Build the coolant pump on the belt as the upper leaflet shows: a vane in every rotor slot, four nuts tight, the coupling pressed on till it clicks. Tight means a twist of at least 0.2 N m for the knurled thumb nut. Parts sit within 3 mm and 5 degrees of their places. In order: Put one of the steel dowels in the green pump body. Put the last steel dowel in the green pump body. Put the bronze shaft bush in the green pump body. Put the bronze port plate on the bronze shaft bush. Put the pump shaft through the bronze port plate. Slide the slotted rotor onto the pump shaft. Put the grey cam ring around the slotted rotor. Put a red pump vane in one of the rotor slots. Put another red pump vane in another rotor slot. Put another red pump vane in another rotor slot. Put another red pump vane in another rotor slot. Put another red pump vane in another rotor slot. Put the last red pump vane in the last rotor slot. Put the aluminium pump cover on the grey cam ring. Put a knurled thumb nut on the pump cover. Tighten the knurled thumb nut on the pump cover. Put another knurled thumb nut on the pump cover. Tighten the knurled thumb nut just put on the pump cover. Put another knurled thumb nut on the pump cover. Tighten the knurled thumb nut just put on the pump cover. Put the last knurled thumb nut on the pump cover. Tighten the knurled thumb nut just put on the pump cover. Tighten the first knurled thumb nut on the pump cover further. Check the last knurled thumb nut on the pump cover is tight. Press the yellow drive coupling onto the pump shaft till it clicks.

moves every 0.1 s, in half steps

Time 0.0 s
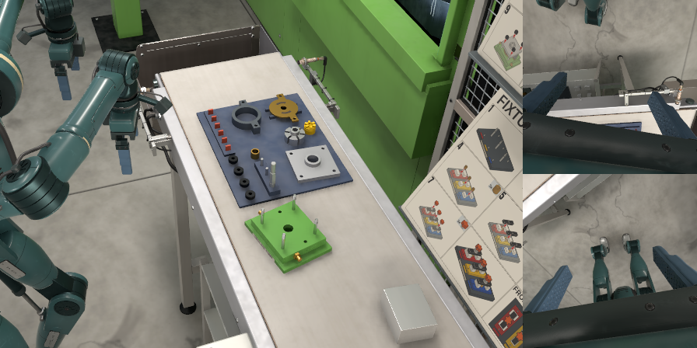C544 R436746520501600501502501400110e411703450 L390752588500600500498500600110e352712651

hold
B504501496
B514504485
B528508469
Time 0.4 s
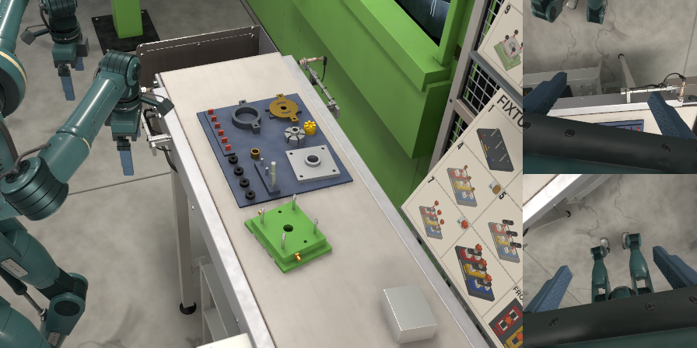C544 R439745518501600501500501400110e412703450 L395752587501600500501500600110e356712651

B541511455
B551513444
B557514437
B560514433
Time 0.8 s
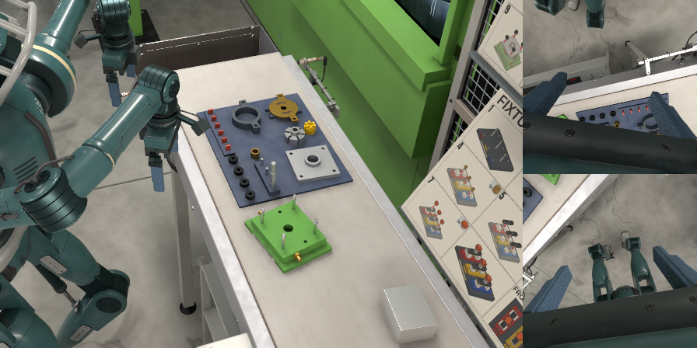C544 R459745506501600500483501401110e419703443 L427752581500600500518500598110e396712651

B560514434
B556513439
B547512448
B536509459
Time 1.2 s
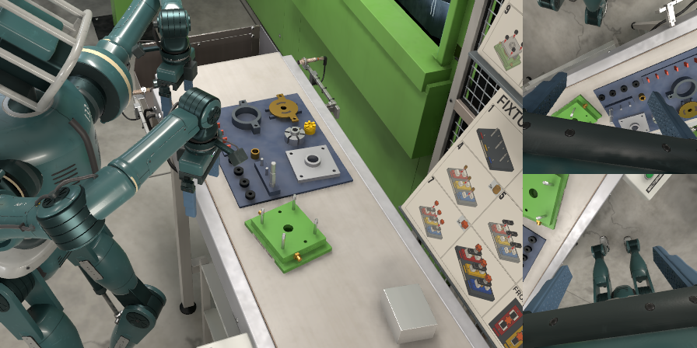C544 R477746489501600500466501406110e427703434 L459752569500600500534500594110e442712643

B523506473
hold
hold
hold
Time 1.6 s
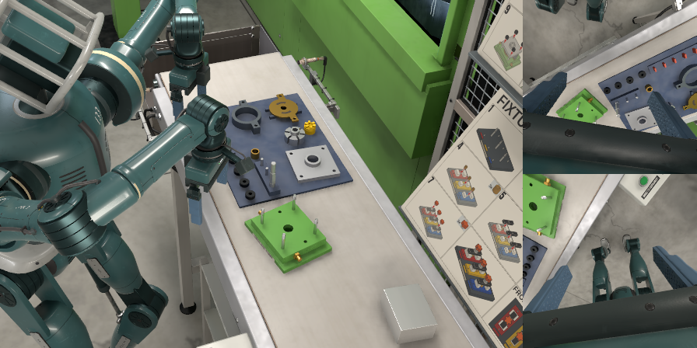C544 R479745486501600500463501407110e429703432 L463752566500600500537500593110e453712639

hold
hold
hold
hold
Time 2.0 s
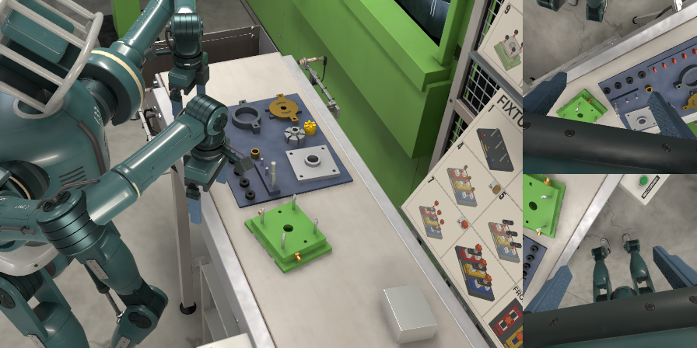C544 R479746486501600500463501407110e429703432 L463752566500600500537500593110e453712639

hold
R493500494 L511506502500492500500
R484500487 L528516506500480500460
R471500475 L551528510500462500460
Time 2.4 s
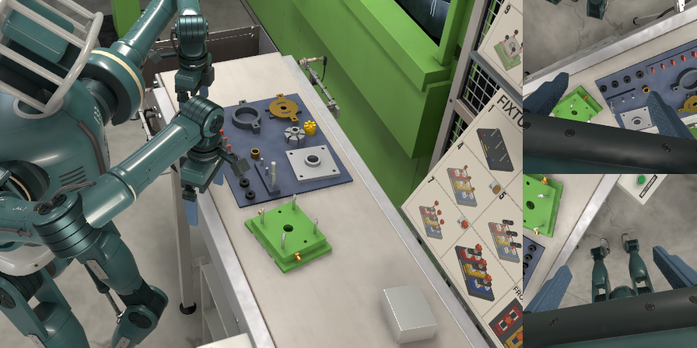C544 R477746484501600500463501407110e428703430 L468754567500600500528500596101e453713640

R464500467 L572540513500446500460
R459500462 L590550516500432500460
R460500464 L602556520500424500460
R468500472 L607560521502422499460
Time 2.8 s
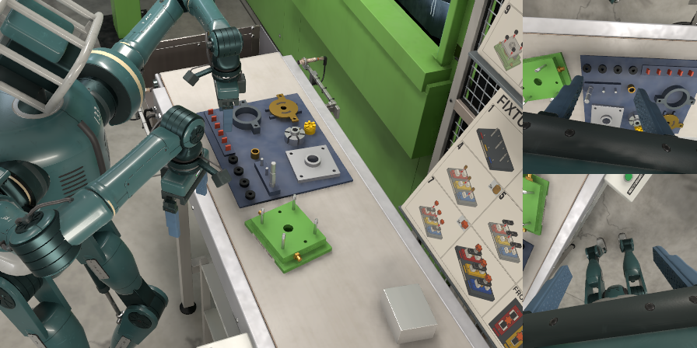C544 R469746477501600500463501407110e421704422 L487765571499600500478500598065e456717640

R478500481 L605564521501422497460
R490500491 L598574520501426497460e528504483
L588584517501434497466e532508479
L565594513499452498500
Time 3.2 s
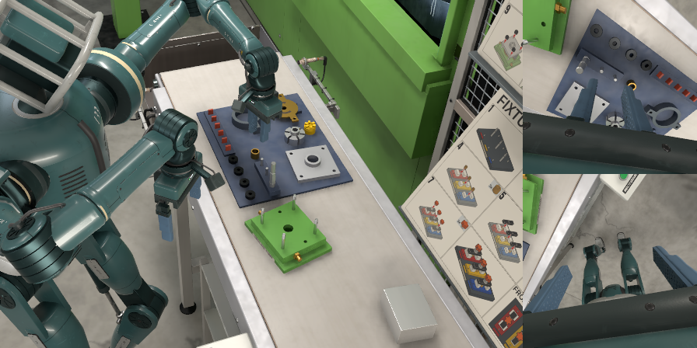C544 R467746475501600500463501407110e418705419 L506781575500600500434499575029e462717636

R500500500 L542600507499470498500
L520594503499484498500
L509584501499492498500
L504560500
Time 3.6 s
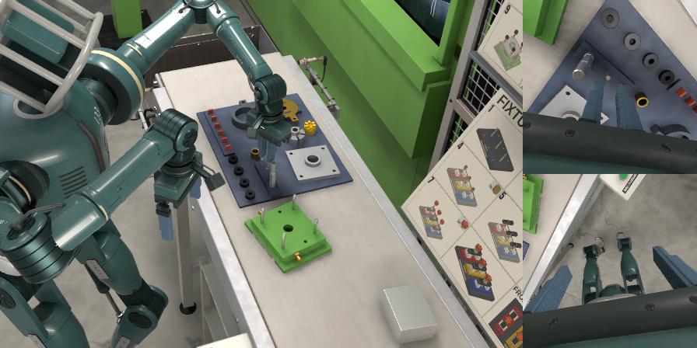C544 R467745475501600500463501407110e418705419 L511800576500600500426500567018e467720632

L502540499
L500518500
hold
hold
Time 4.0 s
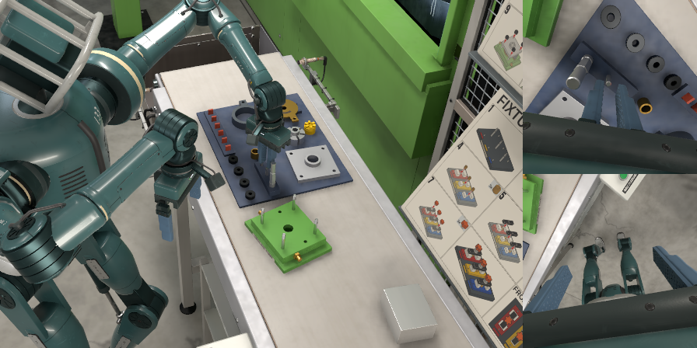C544 R467745475501600500463501407110e418705419 L511803576500600500426500567018e468721632

hold
L504506499500498500500
L504516499
L504524499
L500530500
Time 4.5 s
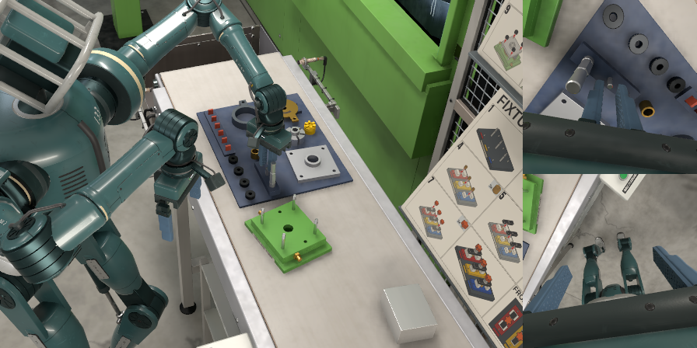C544 R467745475501600500463501407110e418705419 L511806576500600500425500566018e469721631

L500528500
L500522500
L500510500
hold
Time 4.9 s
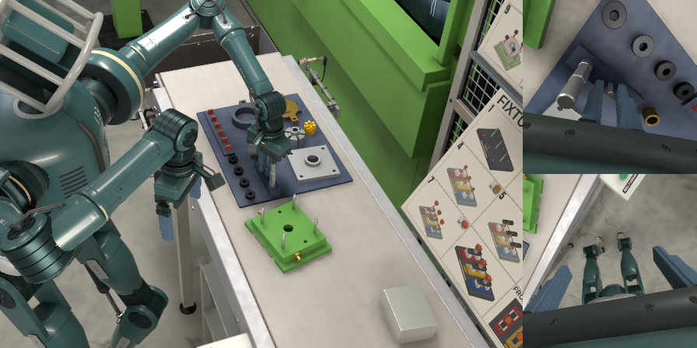C544 R467745475501600500463501407110e418705419 L511810576500600500425500566018e471722629

hold
L500500500500500500482
hold
hold
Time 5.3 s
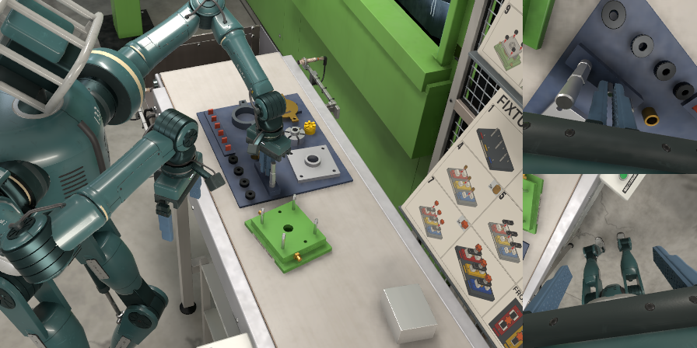C544 R467745475501600500463501407110e418705419 L511810576500600500425500566007e471722629

hold
hold
hold
L500486500
L500470500e491500510
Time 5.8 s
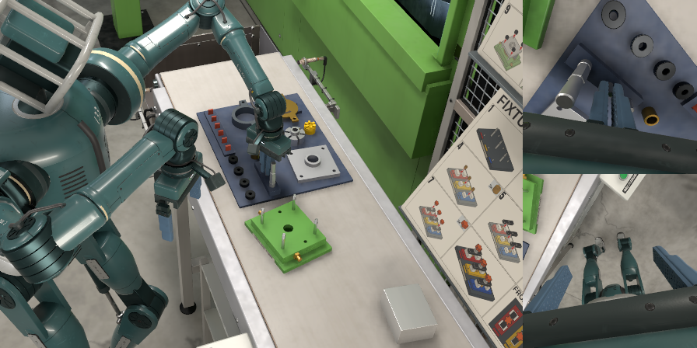C544 R467746475501600500463501407110e418705419 L511810576500600500425500566007e470722630

L499446498
L501426497
L504408494
L505406485
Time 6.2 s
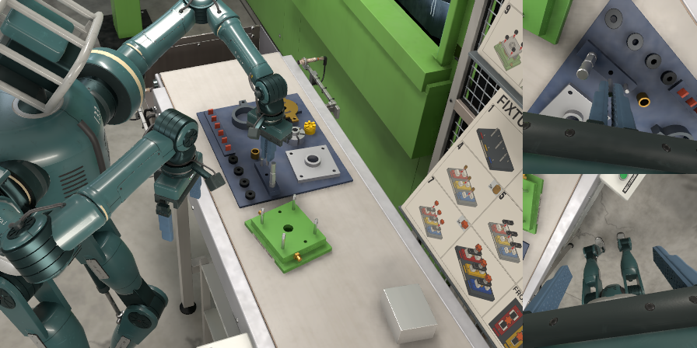C544 R467746475501600500463501407110e418705419 L512795575501600500425501566007e467719632

L508426460
L513456435
L518492409e547466424
L521518393499500498500e556480407
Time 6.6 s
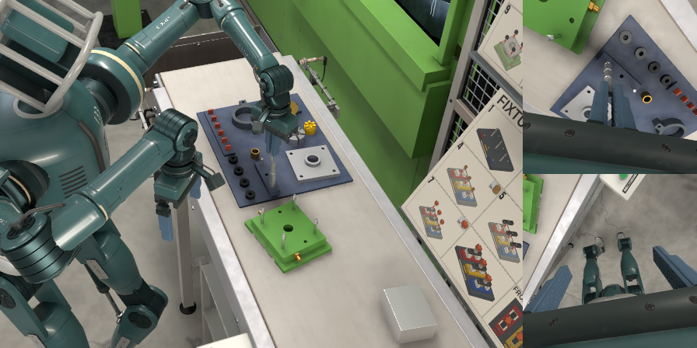C544 R467745475501600500463501407110e418705419 L514784563500600500425500566007e472711622

L520538391
L518548403
L515554428
L509556451
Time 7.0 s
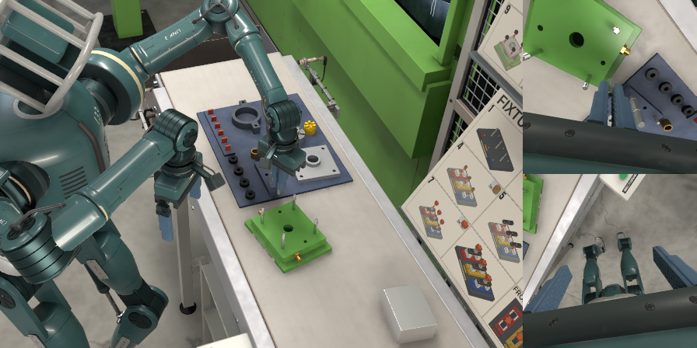C544 R467745475501600500463501407110e418705419 L518793543501600501425500566007e483711603

L506546476
L503532490
hold
L500504500
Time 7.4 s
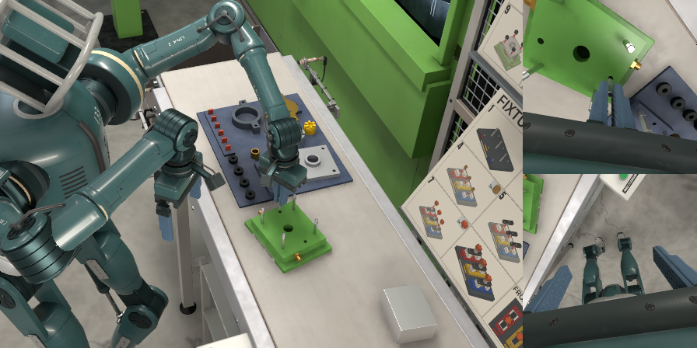C544 R467745475501600500463501407110e418705419 L519800539501600500425501566007e485713598

hold
hold
L501504502
L501508502
L501512502
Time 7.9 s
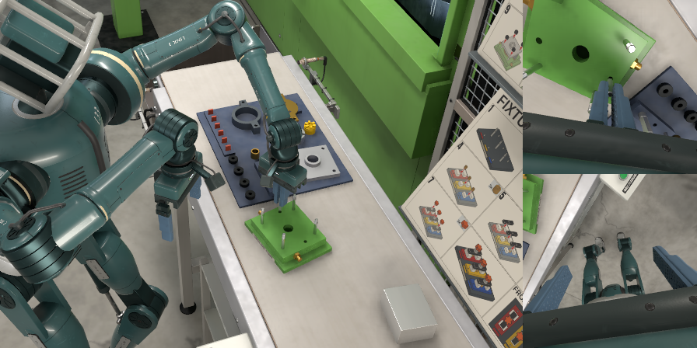C544 R467745475501600500463501407110e418705419 L519802539501600500425501566007e486714598

L501512502
L501510502
L501508502
L500510500
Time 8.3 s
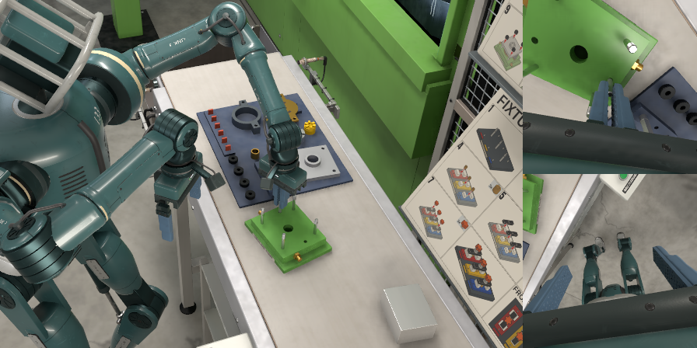C544 R467745475501600500463501407110e418705419 L519804540501600500425501566007e486715598

L500510500
L500510500
L500510500
L500510500
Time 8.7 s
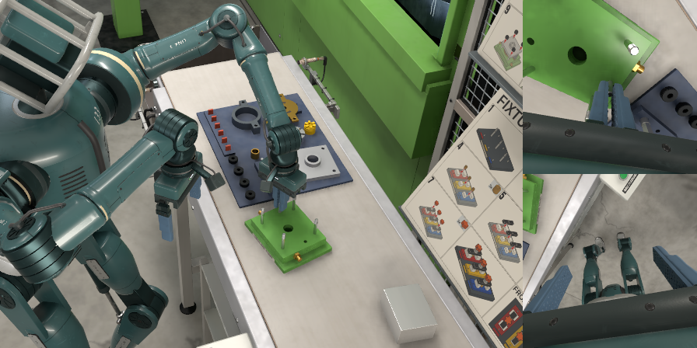C544 R467745475501600500463501407110e418705419 L519806540501600500425501566007e486715598

L500510500
hold
hold
hold
L500504500498500501510
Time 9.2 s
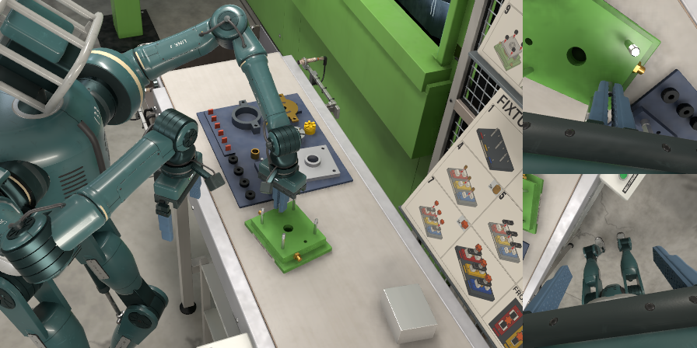C544 R467745475501600500463501407110e418705419 L519807540501600500425501566007e487716597

L500504500498500501507
hold
hold
L500490500
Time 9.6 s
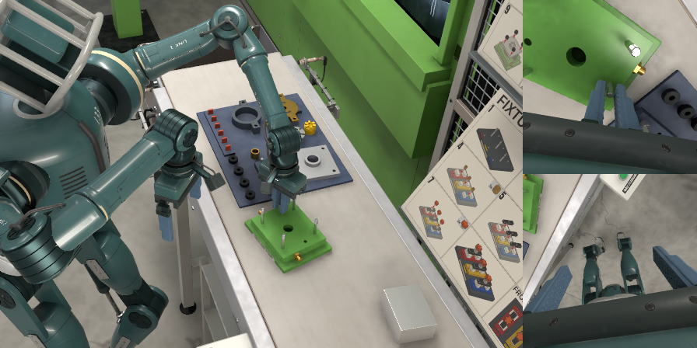C544 R467745475501600500463501407110e418705419 L519807540501600499425501566014e487716598

L500476500
L498454507500498500500
L497430519502496499500e480476531
L490424545500490500504
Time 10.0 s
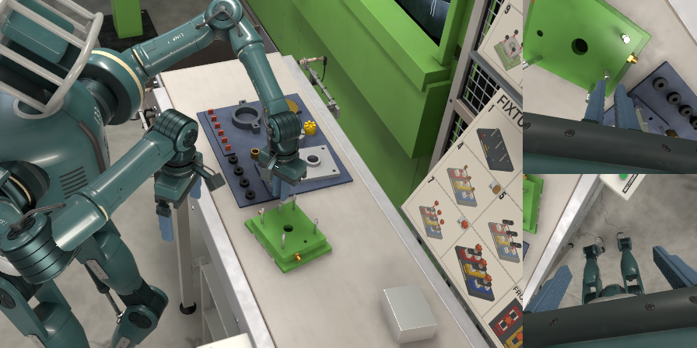C544 R467745475501600500463501407110e418705419 L518796542502600500424501565014e484712601

L482436580500482500500
L475462611501476502500
L471484625501474502500
L470508628501472502500
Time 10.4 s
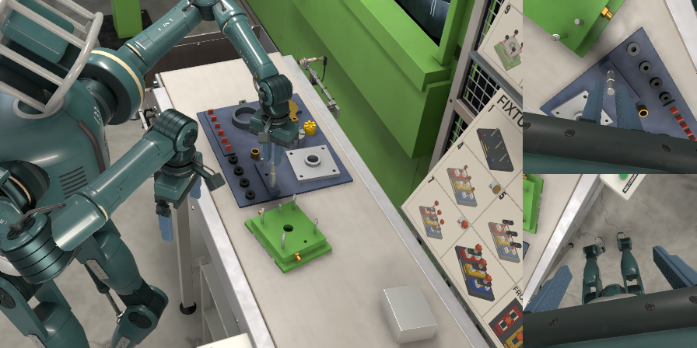C544 R467746475501600500463501407110e418705419 L513789565501600499414502551018e472711622

L473528622502472499500
L477546599502478499500
L483562567503486501500
L491560538503492501500e489540521
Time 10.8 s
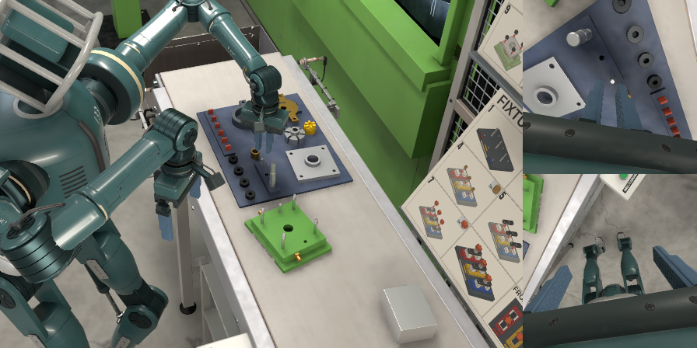C544 R467745475501600500463501407110e418705419 L508799583501600499408501538018e461723638

L496546517
L498526505500498500500
hold
L500504500
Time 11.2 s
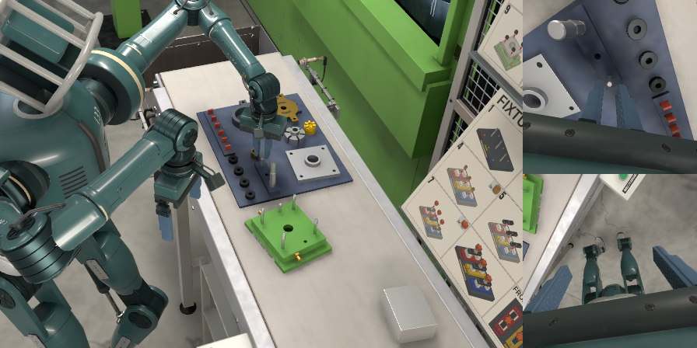C544 R467745475501600500463501407110e418705419 L508804585501600499407501537018e461726639

hold
hold
hold
L502506499
L502514499
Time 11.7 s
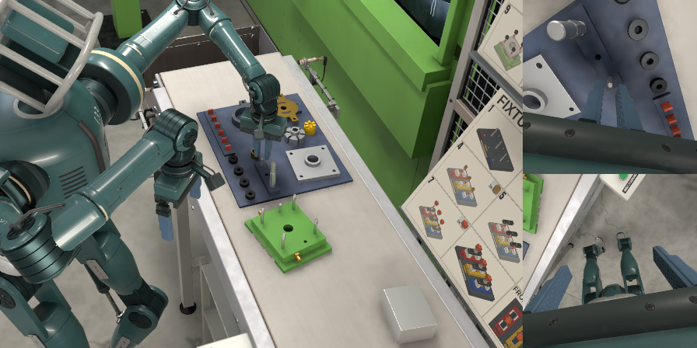C544 R467745475501600500463501407110e418705419 L508805585501600499407501537018e461726639

L501522502
L500526500
L500524500
L500518500
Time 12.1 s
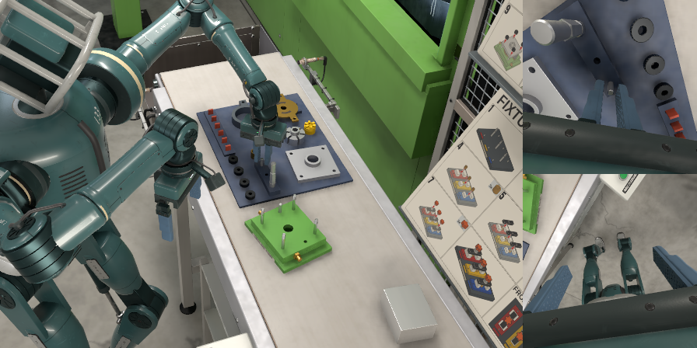C544 R467745475501600500463501407110e418705419 L508810585501600500407501537018e463726638

L498510501
hold
hold
L500500500500500500482
hold
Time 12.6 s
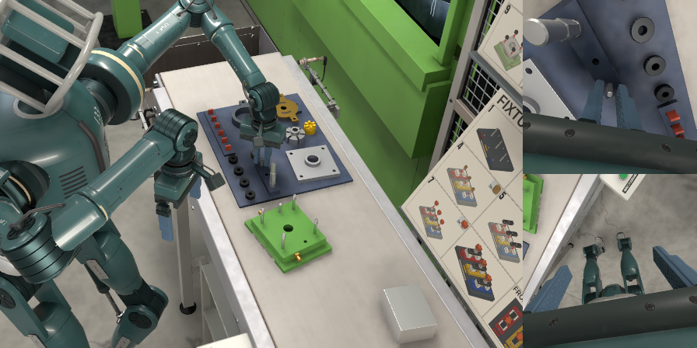C544 R467745475501600500463501407110e418705419 L508811585501600500407501537016e463726638

hold
hold
hold
hold
L502488499
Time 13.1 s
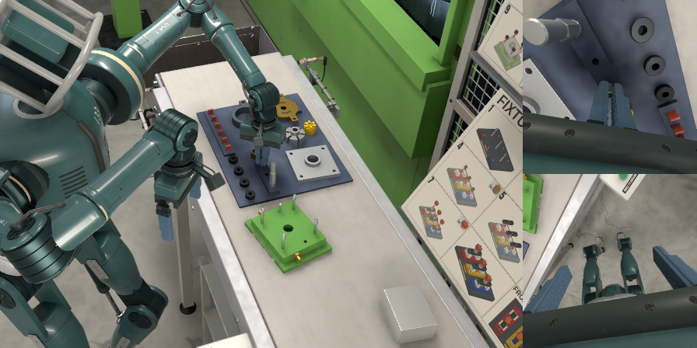C544 R467745475501600500463501407110e418705419 L508811585501600500407501537006e463726638

L502472499
L500448500
L500428500
L500414500
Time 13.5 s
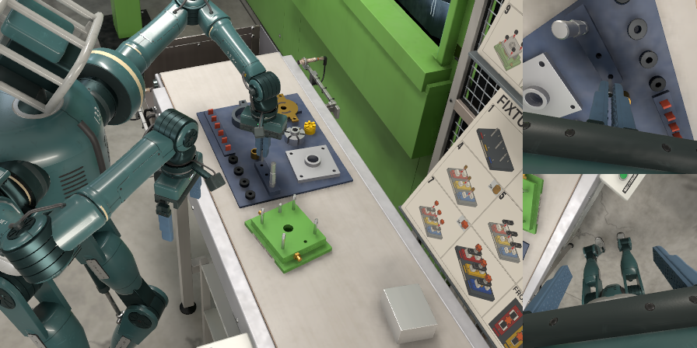C544 R467745475501600500463501407110e418705419 L508801585501600499407501537006e460725640

L502406499
L502414499e490484502
L500430500e494488500
L500452500e497490499
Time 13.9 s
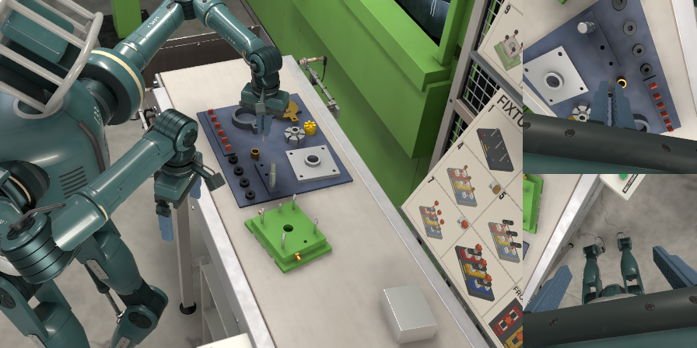C544 R467745475501600500463501407110e418705419 L508783585501600499407501537006e457722641

L500470500
L500486500
hold
hold
hold
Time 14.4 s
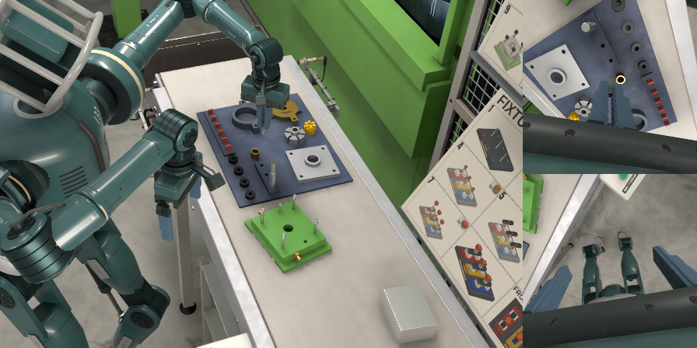C544 R467746475501600500463501407110e418705419 L508779585501600499407501537006e457721640

B504496496
B511489489
B519480481
B526473475
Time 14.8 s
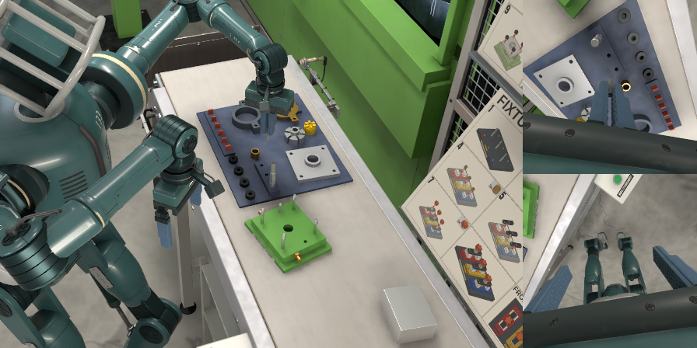C544 R467745468501600500461500408110e417704413 L512779576501600499408501540006e463721633

B531469470
B534466468
B533466468
B531468470
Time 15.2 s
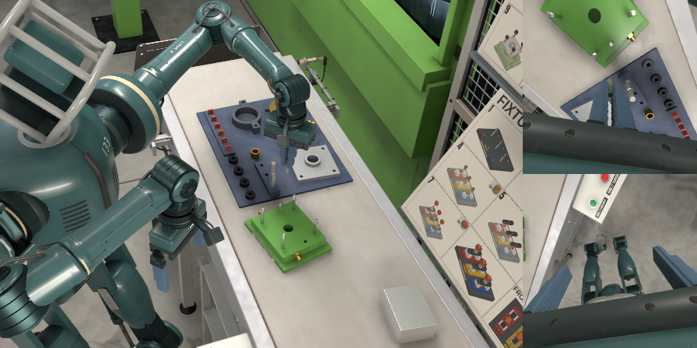C544 R469746442501600500453501412110e414704392 L523779546501600500412501548006e479721607

B527473473
B521479479
B513487487
B506495495
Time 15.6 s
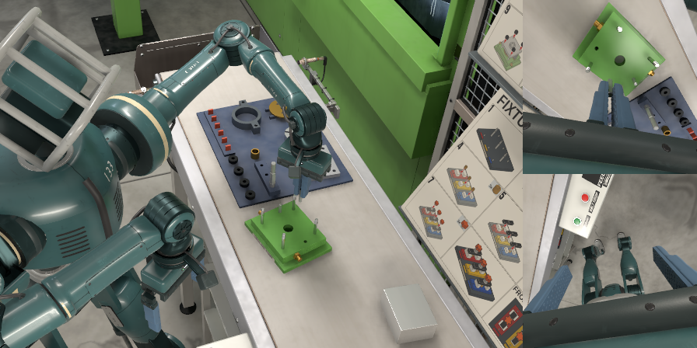C544 R469746424501600500447501415110e410705378 L529779524501600500415501553006e489721589

hold
hold
hold
hold
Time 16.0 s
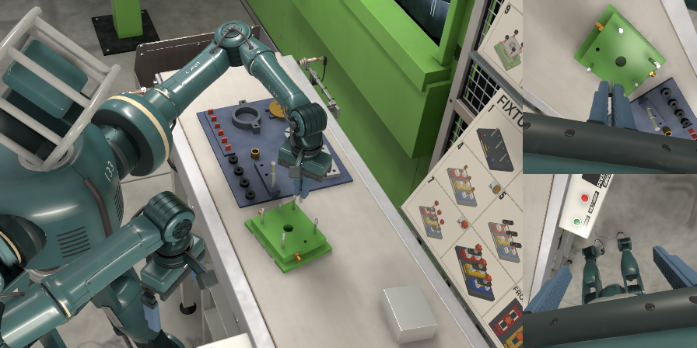C544 R469745424501600500447501415110e411705378 L529779525501600499415501553006e489721589

hold
hold
hold
L503510490500494500500
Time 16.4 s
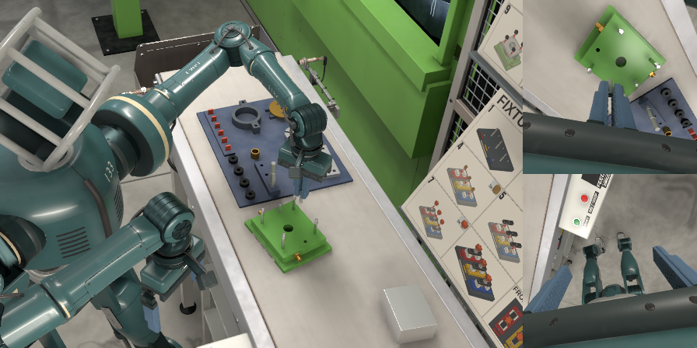C544 R469745424501600500447501415110e411704378 L529779524501600499415501553006e489721589

L507524480500488500500
L515546468500482500500
L519564460500476500500
L515574466500480500500
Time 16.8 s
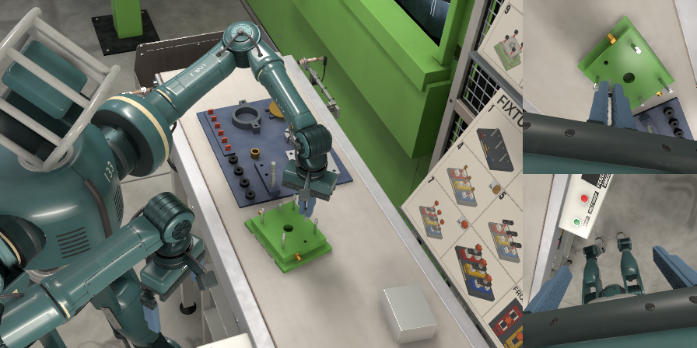C544 R469745424501600500447501415110e411704378 L533790517500600500409500540006e494717581

L509572479497488499500
L505554492497494499500
L501536497
L499516498
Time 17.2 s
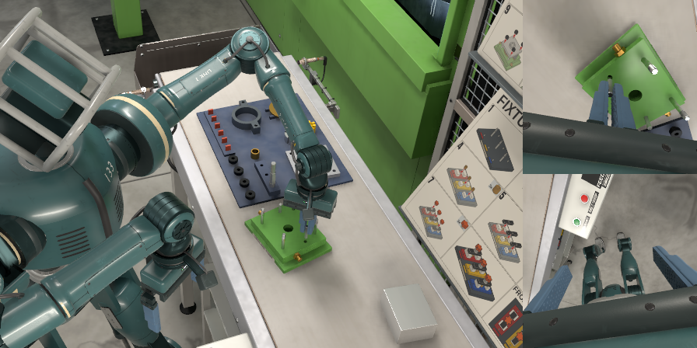C544 R469745424501600500447501415110e411704378 L534800515501600499407501537006e498718576

hold
L500500500
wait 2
L501502502
L501506502
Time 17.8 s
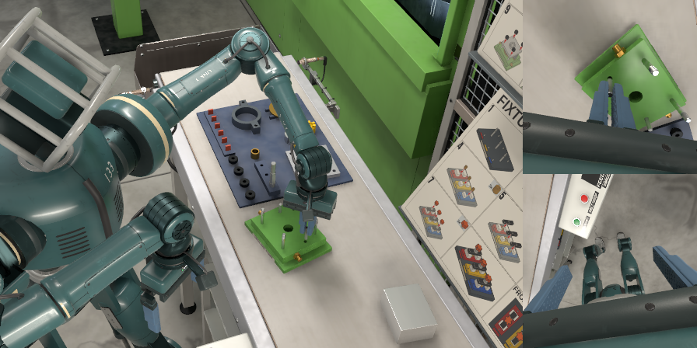C544 R469745424501600500447501415110e411705378 L534801516501600499407501537006e499718576

L501510502
L501512504502500499500
L501512502
L500510500
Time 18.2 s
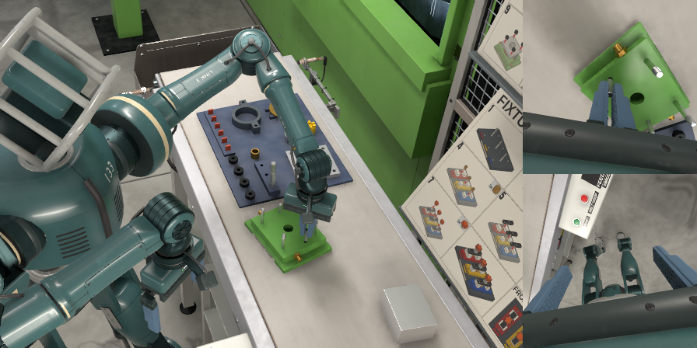C544 R469745424501600500447501415110e411705378 L534803516501600500407501537006e499718576

L500510500
L500510500
L500510500
L500514500
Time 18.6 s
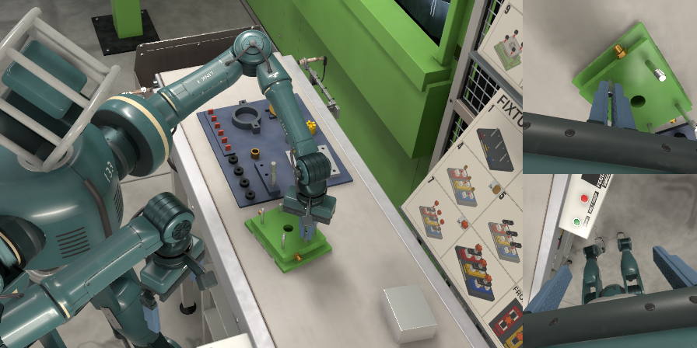C544 R469745424501600500447501415110e411704378 L534805516501600500407501537006e500719575

L500510500
L500510500
hold
L500504500
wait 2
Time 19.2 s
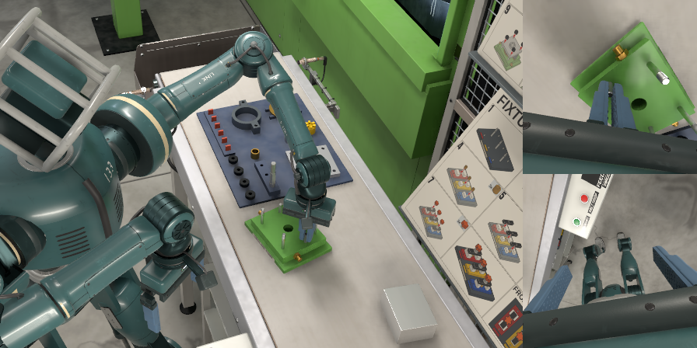C544 R469745424501600500447501415110e411704378 L534807516501600500407501537006e500719574

L500502500500500500510
L500502500500500500508
hold
hold
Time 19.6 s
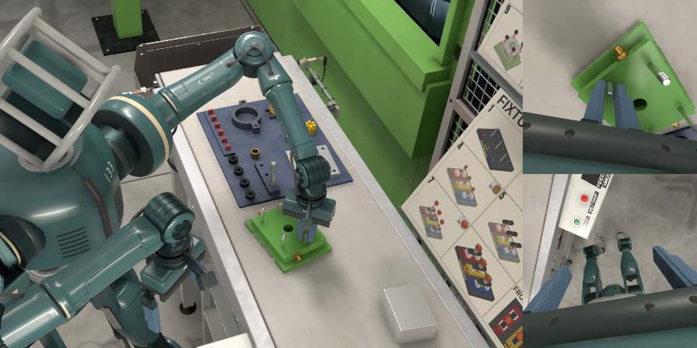C544 R469746424501600500447501415110e411705378 L534807516501600500407501537014e500719574

L500496500
L500484500e497504508
L499466503
L497440514
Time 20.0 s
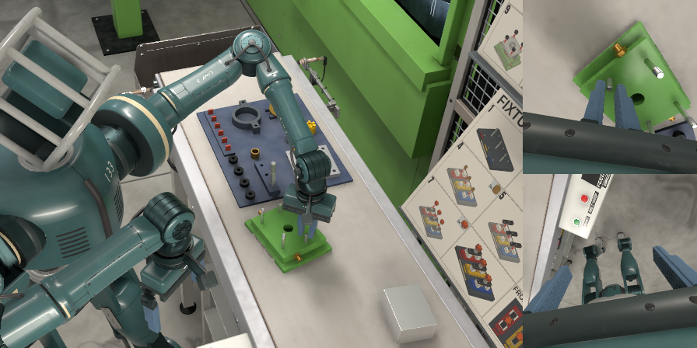C544 R469745424501600500447501415110e411704378 L534802516501600500407501537014e499719576

L491422531500500500520
L477430567
L466452595
L467480597
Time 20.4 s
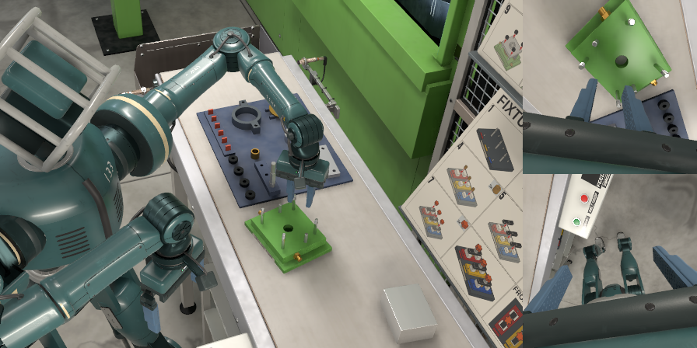C544 R469745424501600500447501415110e411704378 L528789531502600499407502537034e488727592

L469498585e446678553
L469506581e446662526
L465506597503498503500e429624521
L458506617e413588523
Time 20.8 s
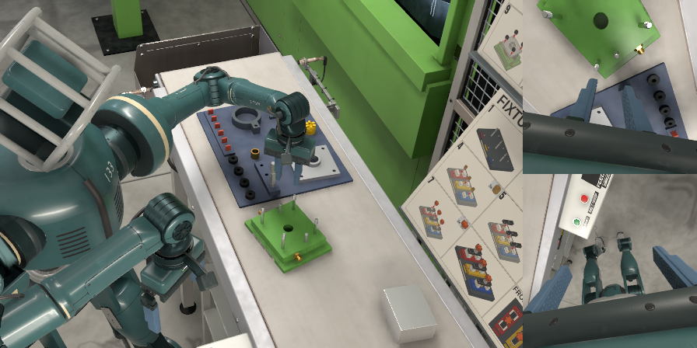C544 R469746424501600500447501415110e411704378 L522790549501600499407502537034e475761600

L455506627e399546533
L454506630504498500500e393514535
L454504630e393502529
L453506632e397498521
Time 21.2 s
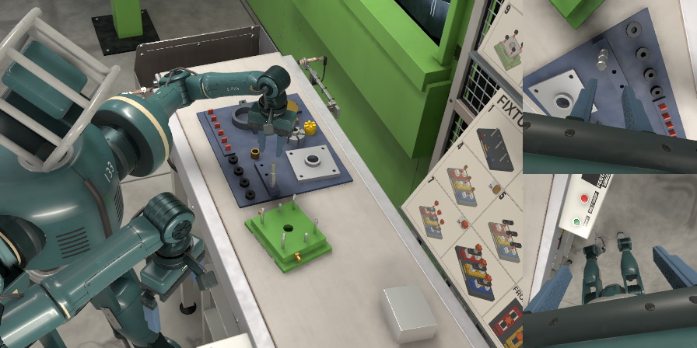C544 R469745424501600500447501415110e411705378 L512791576501600499407502537034e453768606

L454522625e405506509
L458542613e414516499
L471558584503500501500e434514496
L482570552
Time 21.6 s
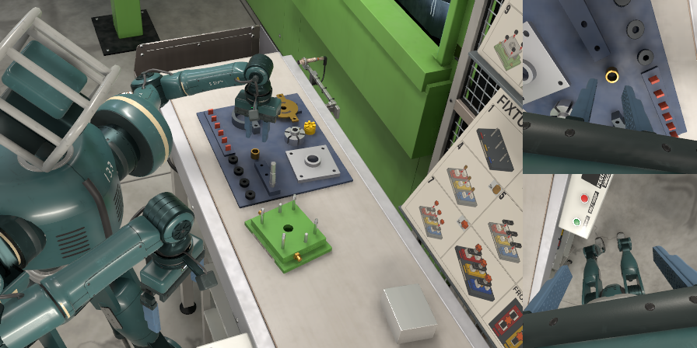C544 R469746424501600500447501415110e411705378 L505801596501600499407501537034e435771607

L491562525
L495544510
L499522503
L500508500
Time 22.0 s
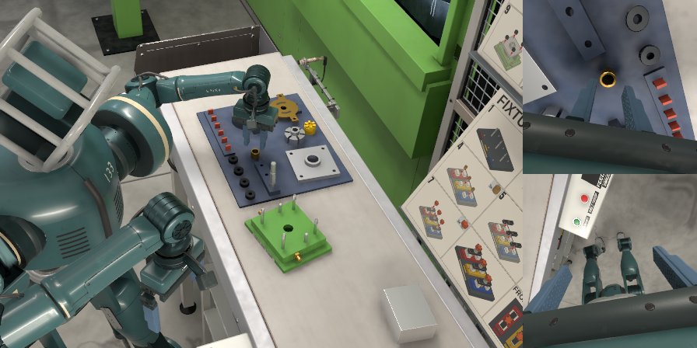C544 R469745424501600500447501415110e411705378 L504809598501600500407501537034e430773606

hold
hold
L502508495
L505516490498502501500
L505522490
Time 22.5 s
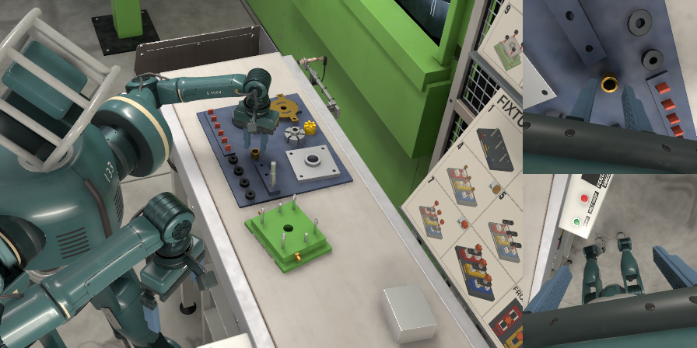C544 R469745424501600500447501415110e411705378 L505811596501600499407501538034e431773606

L500524496
L498516501
hold
hold
L500500500500500500466
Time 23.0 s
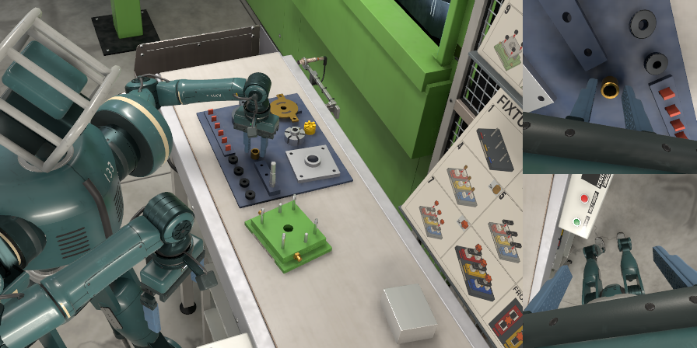C544 R469745424501600500447501415110e411705378 L505814596501600499407501538034e430773605

hold
hold
hold
hold
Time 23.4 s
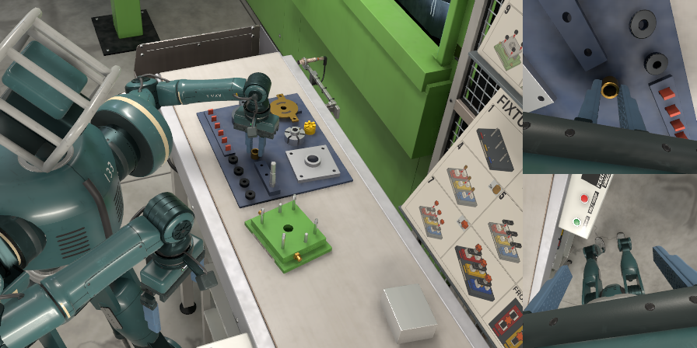C544 R469745424501600500447501415110e411705378 L505814596501600499407501538023e430773605

hold
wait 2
L500486500
L502470499
L502442499
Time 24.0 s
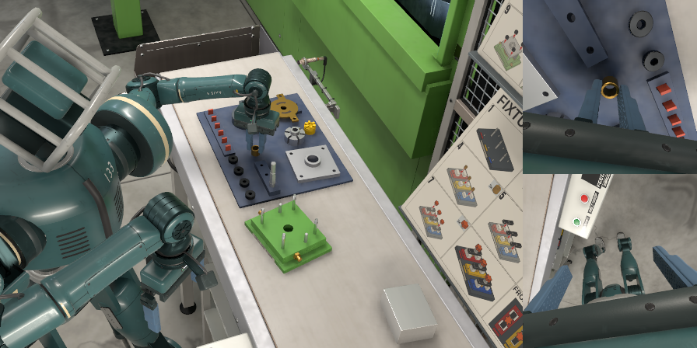C544 R469745424501600500447501415110e411705378 L505809596501600499407501538023e431773606

L502420495
L506410476
L514412454500500500500
L524434420e562466510
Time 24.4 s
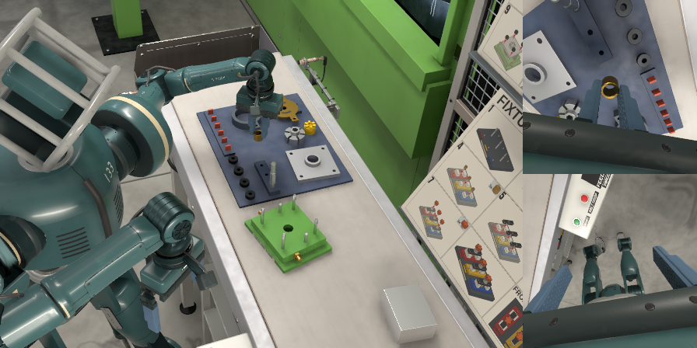C544 R469745424501600500447501415110e411705378 L507791590501600499407501538023e438769607

L531460393
L534482377
L535494375
L537500374497500499500
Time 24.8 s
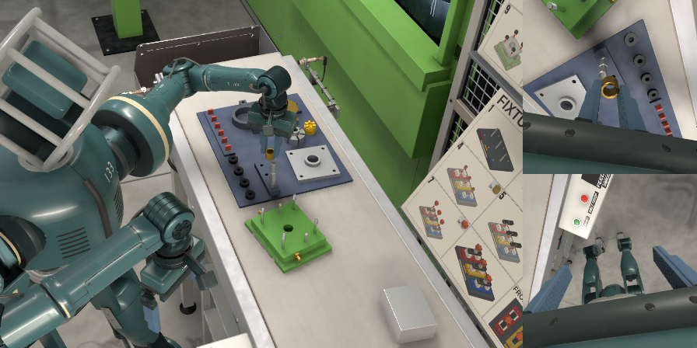C544 R469745424501600500447500415110e411705378 L513787564500600500407500538023e455761608

L534504373
L535506370
L534510373
L532528384
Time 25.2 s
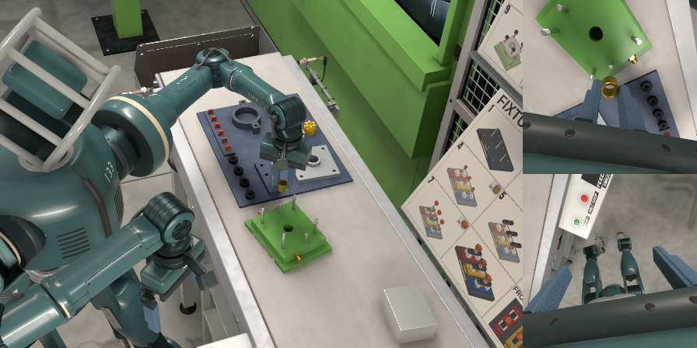C544 R469745424501600500447500415110e411705378 L521789538500600500407500538023e477748602

L526548402
Re500500500 L518564435e549452461
L510566466e528468474
L506552487e511484489
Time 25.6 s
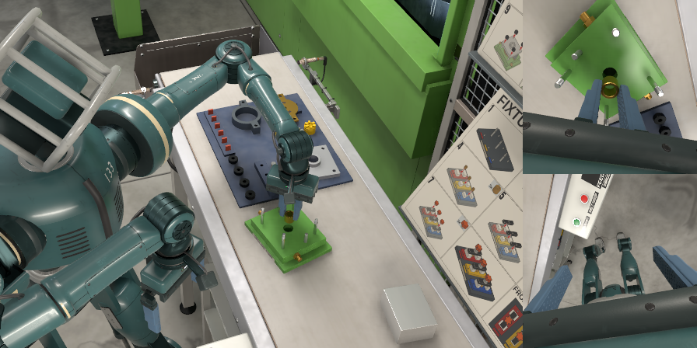C544 R469745424501600500447501415110e411704378 L524801526500600500407500537023e488737593

L501538497e505496496
L503516501
L501506502499500498500
L500502500
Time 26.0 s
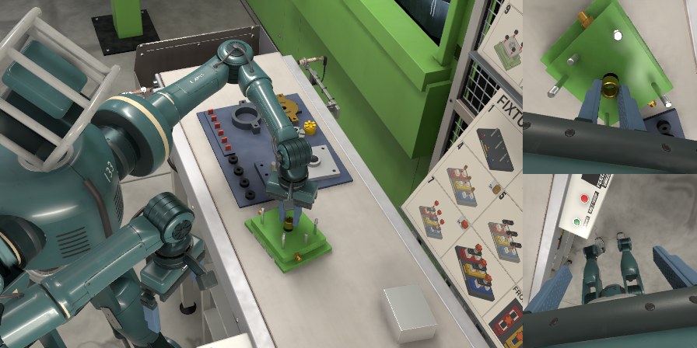C544 R469745424501600500447501415110e411704378 L524805526501600499407501537023e489737593

L500500500
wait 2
L500500500
L499504498501500502500
L499508498
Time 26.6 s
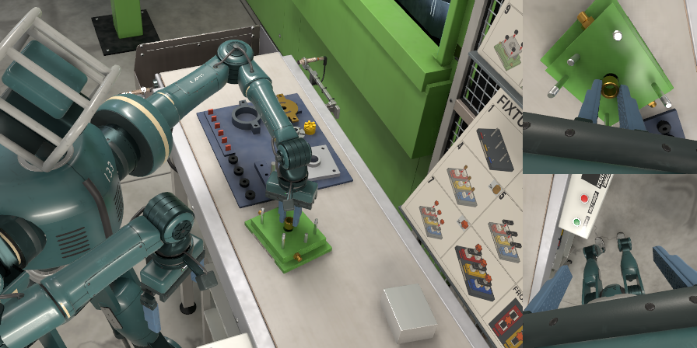C544 R469745424501600500447501415110e411704378 L524805526501600499407501537023e489736592

L499510498
L500510500
L500510500
L500510500
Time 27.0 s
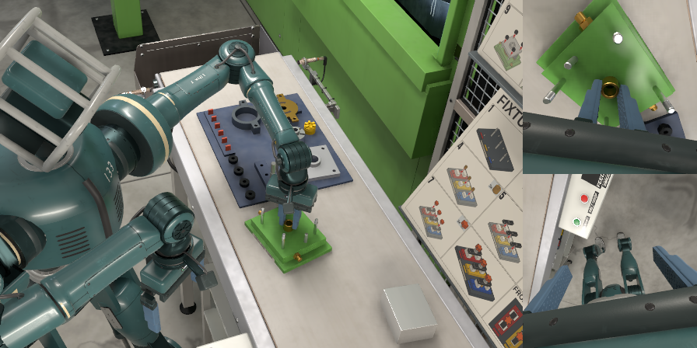C544 R469745424501600500447501415110e411704378 L524807526500600500407500537023e490736592

L500510500
L500510500e505490492
L500512500
L500508500
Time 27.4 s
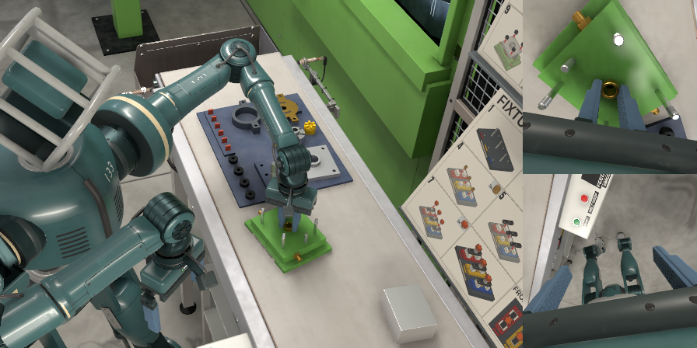C544 R469746424501600500447501415110e411705378 L524809526500600500407500537023e491735591

hold
hold
hold
L500500500500500500510
L500500500500500500507
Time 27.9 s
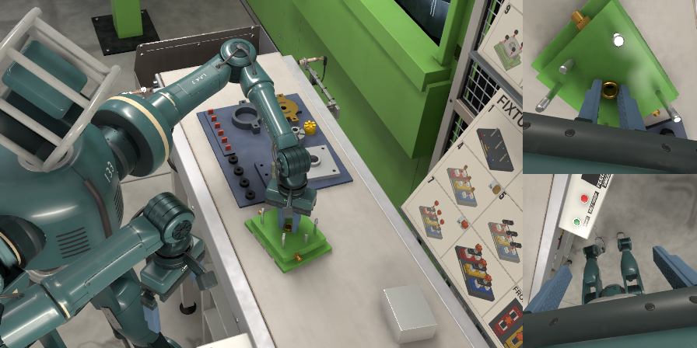C544 R469745424501600500447501415110e411704378 L524810526500600500407500537026e491735591

hold
hold
L500492500
L500478500
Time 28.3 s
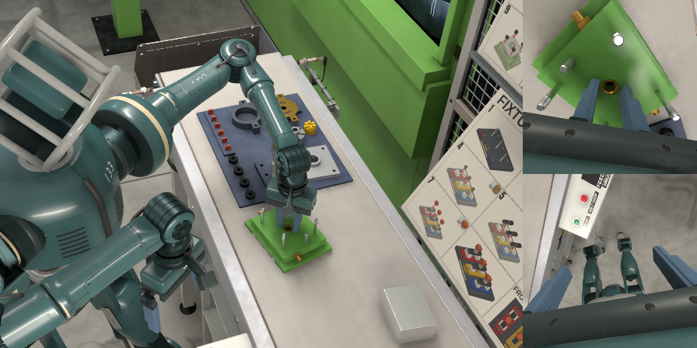C544 R469745424501600500447501415110e411704378 L524809526500600500407500537030e490735591

L502456499
L502430499
L500412511500498500540
L501408530500496500540
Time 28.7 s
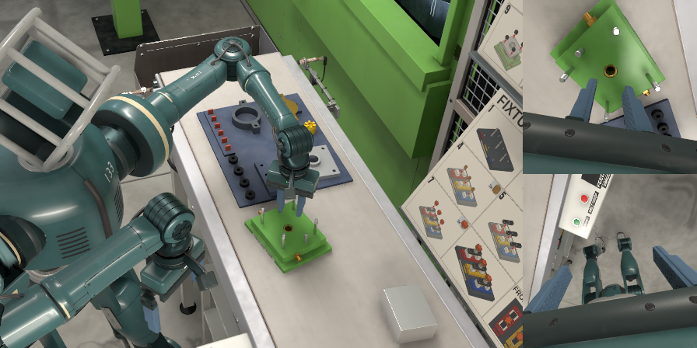C544 R469746424501600500447501415110e411704378 L524793528501600499407501536039e488735593

L502428561500490500540
L503460595501484502540
L502490620503478501540e436616534
L501512630503478501534e425604529
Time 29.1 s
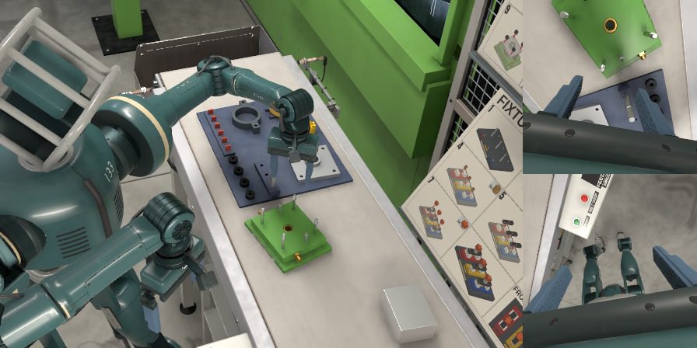C544 R469745424501600500447501415110e411705378 L524786548501600499403501525075e477753600

L501524635503478501500e424566525
L499524636503476501500e424536525
L502522637503476501500e431526521
L502524637502478499500e442526512
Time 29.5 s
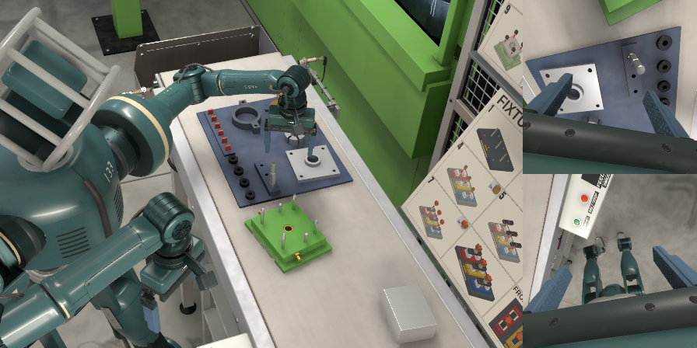C544 R469745424501600500447501415110e411704378 L525791575501600498400501510096e462764605

L501524635502478499500
L500524633504478500500
L500524633503478501500
L503524634502478499500
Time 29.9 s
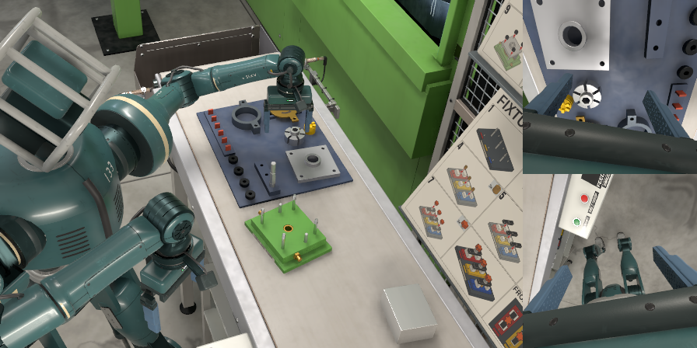C544 R469746424501600500447501415110e411704378 L525796602501600498400501494096e454768606

L503524634502478499500
L500524633502478499500
L501524630502478499500
L502526626504478499500
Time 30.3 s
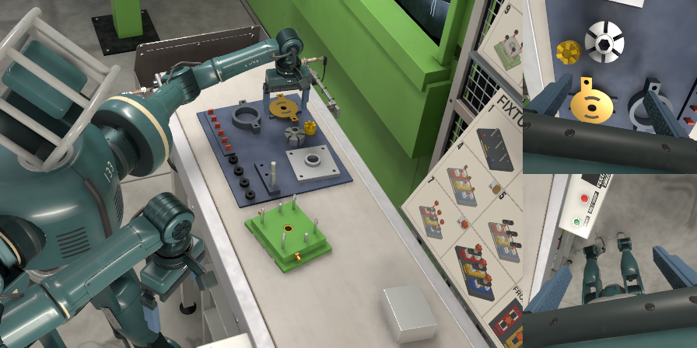C544 R469745424501600500447501415110e411704378 L525801629502600497402501478096e455766607

L502526611504482500500e533478498
L501528592503486501500e536482493
L502528566502490499500
L501526540
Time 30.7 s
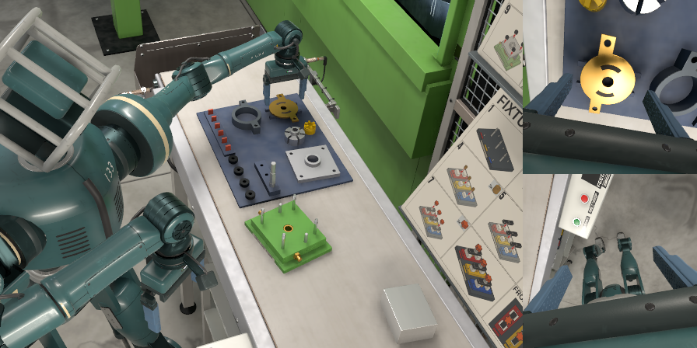C544 R469746424501600500447501415110e410705378 L526806646502600497405501469096e462761606

L499520520504496500500
hold
hold
L501500502
hold
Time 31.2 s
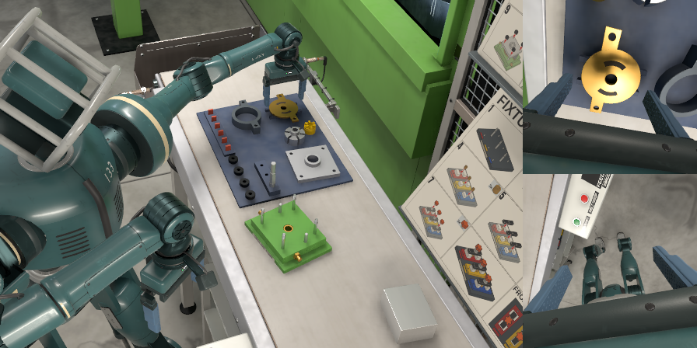C544 R469745424501600500447501415110e411704378 L526808648502600499405501468096e463761606

hold
hold
L502506495
L503514490
L502522493
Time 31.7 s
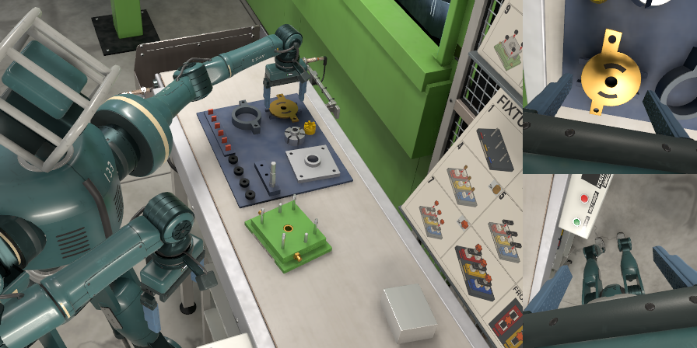C544 R469745424501600500447501415110e411704378 L526810647502600499405501468096e462762606

L499526498
L498522501
L498516501
L500510500
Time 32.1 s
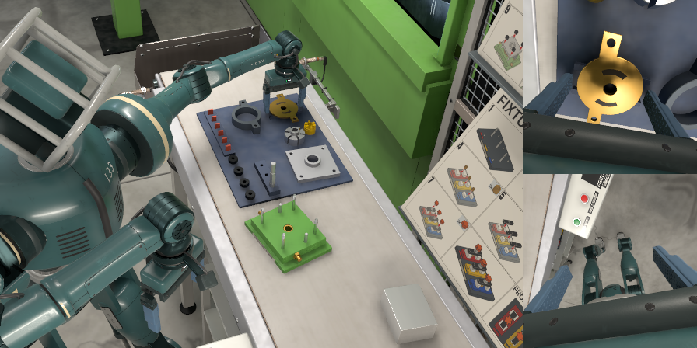C544 R469745424501600500447501415110e411704378 L526814646502600499405501468096e462763605

hold
hold
L500498500502500499460
L500498500502500499460
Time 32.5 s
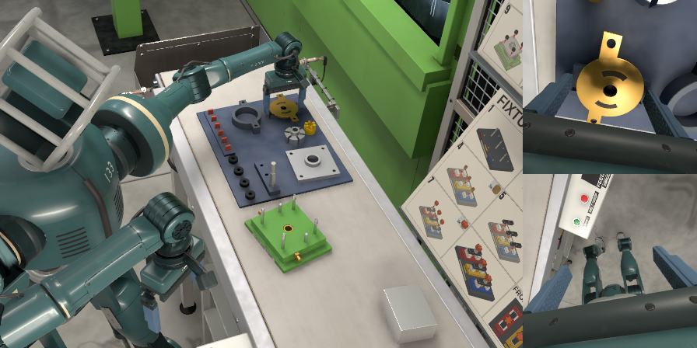C544 R469745424501600500447501415110e411704378 L526815646502600500405502468096e462764605

L500500500500500500460
L500500500500502500460
L500500500500502500490
L500500500500500500490
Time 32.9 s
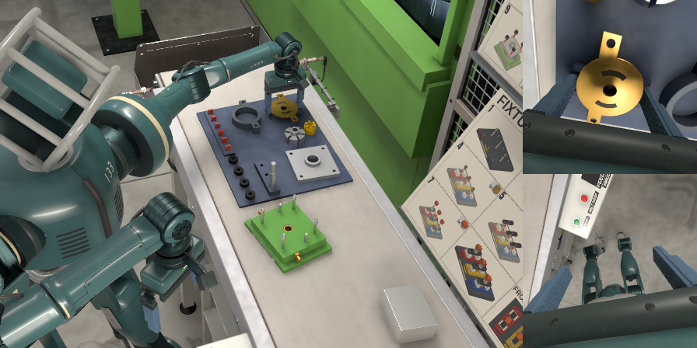C544 R469745424501600500447501415110e411704378 L526814646502600500405502469086e461764605

L500500500500498500490
hold
hold
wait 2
L500486500
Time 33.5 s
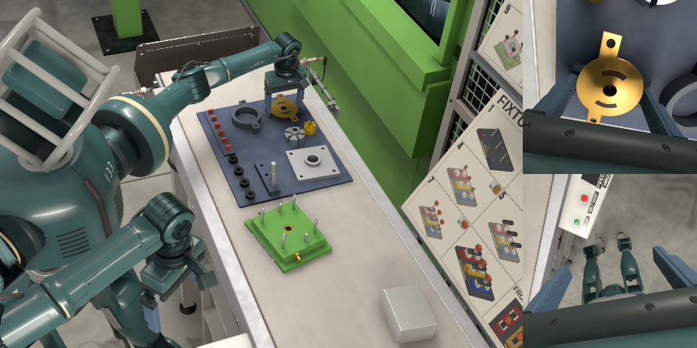C544 R469745424501600500447501415110e411704378 L526814646502600500405502468086e461764605

L501466497
L503438480
L500420457500498500500
L499424421500496500500
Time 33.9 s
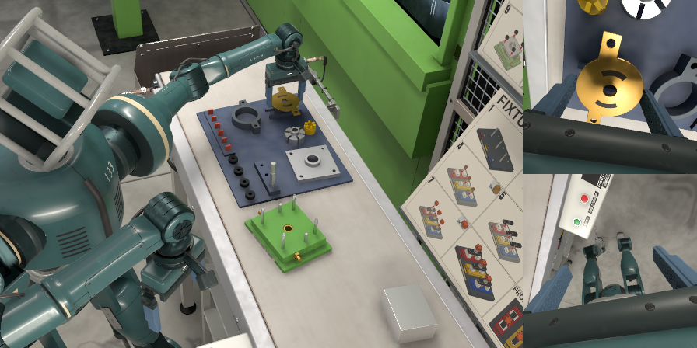C544 R469745424501600500447500415110e411704378 L526804642502600500406502467086e459762606

L498442391500494500500
L497464372498494501500
L497478366498492501500
L497484361498492501500e489508500
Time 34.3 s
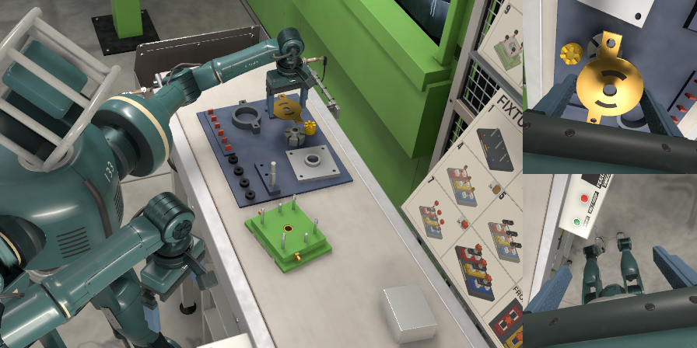C544 R469745424501600500447500415110e411704378 L526795617502600500407502463086e455767606

L497484361498494501500
L497486361498494501500
L498484363497492499500e521488498
L498484363498492501500e530470501
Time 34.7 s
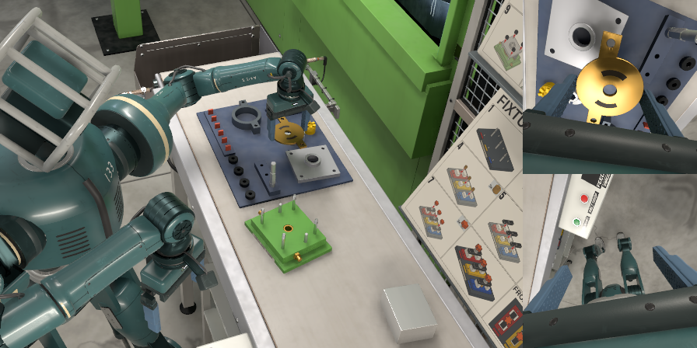C544 R469745424501600500447500415110e411704378 L525792589502600500409502458086e456766606

L497484361498494501500e542462499
L499484359498494501500
L497484361498494501500
L497484361497494499500
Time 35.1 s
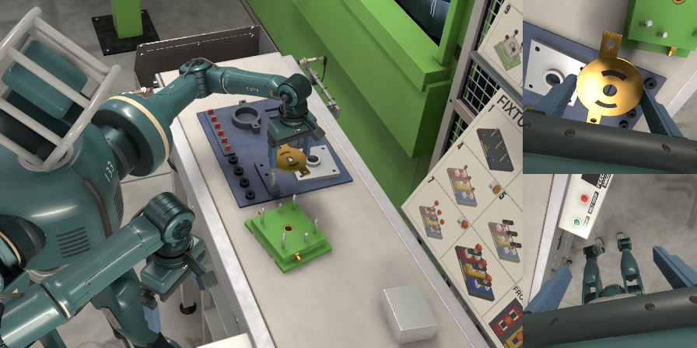C544 R469745424501600500447500415110e411704378 L525789560501600501411501454086e468757605

L497488361497492499500
L497502366498492501500
L498522379496494501500
L496544412
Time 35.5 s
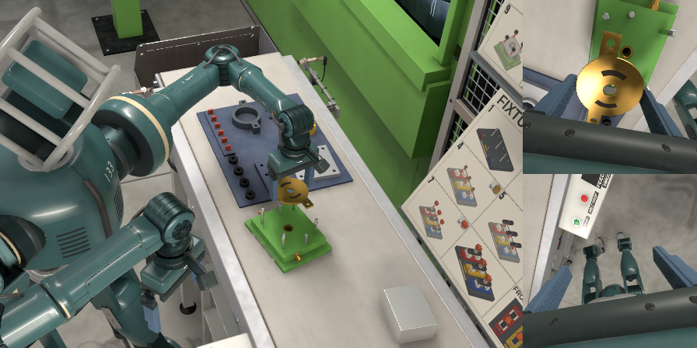C544 R469746424501600500447500415110e411704378 L524790533500600501414501450086e484741597

L497556448
L499552475498498501500
L501536491
L501516497
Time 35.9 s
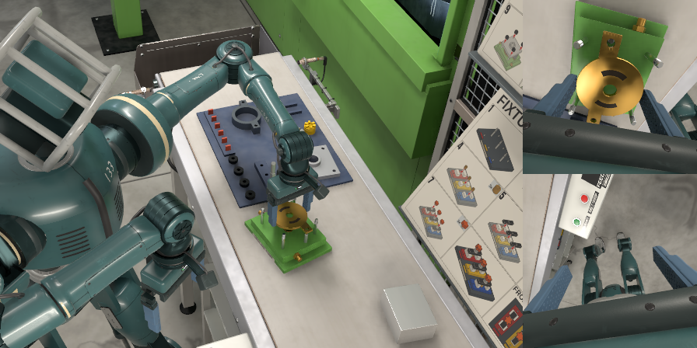C544 R469745424501600500447500415110e411704378 L524800526500600500414500449086e489737593

L500504500499500498500
hold
hold
hold
hold
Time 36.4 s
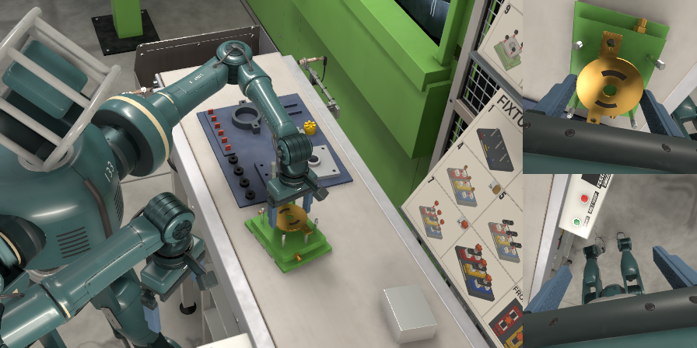C544 R469746424501600500447501415110e411704378 L524801526501600499414500449086e489737593

L499500498502500499500
L499504498
L499508498
L500510500
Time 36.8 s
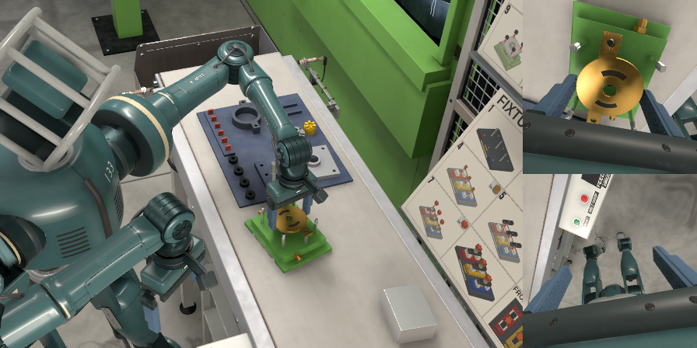C544 R469746424501600500447501415110e411704378 L524803526501600500414501449086e489737592

L500510500
L500508500
L500508500e502488495
L500510500
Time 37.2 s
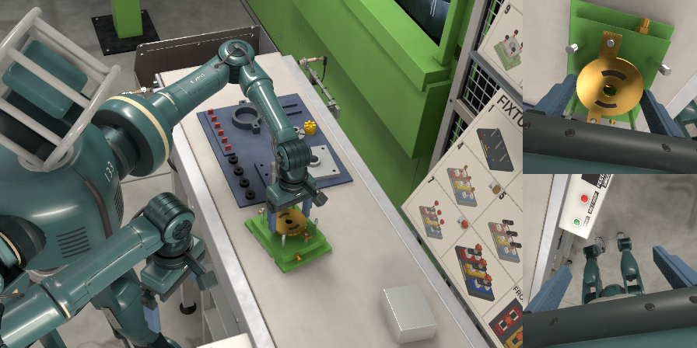C544 R469746424501600500447501415110e411704378 L524805526501600500414501449086e490736592

L500508500
L498510501
L500508500
L500508500
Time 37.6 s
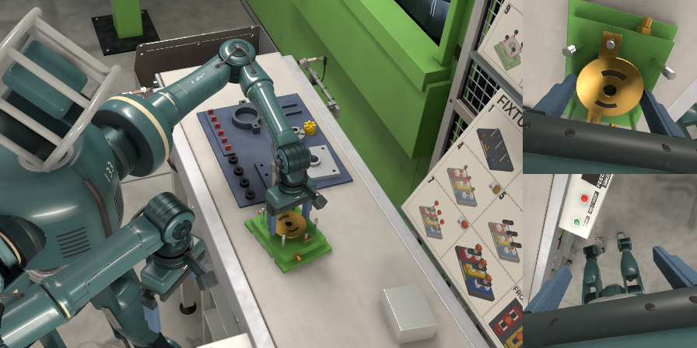C544 R469745424501600500447501415110e411704378 L524807526501600500414501449086e490735591

L500508500
L500510500
L500510500
L500506500
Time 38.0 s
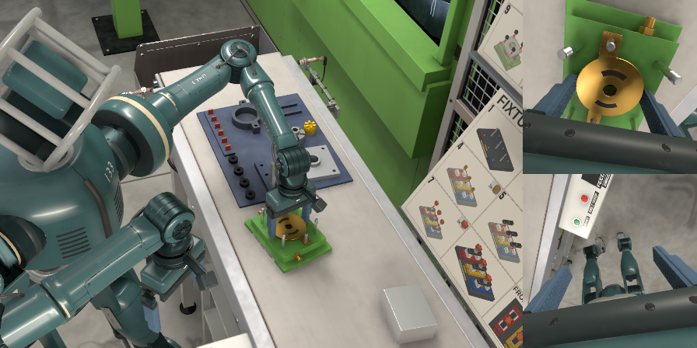C544 R469745424501600500447501415110e411704378 L524810526501600500414501448086e491735591

hold
hold
L499502498500500500510
L499502498500500500506
hold
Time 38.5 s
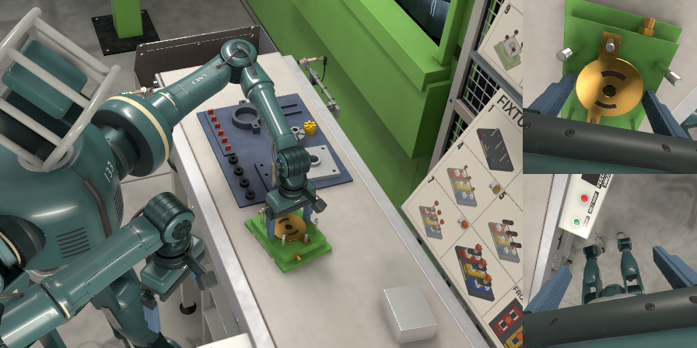C544 R469745424501600500447501415110e411704378 L524810526501600500414501448095e491735591

hold
L501492502
L501478502
L499454509500500500460
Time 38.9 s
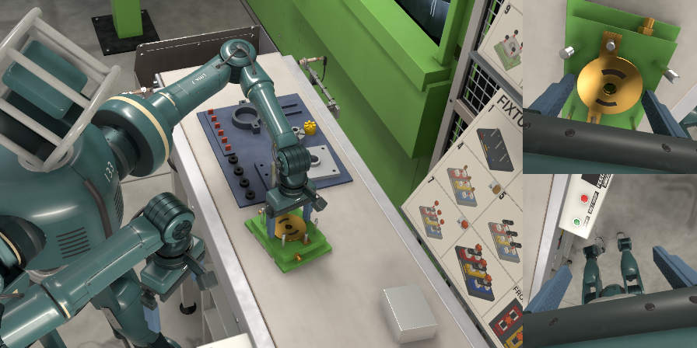C544 R469746424501600500447501415110e411705378 L524808526501600500414501448092e490735591

L494428524500500500460
L490420551500498500460
L482428586501498502460
L475446613501500502460
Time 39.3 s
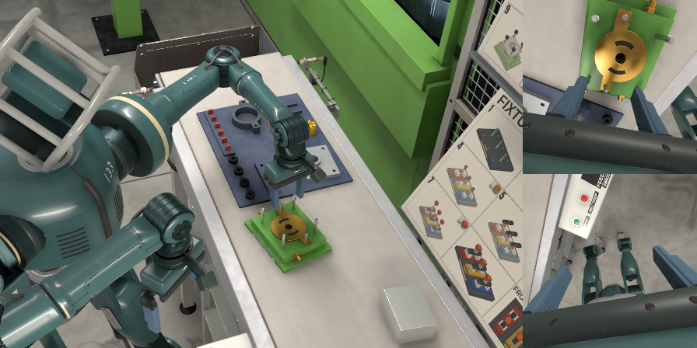C544 R469746424501600500447501415110e411705378 L522793536501600500415501448056e480747599

L471466623501500502467e414604532
L473484618e416560526
L476494604e424524525
L482504576e443510518
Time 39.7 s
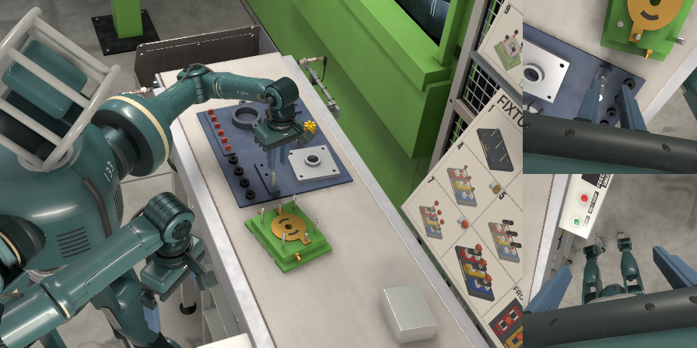C544 R469745424501600500447501415110e411704378 L516788560501600498414500448023e463763605

L490514547
L496514523
hold
L499502503
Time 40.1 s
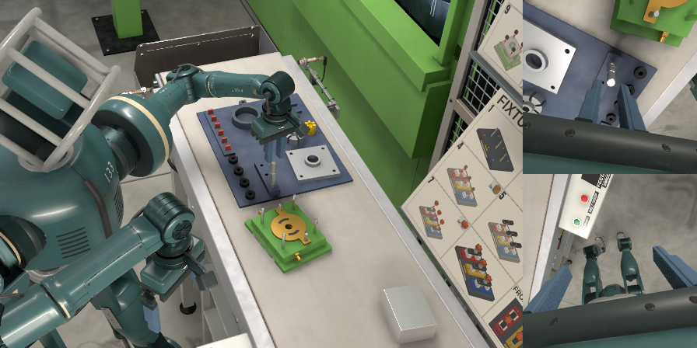C544 R469745424501600500447501415110e411705378 L515790566500600499414500448023e457765606

hold
hold
L501508497
L502514495500502500500
L500524496
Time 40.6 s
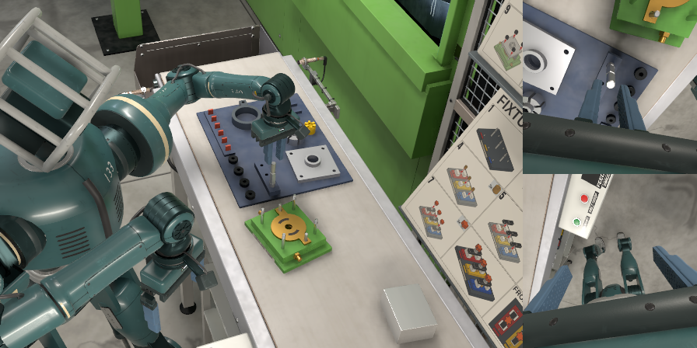C544 R469745424501600500447501415110e411705378 L515792565500600499414500449023e457765606

L499530498
L498530501
L500526500
L500520500
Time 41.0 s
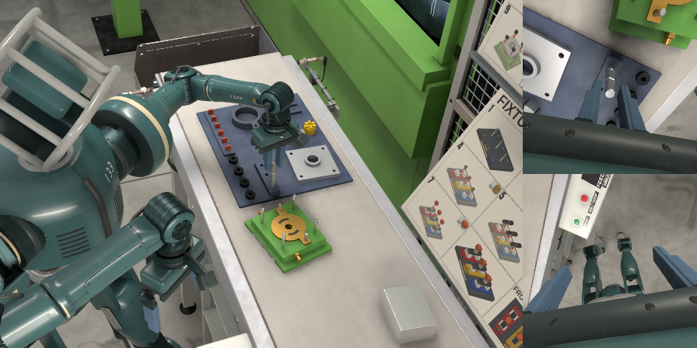C544 R469745424501600500447501415110e411705378 L515798565500600499414500449023e455766606

L500516500
hold
hold
hold
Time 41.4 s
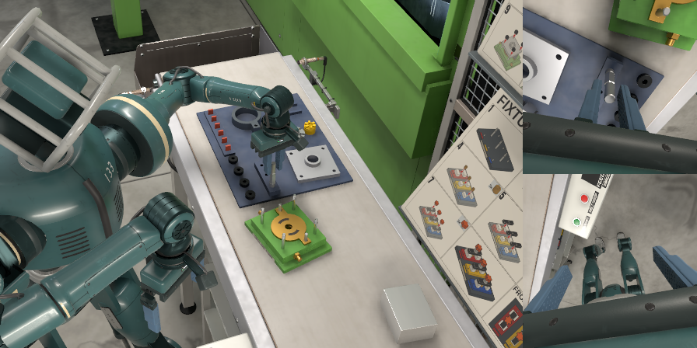C544 R469745424501600500447501415110e411705378 L515800565500600499414500449023e455766606

L502500499500500500477
hold
hold
hold
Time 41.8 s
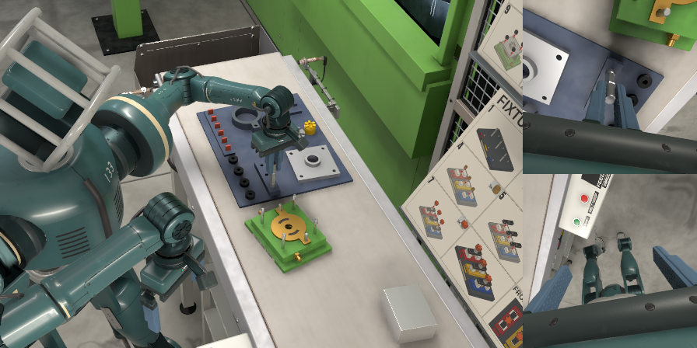C544 R469745424501600500447501415110e411705378 L515800565500600499414500449012e455766606

hold
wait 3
L500486500
L500468500
L500446500
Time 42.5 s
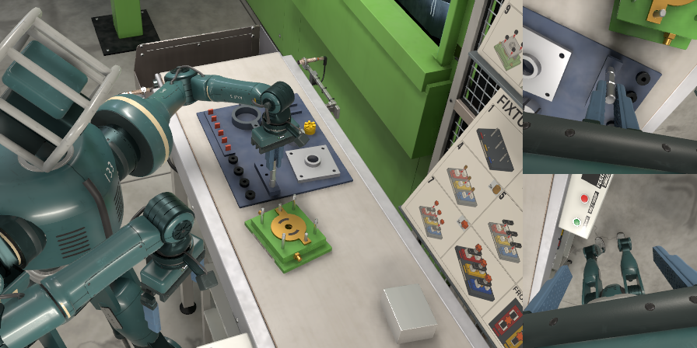C544 R469745424501600500447501415110e411705378 L515796565500600499414500449012e456766606

L502434495
L507442474500496500500
L511458446500492500500
L519474415500486500500
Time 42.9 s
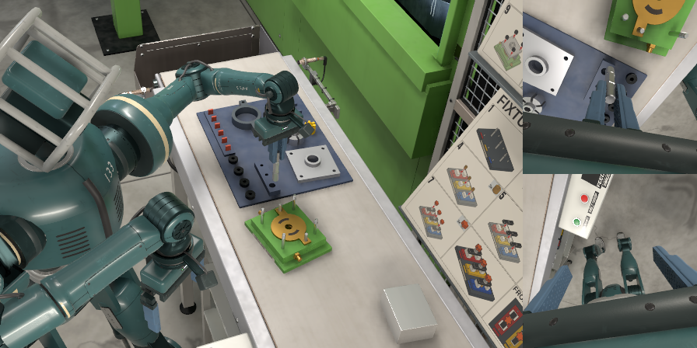C544 R469745424501600500447501415110e411705378 L517785558500600500416500446012e464761605

L524484392500482500500
L524494381500482500500
L523504384499482498500
L520516402497486499500
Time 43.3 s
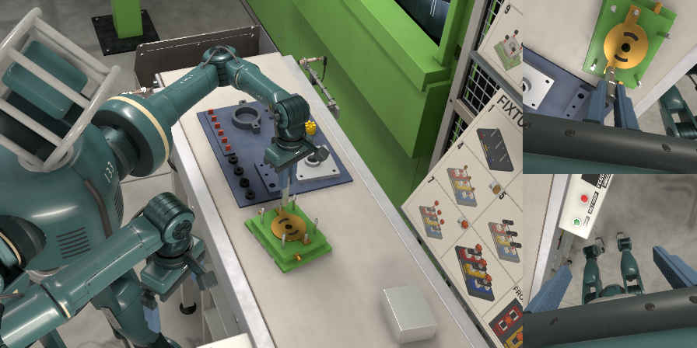C544 R469745424501600500447500415110e411704378 L522784534501600501424501435012e481744599

L516524425497488499500
L509528456
L503526480
L502516495
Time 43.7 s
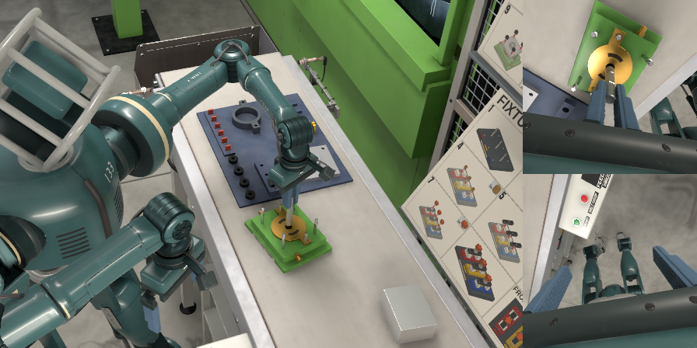C544 R469745424501600500447501415110e411705378 L523789526501600500427500432012e488736593

L502504499500500500500
L500500500
hold
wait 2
L500502500
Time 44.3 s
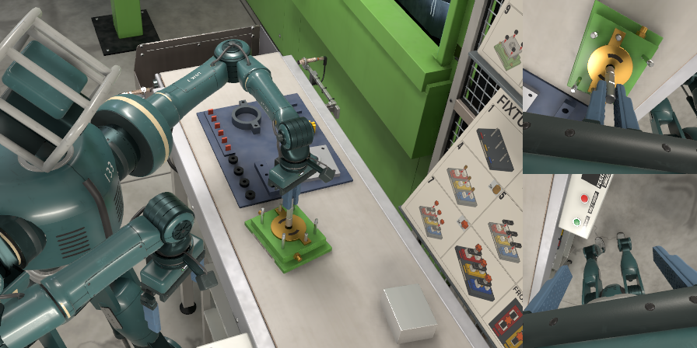C544 R469745424501600500447501415110e411705378 L524790526501600500427500432012e488736593

L500504500501498502500
L500508500
L500508500
L500510500
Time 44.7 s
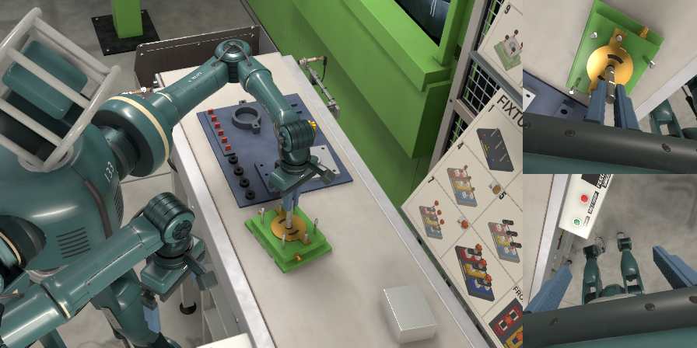C544 R469745424501600500447501415110e411705378 L524791526500600500427500431012e489736593

L500510500
L500510500
L500510500
L500510500
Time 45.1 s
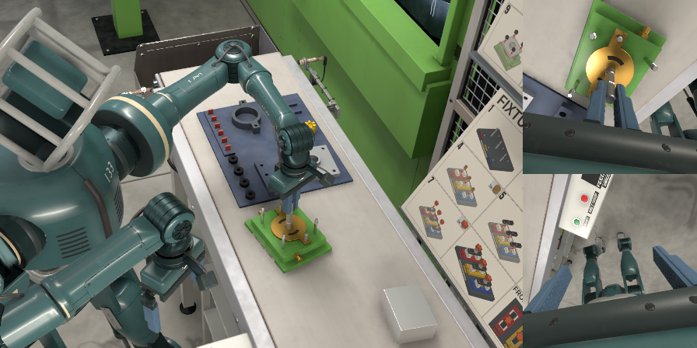C544 R469745424501600500447501415110e411705378 L524794526500600500427500431012e489736593

L500510500
L500510500
L500510500
L500510500
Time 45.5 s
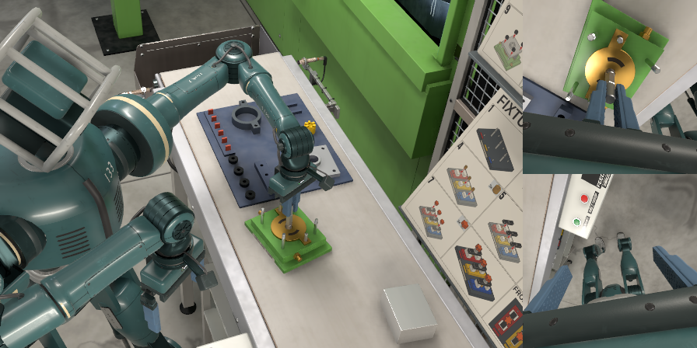C544 R469745424501600500447501415110e411705378 L524796526500600500427500431012e489737593

L498510501
L498512501
L500510500
L500508500
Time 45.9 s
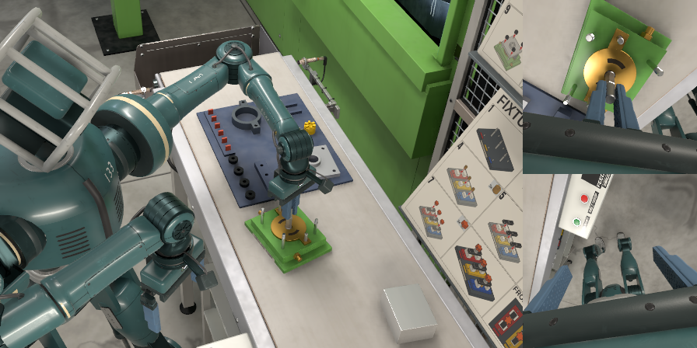C544 R469745424501600500447501415110e411705378 L524798526500600500427500431012e489737593

hold
hold
L500500500
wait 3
L500500500500500500510
L500500500500500500507
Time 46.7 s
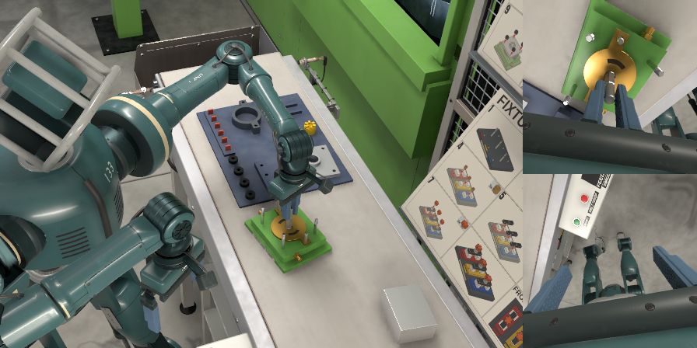C544 R469745424501600500447501415110e411705378 L524798526500600500427500431020e489737593

hold
hold
L500496500
L500484500
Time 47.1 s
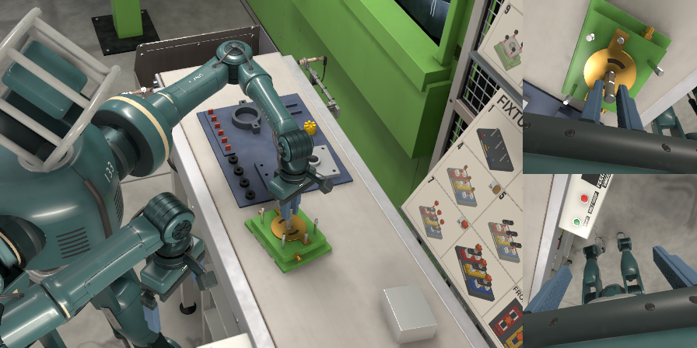C544 R469745424501600500447501415110e411705378 L524798526500600500427500431019e489737593

L501466502
L501442504
L501428514500500500517
L504430537500498500500
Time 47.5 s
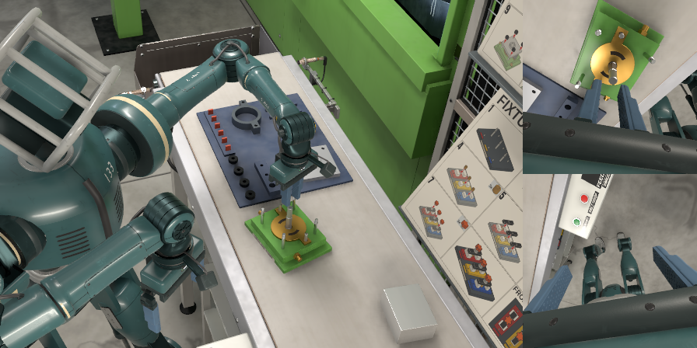C544 R469746424501600500447501415110e411705378 L524785528500600500427500431028e488736594

L507450568
L510482597500496500500
L512508613500496500500
L512524620500496500500
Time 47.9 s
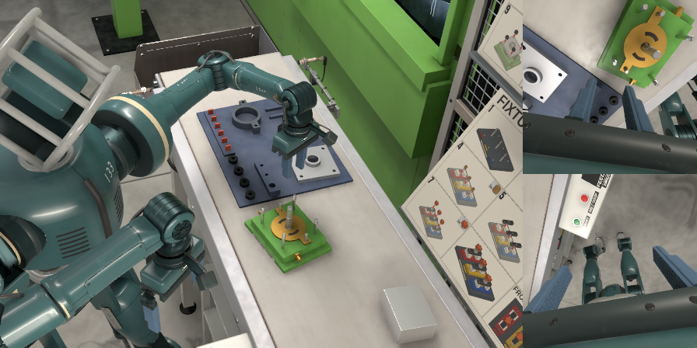C544 R469745424501600500447501415110e411705378 L526782549501600499429500430036e478749601

L511532622502496499500e438570522
L512534624e439550520
L512534624503496501500e446530517
L512534624503496501500e452520514
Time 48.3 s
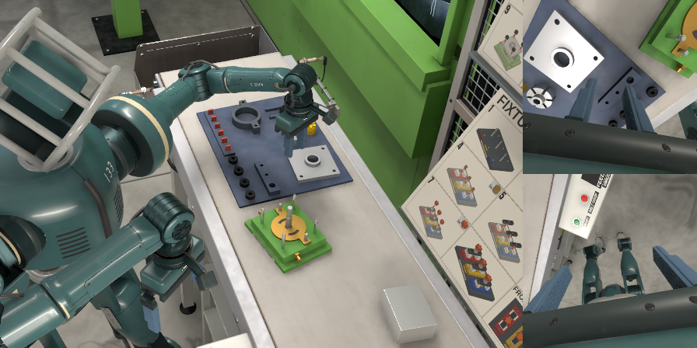C544 R469745424501600500447501415110e410705378 L528789574500600498431499428036e465761605

L511534622502496499500e459518510
L512534624502496499500e466514507
L512534620502496499500e476508505
L510534614e484502504
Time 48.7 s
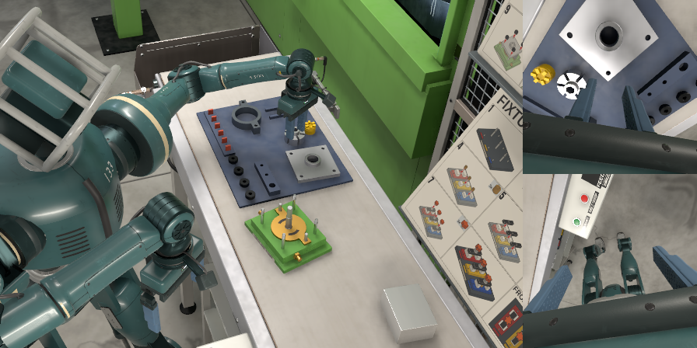C544 R469746424501600500447501415110e411704378 L531796599501600498433499426036e459764606

L510534601504498499500
L509534583504498499500
L507534562502498499500e501506497
L504530537
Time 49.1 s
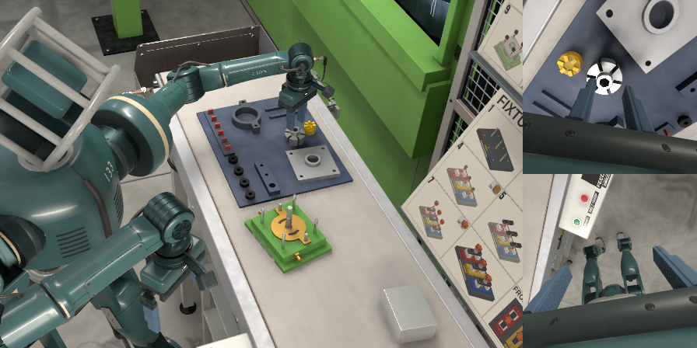C544 R469745424501600500447501415110e411704378 L532803614501600498434499425036e458764606

L503522518
hold
hold
hold
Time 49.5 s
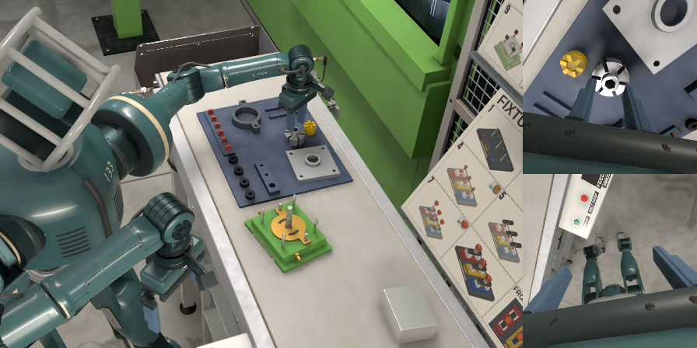C544 R469745424501600500447501415110e411704378 L532805616501600499434500425036e458765606

L500506500
L500514500
L500520500
L500522500
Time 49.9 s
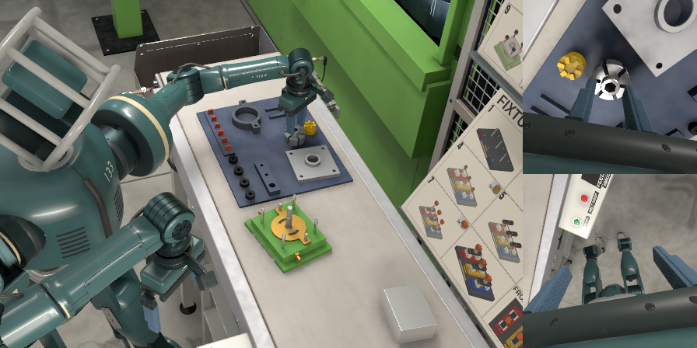C544 R469745424501600500447501415110e411704378 L532808616501600499434500425036e458765606

L500520500
L500516500
hold
L500502500
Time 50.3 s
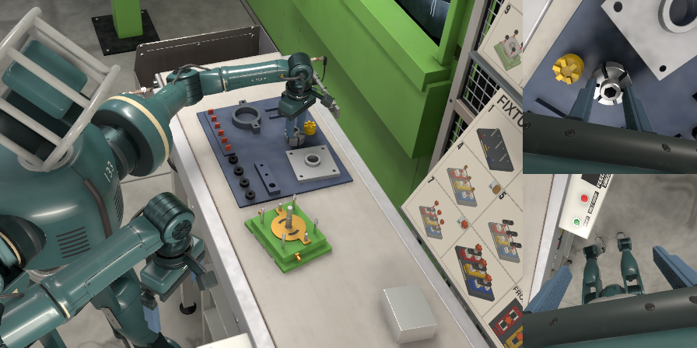C544 R469745424501600500447501415110e411704378 L532811616502600499434500425036e457766606

L500500500502500499464
hold
hold
hold
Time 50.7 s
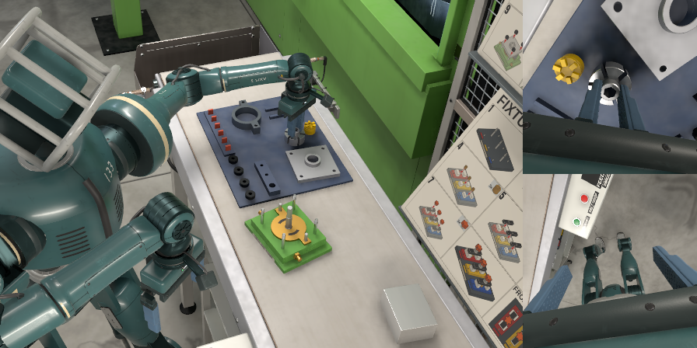C544 R469745424501600500447501415110e411704378 L532811616502600500434501425022e457766606

hold
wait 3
L500486496
L499470486
L498456456500498500500
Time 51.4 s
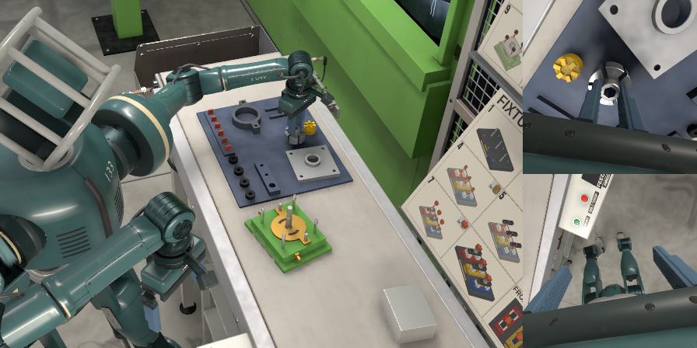C544 R469745424501600500447500415110e411704378 L532807614502600500434501425022e457766606

L494448423500494500500
L491448394500492500500
L489454378500492500500
L488460370498490501500
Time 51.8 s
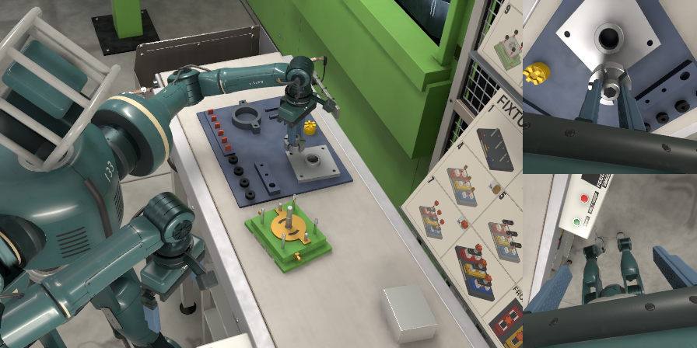C544 R469745424501600500447500415110e411704378 L530797591501600500438501421022e458766606

L487460368498490501500
L486462366498490501500
L487462368498492501500
L489460367498492501500
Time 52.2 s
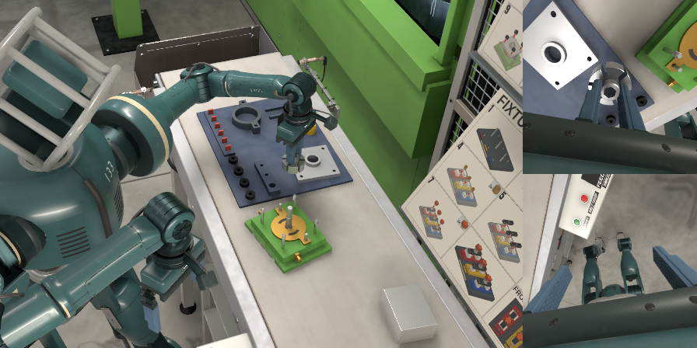C544 R469745424501600500447500415110e411704378 L527790564501600500444500417022e466762604

L489460367500490500500
L488462370500490500500
L487466374497492499500
L488476391497494499500
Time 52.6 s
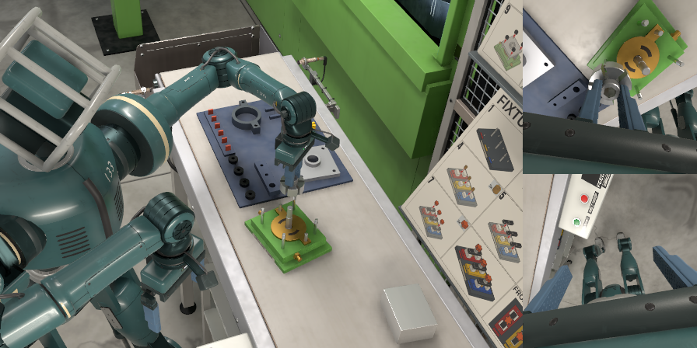C544 R469745424501600500447500415110e411704378 L525783537501600500449501414022e481745599

L489488412498494501500
L494500440e532456472
L498508467498496501500
L501508487
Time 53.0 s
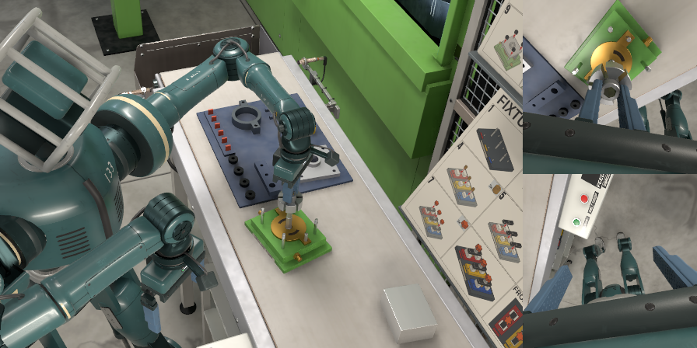C544 R469746424501600500447501415110e411705378 L523784527500600500452500412022e488735593

hold
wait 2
L500498500
L499500498
L499504498501500497500
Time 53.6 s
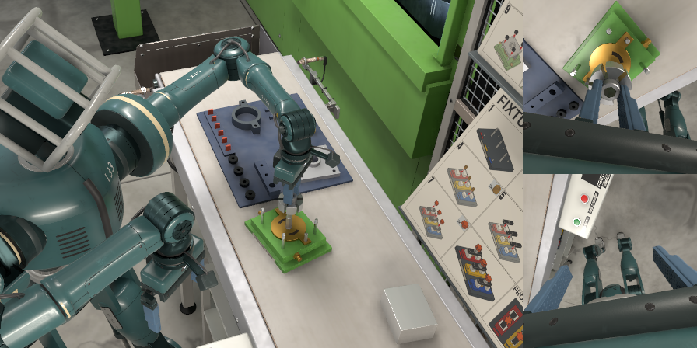C544 R469745424501600500447501415110e411704378 L524784526500600500452500412022e488735593

L500506500
L500508500
L500510500
L500510500
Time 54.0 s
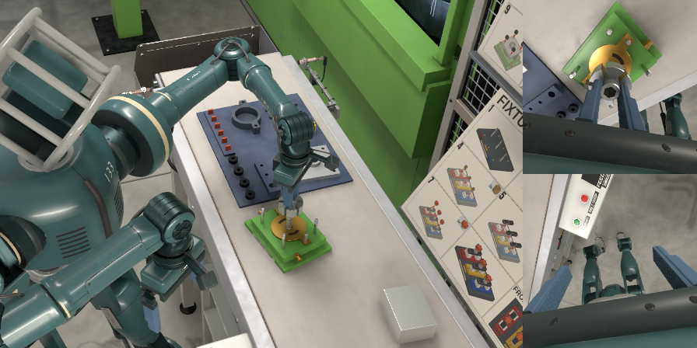C544 R469745424501600500447501415110e411704378 L524787526501600500452501412022e488735593

L500508500
L500508500
L498510501
L498510501
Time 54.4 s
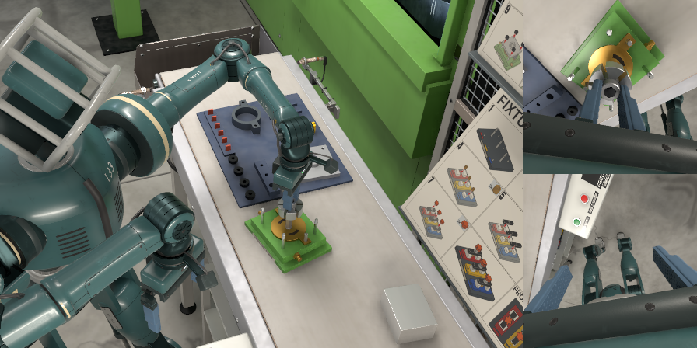C544 R469746424501600500447501415110e411704378 L524789526501600500452501412022e488735593

L499508498
L499508498
L500508500
L500510500
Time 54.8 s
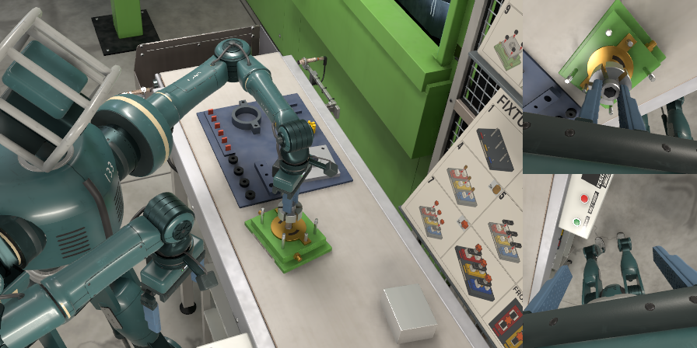C544 R469746424501600500447501415110e411704378 L524791526501600500452501412022e488736593

L500510500
L500508500
L500508500
L498508501
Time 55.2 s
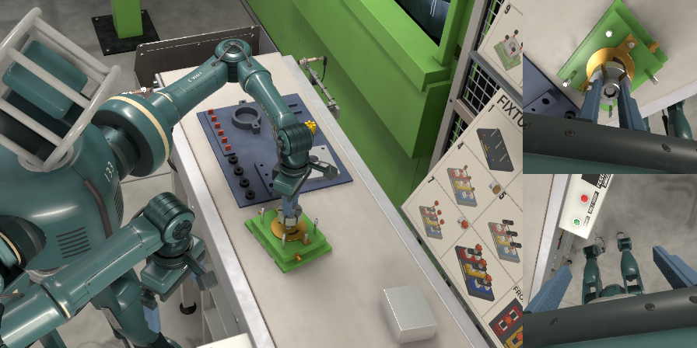C544 R469745424501600500447501415110e411704378 L524794526501600500452501412022e489736593

L498508501
L500508500
L500510500
L500510500
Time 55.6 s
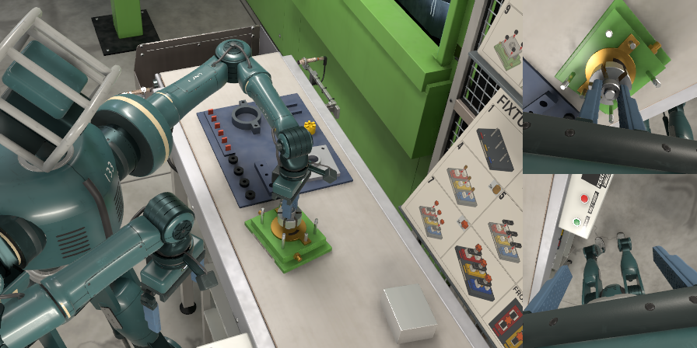C544 R469746424501600500447501415110e411704378 L524796526501600500452501412022e489736593

L499508498
L499508498
L500508500
L500508500
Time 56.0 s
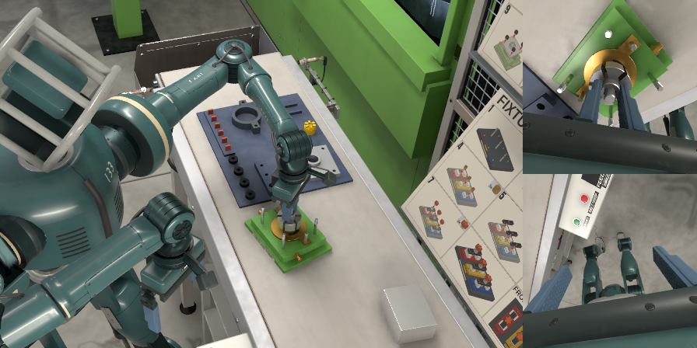C544 R469746424501600500447501415110e411704378 L524799526501600500452501412022e489736593

L500510500
L500510500
L500508500
L500508500
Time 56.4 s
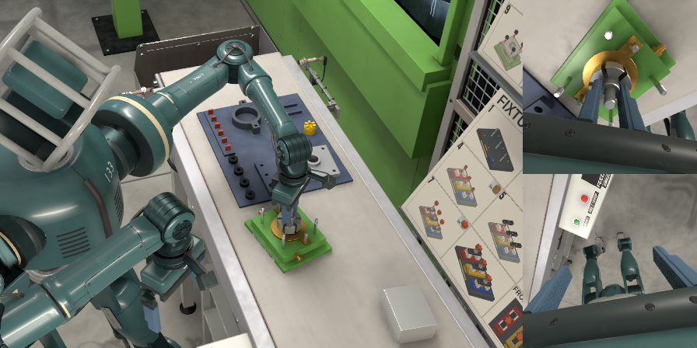C544 R469745424501600500447501415110e411704378 L524801526501600500452501412022e489737593

L498510501
L499506498
L499502498
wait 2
L500498500
hold
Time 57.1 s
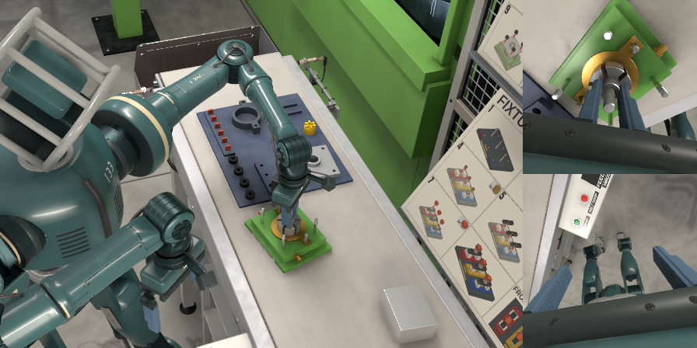C544 R469746424501600500447501415110e411705378 L524802526501600500452501412022e489736592

hold
hold
L500500500500500500510
hold
hold
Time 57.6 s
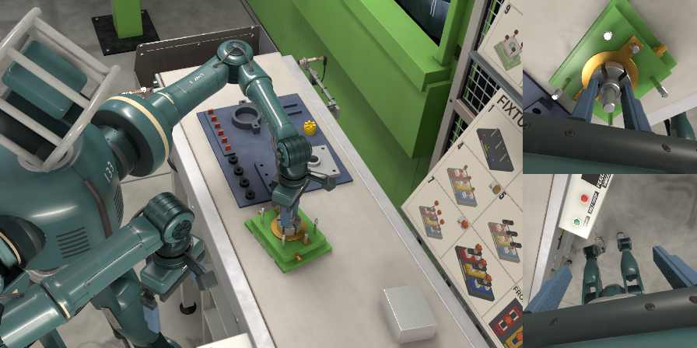C544 R469745424501600500447501415110e411704378 L524802526501600500452501412032e489736592

hold
L500496500
L500482500
L500462500
L501432502
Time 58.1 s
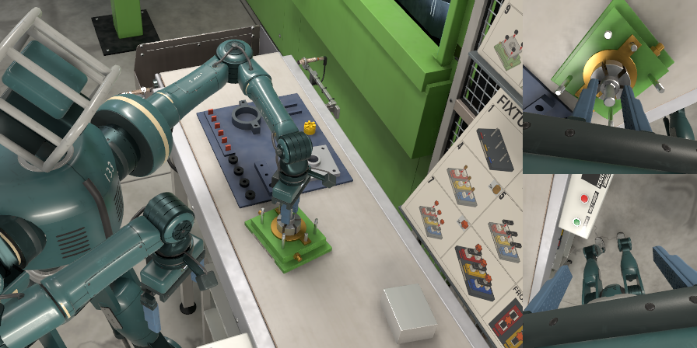C544 R469746424501600500447501415110e411704378 L524798526501600500452501412032e489736593

L498414511500502500540
L492414535500506500540
L485436566501510502540
L479472600501514502540
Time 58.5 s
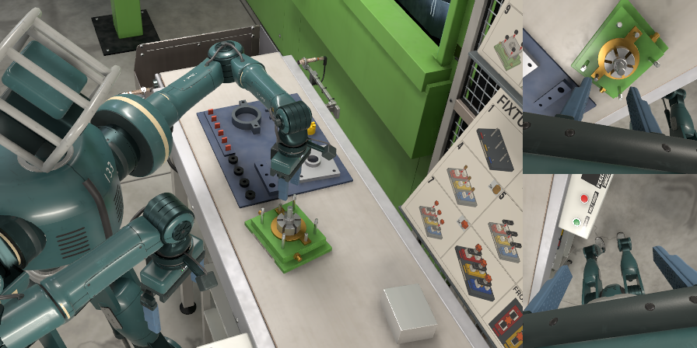C544 R469746424501600500447501415110e411705378 L522782533501600500449500414053e483741597

L473504622501516502540e419620540
L469524630501518502534e404606535
L468532633503520501500e395570533
L469534635504520500500e389542530
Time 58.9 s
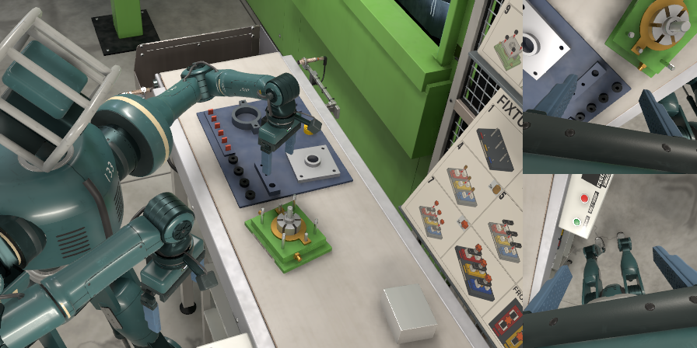C544 R469746424501600500447501415110e411705378 L516785559501600498437499422089e464762605

L469532635504518500500e393528522
L471532634503518501500e404524512
L471532634503520501500e412524504
L470532632502520499500e423516500
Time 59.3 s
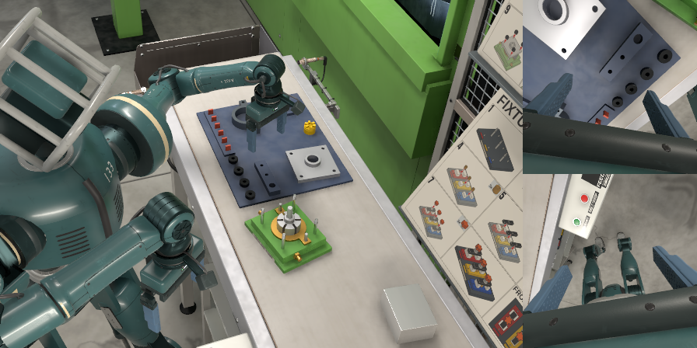C544 R469745424501600500447501415110e411704378 L510791586501600499427500431096e444768607

L470532632502518499500
L470532632503518501500
L469532630503520501500
L468534628502520499500
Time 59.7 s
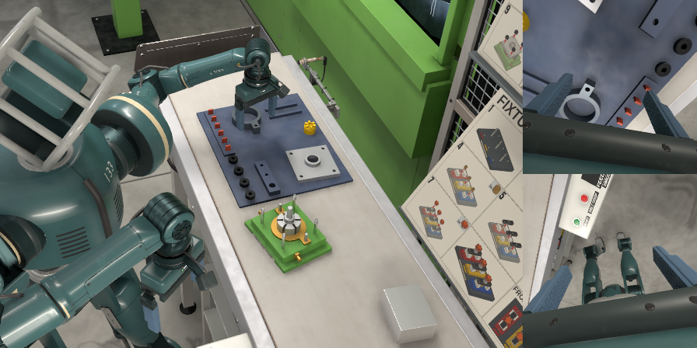C544 R469746424501600500447501415110e411704378 L504798613501600498418500442096e432769607

L473534618502516499500e482500498
L477536599503514501500e493504498
L483534573503510501500
L490530545504506500500
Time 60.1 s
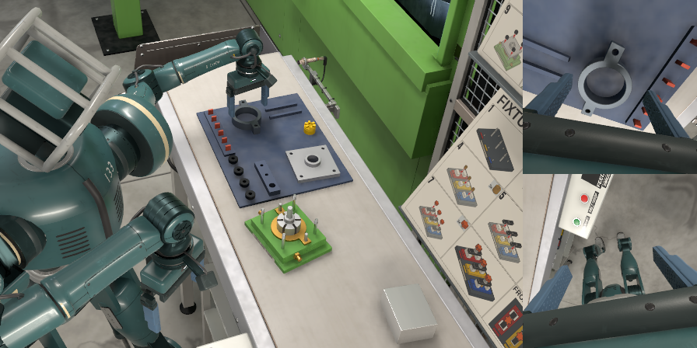C544 R469746424501600500447501415110e411705378 L499806633502600498413500451096e430769607

L494522522504504499500
L497512510502502499500
hold
hold
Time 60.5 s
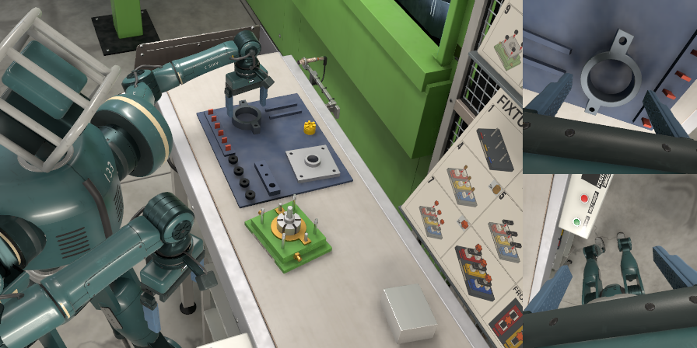C544 R469745424501600500447501415110e410705378 L499809636502600499412501452096e429769607

hold
L500506496
L502514493498500501500
L502524495
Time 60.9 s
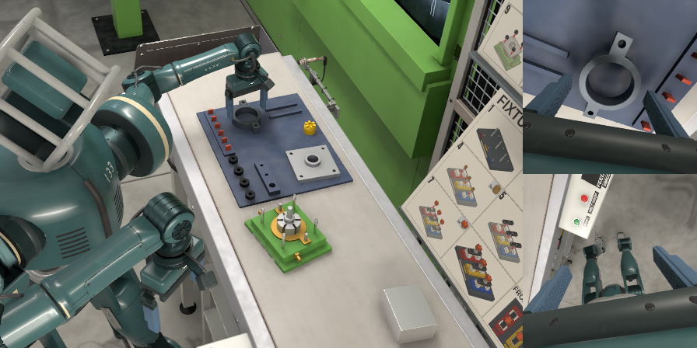C544 R469745424501600500447501415110e411705378 L499811635502600499412501452096e429770607

L502528499
L500526500e502516493
L500518500e503518492
L500510500e502512495
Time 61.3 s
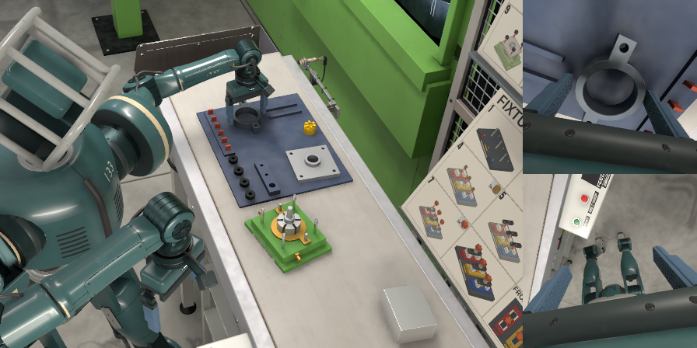C544 R469745424501600500447501415110e411704378 L499815635502600498412501452096e430772605

hold
hold
L500500500500500500460
L500500500500500500460
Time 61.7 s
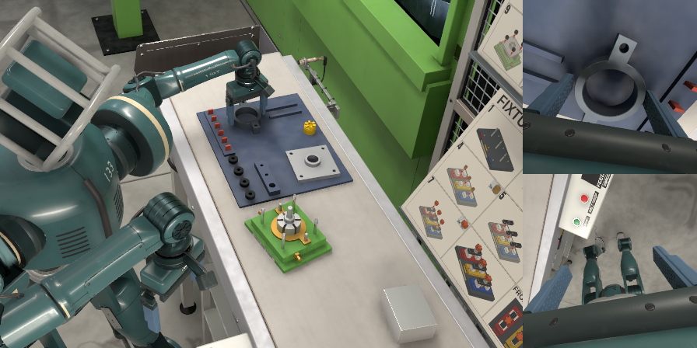C544 R469746424501600500447501415110e411704378 L499815635502600498412501452089e430773605

L500500500500500500460
L500500500500500500460
L500500500500500500490
L500500500500500500490
L500500500500500500490
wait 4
L501484497
L504468488
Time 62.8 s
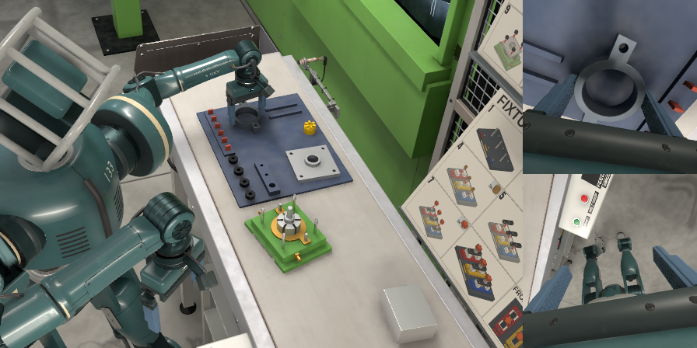C544 R469746424501600500447501415110e411704378 L499815635501600498412500452085e430773605

L513450461502498499500
L518438431502496499500
L524440403500494500500
L527448382500494500500
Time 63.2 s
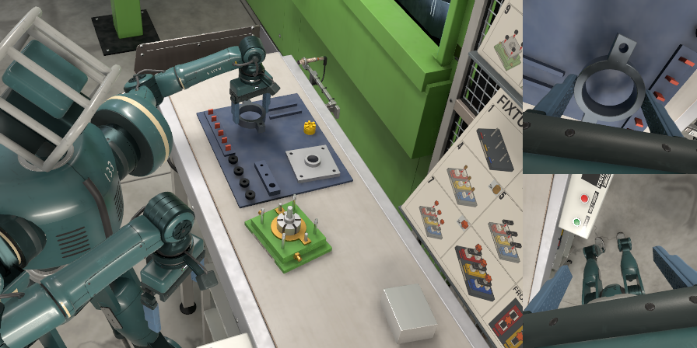C544 R469745424501600500447500415110e411704378 L502804622502600499414501450085e431772606

L530456372500494500500
L532456372500492500500
L532456372500492500500e553490505
L531456370497494499500e561474508
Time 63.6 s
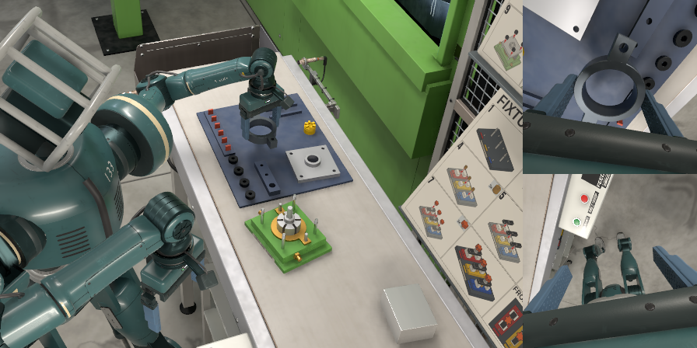C544 R469745424501600500447500415110e411704378 L508796595501600500417501445085e439772606

L530458372497494499500e571466507
L532458372500492500500e584462501
L531458370500492500500e595454495
L530456368499494498500e599440489
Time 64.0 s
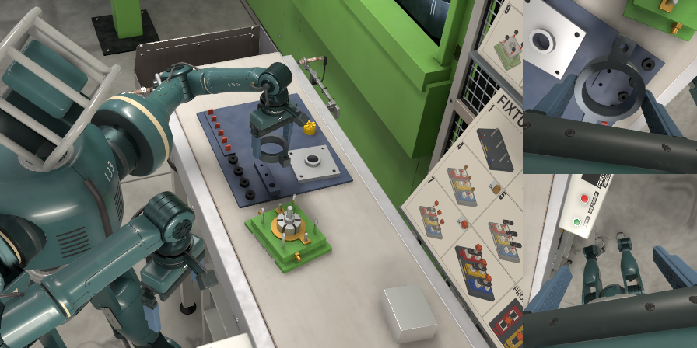C544 R469745424501600500447500415110e411704378 L514787569501600500420500441085e456763607

L531456370497494499500
L531458370498494501500
L532468372498494501500
L529482375499494498500
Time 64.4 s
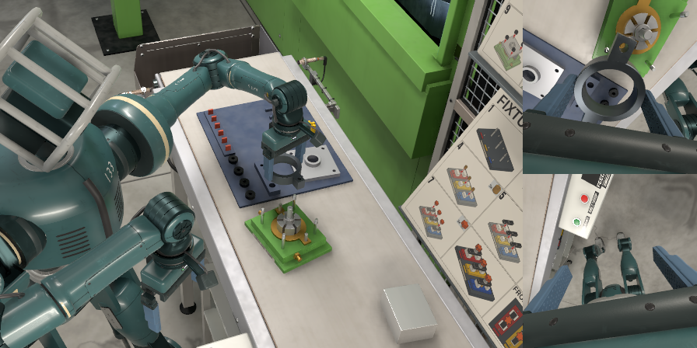C544 R469745424501600500447500415110e411704378 L521780543500600500422500437085e478747601

L523518399499494498500
L515552428
L510572464e520480479
L506572487497498499500e507488491
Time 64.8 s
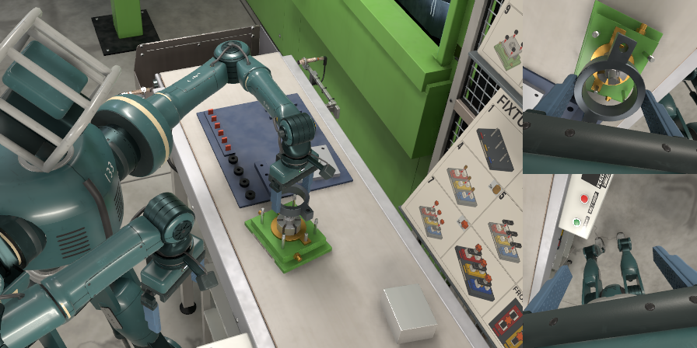C544 R469746424501600500447500415110e411704378 L524790527500600501424500435085e488737593

L503554497e500496500
L500534500e500502500
L500514500e500502500
Le500500500
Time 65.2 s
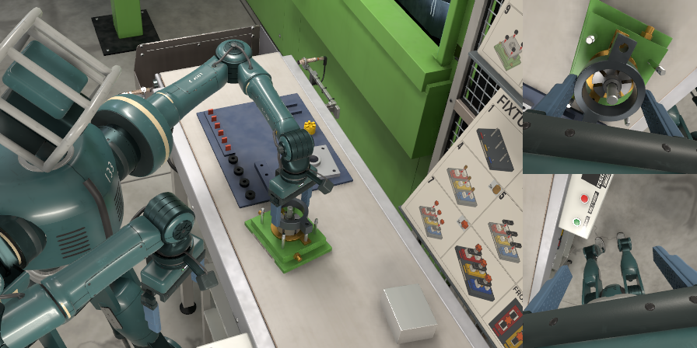C544 R469746424501600500447501415110e411704378 L524799527500600500425500434085e489737593

hold
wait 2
L500498500
L502500499
L502502499
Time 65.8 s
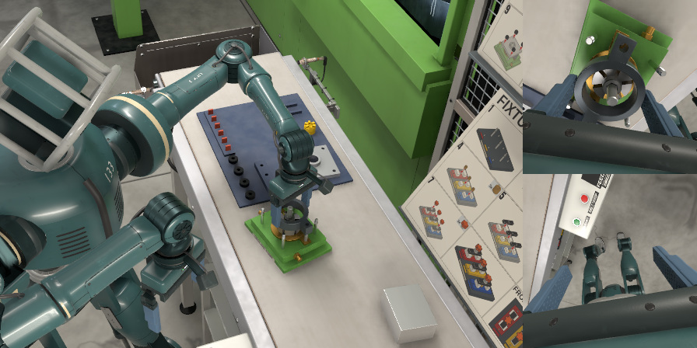C544 R469746424501600500447501415110e411704378 L524799527500600499425500434085e489736593

L500504500
L500506500
L500506500
L499506498
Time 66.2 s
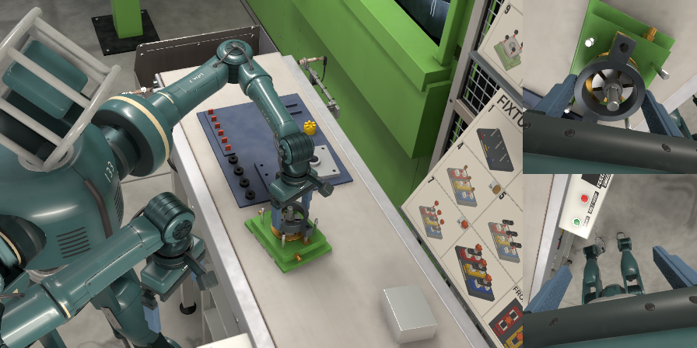C544 R469746424501600500447501415110e411704378 L525801527500600499425500434085e489736593

L497506499
L498506501
L500506500
L500506500
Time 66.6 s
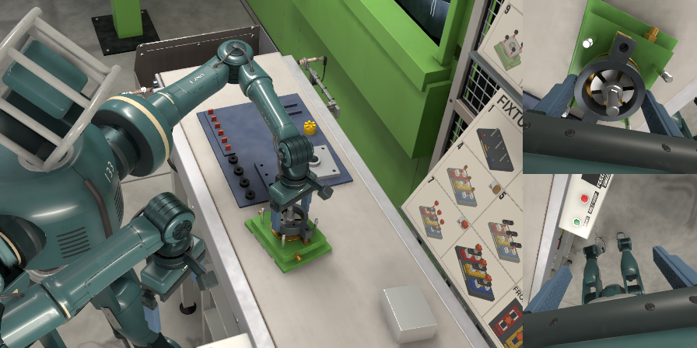C544 R469745424501600500447501415110e411704378 L525803527500600499425500434085e489736592

L500506500
L500506500
L500506500
L499504498
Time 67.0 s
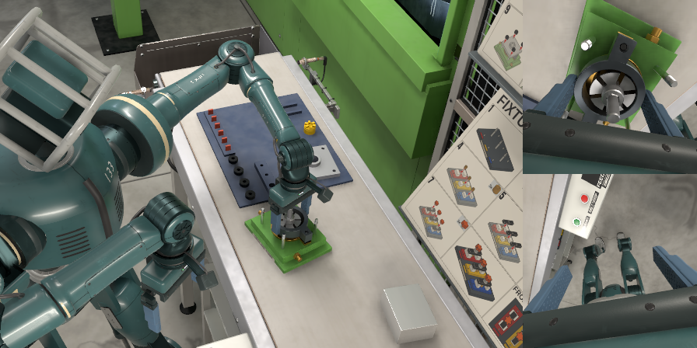C544 R469746424501600500447501415110e411704378 L525806527500600499425500434085e490736592

L499504498
L498504501
hold
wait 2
L500496500
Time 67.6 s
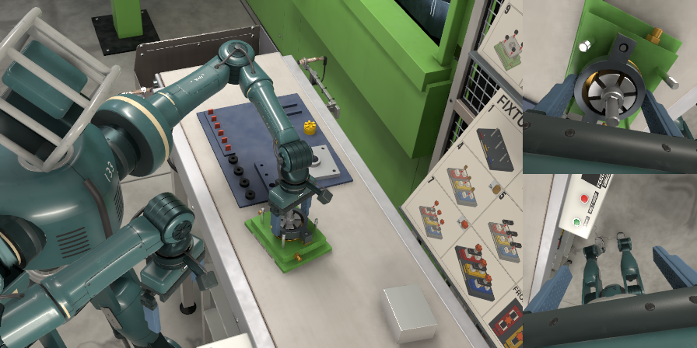C544 R469746424501600500447501415110e411704378 L525806526500600499425500434085e490736592

hold
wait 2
L500500500500500500510
L500500500500500500507
hold
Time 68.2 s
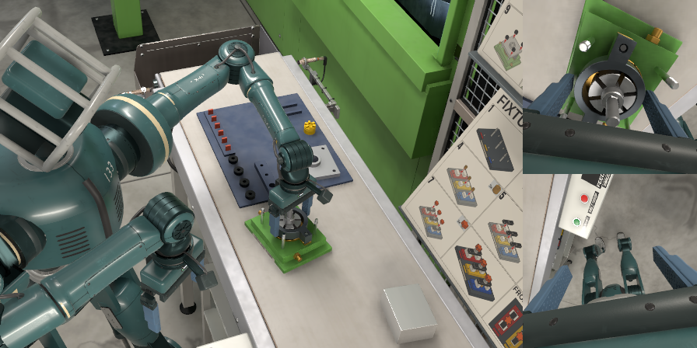C544 R469745424501600500447501415110e411704378 L525806526501600499425500434093e490736592

hold
L500496500
L500486500
L500466500
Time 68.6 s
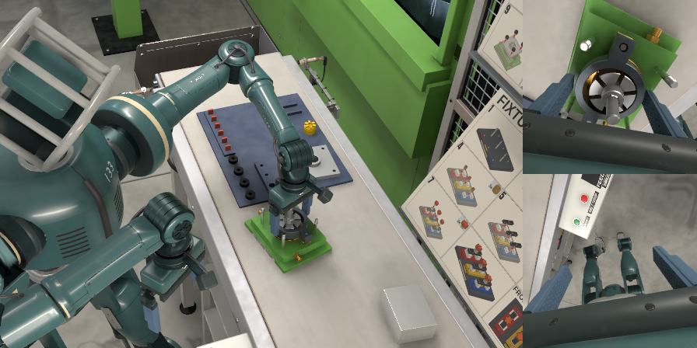C544 R469746424501600500447501415110e411704378 L525805526500600499425500434092e490736592

L500438500
L497416503500498500500
L492406514500494500500
L485416532501484502460
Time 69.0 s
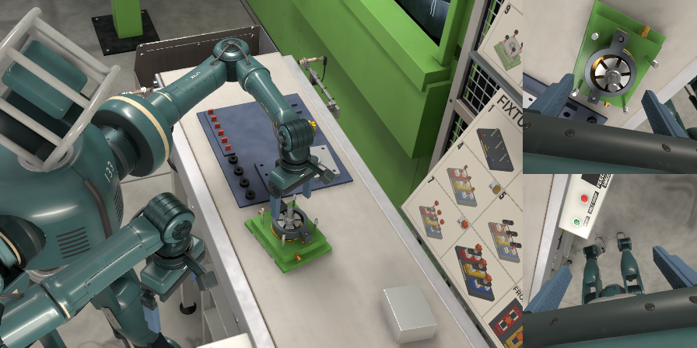C544 R469746424501600500447501415110e411704378 L524789528501600499426500433092e487736594

L471446563501472502460
L457480588500460500460
L450512603500454500460
L446530609503450501460e397612534
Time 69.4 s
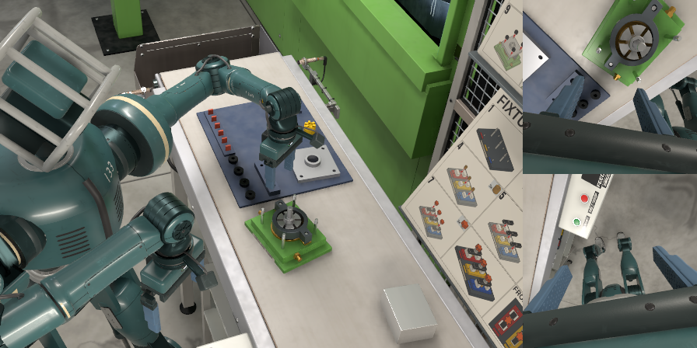C544 R469745424501600500447501415110e411704378 L516783544501600498445499416063e474757602

L445536612503450501460e380568534
L442536615503450501461e370540529
L442536615503450501500e366532520
L444538614503450501500e372528507
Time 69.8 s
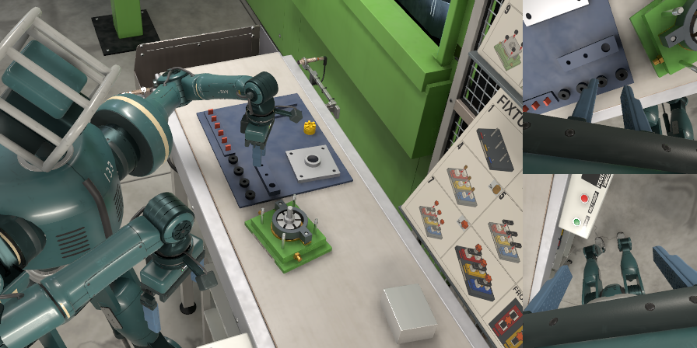C544 R469745424501600500447501415110e411704378 L504791567501600498478498403027e448769607

L445538612503450501500e378526496
L446536609502450499500
L446538605502452499500
L452542596501458502500
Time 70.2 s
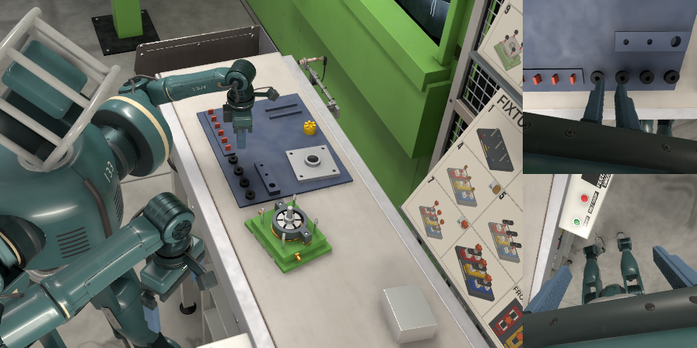C544 R469745424501600500447501415110e411704378 L493799589502600498513498401015e424775604

L462542579501466502500
L472540556503476501500
L483534533502486499500
L492524514502494499500
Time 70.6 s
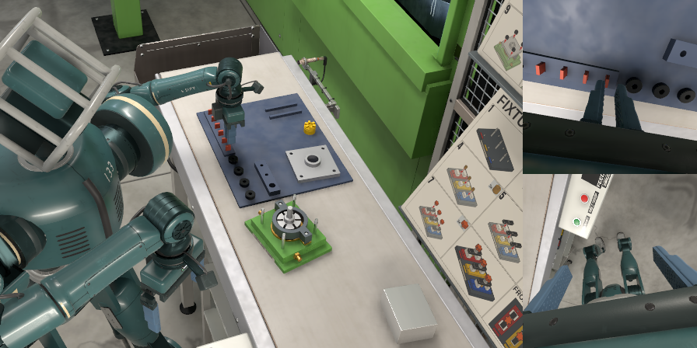C544 R469745424501600500447501415110e411704378 L487807601502600498531498405015e415777600

hold
L500502500
hold
hold
L500508500
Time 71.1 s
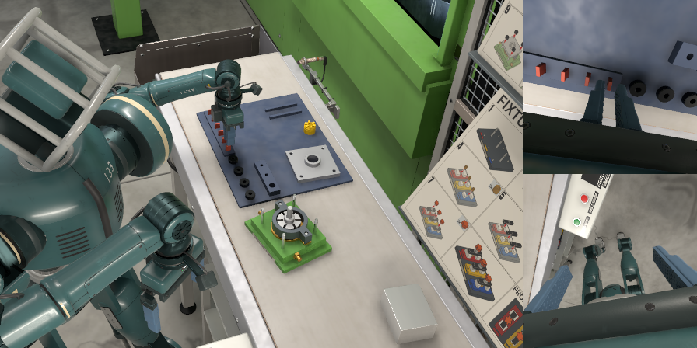C544 R469745424501600500447501415110e411704378 L487808601502600499532498405015e414777599

L499516498501500502500
L499522498
L502524499
L500518500
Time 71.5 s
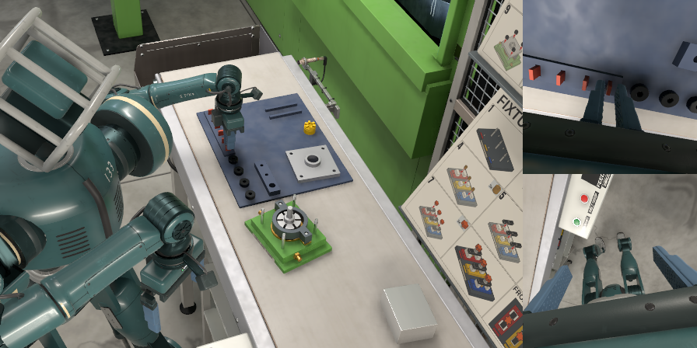C544 R469745424501600500447501415110e411704378 L487813601501600499532499405015e413778599

hold
hold
L500500500500500500485
hold
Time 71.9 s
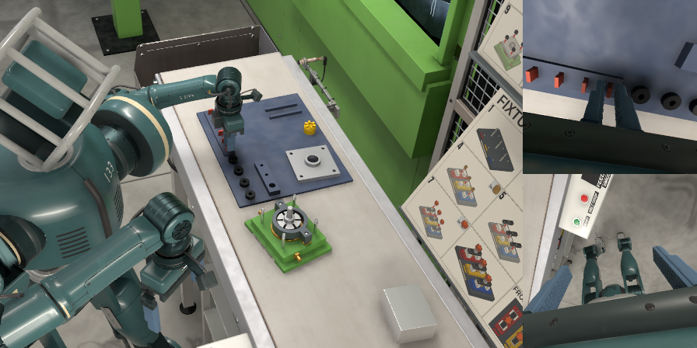C544 R469745424501600500447501415110e411704378 L487814601501600499532499405011e413778599

L500500500
hold
hold
hold
L502484499
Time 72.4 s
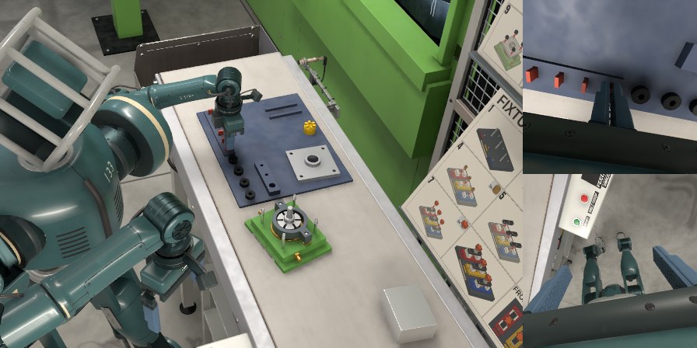C544 R469745424501600500447501415110e411704378 L487814601501600499532499405004e413778599

L503468497
L511452483500502500500
L521444462500504500500
L538442433500508500500
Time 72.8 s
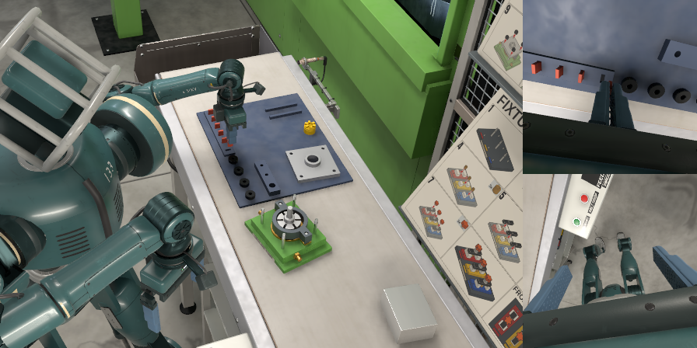C544 R469745424501600500447501415110e411704378 L489804597501600499531499405004e418776601

L553446411498510501500e586476529
L560452399498512501500e601466527
L560456395500512500500e611462521
L561458392500512500500e619456514
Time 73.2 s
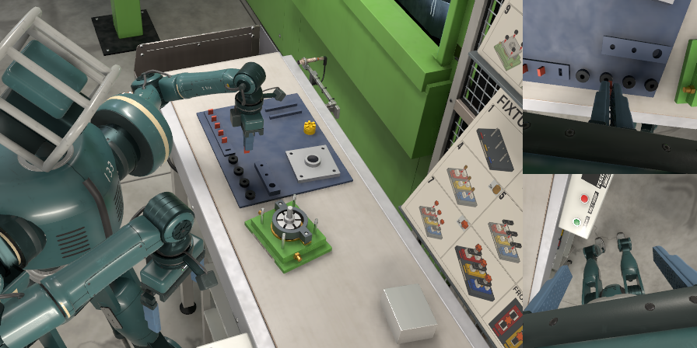C544 R469745424501600500447501415110e411704378 L501793577501600500523499403004e438770607

L563458392498512501500e626448503
L564456389498512501500e626436494
L563456392497512499500e621426481
L561458392497512499500
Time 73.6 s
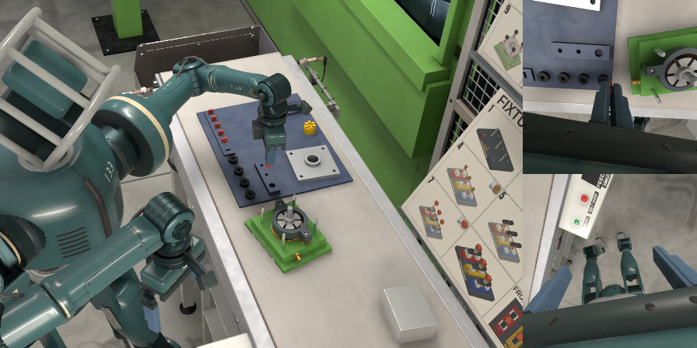C544 R469745424501600500447500415110e411704378 L514784555500600500514500401004e465757606

L561460392497512499500
L561472392498512501500
L558490400498512501500
L545526422499510498500e555442453
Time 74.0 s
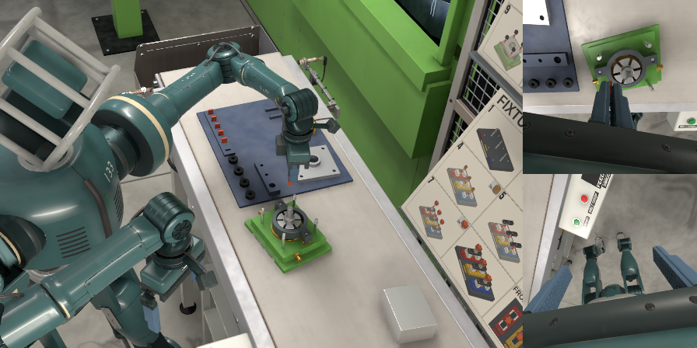C544 R469746424501600500447501415110e411704378 L526778533499600500505500400004e486738595

L529558448499506498500e533464468
L516574475e514484486
L508576493497502499500e506498493
L502560499e500502500
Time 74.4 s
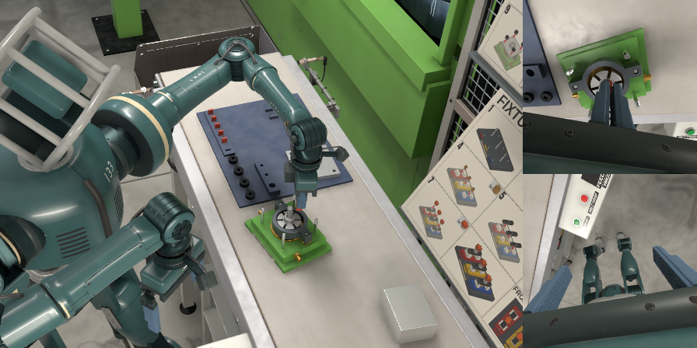C544 R469745424501600500447501415110e411704378 L530791526500600500503500400004e491733590

L501540502
L500518500
hold
hold
hold
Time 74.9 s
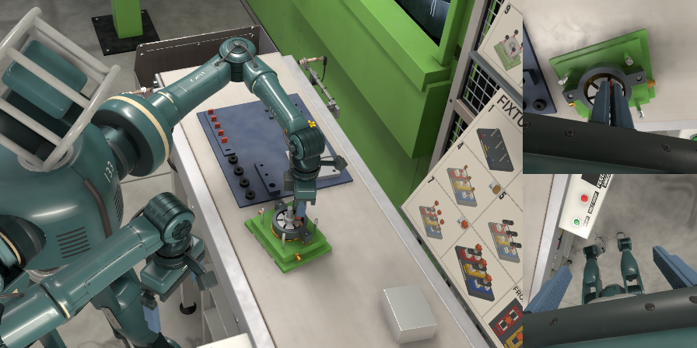C544 R469745424501600500447501415110e411704378 L530797526500600500502500400004e491734590

L501504502
L503508501500498500500
L500510500
L500508500
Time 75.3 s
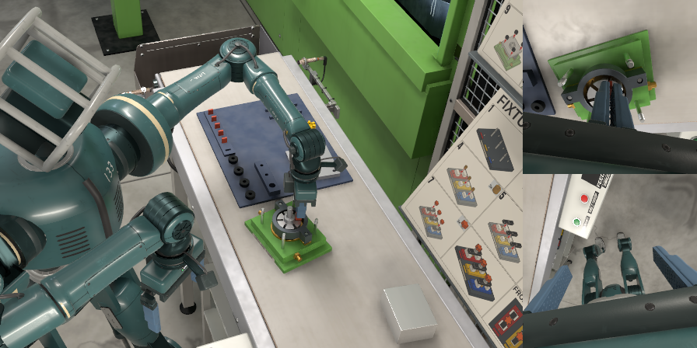C544 R469745424501600500447501415110e411704378 L530798526500600500503500400004e491734590

L500508500
L500510500
L500510500
L500510500
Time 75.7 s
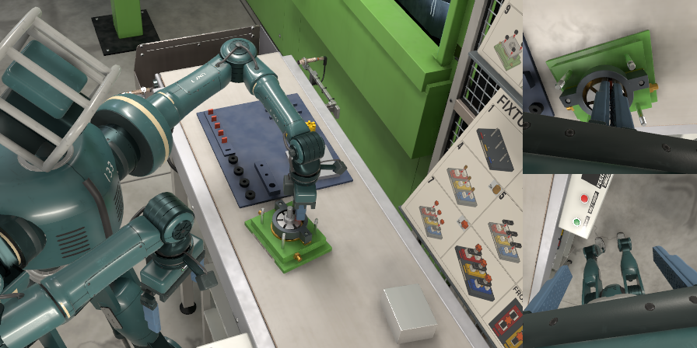C544 R469745424501600500447501415110e411704378 L530800526500600500503500400004e491734590

L500510500
L500510500
L500510500e501492497
L500508500e501490497
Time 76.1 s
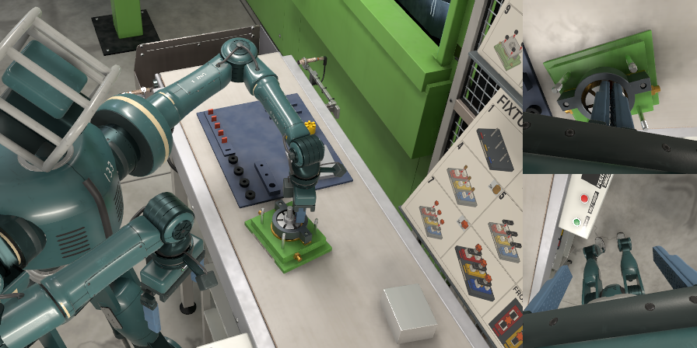C544 R469746424501600500447501415110e411704378 L530802526500600500503500400004e492733590

L500504500
hold
hold
hold
L500500500500500500510
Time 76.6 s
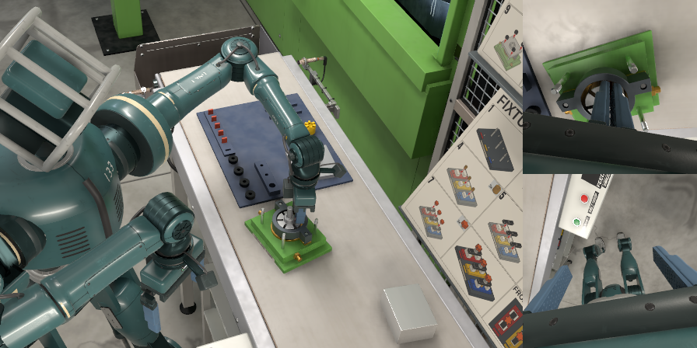C544 R469745424501600500447501415110e411704378 L530803526500600500503500400004e492733590

L500500500500500500507
hold
hold
L500492500
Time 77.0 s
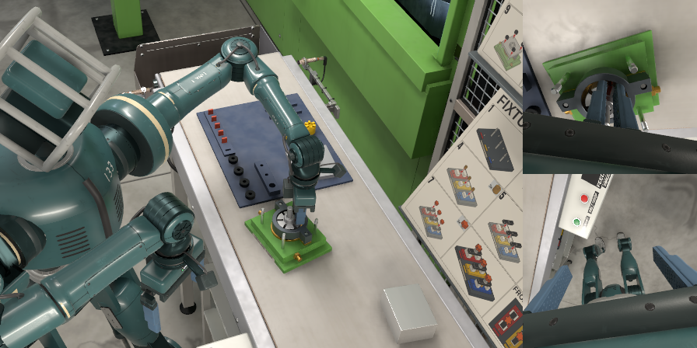C544 R469745424501600500447501415110e411704378 L530803526500600499503499400011e492733590

L500478500
L500454500
L500426500
L494412511500500500504
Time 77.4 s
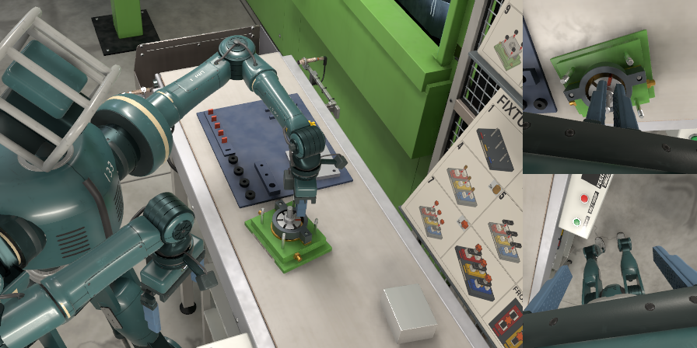C544 R469745424501600500447501415110e411704378 L530793526500600499503499400011e490732591

L481418533500496500500
L465446563500492500500
L449480591500490500500
L442510604501490502500e422642541
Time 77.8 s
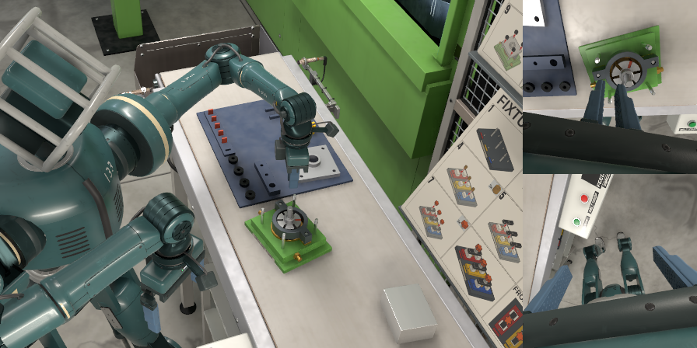C544 R469745424501600500447501415110e411704378 L523781538501600499507499400015e481746599

L439528608501488502500e405624533
L439536608503488501500e389580535
L437536613504488500500e374548534
L436534615504488500500e366532526
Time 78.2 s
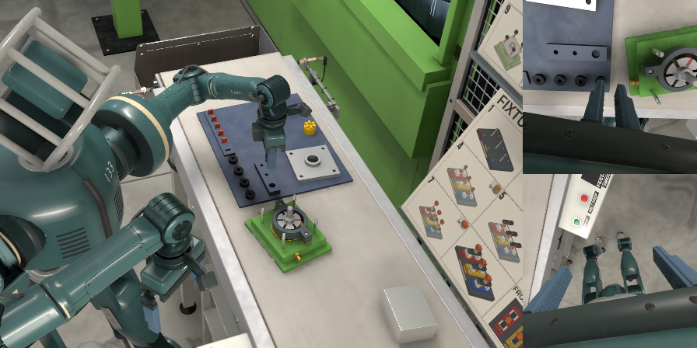C544 R469746424501600500447501415110e411704378 L511788560501600498515498401015e458766606

L432536617503488501500e362528515
L434536616503488501500e368526502
L434536616503488501500
L435536613503488501500
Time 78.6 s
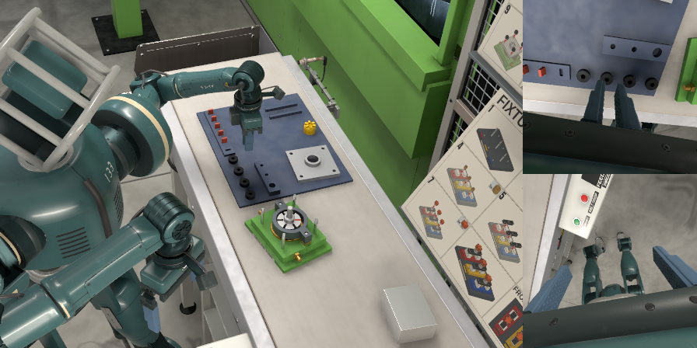C544 R469745424501600500447501415110e411704378 L497795583501600498523498403015e431772606

L436538611501490502500
L442540600501490502500
L452542581503492501500
L466540561502494499500
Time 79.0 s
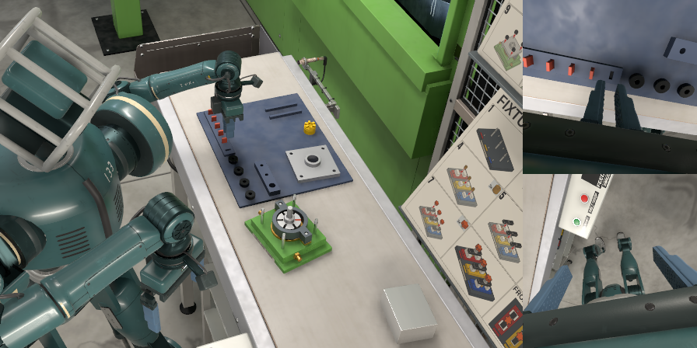C544 R469745424501600500447501415110e411704378 L485804604501600498530498405015e414774601

L480534536
L489524515
L498512505503500501500
hold
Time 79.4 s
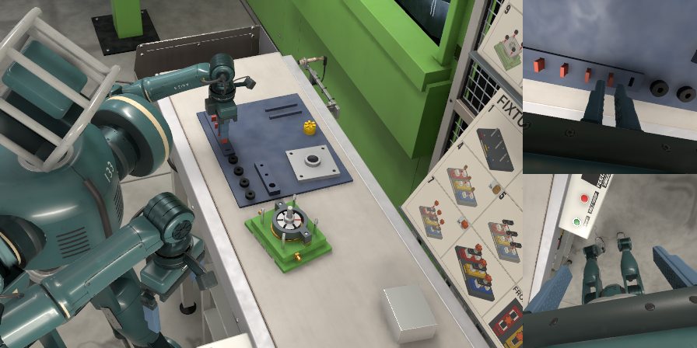C544 R469745424501600500447501415110e411704378 L483809608501600498531498405015e410775599

L500500500
hold
hold
hold
L499506498
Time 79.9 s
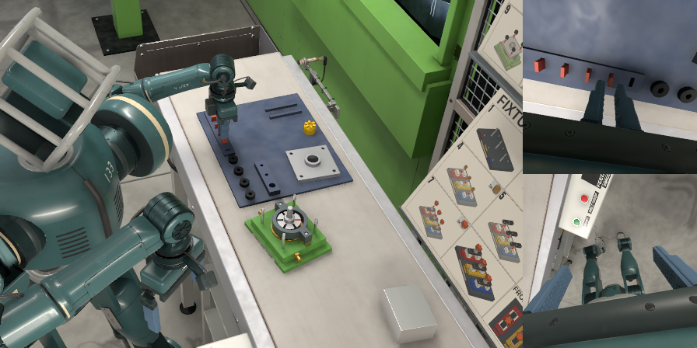C544 R469745424501600500447501415110e411704378 L483809608501600499532499405015e410775599

L501514497500498500500
L501522497
L500524500
hold
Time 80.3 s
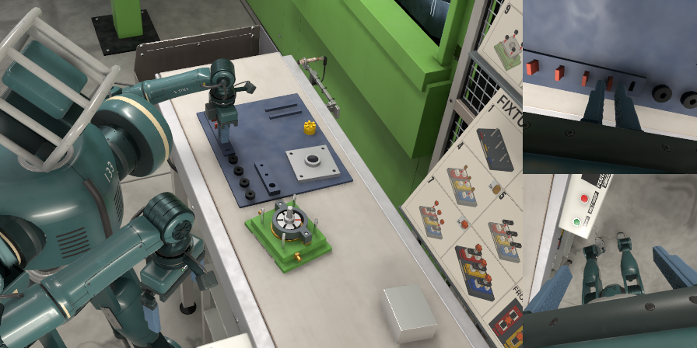C544 R469745424501600500447501415110e411704378 L483813608501600499532498405015e409776598

L500504500
hold
L500500500500500500485
hold
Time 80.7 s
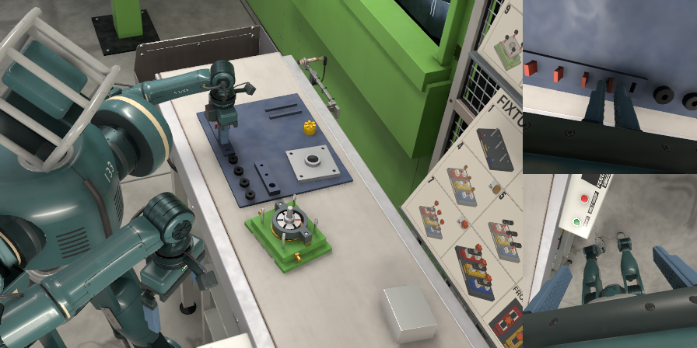C544 R469745424501600500447501415110e411704378 L483814608501600499532498405009e409776598

hold
hold
hold
hold
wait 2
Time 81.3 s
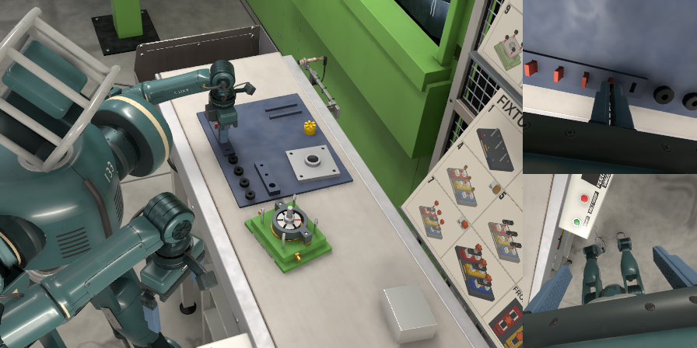C544 R469745424501600500447501415110e411704378 L483814608501600499532498405004e409776598

L500486500
L503468497
L509452479500502500500
L518442459500504500500
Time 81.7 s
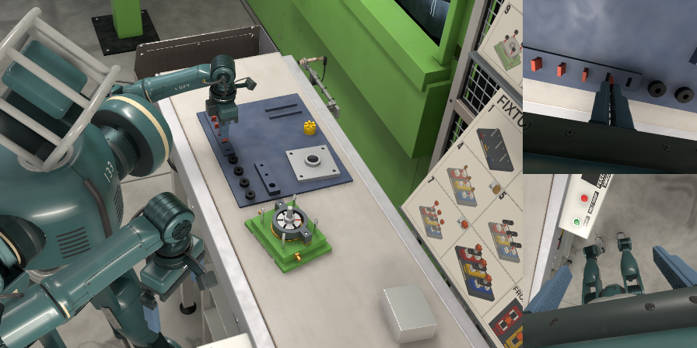C544 R469745424501600500447501415110e411704378 L483808606501600499532498405004e411775599

L532442427500508500500
L543446402500510500500
L549452389498512501500e582482528
L550456386498512501500e593466530
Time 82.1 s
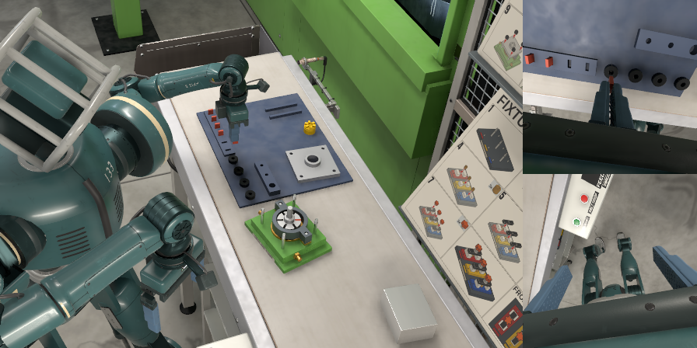C544 R469745424501600500447501415110e411704378 L491796588501600499525499403004e424772605

L549458384498512501500e606462525
L550458382498512501500e624460514
L550458382497512499500e630452503
L550458382497512499500e636440490
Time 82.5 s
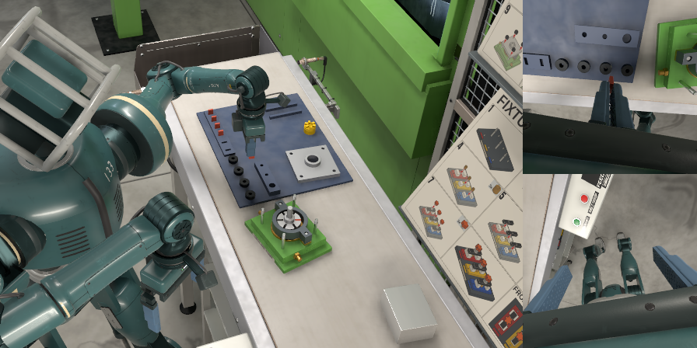C544 R469745424501600500447500415110e411704378 L501786564501600500517500401004e448763609

L550458380498514501500e636438479
L550460380498514501500e634428463
L550470382498512501500e619420453
L547488389497510499500
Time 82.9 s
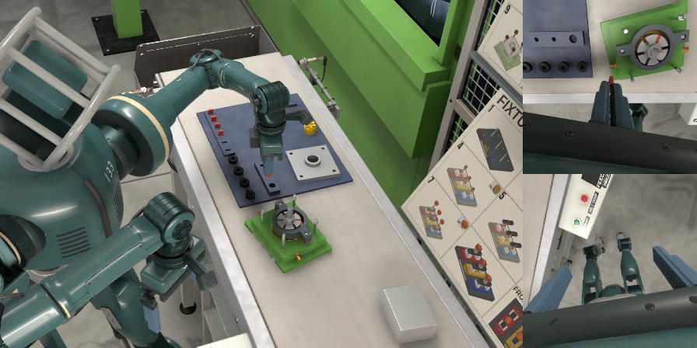C544 R469746424501600500447500415110e411704378 L511778540500600500507500400004e476748602

L537522413497508499500
L525556439497506499500
L515576468497504499500
L506576489
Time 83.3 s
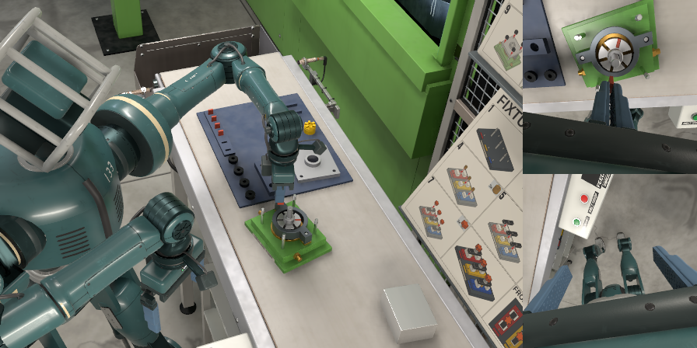C544 R469745424501600500447501415110e411704378 L517787526500600500503500400004e487739595

L502560499
Re500500500 L500540500e498496501
L500520500500500500500e501494502
hold
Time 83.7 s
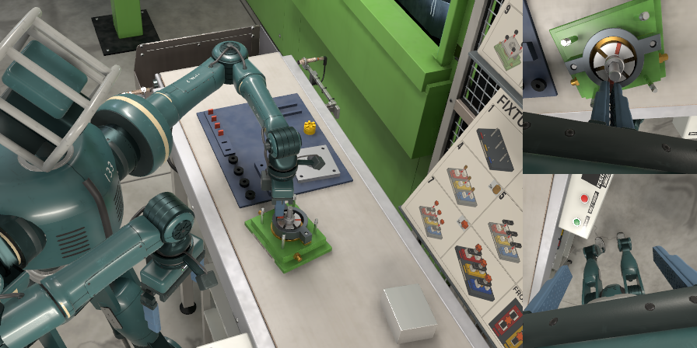C544 R469745424501600500447501415110e411704378 L517796526500600499503499400004e486739595

hold
hold
hold
L500502500
L500506500
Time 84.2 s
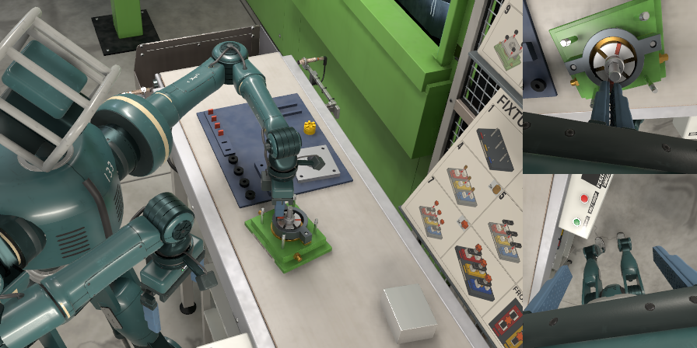C544 R469745424501600500447501415110e411704378 L517797526500600499503499400004e486739595

L500508500
L500510500
L500510500
L500510500
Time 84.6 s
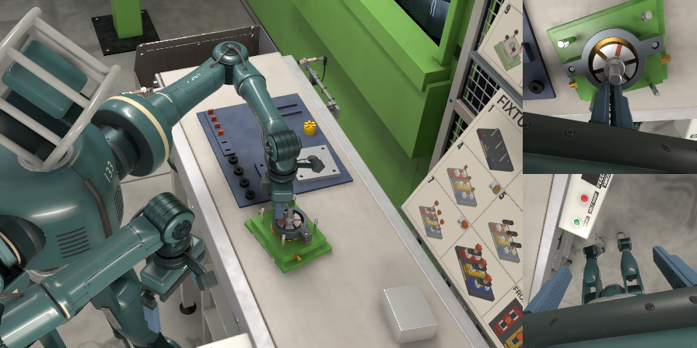C544 R469745424501600500447501415110e411704378 L517799526500600500503500400004e487739595

L500510500
L500510500
L500508500
L500508500
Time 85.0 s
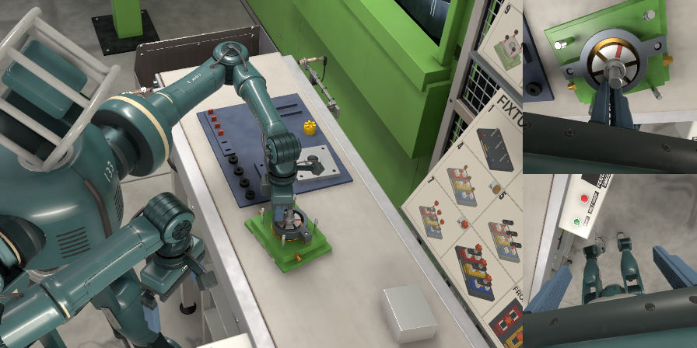C544 R469745424501600500447501415110e411704378 L517801526500600499503499400004e487739595

L500510500
L500510500
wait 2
L500500500
hold
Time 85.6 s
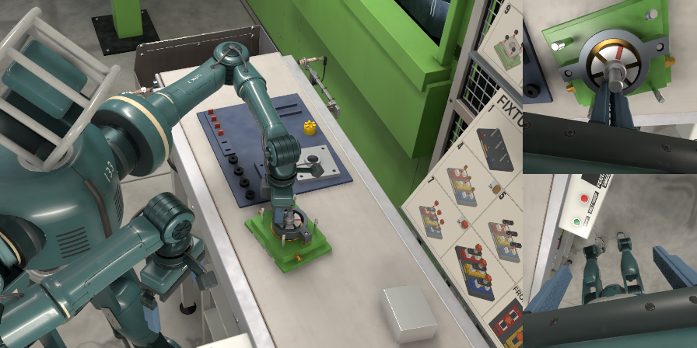C544 R469745424501600500447501415110e411704378 L517802526500600499503499400004e487739595

L500500500500500500510
L500500500500500500507
hold
hold
L500498500
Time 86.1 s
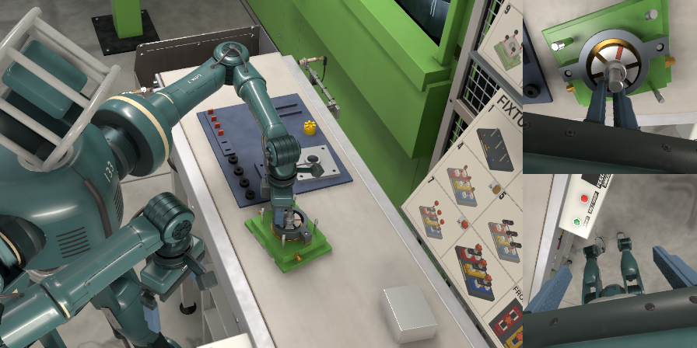C544 R469745424501600500447501415110e411704378 L517802526500600499503499400011e487739595

L500484500
L500466500
L500438500
L498416505501500502504
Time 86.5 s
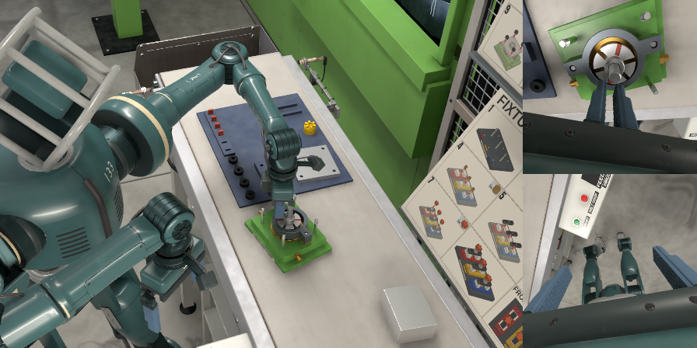C544 R469745424501600500447501415110e411704378 L517795526500600499503499400011e486739595

L491412527500498500500
L481430555500494500500
L466466588500492500500
L457500609501490502500
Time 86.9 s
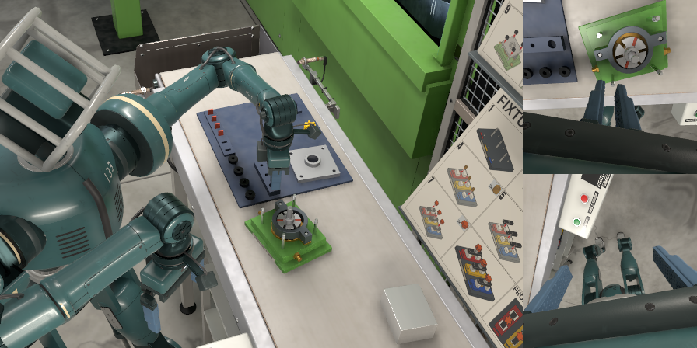C544 R469745424501600500447501415110e411704378 L513781537501600499506499400015e478749600

L456522614501488502500e397598534
L457528611503488501500e382552538
L456532614503488501500e371528533
L454534619503488501500e368530519
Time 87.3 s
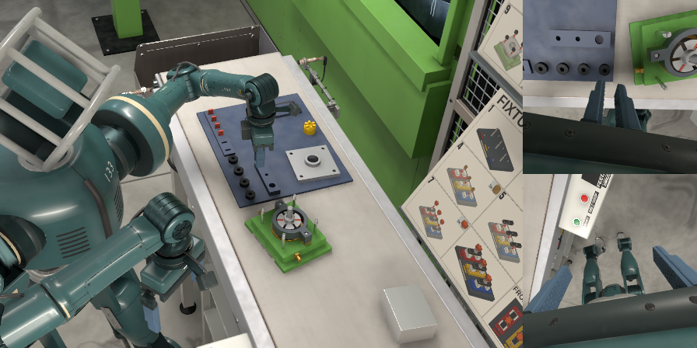C544 R469746424501600500447501415110e411704378 L504786559500600498513498401015e454764607

L453536626503488501500e365528507
L451536627503490501500e374526496
L450536625502488499500e385524485
L450536625502488499500e398516480
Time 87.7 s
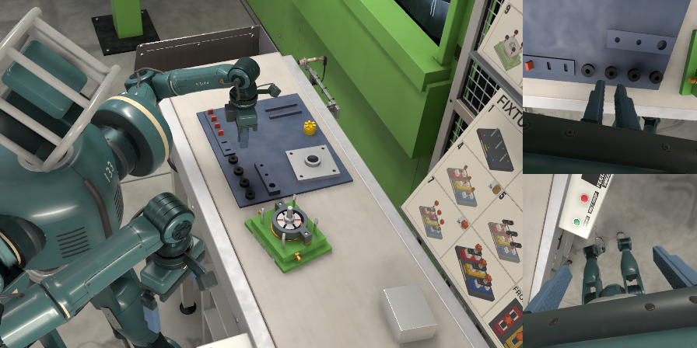C544 R469746424501600500447501415110e411704378 L494794585501600497522497402015e428770606

L452536624503488501500
L453538621503490501500
L457540605503490501500
L464542585504492499500
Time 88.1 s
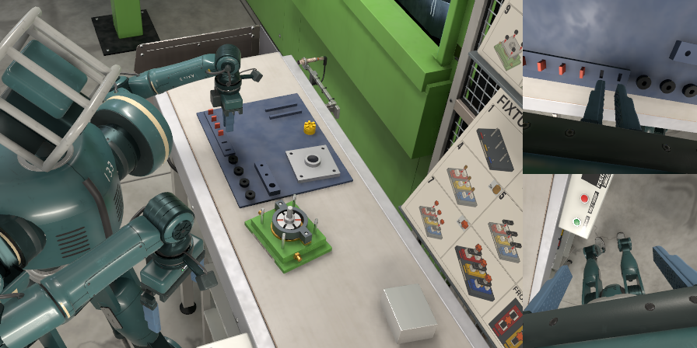C544 R469745424501600500447501415110e411704378 L485802608501600497529497404015e413771602

L478540558
L487534533503498501500
L495522515
hold
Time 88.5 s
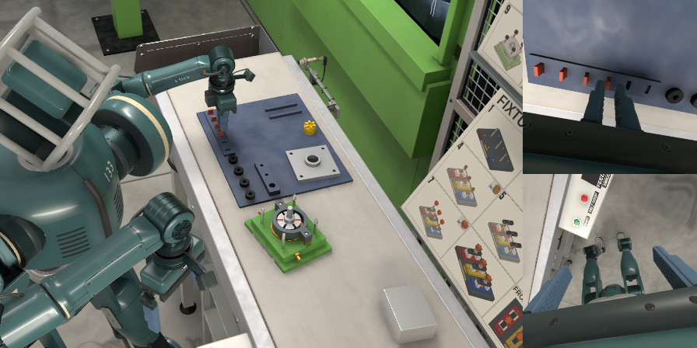C544 R469745424501600500447501415110e411704378 L482809616501600498531498405015e410772600

hold
L500500500
L500506500
L500514500499498498500
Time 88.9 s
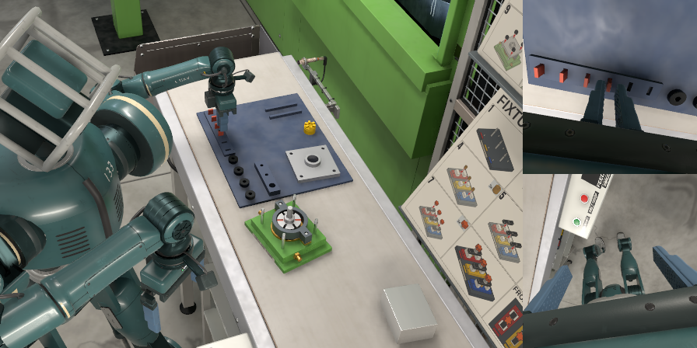C544 R469745424501600500447501415110e411704378 L482810617501600499531498405015e410772600

L500522500
L498524501
L498516501
hold
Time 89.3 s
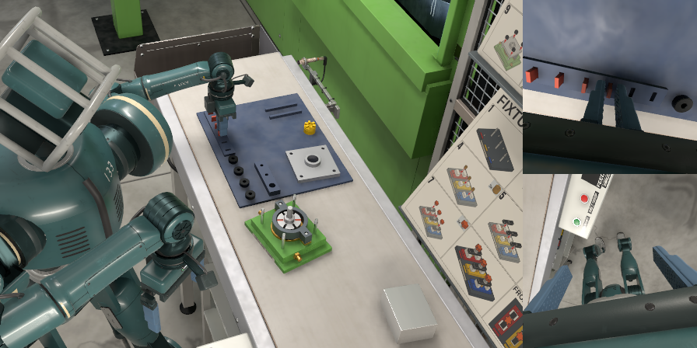C544 R469745424501600500447501415110e411704378 L482814617502600498532498405015e409774599

hold
L499500498500500500485
hold
L500500500
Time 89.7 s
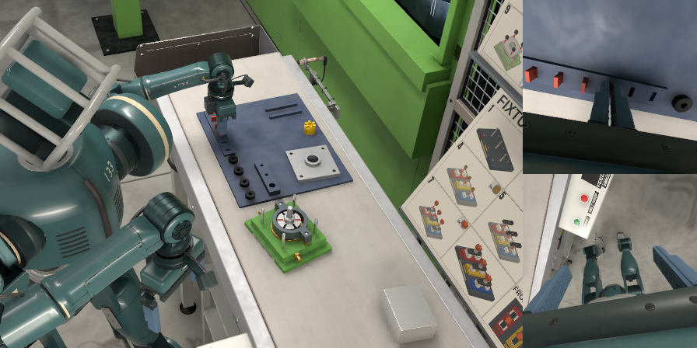C544 R469745424501600500447501415110e411704378 L482814616502600498532498405005e409774599

hold
hold
hold
L500486500
L503470497
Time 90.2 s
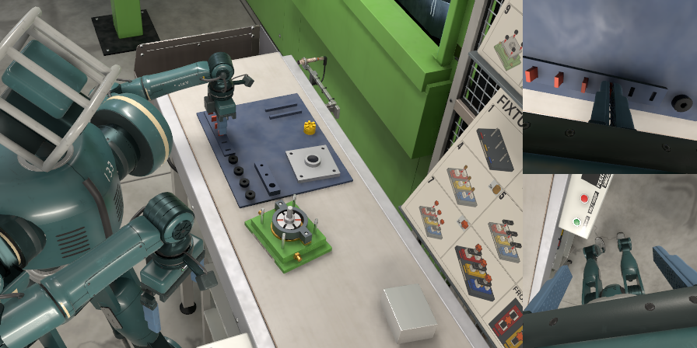C544 R469745424501600500447501415110e411704378 L482813617502600498532498405004e409773599

L511454483500496500500
L518444465501492502500
L535444437501484502500
L548452413500478500500
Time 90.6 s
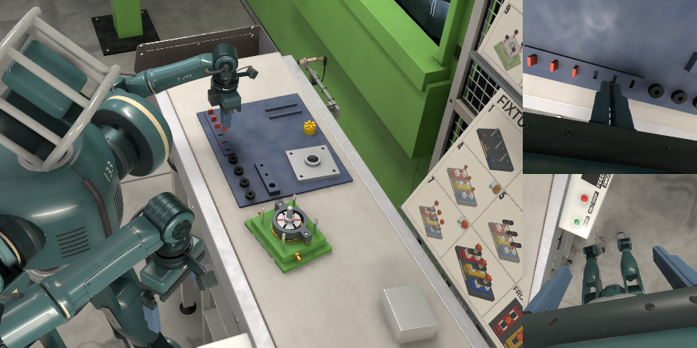C544 R469745424501600500447501415110e411704378 L486802609501600499538499408004e414771602

L555456399500474500500
L557460394500474500500
L557462392498474501500e590478523
L557462392497474499500e596464520
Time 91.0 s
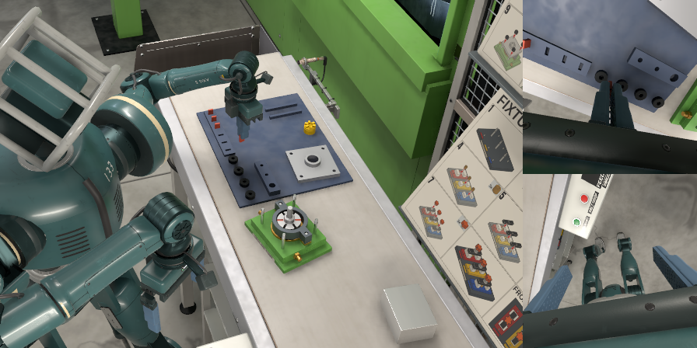C544 R469746424501600500447501415110e411704378 L497793588501600500555499416004e431770607

L557464392497472499500
L558462391497472499500
L558462391498472501500
L558462391498474501500
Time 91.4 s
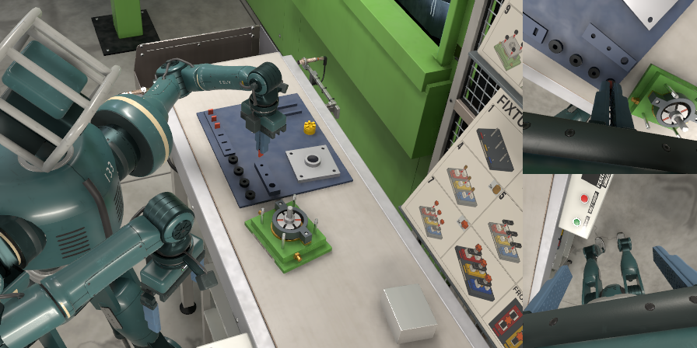C544 R469745424501600500447501415110e411704378 L509785565501600500570499429004e454761608

L558464389500474500500
L556466390499474498500
L555478395497474499500
L552498402497474499500
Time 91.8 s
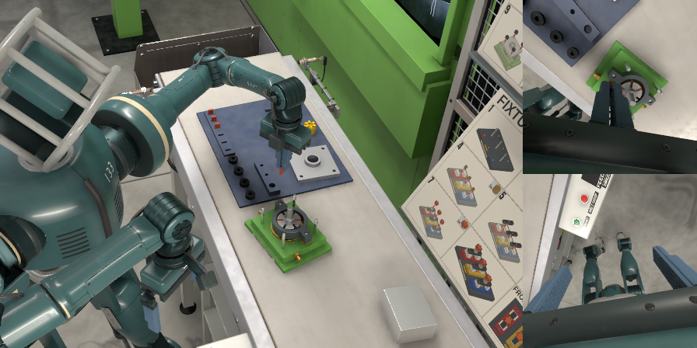C544 R469745424501600500447501415110e411704378 L521778543500600500582500443004e478746601

L540534426498480501500
Re500500500 L526564451497488499500e530472478
L515576477497494499500
L508574493
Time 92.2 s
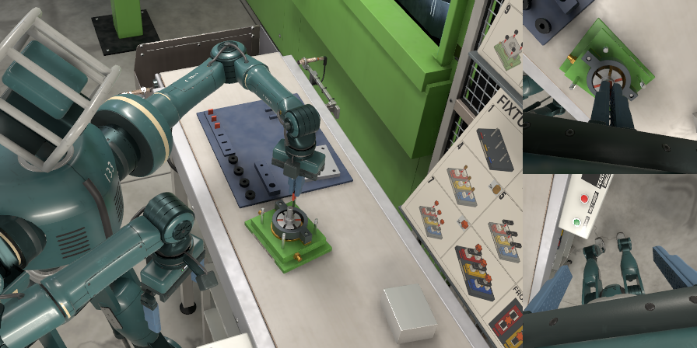C544 R469745424501600500447501415110e411704378 L527787531500600500588500452004e486738595

L501560502
L499536503
L500518500
hold
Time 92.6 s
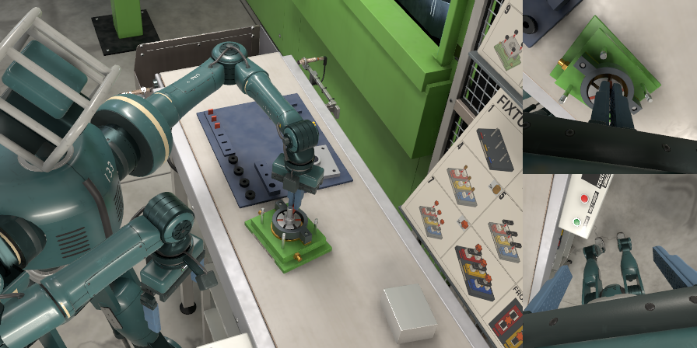C544 R469745424501600500447501415110e411704378 L527796531500600499588500452004e486740595

hold
hold
L501502502
L499504503500498500500
L499508503500496500500
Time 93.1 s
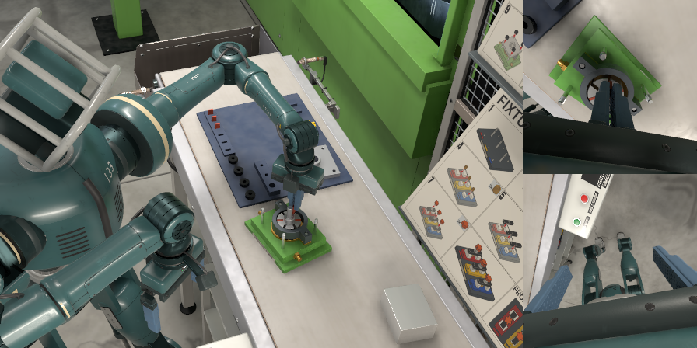C544 R469745424501600500447501415110e411704378 L527797532500600499588500453004e486740595

L500508500
L500510500
L500510500
L500510500
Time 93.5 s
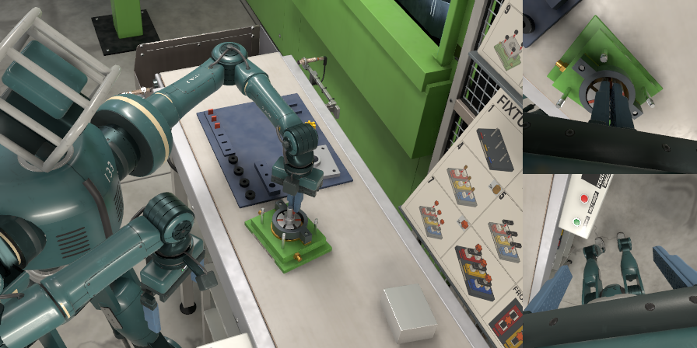C544 R469745424501600500447501415110e411704378 L527799532500600500589500454004e486740595

L500508500
L500508500
L500510500
L500510500
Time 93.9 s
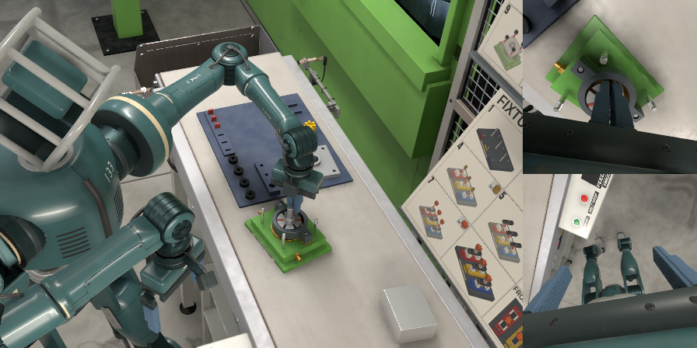C544 R469745424501600500447501415110e411704378 L527801532500600499589500454004e486740595

L500510500
L500508500
hold
hold
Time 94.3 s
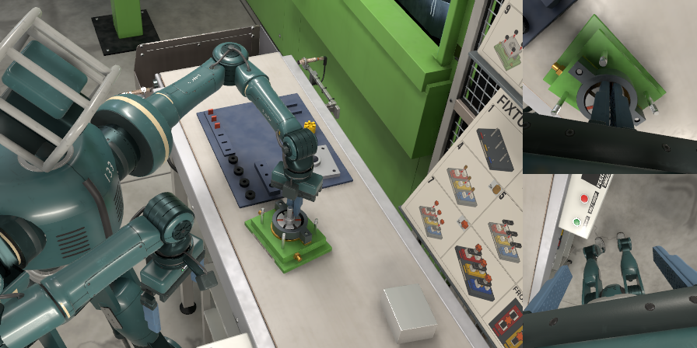C544 R469745424501600500447501415110e411704378 L527803532500600500589500454004e486740595

hold
L500500500500500500510
L500500500500500500507
hold
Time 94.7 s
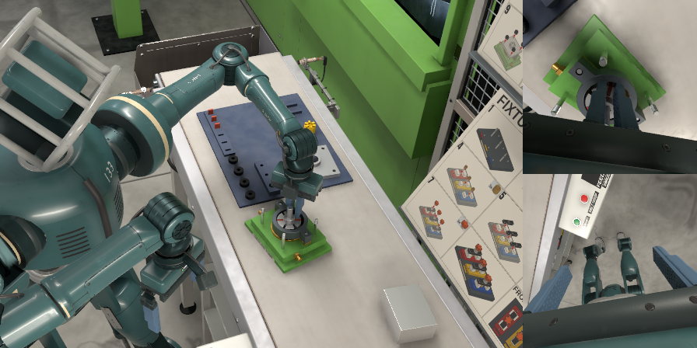C544 R469745424501600500447501415110e411704378 L527803532500600500589500454011e486740595

hold
L500492500
L500478500
L500456500
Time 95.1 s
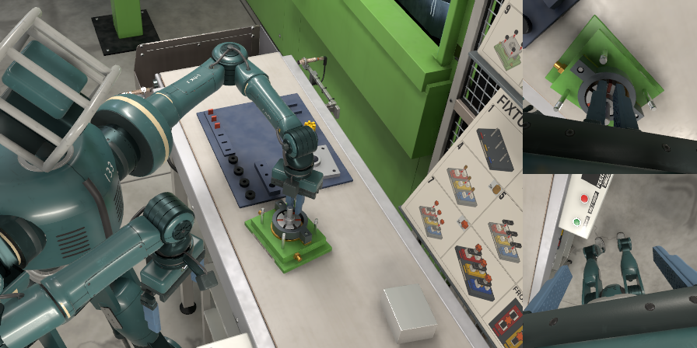C544 R469745424501600500447501415110e411704378 L527799532500600500589500454011e486740595

L500430500
L495416510500502500504
L486416529500508500500
L469440557500514500500
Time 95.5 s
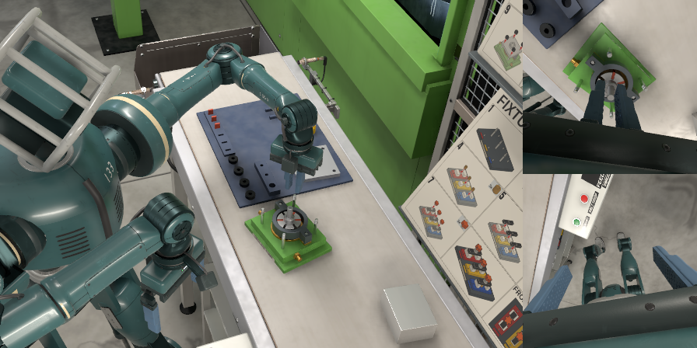C544 R469746424501600500447501415110e411704378 L525783536501600499587499450015e484741597

L454474587501520502500
L448504602501524502500
L445522605500524500500e401588532
L445530605502524499500e386552534
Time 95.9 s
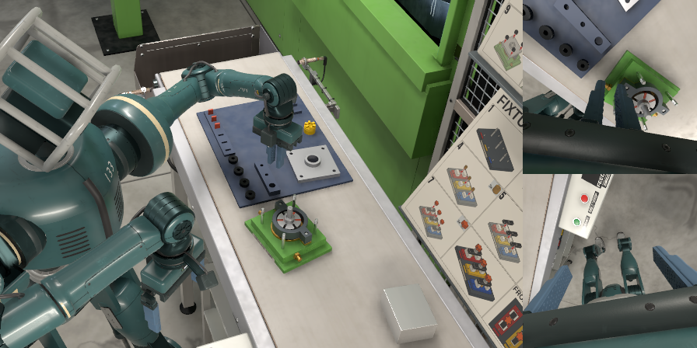C544 R469745424501600500447501415110e411704378 L514784556501600498577498437015e467761604

L440532611504524500500e377530531
L439534614503526501500e372526520
L440534616503526501500e374526508
L440534616503526501500e381524497
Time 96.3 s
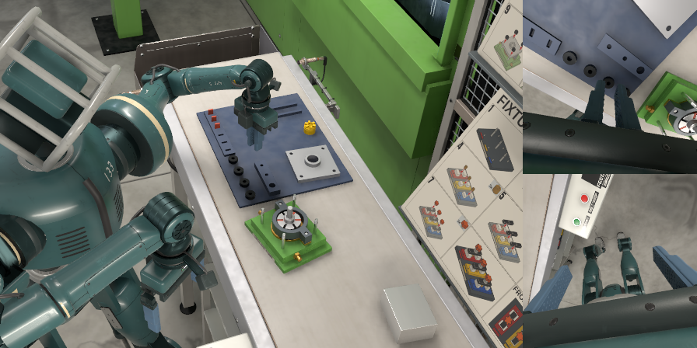C544 R469745424501600500447501415110e411704378 L502791579501600498564498423015e441767608

L439534614503526501500
L439534614503528501500
L439532614503528501500
L440532611502526499500
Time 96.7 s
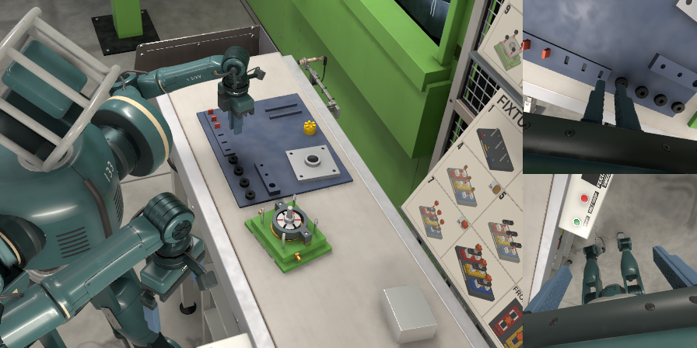C544 R469745424501600500447501415110e411704378 L489798602501600498548498412015e420771604

L441534607502524499500
L446536598502522499500e448500482
L456536579503520501500e468506485
L469532557503514501500
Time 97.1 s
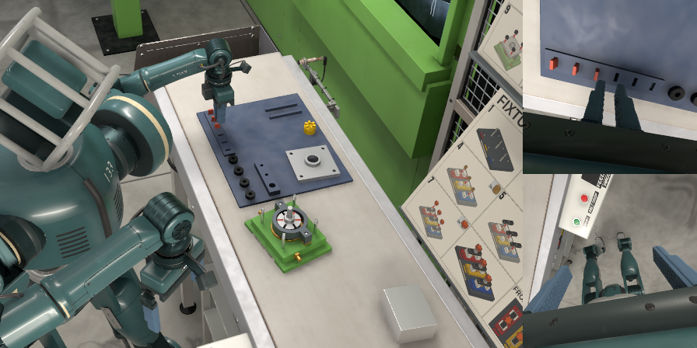C544 R469745424501600500447501415110e411704378 L479806621501600498534498406015e409771601

L482528535500508500500
L490522519500504500500
hold
hold
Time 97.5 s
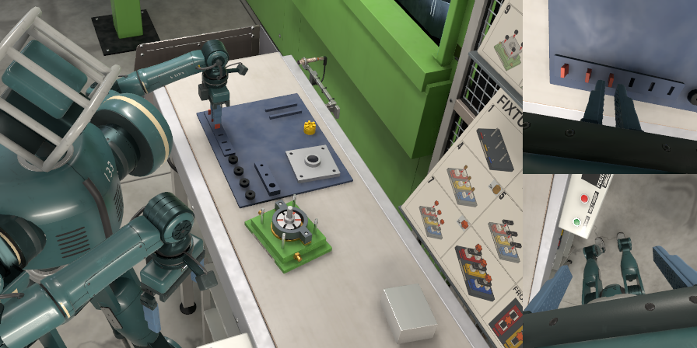C544 R469745424501600500447501415110e411704378 L477809624501600498532498405015e407772599

hold
L500500500
hold
L500506500
L501512497
L501520497
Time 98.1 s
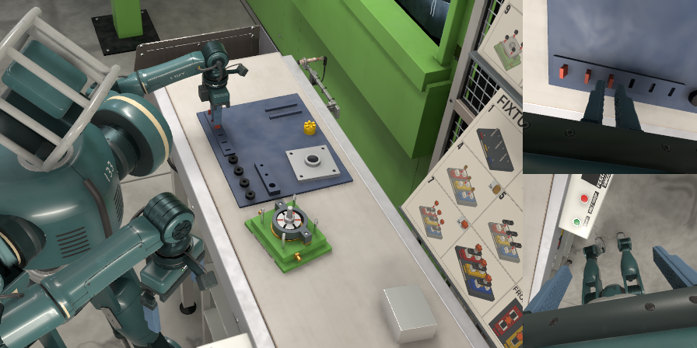C544 R469745424501600500447501415110e411704378 L477810624501600498532498405015e407772599

L500522500
L500516500
L500506500
hold
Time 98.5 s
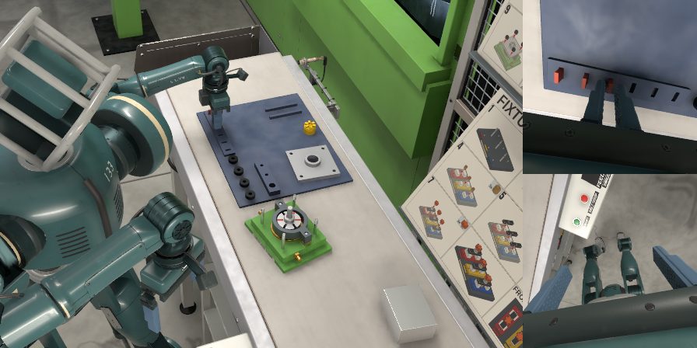C544 R469745424501600500447501415110e411704378 L478814624501600498532498405015e407773599

L500500500500498500485
hold
hold
hold
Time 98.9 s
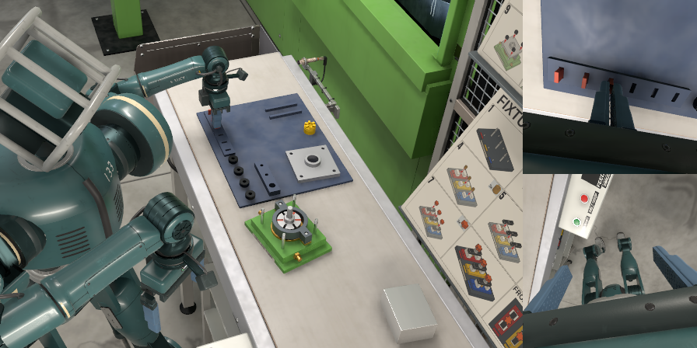C544 R469745424501600500447501415110e411704378 L477814624501600499533498405004e407773599

hold
hold
L500486500
L501468497500502500500
L510452481502508499500
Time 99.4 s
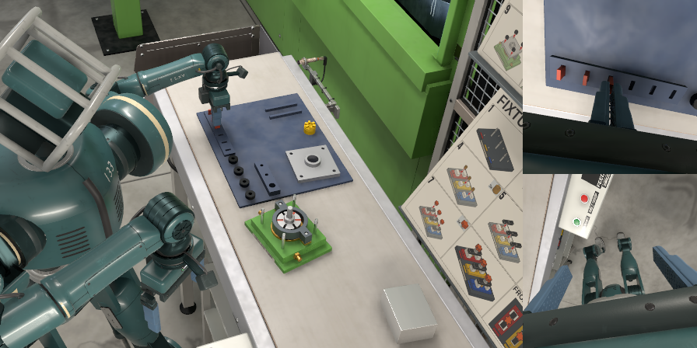C544 R469745424501600500447501415110e411704378 L478811624501600498532498405004e407772599

L521444460502516499500
L534444429500530500500
L545452405498540501500
L550458392499544503500e556496521
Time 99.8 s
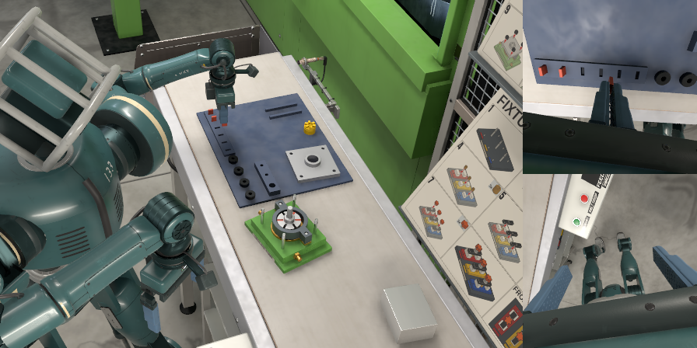C544 R469745424501600500447501415110e411704378 L484799610502600499513499401004e412769603

L553462387500546500500e569494522
L554464385500548500500
L554464385498548501500
L554464386498546501500
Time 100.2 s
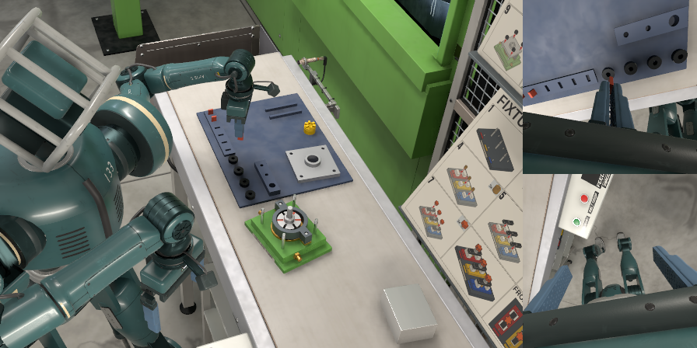C544 R469745424501600500447501415110e411704378 L495791586501600500479500402004e428766608

L556464386498546501500
L556464384498548501500
L553462383498548501500e629464490
L554462385497546499500e632458474
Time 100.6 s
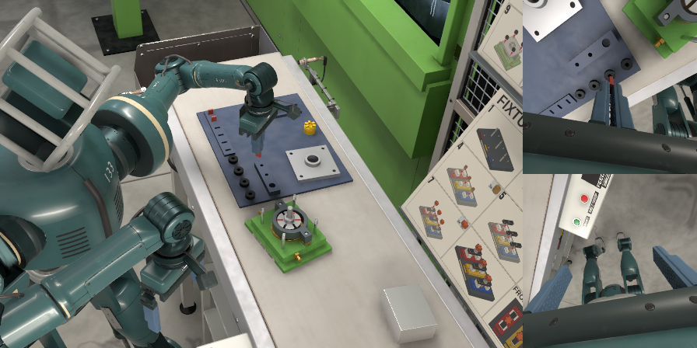C544 R469745424501600500447501415110e411704378 L506783563500600500447500415004e454759609

L556464384497546499500e626446466
L554476386498548501500e614436458
L550494392498546501500
L542528415497534499500
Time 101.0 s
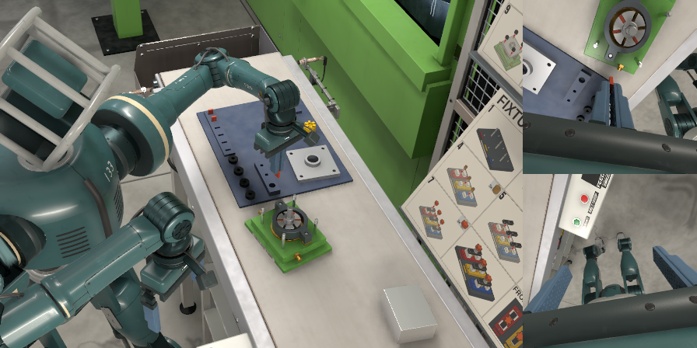C544 R469745424501600500447501415110e411704378 L517778540500600500422500438004e479746601

L529560442497524499500
L514576471
L506576489499504498500
L502560499
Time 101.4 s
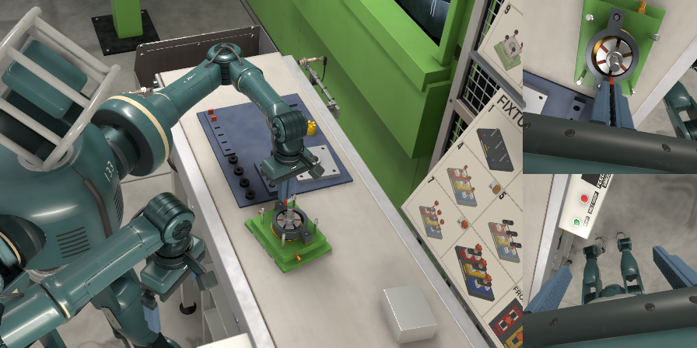C544 R469746424501600500447501415110e411704378 L520792532500600500416500446004e484742597

L500538500
L500520500
hold
hold
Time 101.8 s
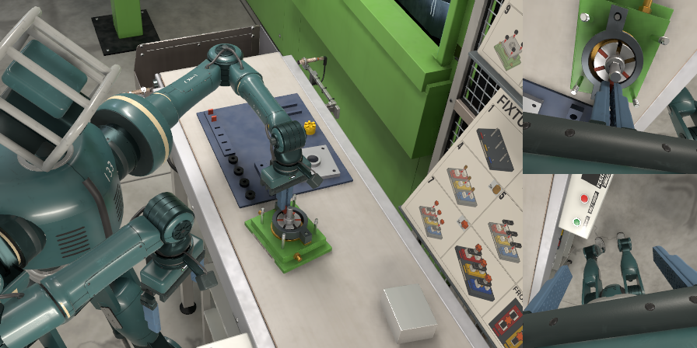C544 R469745424501600500447501415110e411704378 L520797532500600500416500446004e483742597

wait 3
L502502499500502500500
L501504497500504500500
L501508497500504500500
L500510500
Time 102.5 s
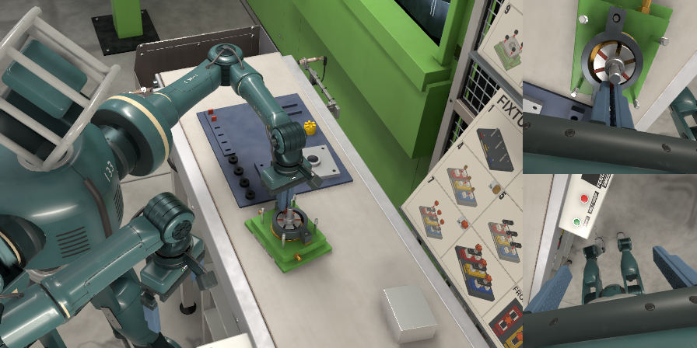C544 R469745424501600500447501415110e411704378 L521798531501600500414500448004e484742597

L500510500
L500510500
L500510500
L500510500
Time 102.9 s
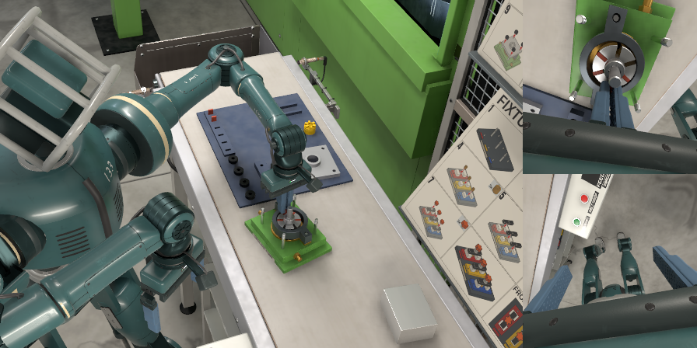C544 R469745424501600500447501415110e411704378 L521800531500600500414500448004e484742597

L500510500
L500510500
L500510500
L500508500
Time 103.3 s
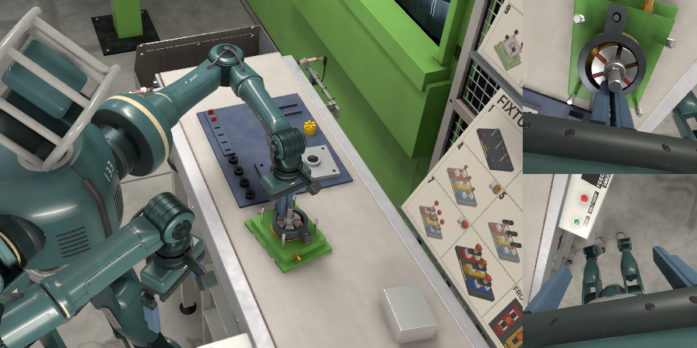C544 R469745424501600500447501415110e411704378 L520802531500600500414500448004e484742597

L500506500
hold
hold
hold
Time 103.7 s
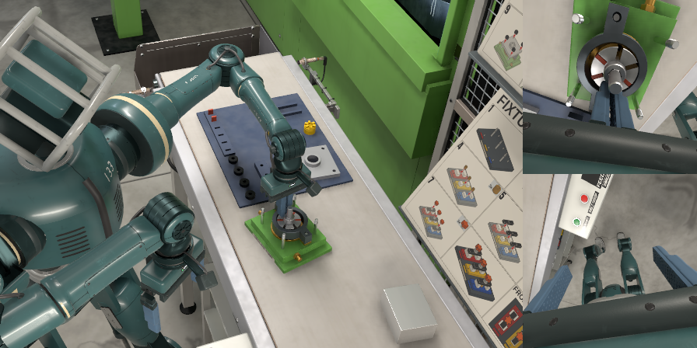C544 R469745424501600500447501415110e411704378 L520803531501600500414500448004e484742597

L500500500500500500510
L500500500500500500507
hold
hold
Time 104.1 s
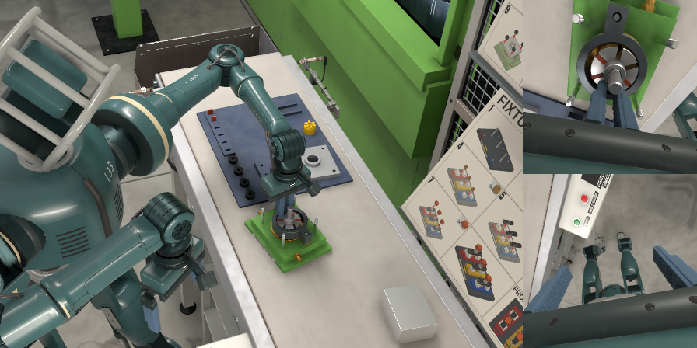C544 R469745424501600500447501415110e411704378 L520803531501600500414500448011e484742597

L500492500
L500478500
L500452500
L498426501
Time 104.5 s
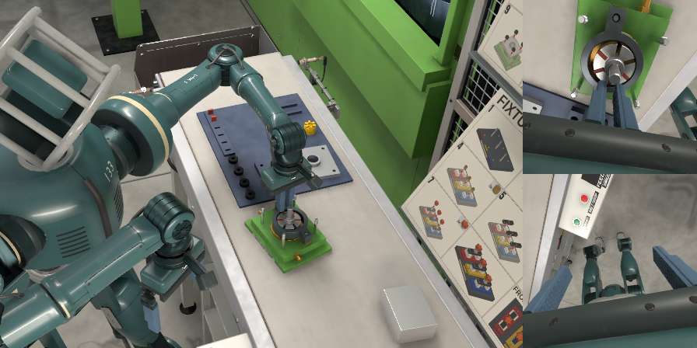C544 R469745424501600500447501415110e411704378 L520796531501600500414500448011e483742597

L493416516498494501504
L482422541499484503500
L468450573501472502500e449568529
L455482599500462500500e421602533
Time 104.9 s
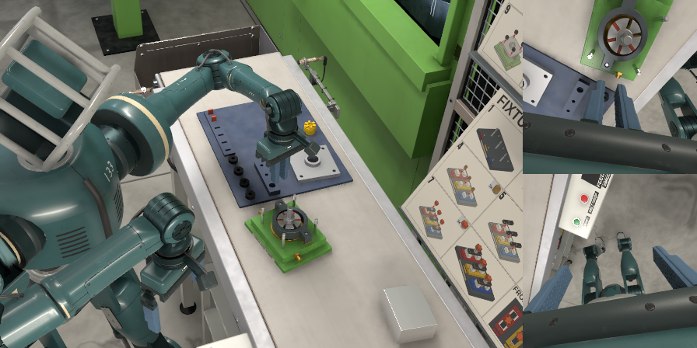C544 R469745424501600500447501415110e411704378 L516782542501600499423500437015e477749601

L449512612500456500500e397596534
L446526620503454501500e378562535
L445530622503454501500e369534527
L445532622503454501500e364526519
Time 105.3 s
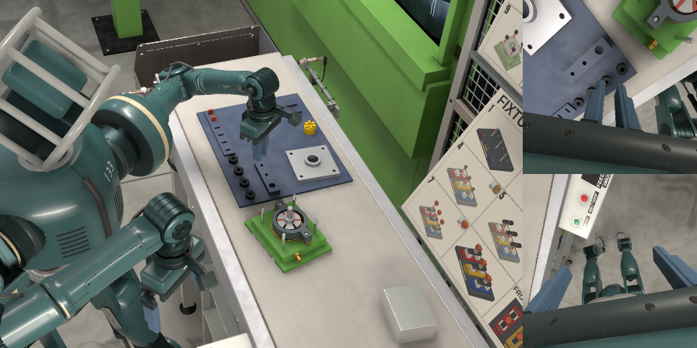C544 R469745424501600500447501415110e411704378 L505787566501600498447499415015e453764607

L445532622503454501500e371524505
L446530620503454501500e382524495
L444530621503454501500e394522486
L446530620503454501500e407518481
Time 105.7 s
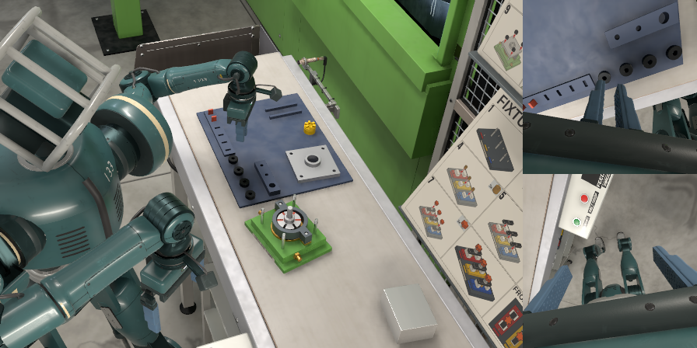C544 R469746424501600500447501415110e411704378 L493793591501600498477498403015e428769606

L444532621503454501500
L446532620503454501500
L447532617502456499500
L448532615502458499500
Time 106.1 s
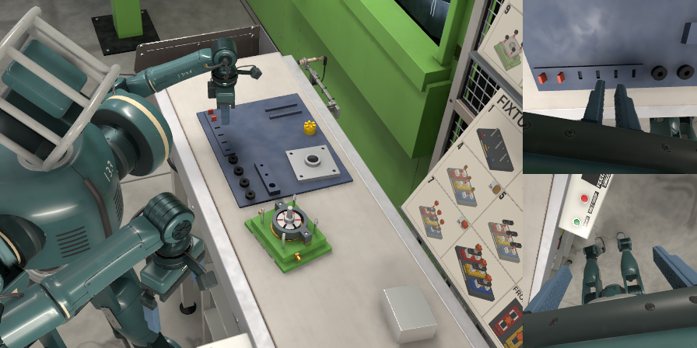C544 R469745424501600500447501415110e411704378 L482800615502600498509498400015e413772602

L452534602500462500500
L460534584501468502500
L472532560503476501500
L486528536503486501500
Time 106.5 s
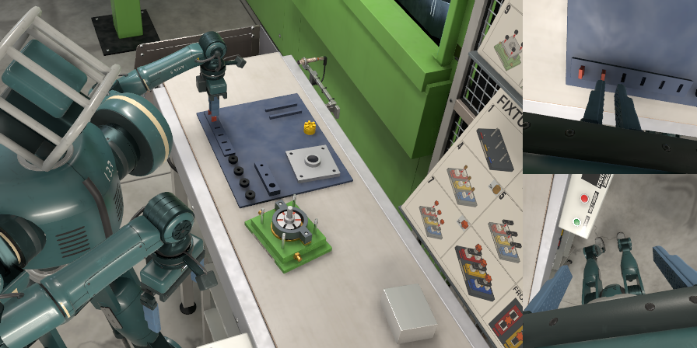C544 R469745424501600500447501415110e411704378 L475807630501600498530498405015e409772600

L494520517502494499500
L498510507
hold
hold
L500506500
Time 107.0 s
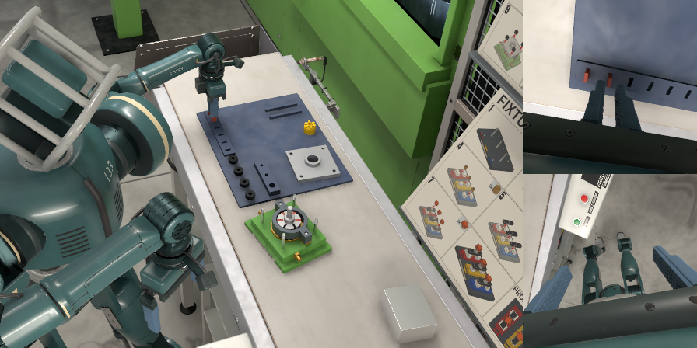C544 R469745424501600500447501415110e411704378 L475809631502600498531498405015e408773599

L498514501503498501500
L498522501
L500522500
L500514500
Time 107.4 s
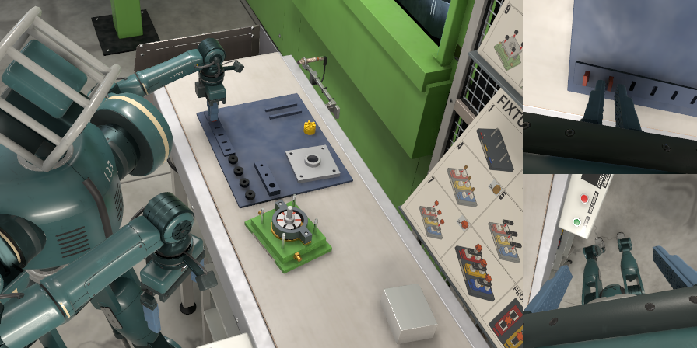C544 R469745424501600500447501415110e411704378 L475813631501600499532499405015e408774598

hold
hold
L500500500500500500485
hold
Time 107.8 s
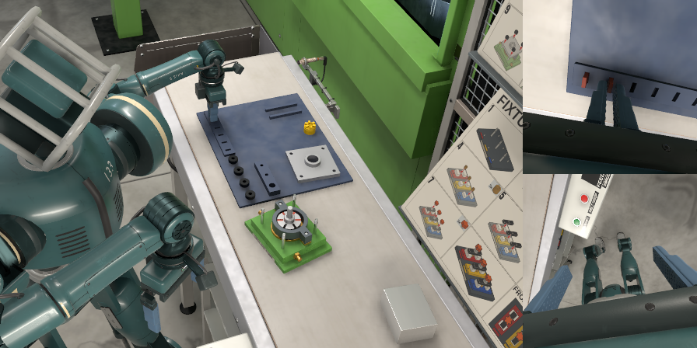C544 R469745424501600500447501415110e411704378 L475814632501600499532499405006e408774598

hold
hold
hold
hold
L502486499
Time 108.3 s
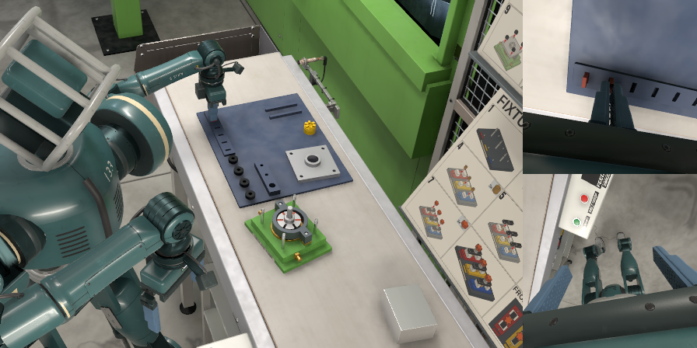C544 R469745424501600500447501415110e411704378 L475814632501600499532499405004e408774598

L503468497
L511452479500496500500
L519444454500492500500e514498508
L532448423500486500500e524510506
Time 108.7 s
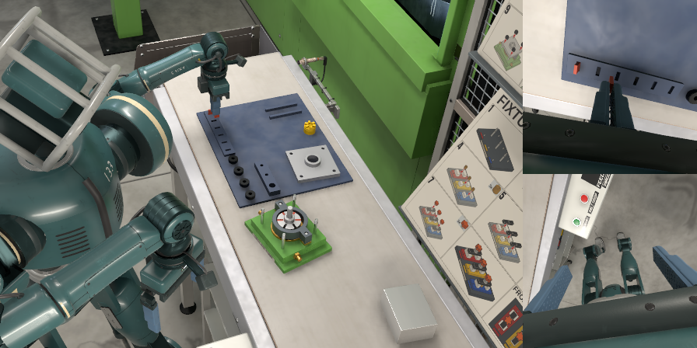C544 R469746424501600500447501415110e411704378 L477803625501600500536499407004e409772600

L544456397498480501500e531512507
L549462384498478501500e538496515
L550466382498478501500e543482522
L550468380498476501500e553474526
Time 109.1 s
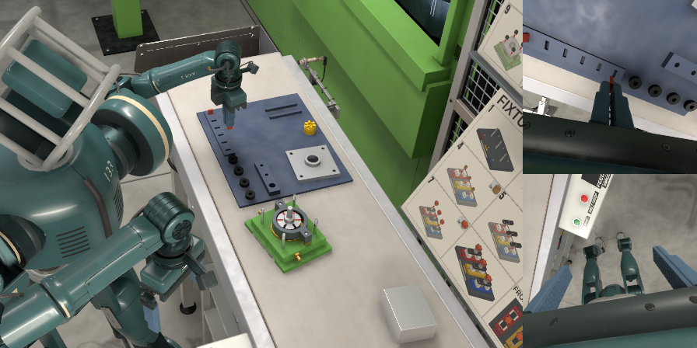C544 R469745424501600500447501415110e411704378 L488795601501600500550499414004e417772603

L550470380497476499500e570470526
L551470377497478499500e585472525
L551468377498478501500e603468522
L551468377498476501500
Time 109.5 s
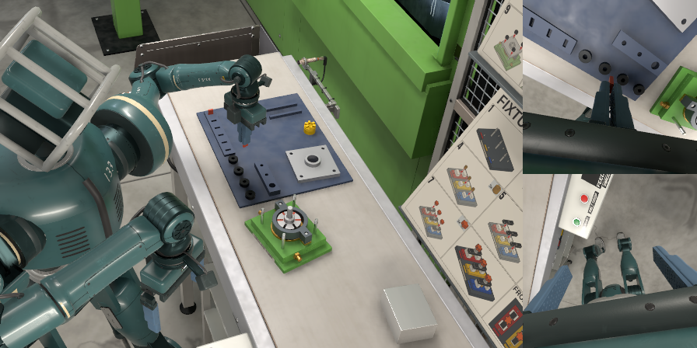C544 R469746424501600500447501415110e411704378 L498788576500600500564500423004e434765608

L551468377497476499500
L553468376497476499500e635458488
L552468375498478501500e641450475
L552468375498478501500e634438465
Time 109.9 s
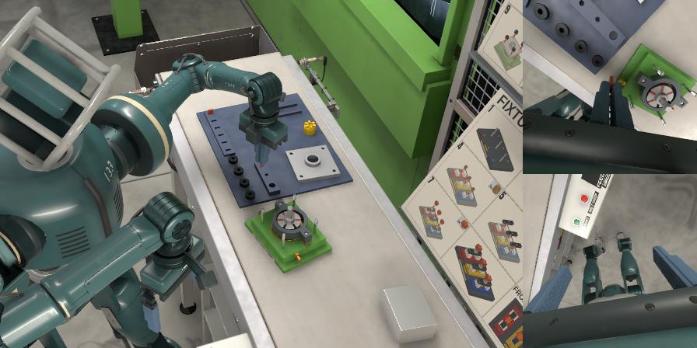C544 R469745424501600500447500415110e411704378 L508781551500600500576500435004e462756607

L550470375497478499500e623422452
L551478377497476499500
L547494385498478501500
L539528407498482501500
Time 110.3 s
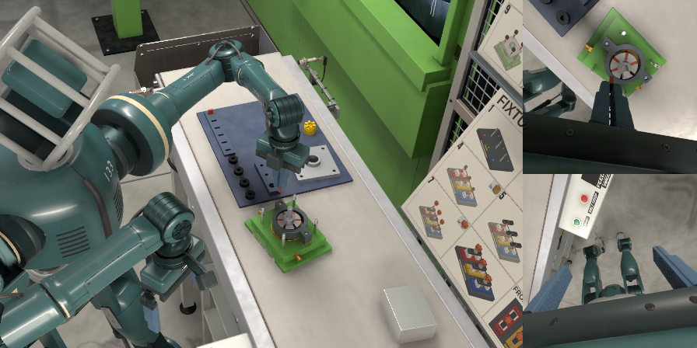C544 R469745424501600500447500415110e411704378 L518778526500600501585501448004e486738596

L528562433497488499500e542456458
L515580466497494499500e518476480
L506576489
L501560497
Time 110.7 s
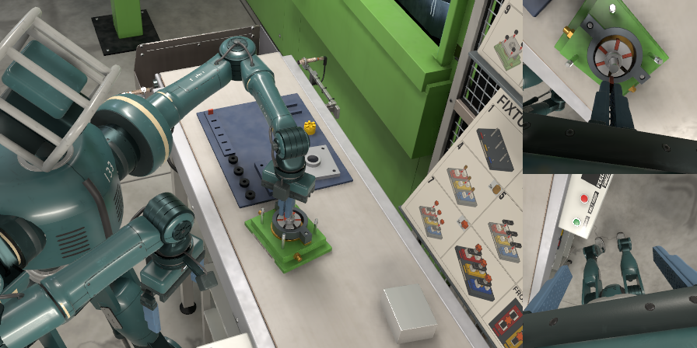C544 R469746424501600500447501415110e411704378 L521793520500600500587500452004e492732590

L500540500
L500520500
hold
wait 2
L501504502
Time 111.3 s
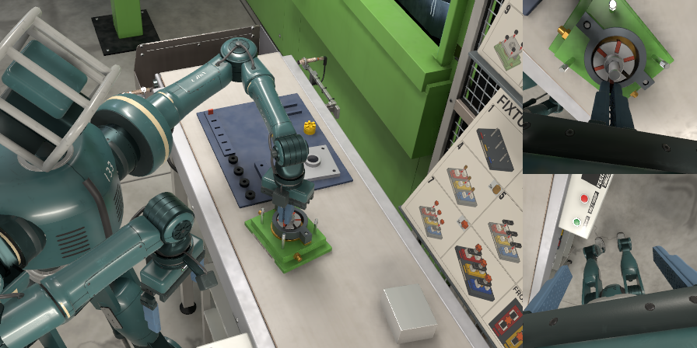C544 R469745424501600500447501415110e411704378 L521797520500600500587500452004e492733590

L501508502
L501510502
L500510500
L500510500
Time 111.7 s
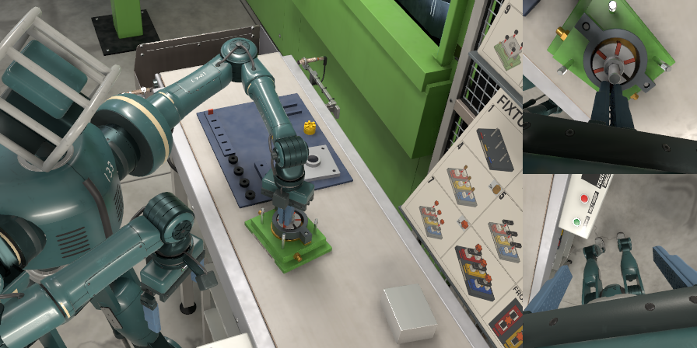C544 R469745424501600500447501415110e411704378 L521798520500600499587500452004e492733590

L500510500e501492497
L500510500e501490497
L502508499e501490497
L500508500
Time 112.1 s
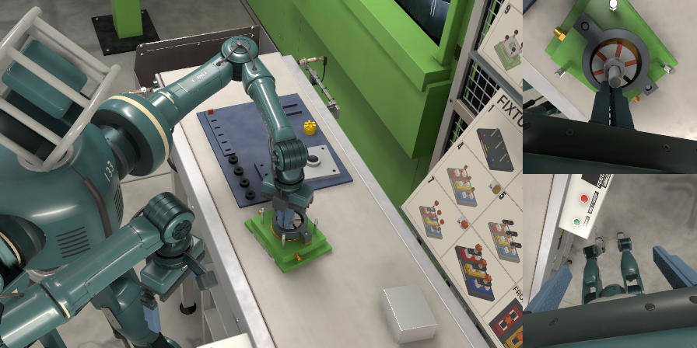C544 R469746424501600500447501415110e411704378 L521801520500600500588500452004e492732589

L500508500
L500510500
L500510500
L500506500
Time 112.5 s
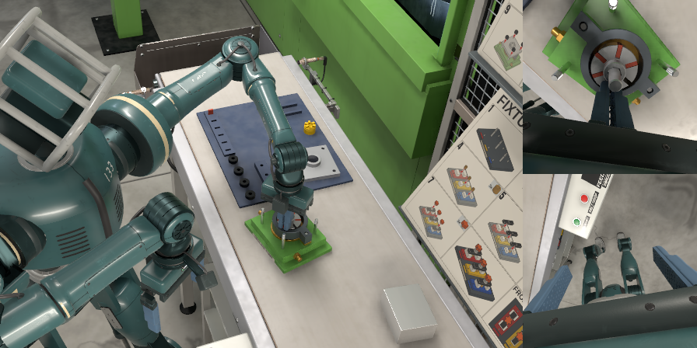C544 R469745424501600500447501415110e411704378 L521802520500600500588500452004e492732589

hold
hold
L500500500498500501510
L500500500498500501507
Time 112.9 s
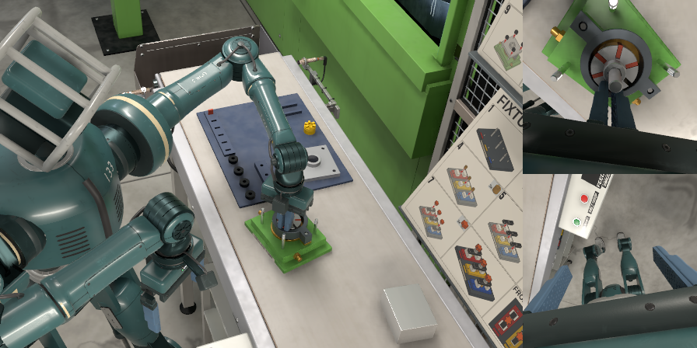C544 R469745424501600500447501415110e411704378 L521803520500600499588500452010e492732589

hold
hold
L500492500
L500478500
L500452500
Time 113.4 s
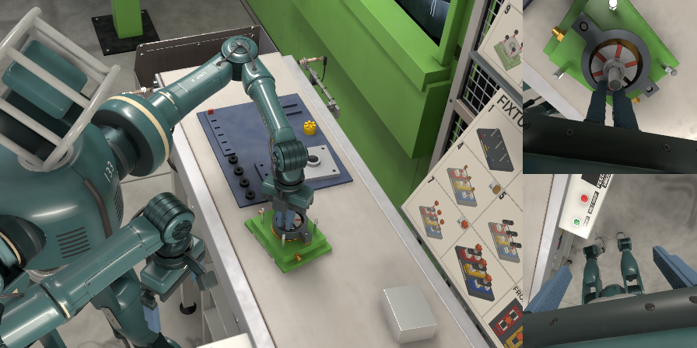C544 R469745424501600500447501415110e411704378 L521801521500600499588500452011e492732589

L500422500
L495410515502502499504
L484418543502506499500
L472444576500512500500
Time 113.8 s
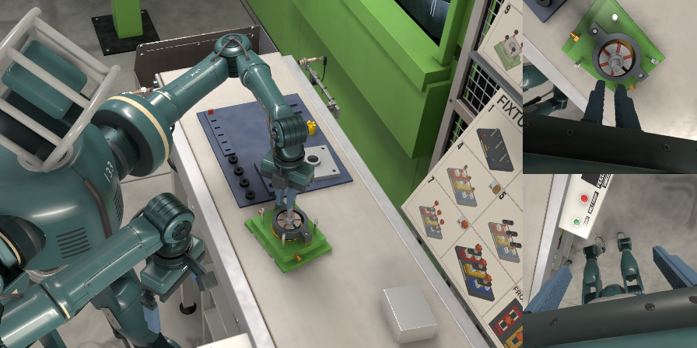C544 R469746424501600500447501415110e411704378 L519784524501600499587499450015e488733593

L462478605500518500500
L456506614501520502500e416642543
L457520609503520501500e408604534
L459524604503518501500e396558536
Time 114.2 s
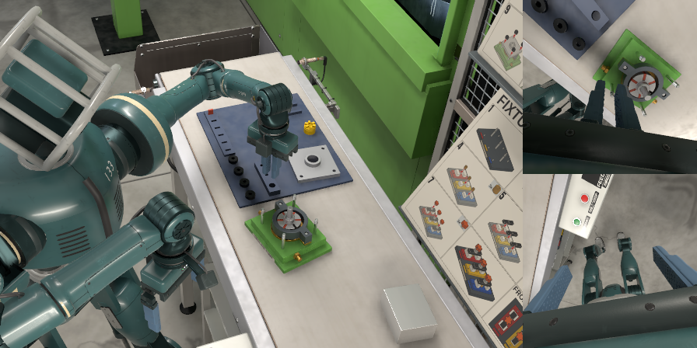C544 R469745424501600500447501415110e411704378 L511782546501600498579498438015e471759603

L457526611504518500500e383534535
L454528623504520500500e368522530
L450528629503522501500e362518520
L450528629502522499500e370520503
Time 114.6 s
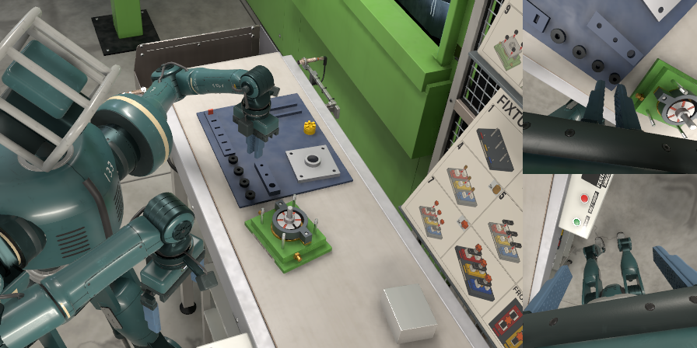C544 R469746424501600500447501415110e411704378 L502788569501600498569498428015e444766608

L450528629504522499500e380522491
L449530627504522500500e395516485
L449530627503522501500e412506483
L450530629503522501500e421498484
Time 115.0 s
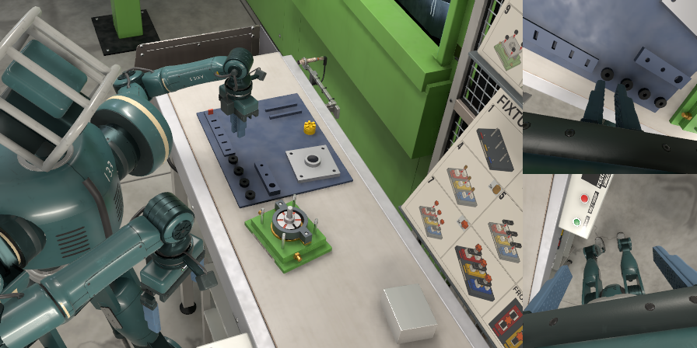C544 R469746424501600500447501415110e411704378 L491794596501600498556498417015e422769605

L451528628503522501500e440504483
L450528629503522501500e453502484
L450528625502522499500e463496489
L452530620502522499500e476494494
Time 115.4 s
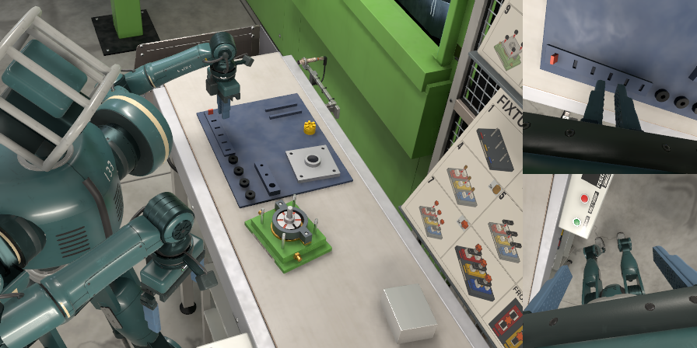C544 R469745424501600500447501415110e411704378 L481800622502600498543497410015e412769602

L458532602503518501500e488498496
L467532581503514501500e499508496
L478530554503510501500e506522493
L489526532502506499500e506522493
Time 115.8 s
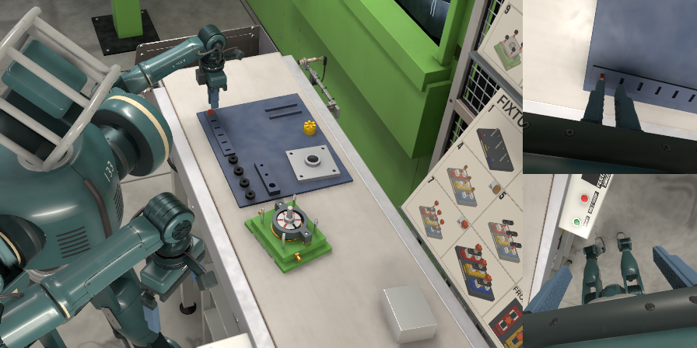C544 R469746424501600500447501415110e411704378 L475807638501600498533498405015e411771601

L495516515
hold
hold
hold
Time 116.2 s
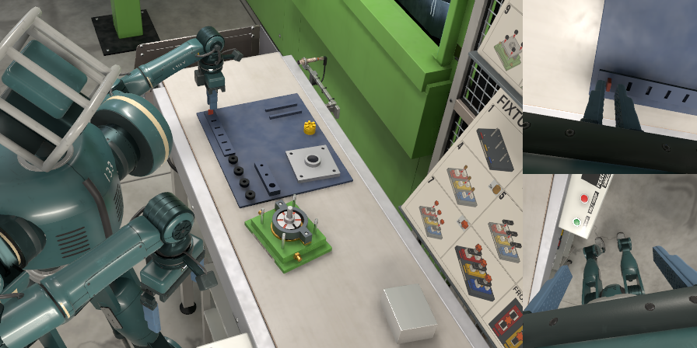C544 R469745424501600500447501415110e410704378 L474809640502600499532498405015e411773601

L500506500
L499514498
L497522499
L500524500
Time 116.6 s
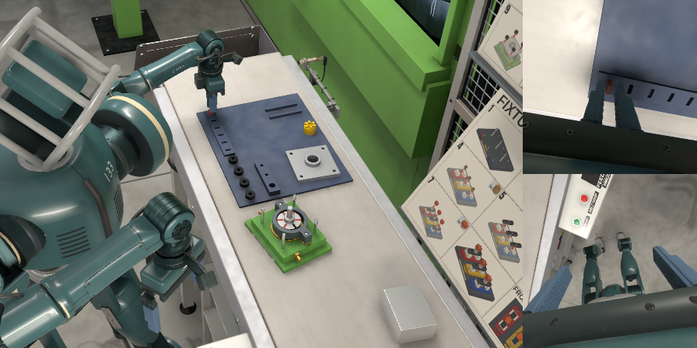C544 R469745424501600500447501415110e411704378 L474812640502600499532498405015e411773600

L500516500
hold
hold
L500500500500500500485
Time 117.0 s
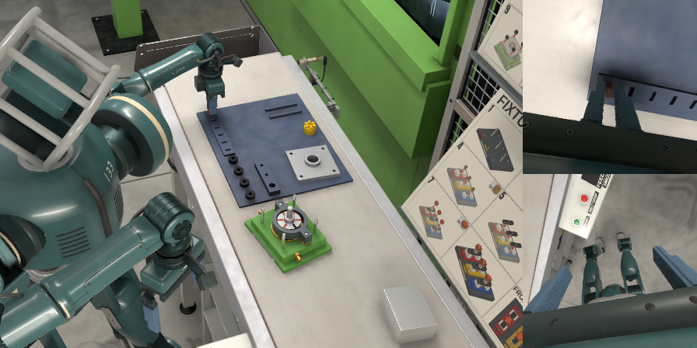C544 R469745424501600500447501415110e411704378 L474814640502600499532498405015e411774600

hold
hold
hold
hold
hold
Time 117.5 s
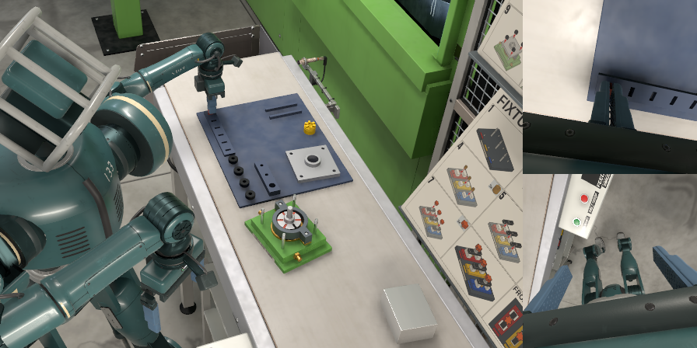C544 R469745424501600500447501415110e411704378 L474814640502600499532498405004e411774600

L500484500
L503468497
L510454481500506500500
L520446458500514500500
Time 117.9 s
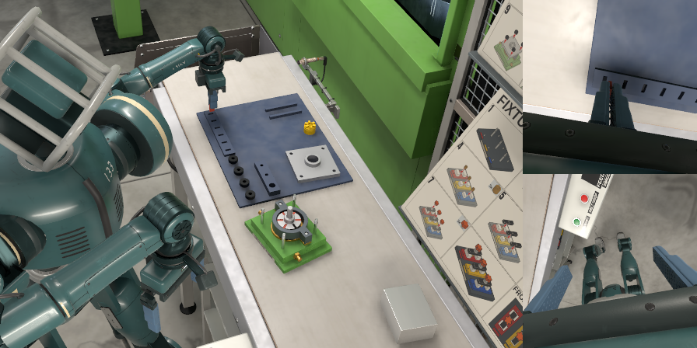C544 R469745424501600500447501415110e411704378 L475807637502600499529498404004e411772601

L534450427501524502500e510498505
L546458403500532500500
L551466388500536500500
L551470383498536501500
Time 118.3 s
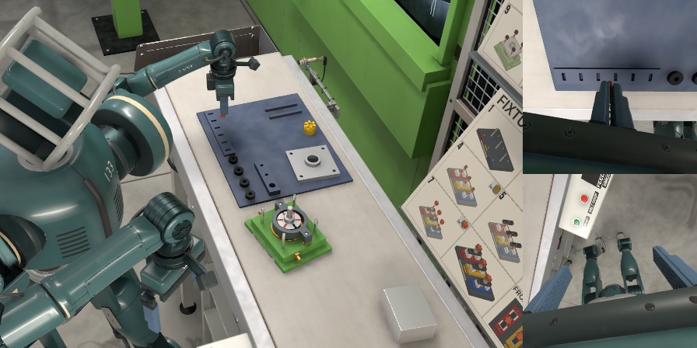C544 R469745424501600500447501415110e411704378 L484798617502600500506500400004e414772602

L553470383498538501500
L554472385498538501500e554480522
L553472383498538501500e565470524
L554472380498538501500e580470523
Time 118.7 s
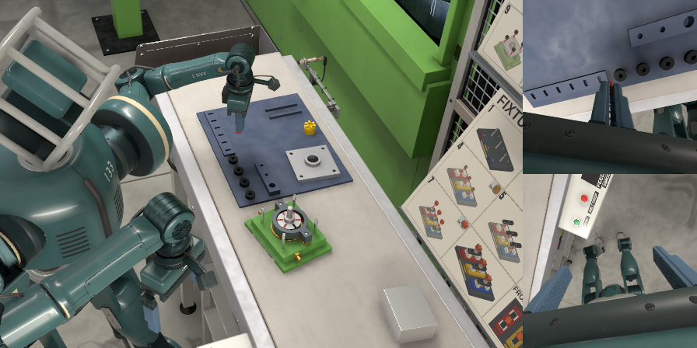C544 R469745424501600500447501415110e411704378 L495791592501600500479500402004e425768606

L554470380497538499500
L553470383497538499500
L553470383498538501500
L554472380498538501500
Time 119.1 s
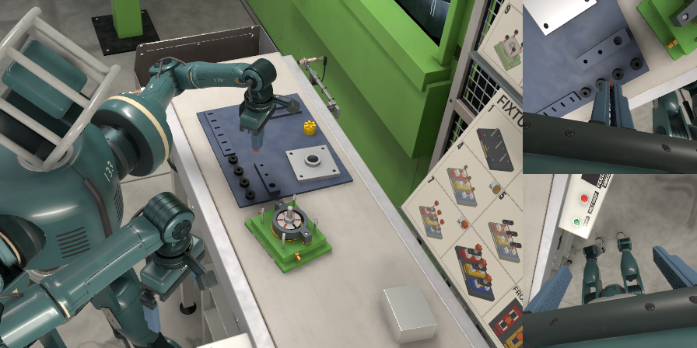C544 R469745424501600500447501415110e411704378 L506785568500600500453500412004e447762609

L554472380498538501500e624454482
L554470380497538499500e623450469
L555470382497538499500e619436458
L555472382497538499500
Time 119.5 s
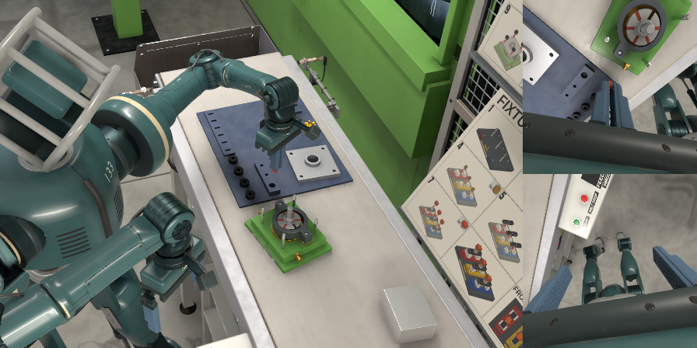C544 R469746424501600500447500415110e411704378 L517778544500600500430500428004e473750603

L553482383497538499500
L549500389499536498500e582410434
L539534412500528500500e558428445
L528564440497518499500e537454458
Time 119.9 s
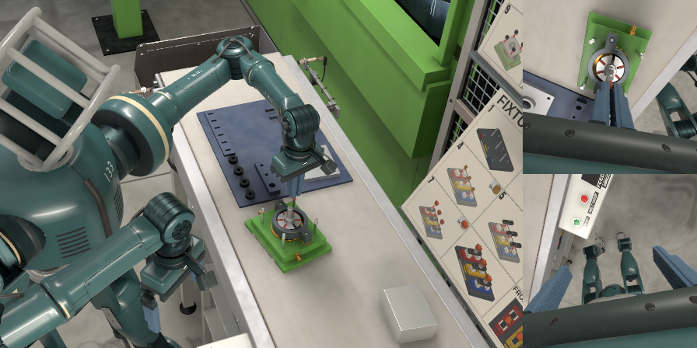C544 R469746424501600500447501415110e411704378 L526781523500600501416500446004e490732591

L516580470497510499500e518486480
L507576491497504499500e507494491
L502558499e503502497
L502536499
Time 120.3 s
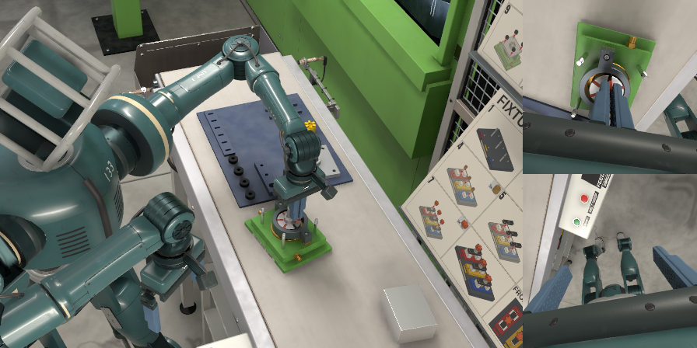C544 R469745424501600500447501415110e411704378 L527795521500600500415500448004e493730588

L500520500
hold
hold
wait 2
L502502499500498500500
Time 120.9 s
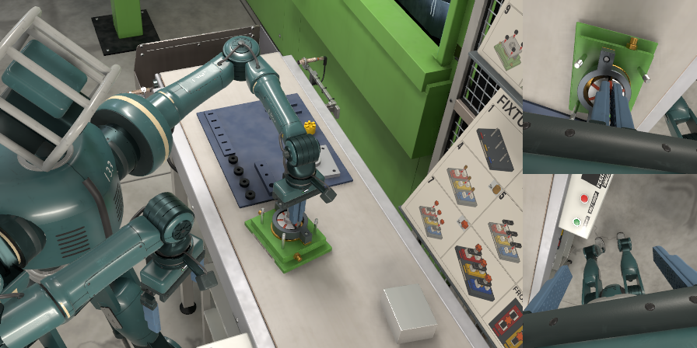C544 R469745424501600500447501415110e411704378 L527797521500600499415500448004e493731588

L502506499502496499500
L500510500
L500510500500500500500
L500510500e501494497
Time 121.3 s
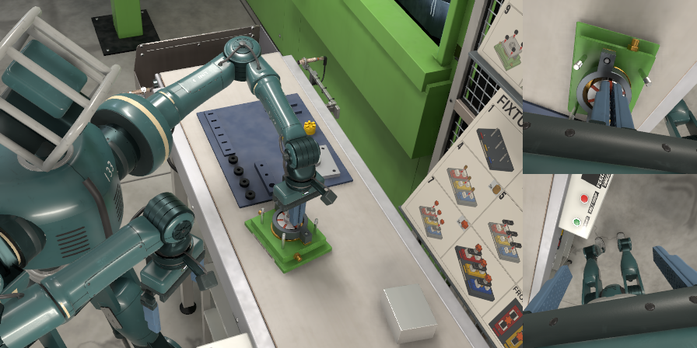C544 R469746424501600500447501415110e411704378 L527798521501600500415501447004e494730587

L501510502e499488498
L500508500e501496497
L500510500e501498497
L500510500e503502497
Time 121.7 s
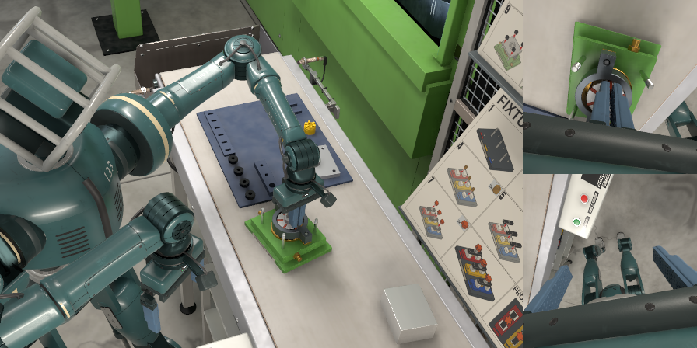C544 R469745424501600500447501415110e411704378 L527801521500600500415500447004e494729586

L500508500e500500500
L500510500e502502499
L500508500
hold
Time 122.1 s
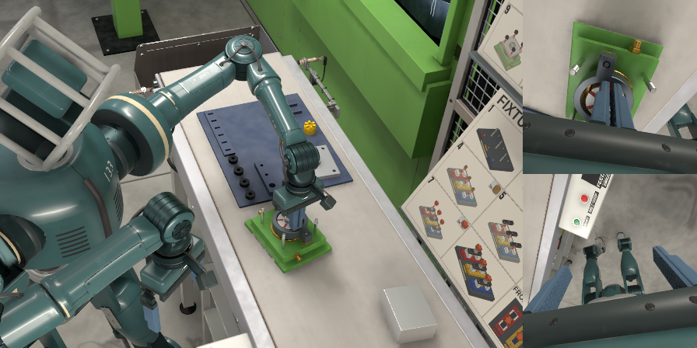C544 R469745424501600500447501415110e411704378 L527802521500600500415500447004e494729586

hold
hold
L500500500500500500510
L500500500500500500507
hold
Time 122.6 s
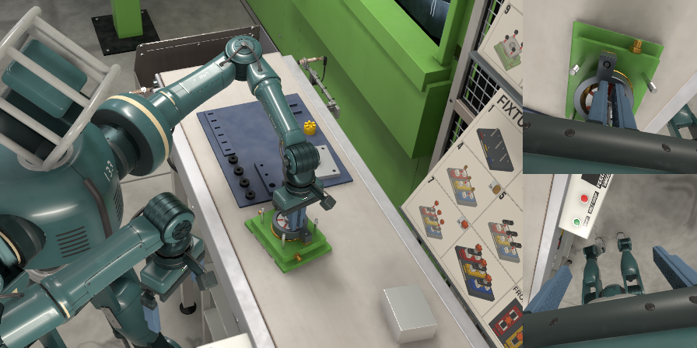C544 R469745424501600500447501415110e411704378 L527802521501600500415500447011e494730586

hold
L500492500
L500480500
L500458500
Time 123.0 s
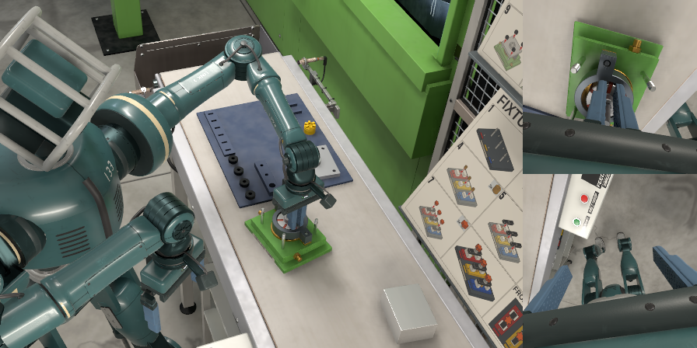C544 R469745424501600500447501415110e411704378 L527801521501600500415500447011e494729587

L500434500
L503422507500500500540
L508422525500500500540
L514442552500500500540
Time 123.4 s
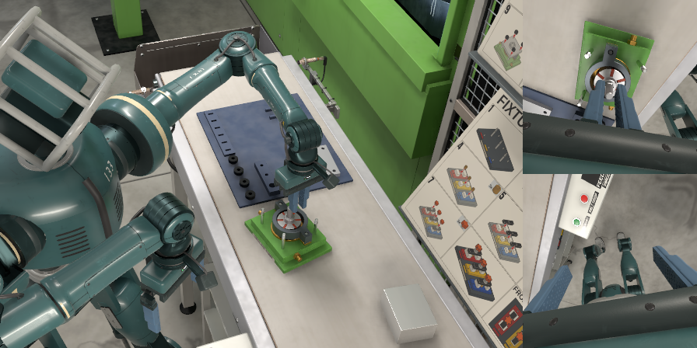C544 R469746424501600500447501415110e411704378 L528785523501600500415501447020e491728589

L519474583501500502534
L523506603
L527528612
L527542614502500499500
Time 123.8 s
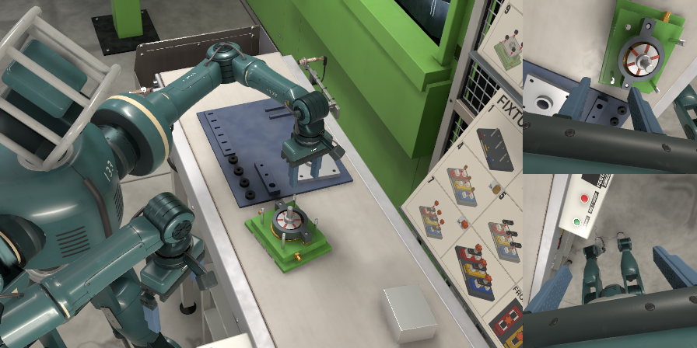C544 R469745424501600500447501415110e411704378 L532784543500600499415500447054e482743598

L528546616e450580526
L527546618
L527546618
L525546615
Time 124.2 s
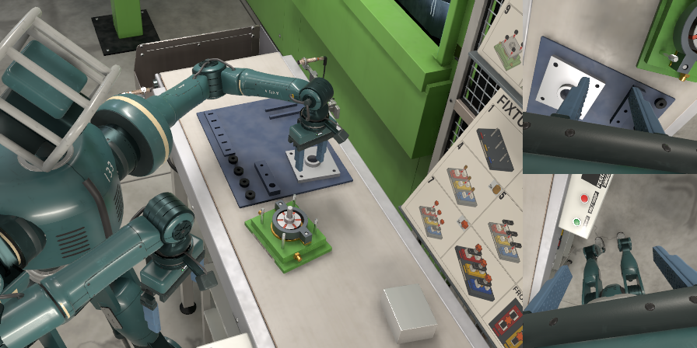C544 R469745424501600500447501415110e410704378 L538793566501600499415500447054e473758602

L522548607
L521548593
L516546575
L511542551
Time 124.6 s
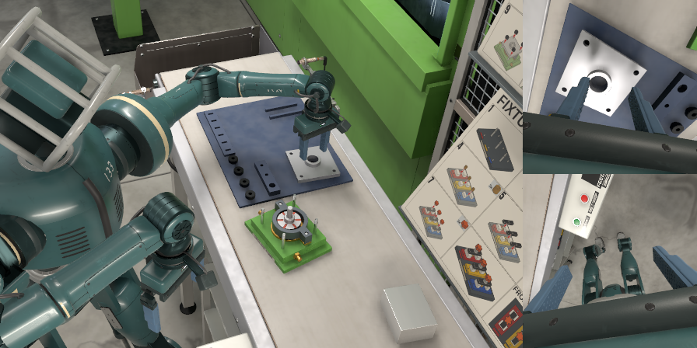C544 R469745424501600500447501415110e410704378 L542803585501600499415500447054e469762603

L506534528
L502522512
hold
hold
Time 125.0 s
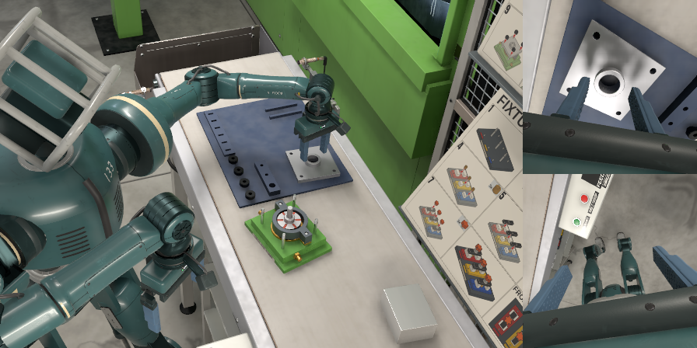C544 R469745424501600500447501415110e410704378 L543808589501600499415501447054e469763603

hold
L501508502
L501516502
L501522502
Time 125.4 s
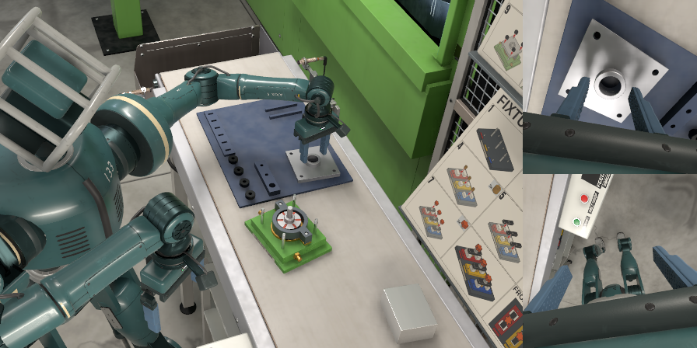C544 R469745424501600500447501415110e411704378 L543810589501600500415501447054e468763603

L501522502
L500520500
L500516500
L500508500
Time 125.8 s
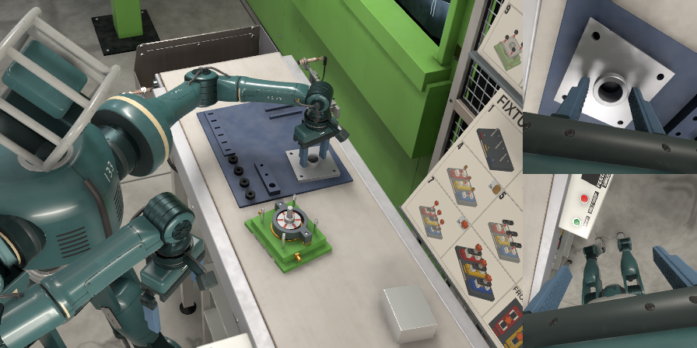C544 R469745424501600500447501415110e411704378 L543814590501600500415501447054e468764603

hold
hold
L500500500500500500460
L500500500500500500460
L500500500500500500460
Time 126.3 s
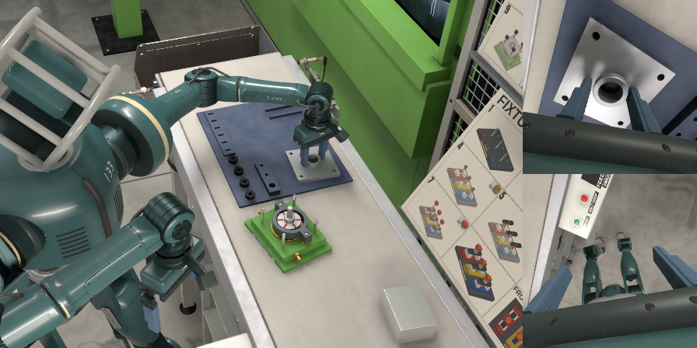C544 R469745424501600500447501415110e411704378 L543814590501600499415501447043e468764603

L500500500500500500460
L500500500500500500490
L500500500500500500490
L500500500500500500490
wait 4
L499486498
L497468493
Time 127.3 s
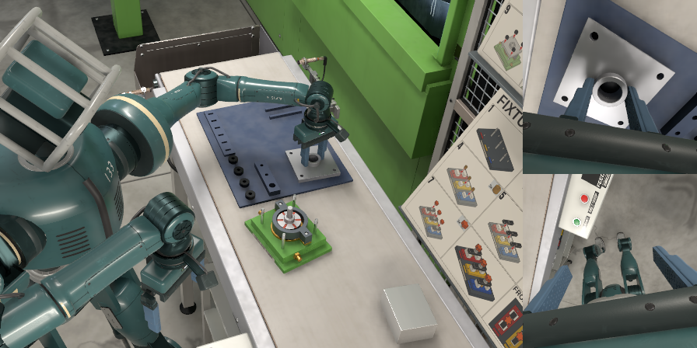C544 R469746424501600500447500415110e411704378 L543812589501600499415501447042e468764603

L494444474500496500500
L487426451500492500500
L478424423500490500500
L470428402500488500500
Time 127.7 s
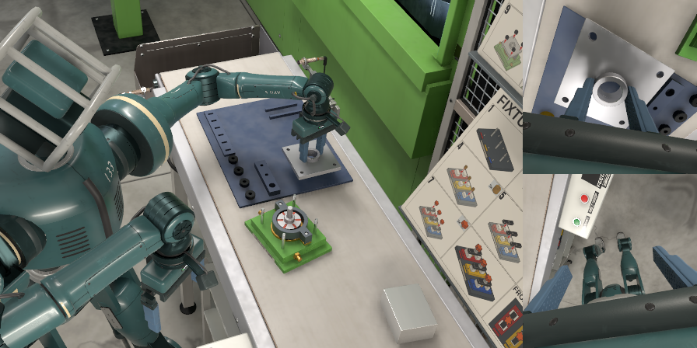C544 R469745424501600500447500415110e411704378 L539799577501600500418500442042e469762603

L467434388500486500500
L466440386500486500500
L464442385500484500500
L463442383498484501500
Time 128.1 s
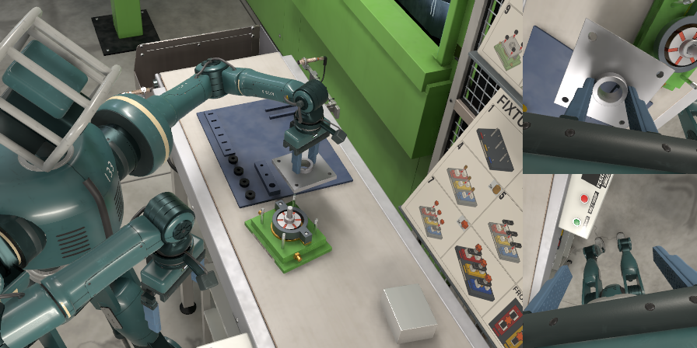C544 R469745424501600500447500415110e411704378 L532786554501600501425501433042e476755601

L465446383498486501500
L466456386498486501500
L469482398499486498500
L472512417499488498500
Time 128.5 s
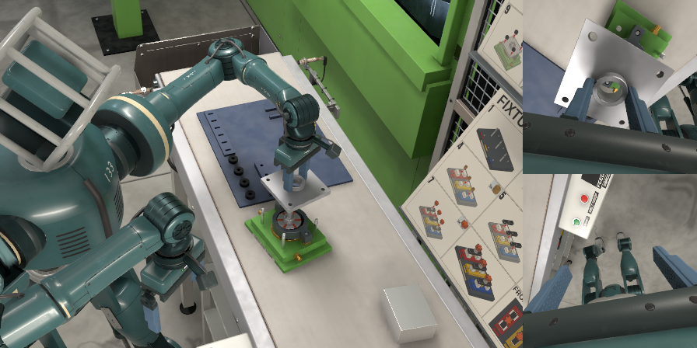C544 R469746424501600500447500415110e411704378 L525780532501600501432502426042e485737596

L482542447498494501500e522472479
L492558475
L499554492498498501500
L499534498
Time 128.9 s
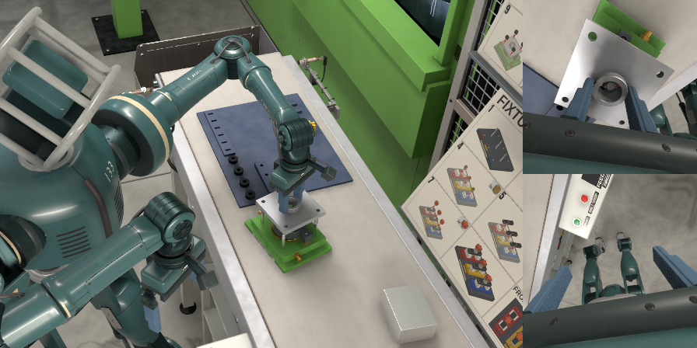C544 R469745424501600500447500415110e411704378 L524791527500600500434500425042e488734593

L499514498
hold
L500498500
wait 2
L500498500500502500500
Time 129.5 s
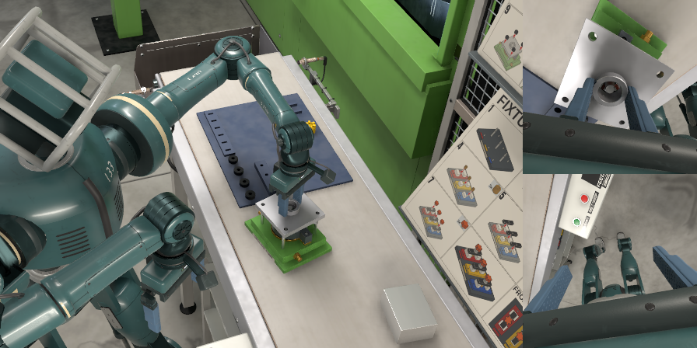C544 R469745424501600500447501415110e411704378 L524793526500600500434500425042e488734593

L500500500497508499500
L501504502497508499500
L501506502
L500508500
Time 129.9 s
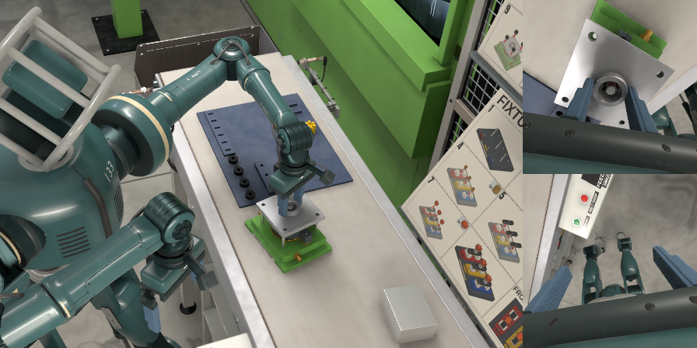C544 R469745424501600500447501415110e411704378 L524794527501600499431500427042e488735594

L499508498
L498508501
L500510500
L500508500
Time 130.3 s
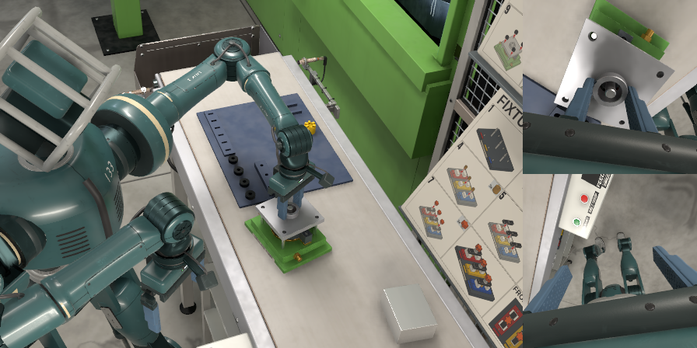C544 R469746424501600500447501415110e411704378 L524796527501600499431500427042e488735594

L500506500
L500508500
L500508500
L500508500
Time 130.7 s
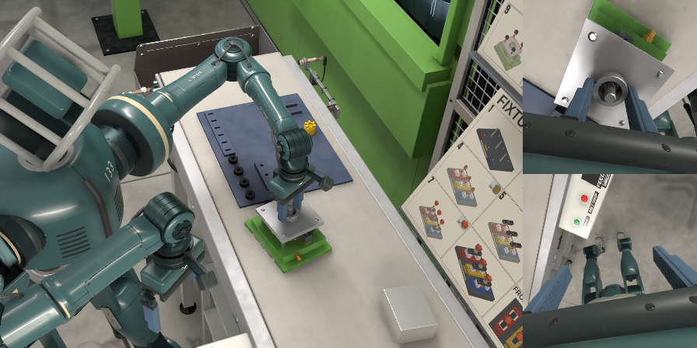C544 R469745424501600500447501415110e411704378 L524798526501600499431500427042e488735593

L500506500
L500504500
hold
hold
L500498500
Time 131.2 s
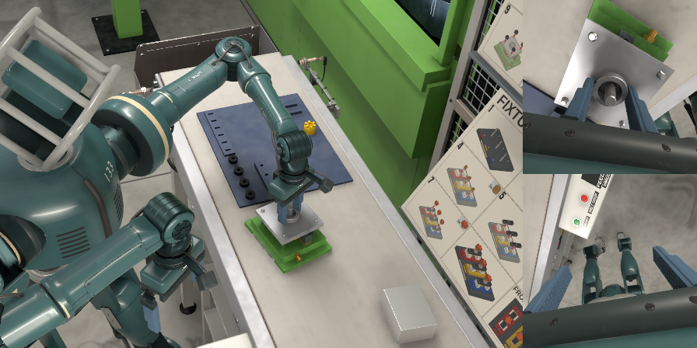C544 R469746424501600500447501415110e411704378 L524799526501600499431500427042e488735593

hold
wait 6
L500500500500500500510
L500500500500500500508
hold
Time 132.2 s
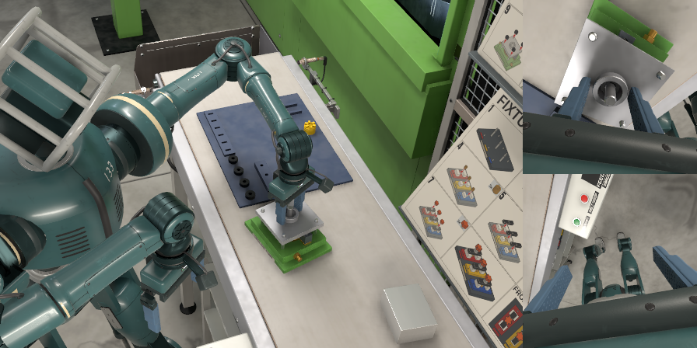C544 R469745424501600500447501415110e411704378 L524799526501600499431500427052e488735593

hold
L500498500
L500486500
L500470500
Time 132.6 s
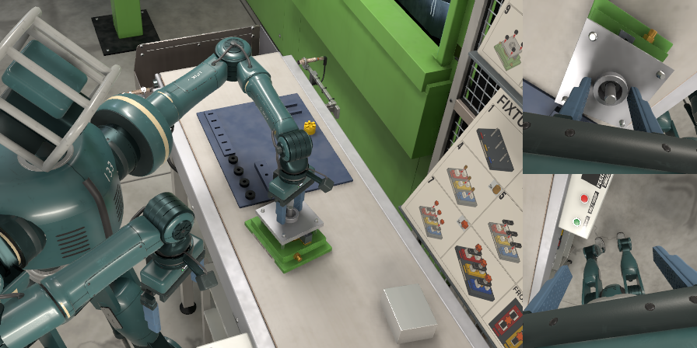C544 R469746424501600500447501415110e411704378 L524798527501600499431500427050e488735593

L498446501500498500500
L496430506500492500486
L485438521500476500500
L472462539500458500500
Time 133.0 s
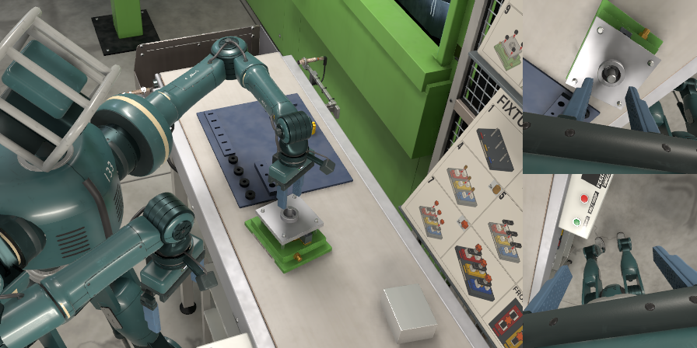C544 R469746424501600500447501415110e411704378 L522786528501600499437500422041e486736595

L461498558500438500500
L452528568501424502500e436620534
L447552572501420502500e418618528
L447562572501420502500e401588528
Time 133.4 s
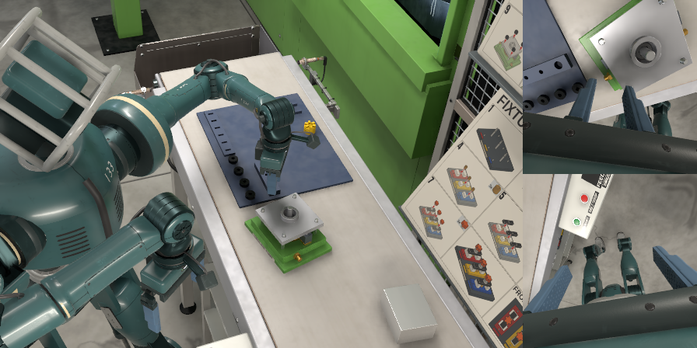C544 R469746424501600500447501415110e411704378 L513790541501600498482499402036e473759602

L449566572503422501500e394564524
L452566568503428501500e394558514
L461562554503442501500e410548505
L470554539503458501500
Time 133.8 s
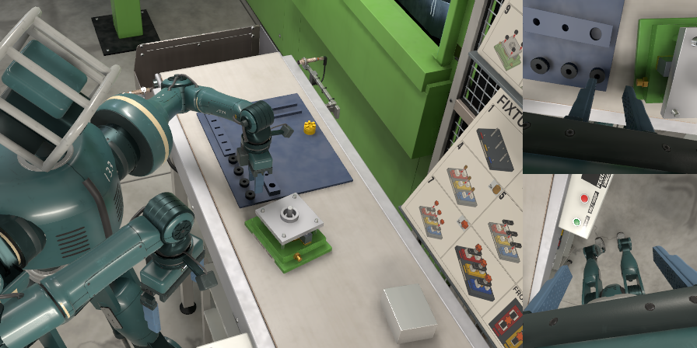C544 R469746424501600500447501415110e411704378 L503803554501600499532498405036e451772605

L483540524503474501500
L492528512501488502500
L498516505500496500500
hold
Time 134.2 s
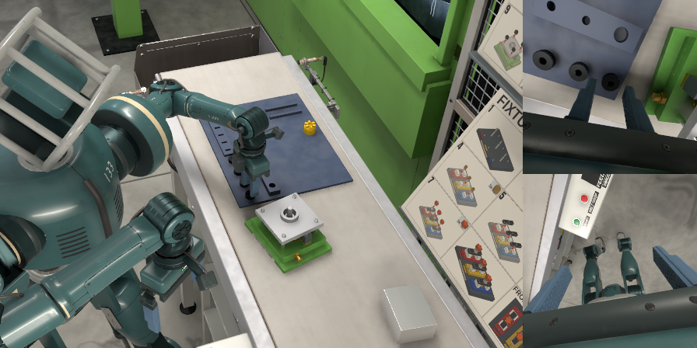C544 R469745424501600500447501415110e410704378 L501810558501600499544499410036e444775605

hold
L499500498
L499506498
L501514497
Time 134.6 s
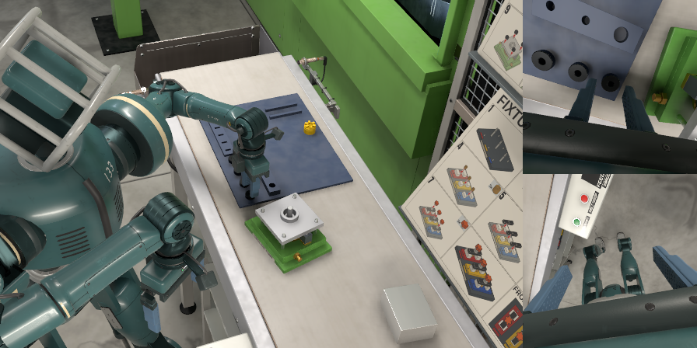C544 R469745424501600500447501415110e411704378 L501810557501600499543499410036e444775604

L501522497
L500524500
L500522500
L500516500
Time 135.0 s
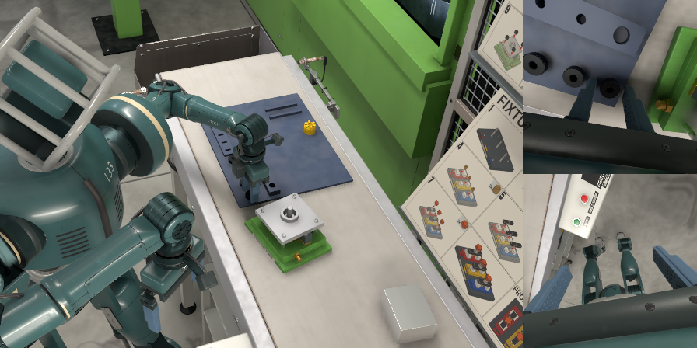C544 R469745424501600500447501415110e411704378 L501815557501600499544499410036e443776604

L500508500
hold
hold
L500500500500500500464
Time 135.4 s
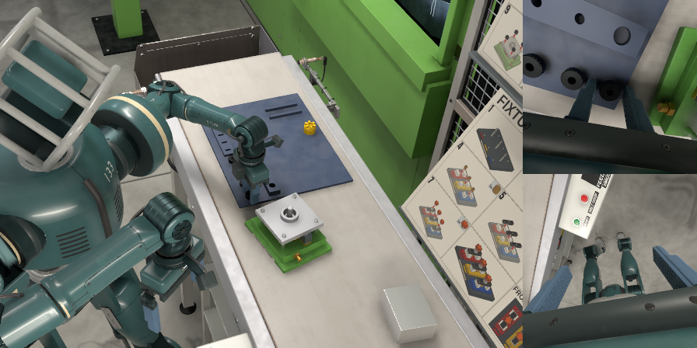C544 R469745424501600500447501415110e411704378 L501816557501600499544499410036e443776604

hold
hold
hold
hold
hold
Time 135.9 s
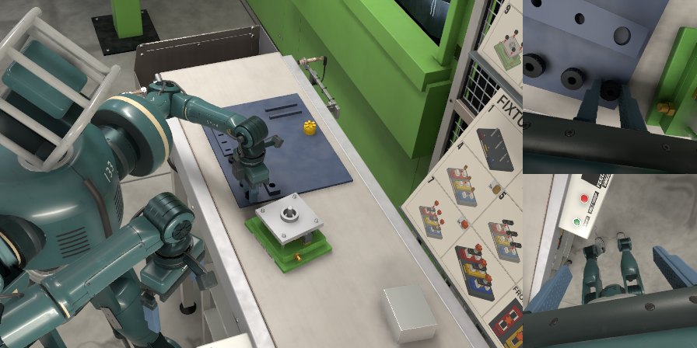C544 R469745424501600500447501415110e411704378 L501816557501600499544499410025e443776604

L500486500
L501470497
L505448490500494500500
L509432479500486500500e548470507
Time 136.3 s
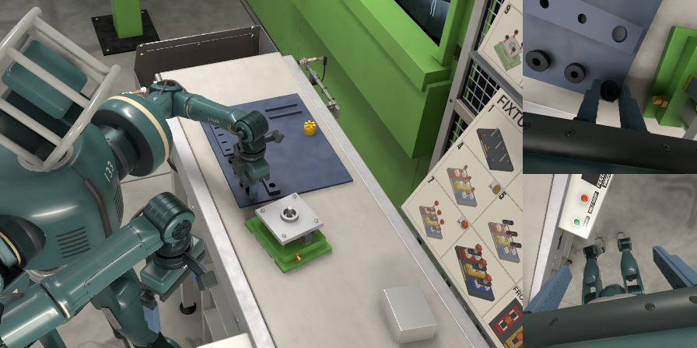C544 R469745424501600500447501415110e411704378 L501810556501600499545499411025e445775604

L521422455500472500500e583442509
L528426429500460500500e611428498
L536438411498448501500e623416484
L539454401498440501500
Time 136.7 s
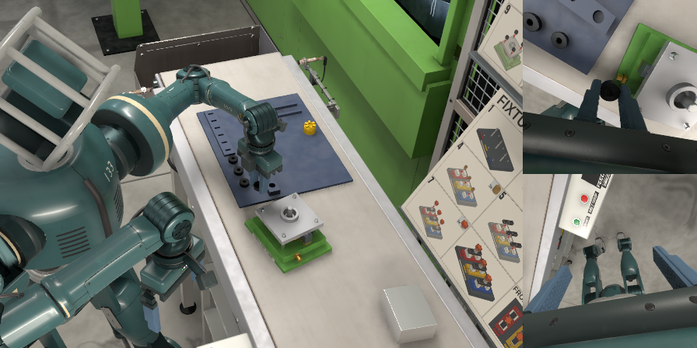C544 R469746424501600500447500415110e411704378 L507795543501600500567499426025e466761604

L541464396498438501500
L543470395497438499500
L541480400496440500500
L536492406496442501500
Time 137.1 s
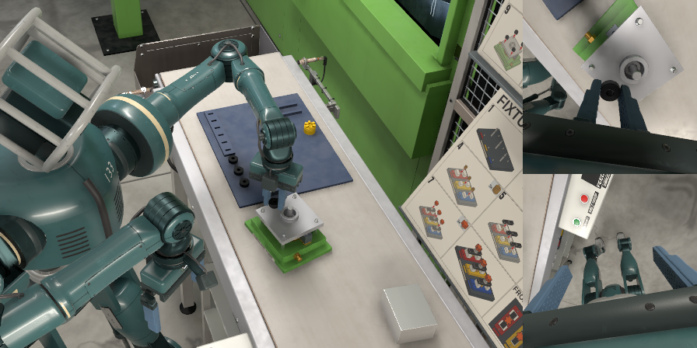C544 R469745424501600500447501415110e411704378 L515788522500600500593500463025e488734593

L530512424498454501500
L522530446497468499500
L512534472497482499500
L505528490
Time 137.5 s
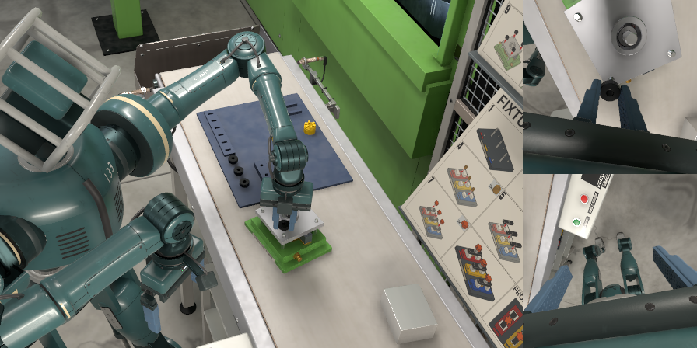C544 R469746424501600500447501415110e411704378 L520793510500600500599500488025e497724581

L502516499
hold
L500502500500498500500
hold
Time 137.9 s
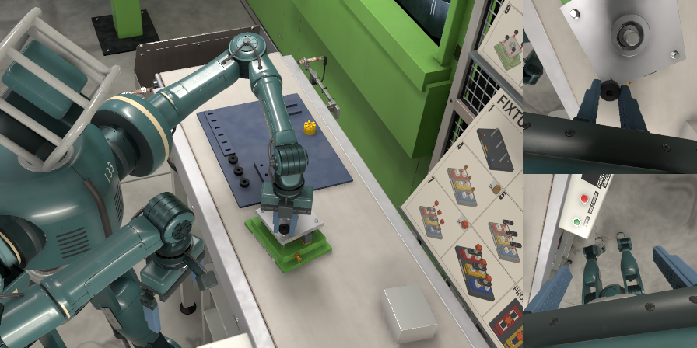C544 R469745424501600500447501415110e410704378 L520795510500600499599500489025e497724581

L500500500500500500500
hold
hold
L502502499
L503506501
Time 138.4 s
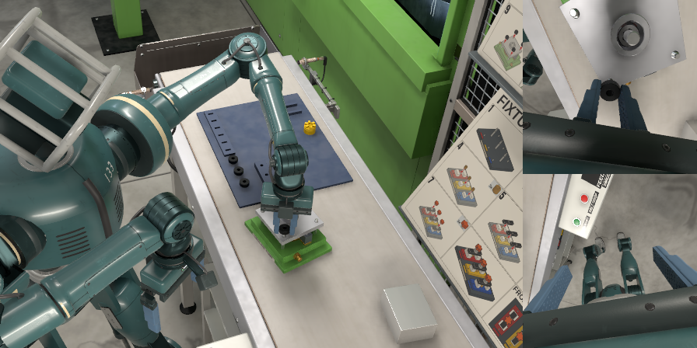C544 R469745424501600500447501415110e410704378 L520795510500600499599500489025e497724581

L501508502
L498508501
L498510501
L500510500
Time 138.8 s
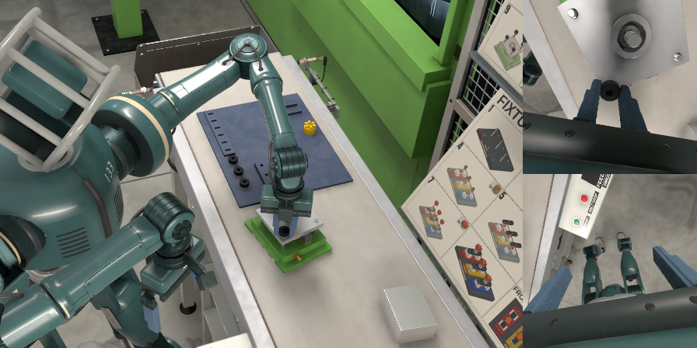C544 R469745424501600500447501415110e410704378 L520797510500600499599500489025e498724581

L500510500e502490493
L500508500e502486493
L500500500e501508502
Le500512504
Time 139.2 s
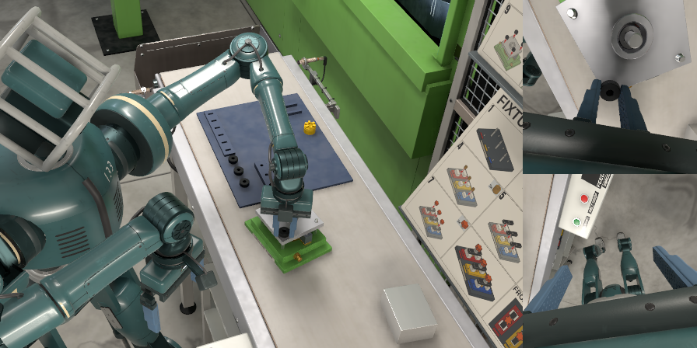C544 R469746424501600500447501415110e411704378 L520798510500600499599500489025e498724580

hold
hold
hold
hold
L502500499500548500500
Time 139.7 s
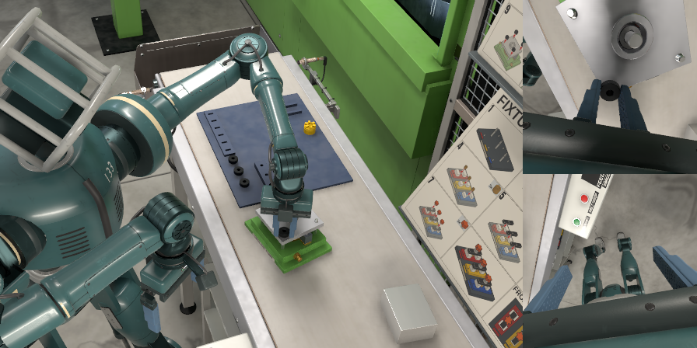C544 R469745424501600500447501415110e410704378 L520798510500600499599500489025e498724580

L502500499500594500500
L502500499499614498500e501508502
L502500499500616500500
L502500499500616500500
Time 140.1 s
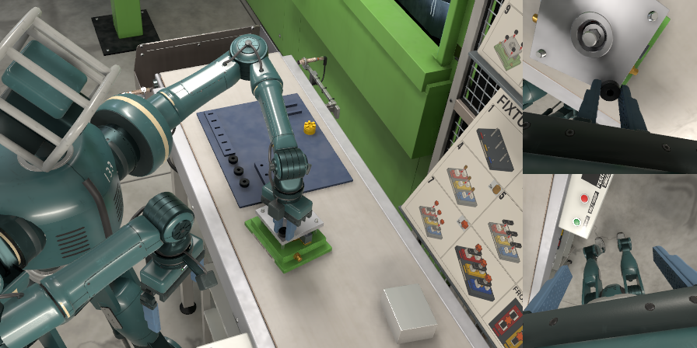C544 R469745424501600500447501415110e411704378 L520798510500600500565500424025e498725580

L502500499499618498500
L502500499500616500500
L502500499498616501500
L502500499498618501500
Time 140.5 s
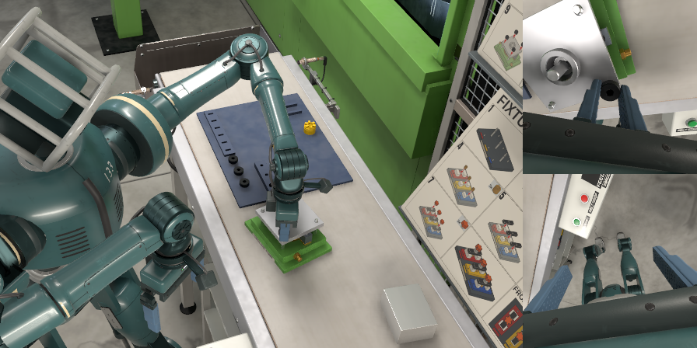C544 R469745424501600500447501415110e411704378 L520798511499600500486500401025e498724580

L502500499497618499500
L502502499498616501500
L502502499498616501500
L502502499498616501500e501508502
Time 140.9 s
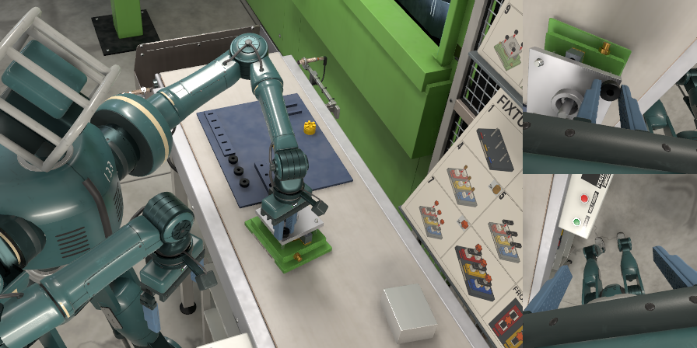C544 R468745424501600500447501415110e411704378 L520798511499600500416500445025e498724580

L501502497498618501500e501498497
L501502497498616501500
L501502497500616500500
L501502497500618500500
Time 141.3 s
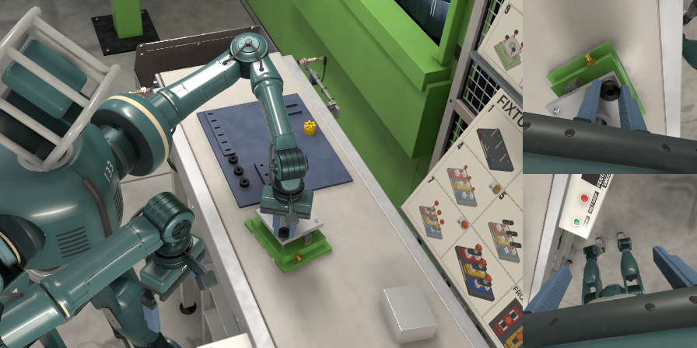C544 R469745424501600500447501415110e411704378 L520798511500600501404500527024e498723580

L501502497499618503500
L499502498499618503500e501508502
L500502500500616500500
L500502500500616500500
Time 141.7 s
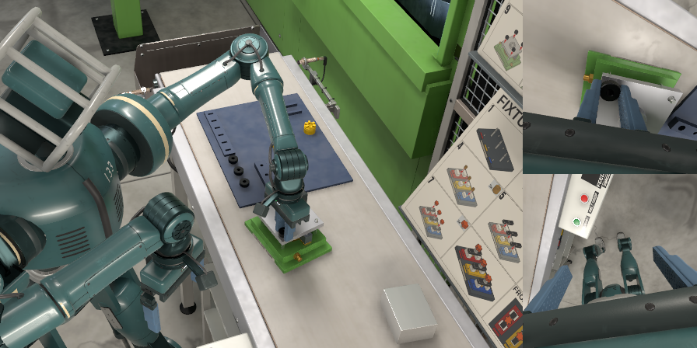C544 R469746424501600500447501415110e410704378 L520798511500600500457500590024e498724580

L499502498500618500500
L499502498500618500500
L499502498500618500500
L500502500501616502500
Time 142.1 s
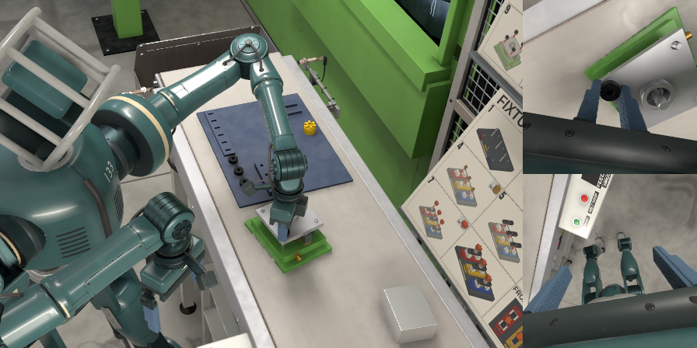C544 R469745424501600500447501415110e411704378 L520798511501600500539499592024e498724580

L500502500501612502500
L500502500500582500500
L500502500500548500510
L500502500500522500500
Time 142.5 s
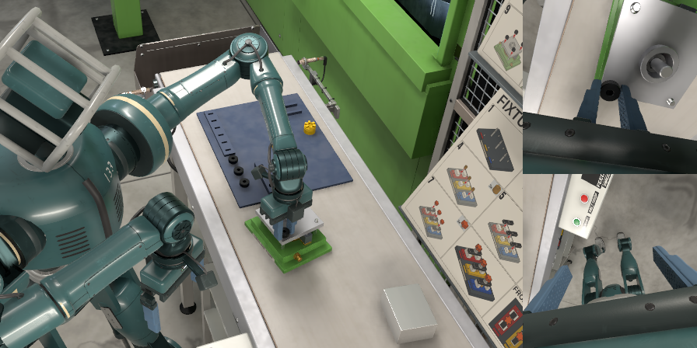C544 R469745424501600500447501415110e411704378 L520798511501600500584499553028e498724580

hold
hold
L500500500500490500500
L500500500500452500500
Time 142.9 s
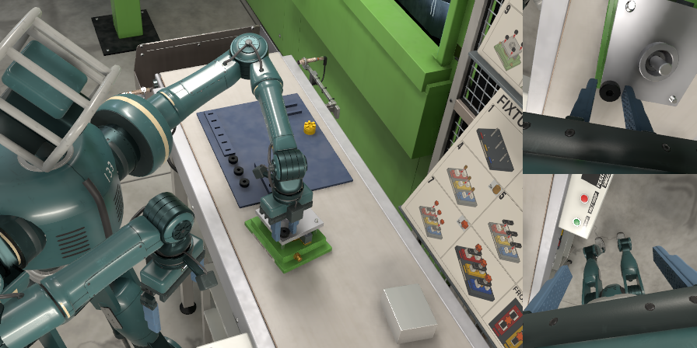C544 R469745424501600500447501415110e410704378 L520798511501600500585499553034e498724580

L500500500500410500500
L500500500500386500500e501498497
L502500499500382500500
L500500500500382500500
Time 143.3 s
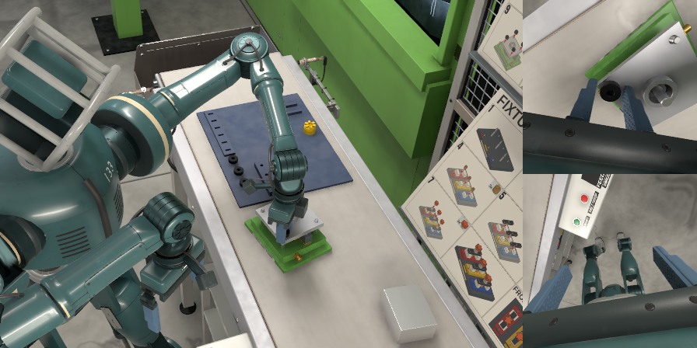C544 R469745424501600500447501415110e411704378 L520798510500600500527500596034e498723579

L500500500500382500500
L500500500500382500500e499496498
L500500500500382500500
L500500500500382500500
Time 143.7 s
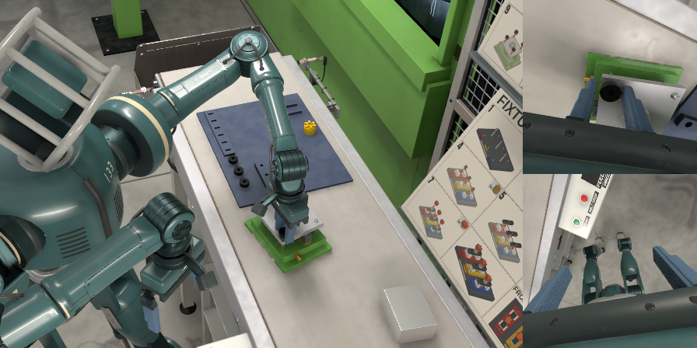C544 R469746424501600500447501415110e411704378 L520798511500600500445499583034e498721579

L499500498500384500500e499496498
L500500500502382499500
L500500500502382499500
L500500500500382500500e499494498
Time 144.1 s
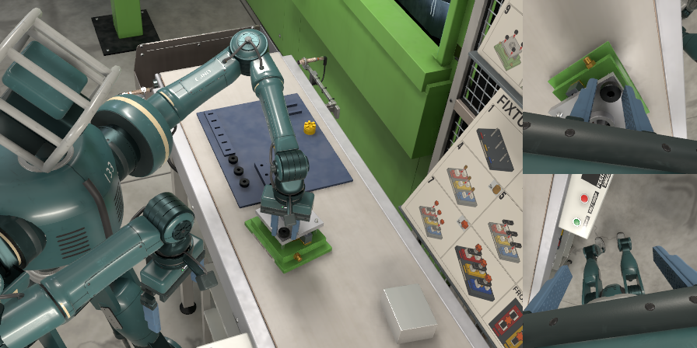C544 R469745424501600500447501415110e411705378 L520798511499600501401499513034e498719578

L497500499500382500500
L500500500500382500500
L500500500502382499500e499494498
L500500500502382499500
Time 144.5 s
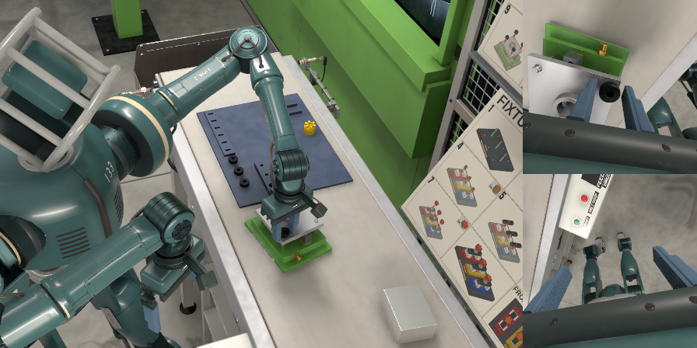C544 R469745424501600500447501415110e411704378 L520798510499600500426499433034e498718578

L500500500499382498500
L500500500499382498500
L500500500500382500500e499490496
L499500498500384500500
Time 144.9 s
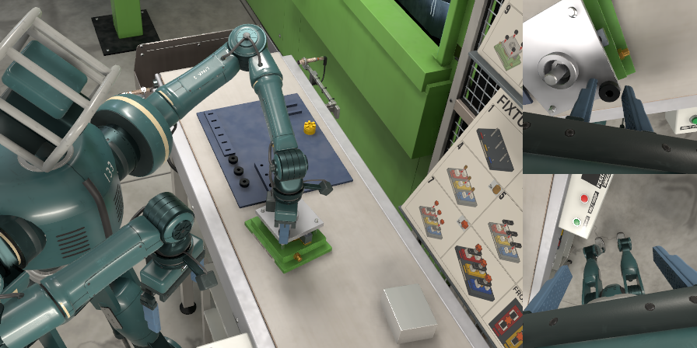C544 R469745424501600500447501415110e410704378 L520798510500600499502499400034e497716577

L500500500502382499500
L500500500503382501500e500488494
L500500500500382500500
L500500500500382500500
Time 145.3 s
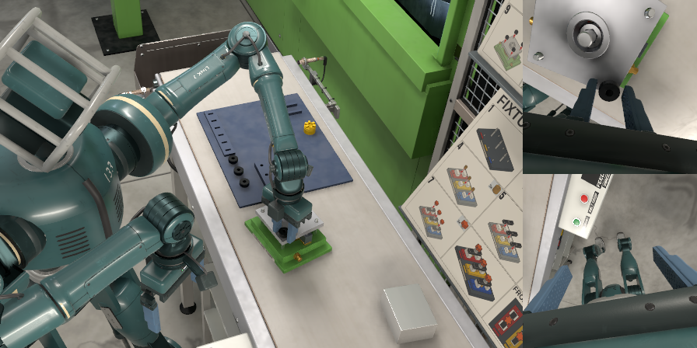C544 R469746424501600500447501415110e411704378 L520798510500600500577500436034e497713576

L500500500500388500500
L500500500500418500500
L500500500500454500465
L500500500500480500500
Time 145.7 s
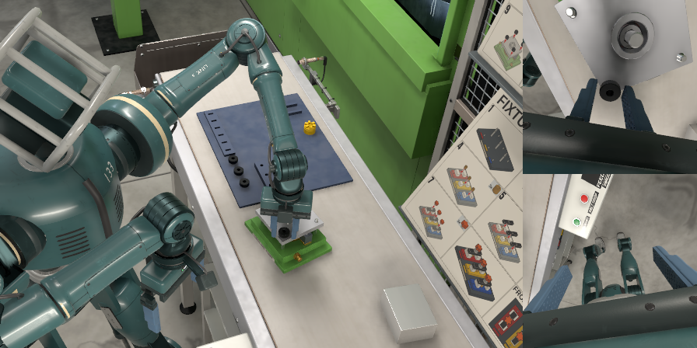C544 R469745424501600500447501415110e410704378 L520798510500600500600499491031e497710574

hold
hold
hold
hold
L500500500500548500500
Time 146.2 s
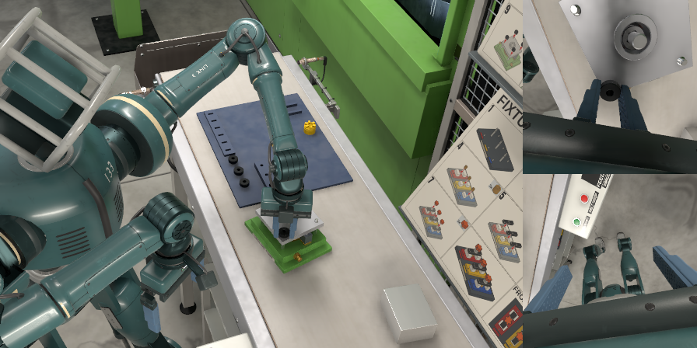C544 R469745424501600500447501415110e410704378 L520798510500600500600500491025e497710574

L500500500500594500500e504518509
L500500500500616500500
L502500499500618500500
L502500499500618500500e503518507
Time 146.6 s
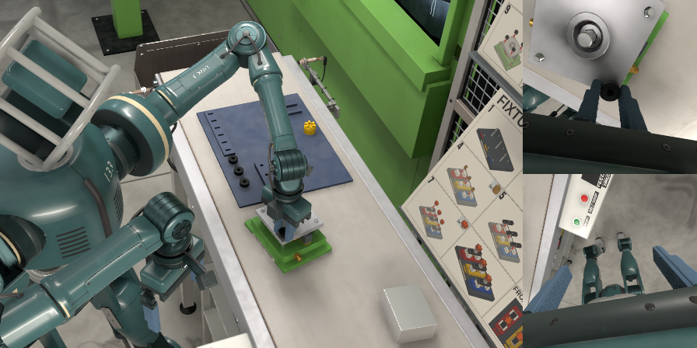C544 R469745424501600500447501415110e411704378 L520798511500600500560500420025e497713575

L502500499500618500500
L502500499500618500500
L502500499500618500500
L504500499498618501500e502514506
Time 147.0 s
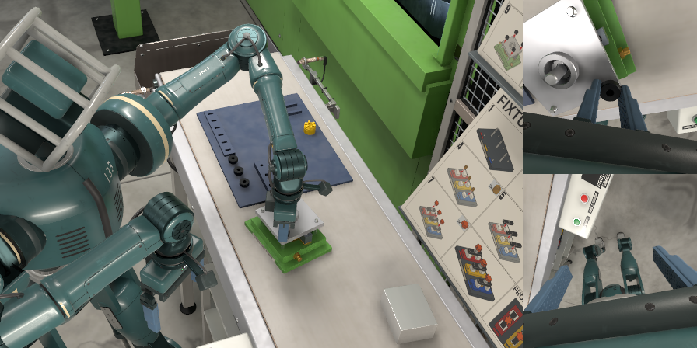C544 R469745424501600500447501415110e410704378 L520798511500600500479500402025e497716577

L503500497498618501500
L503500497498618501500
L503500497498618501500e501512504
L503500497498618501500
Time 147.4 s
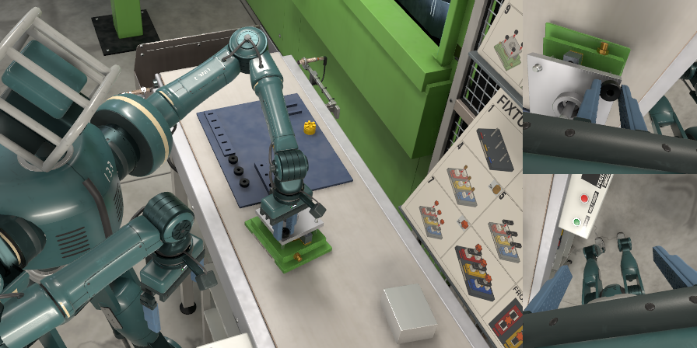C544 R469746424501600500447501415110e411704378 L520798511499600501412500452025e498718578

L503500497498618501500
L500500496498620501500e501510504
L500500496498618501500
L500500496499618503500
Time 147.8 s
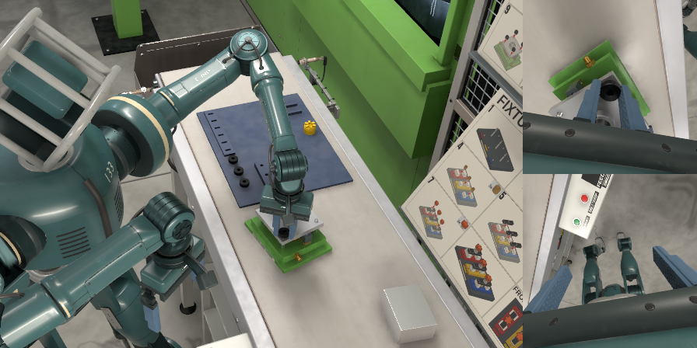C544 R469745424501600500447501415110e411705378 L520798511500600501406500535025e498720578

L500500496499618503500
L499500496499620503500e501510504
L499500496499618503500
L499500496499618503500
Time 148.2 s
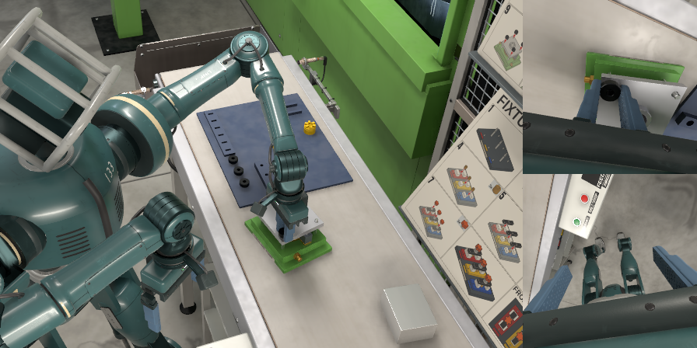C544 R469745424501600500447501415110e410704378 L520798511500600501465499594025e498722579

L499500498499618503500
L499500498501618502500e501510504
L499500498500620500500
L499500498500618500500
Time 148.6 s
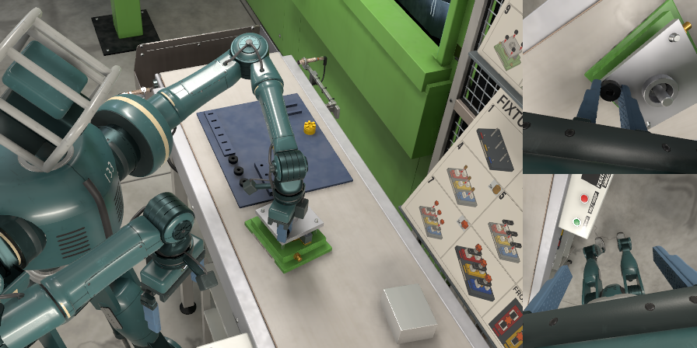C544 R469746424501600500447501415110e410705378 L520798510501600500548499587025e498723579

L498500501500612500500
L500500500500582500500
L500500500500548500510
L500500500500522500509
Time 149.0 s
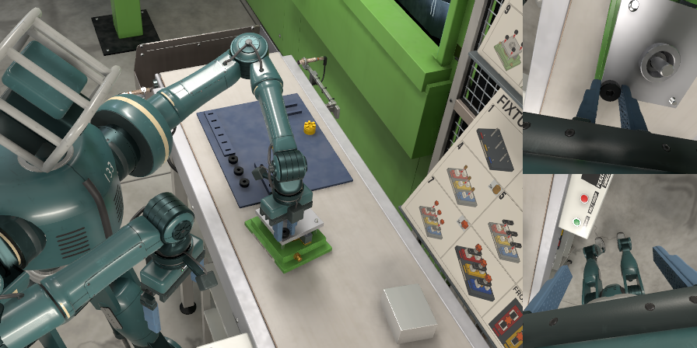C544 R469745424501600500447501415110e410705378 L520799510501600500585499552030e498723579

hold
hold
L500500500500490500500
L500500500500452500500e501504502
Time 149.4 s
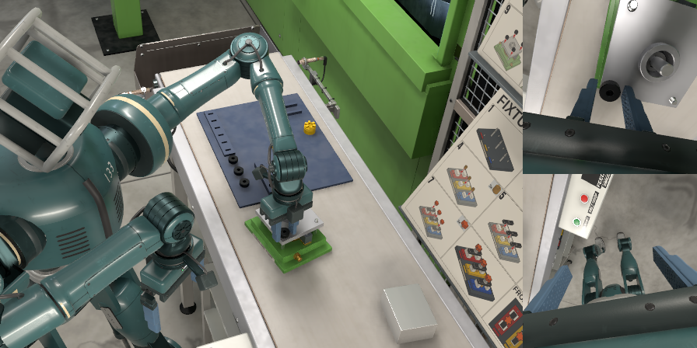C544 R469745424501600500447501415110e410705378 L520799510501600500583499556034e498723579

L500500500500410500500
L500500500500386500500
L500500500500382500500
L500500500500382500500e500498500
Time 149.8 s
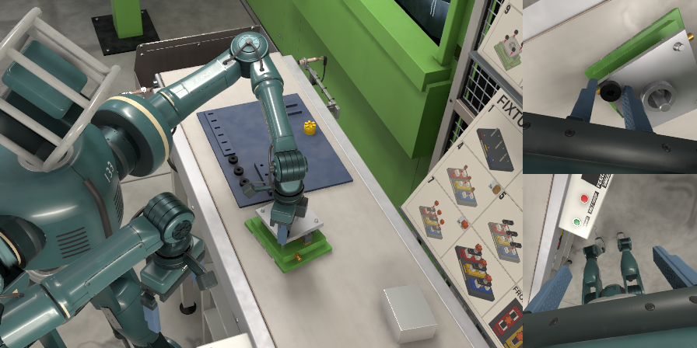C544 R469745424501600500447501415110e411704378 L520798510501600501517499599034e498722579

L500500500500382500500
L498500501500382500500
L500500500500380500500
L500500500500382500500e500500500
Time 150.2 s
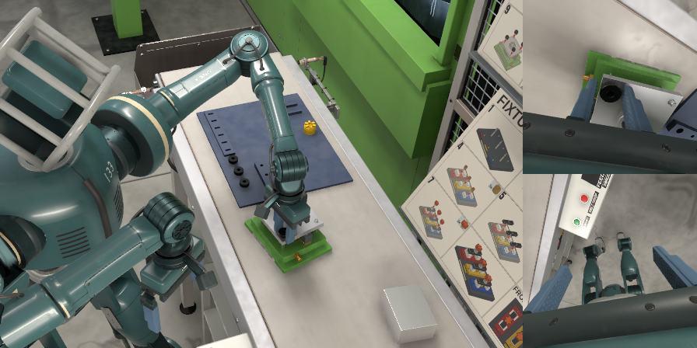C544 R469745424501600500447501415110e411704378 L520799510500600501436499577034e498721578

L500500500500384500500
L498500501500382500500
L500500500500382500500
L500500500502382499500
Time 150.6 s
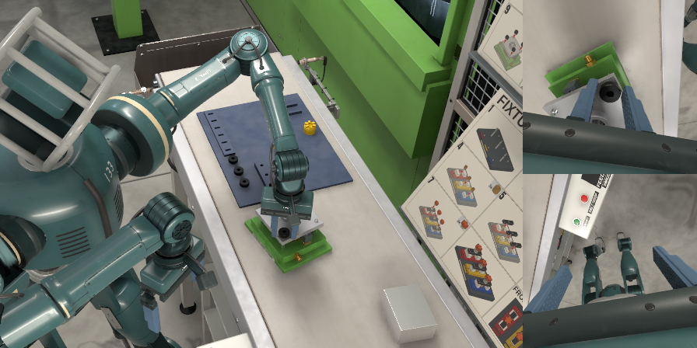C544 R469745424501600500447501415110e411704378 L520799511499600500400499502034e498720578

L500500500502382499500e499494498
L499500498500382500500
L499500498499382498500
L500500500502382499500
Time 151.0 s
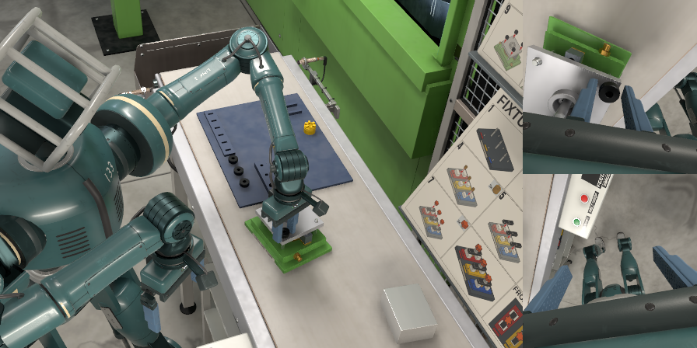C544 R469745424501600500447501415110e410704378 L520799510500600500433500426034e498718578

L500500500500382500500e499492496
L500500500500382500500
L500500500500382500500
L500500500502382499500e499492498
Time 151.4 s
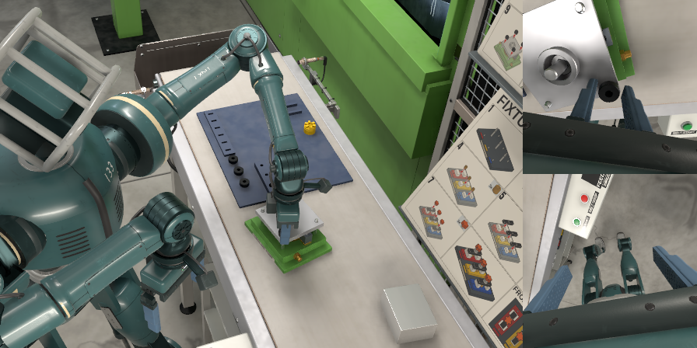C544 R469745424501600500447501415110e410704378 L520799510500600499512499401034e497716577

L500500500502382499500
L500500500500382500500
L500500500500382500500
L500500500500382500500
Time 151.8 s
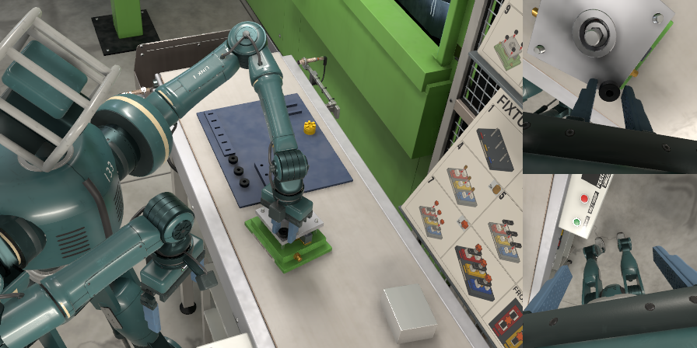C544 R469745424501600500447501415110e411704378 L520799511500600499583500444034e497714576

L500500500502388499500e499486492
L500500500500416500500
L500500500500452500466
L500500500500480500500
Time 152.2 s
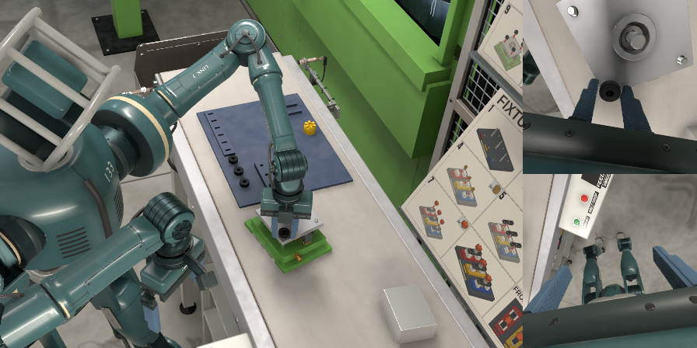C544 R469745424501600500447501415110e411704378 L520799510501600500600499493027e497711574

L500500500500494500500
hold
hold
hold
L500500500500548500500
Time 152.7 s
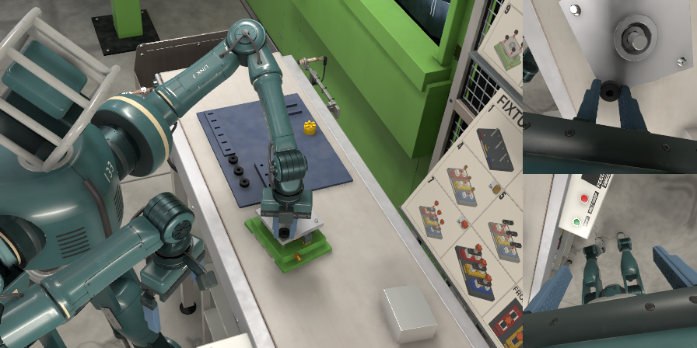C544 R469745424501600500447501415110e410704378 L520799510501600500600499491025e497711574

L500500500500596500500
L500500500500616500500
L500500500500618500500e503518507
L502500499500618500500
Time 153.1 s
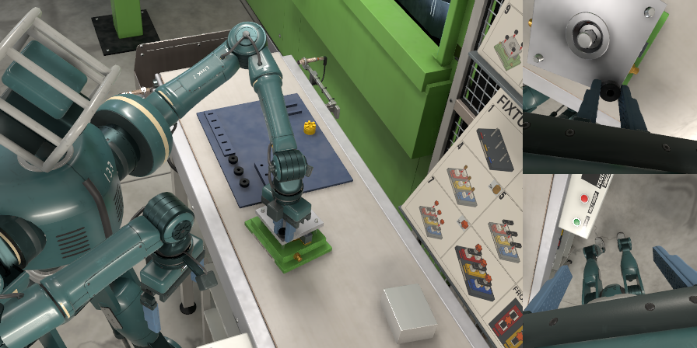C544 R469745424501600500447501415110e410704378 L520799511500600500560499420025e497714576

L502500499500618500500
L502500499500618500500e502516506
L502500499500618500500
L502500499500618500500
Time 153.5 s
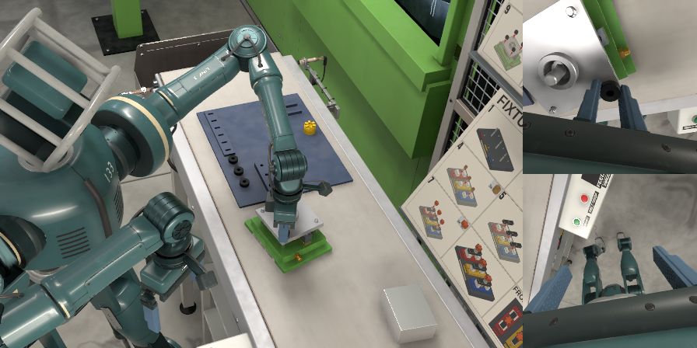C544 R469745424501600500447501415110e410705378 L520799511500600500479500402025e497717577

L501500497500618500500
L503500497500618500500e503512503
L501500497500620500500
L501500497498618501500
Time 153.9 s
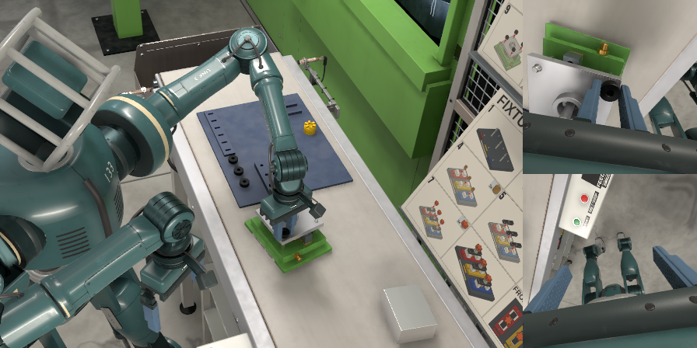C544 R469745424501600500447501415110e410705378 L520799511500600500412500452025e498719578

L501500497498618501500
L501500497498618501500e503510501
L500500496499618503500
L500500496499618503500
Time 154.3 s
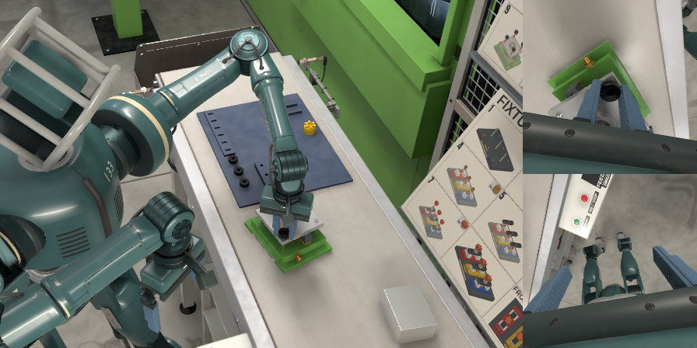C544 R469745424501600500447501415110e411704378 L520799511500600501406499535025e498720578

L500500496498618501500e501512504
L499500498498618501500
L499500498500618500500
L499500498500620500500
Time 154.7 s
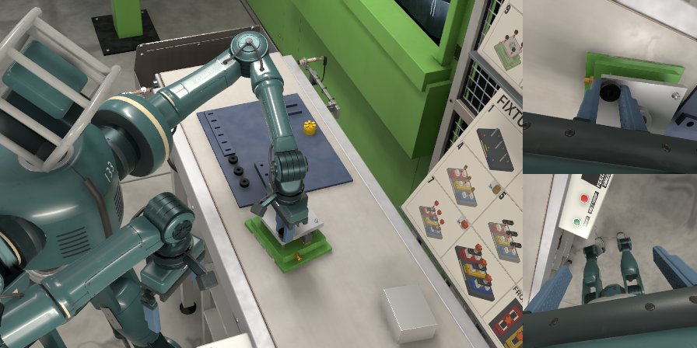C544 R469746424501600500447501415110e411704378 L520799511501600501465500594025e498722579

L499500498500618500500e501508502
L499500498501618502500
L499500498501618502500
L499500498501620502500e501508504
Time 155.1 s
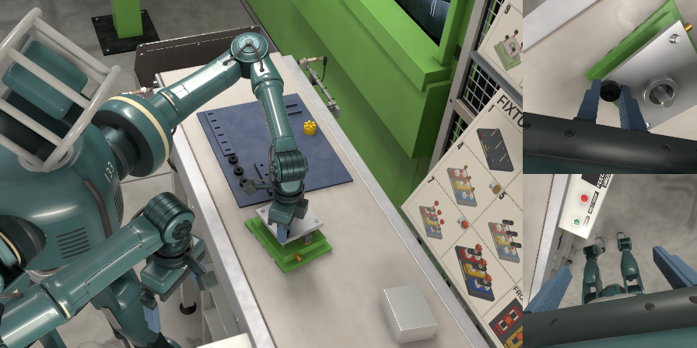C544 R469745424501600500447501415110e410705378 L520799510501600500548499588025e498723579

L500500500500614500500
L500500500500582500500
L500500500500548500500
L500500500500522500500
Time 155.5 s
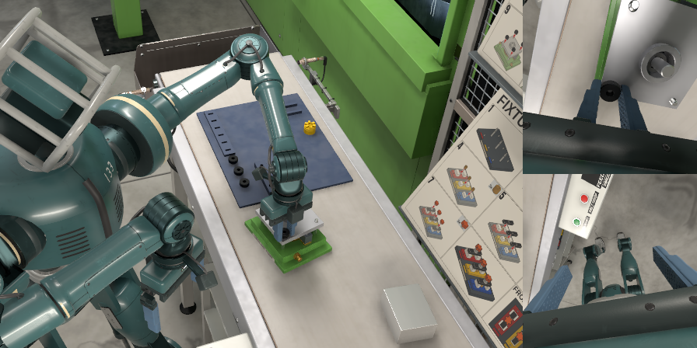C544 R469745424501600500447501415110e410704378 L520799510501600500586499552025e498724580

hold
hold
L500500500500500500511
hold
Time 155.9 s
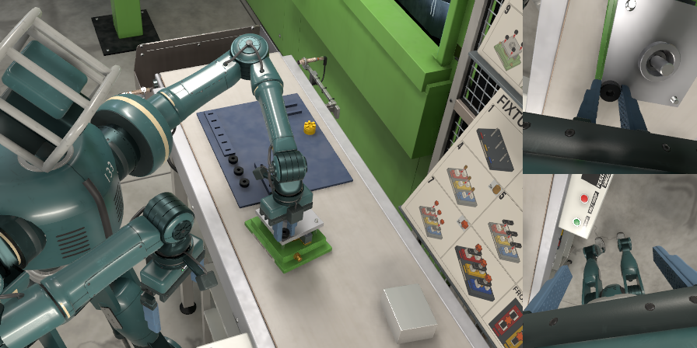C544 R469745424501600500447501415110e410704378 L520799510501600500586499551029e498724580

hold
hold
L500496500
L500484500
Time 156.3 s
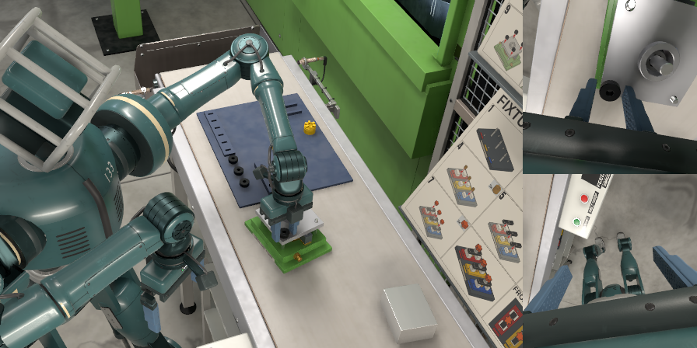C544 R469745424501600500447501415110e410704378 L520798510501600500586499551036e498724580

L499468503500494500500
L495450515500476500500
L489442528500452500500
L483456543500426500500
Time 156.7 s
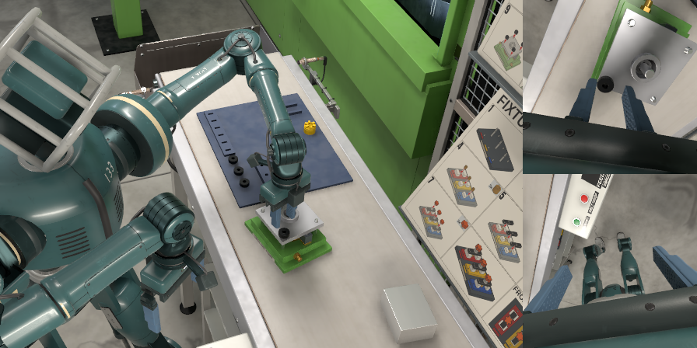C544 R469745424501600500447501415110e411704378 L518788514501600500571499570036e495724584

L481478555500406500500
L478498560501398502500
L476510561500396500500
L476520561500396500500
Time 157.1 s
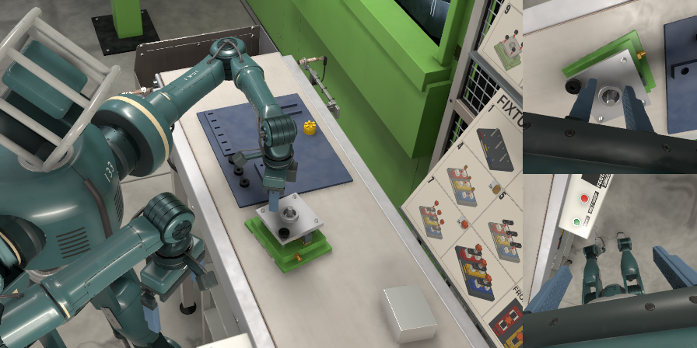C544 R469745424501600500447501415110e411704378 L514788527501600500506500600036e486736595

L476522561500396500500e448602537
L476524561501396502500
L476524561501396502500
L476524561500396500500e433568520
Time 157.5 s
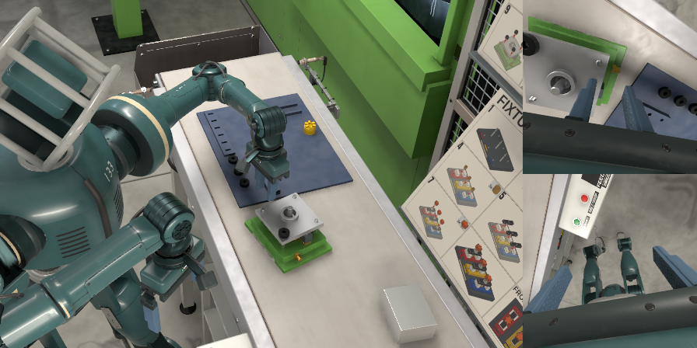C544 R469746424501600500447501415110e410704378 L509793539500600499436501577036e474758602

L477524563502396499500e428540524
L477524563503396501500e426538520
L476524559500398500500e426542509
L476524559500398500500e423528511
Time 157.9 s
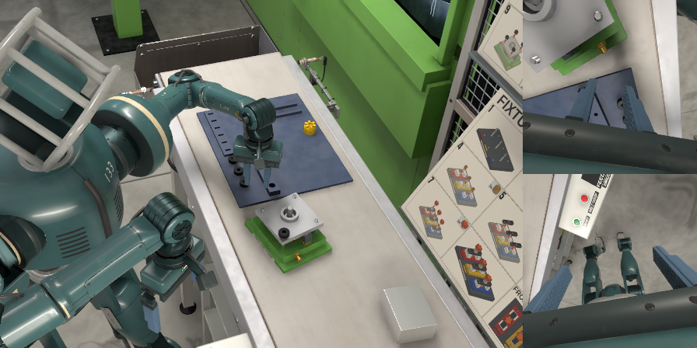C544 R469745424501600500447501415110e410704378 L504798552501600498401501512036e458768605

L476526561502398499500e424524508
L478528560502400499500e425530501
L479532556500404500500
L480532548500418500500
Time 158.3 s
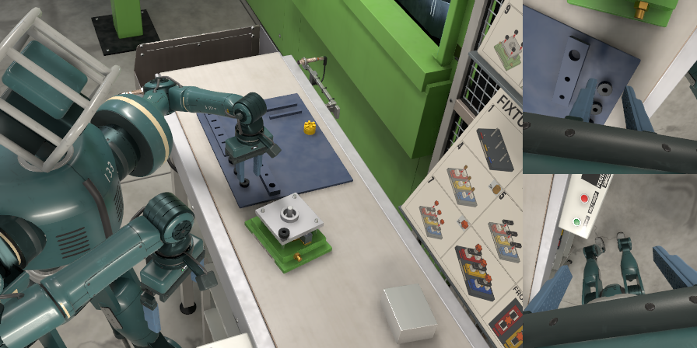C544 R469745424501600500447501415110e410704378 L499804564501600498417500444036e442774605

L485532538500436500500
L491528525500458500500
L494526513500476500500
L498516505
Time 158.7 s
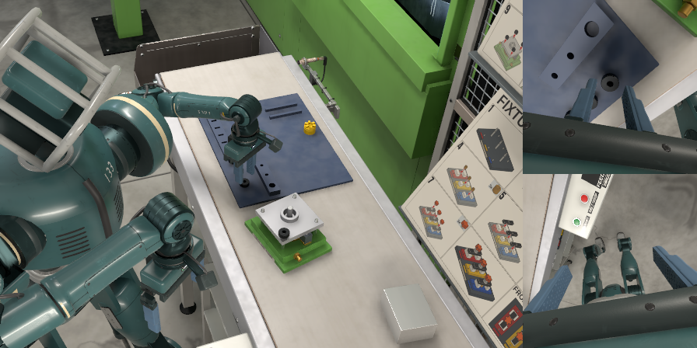C544 R469745424501600500447501415110e410704378 L497810568501600498436499423036e433778603

hold
hold
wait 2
L500506500503500501500
L499514498
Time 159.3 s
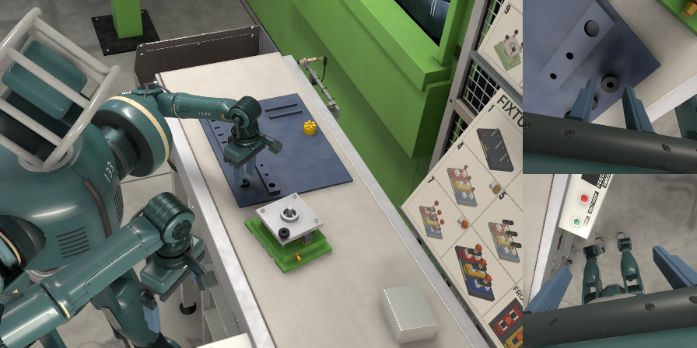C544 R469745424501600500447501415110e410704378 L497811568501600499435500424036e433778603

L499520498
L498522501
L499520503
L500516500
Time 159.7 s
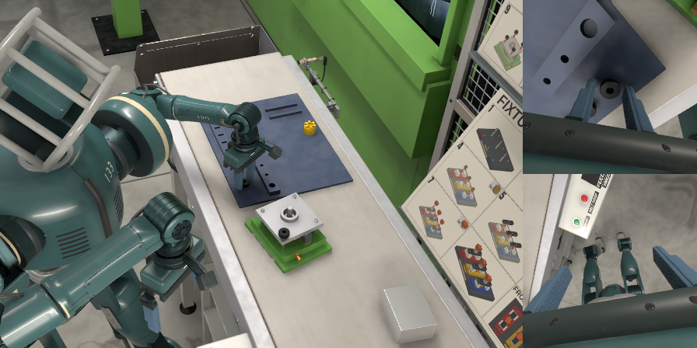C544 R469745424501600500447501415110e411704378 L497815568501600499435500424036e432779603

hold
hold
L500500500
L500500500500500500464
hold
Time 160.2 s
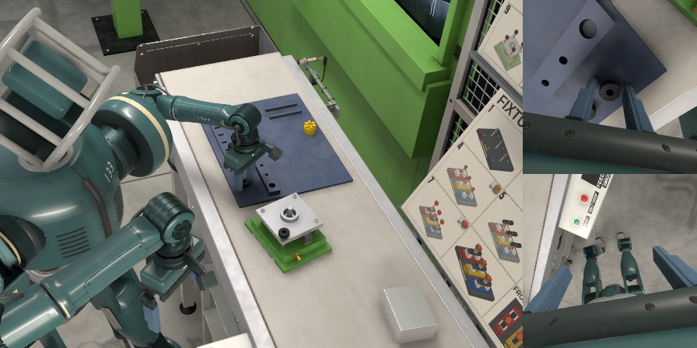C544 R469745424501600500447501415110e410704378 L497816568501600499436500424032e432779603

hold
hold
hold
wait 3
L502488499500496500500
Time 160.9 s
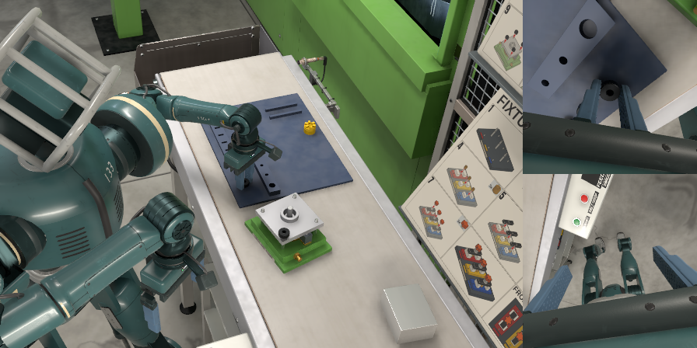C544 R469745424501600500447501415110e410704378 L497816568501600499435500424025e432779603

L505474496500488500500
L513464489500468500500e531498503
L522462481500446500500e547478512
L532462472500426500500e559474513
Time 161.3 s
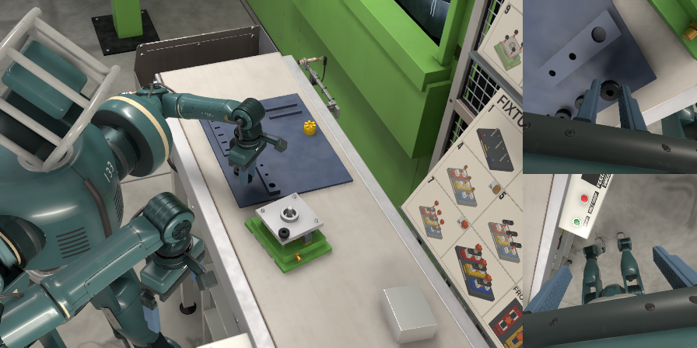C544 R469745424501600500447501415110e410704378 L500809566501600500454500411025e438777604

L537464468499414498500e565466511
L540468465499406498500e569468505
L540472465499404498500e566472500
L540474465497404499500e561476498
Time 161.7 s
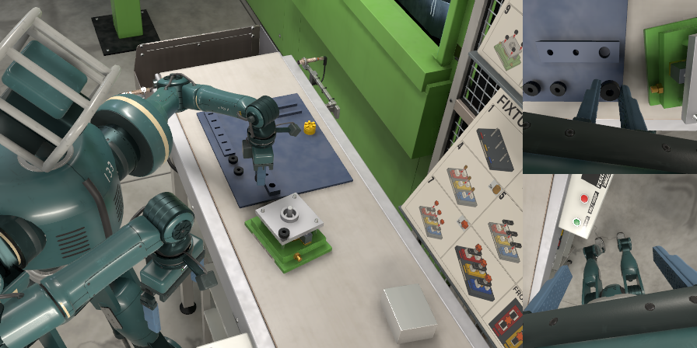C544 R469745424501600500447501415110e410704378 L508802559501600500518500402025e452771605

L538474466497404499500e561458498
L538476466498404501500e559452498
L538478466500404500500e559456492
L540480465500404500500e556460489
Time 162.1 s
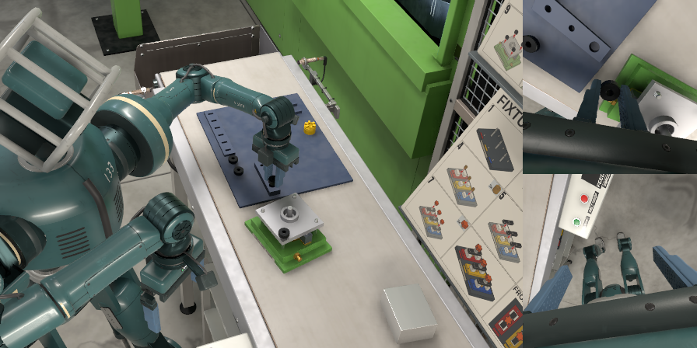C544 R469746424501600500447501415110e410705378 L516797552500600499577499436025e464762605

L541480467499404498500e549456489
L537482468497408499500
L533486470498414501500
L528492474500426500500
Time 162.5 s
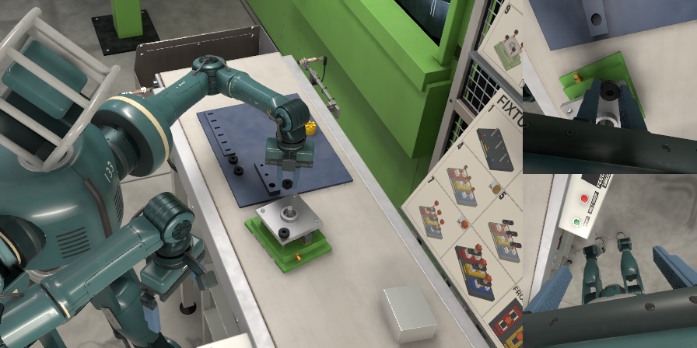C544 R469745424501600500447501415110e411704378 L524794545500600499600500498025e475753602

L524498478500442500500
L516504485500460500500
L510508492500476500500
L503508497
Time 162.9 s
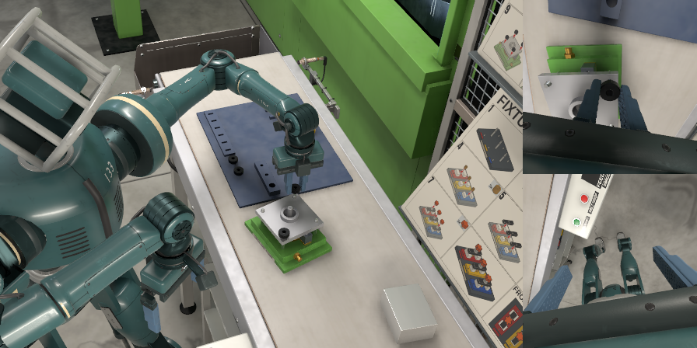C544 R469745424501600500447501415110e411704378 L527794542500600500596500529025e479748600

L502504499497496499500
hold
L500498500500500500500
hold
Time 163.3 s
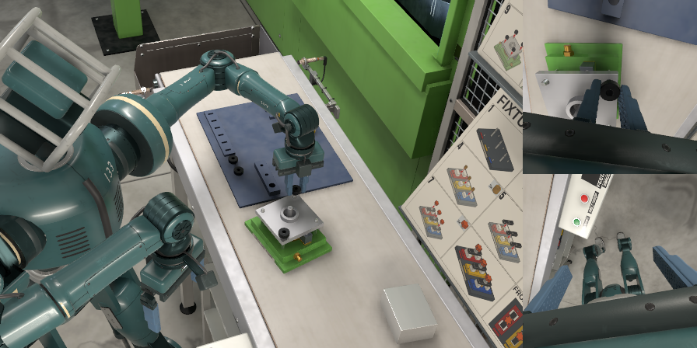C544 R469745424501600500447501415110e410704378 L528795542501600499595500531025e479748600

L500500500
hold
L498502501
L497504499500502500500
L499506498
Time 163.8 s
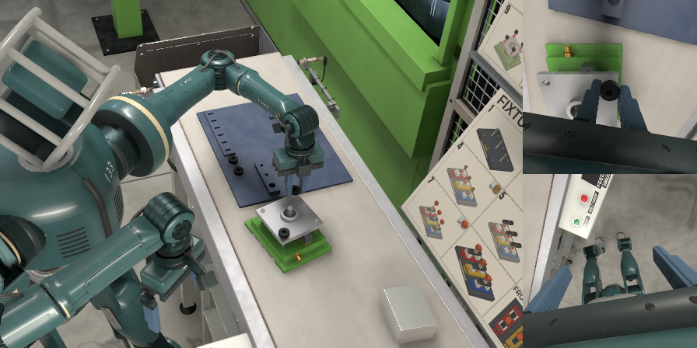C544 R469745424501600500447501415110e410704378 L527795542500600499595500530025e479748600

L499508498
L500508500
L500508500
L500508500
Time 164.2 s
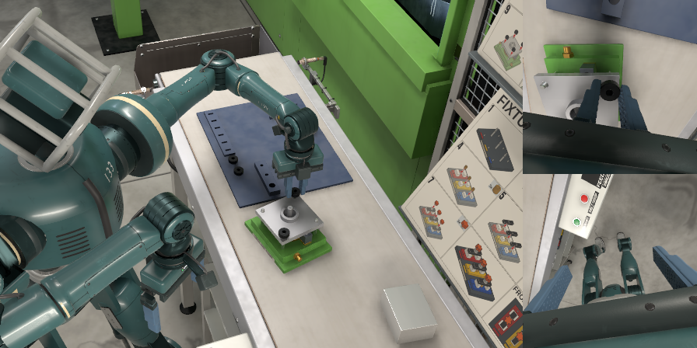C544 R469745424501600500447501415110e410704378 L527797542500600499595500530025e479748600

L500508500
L500506500
L500500500
hold
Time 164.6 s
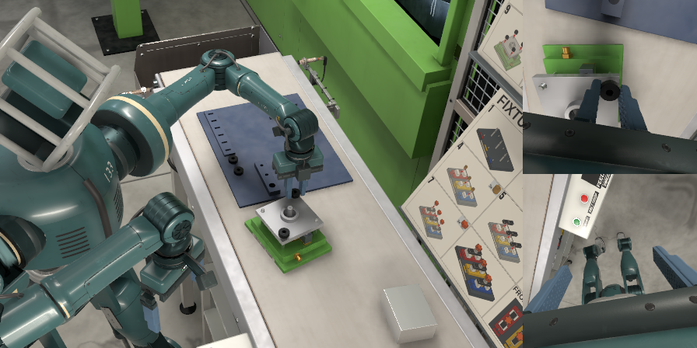C544 R469746424501600500447501415110e410704378 L527797542500600499595500530025e479748600

hold
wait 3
L500500500500548500500
L500500500500594500500
L500500500500616500500
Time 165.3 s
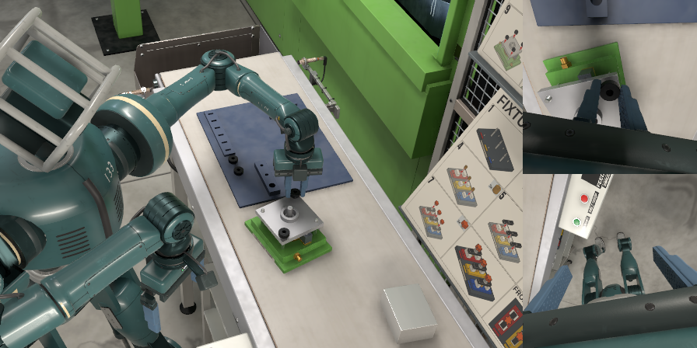C544 R469745424501600500447501415110e410704378 L528797542500600499600500498025e479748600

L500500500500616500500
L500500500501618502500
L500500500501618502500
L500500500501616502500
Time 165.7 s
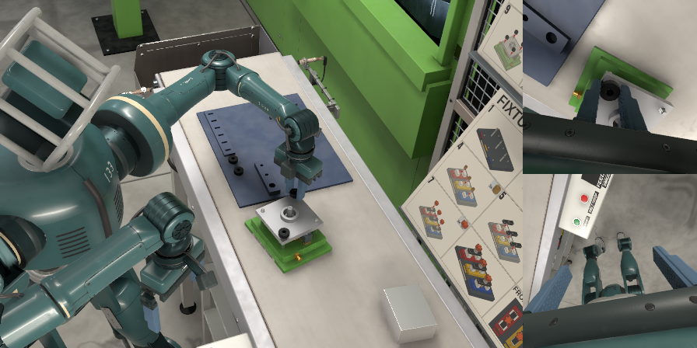C544 R469745424501600500447501415110e410704378 L528797542500600499564500423025e479748600

L498500501501616502500
L498500501501618502500
L498500501501618502500
L498502501501618502500e504494499
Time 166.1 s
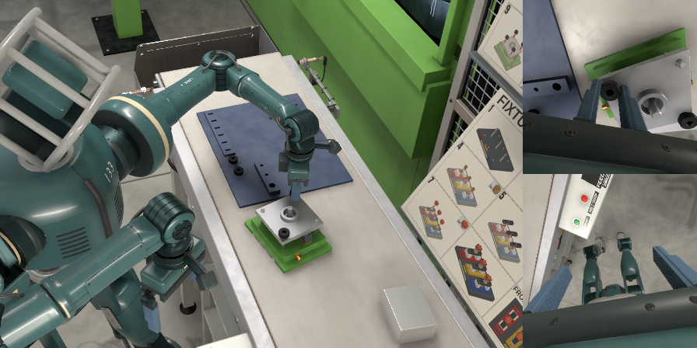C544 R469745424501600500447501415110e410704378 L528797542500600500485500401025e479748600

L498502501501618502500
L498502501501618502500
L498502501501618502500
L498502501501618502500
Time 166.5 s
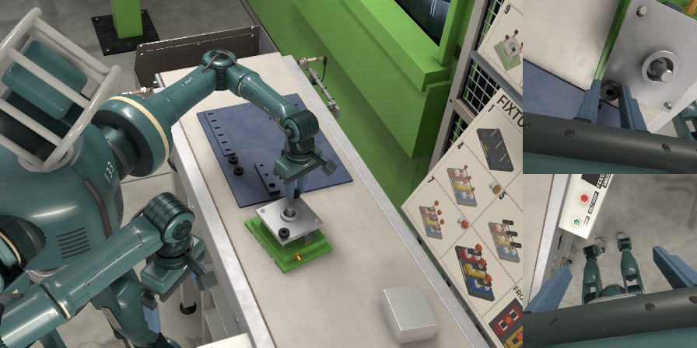C544 R469746424501600500447501415110e410704378 L528797542500600501415500447025e480748600

L500502500499618503500
L500502500500618504500e501494502
L500502500501618502500
L500502500501618502500
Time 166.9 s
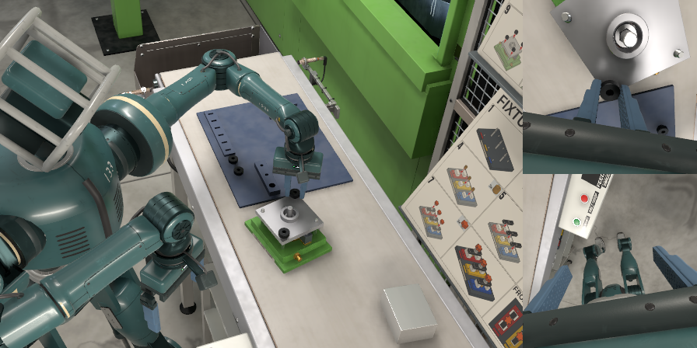C544 R469745424501600500447501415110e411704378 L528797542501600501404500529025e480748600

L500502500501618502500
L500502500501616502500
L500502500499618503500
L500502500501618502500e501494502
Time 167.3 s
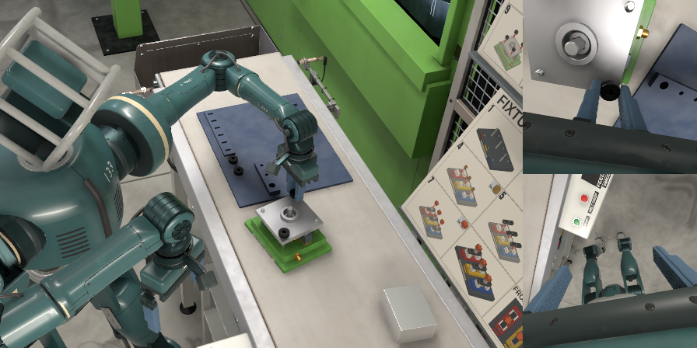C544 R469745424501600500447501415110e411704378 L528797542501600500459500591025e479749600

L500502500501618502500
L500502500501618502500
L500502500501612502500
L500502500501580502500
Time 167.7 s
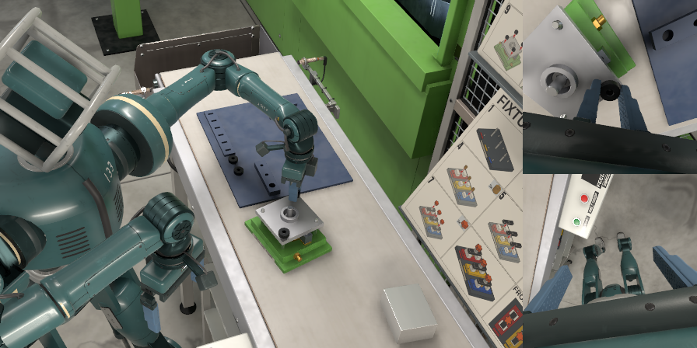C544 R469745424501600500447501415110e410704378 L527798542501600500541500591025e479748600

L500502500500548500510
L500502500500522500509
hold
hold
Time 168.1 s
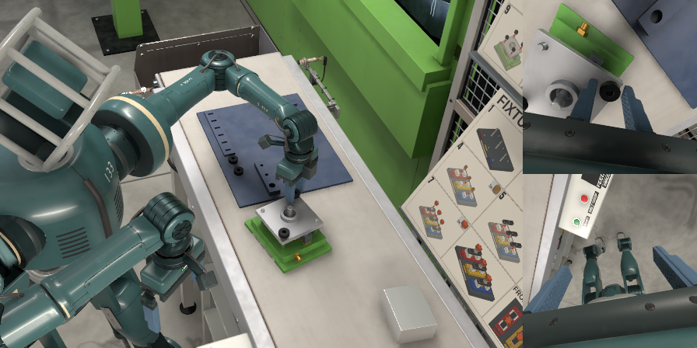C544 R469745424501600500447501415110e410704378 L527798542501600500560500580034e479748600

L500500500500492500500
L500500500500452500500
L500500500500408500500
L500500500500388500500
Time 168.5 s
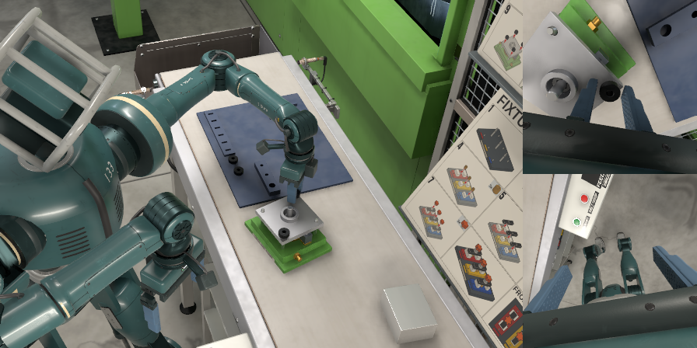C544 R469745424501600500447501415110e410704378 L527798542501600500531500595034e479748600

L500500500500384500500
L500500500502382499500
L500500500501382497500
L500500500499382498500e502496499
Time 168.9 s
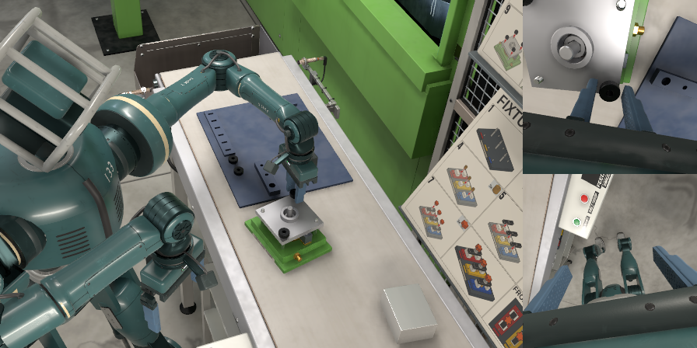C544 R469745424501600500447501415110e410704378 L528798542501600501448499586034e479748600

L500500500499382498500
L500500500500380500500
L500500500500382500500
L500500500500382500500
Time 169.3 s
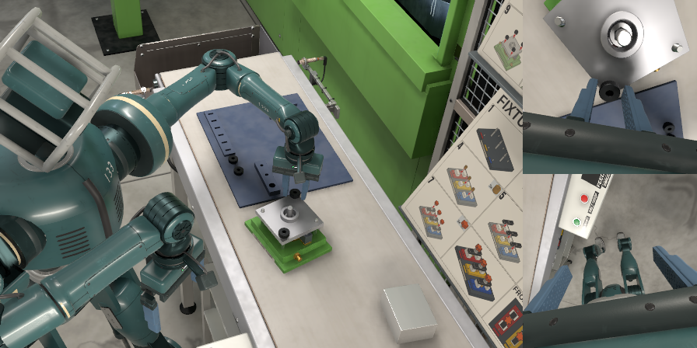C544 R469745424501600500447501415110e411704378 L527798542500600501401499516034e480748600

L500500500501382497500
L500500500501382497500
L500500500500382500500
L500500500500382500500e501494502
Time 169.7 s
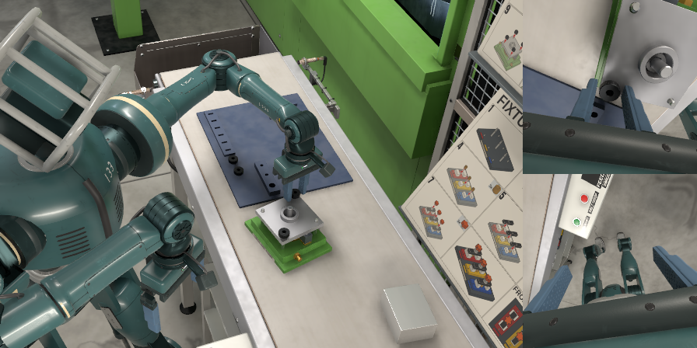C544 R469745424501600500447501415110e410704378 L527798542499600500423500436034e480748600

L500500500500382500500
L500500500501382497500
L500500500501382497500
L500500500500382500500
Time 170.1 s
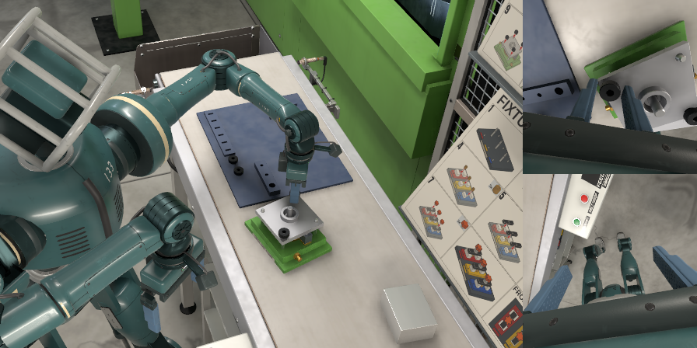C544 R469745424501600500447501415110e411704378 L527798542500600500498500400034e479748600

L500500500500382500500
L500500500500382500500
L500500500502382499500
L500500500502382499500
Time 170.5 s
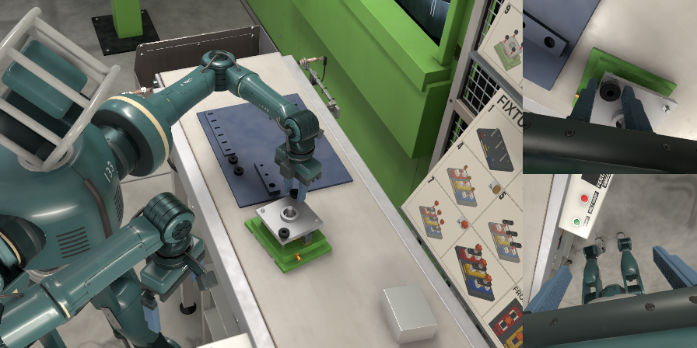C544 R469745424501600500447501415110e411704378 L527798542499600499574500433034e479749600

L500500500499382498500e500498500
L500500500499382498500
L500500500500388500500
L500500500500418500500
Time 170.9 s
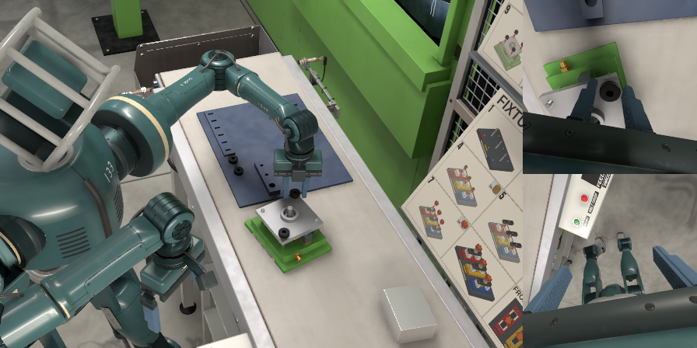C544 R469745424501600500447501415110e410704378 L528798542501600499599500511034e479748600

L500500500500452500466
L500500500500480500500
hold
hold
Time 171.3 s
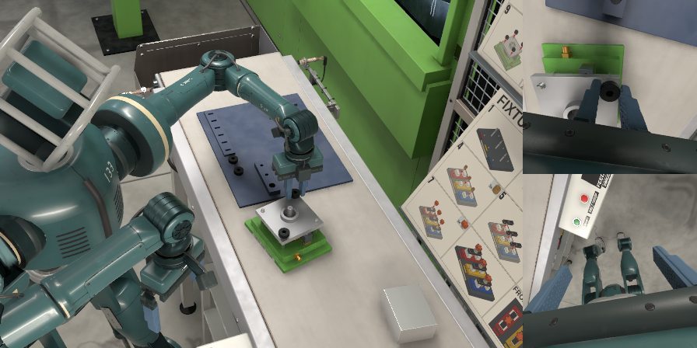C544 R469745424501600500447501415110e410704378 L527798542501600499595500533025e479749600

L500500500500500500500
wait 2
L499500498500548500500
L499500498500596500500
L499500498501616502500
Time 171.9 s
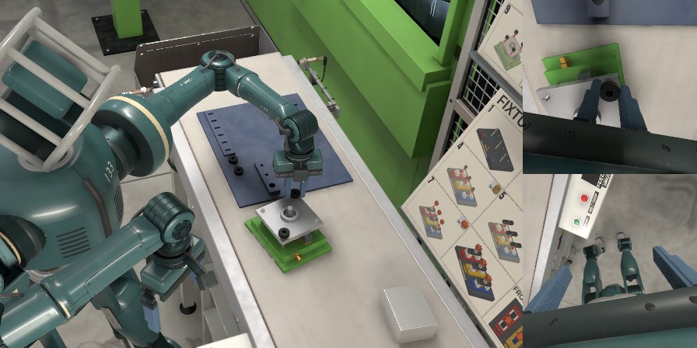C544 R469745424501600500447501415110e411704378 L528798542501600499600499500025e479749600

L499500498501618502500
L499500498501618502500
L497500499499618503500
L497500499499620503500e501494502
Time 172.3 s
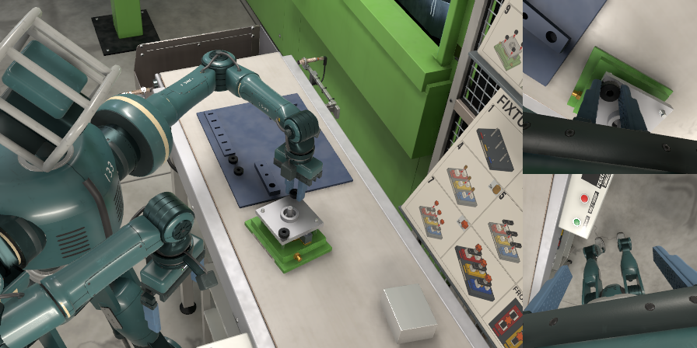C544 R469745424501600500447501415110e411704378 L528798542500600500565500424025e479749600

L497500499499618503500
L498500501501616502500
L498500501501618502500
L498500501501618502500
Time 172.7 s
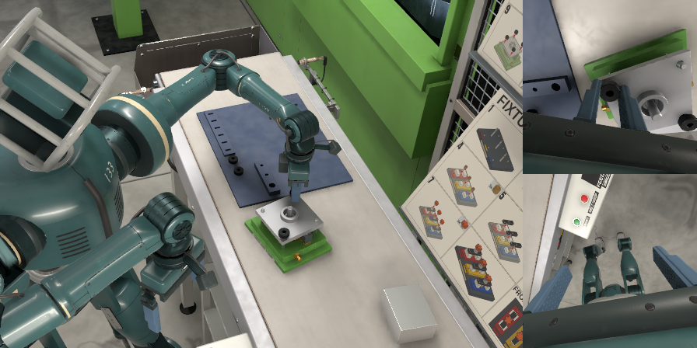C544 R469746424501600500447501415110e410704378 L528798542500600500486500401025e479748600

L498500501501618502500
L498500501501618502500
L498500501501618502500
L498500501501618502500
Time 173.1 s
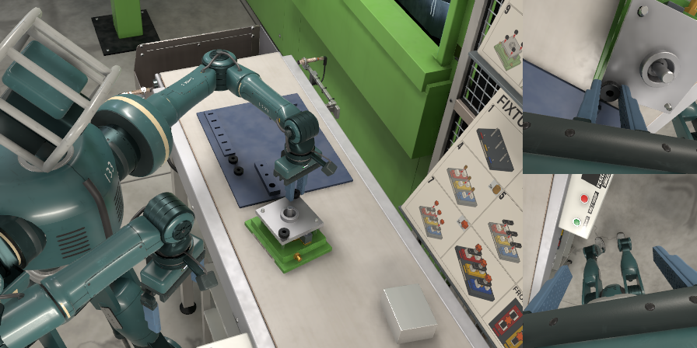C544 R469745424501600500447501415110e410704378 L528798542500600501416500446025e480748600

L498500501499618503500
L498500501499618503500e501494502
L500500500499618503500
L500500500501618502500
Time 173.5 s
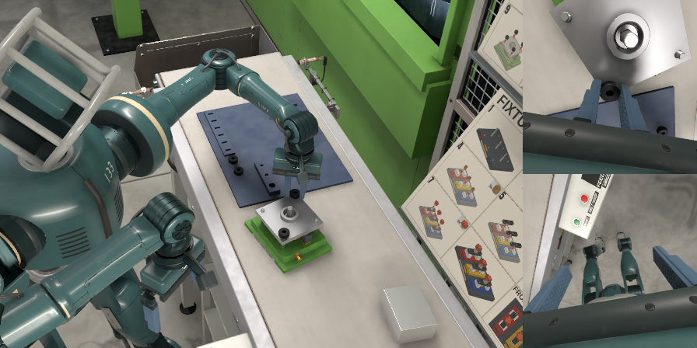C544 R469745424501600500447501415110e410704378 L527798542500600501404500528025e479747600

L500500500501618502500
L500500500501618502500
L500500500501618502500
L500500500501620502500
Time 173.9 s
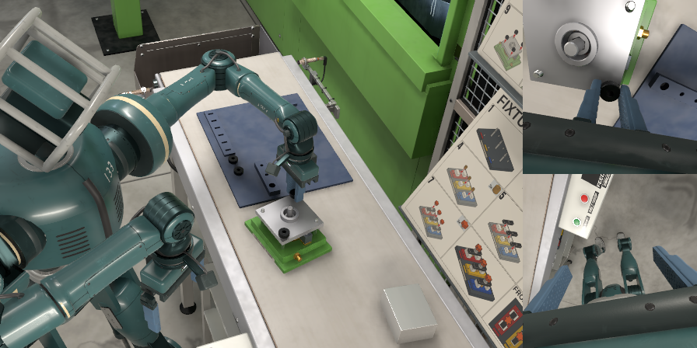C544 R469745424501600500447501415110e411704378 L527798542501600500459500591025e479748600

L500500500501618502500
L500500500501618502500
L500500500501612502500
L500500500501582502500
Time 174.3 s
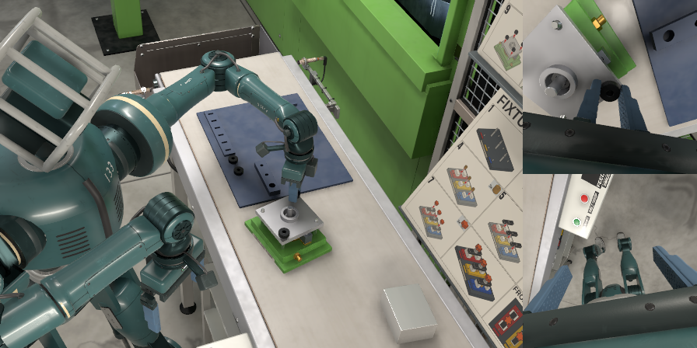C544 R469745424501600500447501415110e410704378 L527798542501600500541500591025e479749600

L500500500500548500510
L500500500500522500500
hold
hold
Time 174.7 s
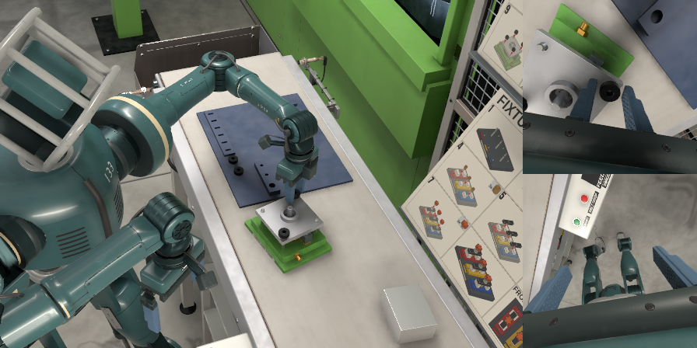C544 R469745424501600500447501415110e410704378 L527798542501600500560500580035e479749600

L500500500500492500500
L500500500500452500500e501492502
L500500500500408500500
L500500500502386499500
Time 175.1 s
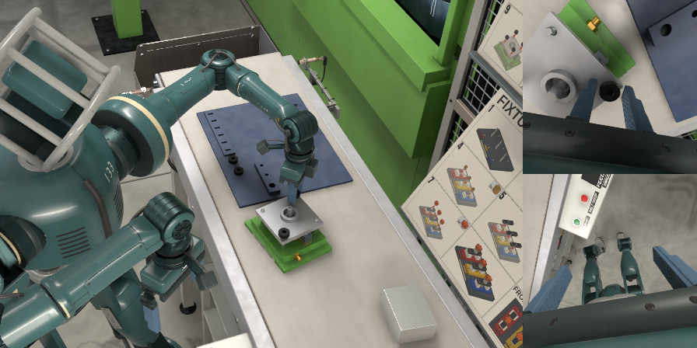C544 R469745424501600500447501415110e410704378 L527798542500600500531500595035e479748600

L500500500501382497500
L500500500499382498500
L500500500500382500500
L500500500500382500500
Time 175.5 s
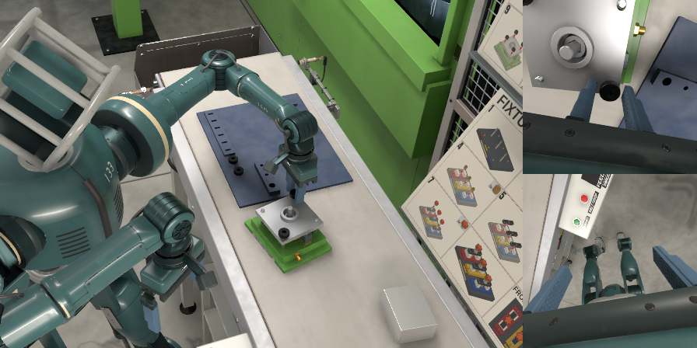C544 R469745424501600500447501415110e410704378 L528798542500600501448500586035e479748600

L500500500500382500500
L498500501499382498500
L498500501499382498500
L500500500500382500500
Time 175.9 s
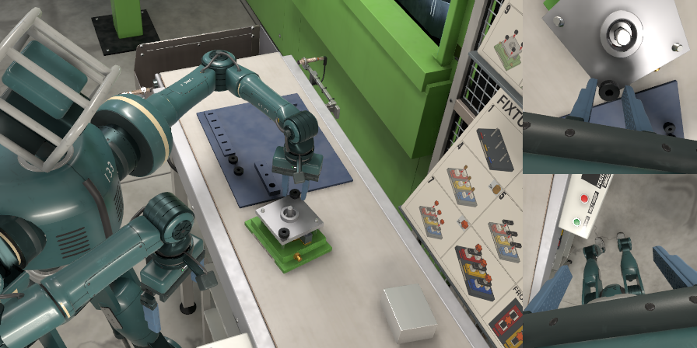C544 R469745424501600500447501415110e410704378 L527798542500600501401500517035e479749600

L502500499500382500500e503490501
L500502500502382499500
L498502501502382499500
L500498500501382497500
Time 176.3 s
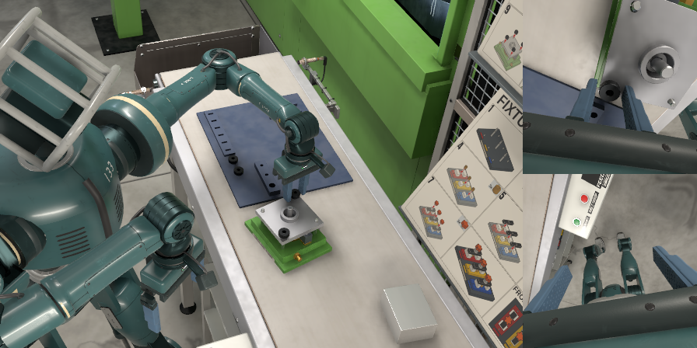C544 R469745424501600500447501415110e411704378 L527798542499600501423500436035e480747600

L500498500499382498500
L500500500500382500500
L500502500500382500500
L500500500502382499500
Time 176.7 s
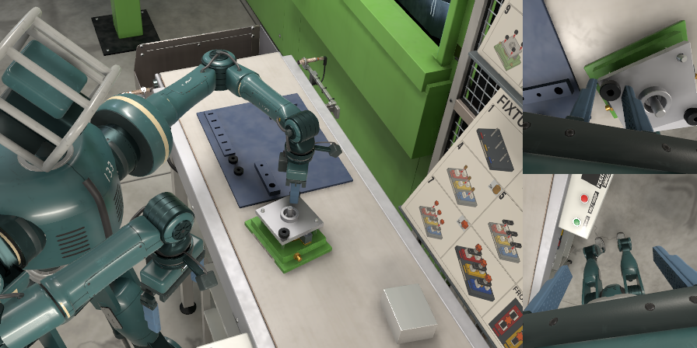C544 R469745424501600500447501415110e411704378 L527798542499600500498500400035e479748600

L499500498502382499500
L501500497499382498500
L502500499499382498500e499496503
L500500500500382500500
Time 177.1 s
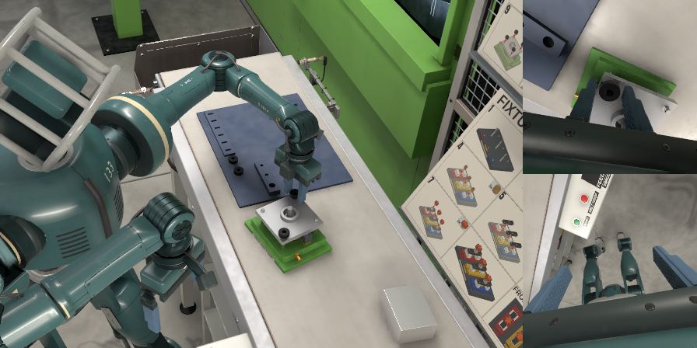C544 R469746424501600500447501415110e411704378 L528798542500600499574499433035e479748600

L498500501500382500500
L500500500500382500500
L500500500500388500500
L500500500502418499500
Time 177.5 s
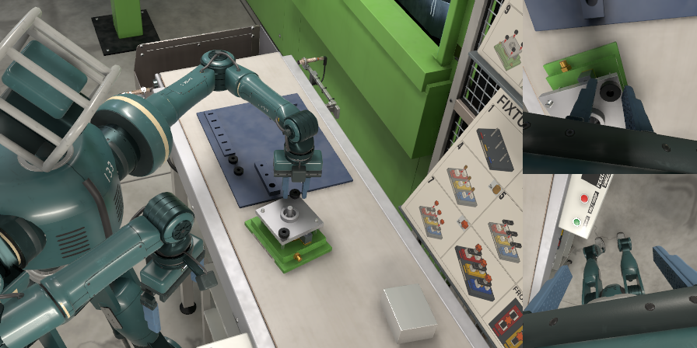C544 R469745424501600500447501415110e411704378 L527798542500600499599500511035e479748600

L500500500502452499465
L500500500500480500500
hold
hold
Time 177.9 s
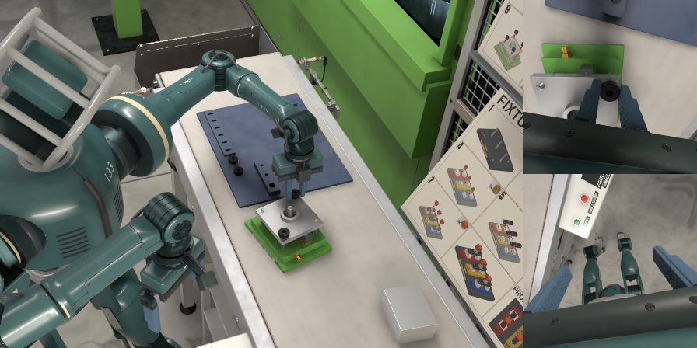C544 R469745424501600500447501415110e411704378 L528798542501600499595500533025e479749600

L500500500500500500500
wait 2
L500500500500548500500
L500500500501596502500
L500500500501616502500
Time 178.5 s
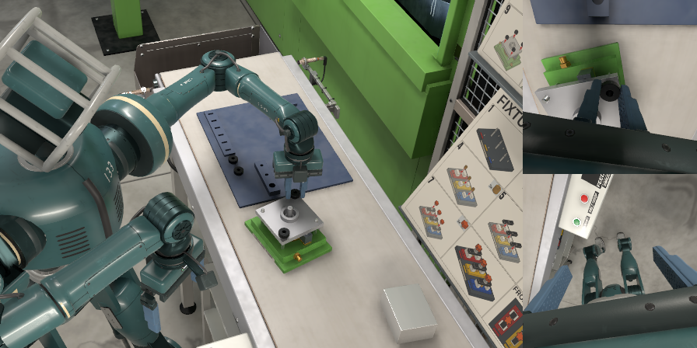C544 R469745424501600500447501415110e411704378 L528798542500600499600500500024e479749600

L500500500499616503500
L500500500499618503500
L500500500501618502500e503492501
L500500500500618500500
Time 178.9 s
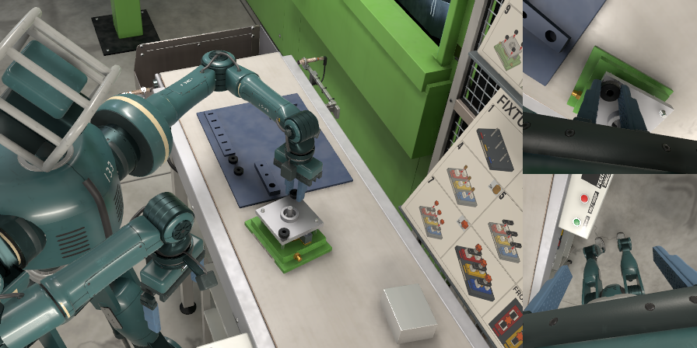C544 R469746424501600500447501415110e410704378 L527798542500600499566500425024e479748600

L500500500501620502500
L500500500501618502500
L500500500501618502500
L500500500500618500500
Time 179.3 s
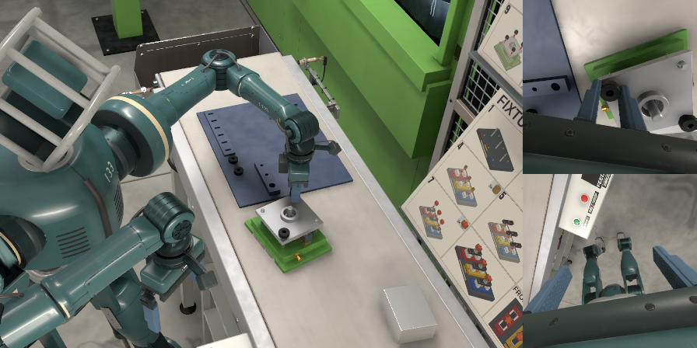C544 R469745424501600500447501415110e410704378 L527798542499600500486500401024e480748600

L500500500498620501500
L500500500499618503500
L500500500501618502500
L500500500499618503500e501494502
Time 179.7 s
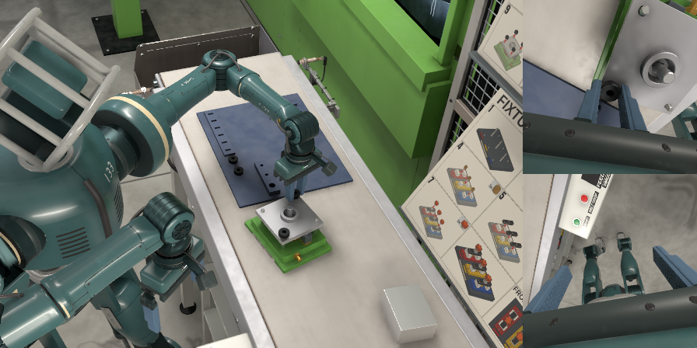C544 R469745424501600500447501415110e410704378 L527798542500600501416500446024e480748600

L500500500498620501500
L500500500499618503500
L500500500501618502500
L500500500501618502500
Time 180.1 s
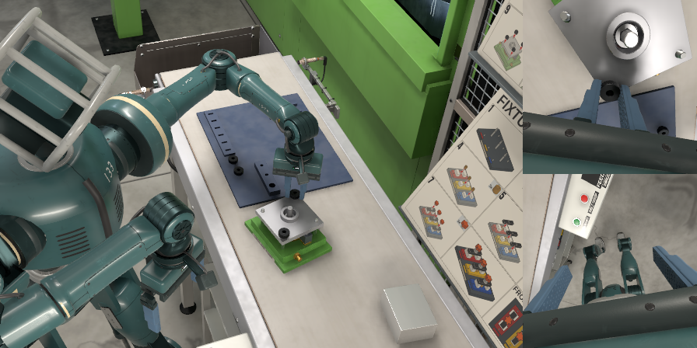C544 R469745424501600500447501415110e411704378 L528798542500600501404500529024e480748600

L500500500501618502500
L500500500501618502500
L500500500501618502500
L500500500501616502500e502496499
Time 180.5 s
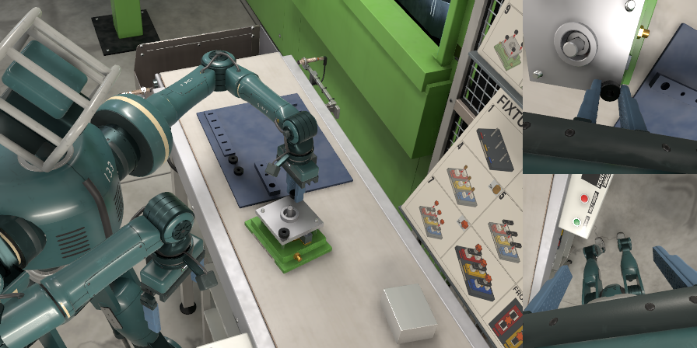C544 R469745424501600500447501415110e410704378 L528798542501600500460500591024e479749600

L500500500501616502500
L500500500501618502500
L500500500501614502500
L500500500501584502500
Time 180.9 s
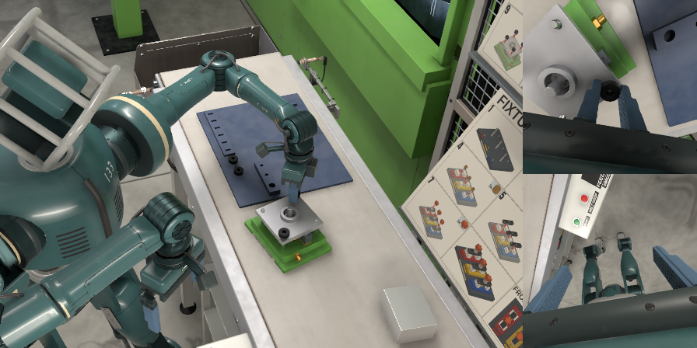C544 R469745424501600500447501415110e411704378 L528798542501600500541500591024e479749600

L500500500501548502510
L500500500501520502500
hold
L498500501500502500500
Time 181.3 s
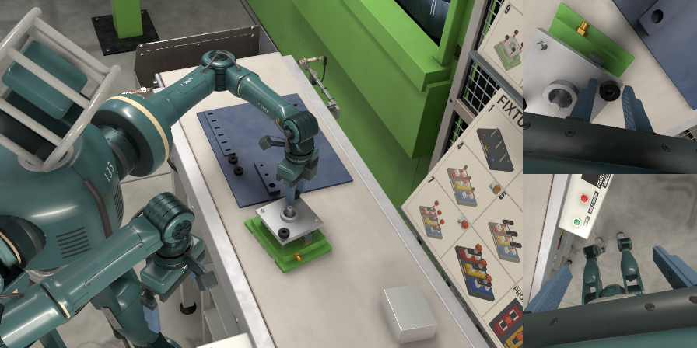C544 R469745424501600500447501415110e411704378 L528798542500600500560500580034e479748600

L498500501500492500500
L500500500500452500500
L500500500502410499500e504494499
L500500500501388497500
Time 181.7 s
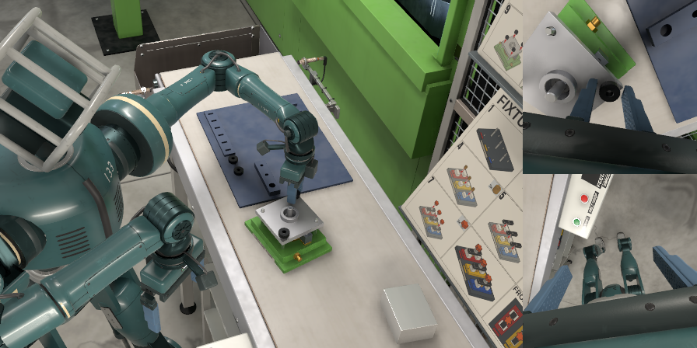C544 R469746424501600500447501415110e410704378 L528798542500600500531500595034e479748600

L500500500499382498500
L500500500499382498500
L500500500500382500500
L500500500500382500500e504494499
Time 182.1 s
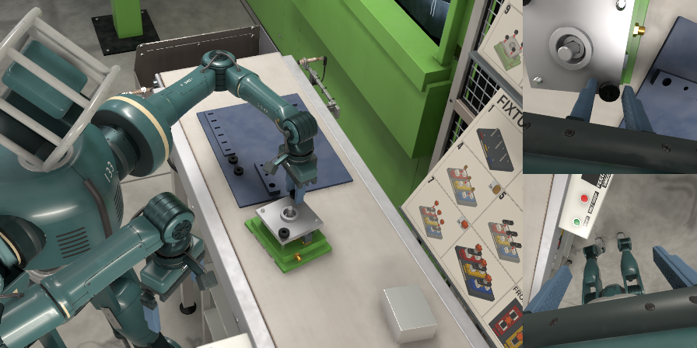C544 R469745424501600500447501415110e410704378 L527799542501600501449500586034e479748600

L500500500500382500500
L500500500500384500500
L500500500501382497500
L500500500501382497500
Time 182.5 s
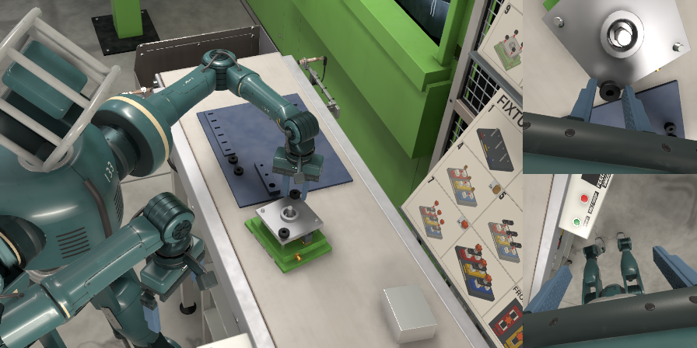C544 R469745424501600500447501415110e410704378 L528798542500600501401500517034e480748600

L500500500500382500500
L500500500500382500500
L500500500499382498500e501494502
L500500500501382497500
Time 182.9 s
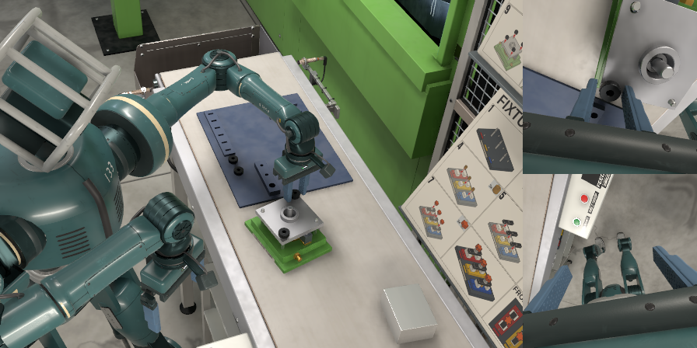C544 R469745424501600500447501415110e411704378 L528798542500600500423500436034e480748600

L498500501500384500500
L499500498500382500500
L500500500500384500500
L500500500502382499500
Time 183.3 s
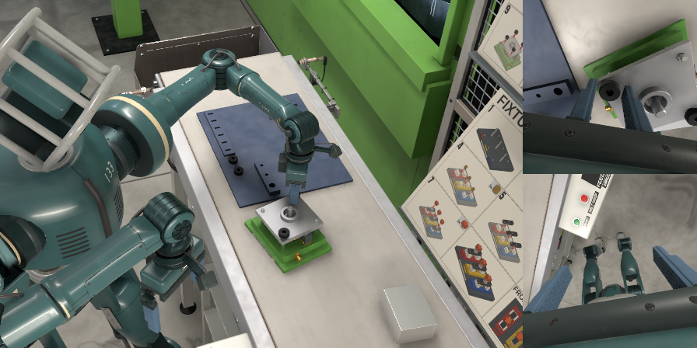C544 R469745424501600500447501415110e411704378 L527798542499600500497499400034e479748600

L500500500502388499500
L500500500502418499500
L500500500500454500466
L500500500500480500500
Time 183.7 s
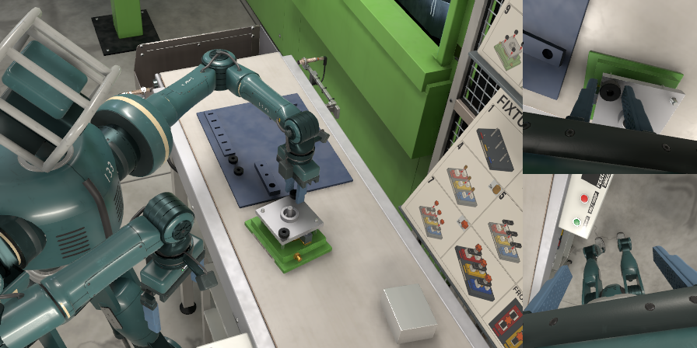C544 R469745424501600500447501415110e410704378 L527798542499600500554500416034e479748600

hold
hold
L500500500500508500500
L500500500500546500500
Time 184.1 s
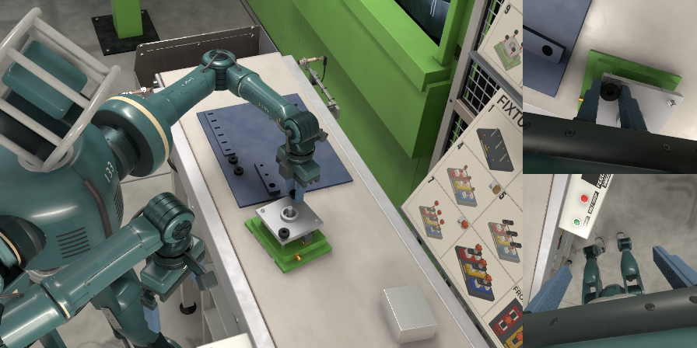C544 R469745424501600500447501415110e410704378 L527799542499600500555500417025e479748600

L500500500500586500500
L500500500500608500500
L500500500498610501500
L500500500498612501500
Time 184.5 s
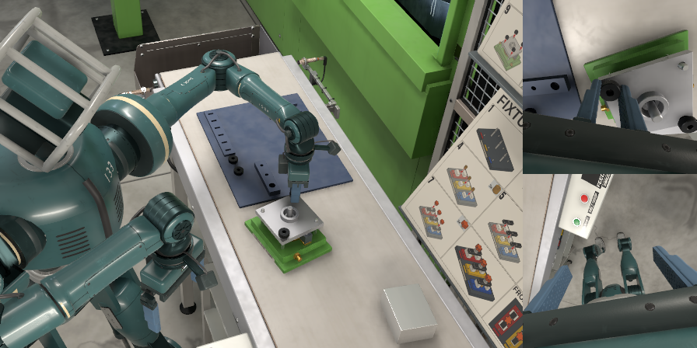C544 R469745424501600500447501415110e410704378 L527799542499600500489500401025e479748600

L500500500499612503500
L500500500500612500500
L500500500500612500500e501494502
L500500500498612501500
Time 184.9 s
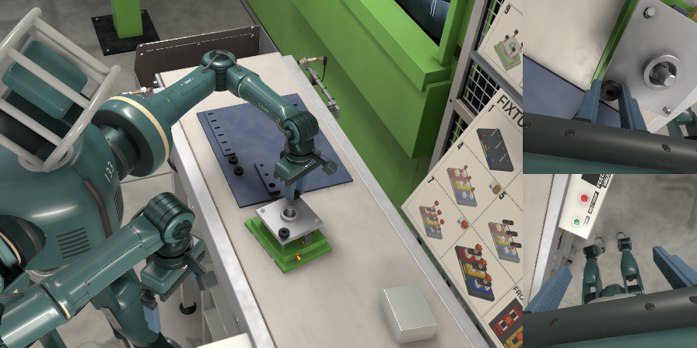C544 R469745424501600500447501415110e410704378 L527799542500600501420500440025e479748600

L500500500501612502500
L500500500501612502500
L499500498499612503500
L499500498499612503500
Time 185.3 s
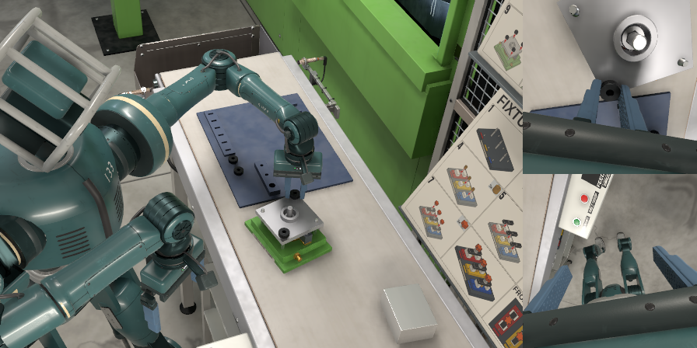C544 R469745424501600500447501415110e411704378 L528799542500600501401500517025e479748600

L499500498499612503500
L500500500501612502500
L500500500500612500500
L500500500500614500500
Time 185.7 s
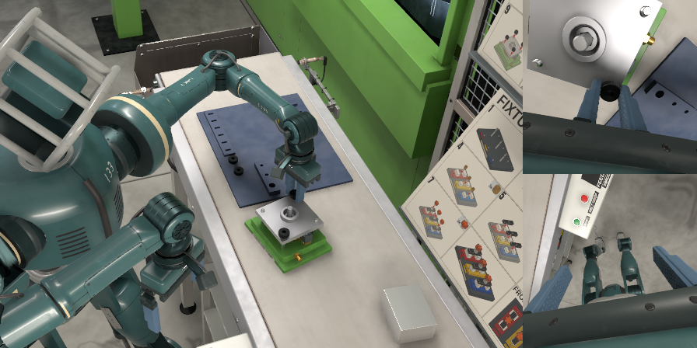C544 R469745424501600500447501415110e410704378 L528799542501600501444500583024e479748600

L500500500501608502500e502496499
L500500500501580502500
L500500500501548502500
L500500500500522500500
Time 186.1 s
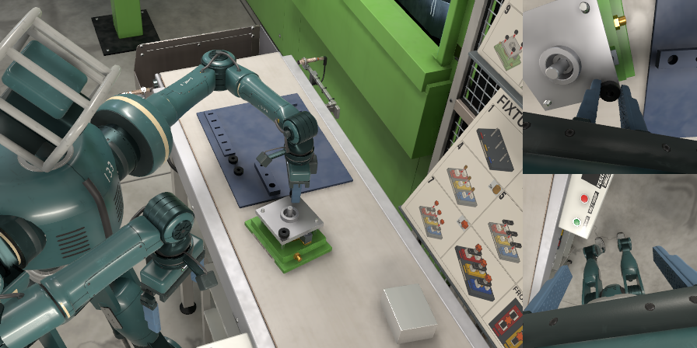C544 R469745424501600500447501415110e411704378 L527799542501600500498500600025e479748600

L500500500500508500500
hold
hold
L500500500500502500511
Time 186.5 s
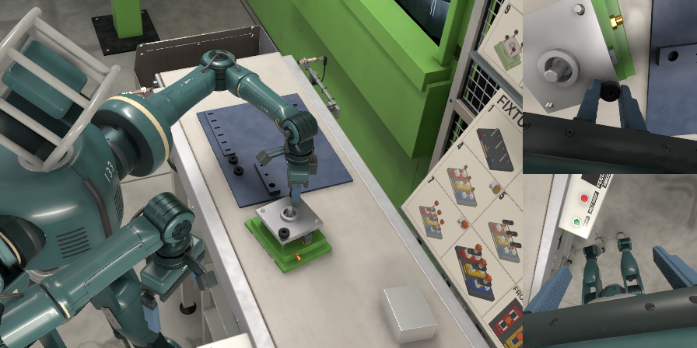C544 R469745424501600500447501415110e410704378 L528799542501600500501500600025e479748600

hold
hold
hold
L500492500
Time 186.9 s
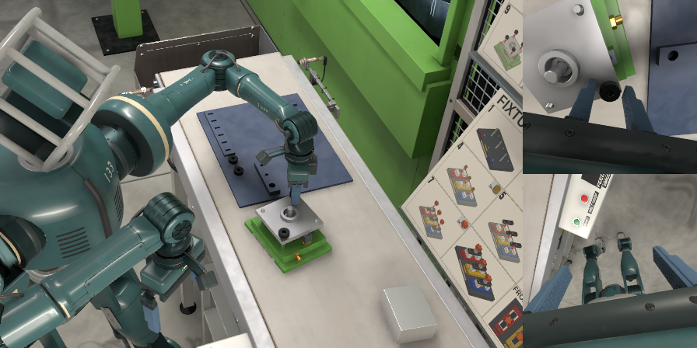C544 R469745424501600500447501415110e410704378 L527799542501600500502500600036e479748600

L500478500
L495458504500490500500
L488440513500474500500
L478444526500448500500e482518509
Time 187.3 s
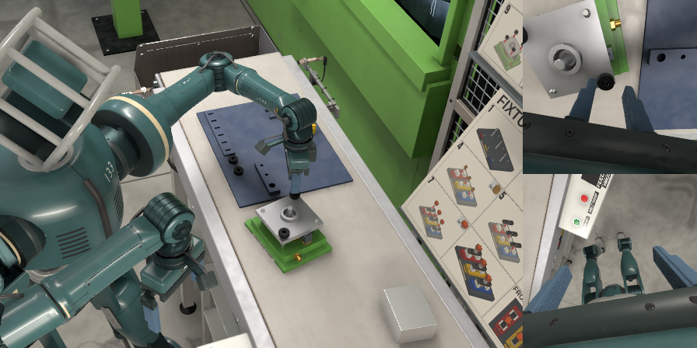C544 R469746424501600500447501415110e411704378 L526789544501600500489500599036e478749600

L466468539500422500500
L456494547500406500500
L455510550498400501500e444556515
L456522552500398500500e436550517
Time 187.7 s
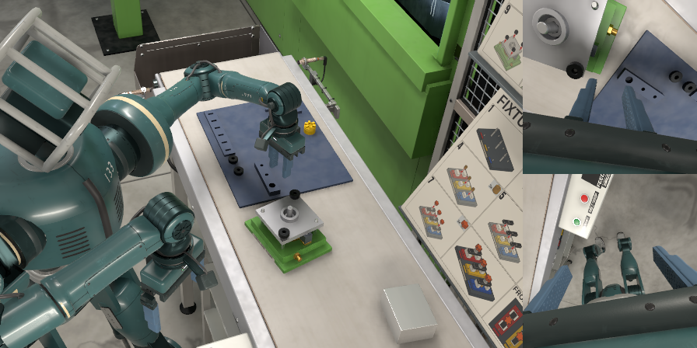C544 R469745424501600500447501415110e410704378 L517788553501600499429501570036e469760604

L454528552500398500500e427536518
L454532552500398500500e422532515
L454532552500398500500e422536509
L453532550500398500500
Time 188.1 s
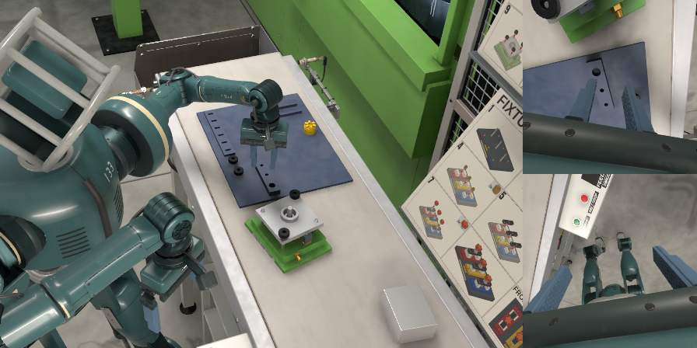C544 R469746424501600500447501415110e410704378 L507795564501600499400501503036e453768606

L453534550500398500500
L455536550500402500500e418518498
L457538549500404500500e416508499
L460538546501412502500
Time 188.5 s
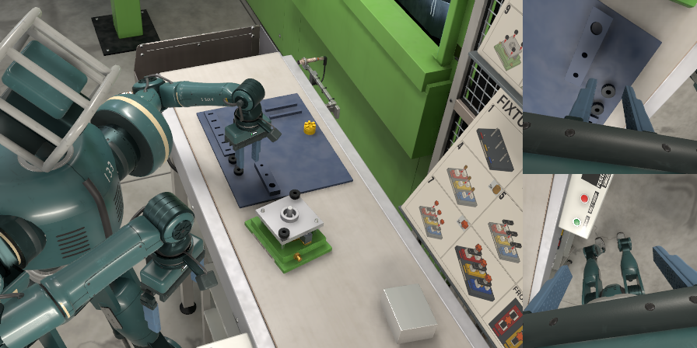C544 R469745424501600500447501415110e410704378 L498803574501600499422500437036e435774605

L467540536500426500500
L476536527500448500500
L484530515500470500500
L492520507500486500500
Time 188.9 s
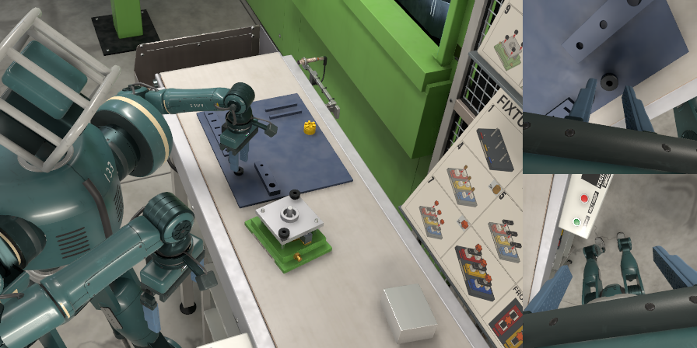C544 R469745424501600500447501415110e410705378 L493810579501600499447499415036e425778602

hold
L500502500
hold
hold
L502508499503500501500
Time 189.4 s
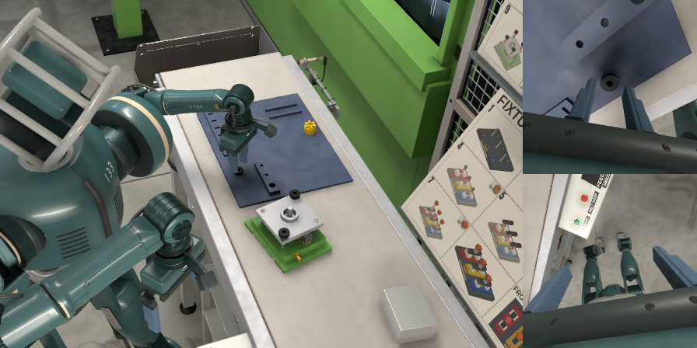C544 R469745424501600500447501415110e410705378 L493810579501600499448500414036e424779602

L502514499
L502520499
L500524500
L498522501
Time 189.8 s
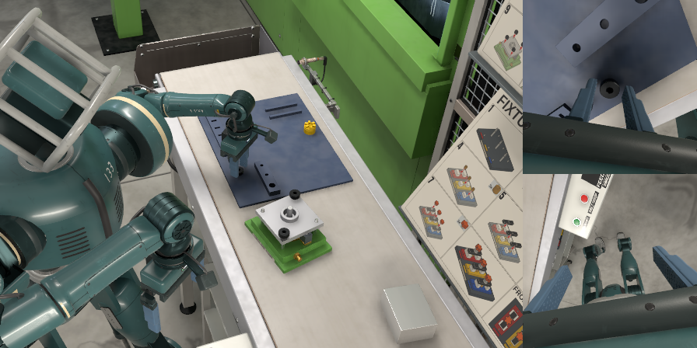C544 R469745424501600500447501415110e411705378 L494815579501600500448500414036e424779602

L498516501
hold
hold
L502500499
L502500499500500500464
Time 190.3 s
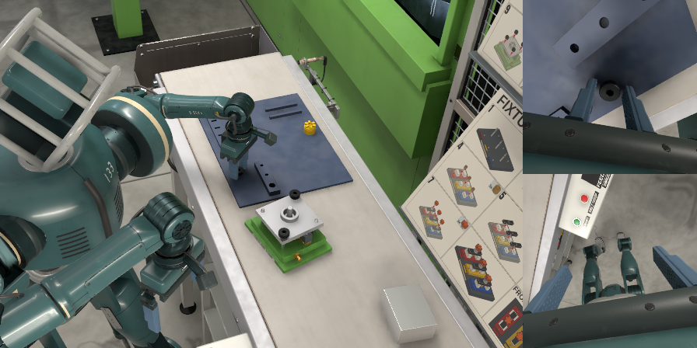C544 R469745424501600500447501415110e411705378 L494816579501600500448500414036e423779601

hold
hold
hold
hold
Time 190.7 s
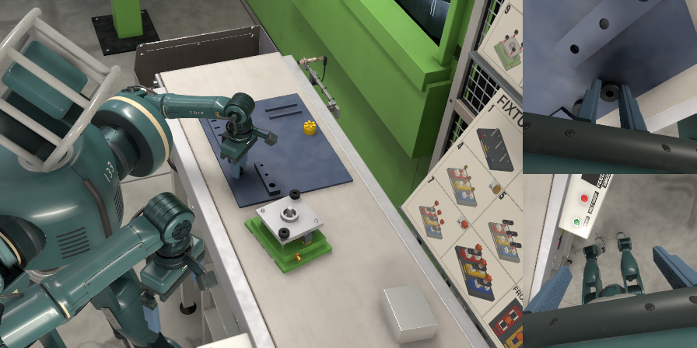C544 R469745424501600500447501415110e410705378 L494816579501600500448500414024e423779601

hold
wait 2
L499488498500498500500
L502474493500492500500
L506462478500472500500
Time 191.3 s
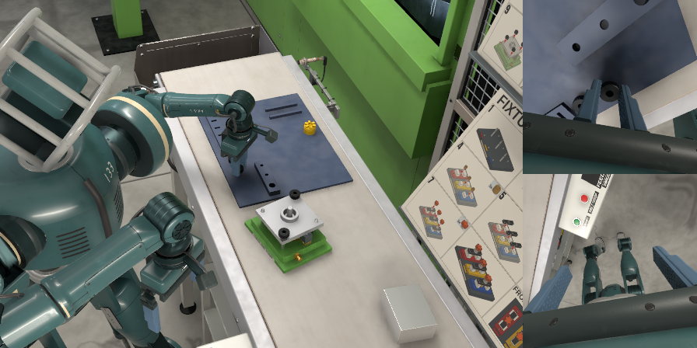C544 R469745424501600500447501415110e411705378 L494813578501600500453500412024e424779601

L513456461500450500500e545492510
L519458443500432500500e560482515
L521460432499418498500e571472517
L522466425497410499500e577472515
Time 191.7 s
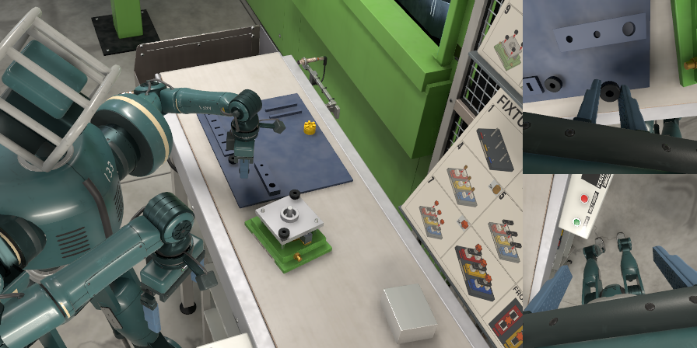C544 R469746424501600500447501415110e411704378 L498804566501600500503500400024e436776604

L522470425497406499500e582478507
L523472427497408499500e584460506
L523472427499408498500e588446504
L520472426498408501500e589446497
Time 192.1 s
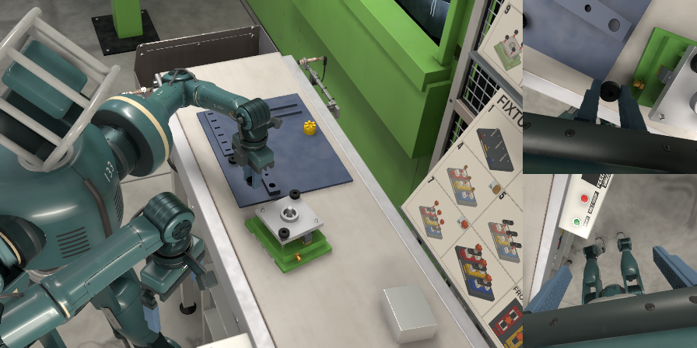C544 R469745424501600500447501415110e411704378 L502798550501600500564500423024e453768606

L522474425497408499500e588448489
L522478429497410499500e582442485
L519482433497416499500
L516488442498428501500
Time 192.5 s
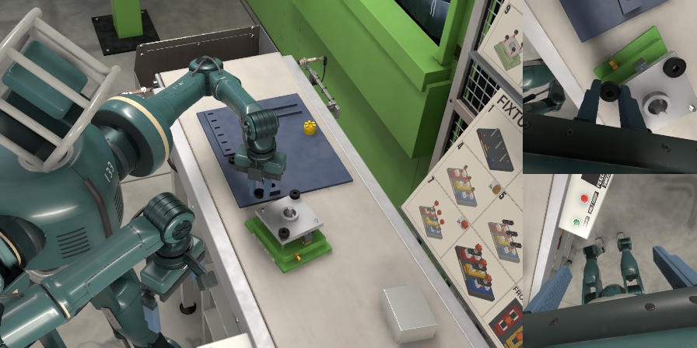C544 R469746424501600500447501415110e411705378 L506794536501600500597499475024e471755603

L514496454498442501500
L510504470497462499500
L504510483497478499500
L502508493
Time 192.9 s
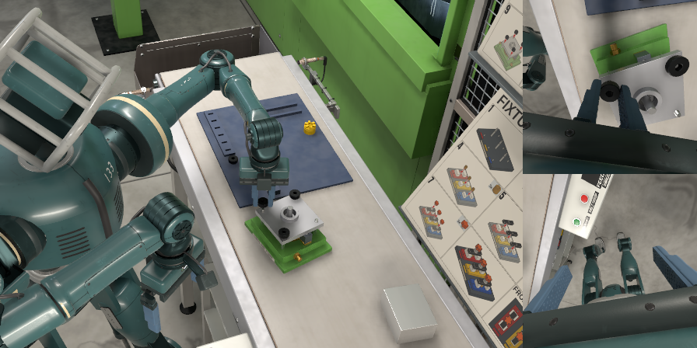C544 R469745424501600500447501415110e411704378 L508795530501600499600499500024e478748600

hold
L500500500500500500500
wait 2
L500502500
L500504500501500502500
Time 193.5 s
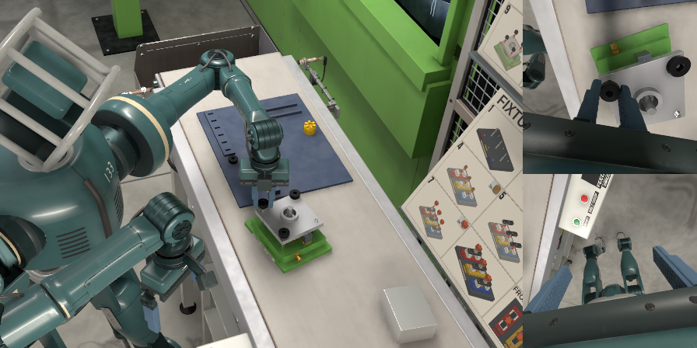C544 R469745424501600500447501415110e411704378 L508795530501600499600499500024e479748600

L500508500
L500508500
L500508500
L500508500
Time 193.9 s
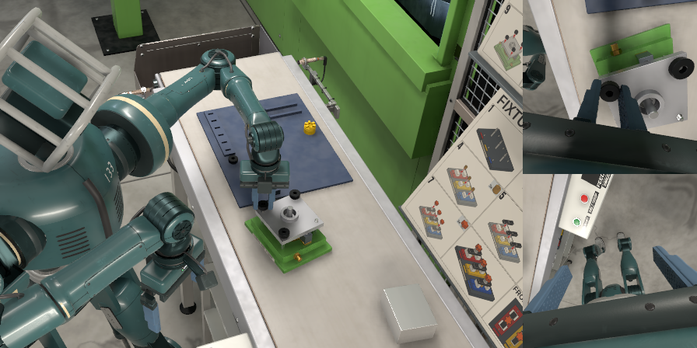C544 R469745424501600500447501415110e410705378 L508797530500600499600500500024e479748600

L500510500
L500510500
L500508500
L500500500
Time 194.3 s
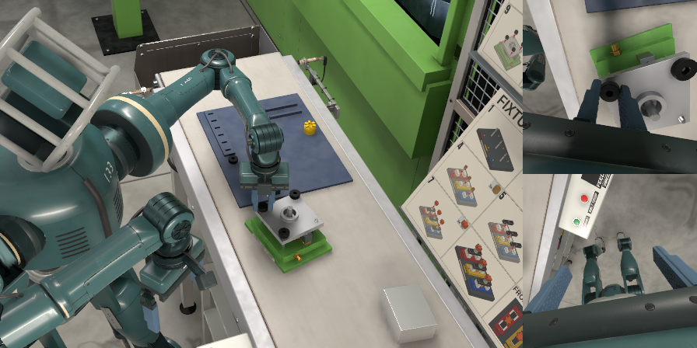C544 R468745424501600500447501415110e410704378 L508798530500600499600500500024e479748600

hold
hold
hold
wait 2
L500500500500548500500
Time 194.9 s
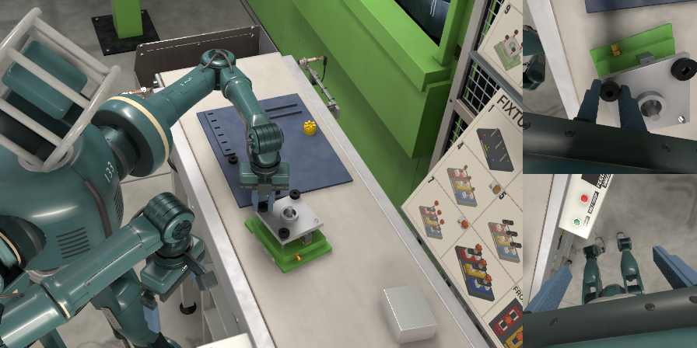C544 R469745424501600500447501415110e410705378 L508798530500600499600500500024e479748600

L500500500500596500500
L498500501500616500500
L498500501500616500500
L498500501501618502500
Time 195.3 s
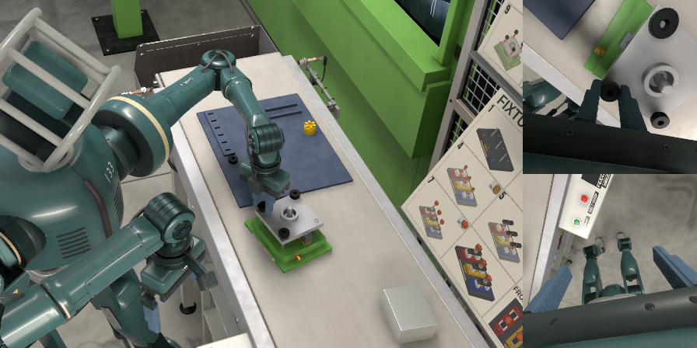C544 R469746424501600500447501415110e410704378 L508798530500600499573500431024e479748600

L498500501501618502500
L498500501501618502500
L499500503501618502500
L497500503501618502500
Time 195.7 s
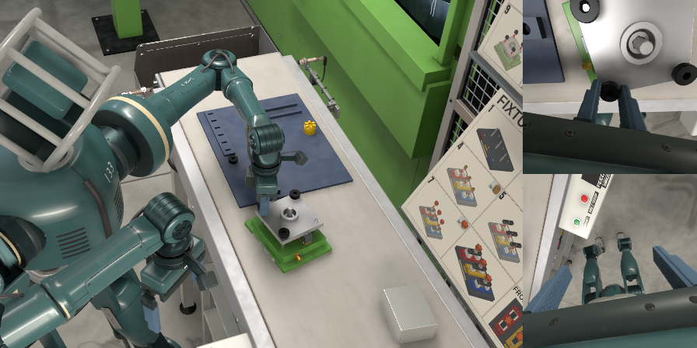C544 R469746424501600500447501415110e410704378 L508798530499600500496500400024e479748600

L497502503501618502500
L497502503501618502500e501496502
L497502503501618502500
L498502505501616502500
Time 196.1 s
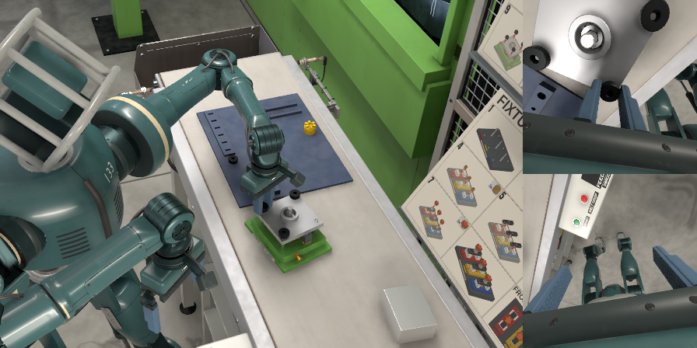C544 R469746424501600500447501415110e410704378 L508798530500600500422500437024e480747600

L500502504501618502500
L500502504503618501500
L500502504502618499500
L500502504501618502500e499498503
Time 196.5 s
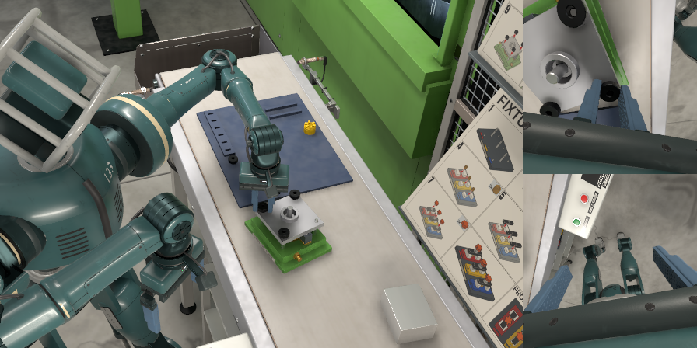C544 R469746424501600500447501415110e410704378 L508798530500600500402500518024e480748600

L500502504501618502500
L500502504502618499500
L501502504502618499500
L501502504503618501500
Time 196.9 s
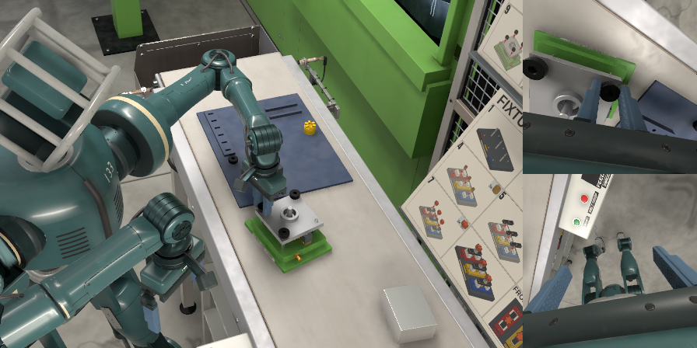C544 R469746424501600500447501415110e411704378 L508798530501600500449500586024e479748600

L501502504501616502500
L501502504500616500500
L501502504502616499500e499496503
L501502504502618499500
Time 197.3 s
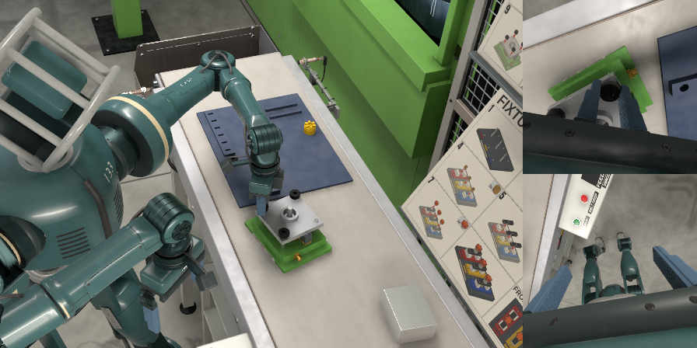C544 R469746424501600500447501415110e410704378 L508798530501600499531500595024e479748600

L501502502500612500500
L501502502500582500500
L501502502502550499510
L501502502502522499500
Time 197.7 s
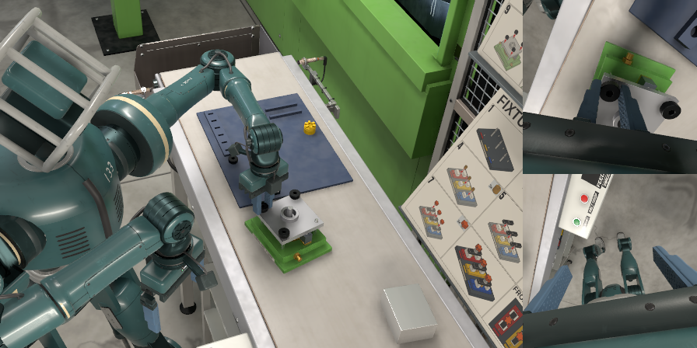C544 R469745424501600500447501415110e411704378 L508798530501600499580500560029e479748600

hold
hold
L500500500500492500500
L500500500500452500500
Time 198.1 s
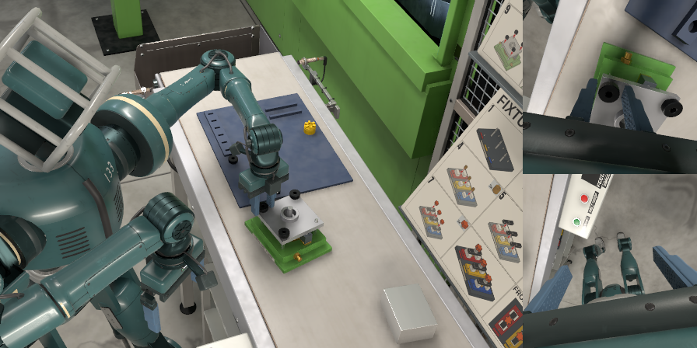C544 R469745424501600500447501415110e410704378 L508798530501600500581500559034e479748600

L500500500500408500500
L500500500500386500500
L500500500500382500500
L500500500500382500500
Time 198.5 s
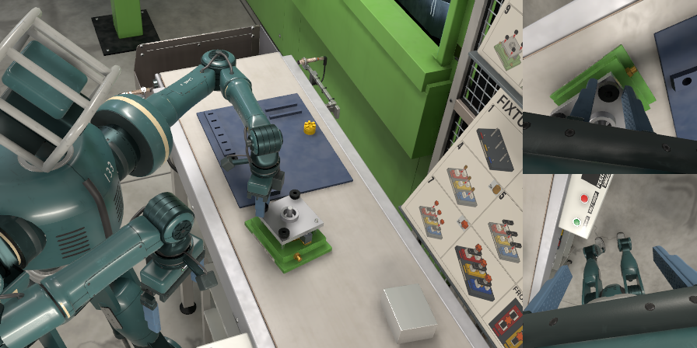C544 R469745424501600500447501415110e410704378 L508798530501600500519500598034e479748600

L500500500499382498500
L500500500499382498500e501494502
L500500500500382500500
L500500500500382500500
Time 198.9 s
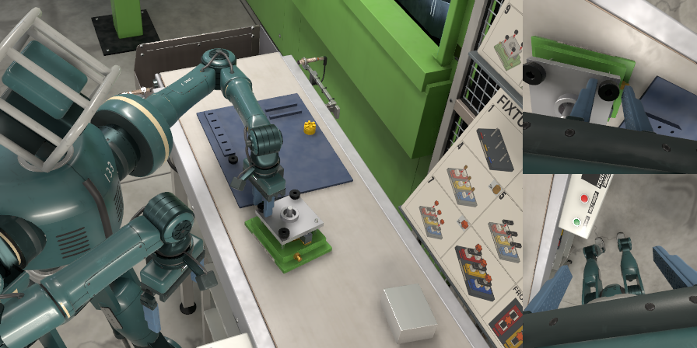C544 R469745424501600500447501415110e411704378 L508798530500600501438500579034e479747600

L500500500499382498500
L500500500500382500500
L500500500500382500500
L500500500500382500500
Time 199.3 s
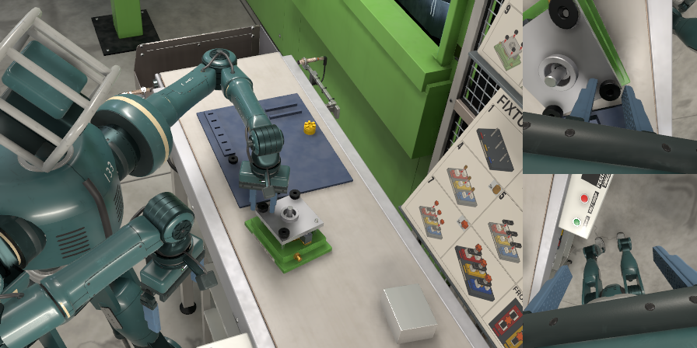C544 R469745424501600500447501415110e410704378 L508798530500600501400500505034e480747600

L498502501500382500500
L500500500500382500500
L500500500501382497500
L500500500502382499500e501496502
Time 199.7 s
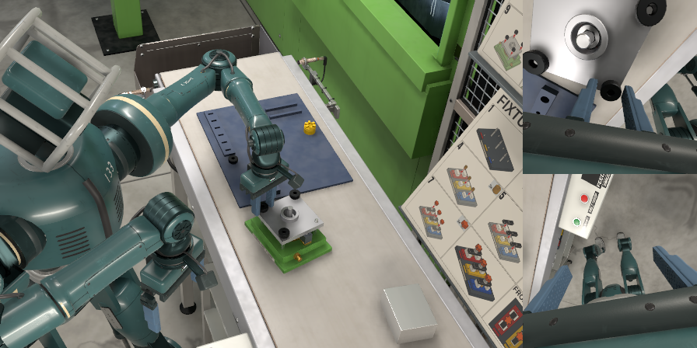C544 R469745424501600500447501415110e410704378 L508798530499600501431500427034e479748600

L500500500500382500500
L500500500500382500500
L500500500499382498500
L500500500500382500500
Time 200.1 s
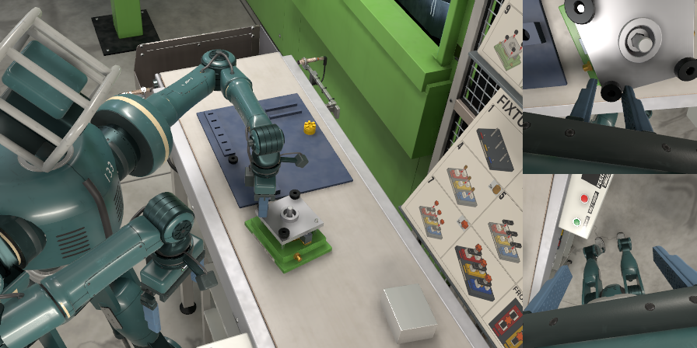C544 R469745424501600500447501415110e410704378 L508798530499600500510500401034e479748600

L500500500500382500500
L500500500502384499500e503490501
L500500500502382499500
L499500498500382500500
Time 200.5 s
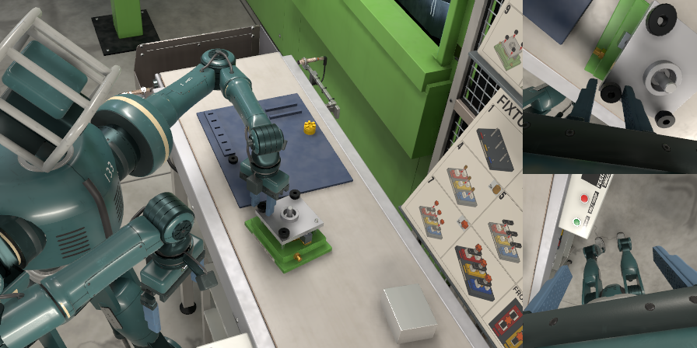C544 R469746424501600500447501415110e410705378 L508798530500600500582500442034e479748600

L502500499499388498500
L500500500500418500500
L500500500500452500466
L500500500500480500500
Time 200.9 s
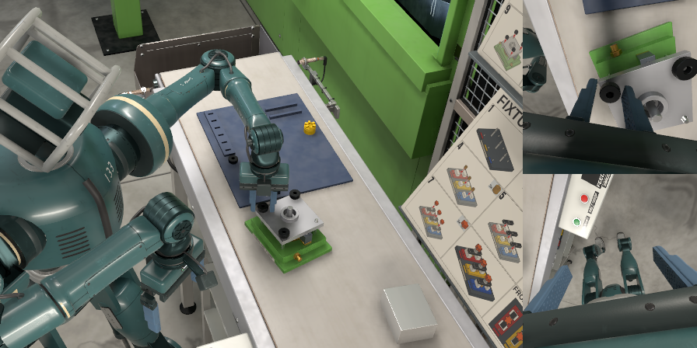C544 R469745424501600500447501415110e410704378 L508798530500600499600500500031e479748600

L500500500500494500500
hold
hold
hold
L500500500500548500500
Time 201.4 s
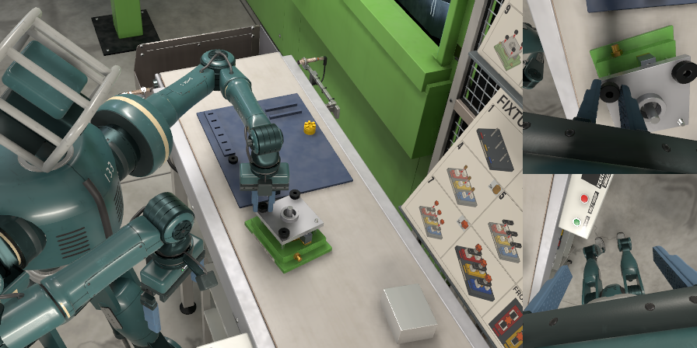C544 R469745424501600500447501415110e410704378 L508798530500600499600500502025e479748600

L500500500500596500500
L500500500501616502500
L498500501501616502500
L498500501501618502500
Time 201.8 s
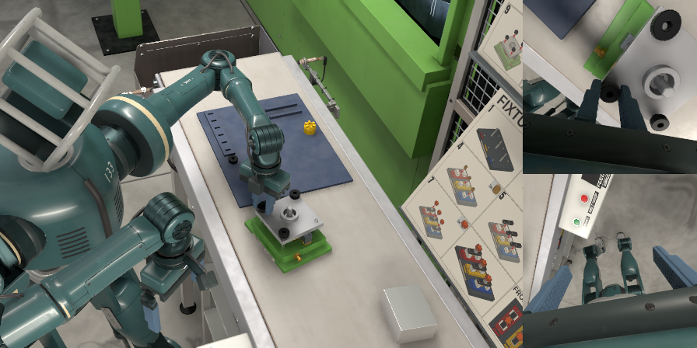C544 R469746424501600500447501415110e410704378 L508798530500600499574500433025e479748600

L498500501501618502500
L496500501501618502500
L496500501501618502500
L496500501501618502500e503492501
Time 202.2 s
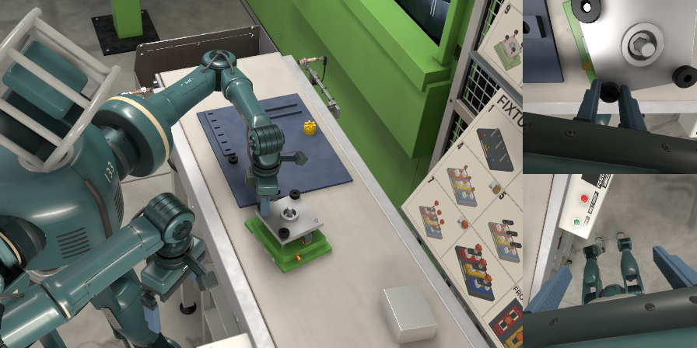C544 R469746424501600500447501415110e410704378 L508798530500600500498500400025e479748600

L497500503501618502500
L497500503501618502500
L497500503501618502500
L498500505501618502500
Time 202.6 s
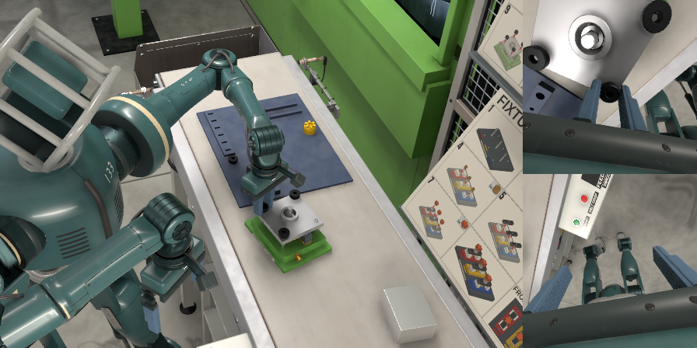C544 R469746424501600500447501415110e410704378 L508798530500600500423500436025e480747600

L498500505503618501500
L498500505503616501500
L498500505503618501500
L500500506501620502500
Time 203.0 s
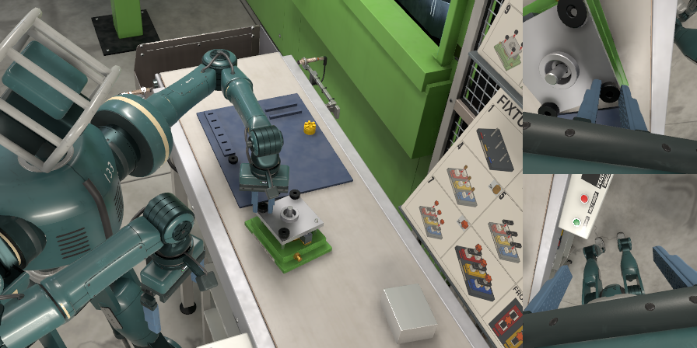C544 R469746424501600500447501415110e410704378 L508799530500600500401500517025e480748600

L500500506501618502500e500498500
L500500506503618501500
L502500506502618499500
L502500506502618499500
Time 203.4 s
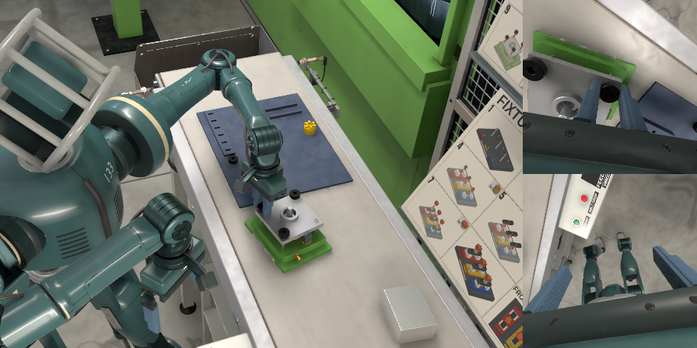C544 R469746424501600500447501415110e410705378 L508799530500600500449500586025e479748600

L501500504502618499500
L501500504502618499500
L503500503502618499500
L503500503500618500500
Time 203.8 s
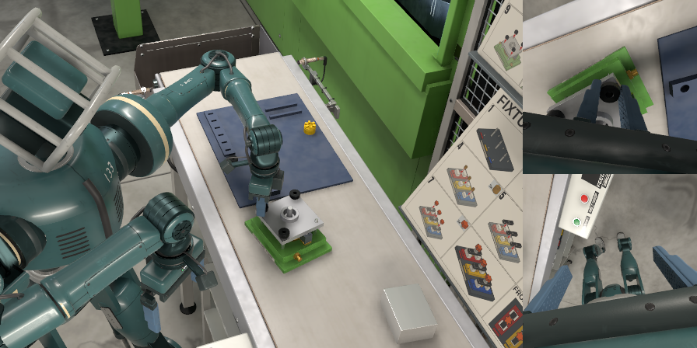C544 R469745424501600500447501415110e411705378 L507799530501600499531500595025e479749600

L503500501500612500500e499496503
L503500501500582500500
L503500501500548500510
L501500502500520500509
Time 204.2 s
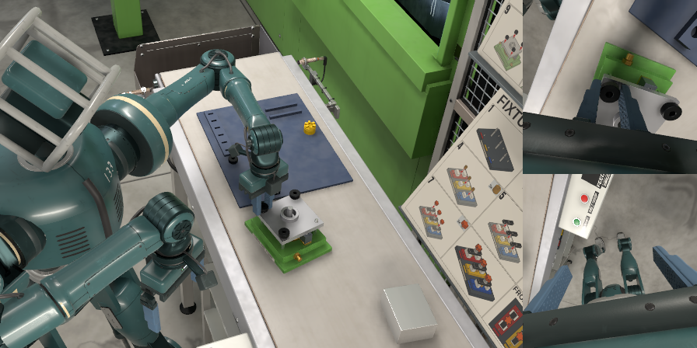C544 R469745424501600500447501415110e411704378 L508799530500600499580500560029e479748600

L500500500500506500500
hold
L500500500500492500500
L500500500500452500500
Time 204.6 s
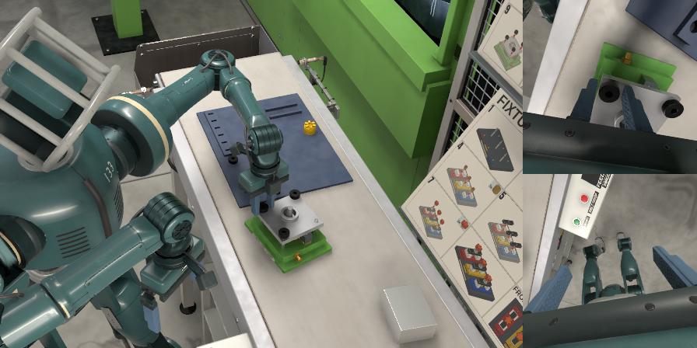C544 R469746424501600500447501415110e411704378 L508799530500600499580500559034e478748600

L500500500500408500500
L500500500502386499500
L500500500502384499500
L500500500500382500500
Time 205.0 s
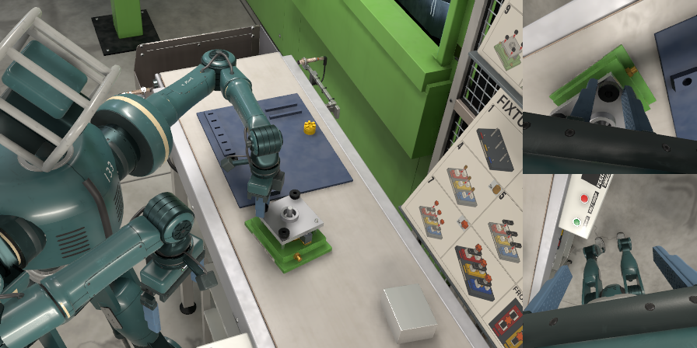C544 R469745424501600500447501415110e411704378 L508799530501600500519499598034e479748600

L500500500499382498500
L500500500500382500500e503494501
L500500500500382500500
L498502501500382500500
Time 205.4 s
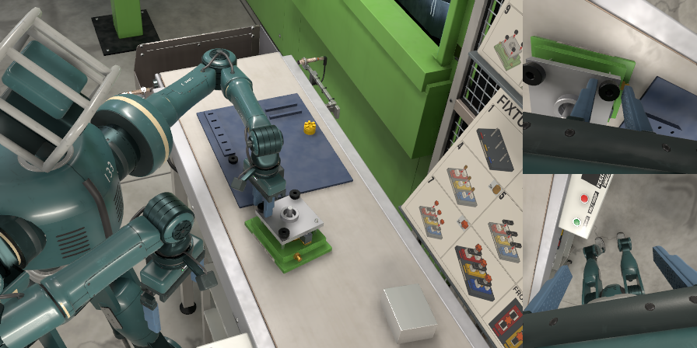C544 R469746424501600500447501415110e410704378 L508799530500600501438499579034e479747600

L500500500499382498500
L500500500499382498500
L500500500500382500500
L500500500500382500500
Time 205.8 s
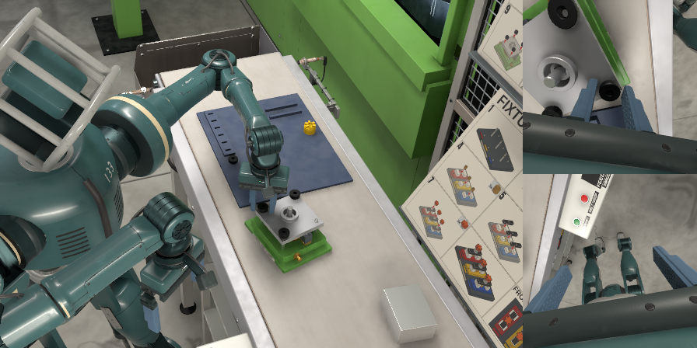C544 R469745424501600500447501415110e410704378 L508799530500600501400500505034e479748600

L500500500500382500500
L500500500502382499500e503494501
L500500500502382499500
L500500500500382500500
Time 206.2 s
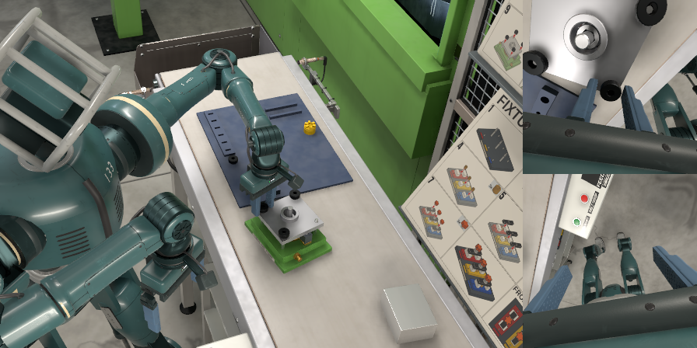C544 R469745424501600500447501415110e410704378 L508799530499600501431500428034e480747600

L500500500499380498500
L500500500499382498500
L500500500500384500500
L500500500500382500500e502492499
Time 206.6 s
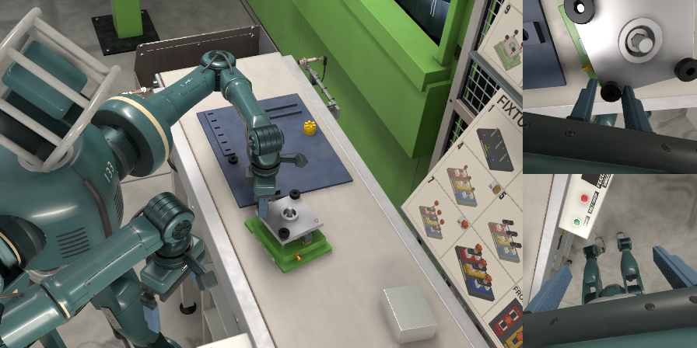C544 R469745424501600500447501415110e411704378 L508799530499600499510499401034e479749600

L500500500502382499500
L500500500502382499500
L500500500500384500500
L500500500500382500500
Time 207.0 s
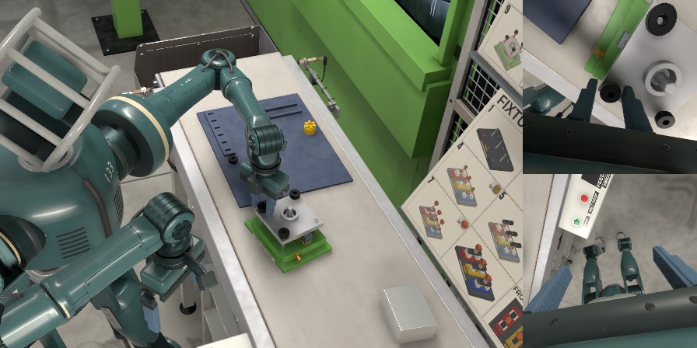C544 R469745424501600500447501415110e410704378 L508799530500600499582500442034e479748600

L500500500500388500500
L500500500500416500500
L500500500500452500466
L500500500500480500500
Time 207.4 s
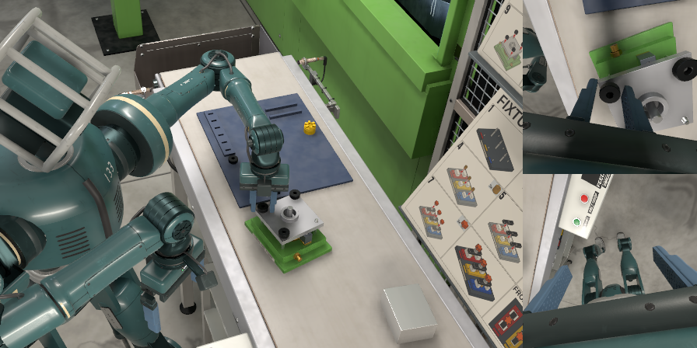C544 R469745424501600500447501415110e410704378 L508799530500600499600500500033e479749600

hold
hold
L500500500500500500500
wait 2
L500500500500548500500
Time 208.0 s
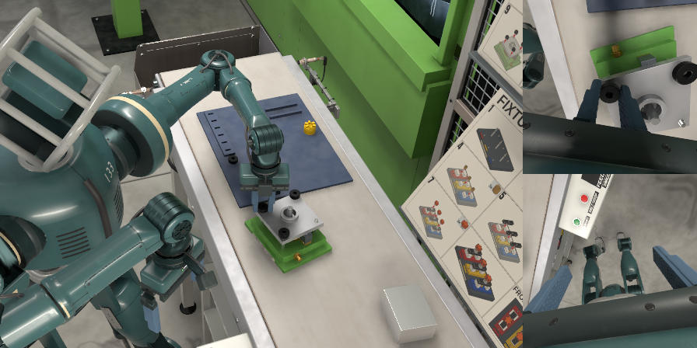C544 R469745424501600500447501415110e410704378 L508799530500600499600500502025e479749600

L500500500500596500500
L500500500500616500500
L497500499500616500500
L498500501500618500500
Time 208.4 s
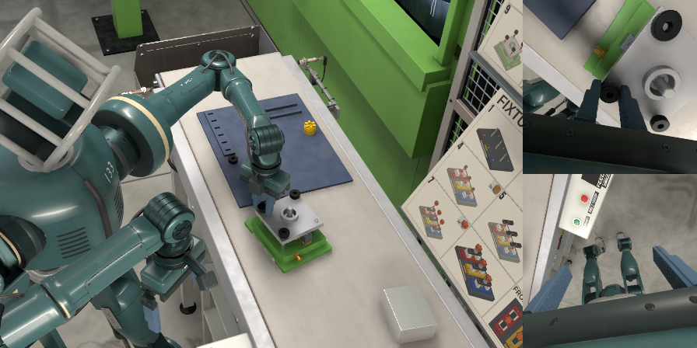C544 R469746424501600500447501415110e410704378 L508799530500600499574500433025e479749600

L498500501500618500500
L496500501501618502500e503492501
L496500501501618502500
L496500501501618502500
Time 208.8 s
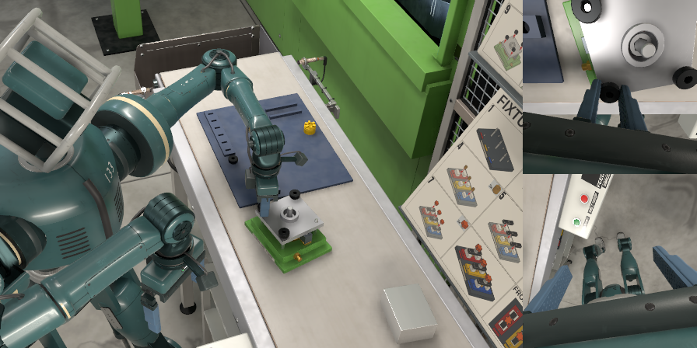C544 R469746424501600500447501415110e410705378 L508799530500600500498500400025e479747600

L497500503501620502500
L495500504501618502500
L495500504501618502500
L498500505501618502500
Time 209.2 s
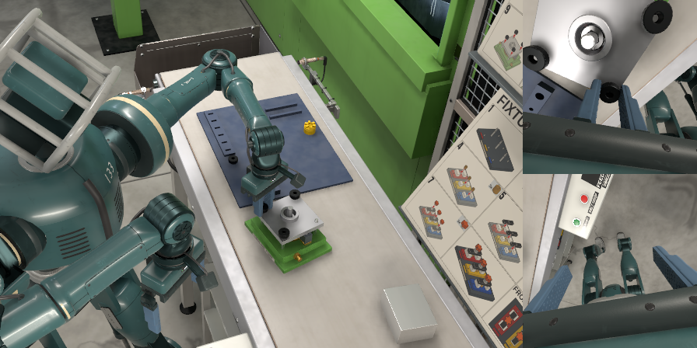C544 R469746424501600500447501415110e410705378 L508799530500600500423500436025e480748600

L498500505501620502500
L498500505503618501500
L498500507503618501500
L500500506503618501500e501496502
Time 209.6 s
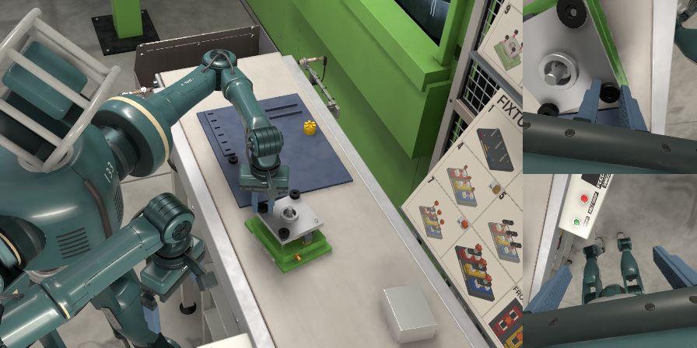C544 R469746424501600500447501415110e410704378 L508799530500600500401500517025e480748600

L500500506503618501500
L500500506503616501500
L502500506503618501500
L502500506502618499500
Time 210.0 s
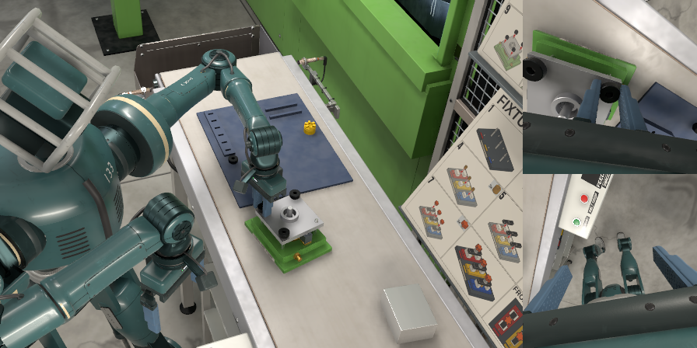C544 R469746424501600500447501415110e411705378 L507799530501600500448500586025e479748600

L502500506500618500500
L501500504500618500500e498496501
L503500503502618499500
L503500503502618499500
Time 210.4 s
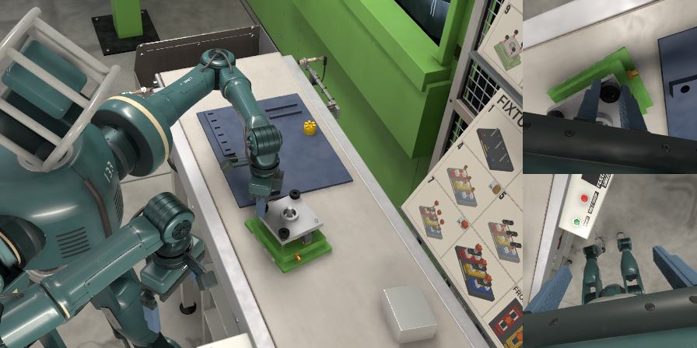C544 R469745424501600500447501415110e411704378 L507799530501600499531500595025e479748600

L503500501500612500500
L503500501500582500500
L503500501500548500510
L503500501500522500509
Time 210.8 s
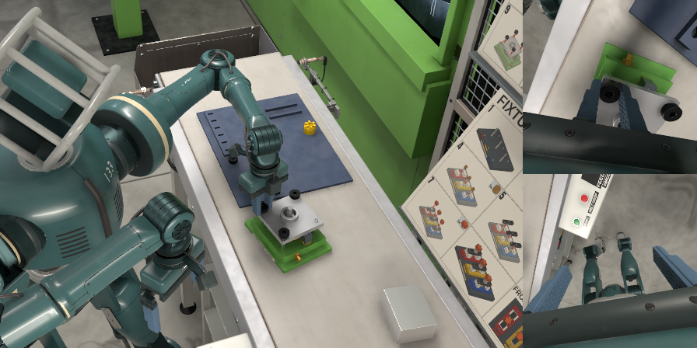C544 R469745424501600500447501415110e411704378 L508799530501600499580500560029e478748600

L500500500
hold
L500500500500492500500
L500500500500452500500
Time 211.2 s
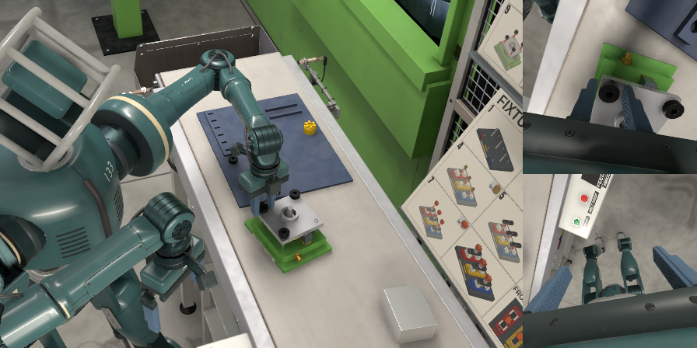C544 R469745424501600500447501415110e411704378 L508799530500600499581500559034e478748600

L500500500500410500500
L500500500502390499500
L500500500502384499500
L500500500500384500500
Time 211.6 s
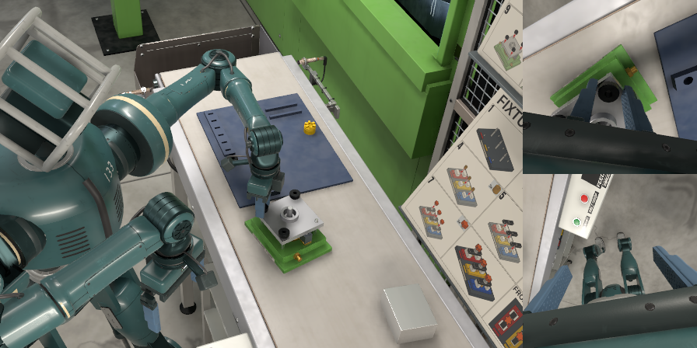C544 R469745424501600500447501415110e411704378 L508799530501600500521499598034e479748600

L500500500499384498500
L500500500499386498500
L500500500500386500500
L500500500500384500500e503494501
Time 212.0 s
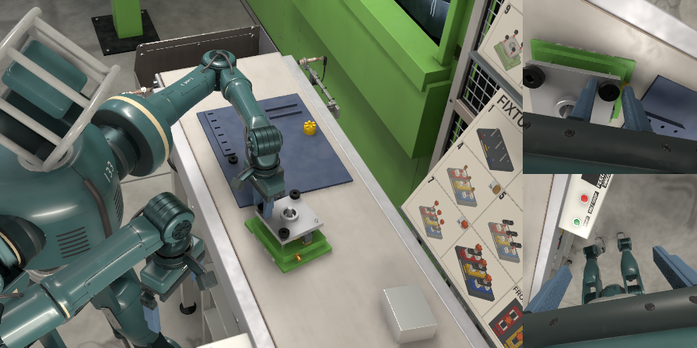C544 R469745424501600500447501415110e411704378 L508799530501600501441500581034e479748600

L500500500500384500500
L498500501500384500500
L500500500499386498500
L500500500499386498500
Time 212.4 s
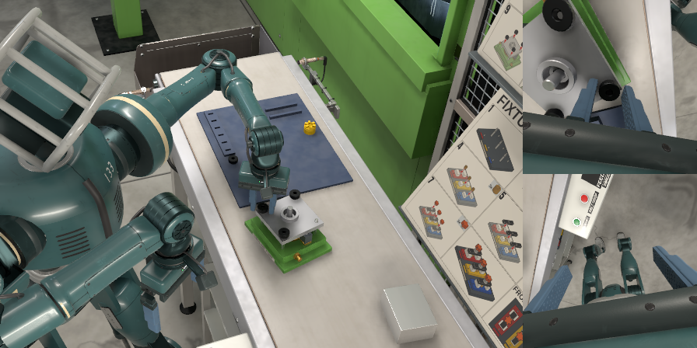C544 R469745424501600500447501415110e410704378 L508799530500600501401500510034e479748600

L500500500500384500500
L500500500500384500500
L500500500502384499500e503492501
L500500500500384500500
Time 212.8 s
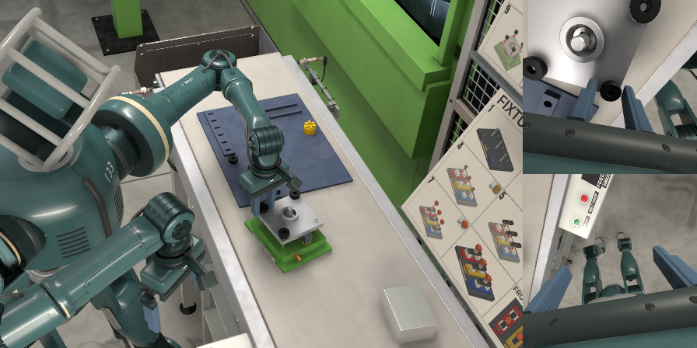C544 R469745424501600500447501415110e411704378 L508799530499600501426500432034e479748600

L500500500500386500500
L500500500500386500500
L500500500502390499500
L500500500502418499500
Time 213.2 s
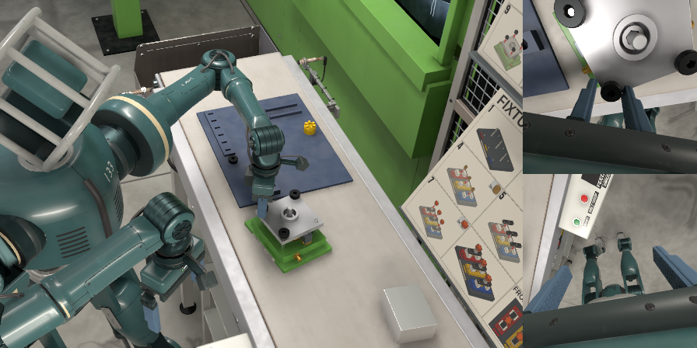C544 R469746424501600500447501415110e411704378 L508799530499600500499500400034e479748600

L500500500500452500466
L500500500500480500500
hold
hold
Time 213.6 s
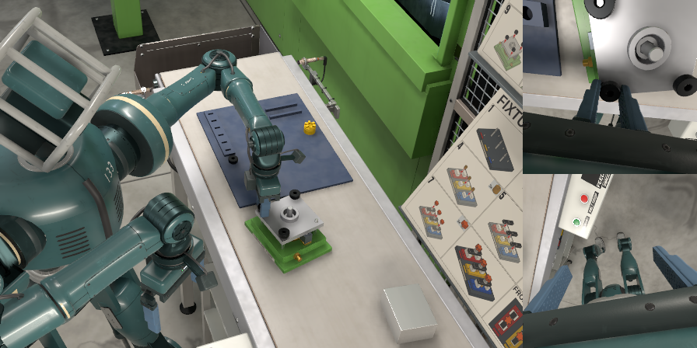C544 R469746424501600500447501415110e410704378 L508799530499600500521500402025e479748600

L499500503500508500500
L499500503500550500500
L499500503500596500500
L499500503500620500500
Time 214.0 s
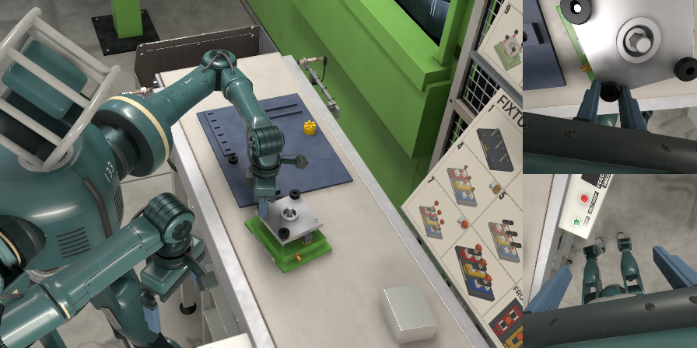C544 R469746424501600500447501415110e410704378 L508799530499600500488500401025e479748600

L499500503500624500500e501496502
L499500503500624500500
L499500503501626502500
L499500503501626502500
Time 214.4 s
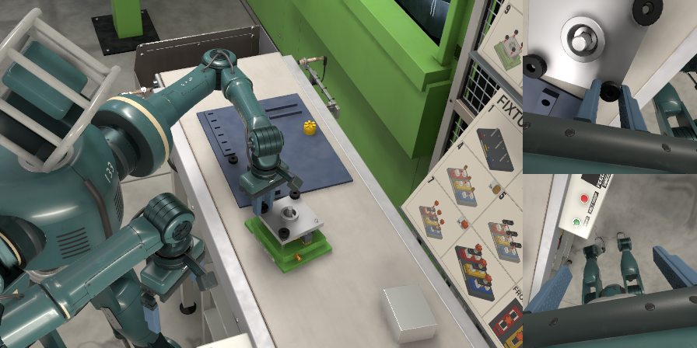C544 R469746424501600500447501415110e410705378 L508799530500600501415500447025e480747600

L499500503501624502500
L499500503501624502500
L499500503501626502500
L499500503501626502500
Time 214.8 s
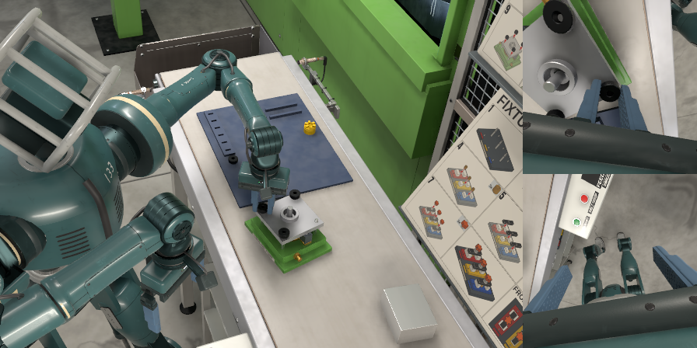C544 R469745424501600500447501415110e410704378 L508799530501600501405500532025e479748600

L499500503501626502500e499498503
L499500503501628502500
L499500503501626502500
L498500501501626502500
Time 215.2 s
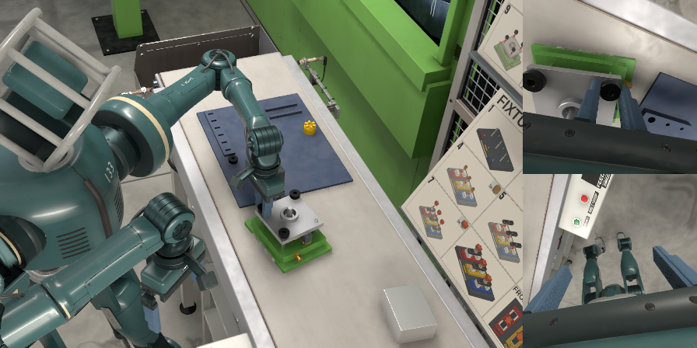C544 R469746424501600500447501415110e411705378 L508799530501600500466500594024e479748600

L496500501501620502500
L496500501500592500500
L497500503502556499500
L499500503503526501500
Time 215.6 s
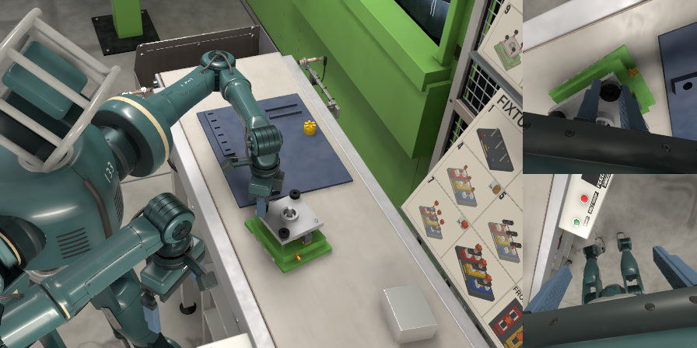C544 R469746424501600500447501415110e410705378 L508799530501600499527500596025e479749600

L499500503503512501500
hold
hold
L500500500500500500500
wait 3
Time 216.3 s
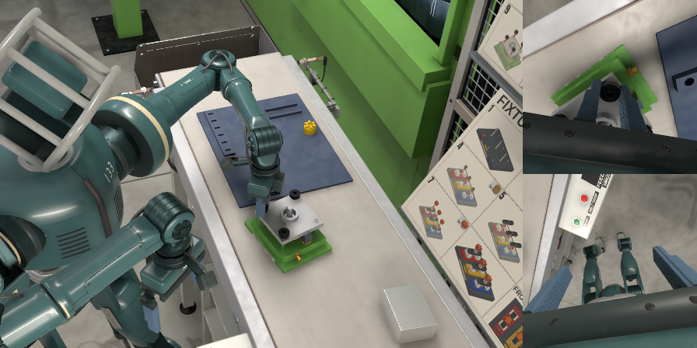C544 R469745424501600500447501415110e411705378 L508799530501600500530500595025e479748600

L500500500500500500511
hold
hold
hold
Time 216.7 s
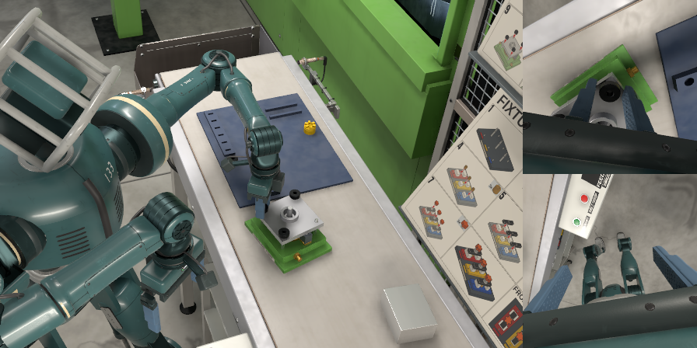C544 R469745424501600500447501415110e411705378 L508799530501600500530500595036e479748600

L500494500500502500500
L501482502500504500500
L498464507500498500500
L495444515500482500500
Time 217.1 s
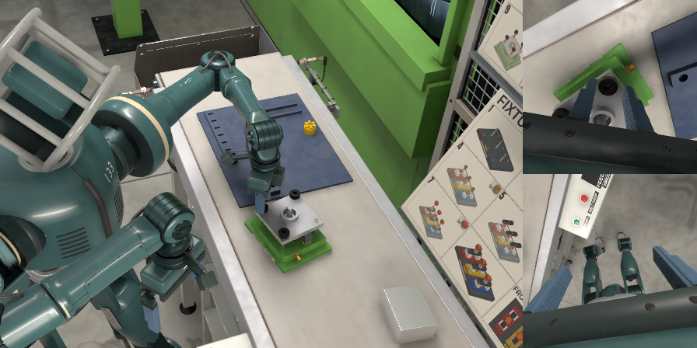C544 R469746424501600500447501415110e410705378 L508794531501600500529500596036e479749600

L491438527500462500500
L487456548500436500500
L482480565500416500500e445560519
L479504573501404502500e428550526
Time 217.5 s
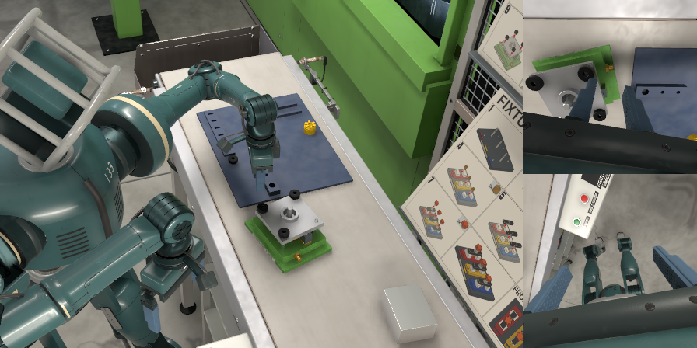C544 R469745424501600500447501415110e410705378 L505786541501600499481501598036e472758603

L478518575501400502500e421542522
L478524575503402501500e417550517
L478526575502402499500e414544510
L477528573500404500500e411532509
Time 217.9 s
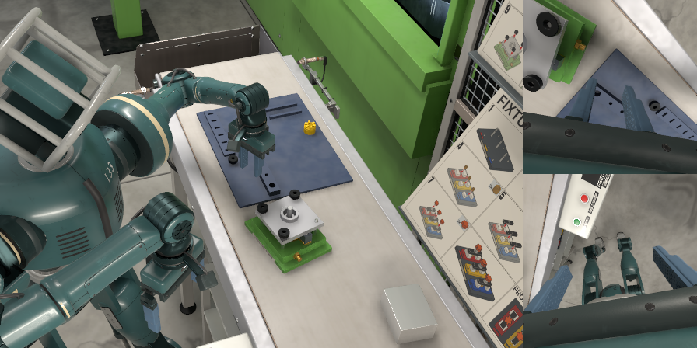C544 R469745424501600500447501415110e410704378 L500791557501600499421501561036e454768606

L477530573500404500500e412524504
L479530573502404499500e418524498
L479528573503404501500e424526493
L477530573500402500500e428526487
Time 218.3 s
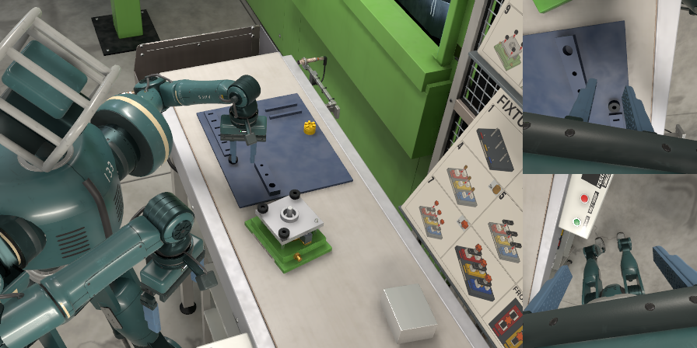C544 R469746424501600500447501415110e410704378 L495797572501600499400501495036e436773606

L478532571500406500500
L478534569502408499500
L482534563502416499500
L484536551500432500500
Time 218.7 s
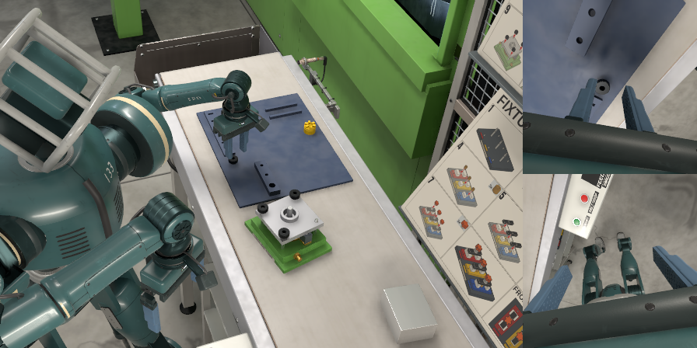C544 R469745424501600500447501415110e410705378 L491805586501600499423500436036e423779602

L489534539500450500500
L492530524502468499500
L496522512503484501500
L499512503
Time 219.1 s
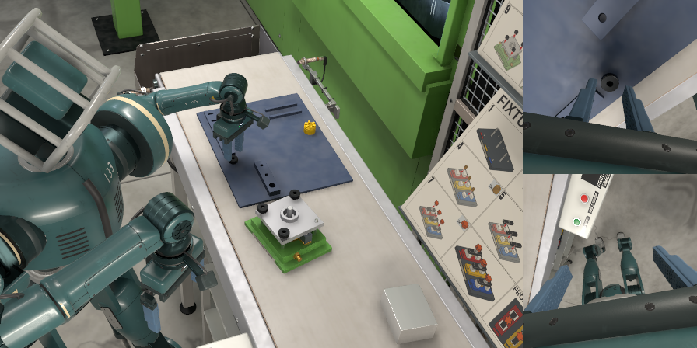C544 R469745424501600500447501415110e410705378 L490811590500600499438500421036e419782599

L500502500500500500500
hold
hold
hold
L500508500
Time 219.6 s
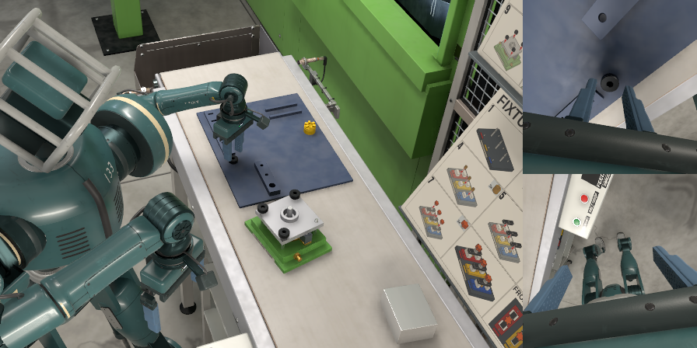C544 R469745424501600500447501415110e410705378 L490811590501600499438500422036e419782599

L500514500
L500520500
L500522500
L500520500
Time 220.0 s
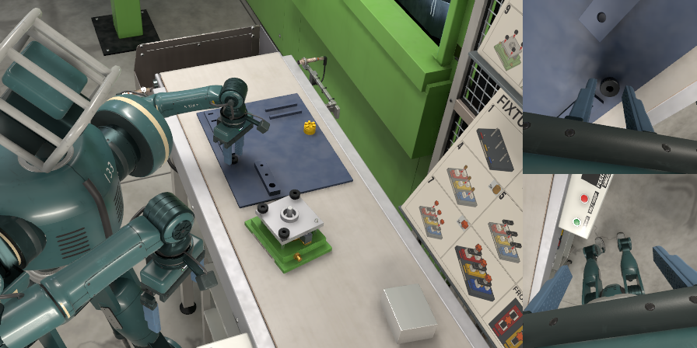C544 R469745424501600500447501415110e410705378 L490814590501600499438500422036e418782598

L500516500
hold
L500502500
hold
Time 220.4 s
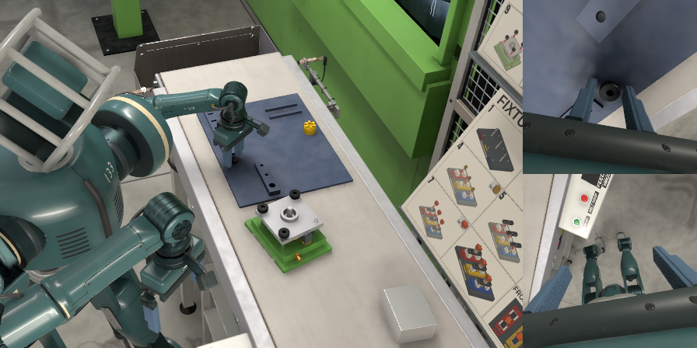C544 R469745424501600500447501415110e410705378 L490816590501600499438500422036e417783598

L500500500500500500464
hold
hold
hold
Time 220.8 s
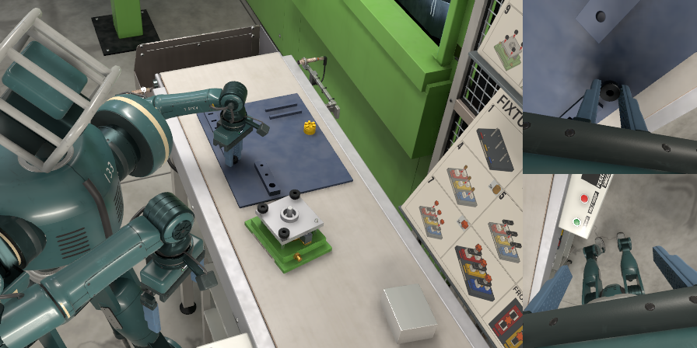C544 R469745424501600500447501415110e410705378 L490816590501600499438500422025e417783598

hold
hold
L500486500
L501468497500498500500
L509444490500490500500e522478519
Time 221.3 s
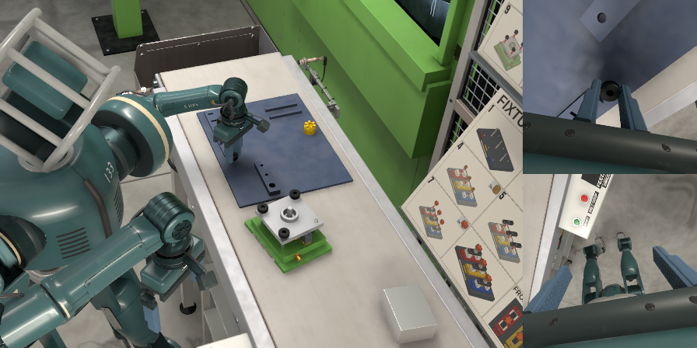C544 R469745424501600500447501415110e410705378 L490812590501600499439500421025e418782598

L518428476500478500500e541466529
L534428455500454500500e565470530
L549440434500434500500e587466530
L559460421500422500500e599468523
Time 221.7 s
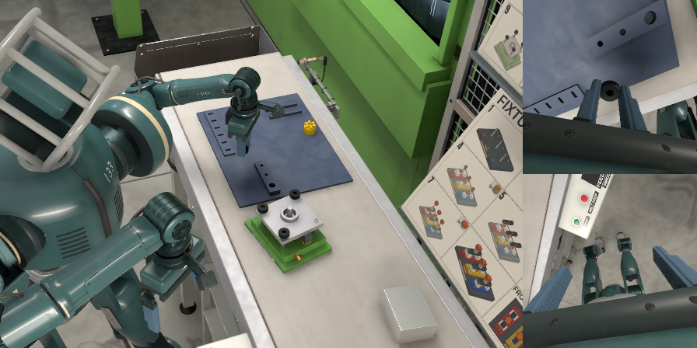C544 R469745424501600500447501415110e410704378 L498798579500600500471500404025e431775605

L560476417499416498500e601474512
L562484416499412498500e602474503
L562486416497414499500e602464497
L562486416497414499500e600452493
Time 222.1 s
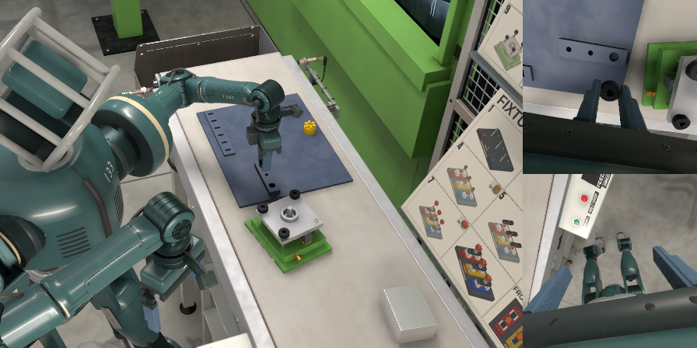C544 R469745424501600500447501415110e410704378 L511794562500600500533500406025e453768606

L560488417499414498500
L562486416499414498500
L563486413499414498500
L561488414497414499500
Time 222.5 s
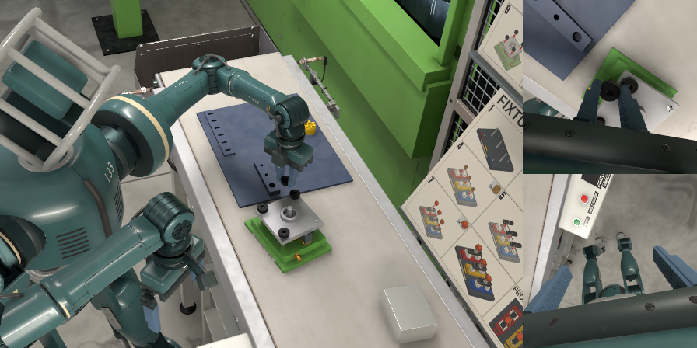C544 R469745424501600500447500415110e411704378 L523791544500600501582500442025e474753602

L560488417497414499500
L559492419497416499500
L556498422499422498500
L547508434499434498500
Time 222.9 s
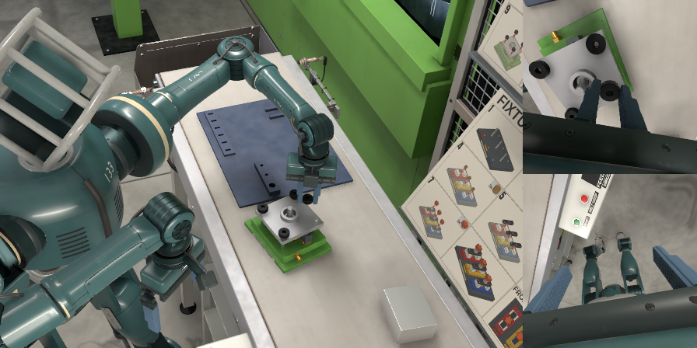C544 R469745424501600500447500415110e411704378 L535790528500600501600500497025e490733591

L536518449497448499500
L523524470497468499500
L512524487499484498500
L505514496
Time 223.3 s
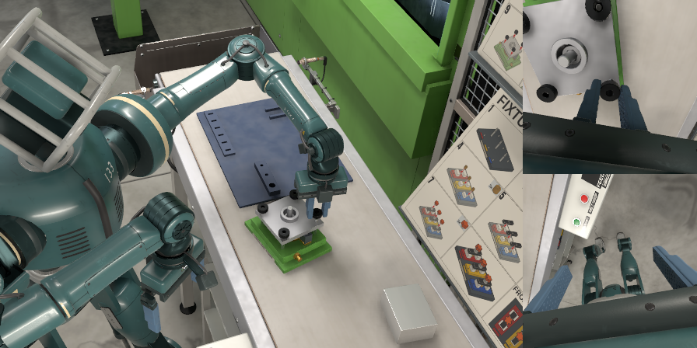C544 R469745424501600500447501415110e411704378 L539794522500600500598500518025e496727583

hold
L500500500
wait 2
L500500500498500501500
L500502500
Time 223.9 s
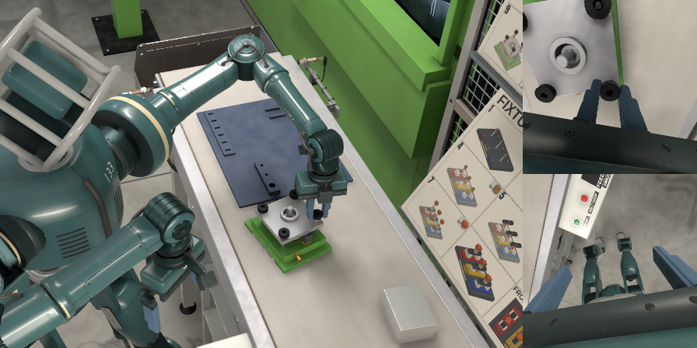C544 R469745424501600500447501415110e410704378 L539795522500600499598500518025e496727583

L500506500
L500508500
L500508500
L500508500e499492498
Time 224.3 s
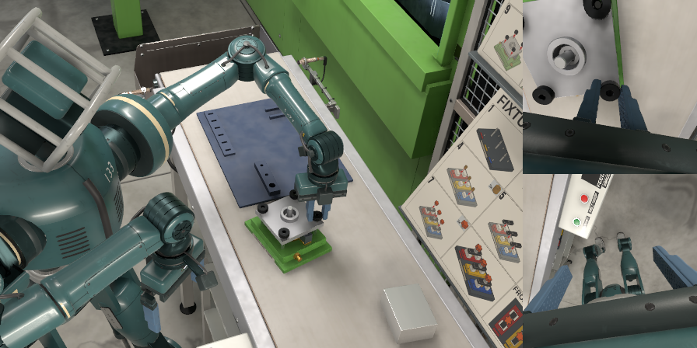C544 R469746424501600500447501415110e410704378 L539796522500600499598500518025e496727583

L500510500e500490496
L500508500e500490496
L500506500e501494497
L500500500e499502503
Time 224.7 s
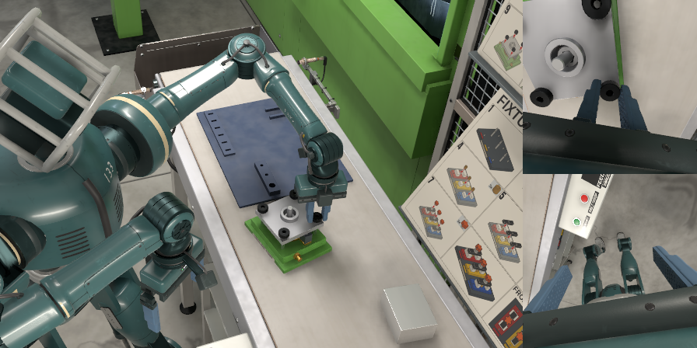C544 R469745424501600500447501415110e410704378 L540797522501600499598500518025e497725582

hold
hold
hold
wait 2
L500500500500548500500
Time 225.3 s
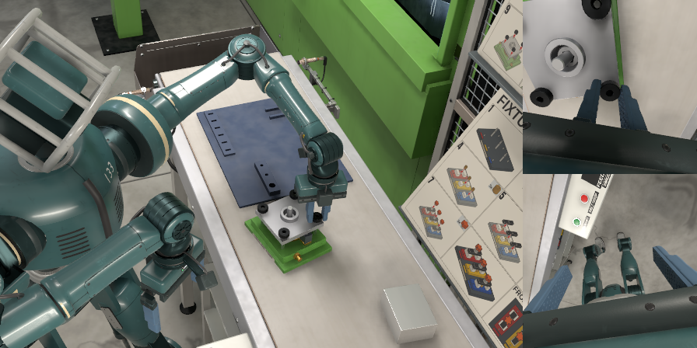C544 R469745424501600500447501415110e410705378 L540797522500600499598500518025e497726583

L500500500498594501500
L500500500498614501500e501508502
L500500500500614500500
L500500500500616500500
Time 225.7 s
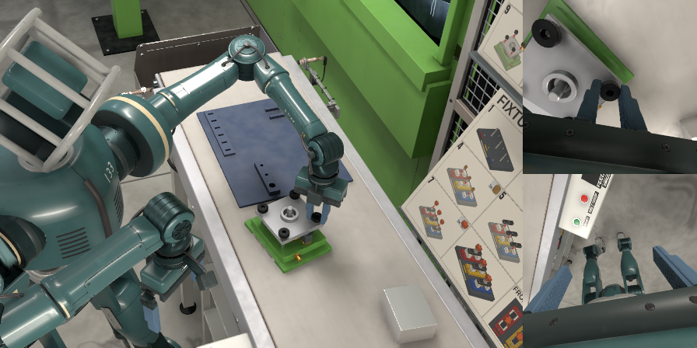C544 R469745424501600500447501415110e410705378 L540797522500600499585500447025e497727583

L500500500500618500500
L498500501500616500500
L498500501501616502500
L498500501501616502500
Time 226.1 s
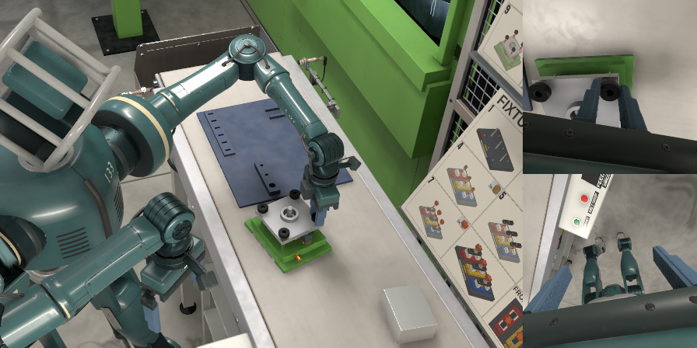C544 R469746424501600500447501415110e411705378 L540797522499600500516500401025e497726582

L498502501499618503500
L498502501499618503500
L498502501501616502500
L498502501500616500500e501508502
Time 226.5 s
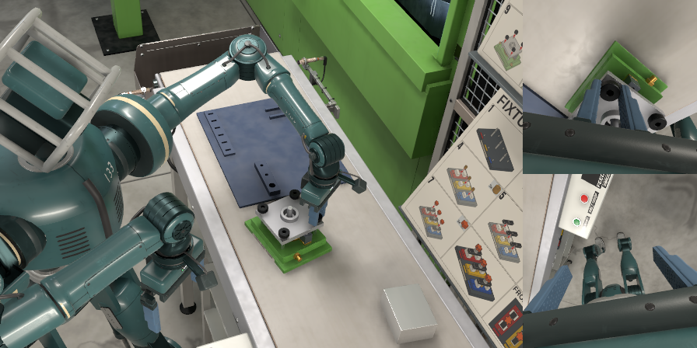C544 R469745424501600500447501415110e410705378 L540797522499600501437500423025e497726582

L498502501499616503500
L498502501499616503500
L500502500499616503500
L500502500501616502500
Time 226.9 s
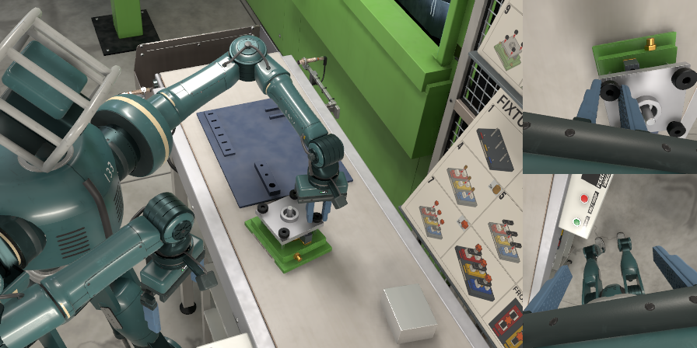C544 R469745424501600500447501415110e410704378 L540797522500600501400500496025e497727582

L500502500501616502500
L500502500499616503500
L500502500499618503500
L500502500501618502500
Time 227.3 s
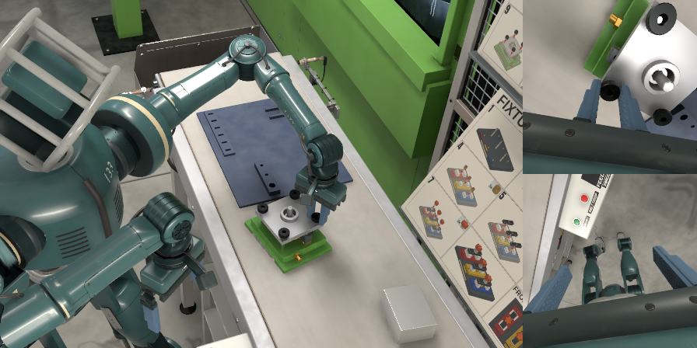C544 R469745424501600500447501415110e410705378 L540797522501600501431500572025e497726582

L500502500501616502500
L500502500501616502500e501510502
L500502500501616502500e499504503
L500502500501618502500
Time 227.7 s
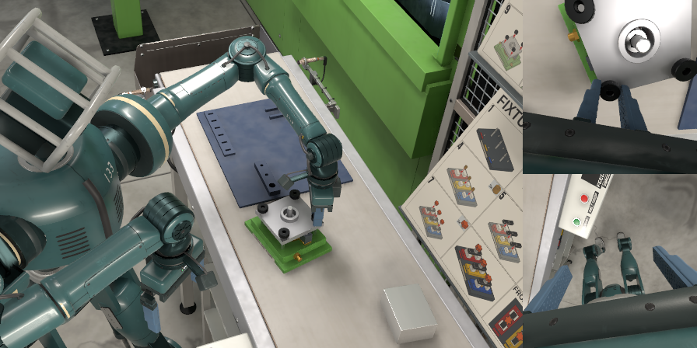C544 R469746424501600500447501415110e410705378 L540798522501600500509500600025e497727583

L500502500500610500500
L500502500500582500500
L500502500500548500510
L500502500500522500509
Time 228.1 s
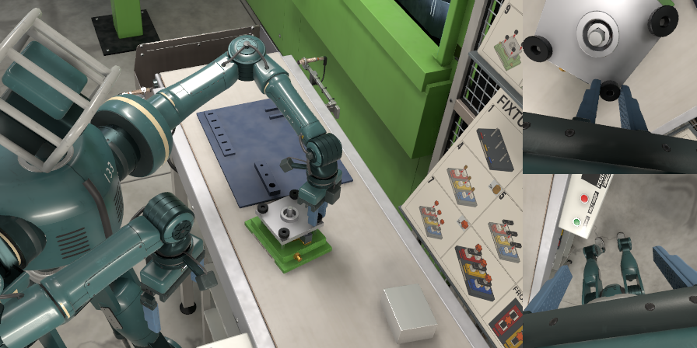C544 R469745424501600500447501415110e410705378 L539798522501600500564499577030e497727583

hold
hold
L500500500500492500500
L500500500500452500500
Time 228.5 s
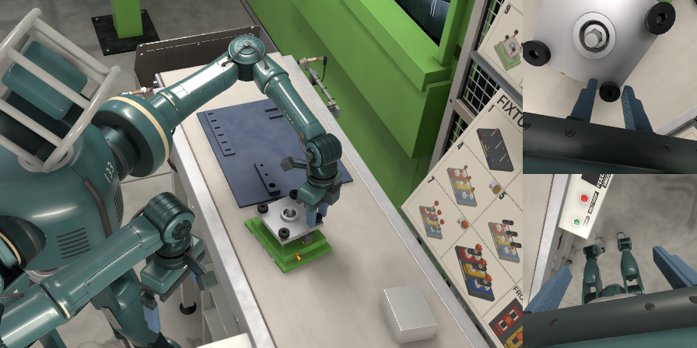C544 R469745424501600500447501415110e410705378 L539798523501600500565499576034e496727583

L500500500500408500500
L500500500500386500500
L500500500500382500500
L500500500500382500500
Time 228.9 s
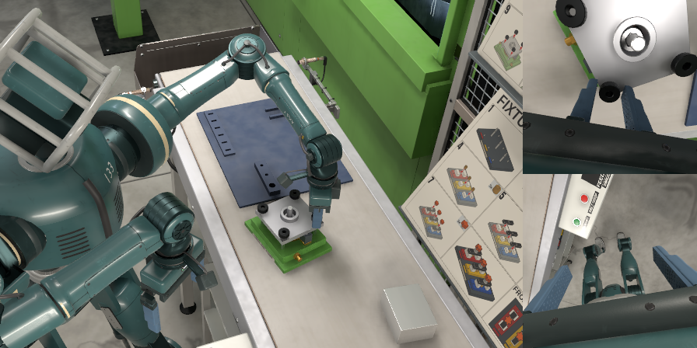C544 R469745424501600500447501415110e410705378 L539798523501600500496500600034e497725582

L500500500502382499500e502496495
L500500500502382499500
L500500500500382500500
L500500500499384498500
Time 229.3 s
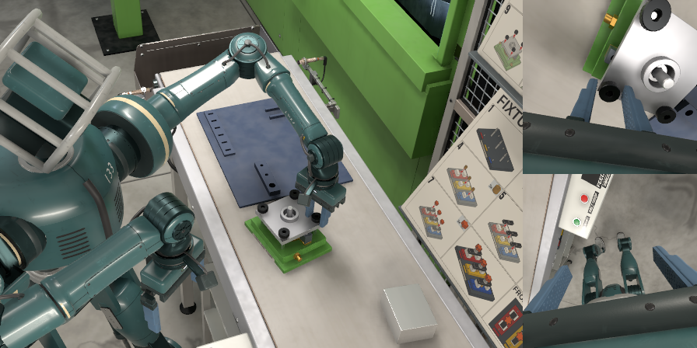C544 R469745424501600500447501415110e410705378 L539798523500600501422499562034e497724581

L500500500499382498500
L499500498500382500500e501496497
L500500500500382500500
L500500500502382499500
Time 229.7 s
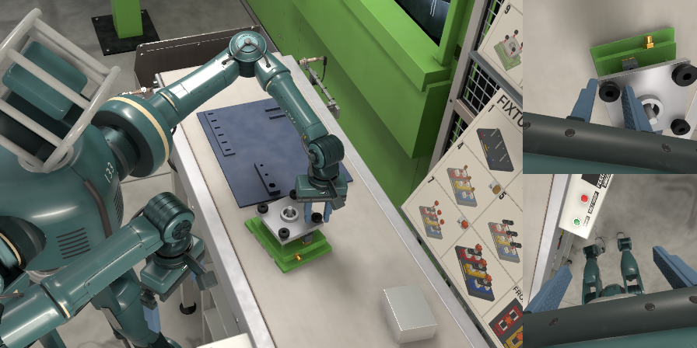C544 R469745424501600500447501415110e410705378 L539798523499600501402499481034e497722580

L500500500502382499500
L499500498500382500500e501498497
L499500498500382500500
L498500501502384499500
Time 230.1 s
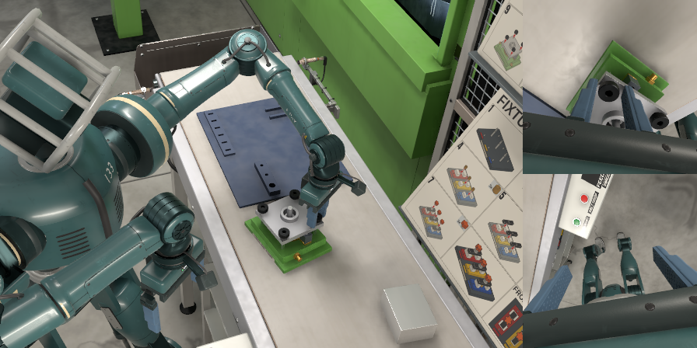C544 R469745424501600500447501415110e410705378 L539798522498600500450499414034e497721580

L500500500502382499500
L500500500499382498500
L500500500500382500500e497492499
L500500500502382499500
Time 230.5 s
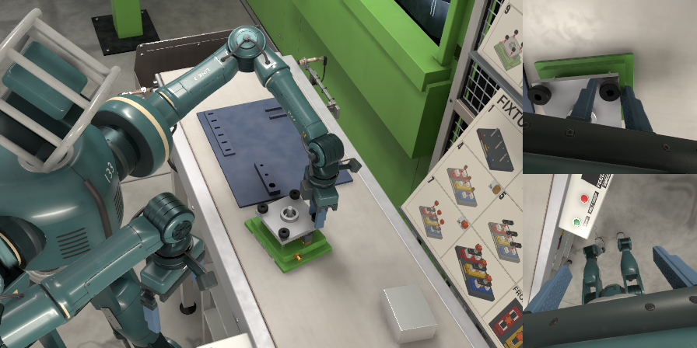C544 R469746424501600500447501415110e410705378 L539798522499600499533499406034e497718579

L502500499502382499500
L499500498502382499500e498486494
L499500498500382500500
L500500500500382500500
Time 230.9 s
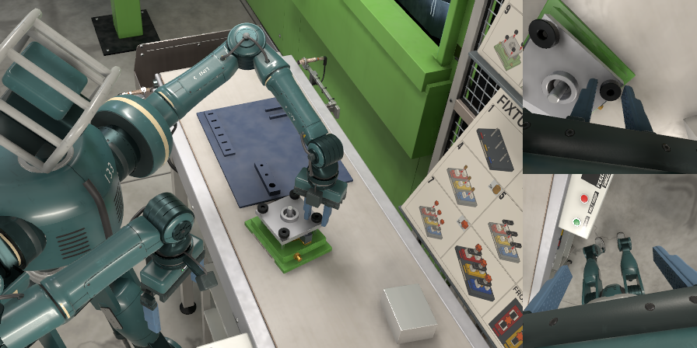C544 R469746424501600500447501415110e410705378 L539798522500600499593500463034e496715577

L500498500500388500500
L500500500500418500500
L500500500502452499466
L500500500500478500500
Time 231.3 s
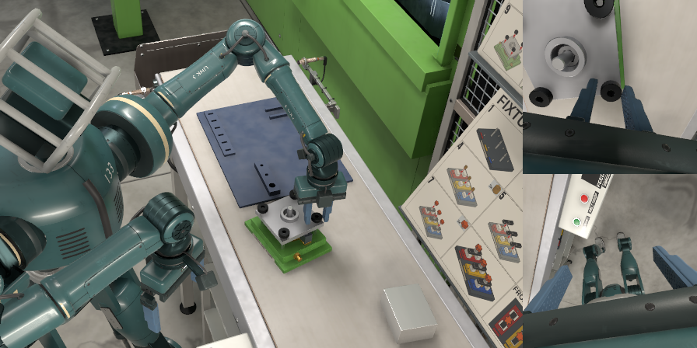C544 R469745424501600500447501415110e410705378 L539798522501600499597500523034e496712575

L500500500500494500500
Le501506504
hold
hold
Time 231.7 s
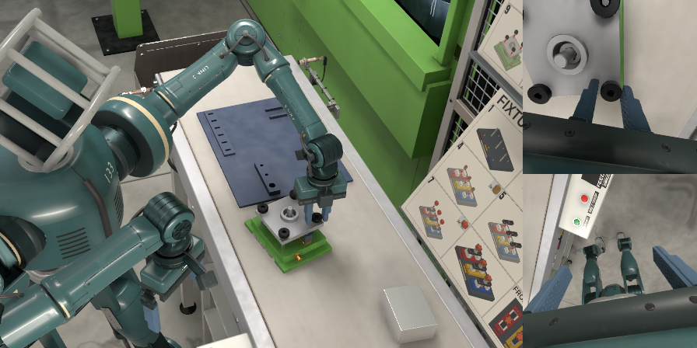C544 R469745424501600500447501415110e410705378 L540798522501600499597499525026e496712576

hold
hold
hold
hold
L497500499500548500500
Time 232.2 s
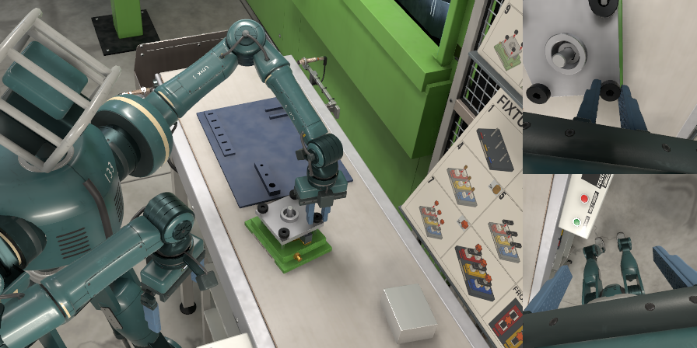C544 R469746424501600500447501415110e410705378 L540798522501600499597499523025e496712576

L497500499500596500500
L498500501499616503500
L498500501499618503500e502524512
L498500501500618500500
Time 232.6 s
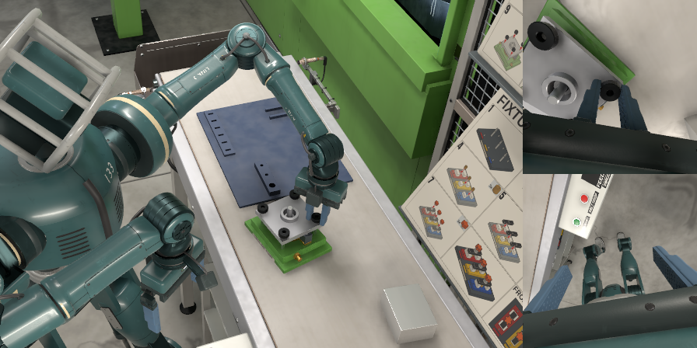C544 R469746424501600500447501415110e410705378 L539798522500600499582500443025e496716578

L500500500500618500500
L500500500498618501500
L500500500498618501500e503518507
L500500500500618500500
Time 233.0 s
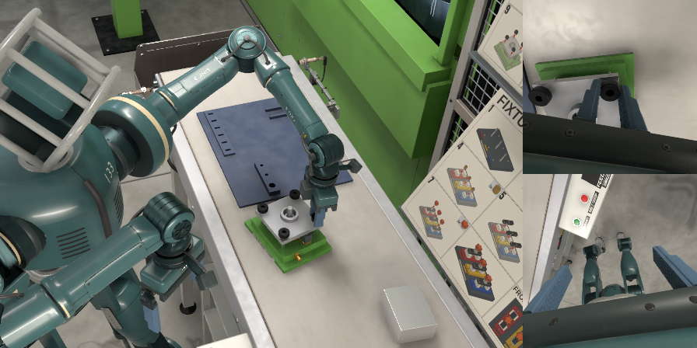C544 R469745424501600500447501415110e410705378 L539798523499600499510500400025e497719579

L500500500500618500500
L500500500500616500500
L500500500498618501500e501514504
L500500500499618503500
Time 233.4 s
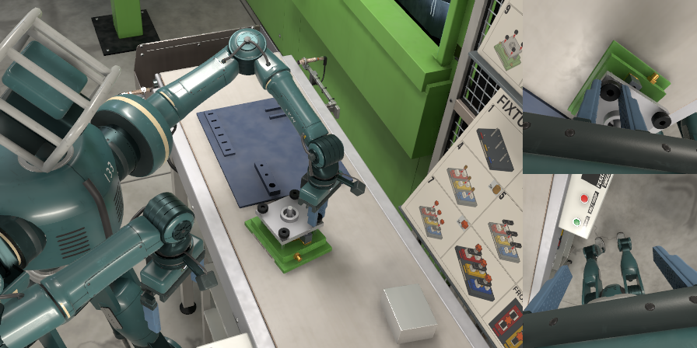C544 R469746424501600500447501415110e411705378 L539798523499600501432500427025e497721580

L499500498501618502500
L499500498498618501500e500508504
L499500498498618501500
L499500498499618503500e501512504
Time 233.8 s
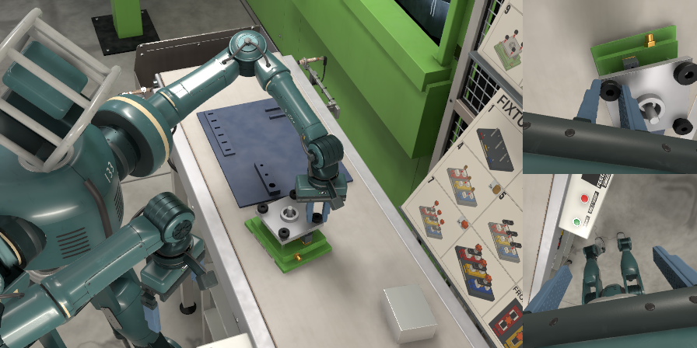C544 R469745424501600500447501415110e410705378 L540798523500600501400500504025e497722580

L499500498499618503500
L499500498499618503500
L499500498499620503500
L499500498499618503500e500510504
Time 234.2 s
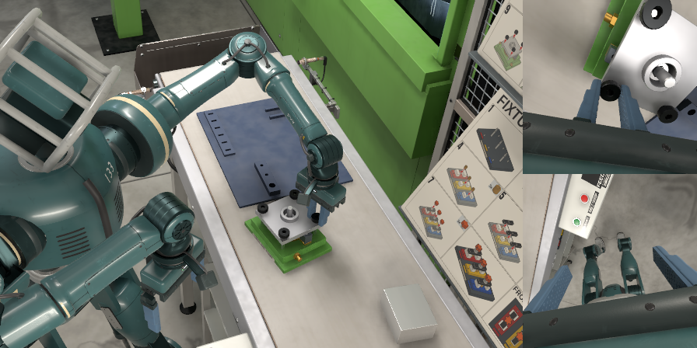C544 R469745424501600500447501415110e410705378 L540798523501600501438500579025e497724581

L497500499501618502500
L497500499501618502500
L497500499501618502500
L497500499501618502500e500510504
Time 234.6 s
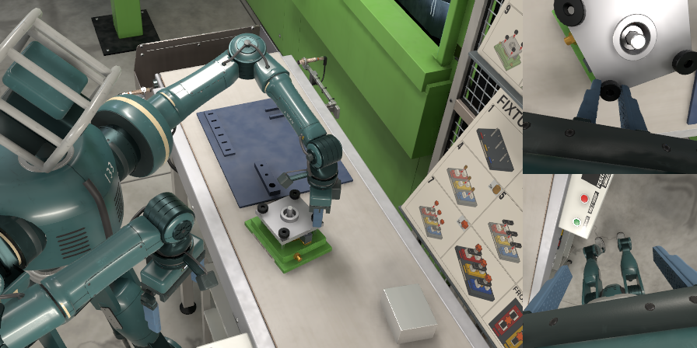C544 R469745424501600500447501415110e410705378 L540798522502600500519500598025e497725582

L498500501501612502500
L498500501501582502500
L498500501501548502510
L498500501501522502509
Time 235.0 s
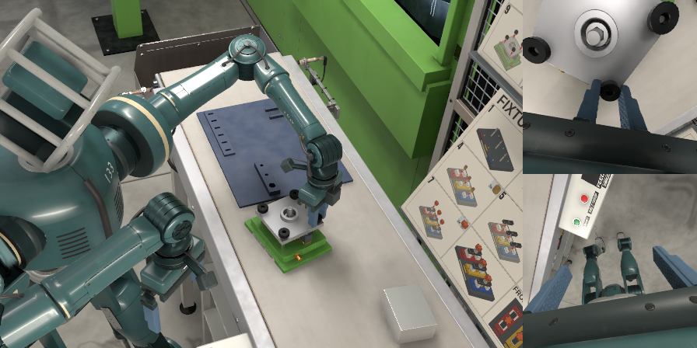C544 R469745424501600500447501415110e410705378 L540798522501600499565500576025e497727583

hold
hold
hold
hold
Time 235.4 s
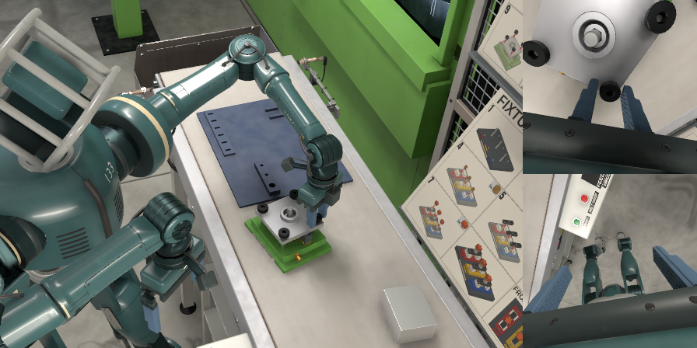C544 R469745424501600500447501415110e410705378 L540798522501600500566500575034e497726582

hold
hold
L500500500500492500500
L500500500499452498500
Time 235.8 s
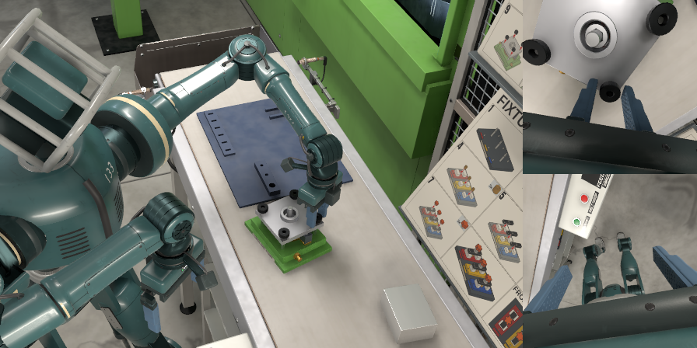C544 R469745424501600500447501415110e410705378 L539798522501600500562500579034e497726582

L500500500499408498500
L500500500500386500500e501498497
L500498500500382500500
L500500500502384499500
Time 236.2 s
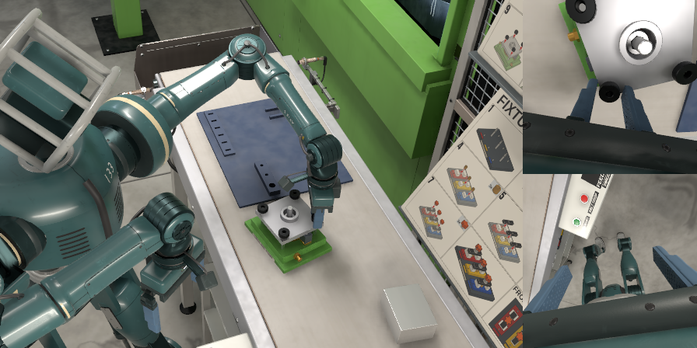C544 R469746424501600500447501415110e410705378 L539798523501600500485500599034e497726582

L500500500502384499500
L500500500500382500500e501496497
L500500500499382498500
L500500500499382498500
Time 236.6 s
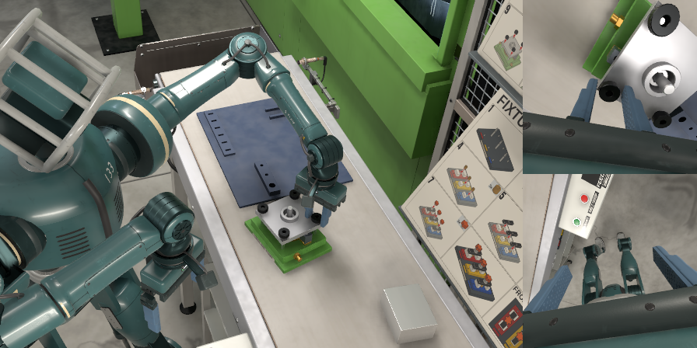C544 R469745424501600500447501415110e410705378 L539798523500600501416500554034e497724581

L500500500500382500500
L500500500500382500500e501496497
L500500500502382499500
L498500501502382499500
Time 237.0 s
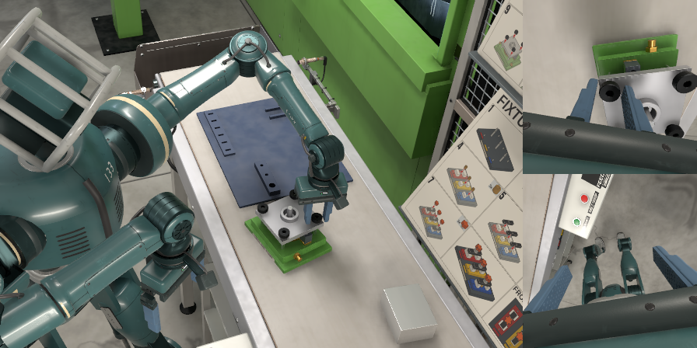C544 R469745424501600500447501415110e410704378 L540798523499600501404500471034e497722580

L499500498500382500500
L499500498499382498500e498498501
L500500500502382499500
L500500500500382500500
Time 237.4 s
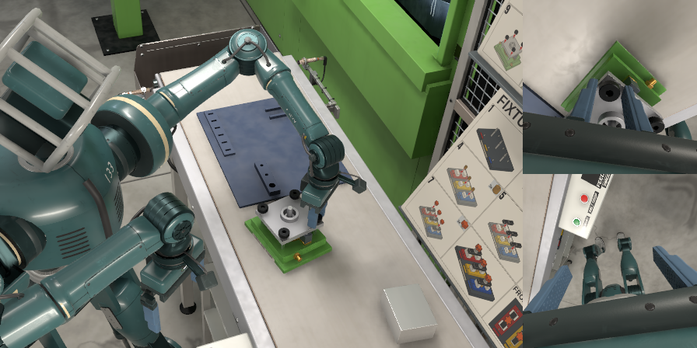C544 R469746424501600500447501415110e410705378 L539798523498600500459500409034e497721580

L500500500500382500500
L499500498502382499500e497492499
L499500498502382499500
L500500500502382499500
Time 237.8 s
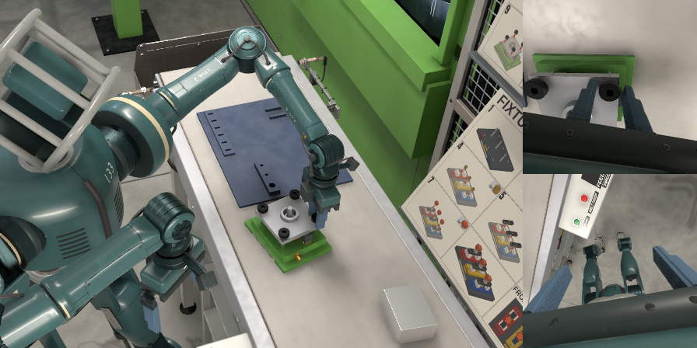C544 R469746424501600500447501415110e410705378 L539798522499600499543500410034e497719579

L500500500500382500500
L500500500500384500500e499488496
L500500500502384499500
L500500500502382499500
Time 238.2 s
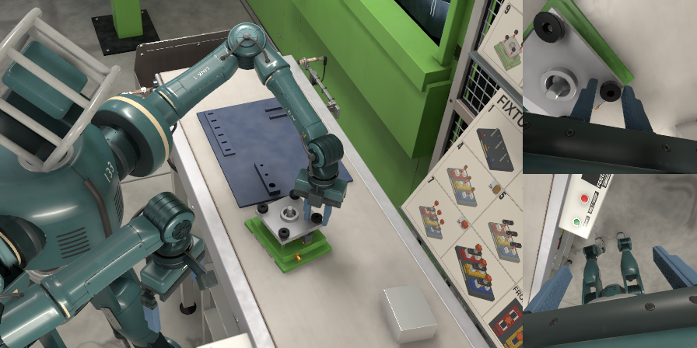C544 R469745424501600500447501415110e410704378 L539798523500600499596500473034e496716578

L499500498502388499500
L502500499500418500500e498490494
L500500500500452500466
L500500500500480500500
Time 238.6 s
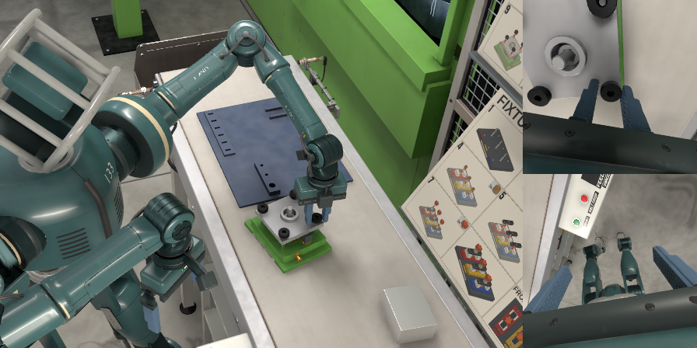C544 R469746424501600500447501415110e410705378 L540798522501600499597500525026e496713576

L500498500500494500500
hold
hold
hold
L497500499500548500500
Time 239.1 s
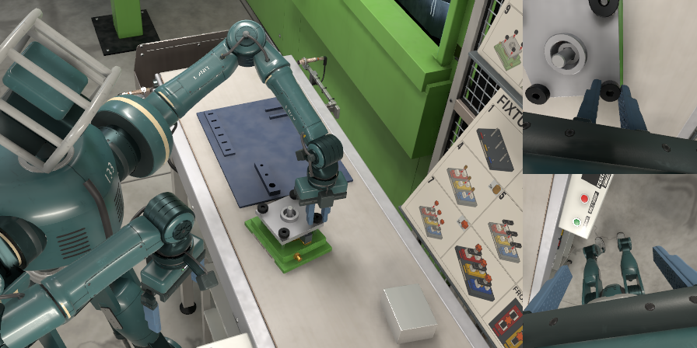C544 R469745424501600500447501415110e410705378 L540798522501600499597500526024e496713576

L497500499500596500500
L498500501498618501500e501524514
L498500501498620501500
L498500501498620501500
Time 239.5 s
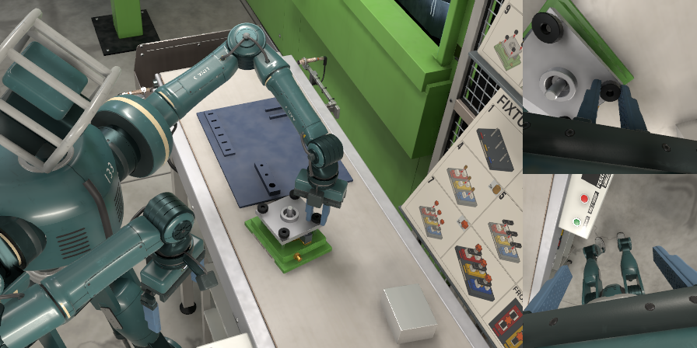C544 R469745424501600500447501415110e410705378 L540798522500600499588499452024e496716578

L500500500500618500500
L500500500500618500500e502514506
L500500500500618500500
L500500500500618500500
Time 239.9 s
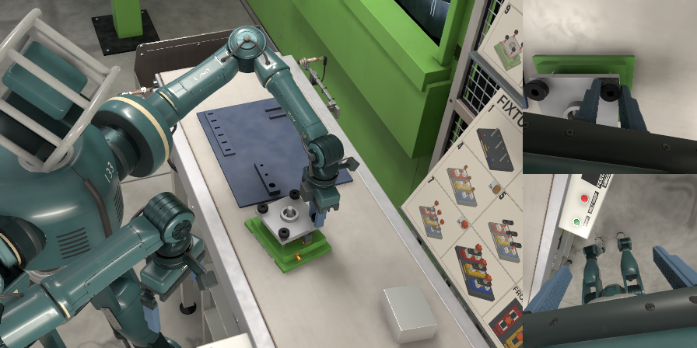C544 R469745424501600500447501415110e410705378 L539798523499600499521499402024e497719579

L500500500501618502500e503514503
L500500500501618502500
L500500500498618501500
L500500500498618501500
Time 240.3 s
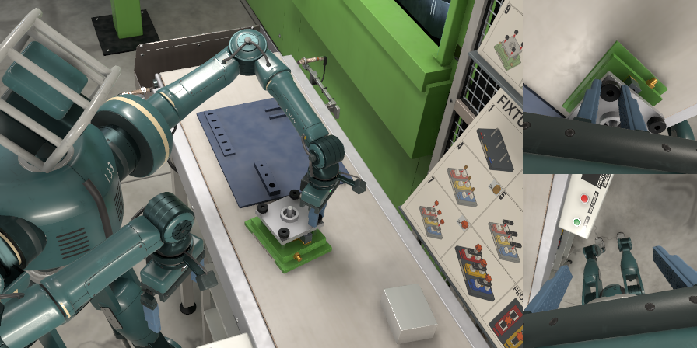C544 R469745424501600500447501415110e410705378 L539798523499600501440500420024e497721580

L499500498498618501500
L499500498498618501500e501512504
L499500498498618501500
L499500498499620503500
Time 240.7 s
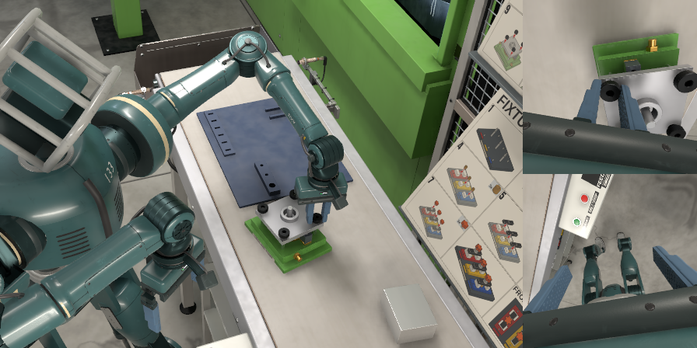C544 R469745424501600500447501415110e410705378 L540799523500600501400500494024e497723581

L499500498501618502500e503512501
L499498498501618502500
L499498498499618503500
L499498498499616503500
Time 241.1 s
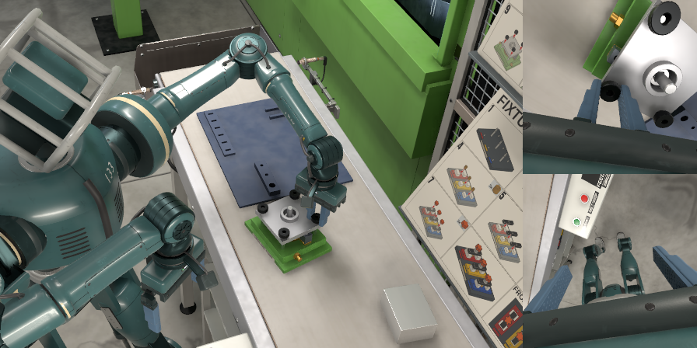C544 R469746424501600500447501415110e410705378 L540799523501600501430500572024e497725581

L497498499499618503500
L497498499499618503500
L497498499501618502500e500510504
L497498499500618500500
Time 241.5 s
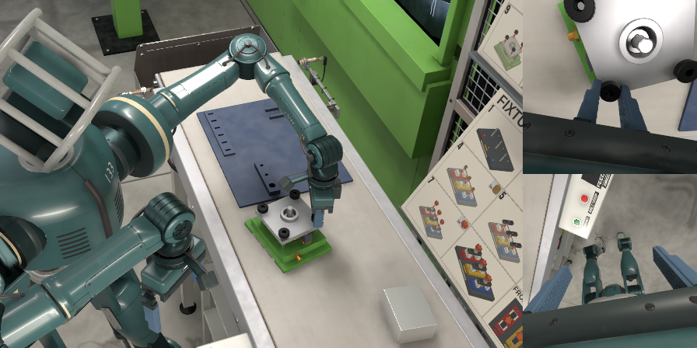C544 R469745424501600500447501415110e410705378 L540799522501600500508500600024e497726582

L498498501500612500500
L498498501501582502500
L498498501501548502510
L498498501500522500500
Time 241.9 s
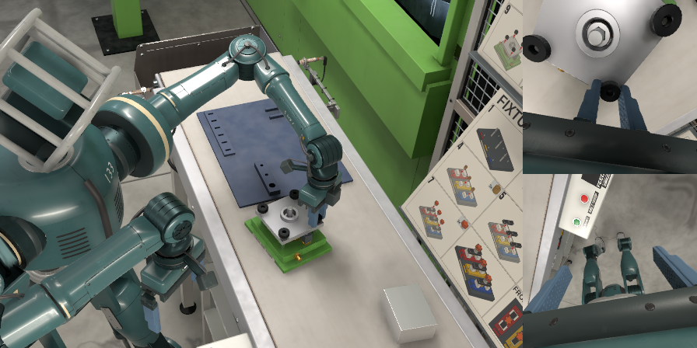C544 R469746424501600500447501415110e410705378 L540799522501600500564500577025e497726582

hold
hold
L500502500501492502500
L500502500500452500500
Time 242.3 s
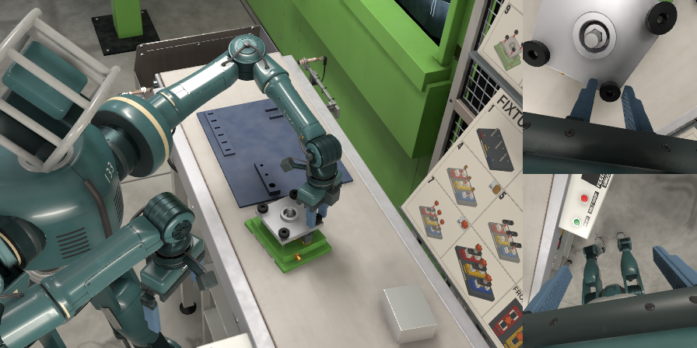C544 R469745424501600500447501415110e410705378 L539798522501600499565500576034e497726583

L500500500500408500500e500500500
L500498500500384500500
L500500500500378500500
L500500500502380499500
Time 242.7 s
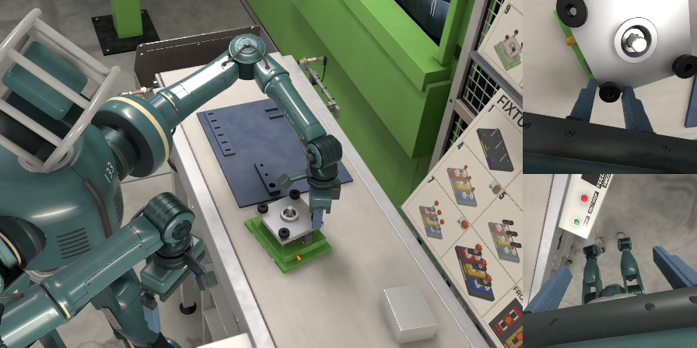C544 R469746424501600500447501415110e410705378 L539799523501600500494500600034e497725582

L500500500502382499500e501496497
L500500500500380500500
L501502502499378498500
L500500500501380497500
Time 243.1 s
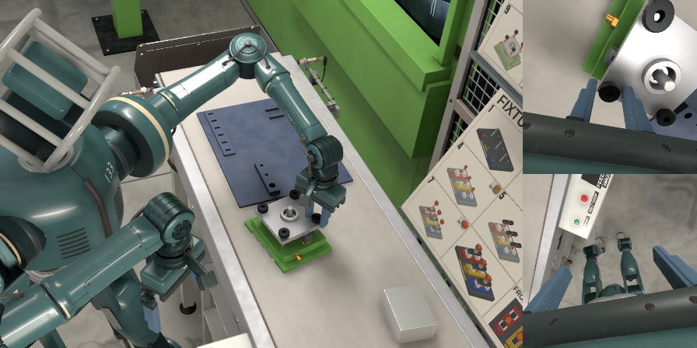C544 R469745424501600500447501415110e410705378 L540799523500600501420500560034e497724581

L499500498500382500500e501496497
L500498500500380500500
L501500502500380500500
L500500500502380499500
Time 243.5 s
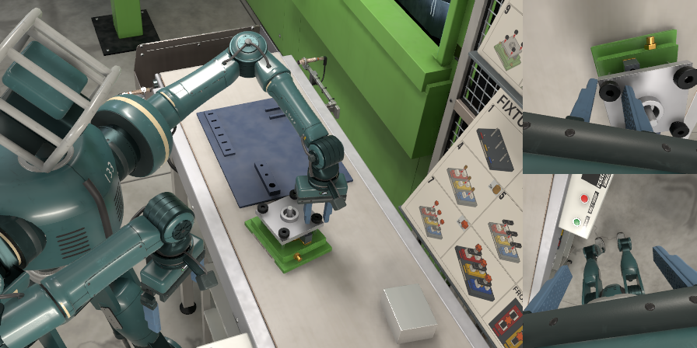C544 R469745424501600500447501415110e410705378 L540799523499600501403499478034e497723580

L499500498502380499500e499494498
L499500498499382498500
L500500500500386500500
L500500500500416500500
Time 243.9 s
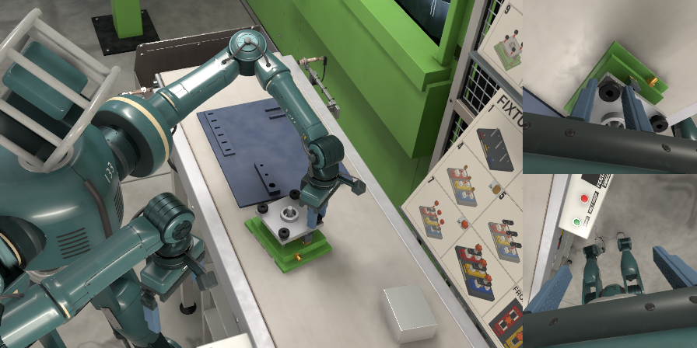C544 R469746424501600500447501415110e410705378 L539799523499600500453499412034e497721580

L499500498502450499466
L500500500500478500500
L500500500500494500500
hold
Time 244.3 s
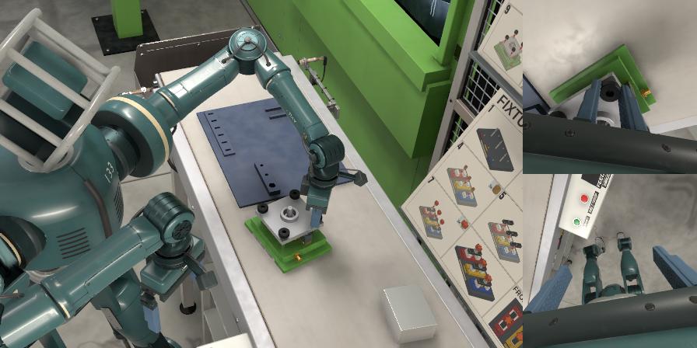C544 R469745424501600500447501415110e410705378 L539799523499600500475499403025e497720579

L499500498500510500500
L500500500500546500500
L500500500500586500500e501510504
L500500500500608500500
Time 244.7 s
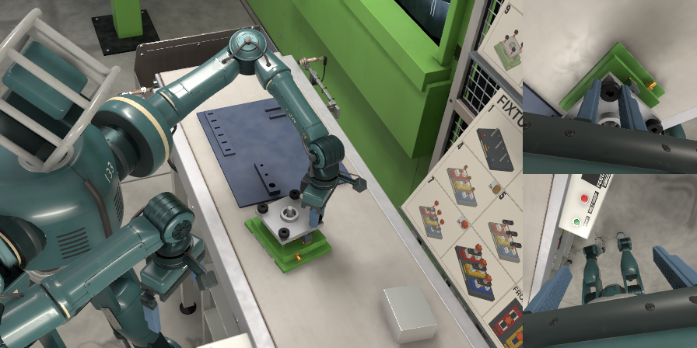C544 R469745424501600500447501415110e410705378 L539799523499600500445500416024e497721580

L500500500500612500500
L499500498498614501500
L499500498499612503500e501512504
L499500498499614503500
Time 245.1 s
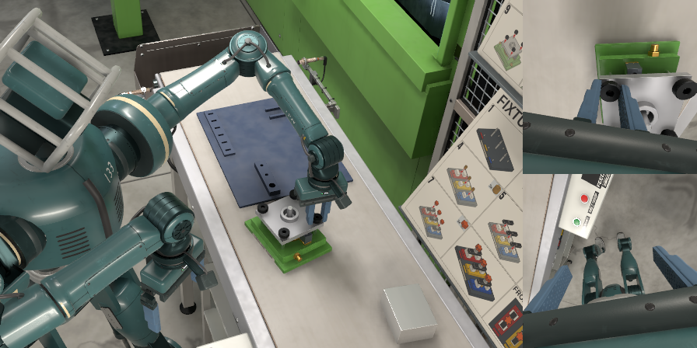C544 R469745424501600500447501415110e410705378 L540799523500600501402500483024e497723580

L499500498499612503500
L499500498499612503500
L499500498499614503500
L499500498501614502500e500510504
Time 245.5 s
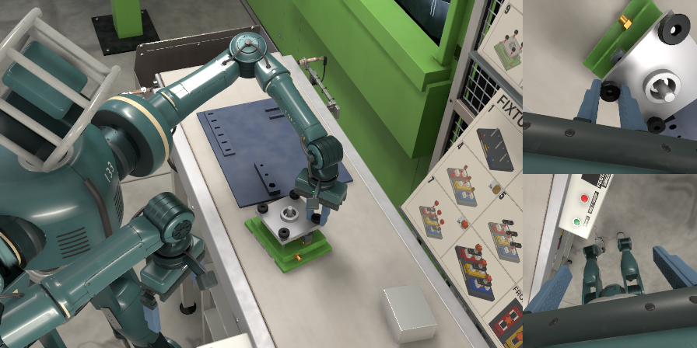C544 R469745424501600500447501415110e411705378 L540799523501600501419500559024e497724581

L500500500501614502500
L500500500501614502500
L500500500498610501500
L500500500498580501500
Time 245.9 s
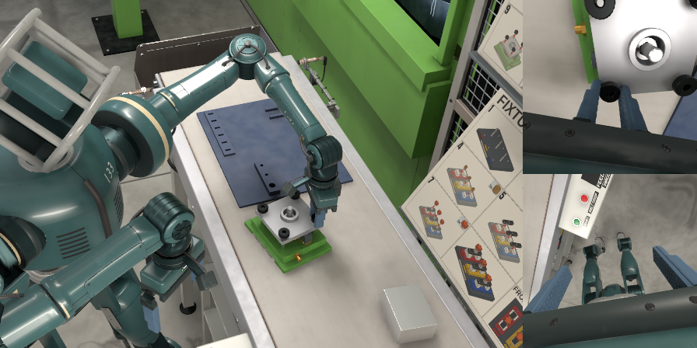C544 R469745424501600500447501415110e410705378 L540799522501600500486500599025e497725582

L500500500500550500500
hold
L500500500500508500500
hold
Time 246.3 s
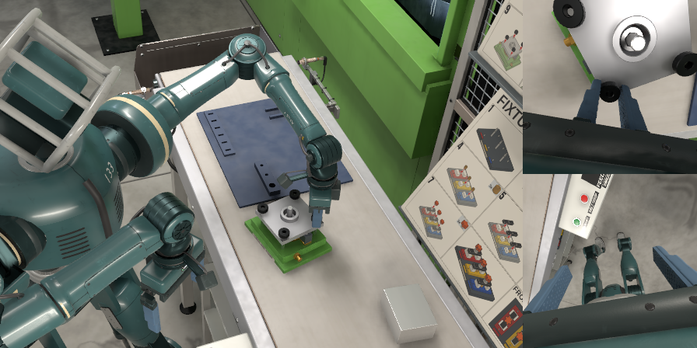C544 R469745424501600500447501415110e410705378 L540799522501600500509500600025e497726582

hold
L500500500500520500500
L500500500500538500500
L500500500500534500500e501508502
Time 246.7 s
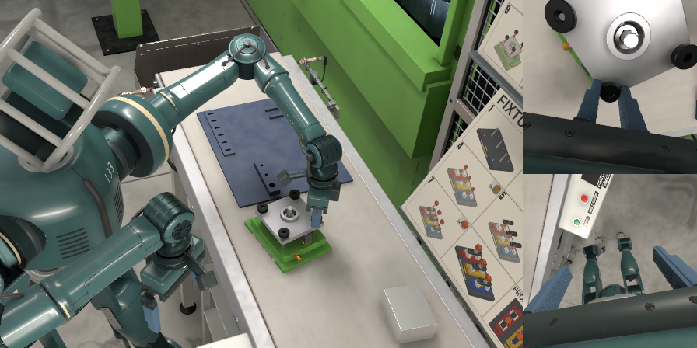C544 R469745424501600500447501415110e410705378 L540799522501600500522500598025e497726582

L500500500500520500500
L500500500500510500500
hold
hold
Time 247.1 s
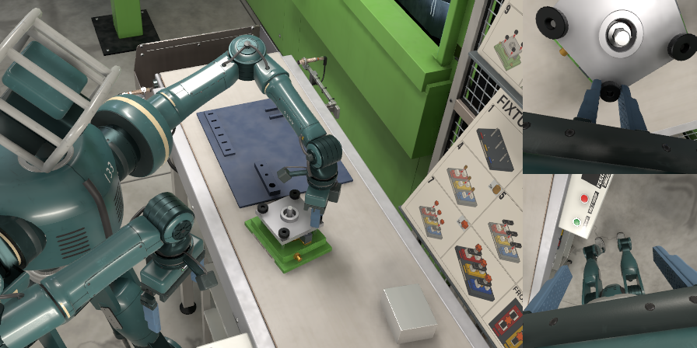C544 R469745424501600500447501415110e410705378 L540799522501600500530500595024e497727583

L500500500500502500512
hold
hold
hold
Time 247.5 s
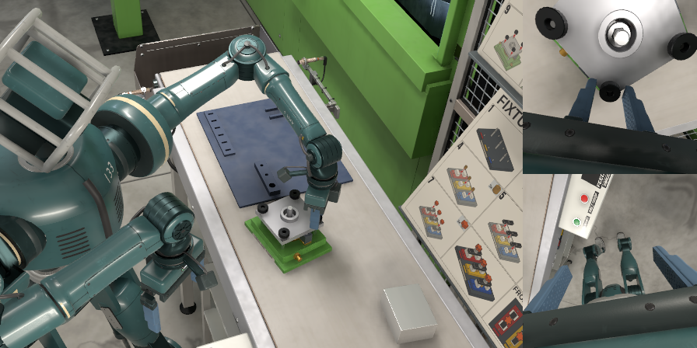C544 R469745424501600500447501415110e410705378 L540799522501600500531500595036e497727583

L500492500
L500478500
L497462499500486500500
L494446496500462500500
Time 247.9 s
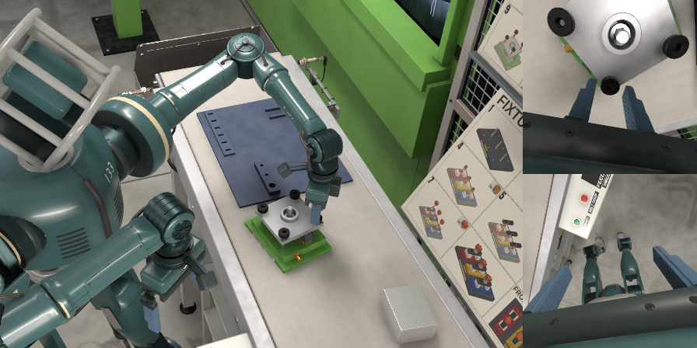C544 R469745424501600500447501415110e410705378 L539793522501600500524500597036e496726583

L488446492500436500500
L483460489500416500500
L483476489500404500500
L483486489500398500500e499494498
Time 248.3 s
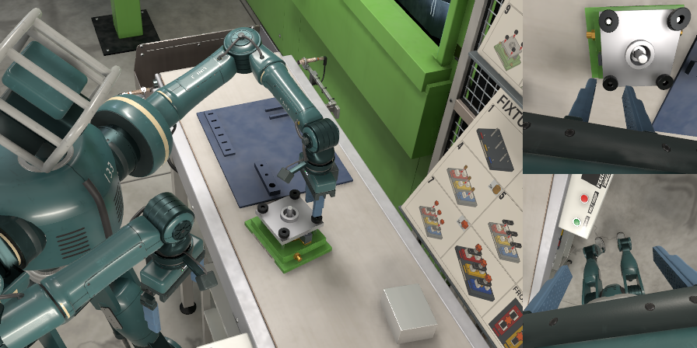C544 R469745424501600500447501415110e410705378 L536785520501600500463500593036e495722583

L483492489500398500500
L481498490498398501500
L482500488498398501500
L482504488498398501500
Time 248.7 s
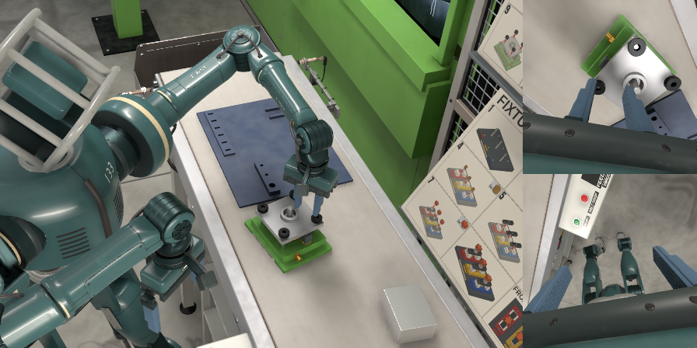C544 R469745424501600500447501415110e410705378 L532785518501600500410501543036e495720583

L483506489500398500500e499492498
L481506490500398500500e501498497
L480508488500398500500
L482508488498398501500
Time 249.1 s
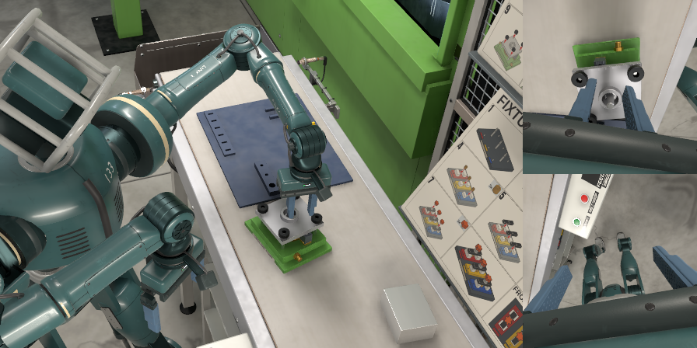C544 R469745424501600500447501415110e410705378 L528786516500600500404500471036e495719582

L482508488498396501500
L483510489500396500500
L481512490500398500500e502492493
L480510488500398500500e500492496
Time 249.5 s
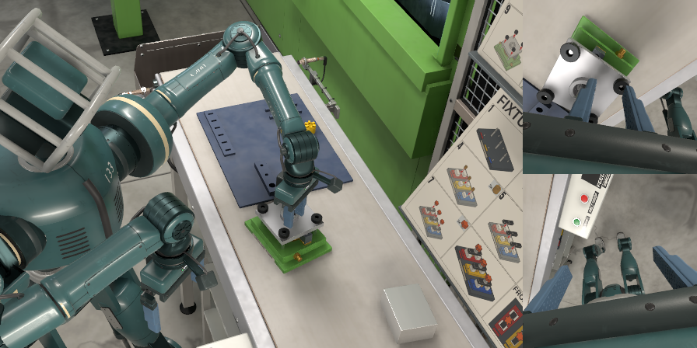C544 R469745424501600500447501415110e410705378 L525788513500600500450500413036e495716580

L481512490498400501500e502492493
L483514489500402500500e503490490
L486516491500412500500e502488489
L486518492500426500500e503490490
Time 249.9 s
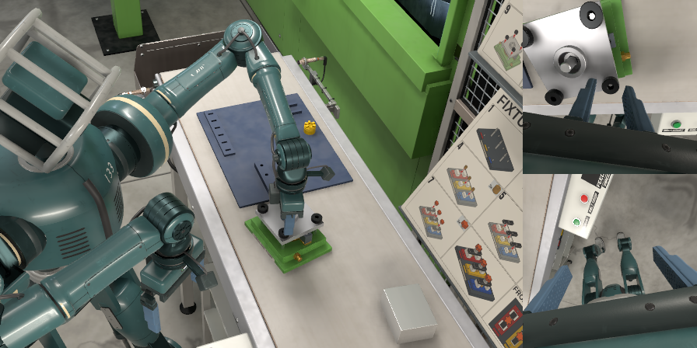C544 R469746424501600500447501415110e410705378 L521792511500600499515499401036e495714578

L491514493498446501500
L492516497500464500500
L497514499500480500500
hold
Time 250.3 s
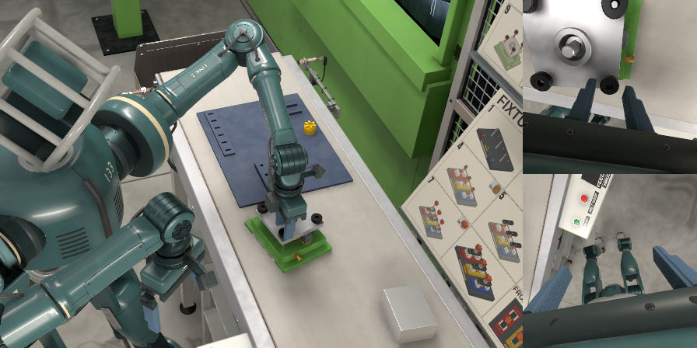C544 R469746424501600500447501415110e411705378 L520795511500600499537499407036e496713577

hold
hold
L500506500
L498512501
L498518501
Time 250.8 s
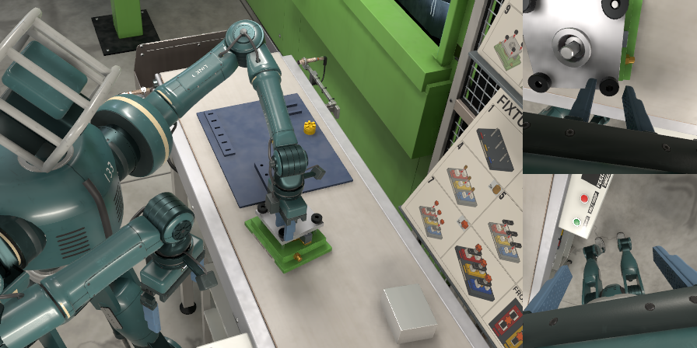C544 R469745424501600500447501415110e410705378 L520796511500600499537499407036e496714577

L500518500500500500464
L500512500
hold
hold
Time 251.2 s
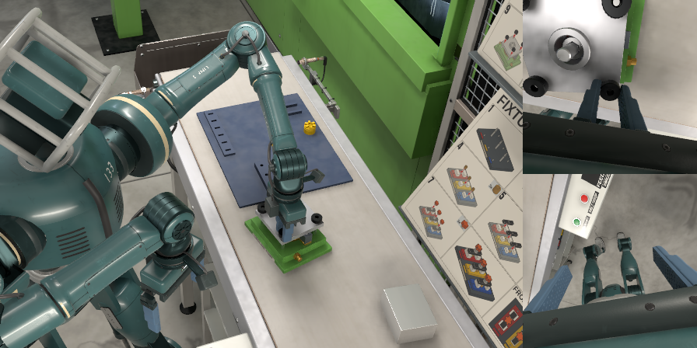C544 R469745424501600500447501415110e410705378 L520798511500600499537499407024e497714576

L500500500500506500500
L500500500500546500500
L500500500500588500500
L500500500500610500500e502516506
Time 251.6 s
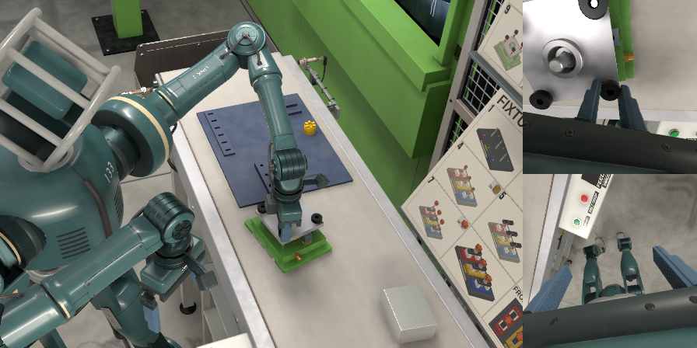C544 R469745424501600500447501415110e410705378 L520798511500600499506499400024e497715577

L500500500500614500500
L500500500500616500500
L500500500500614500500
L500500500500614500500e503514503
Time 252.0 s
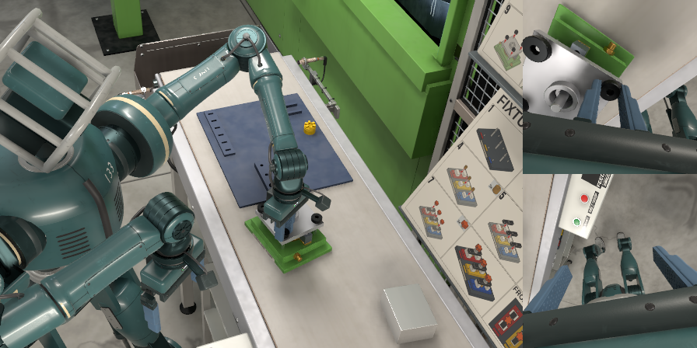C544 R469745424501600500447501415110e410705378 L520798511500600499430499428024e497717578

L500500500500616500500
L500500500500616500500
L500500500500614500500
L500502500500616500500e503510501
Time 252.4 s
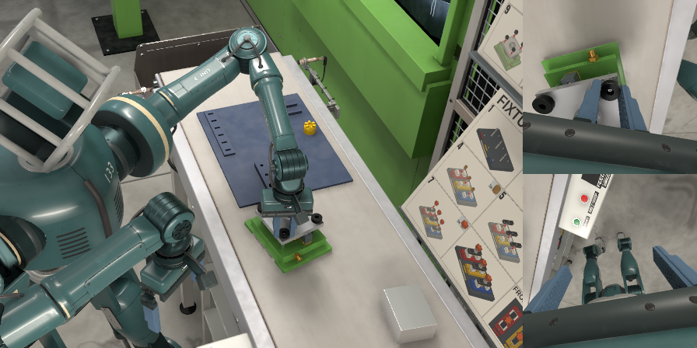C544 R469745424501600500447501415110e410705378 L520798511500600500400500502024e497719578

L500502500501618502500
L500502500501618502500
L500500500500618500500e501510504
L500500500500616500500
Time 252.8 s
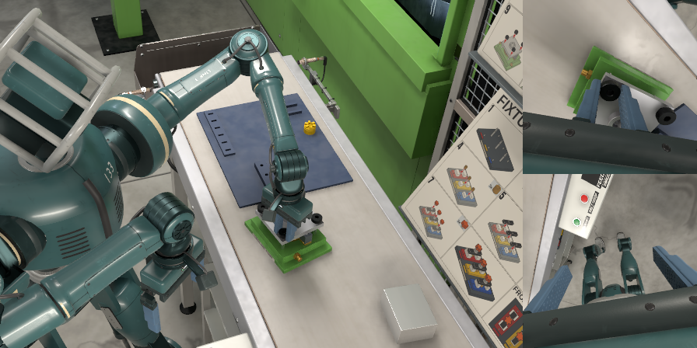C544 R469745424501600500447501415110e410705378 L520798511500600501435500576026e498721579

L500500500500616500500
L498500501501616502500
L498500501501612502500e500508504
L501500502500582500500
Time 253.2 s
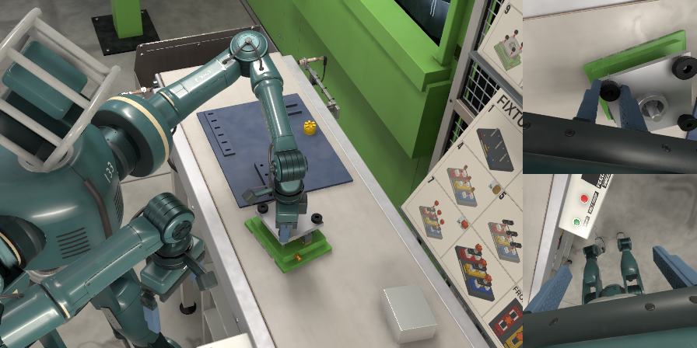C544 R469746424501600500447501415110e410705378 L520798511500600501511499599025e498722579

L501500502500548500500
L500500500500524500500
hold
hold
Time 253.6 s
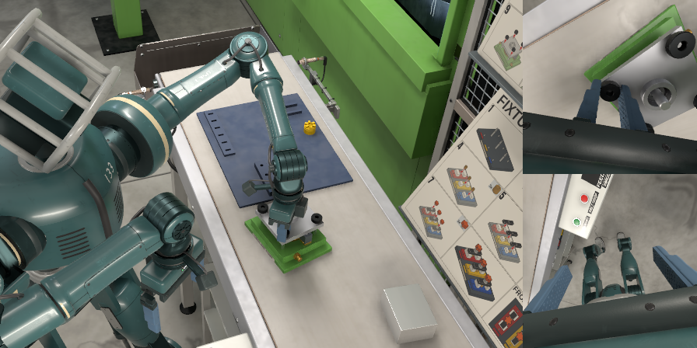C544 R469745424501600500447501415110e410705378 L520798511500600500533500594025e498722579

L501500502500500500511
hold
hold
hold
hold
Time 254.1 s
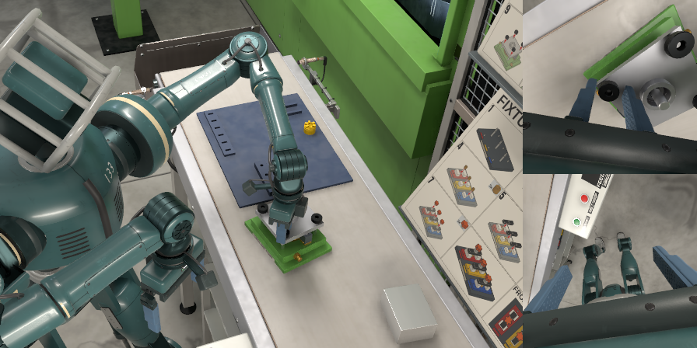C544 R469745424501600500447501415110e410705378 L520798511500600500533500594036e498723580

L499488498
L502474499
L505452502500492500500
L512438508500478500500
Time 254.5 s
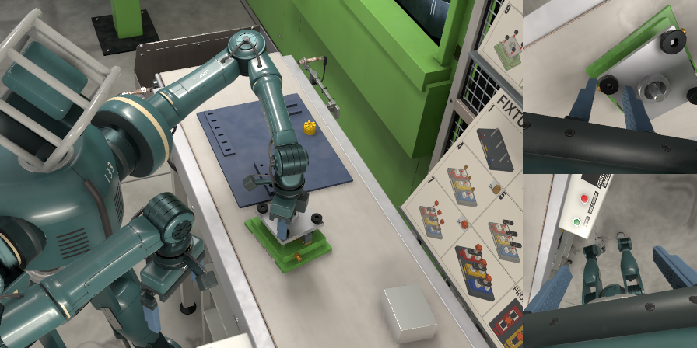C544 R469746424501600500447501415110e410705378 L520793511500600500531500595036e497721580

L525444514500456500500
L538464521500436500500e493500509
L547490527500422500500e497506508
L550508530500416500500e500508504
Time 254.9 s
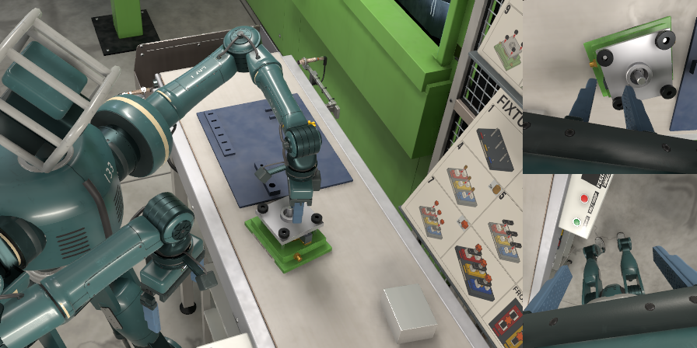C544 R469745424501600500447501415110e410705378 L527785515500600500489500599036e495721583

L548520529499416498500e501508502
L542526526499422498500e501506502
L537528522500434500500e504506499
L531528518500450500500e505506496
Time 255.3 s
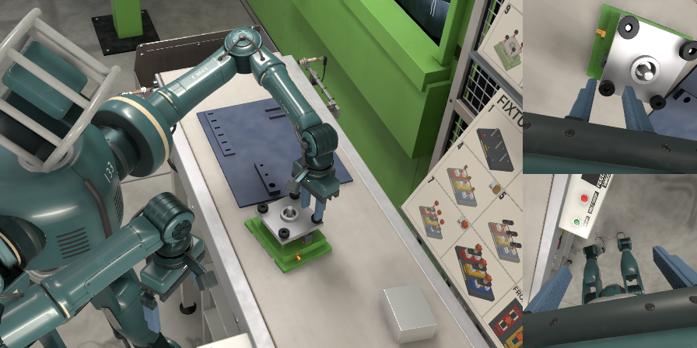C544 R469745424501600500447501415110e410705378 L537790521500600499437501578036e495722583

L520524512499468498500e505506496
L508520505501484497500e504506499
L503512501500494500500e502504499
L500504500500498500500
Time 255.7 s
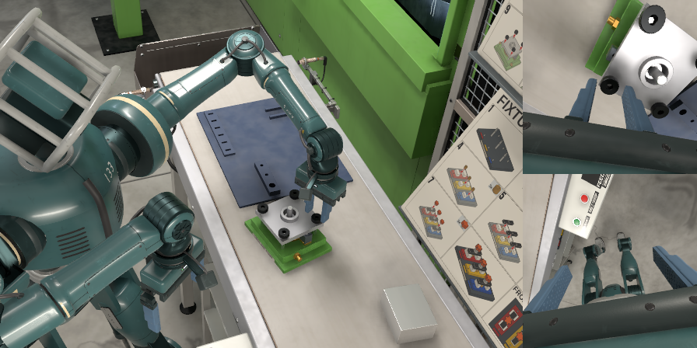C544 R469746424501600500447501415110e410705378 L539794522501600500426501567036e496723582

hold
L500500500
hold
hold
L500506500
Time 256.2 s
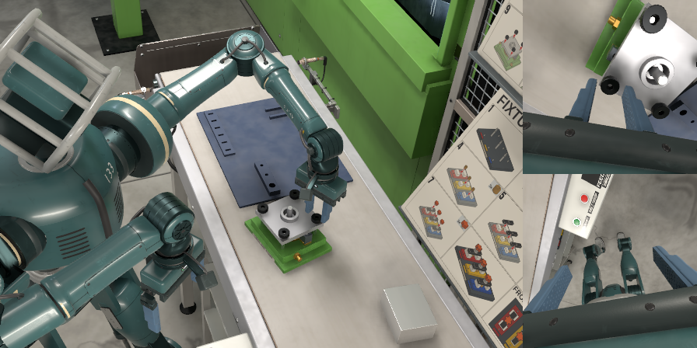C544 R469745424501600500447501415110e410705378 L539794522501600500426501567036e496723582

L501512502
L501520502
L501522502498500501464
L500516500
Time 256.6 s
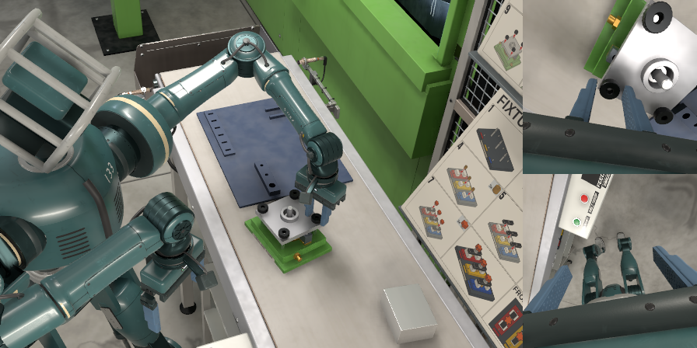C544 R469745424501600500447501415110e410705378 L540797522501600499426501567031e496724582

hold
hold
L500502500500506500500
L500502500500542500500
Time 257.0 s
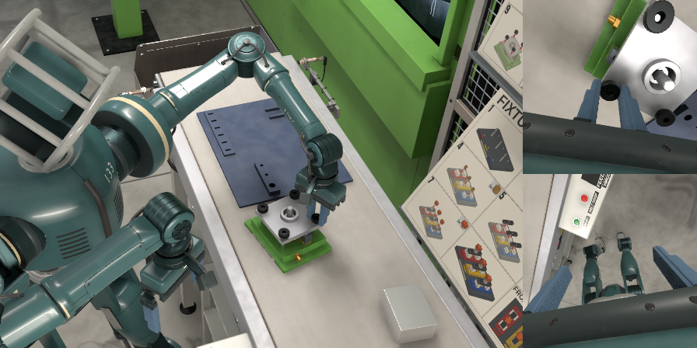C544 R469745424501600500447501415110e410705378 L540798522501600499427501568024e496724582

L500502500500582500500
L500502500500604500500
L500502500500604500500
L500502500500578500500e503510501
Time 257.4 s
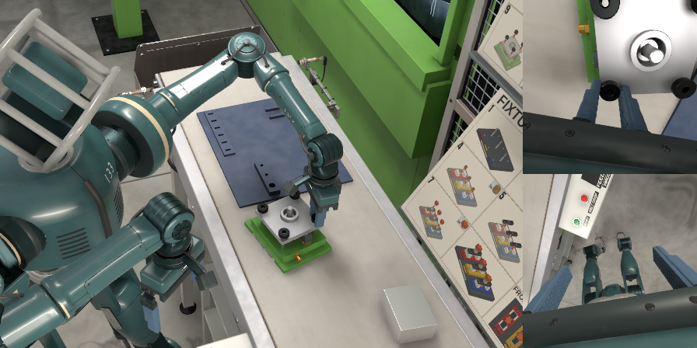C544 R469745424501600500447501415110e410705378 L540798522500600499482501598025e496725582

L500500500500546500500
L500500500500520500500
hold
hold
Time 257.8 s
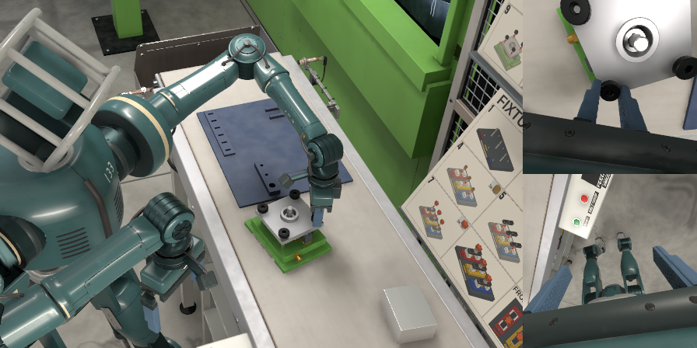C544 R469746424501600500447501415110e411705378 L540798522500600499502501600024e497726582

L500500500500502500512
hold
hold
hold
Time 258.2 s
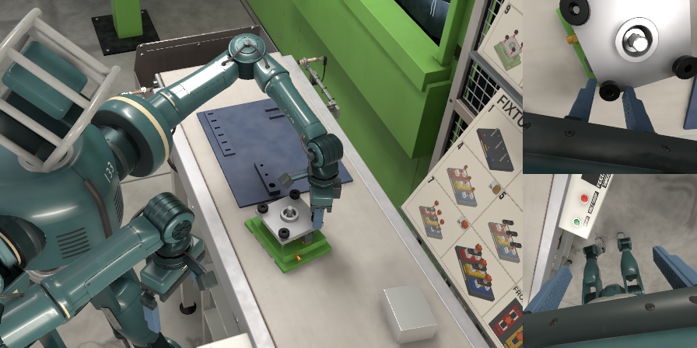C544 R469745424501600500447501415110e410705378 L540798522500600499503501600036e497726582

L500498500
L500486500
L501470502
L501450513500496500500
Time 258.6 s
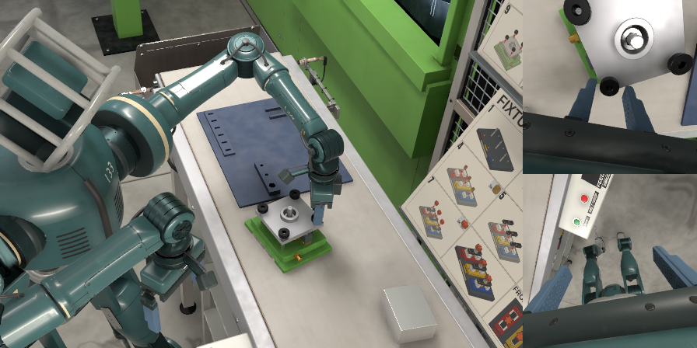C544 R469745424501600500447501415110e410705378 L540794523500600499503501600036e496725583

L503436531500490500508
L504446565500484500500
L505470597500476500500
L505500618501472502500
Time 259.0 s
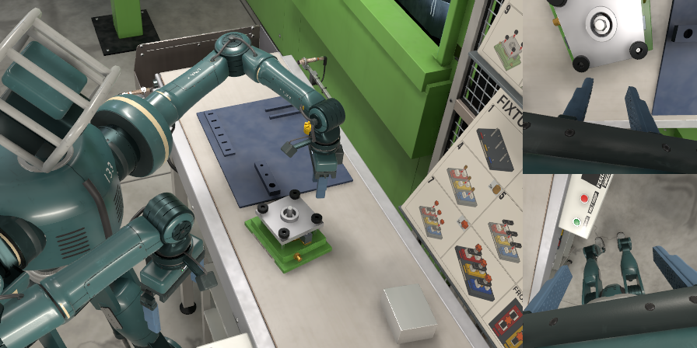C544 R469745424501600500447501415110e410705378 L540784538501600498489502599044e489731592

L504518627503470501500
L504528627503468501500
L504530627502468499500e452596525
L504530627503468501500e456580515
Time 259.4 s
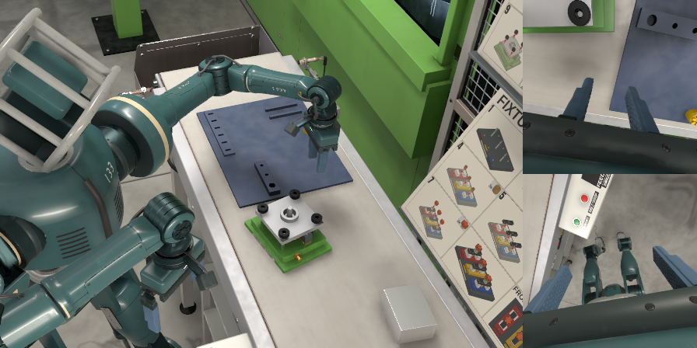C544 R469746424501600500447501415110e410705378 L541790564501600498468502595044e478753600

L504528632504468500500e459560512
L505528629503468501500e463538510
L503528630503468501500e468514512
L503528630502468499500
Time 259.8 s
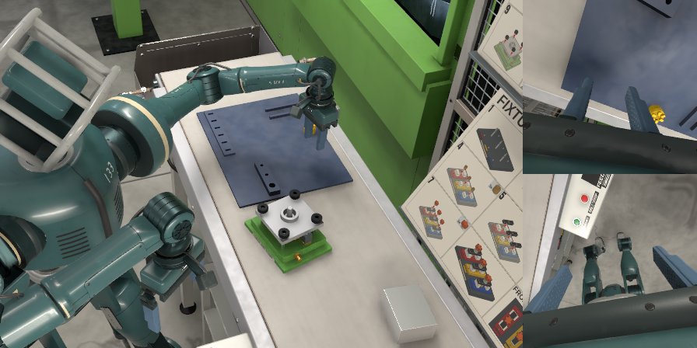C544 R469745424501600500447501415110e410705378 L542795591500600498447502585044e471762602

L505528629504470499500
L506530624504470499500
L505530618503472501500
L504532599503476501500
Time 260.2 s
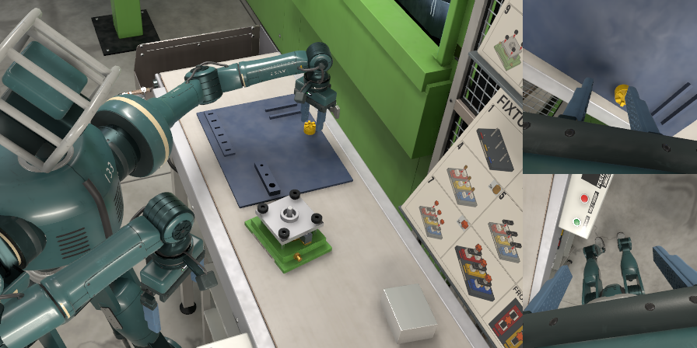C544 R469745424501600500447501415110e410705378 L543802615501600498431502572044e469762603

L504530576504482499500
L502528549504488499500
L502522527
L502512512502498499500
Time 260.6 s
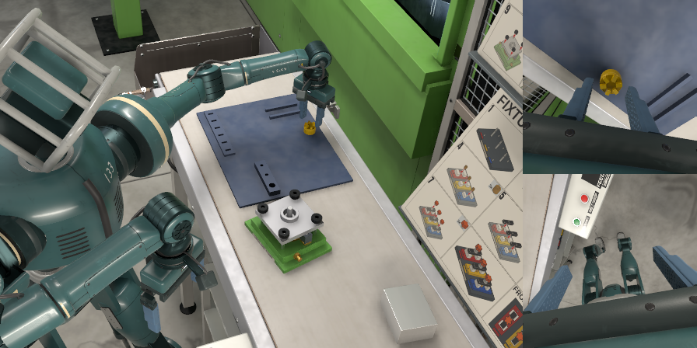C544 R469745424501600500447501415110e410705378 L544807624501600499426502567044e471760602

hold
hold
L500500500
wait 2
L501508502
L501516502
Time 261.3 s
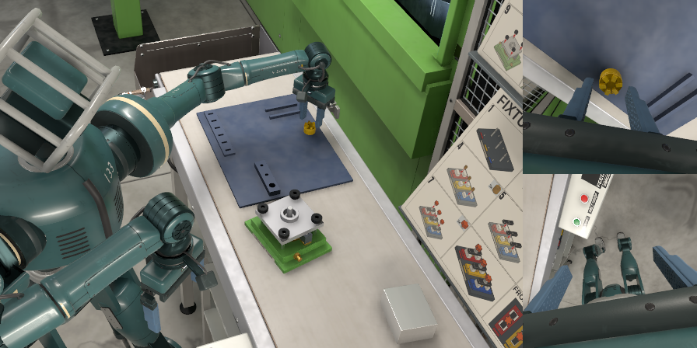C544 R469745424501600500447501415110e410705378 L544808625501600499426501567044e471760602

L501526502
L500532500
L500530500
L500522500
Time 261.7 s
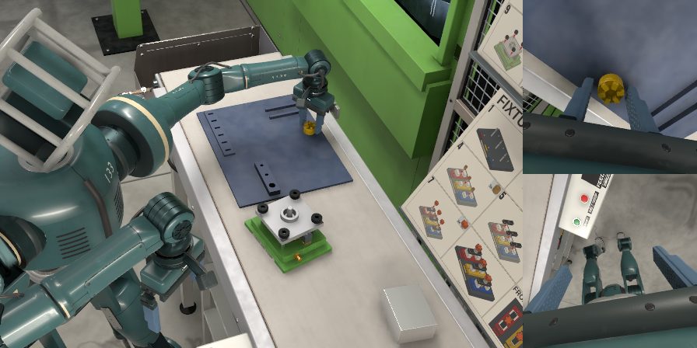C544 R469745424501600500447501415110e410705378 L544814625501600499426501567044e471761602

hold
L498504501
hold
L500500500500500500460
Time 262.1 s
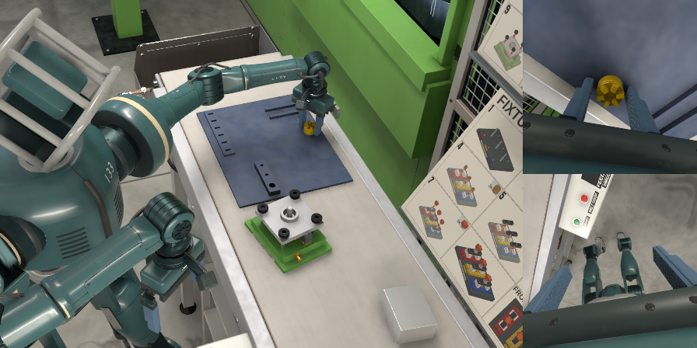C544 R469745424501600500447501415110e410705378 L544815625502600499426502567044e471762602

L500500500500500500460
L500500500500500500460
hold
hold
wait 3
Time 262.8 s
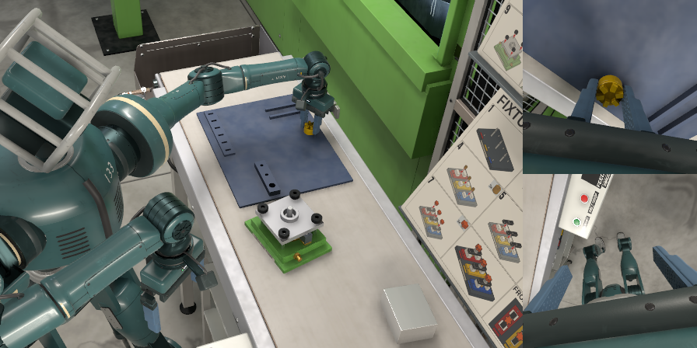C544 R469745424501600500447501415110e410705378 L544815625502600499426502567033e471762602

L499486496
L498472488500498500500
L494460462500494500500
L488458430500490500500
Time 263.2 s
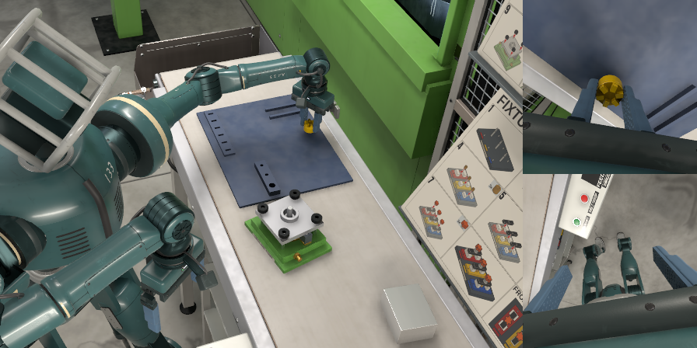C544 R469745424501600500447501415110e410705378 L543809619502600499424502565033e469763603

L481458402500488500500
L476462385500486500500
L474466377498486501500e485502506
L474468373498486501500e493480509
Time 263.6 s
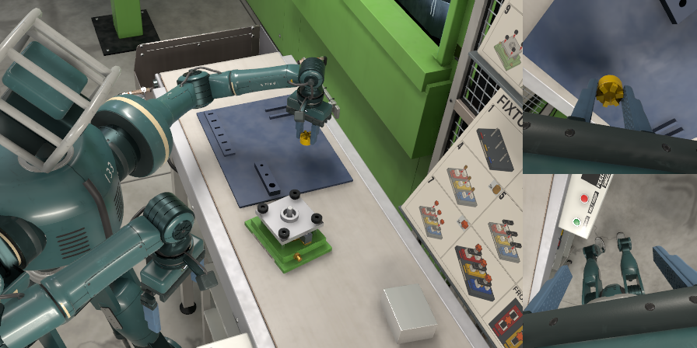C544 R469746424501600500447501415110e411705378 L538801595502600500418501557033e464766604

L474468373498486501500e504478505
L475468370498484501500e517478500
L475468370498484501500e528476495
L475468370498486501500
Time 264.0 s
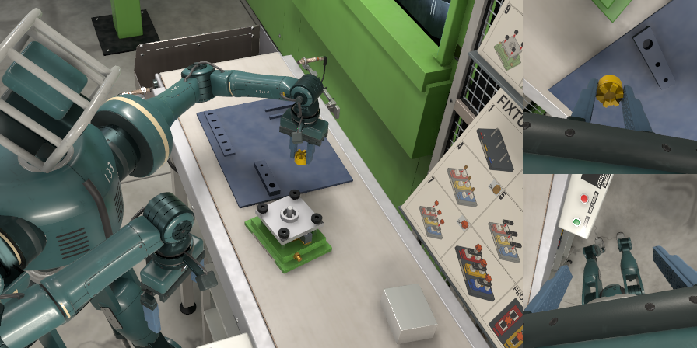C544 R469746424501600500447500415110e411705378 L532794568502600501412501547033e467761604

L475468370496486501500
L475468370496486501500
L477470374498486501500
L477474380498486501500
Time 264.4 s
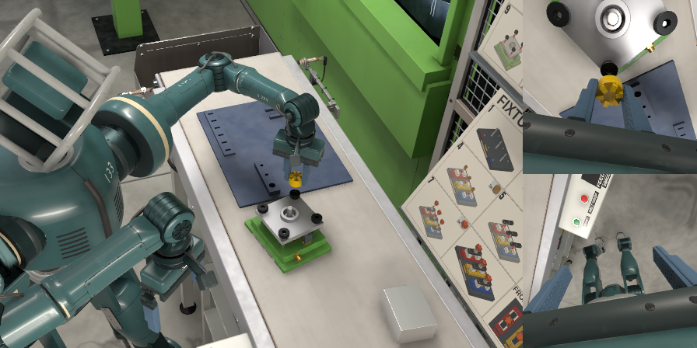C544 R469745424501600500447500415110e411705378 L527788542501600501408501538033e478750601

L479484397498488501500
L483494417498490501500
L486506443
L494512468498496501500
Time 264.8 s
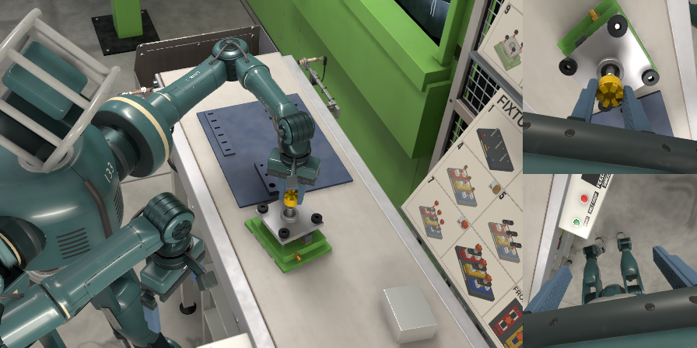C544 R469746424501600500447501415110e411705378 L524788527501600501405500532033e487736594

L499510486
hold
L500500500
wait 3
L500502500498500501500
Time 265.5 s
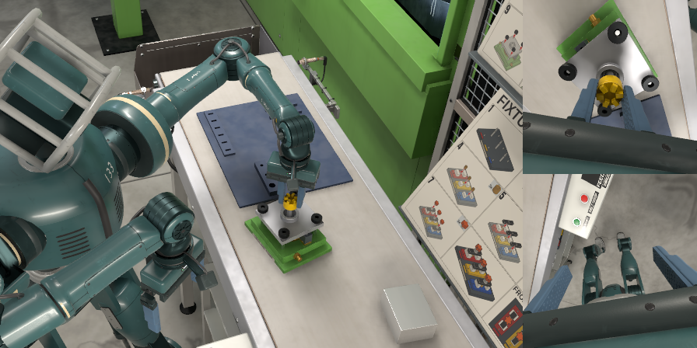C544 R469745424501600500447501415110e410705378 L524788526500600500405500532033e488735593

L500504500
L500506500
L500508500
L500510500
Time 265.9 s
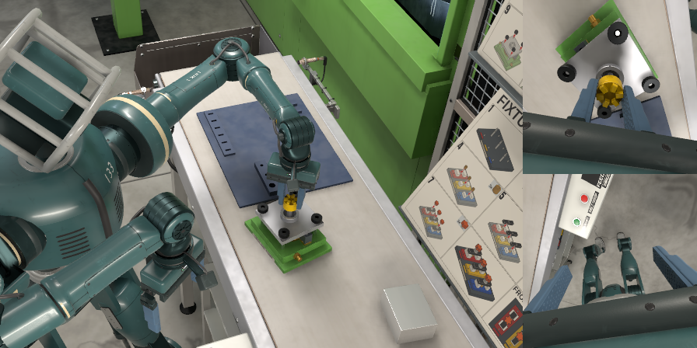C544 R469745424501600500447501415110e410705378 L524790526500600499405500532033e488735593

L500510500
L500510500
L500510500
L500512500
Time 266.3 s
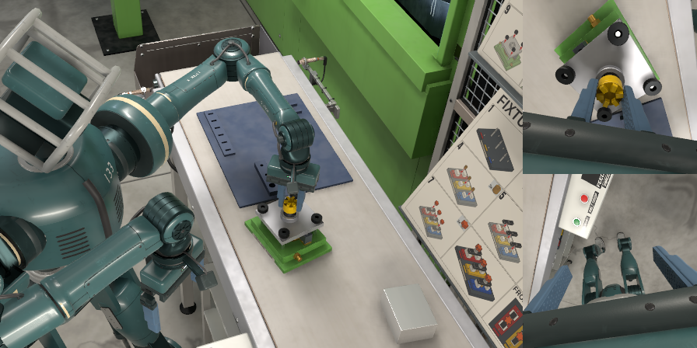C544 R469745424501600500447501415110e410705378 L524791526500600499405501532033e488735593

L500514500500502500500
L500516500
L500516500
L500518500
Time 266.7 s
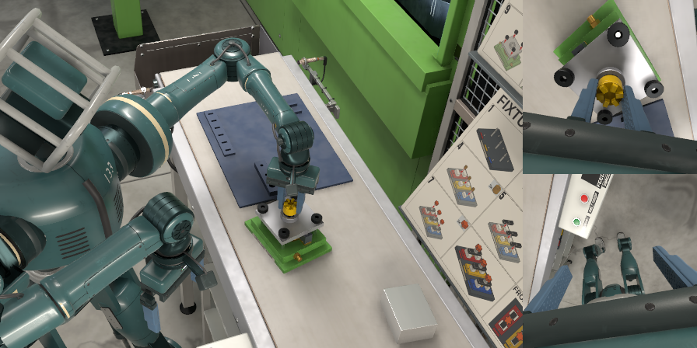C544 R468745424501600500447501415110e410705378 L524793526501600499405501532033e488736593

L501520502
L501524502
L499526503
L499524503
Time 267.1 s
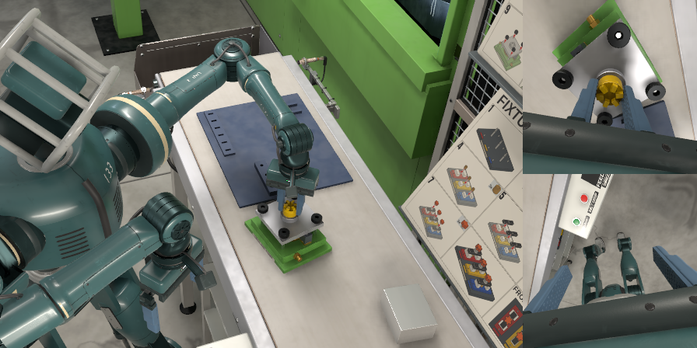C544 R468745424501600500447501415110e410705378 L524794526501600499405501532033e488736593

hold
hold
hold
L501514502
L501506502
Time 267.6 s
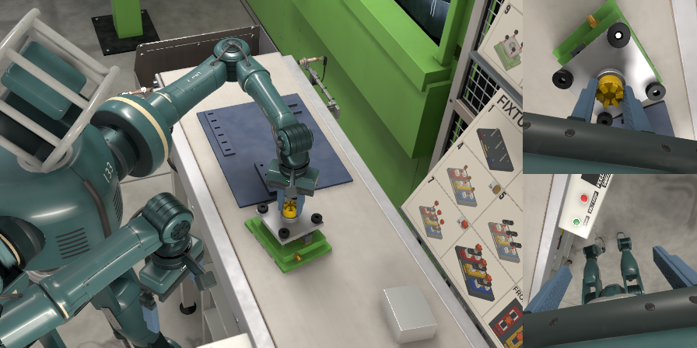C544 R468746424501600500447501415110e410705378 L524794526501600499405501532033e488736593

L501500502
L498494501
L498492501
hold
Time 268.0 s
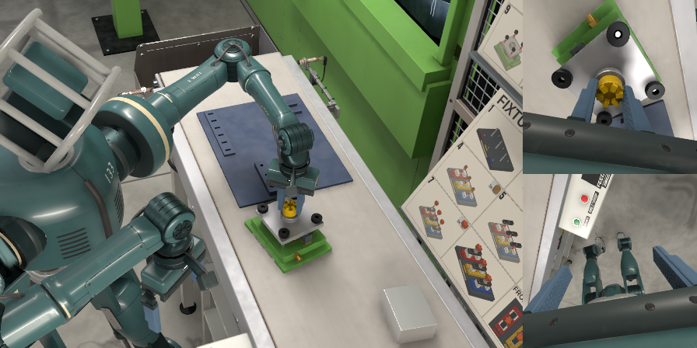C544 R469745424501600500447501415110e410705378 L524794526500600499405500532033e488736593

hold
L502496499500500500517
hold
L500484500
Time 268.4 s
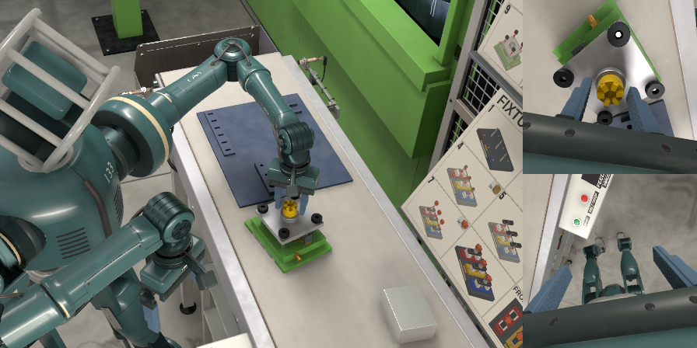C544 R469745424501600500447501415110e410705378 L524793526500600499405500532050e488735593

L498466501500500500532
L495442498
L488424496
L476416492
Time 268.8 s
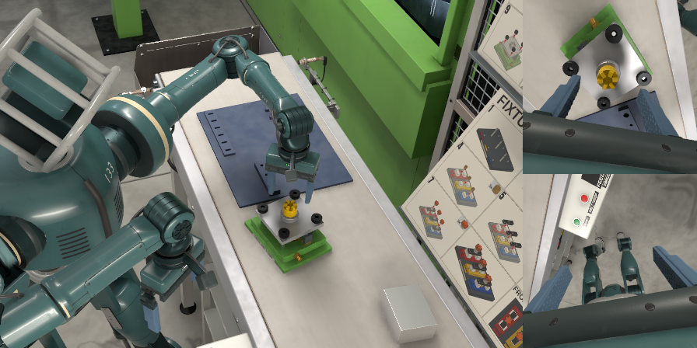C544 R469745424501600500447501415110e410705378 L522780526501600499405501532080e488734593

L461420489
L454438488
L457458489
L469476493
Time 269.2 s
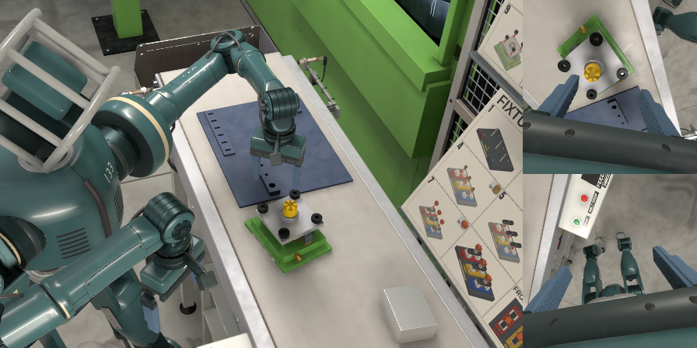C544 R469745424501600500447501415110e410705378 L513768523501600499405501532080e487730593

L483488496
hold
L499500498
L500500500
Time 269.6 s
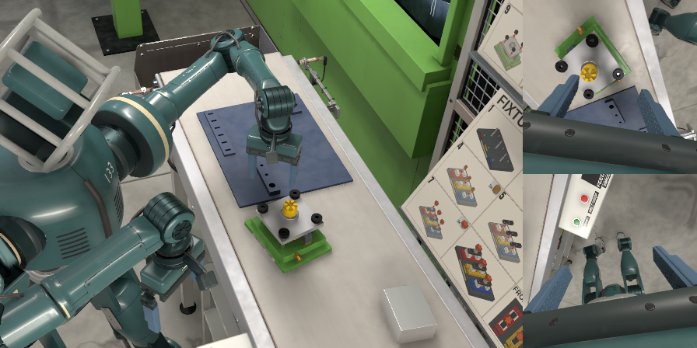C544 R469745424501600500447501415110e410705378 L512767523500600499405501532080e487729593

L500500500
hold
hold
hold
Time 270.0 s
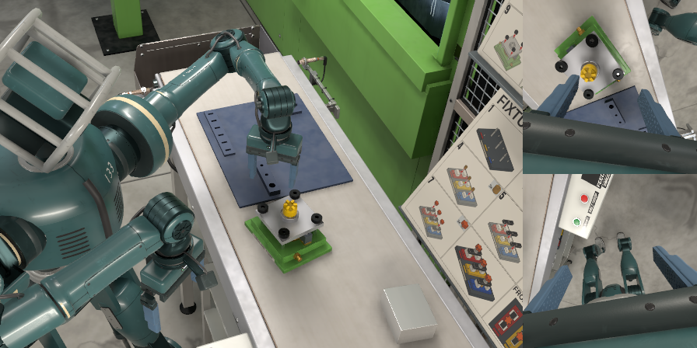C544 R469745424501600500447501415110e410705378 L512767523500600499405500532080e487729593

hold
hold
hold
hold
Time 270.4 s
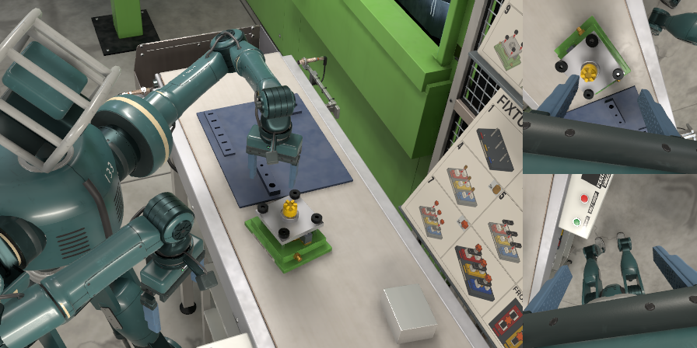C544 R469745424501600500447501415110e410705378 L512767523500600499405500532080e487729593

done
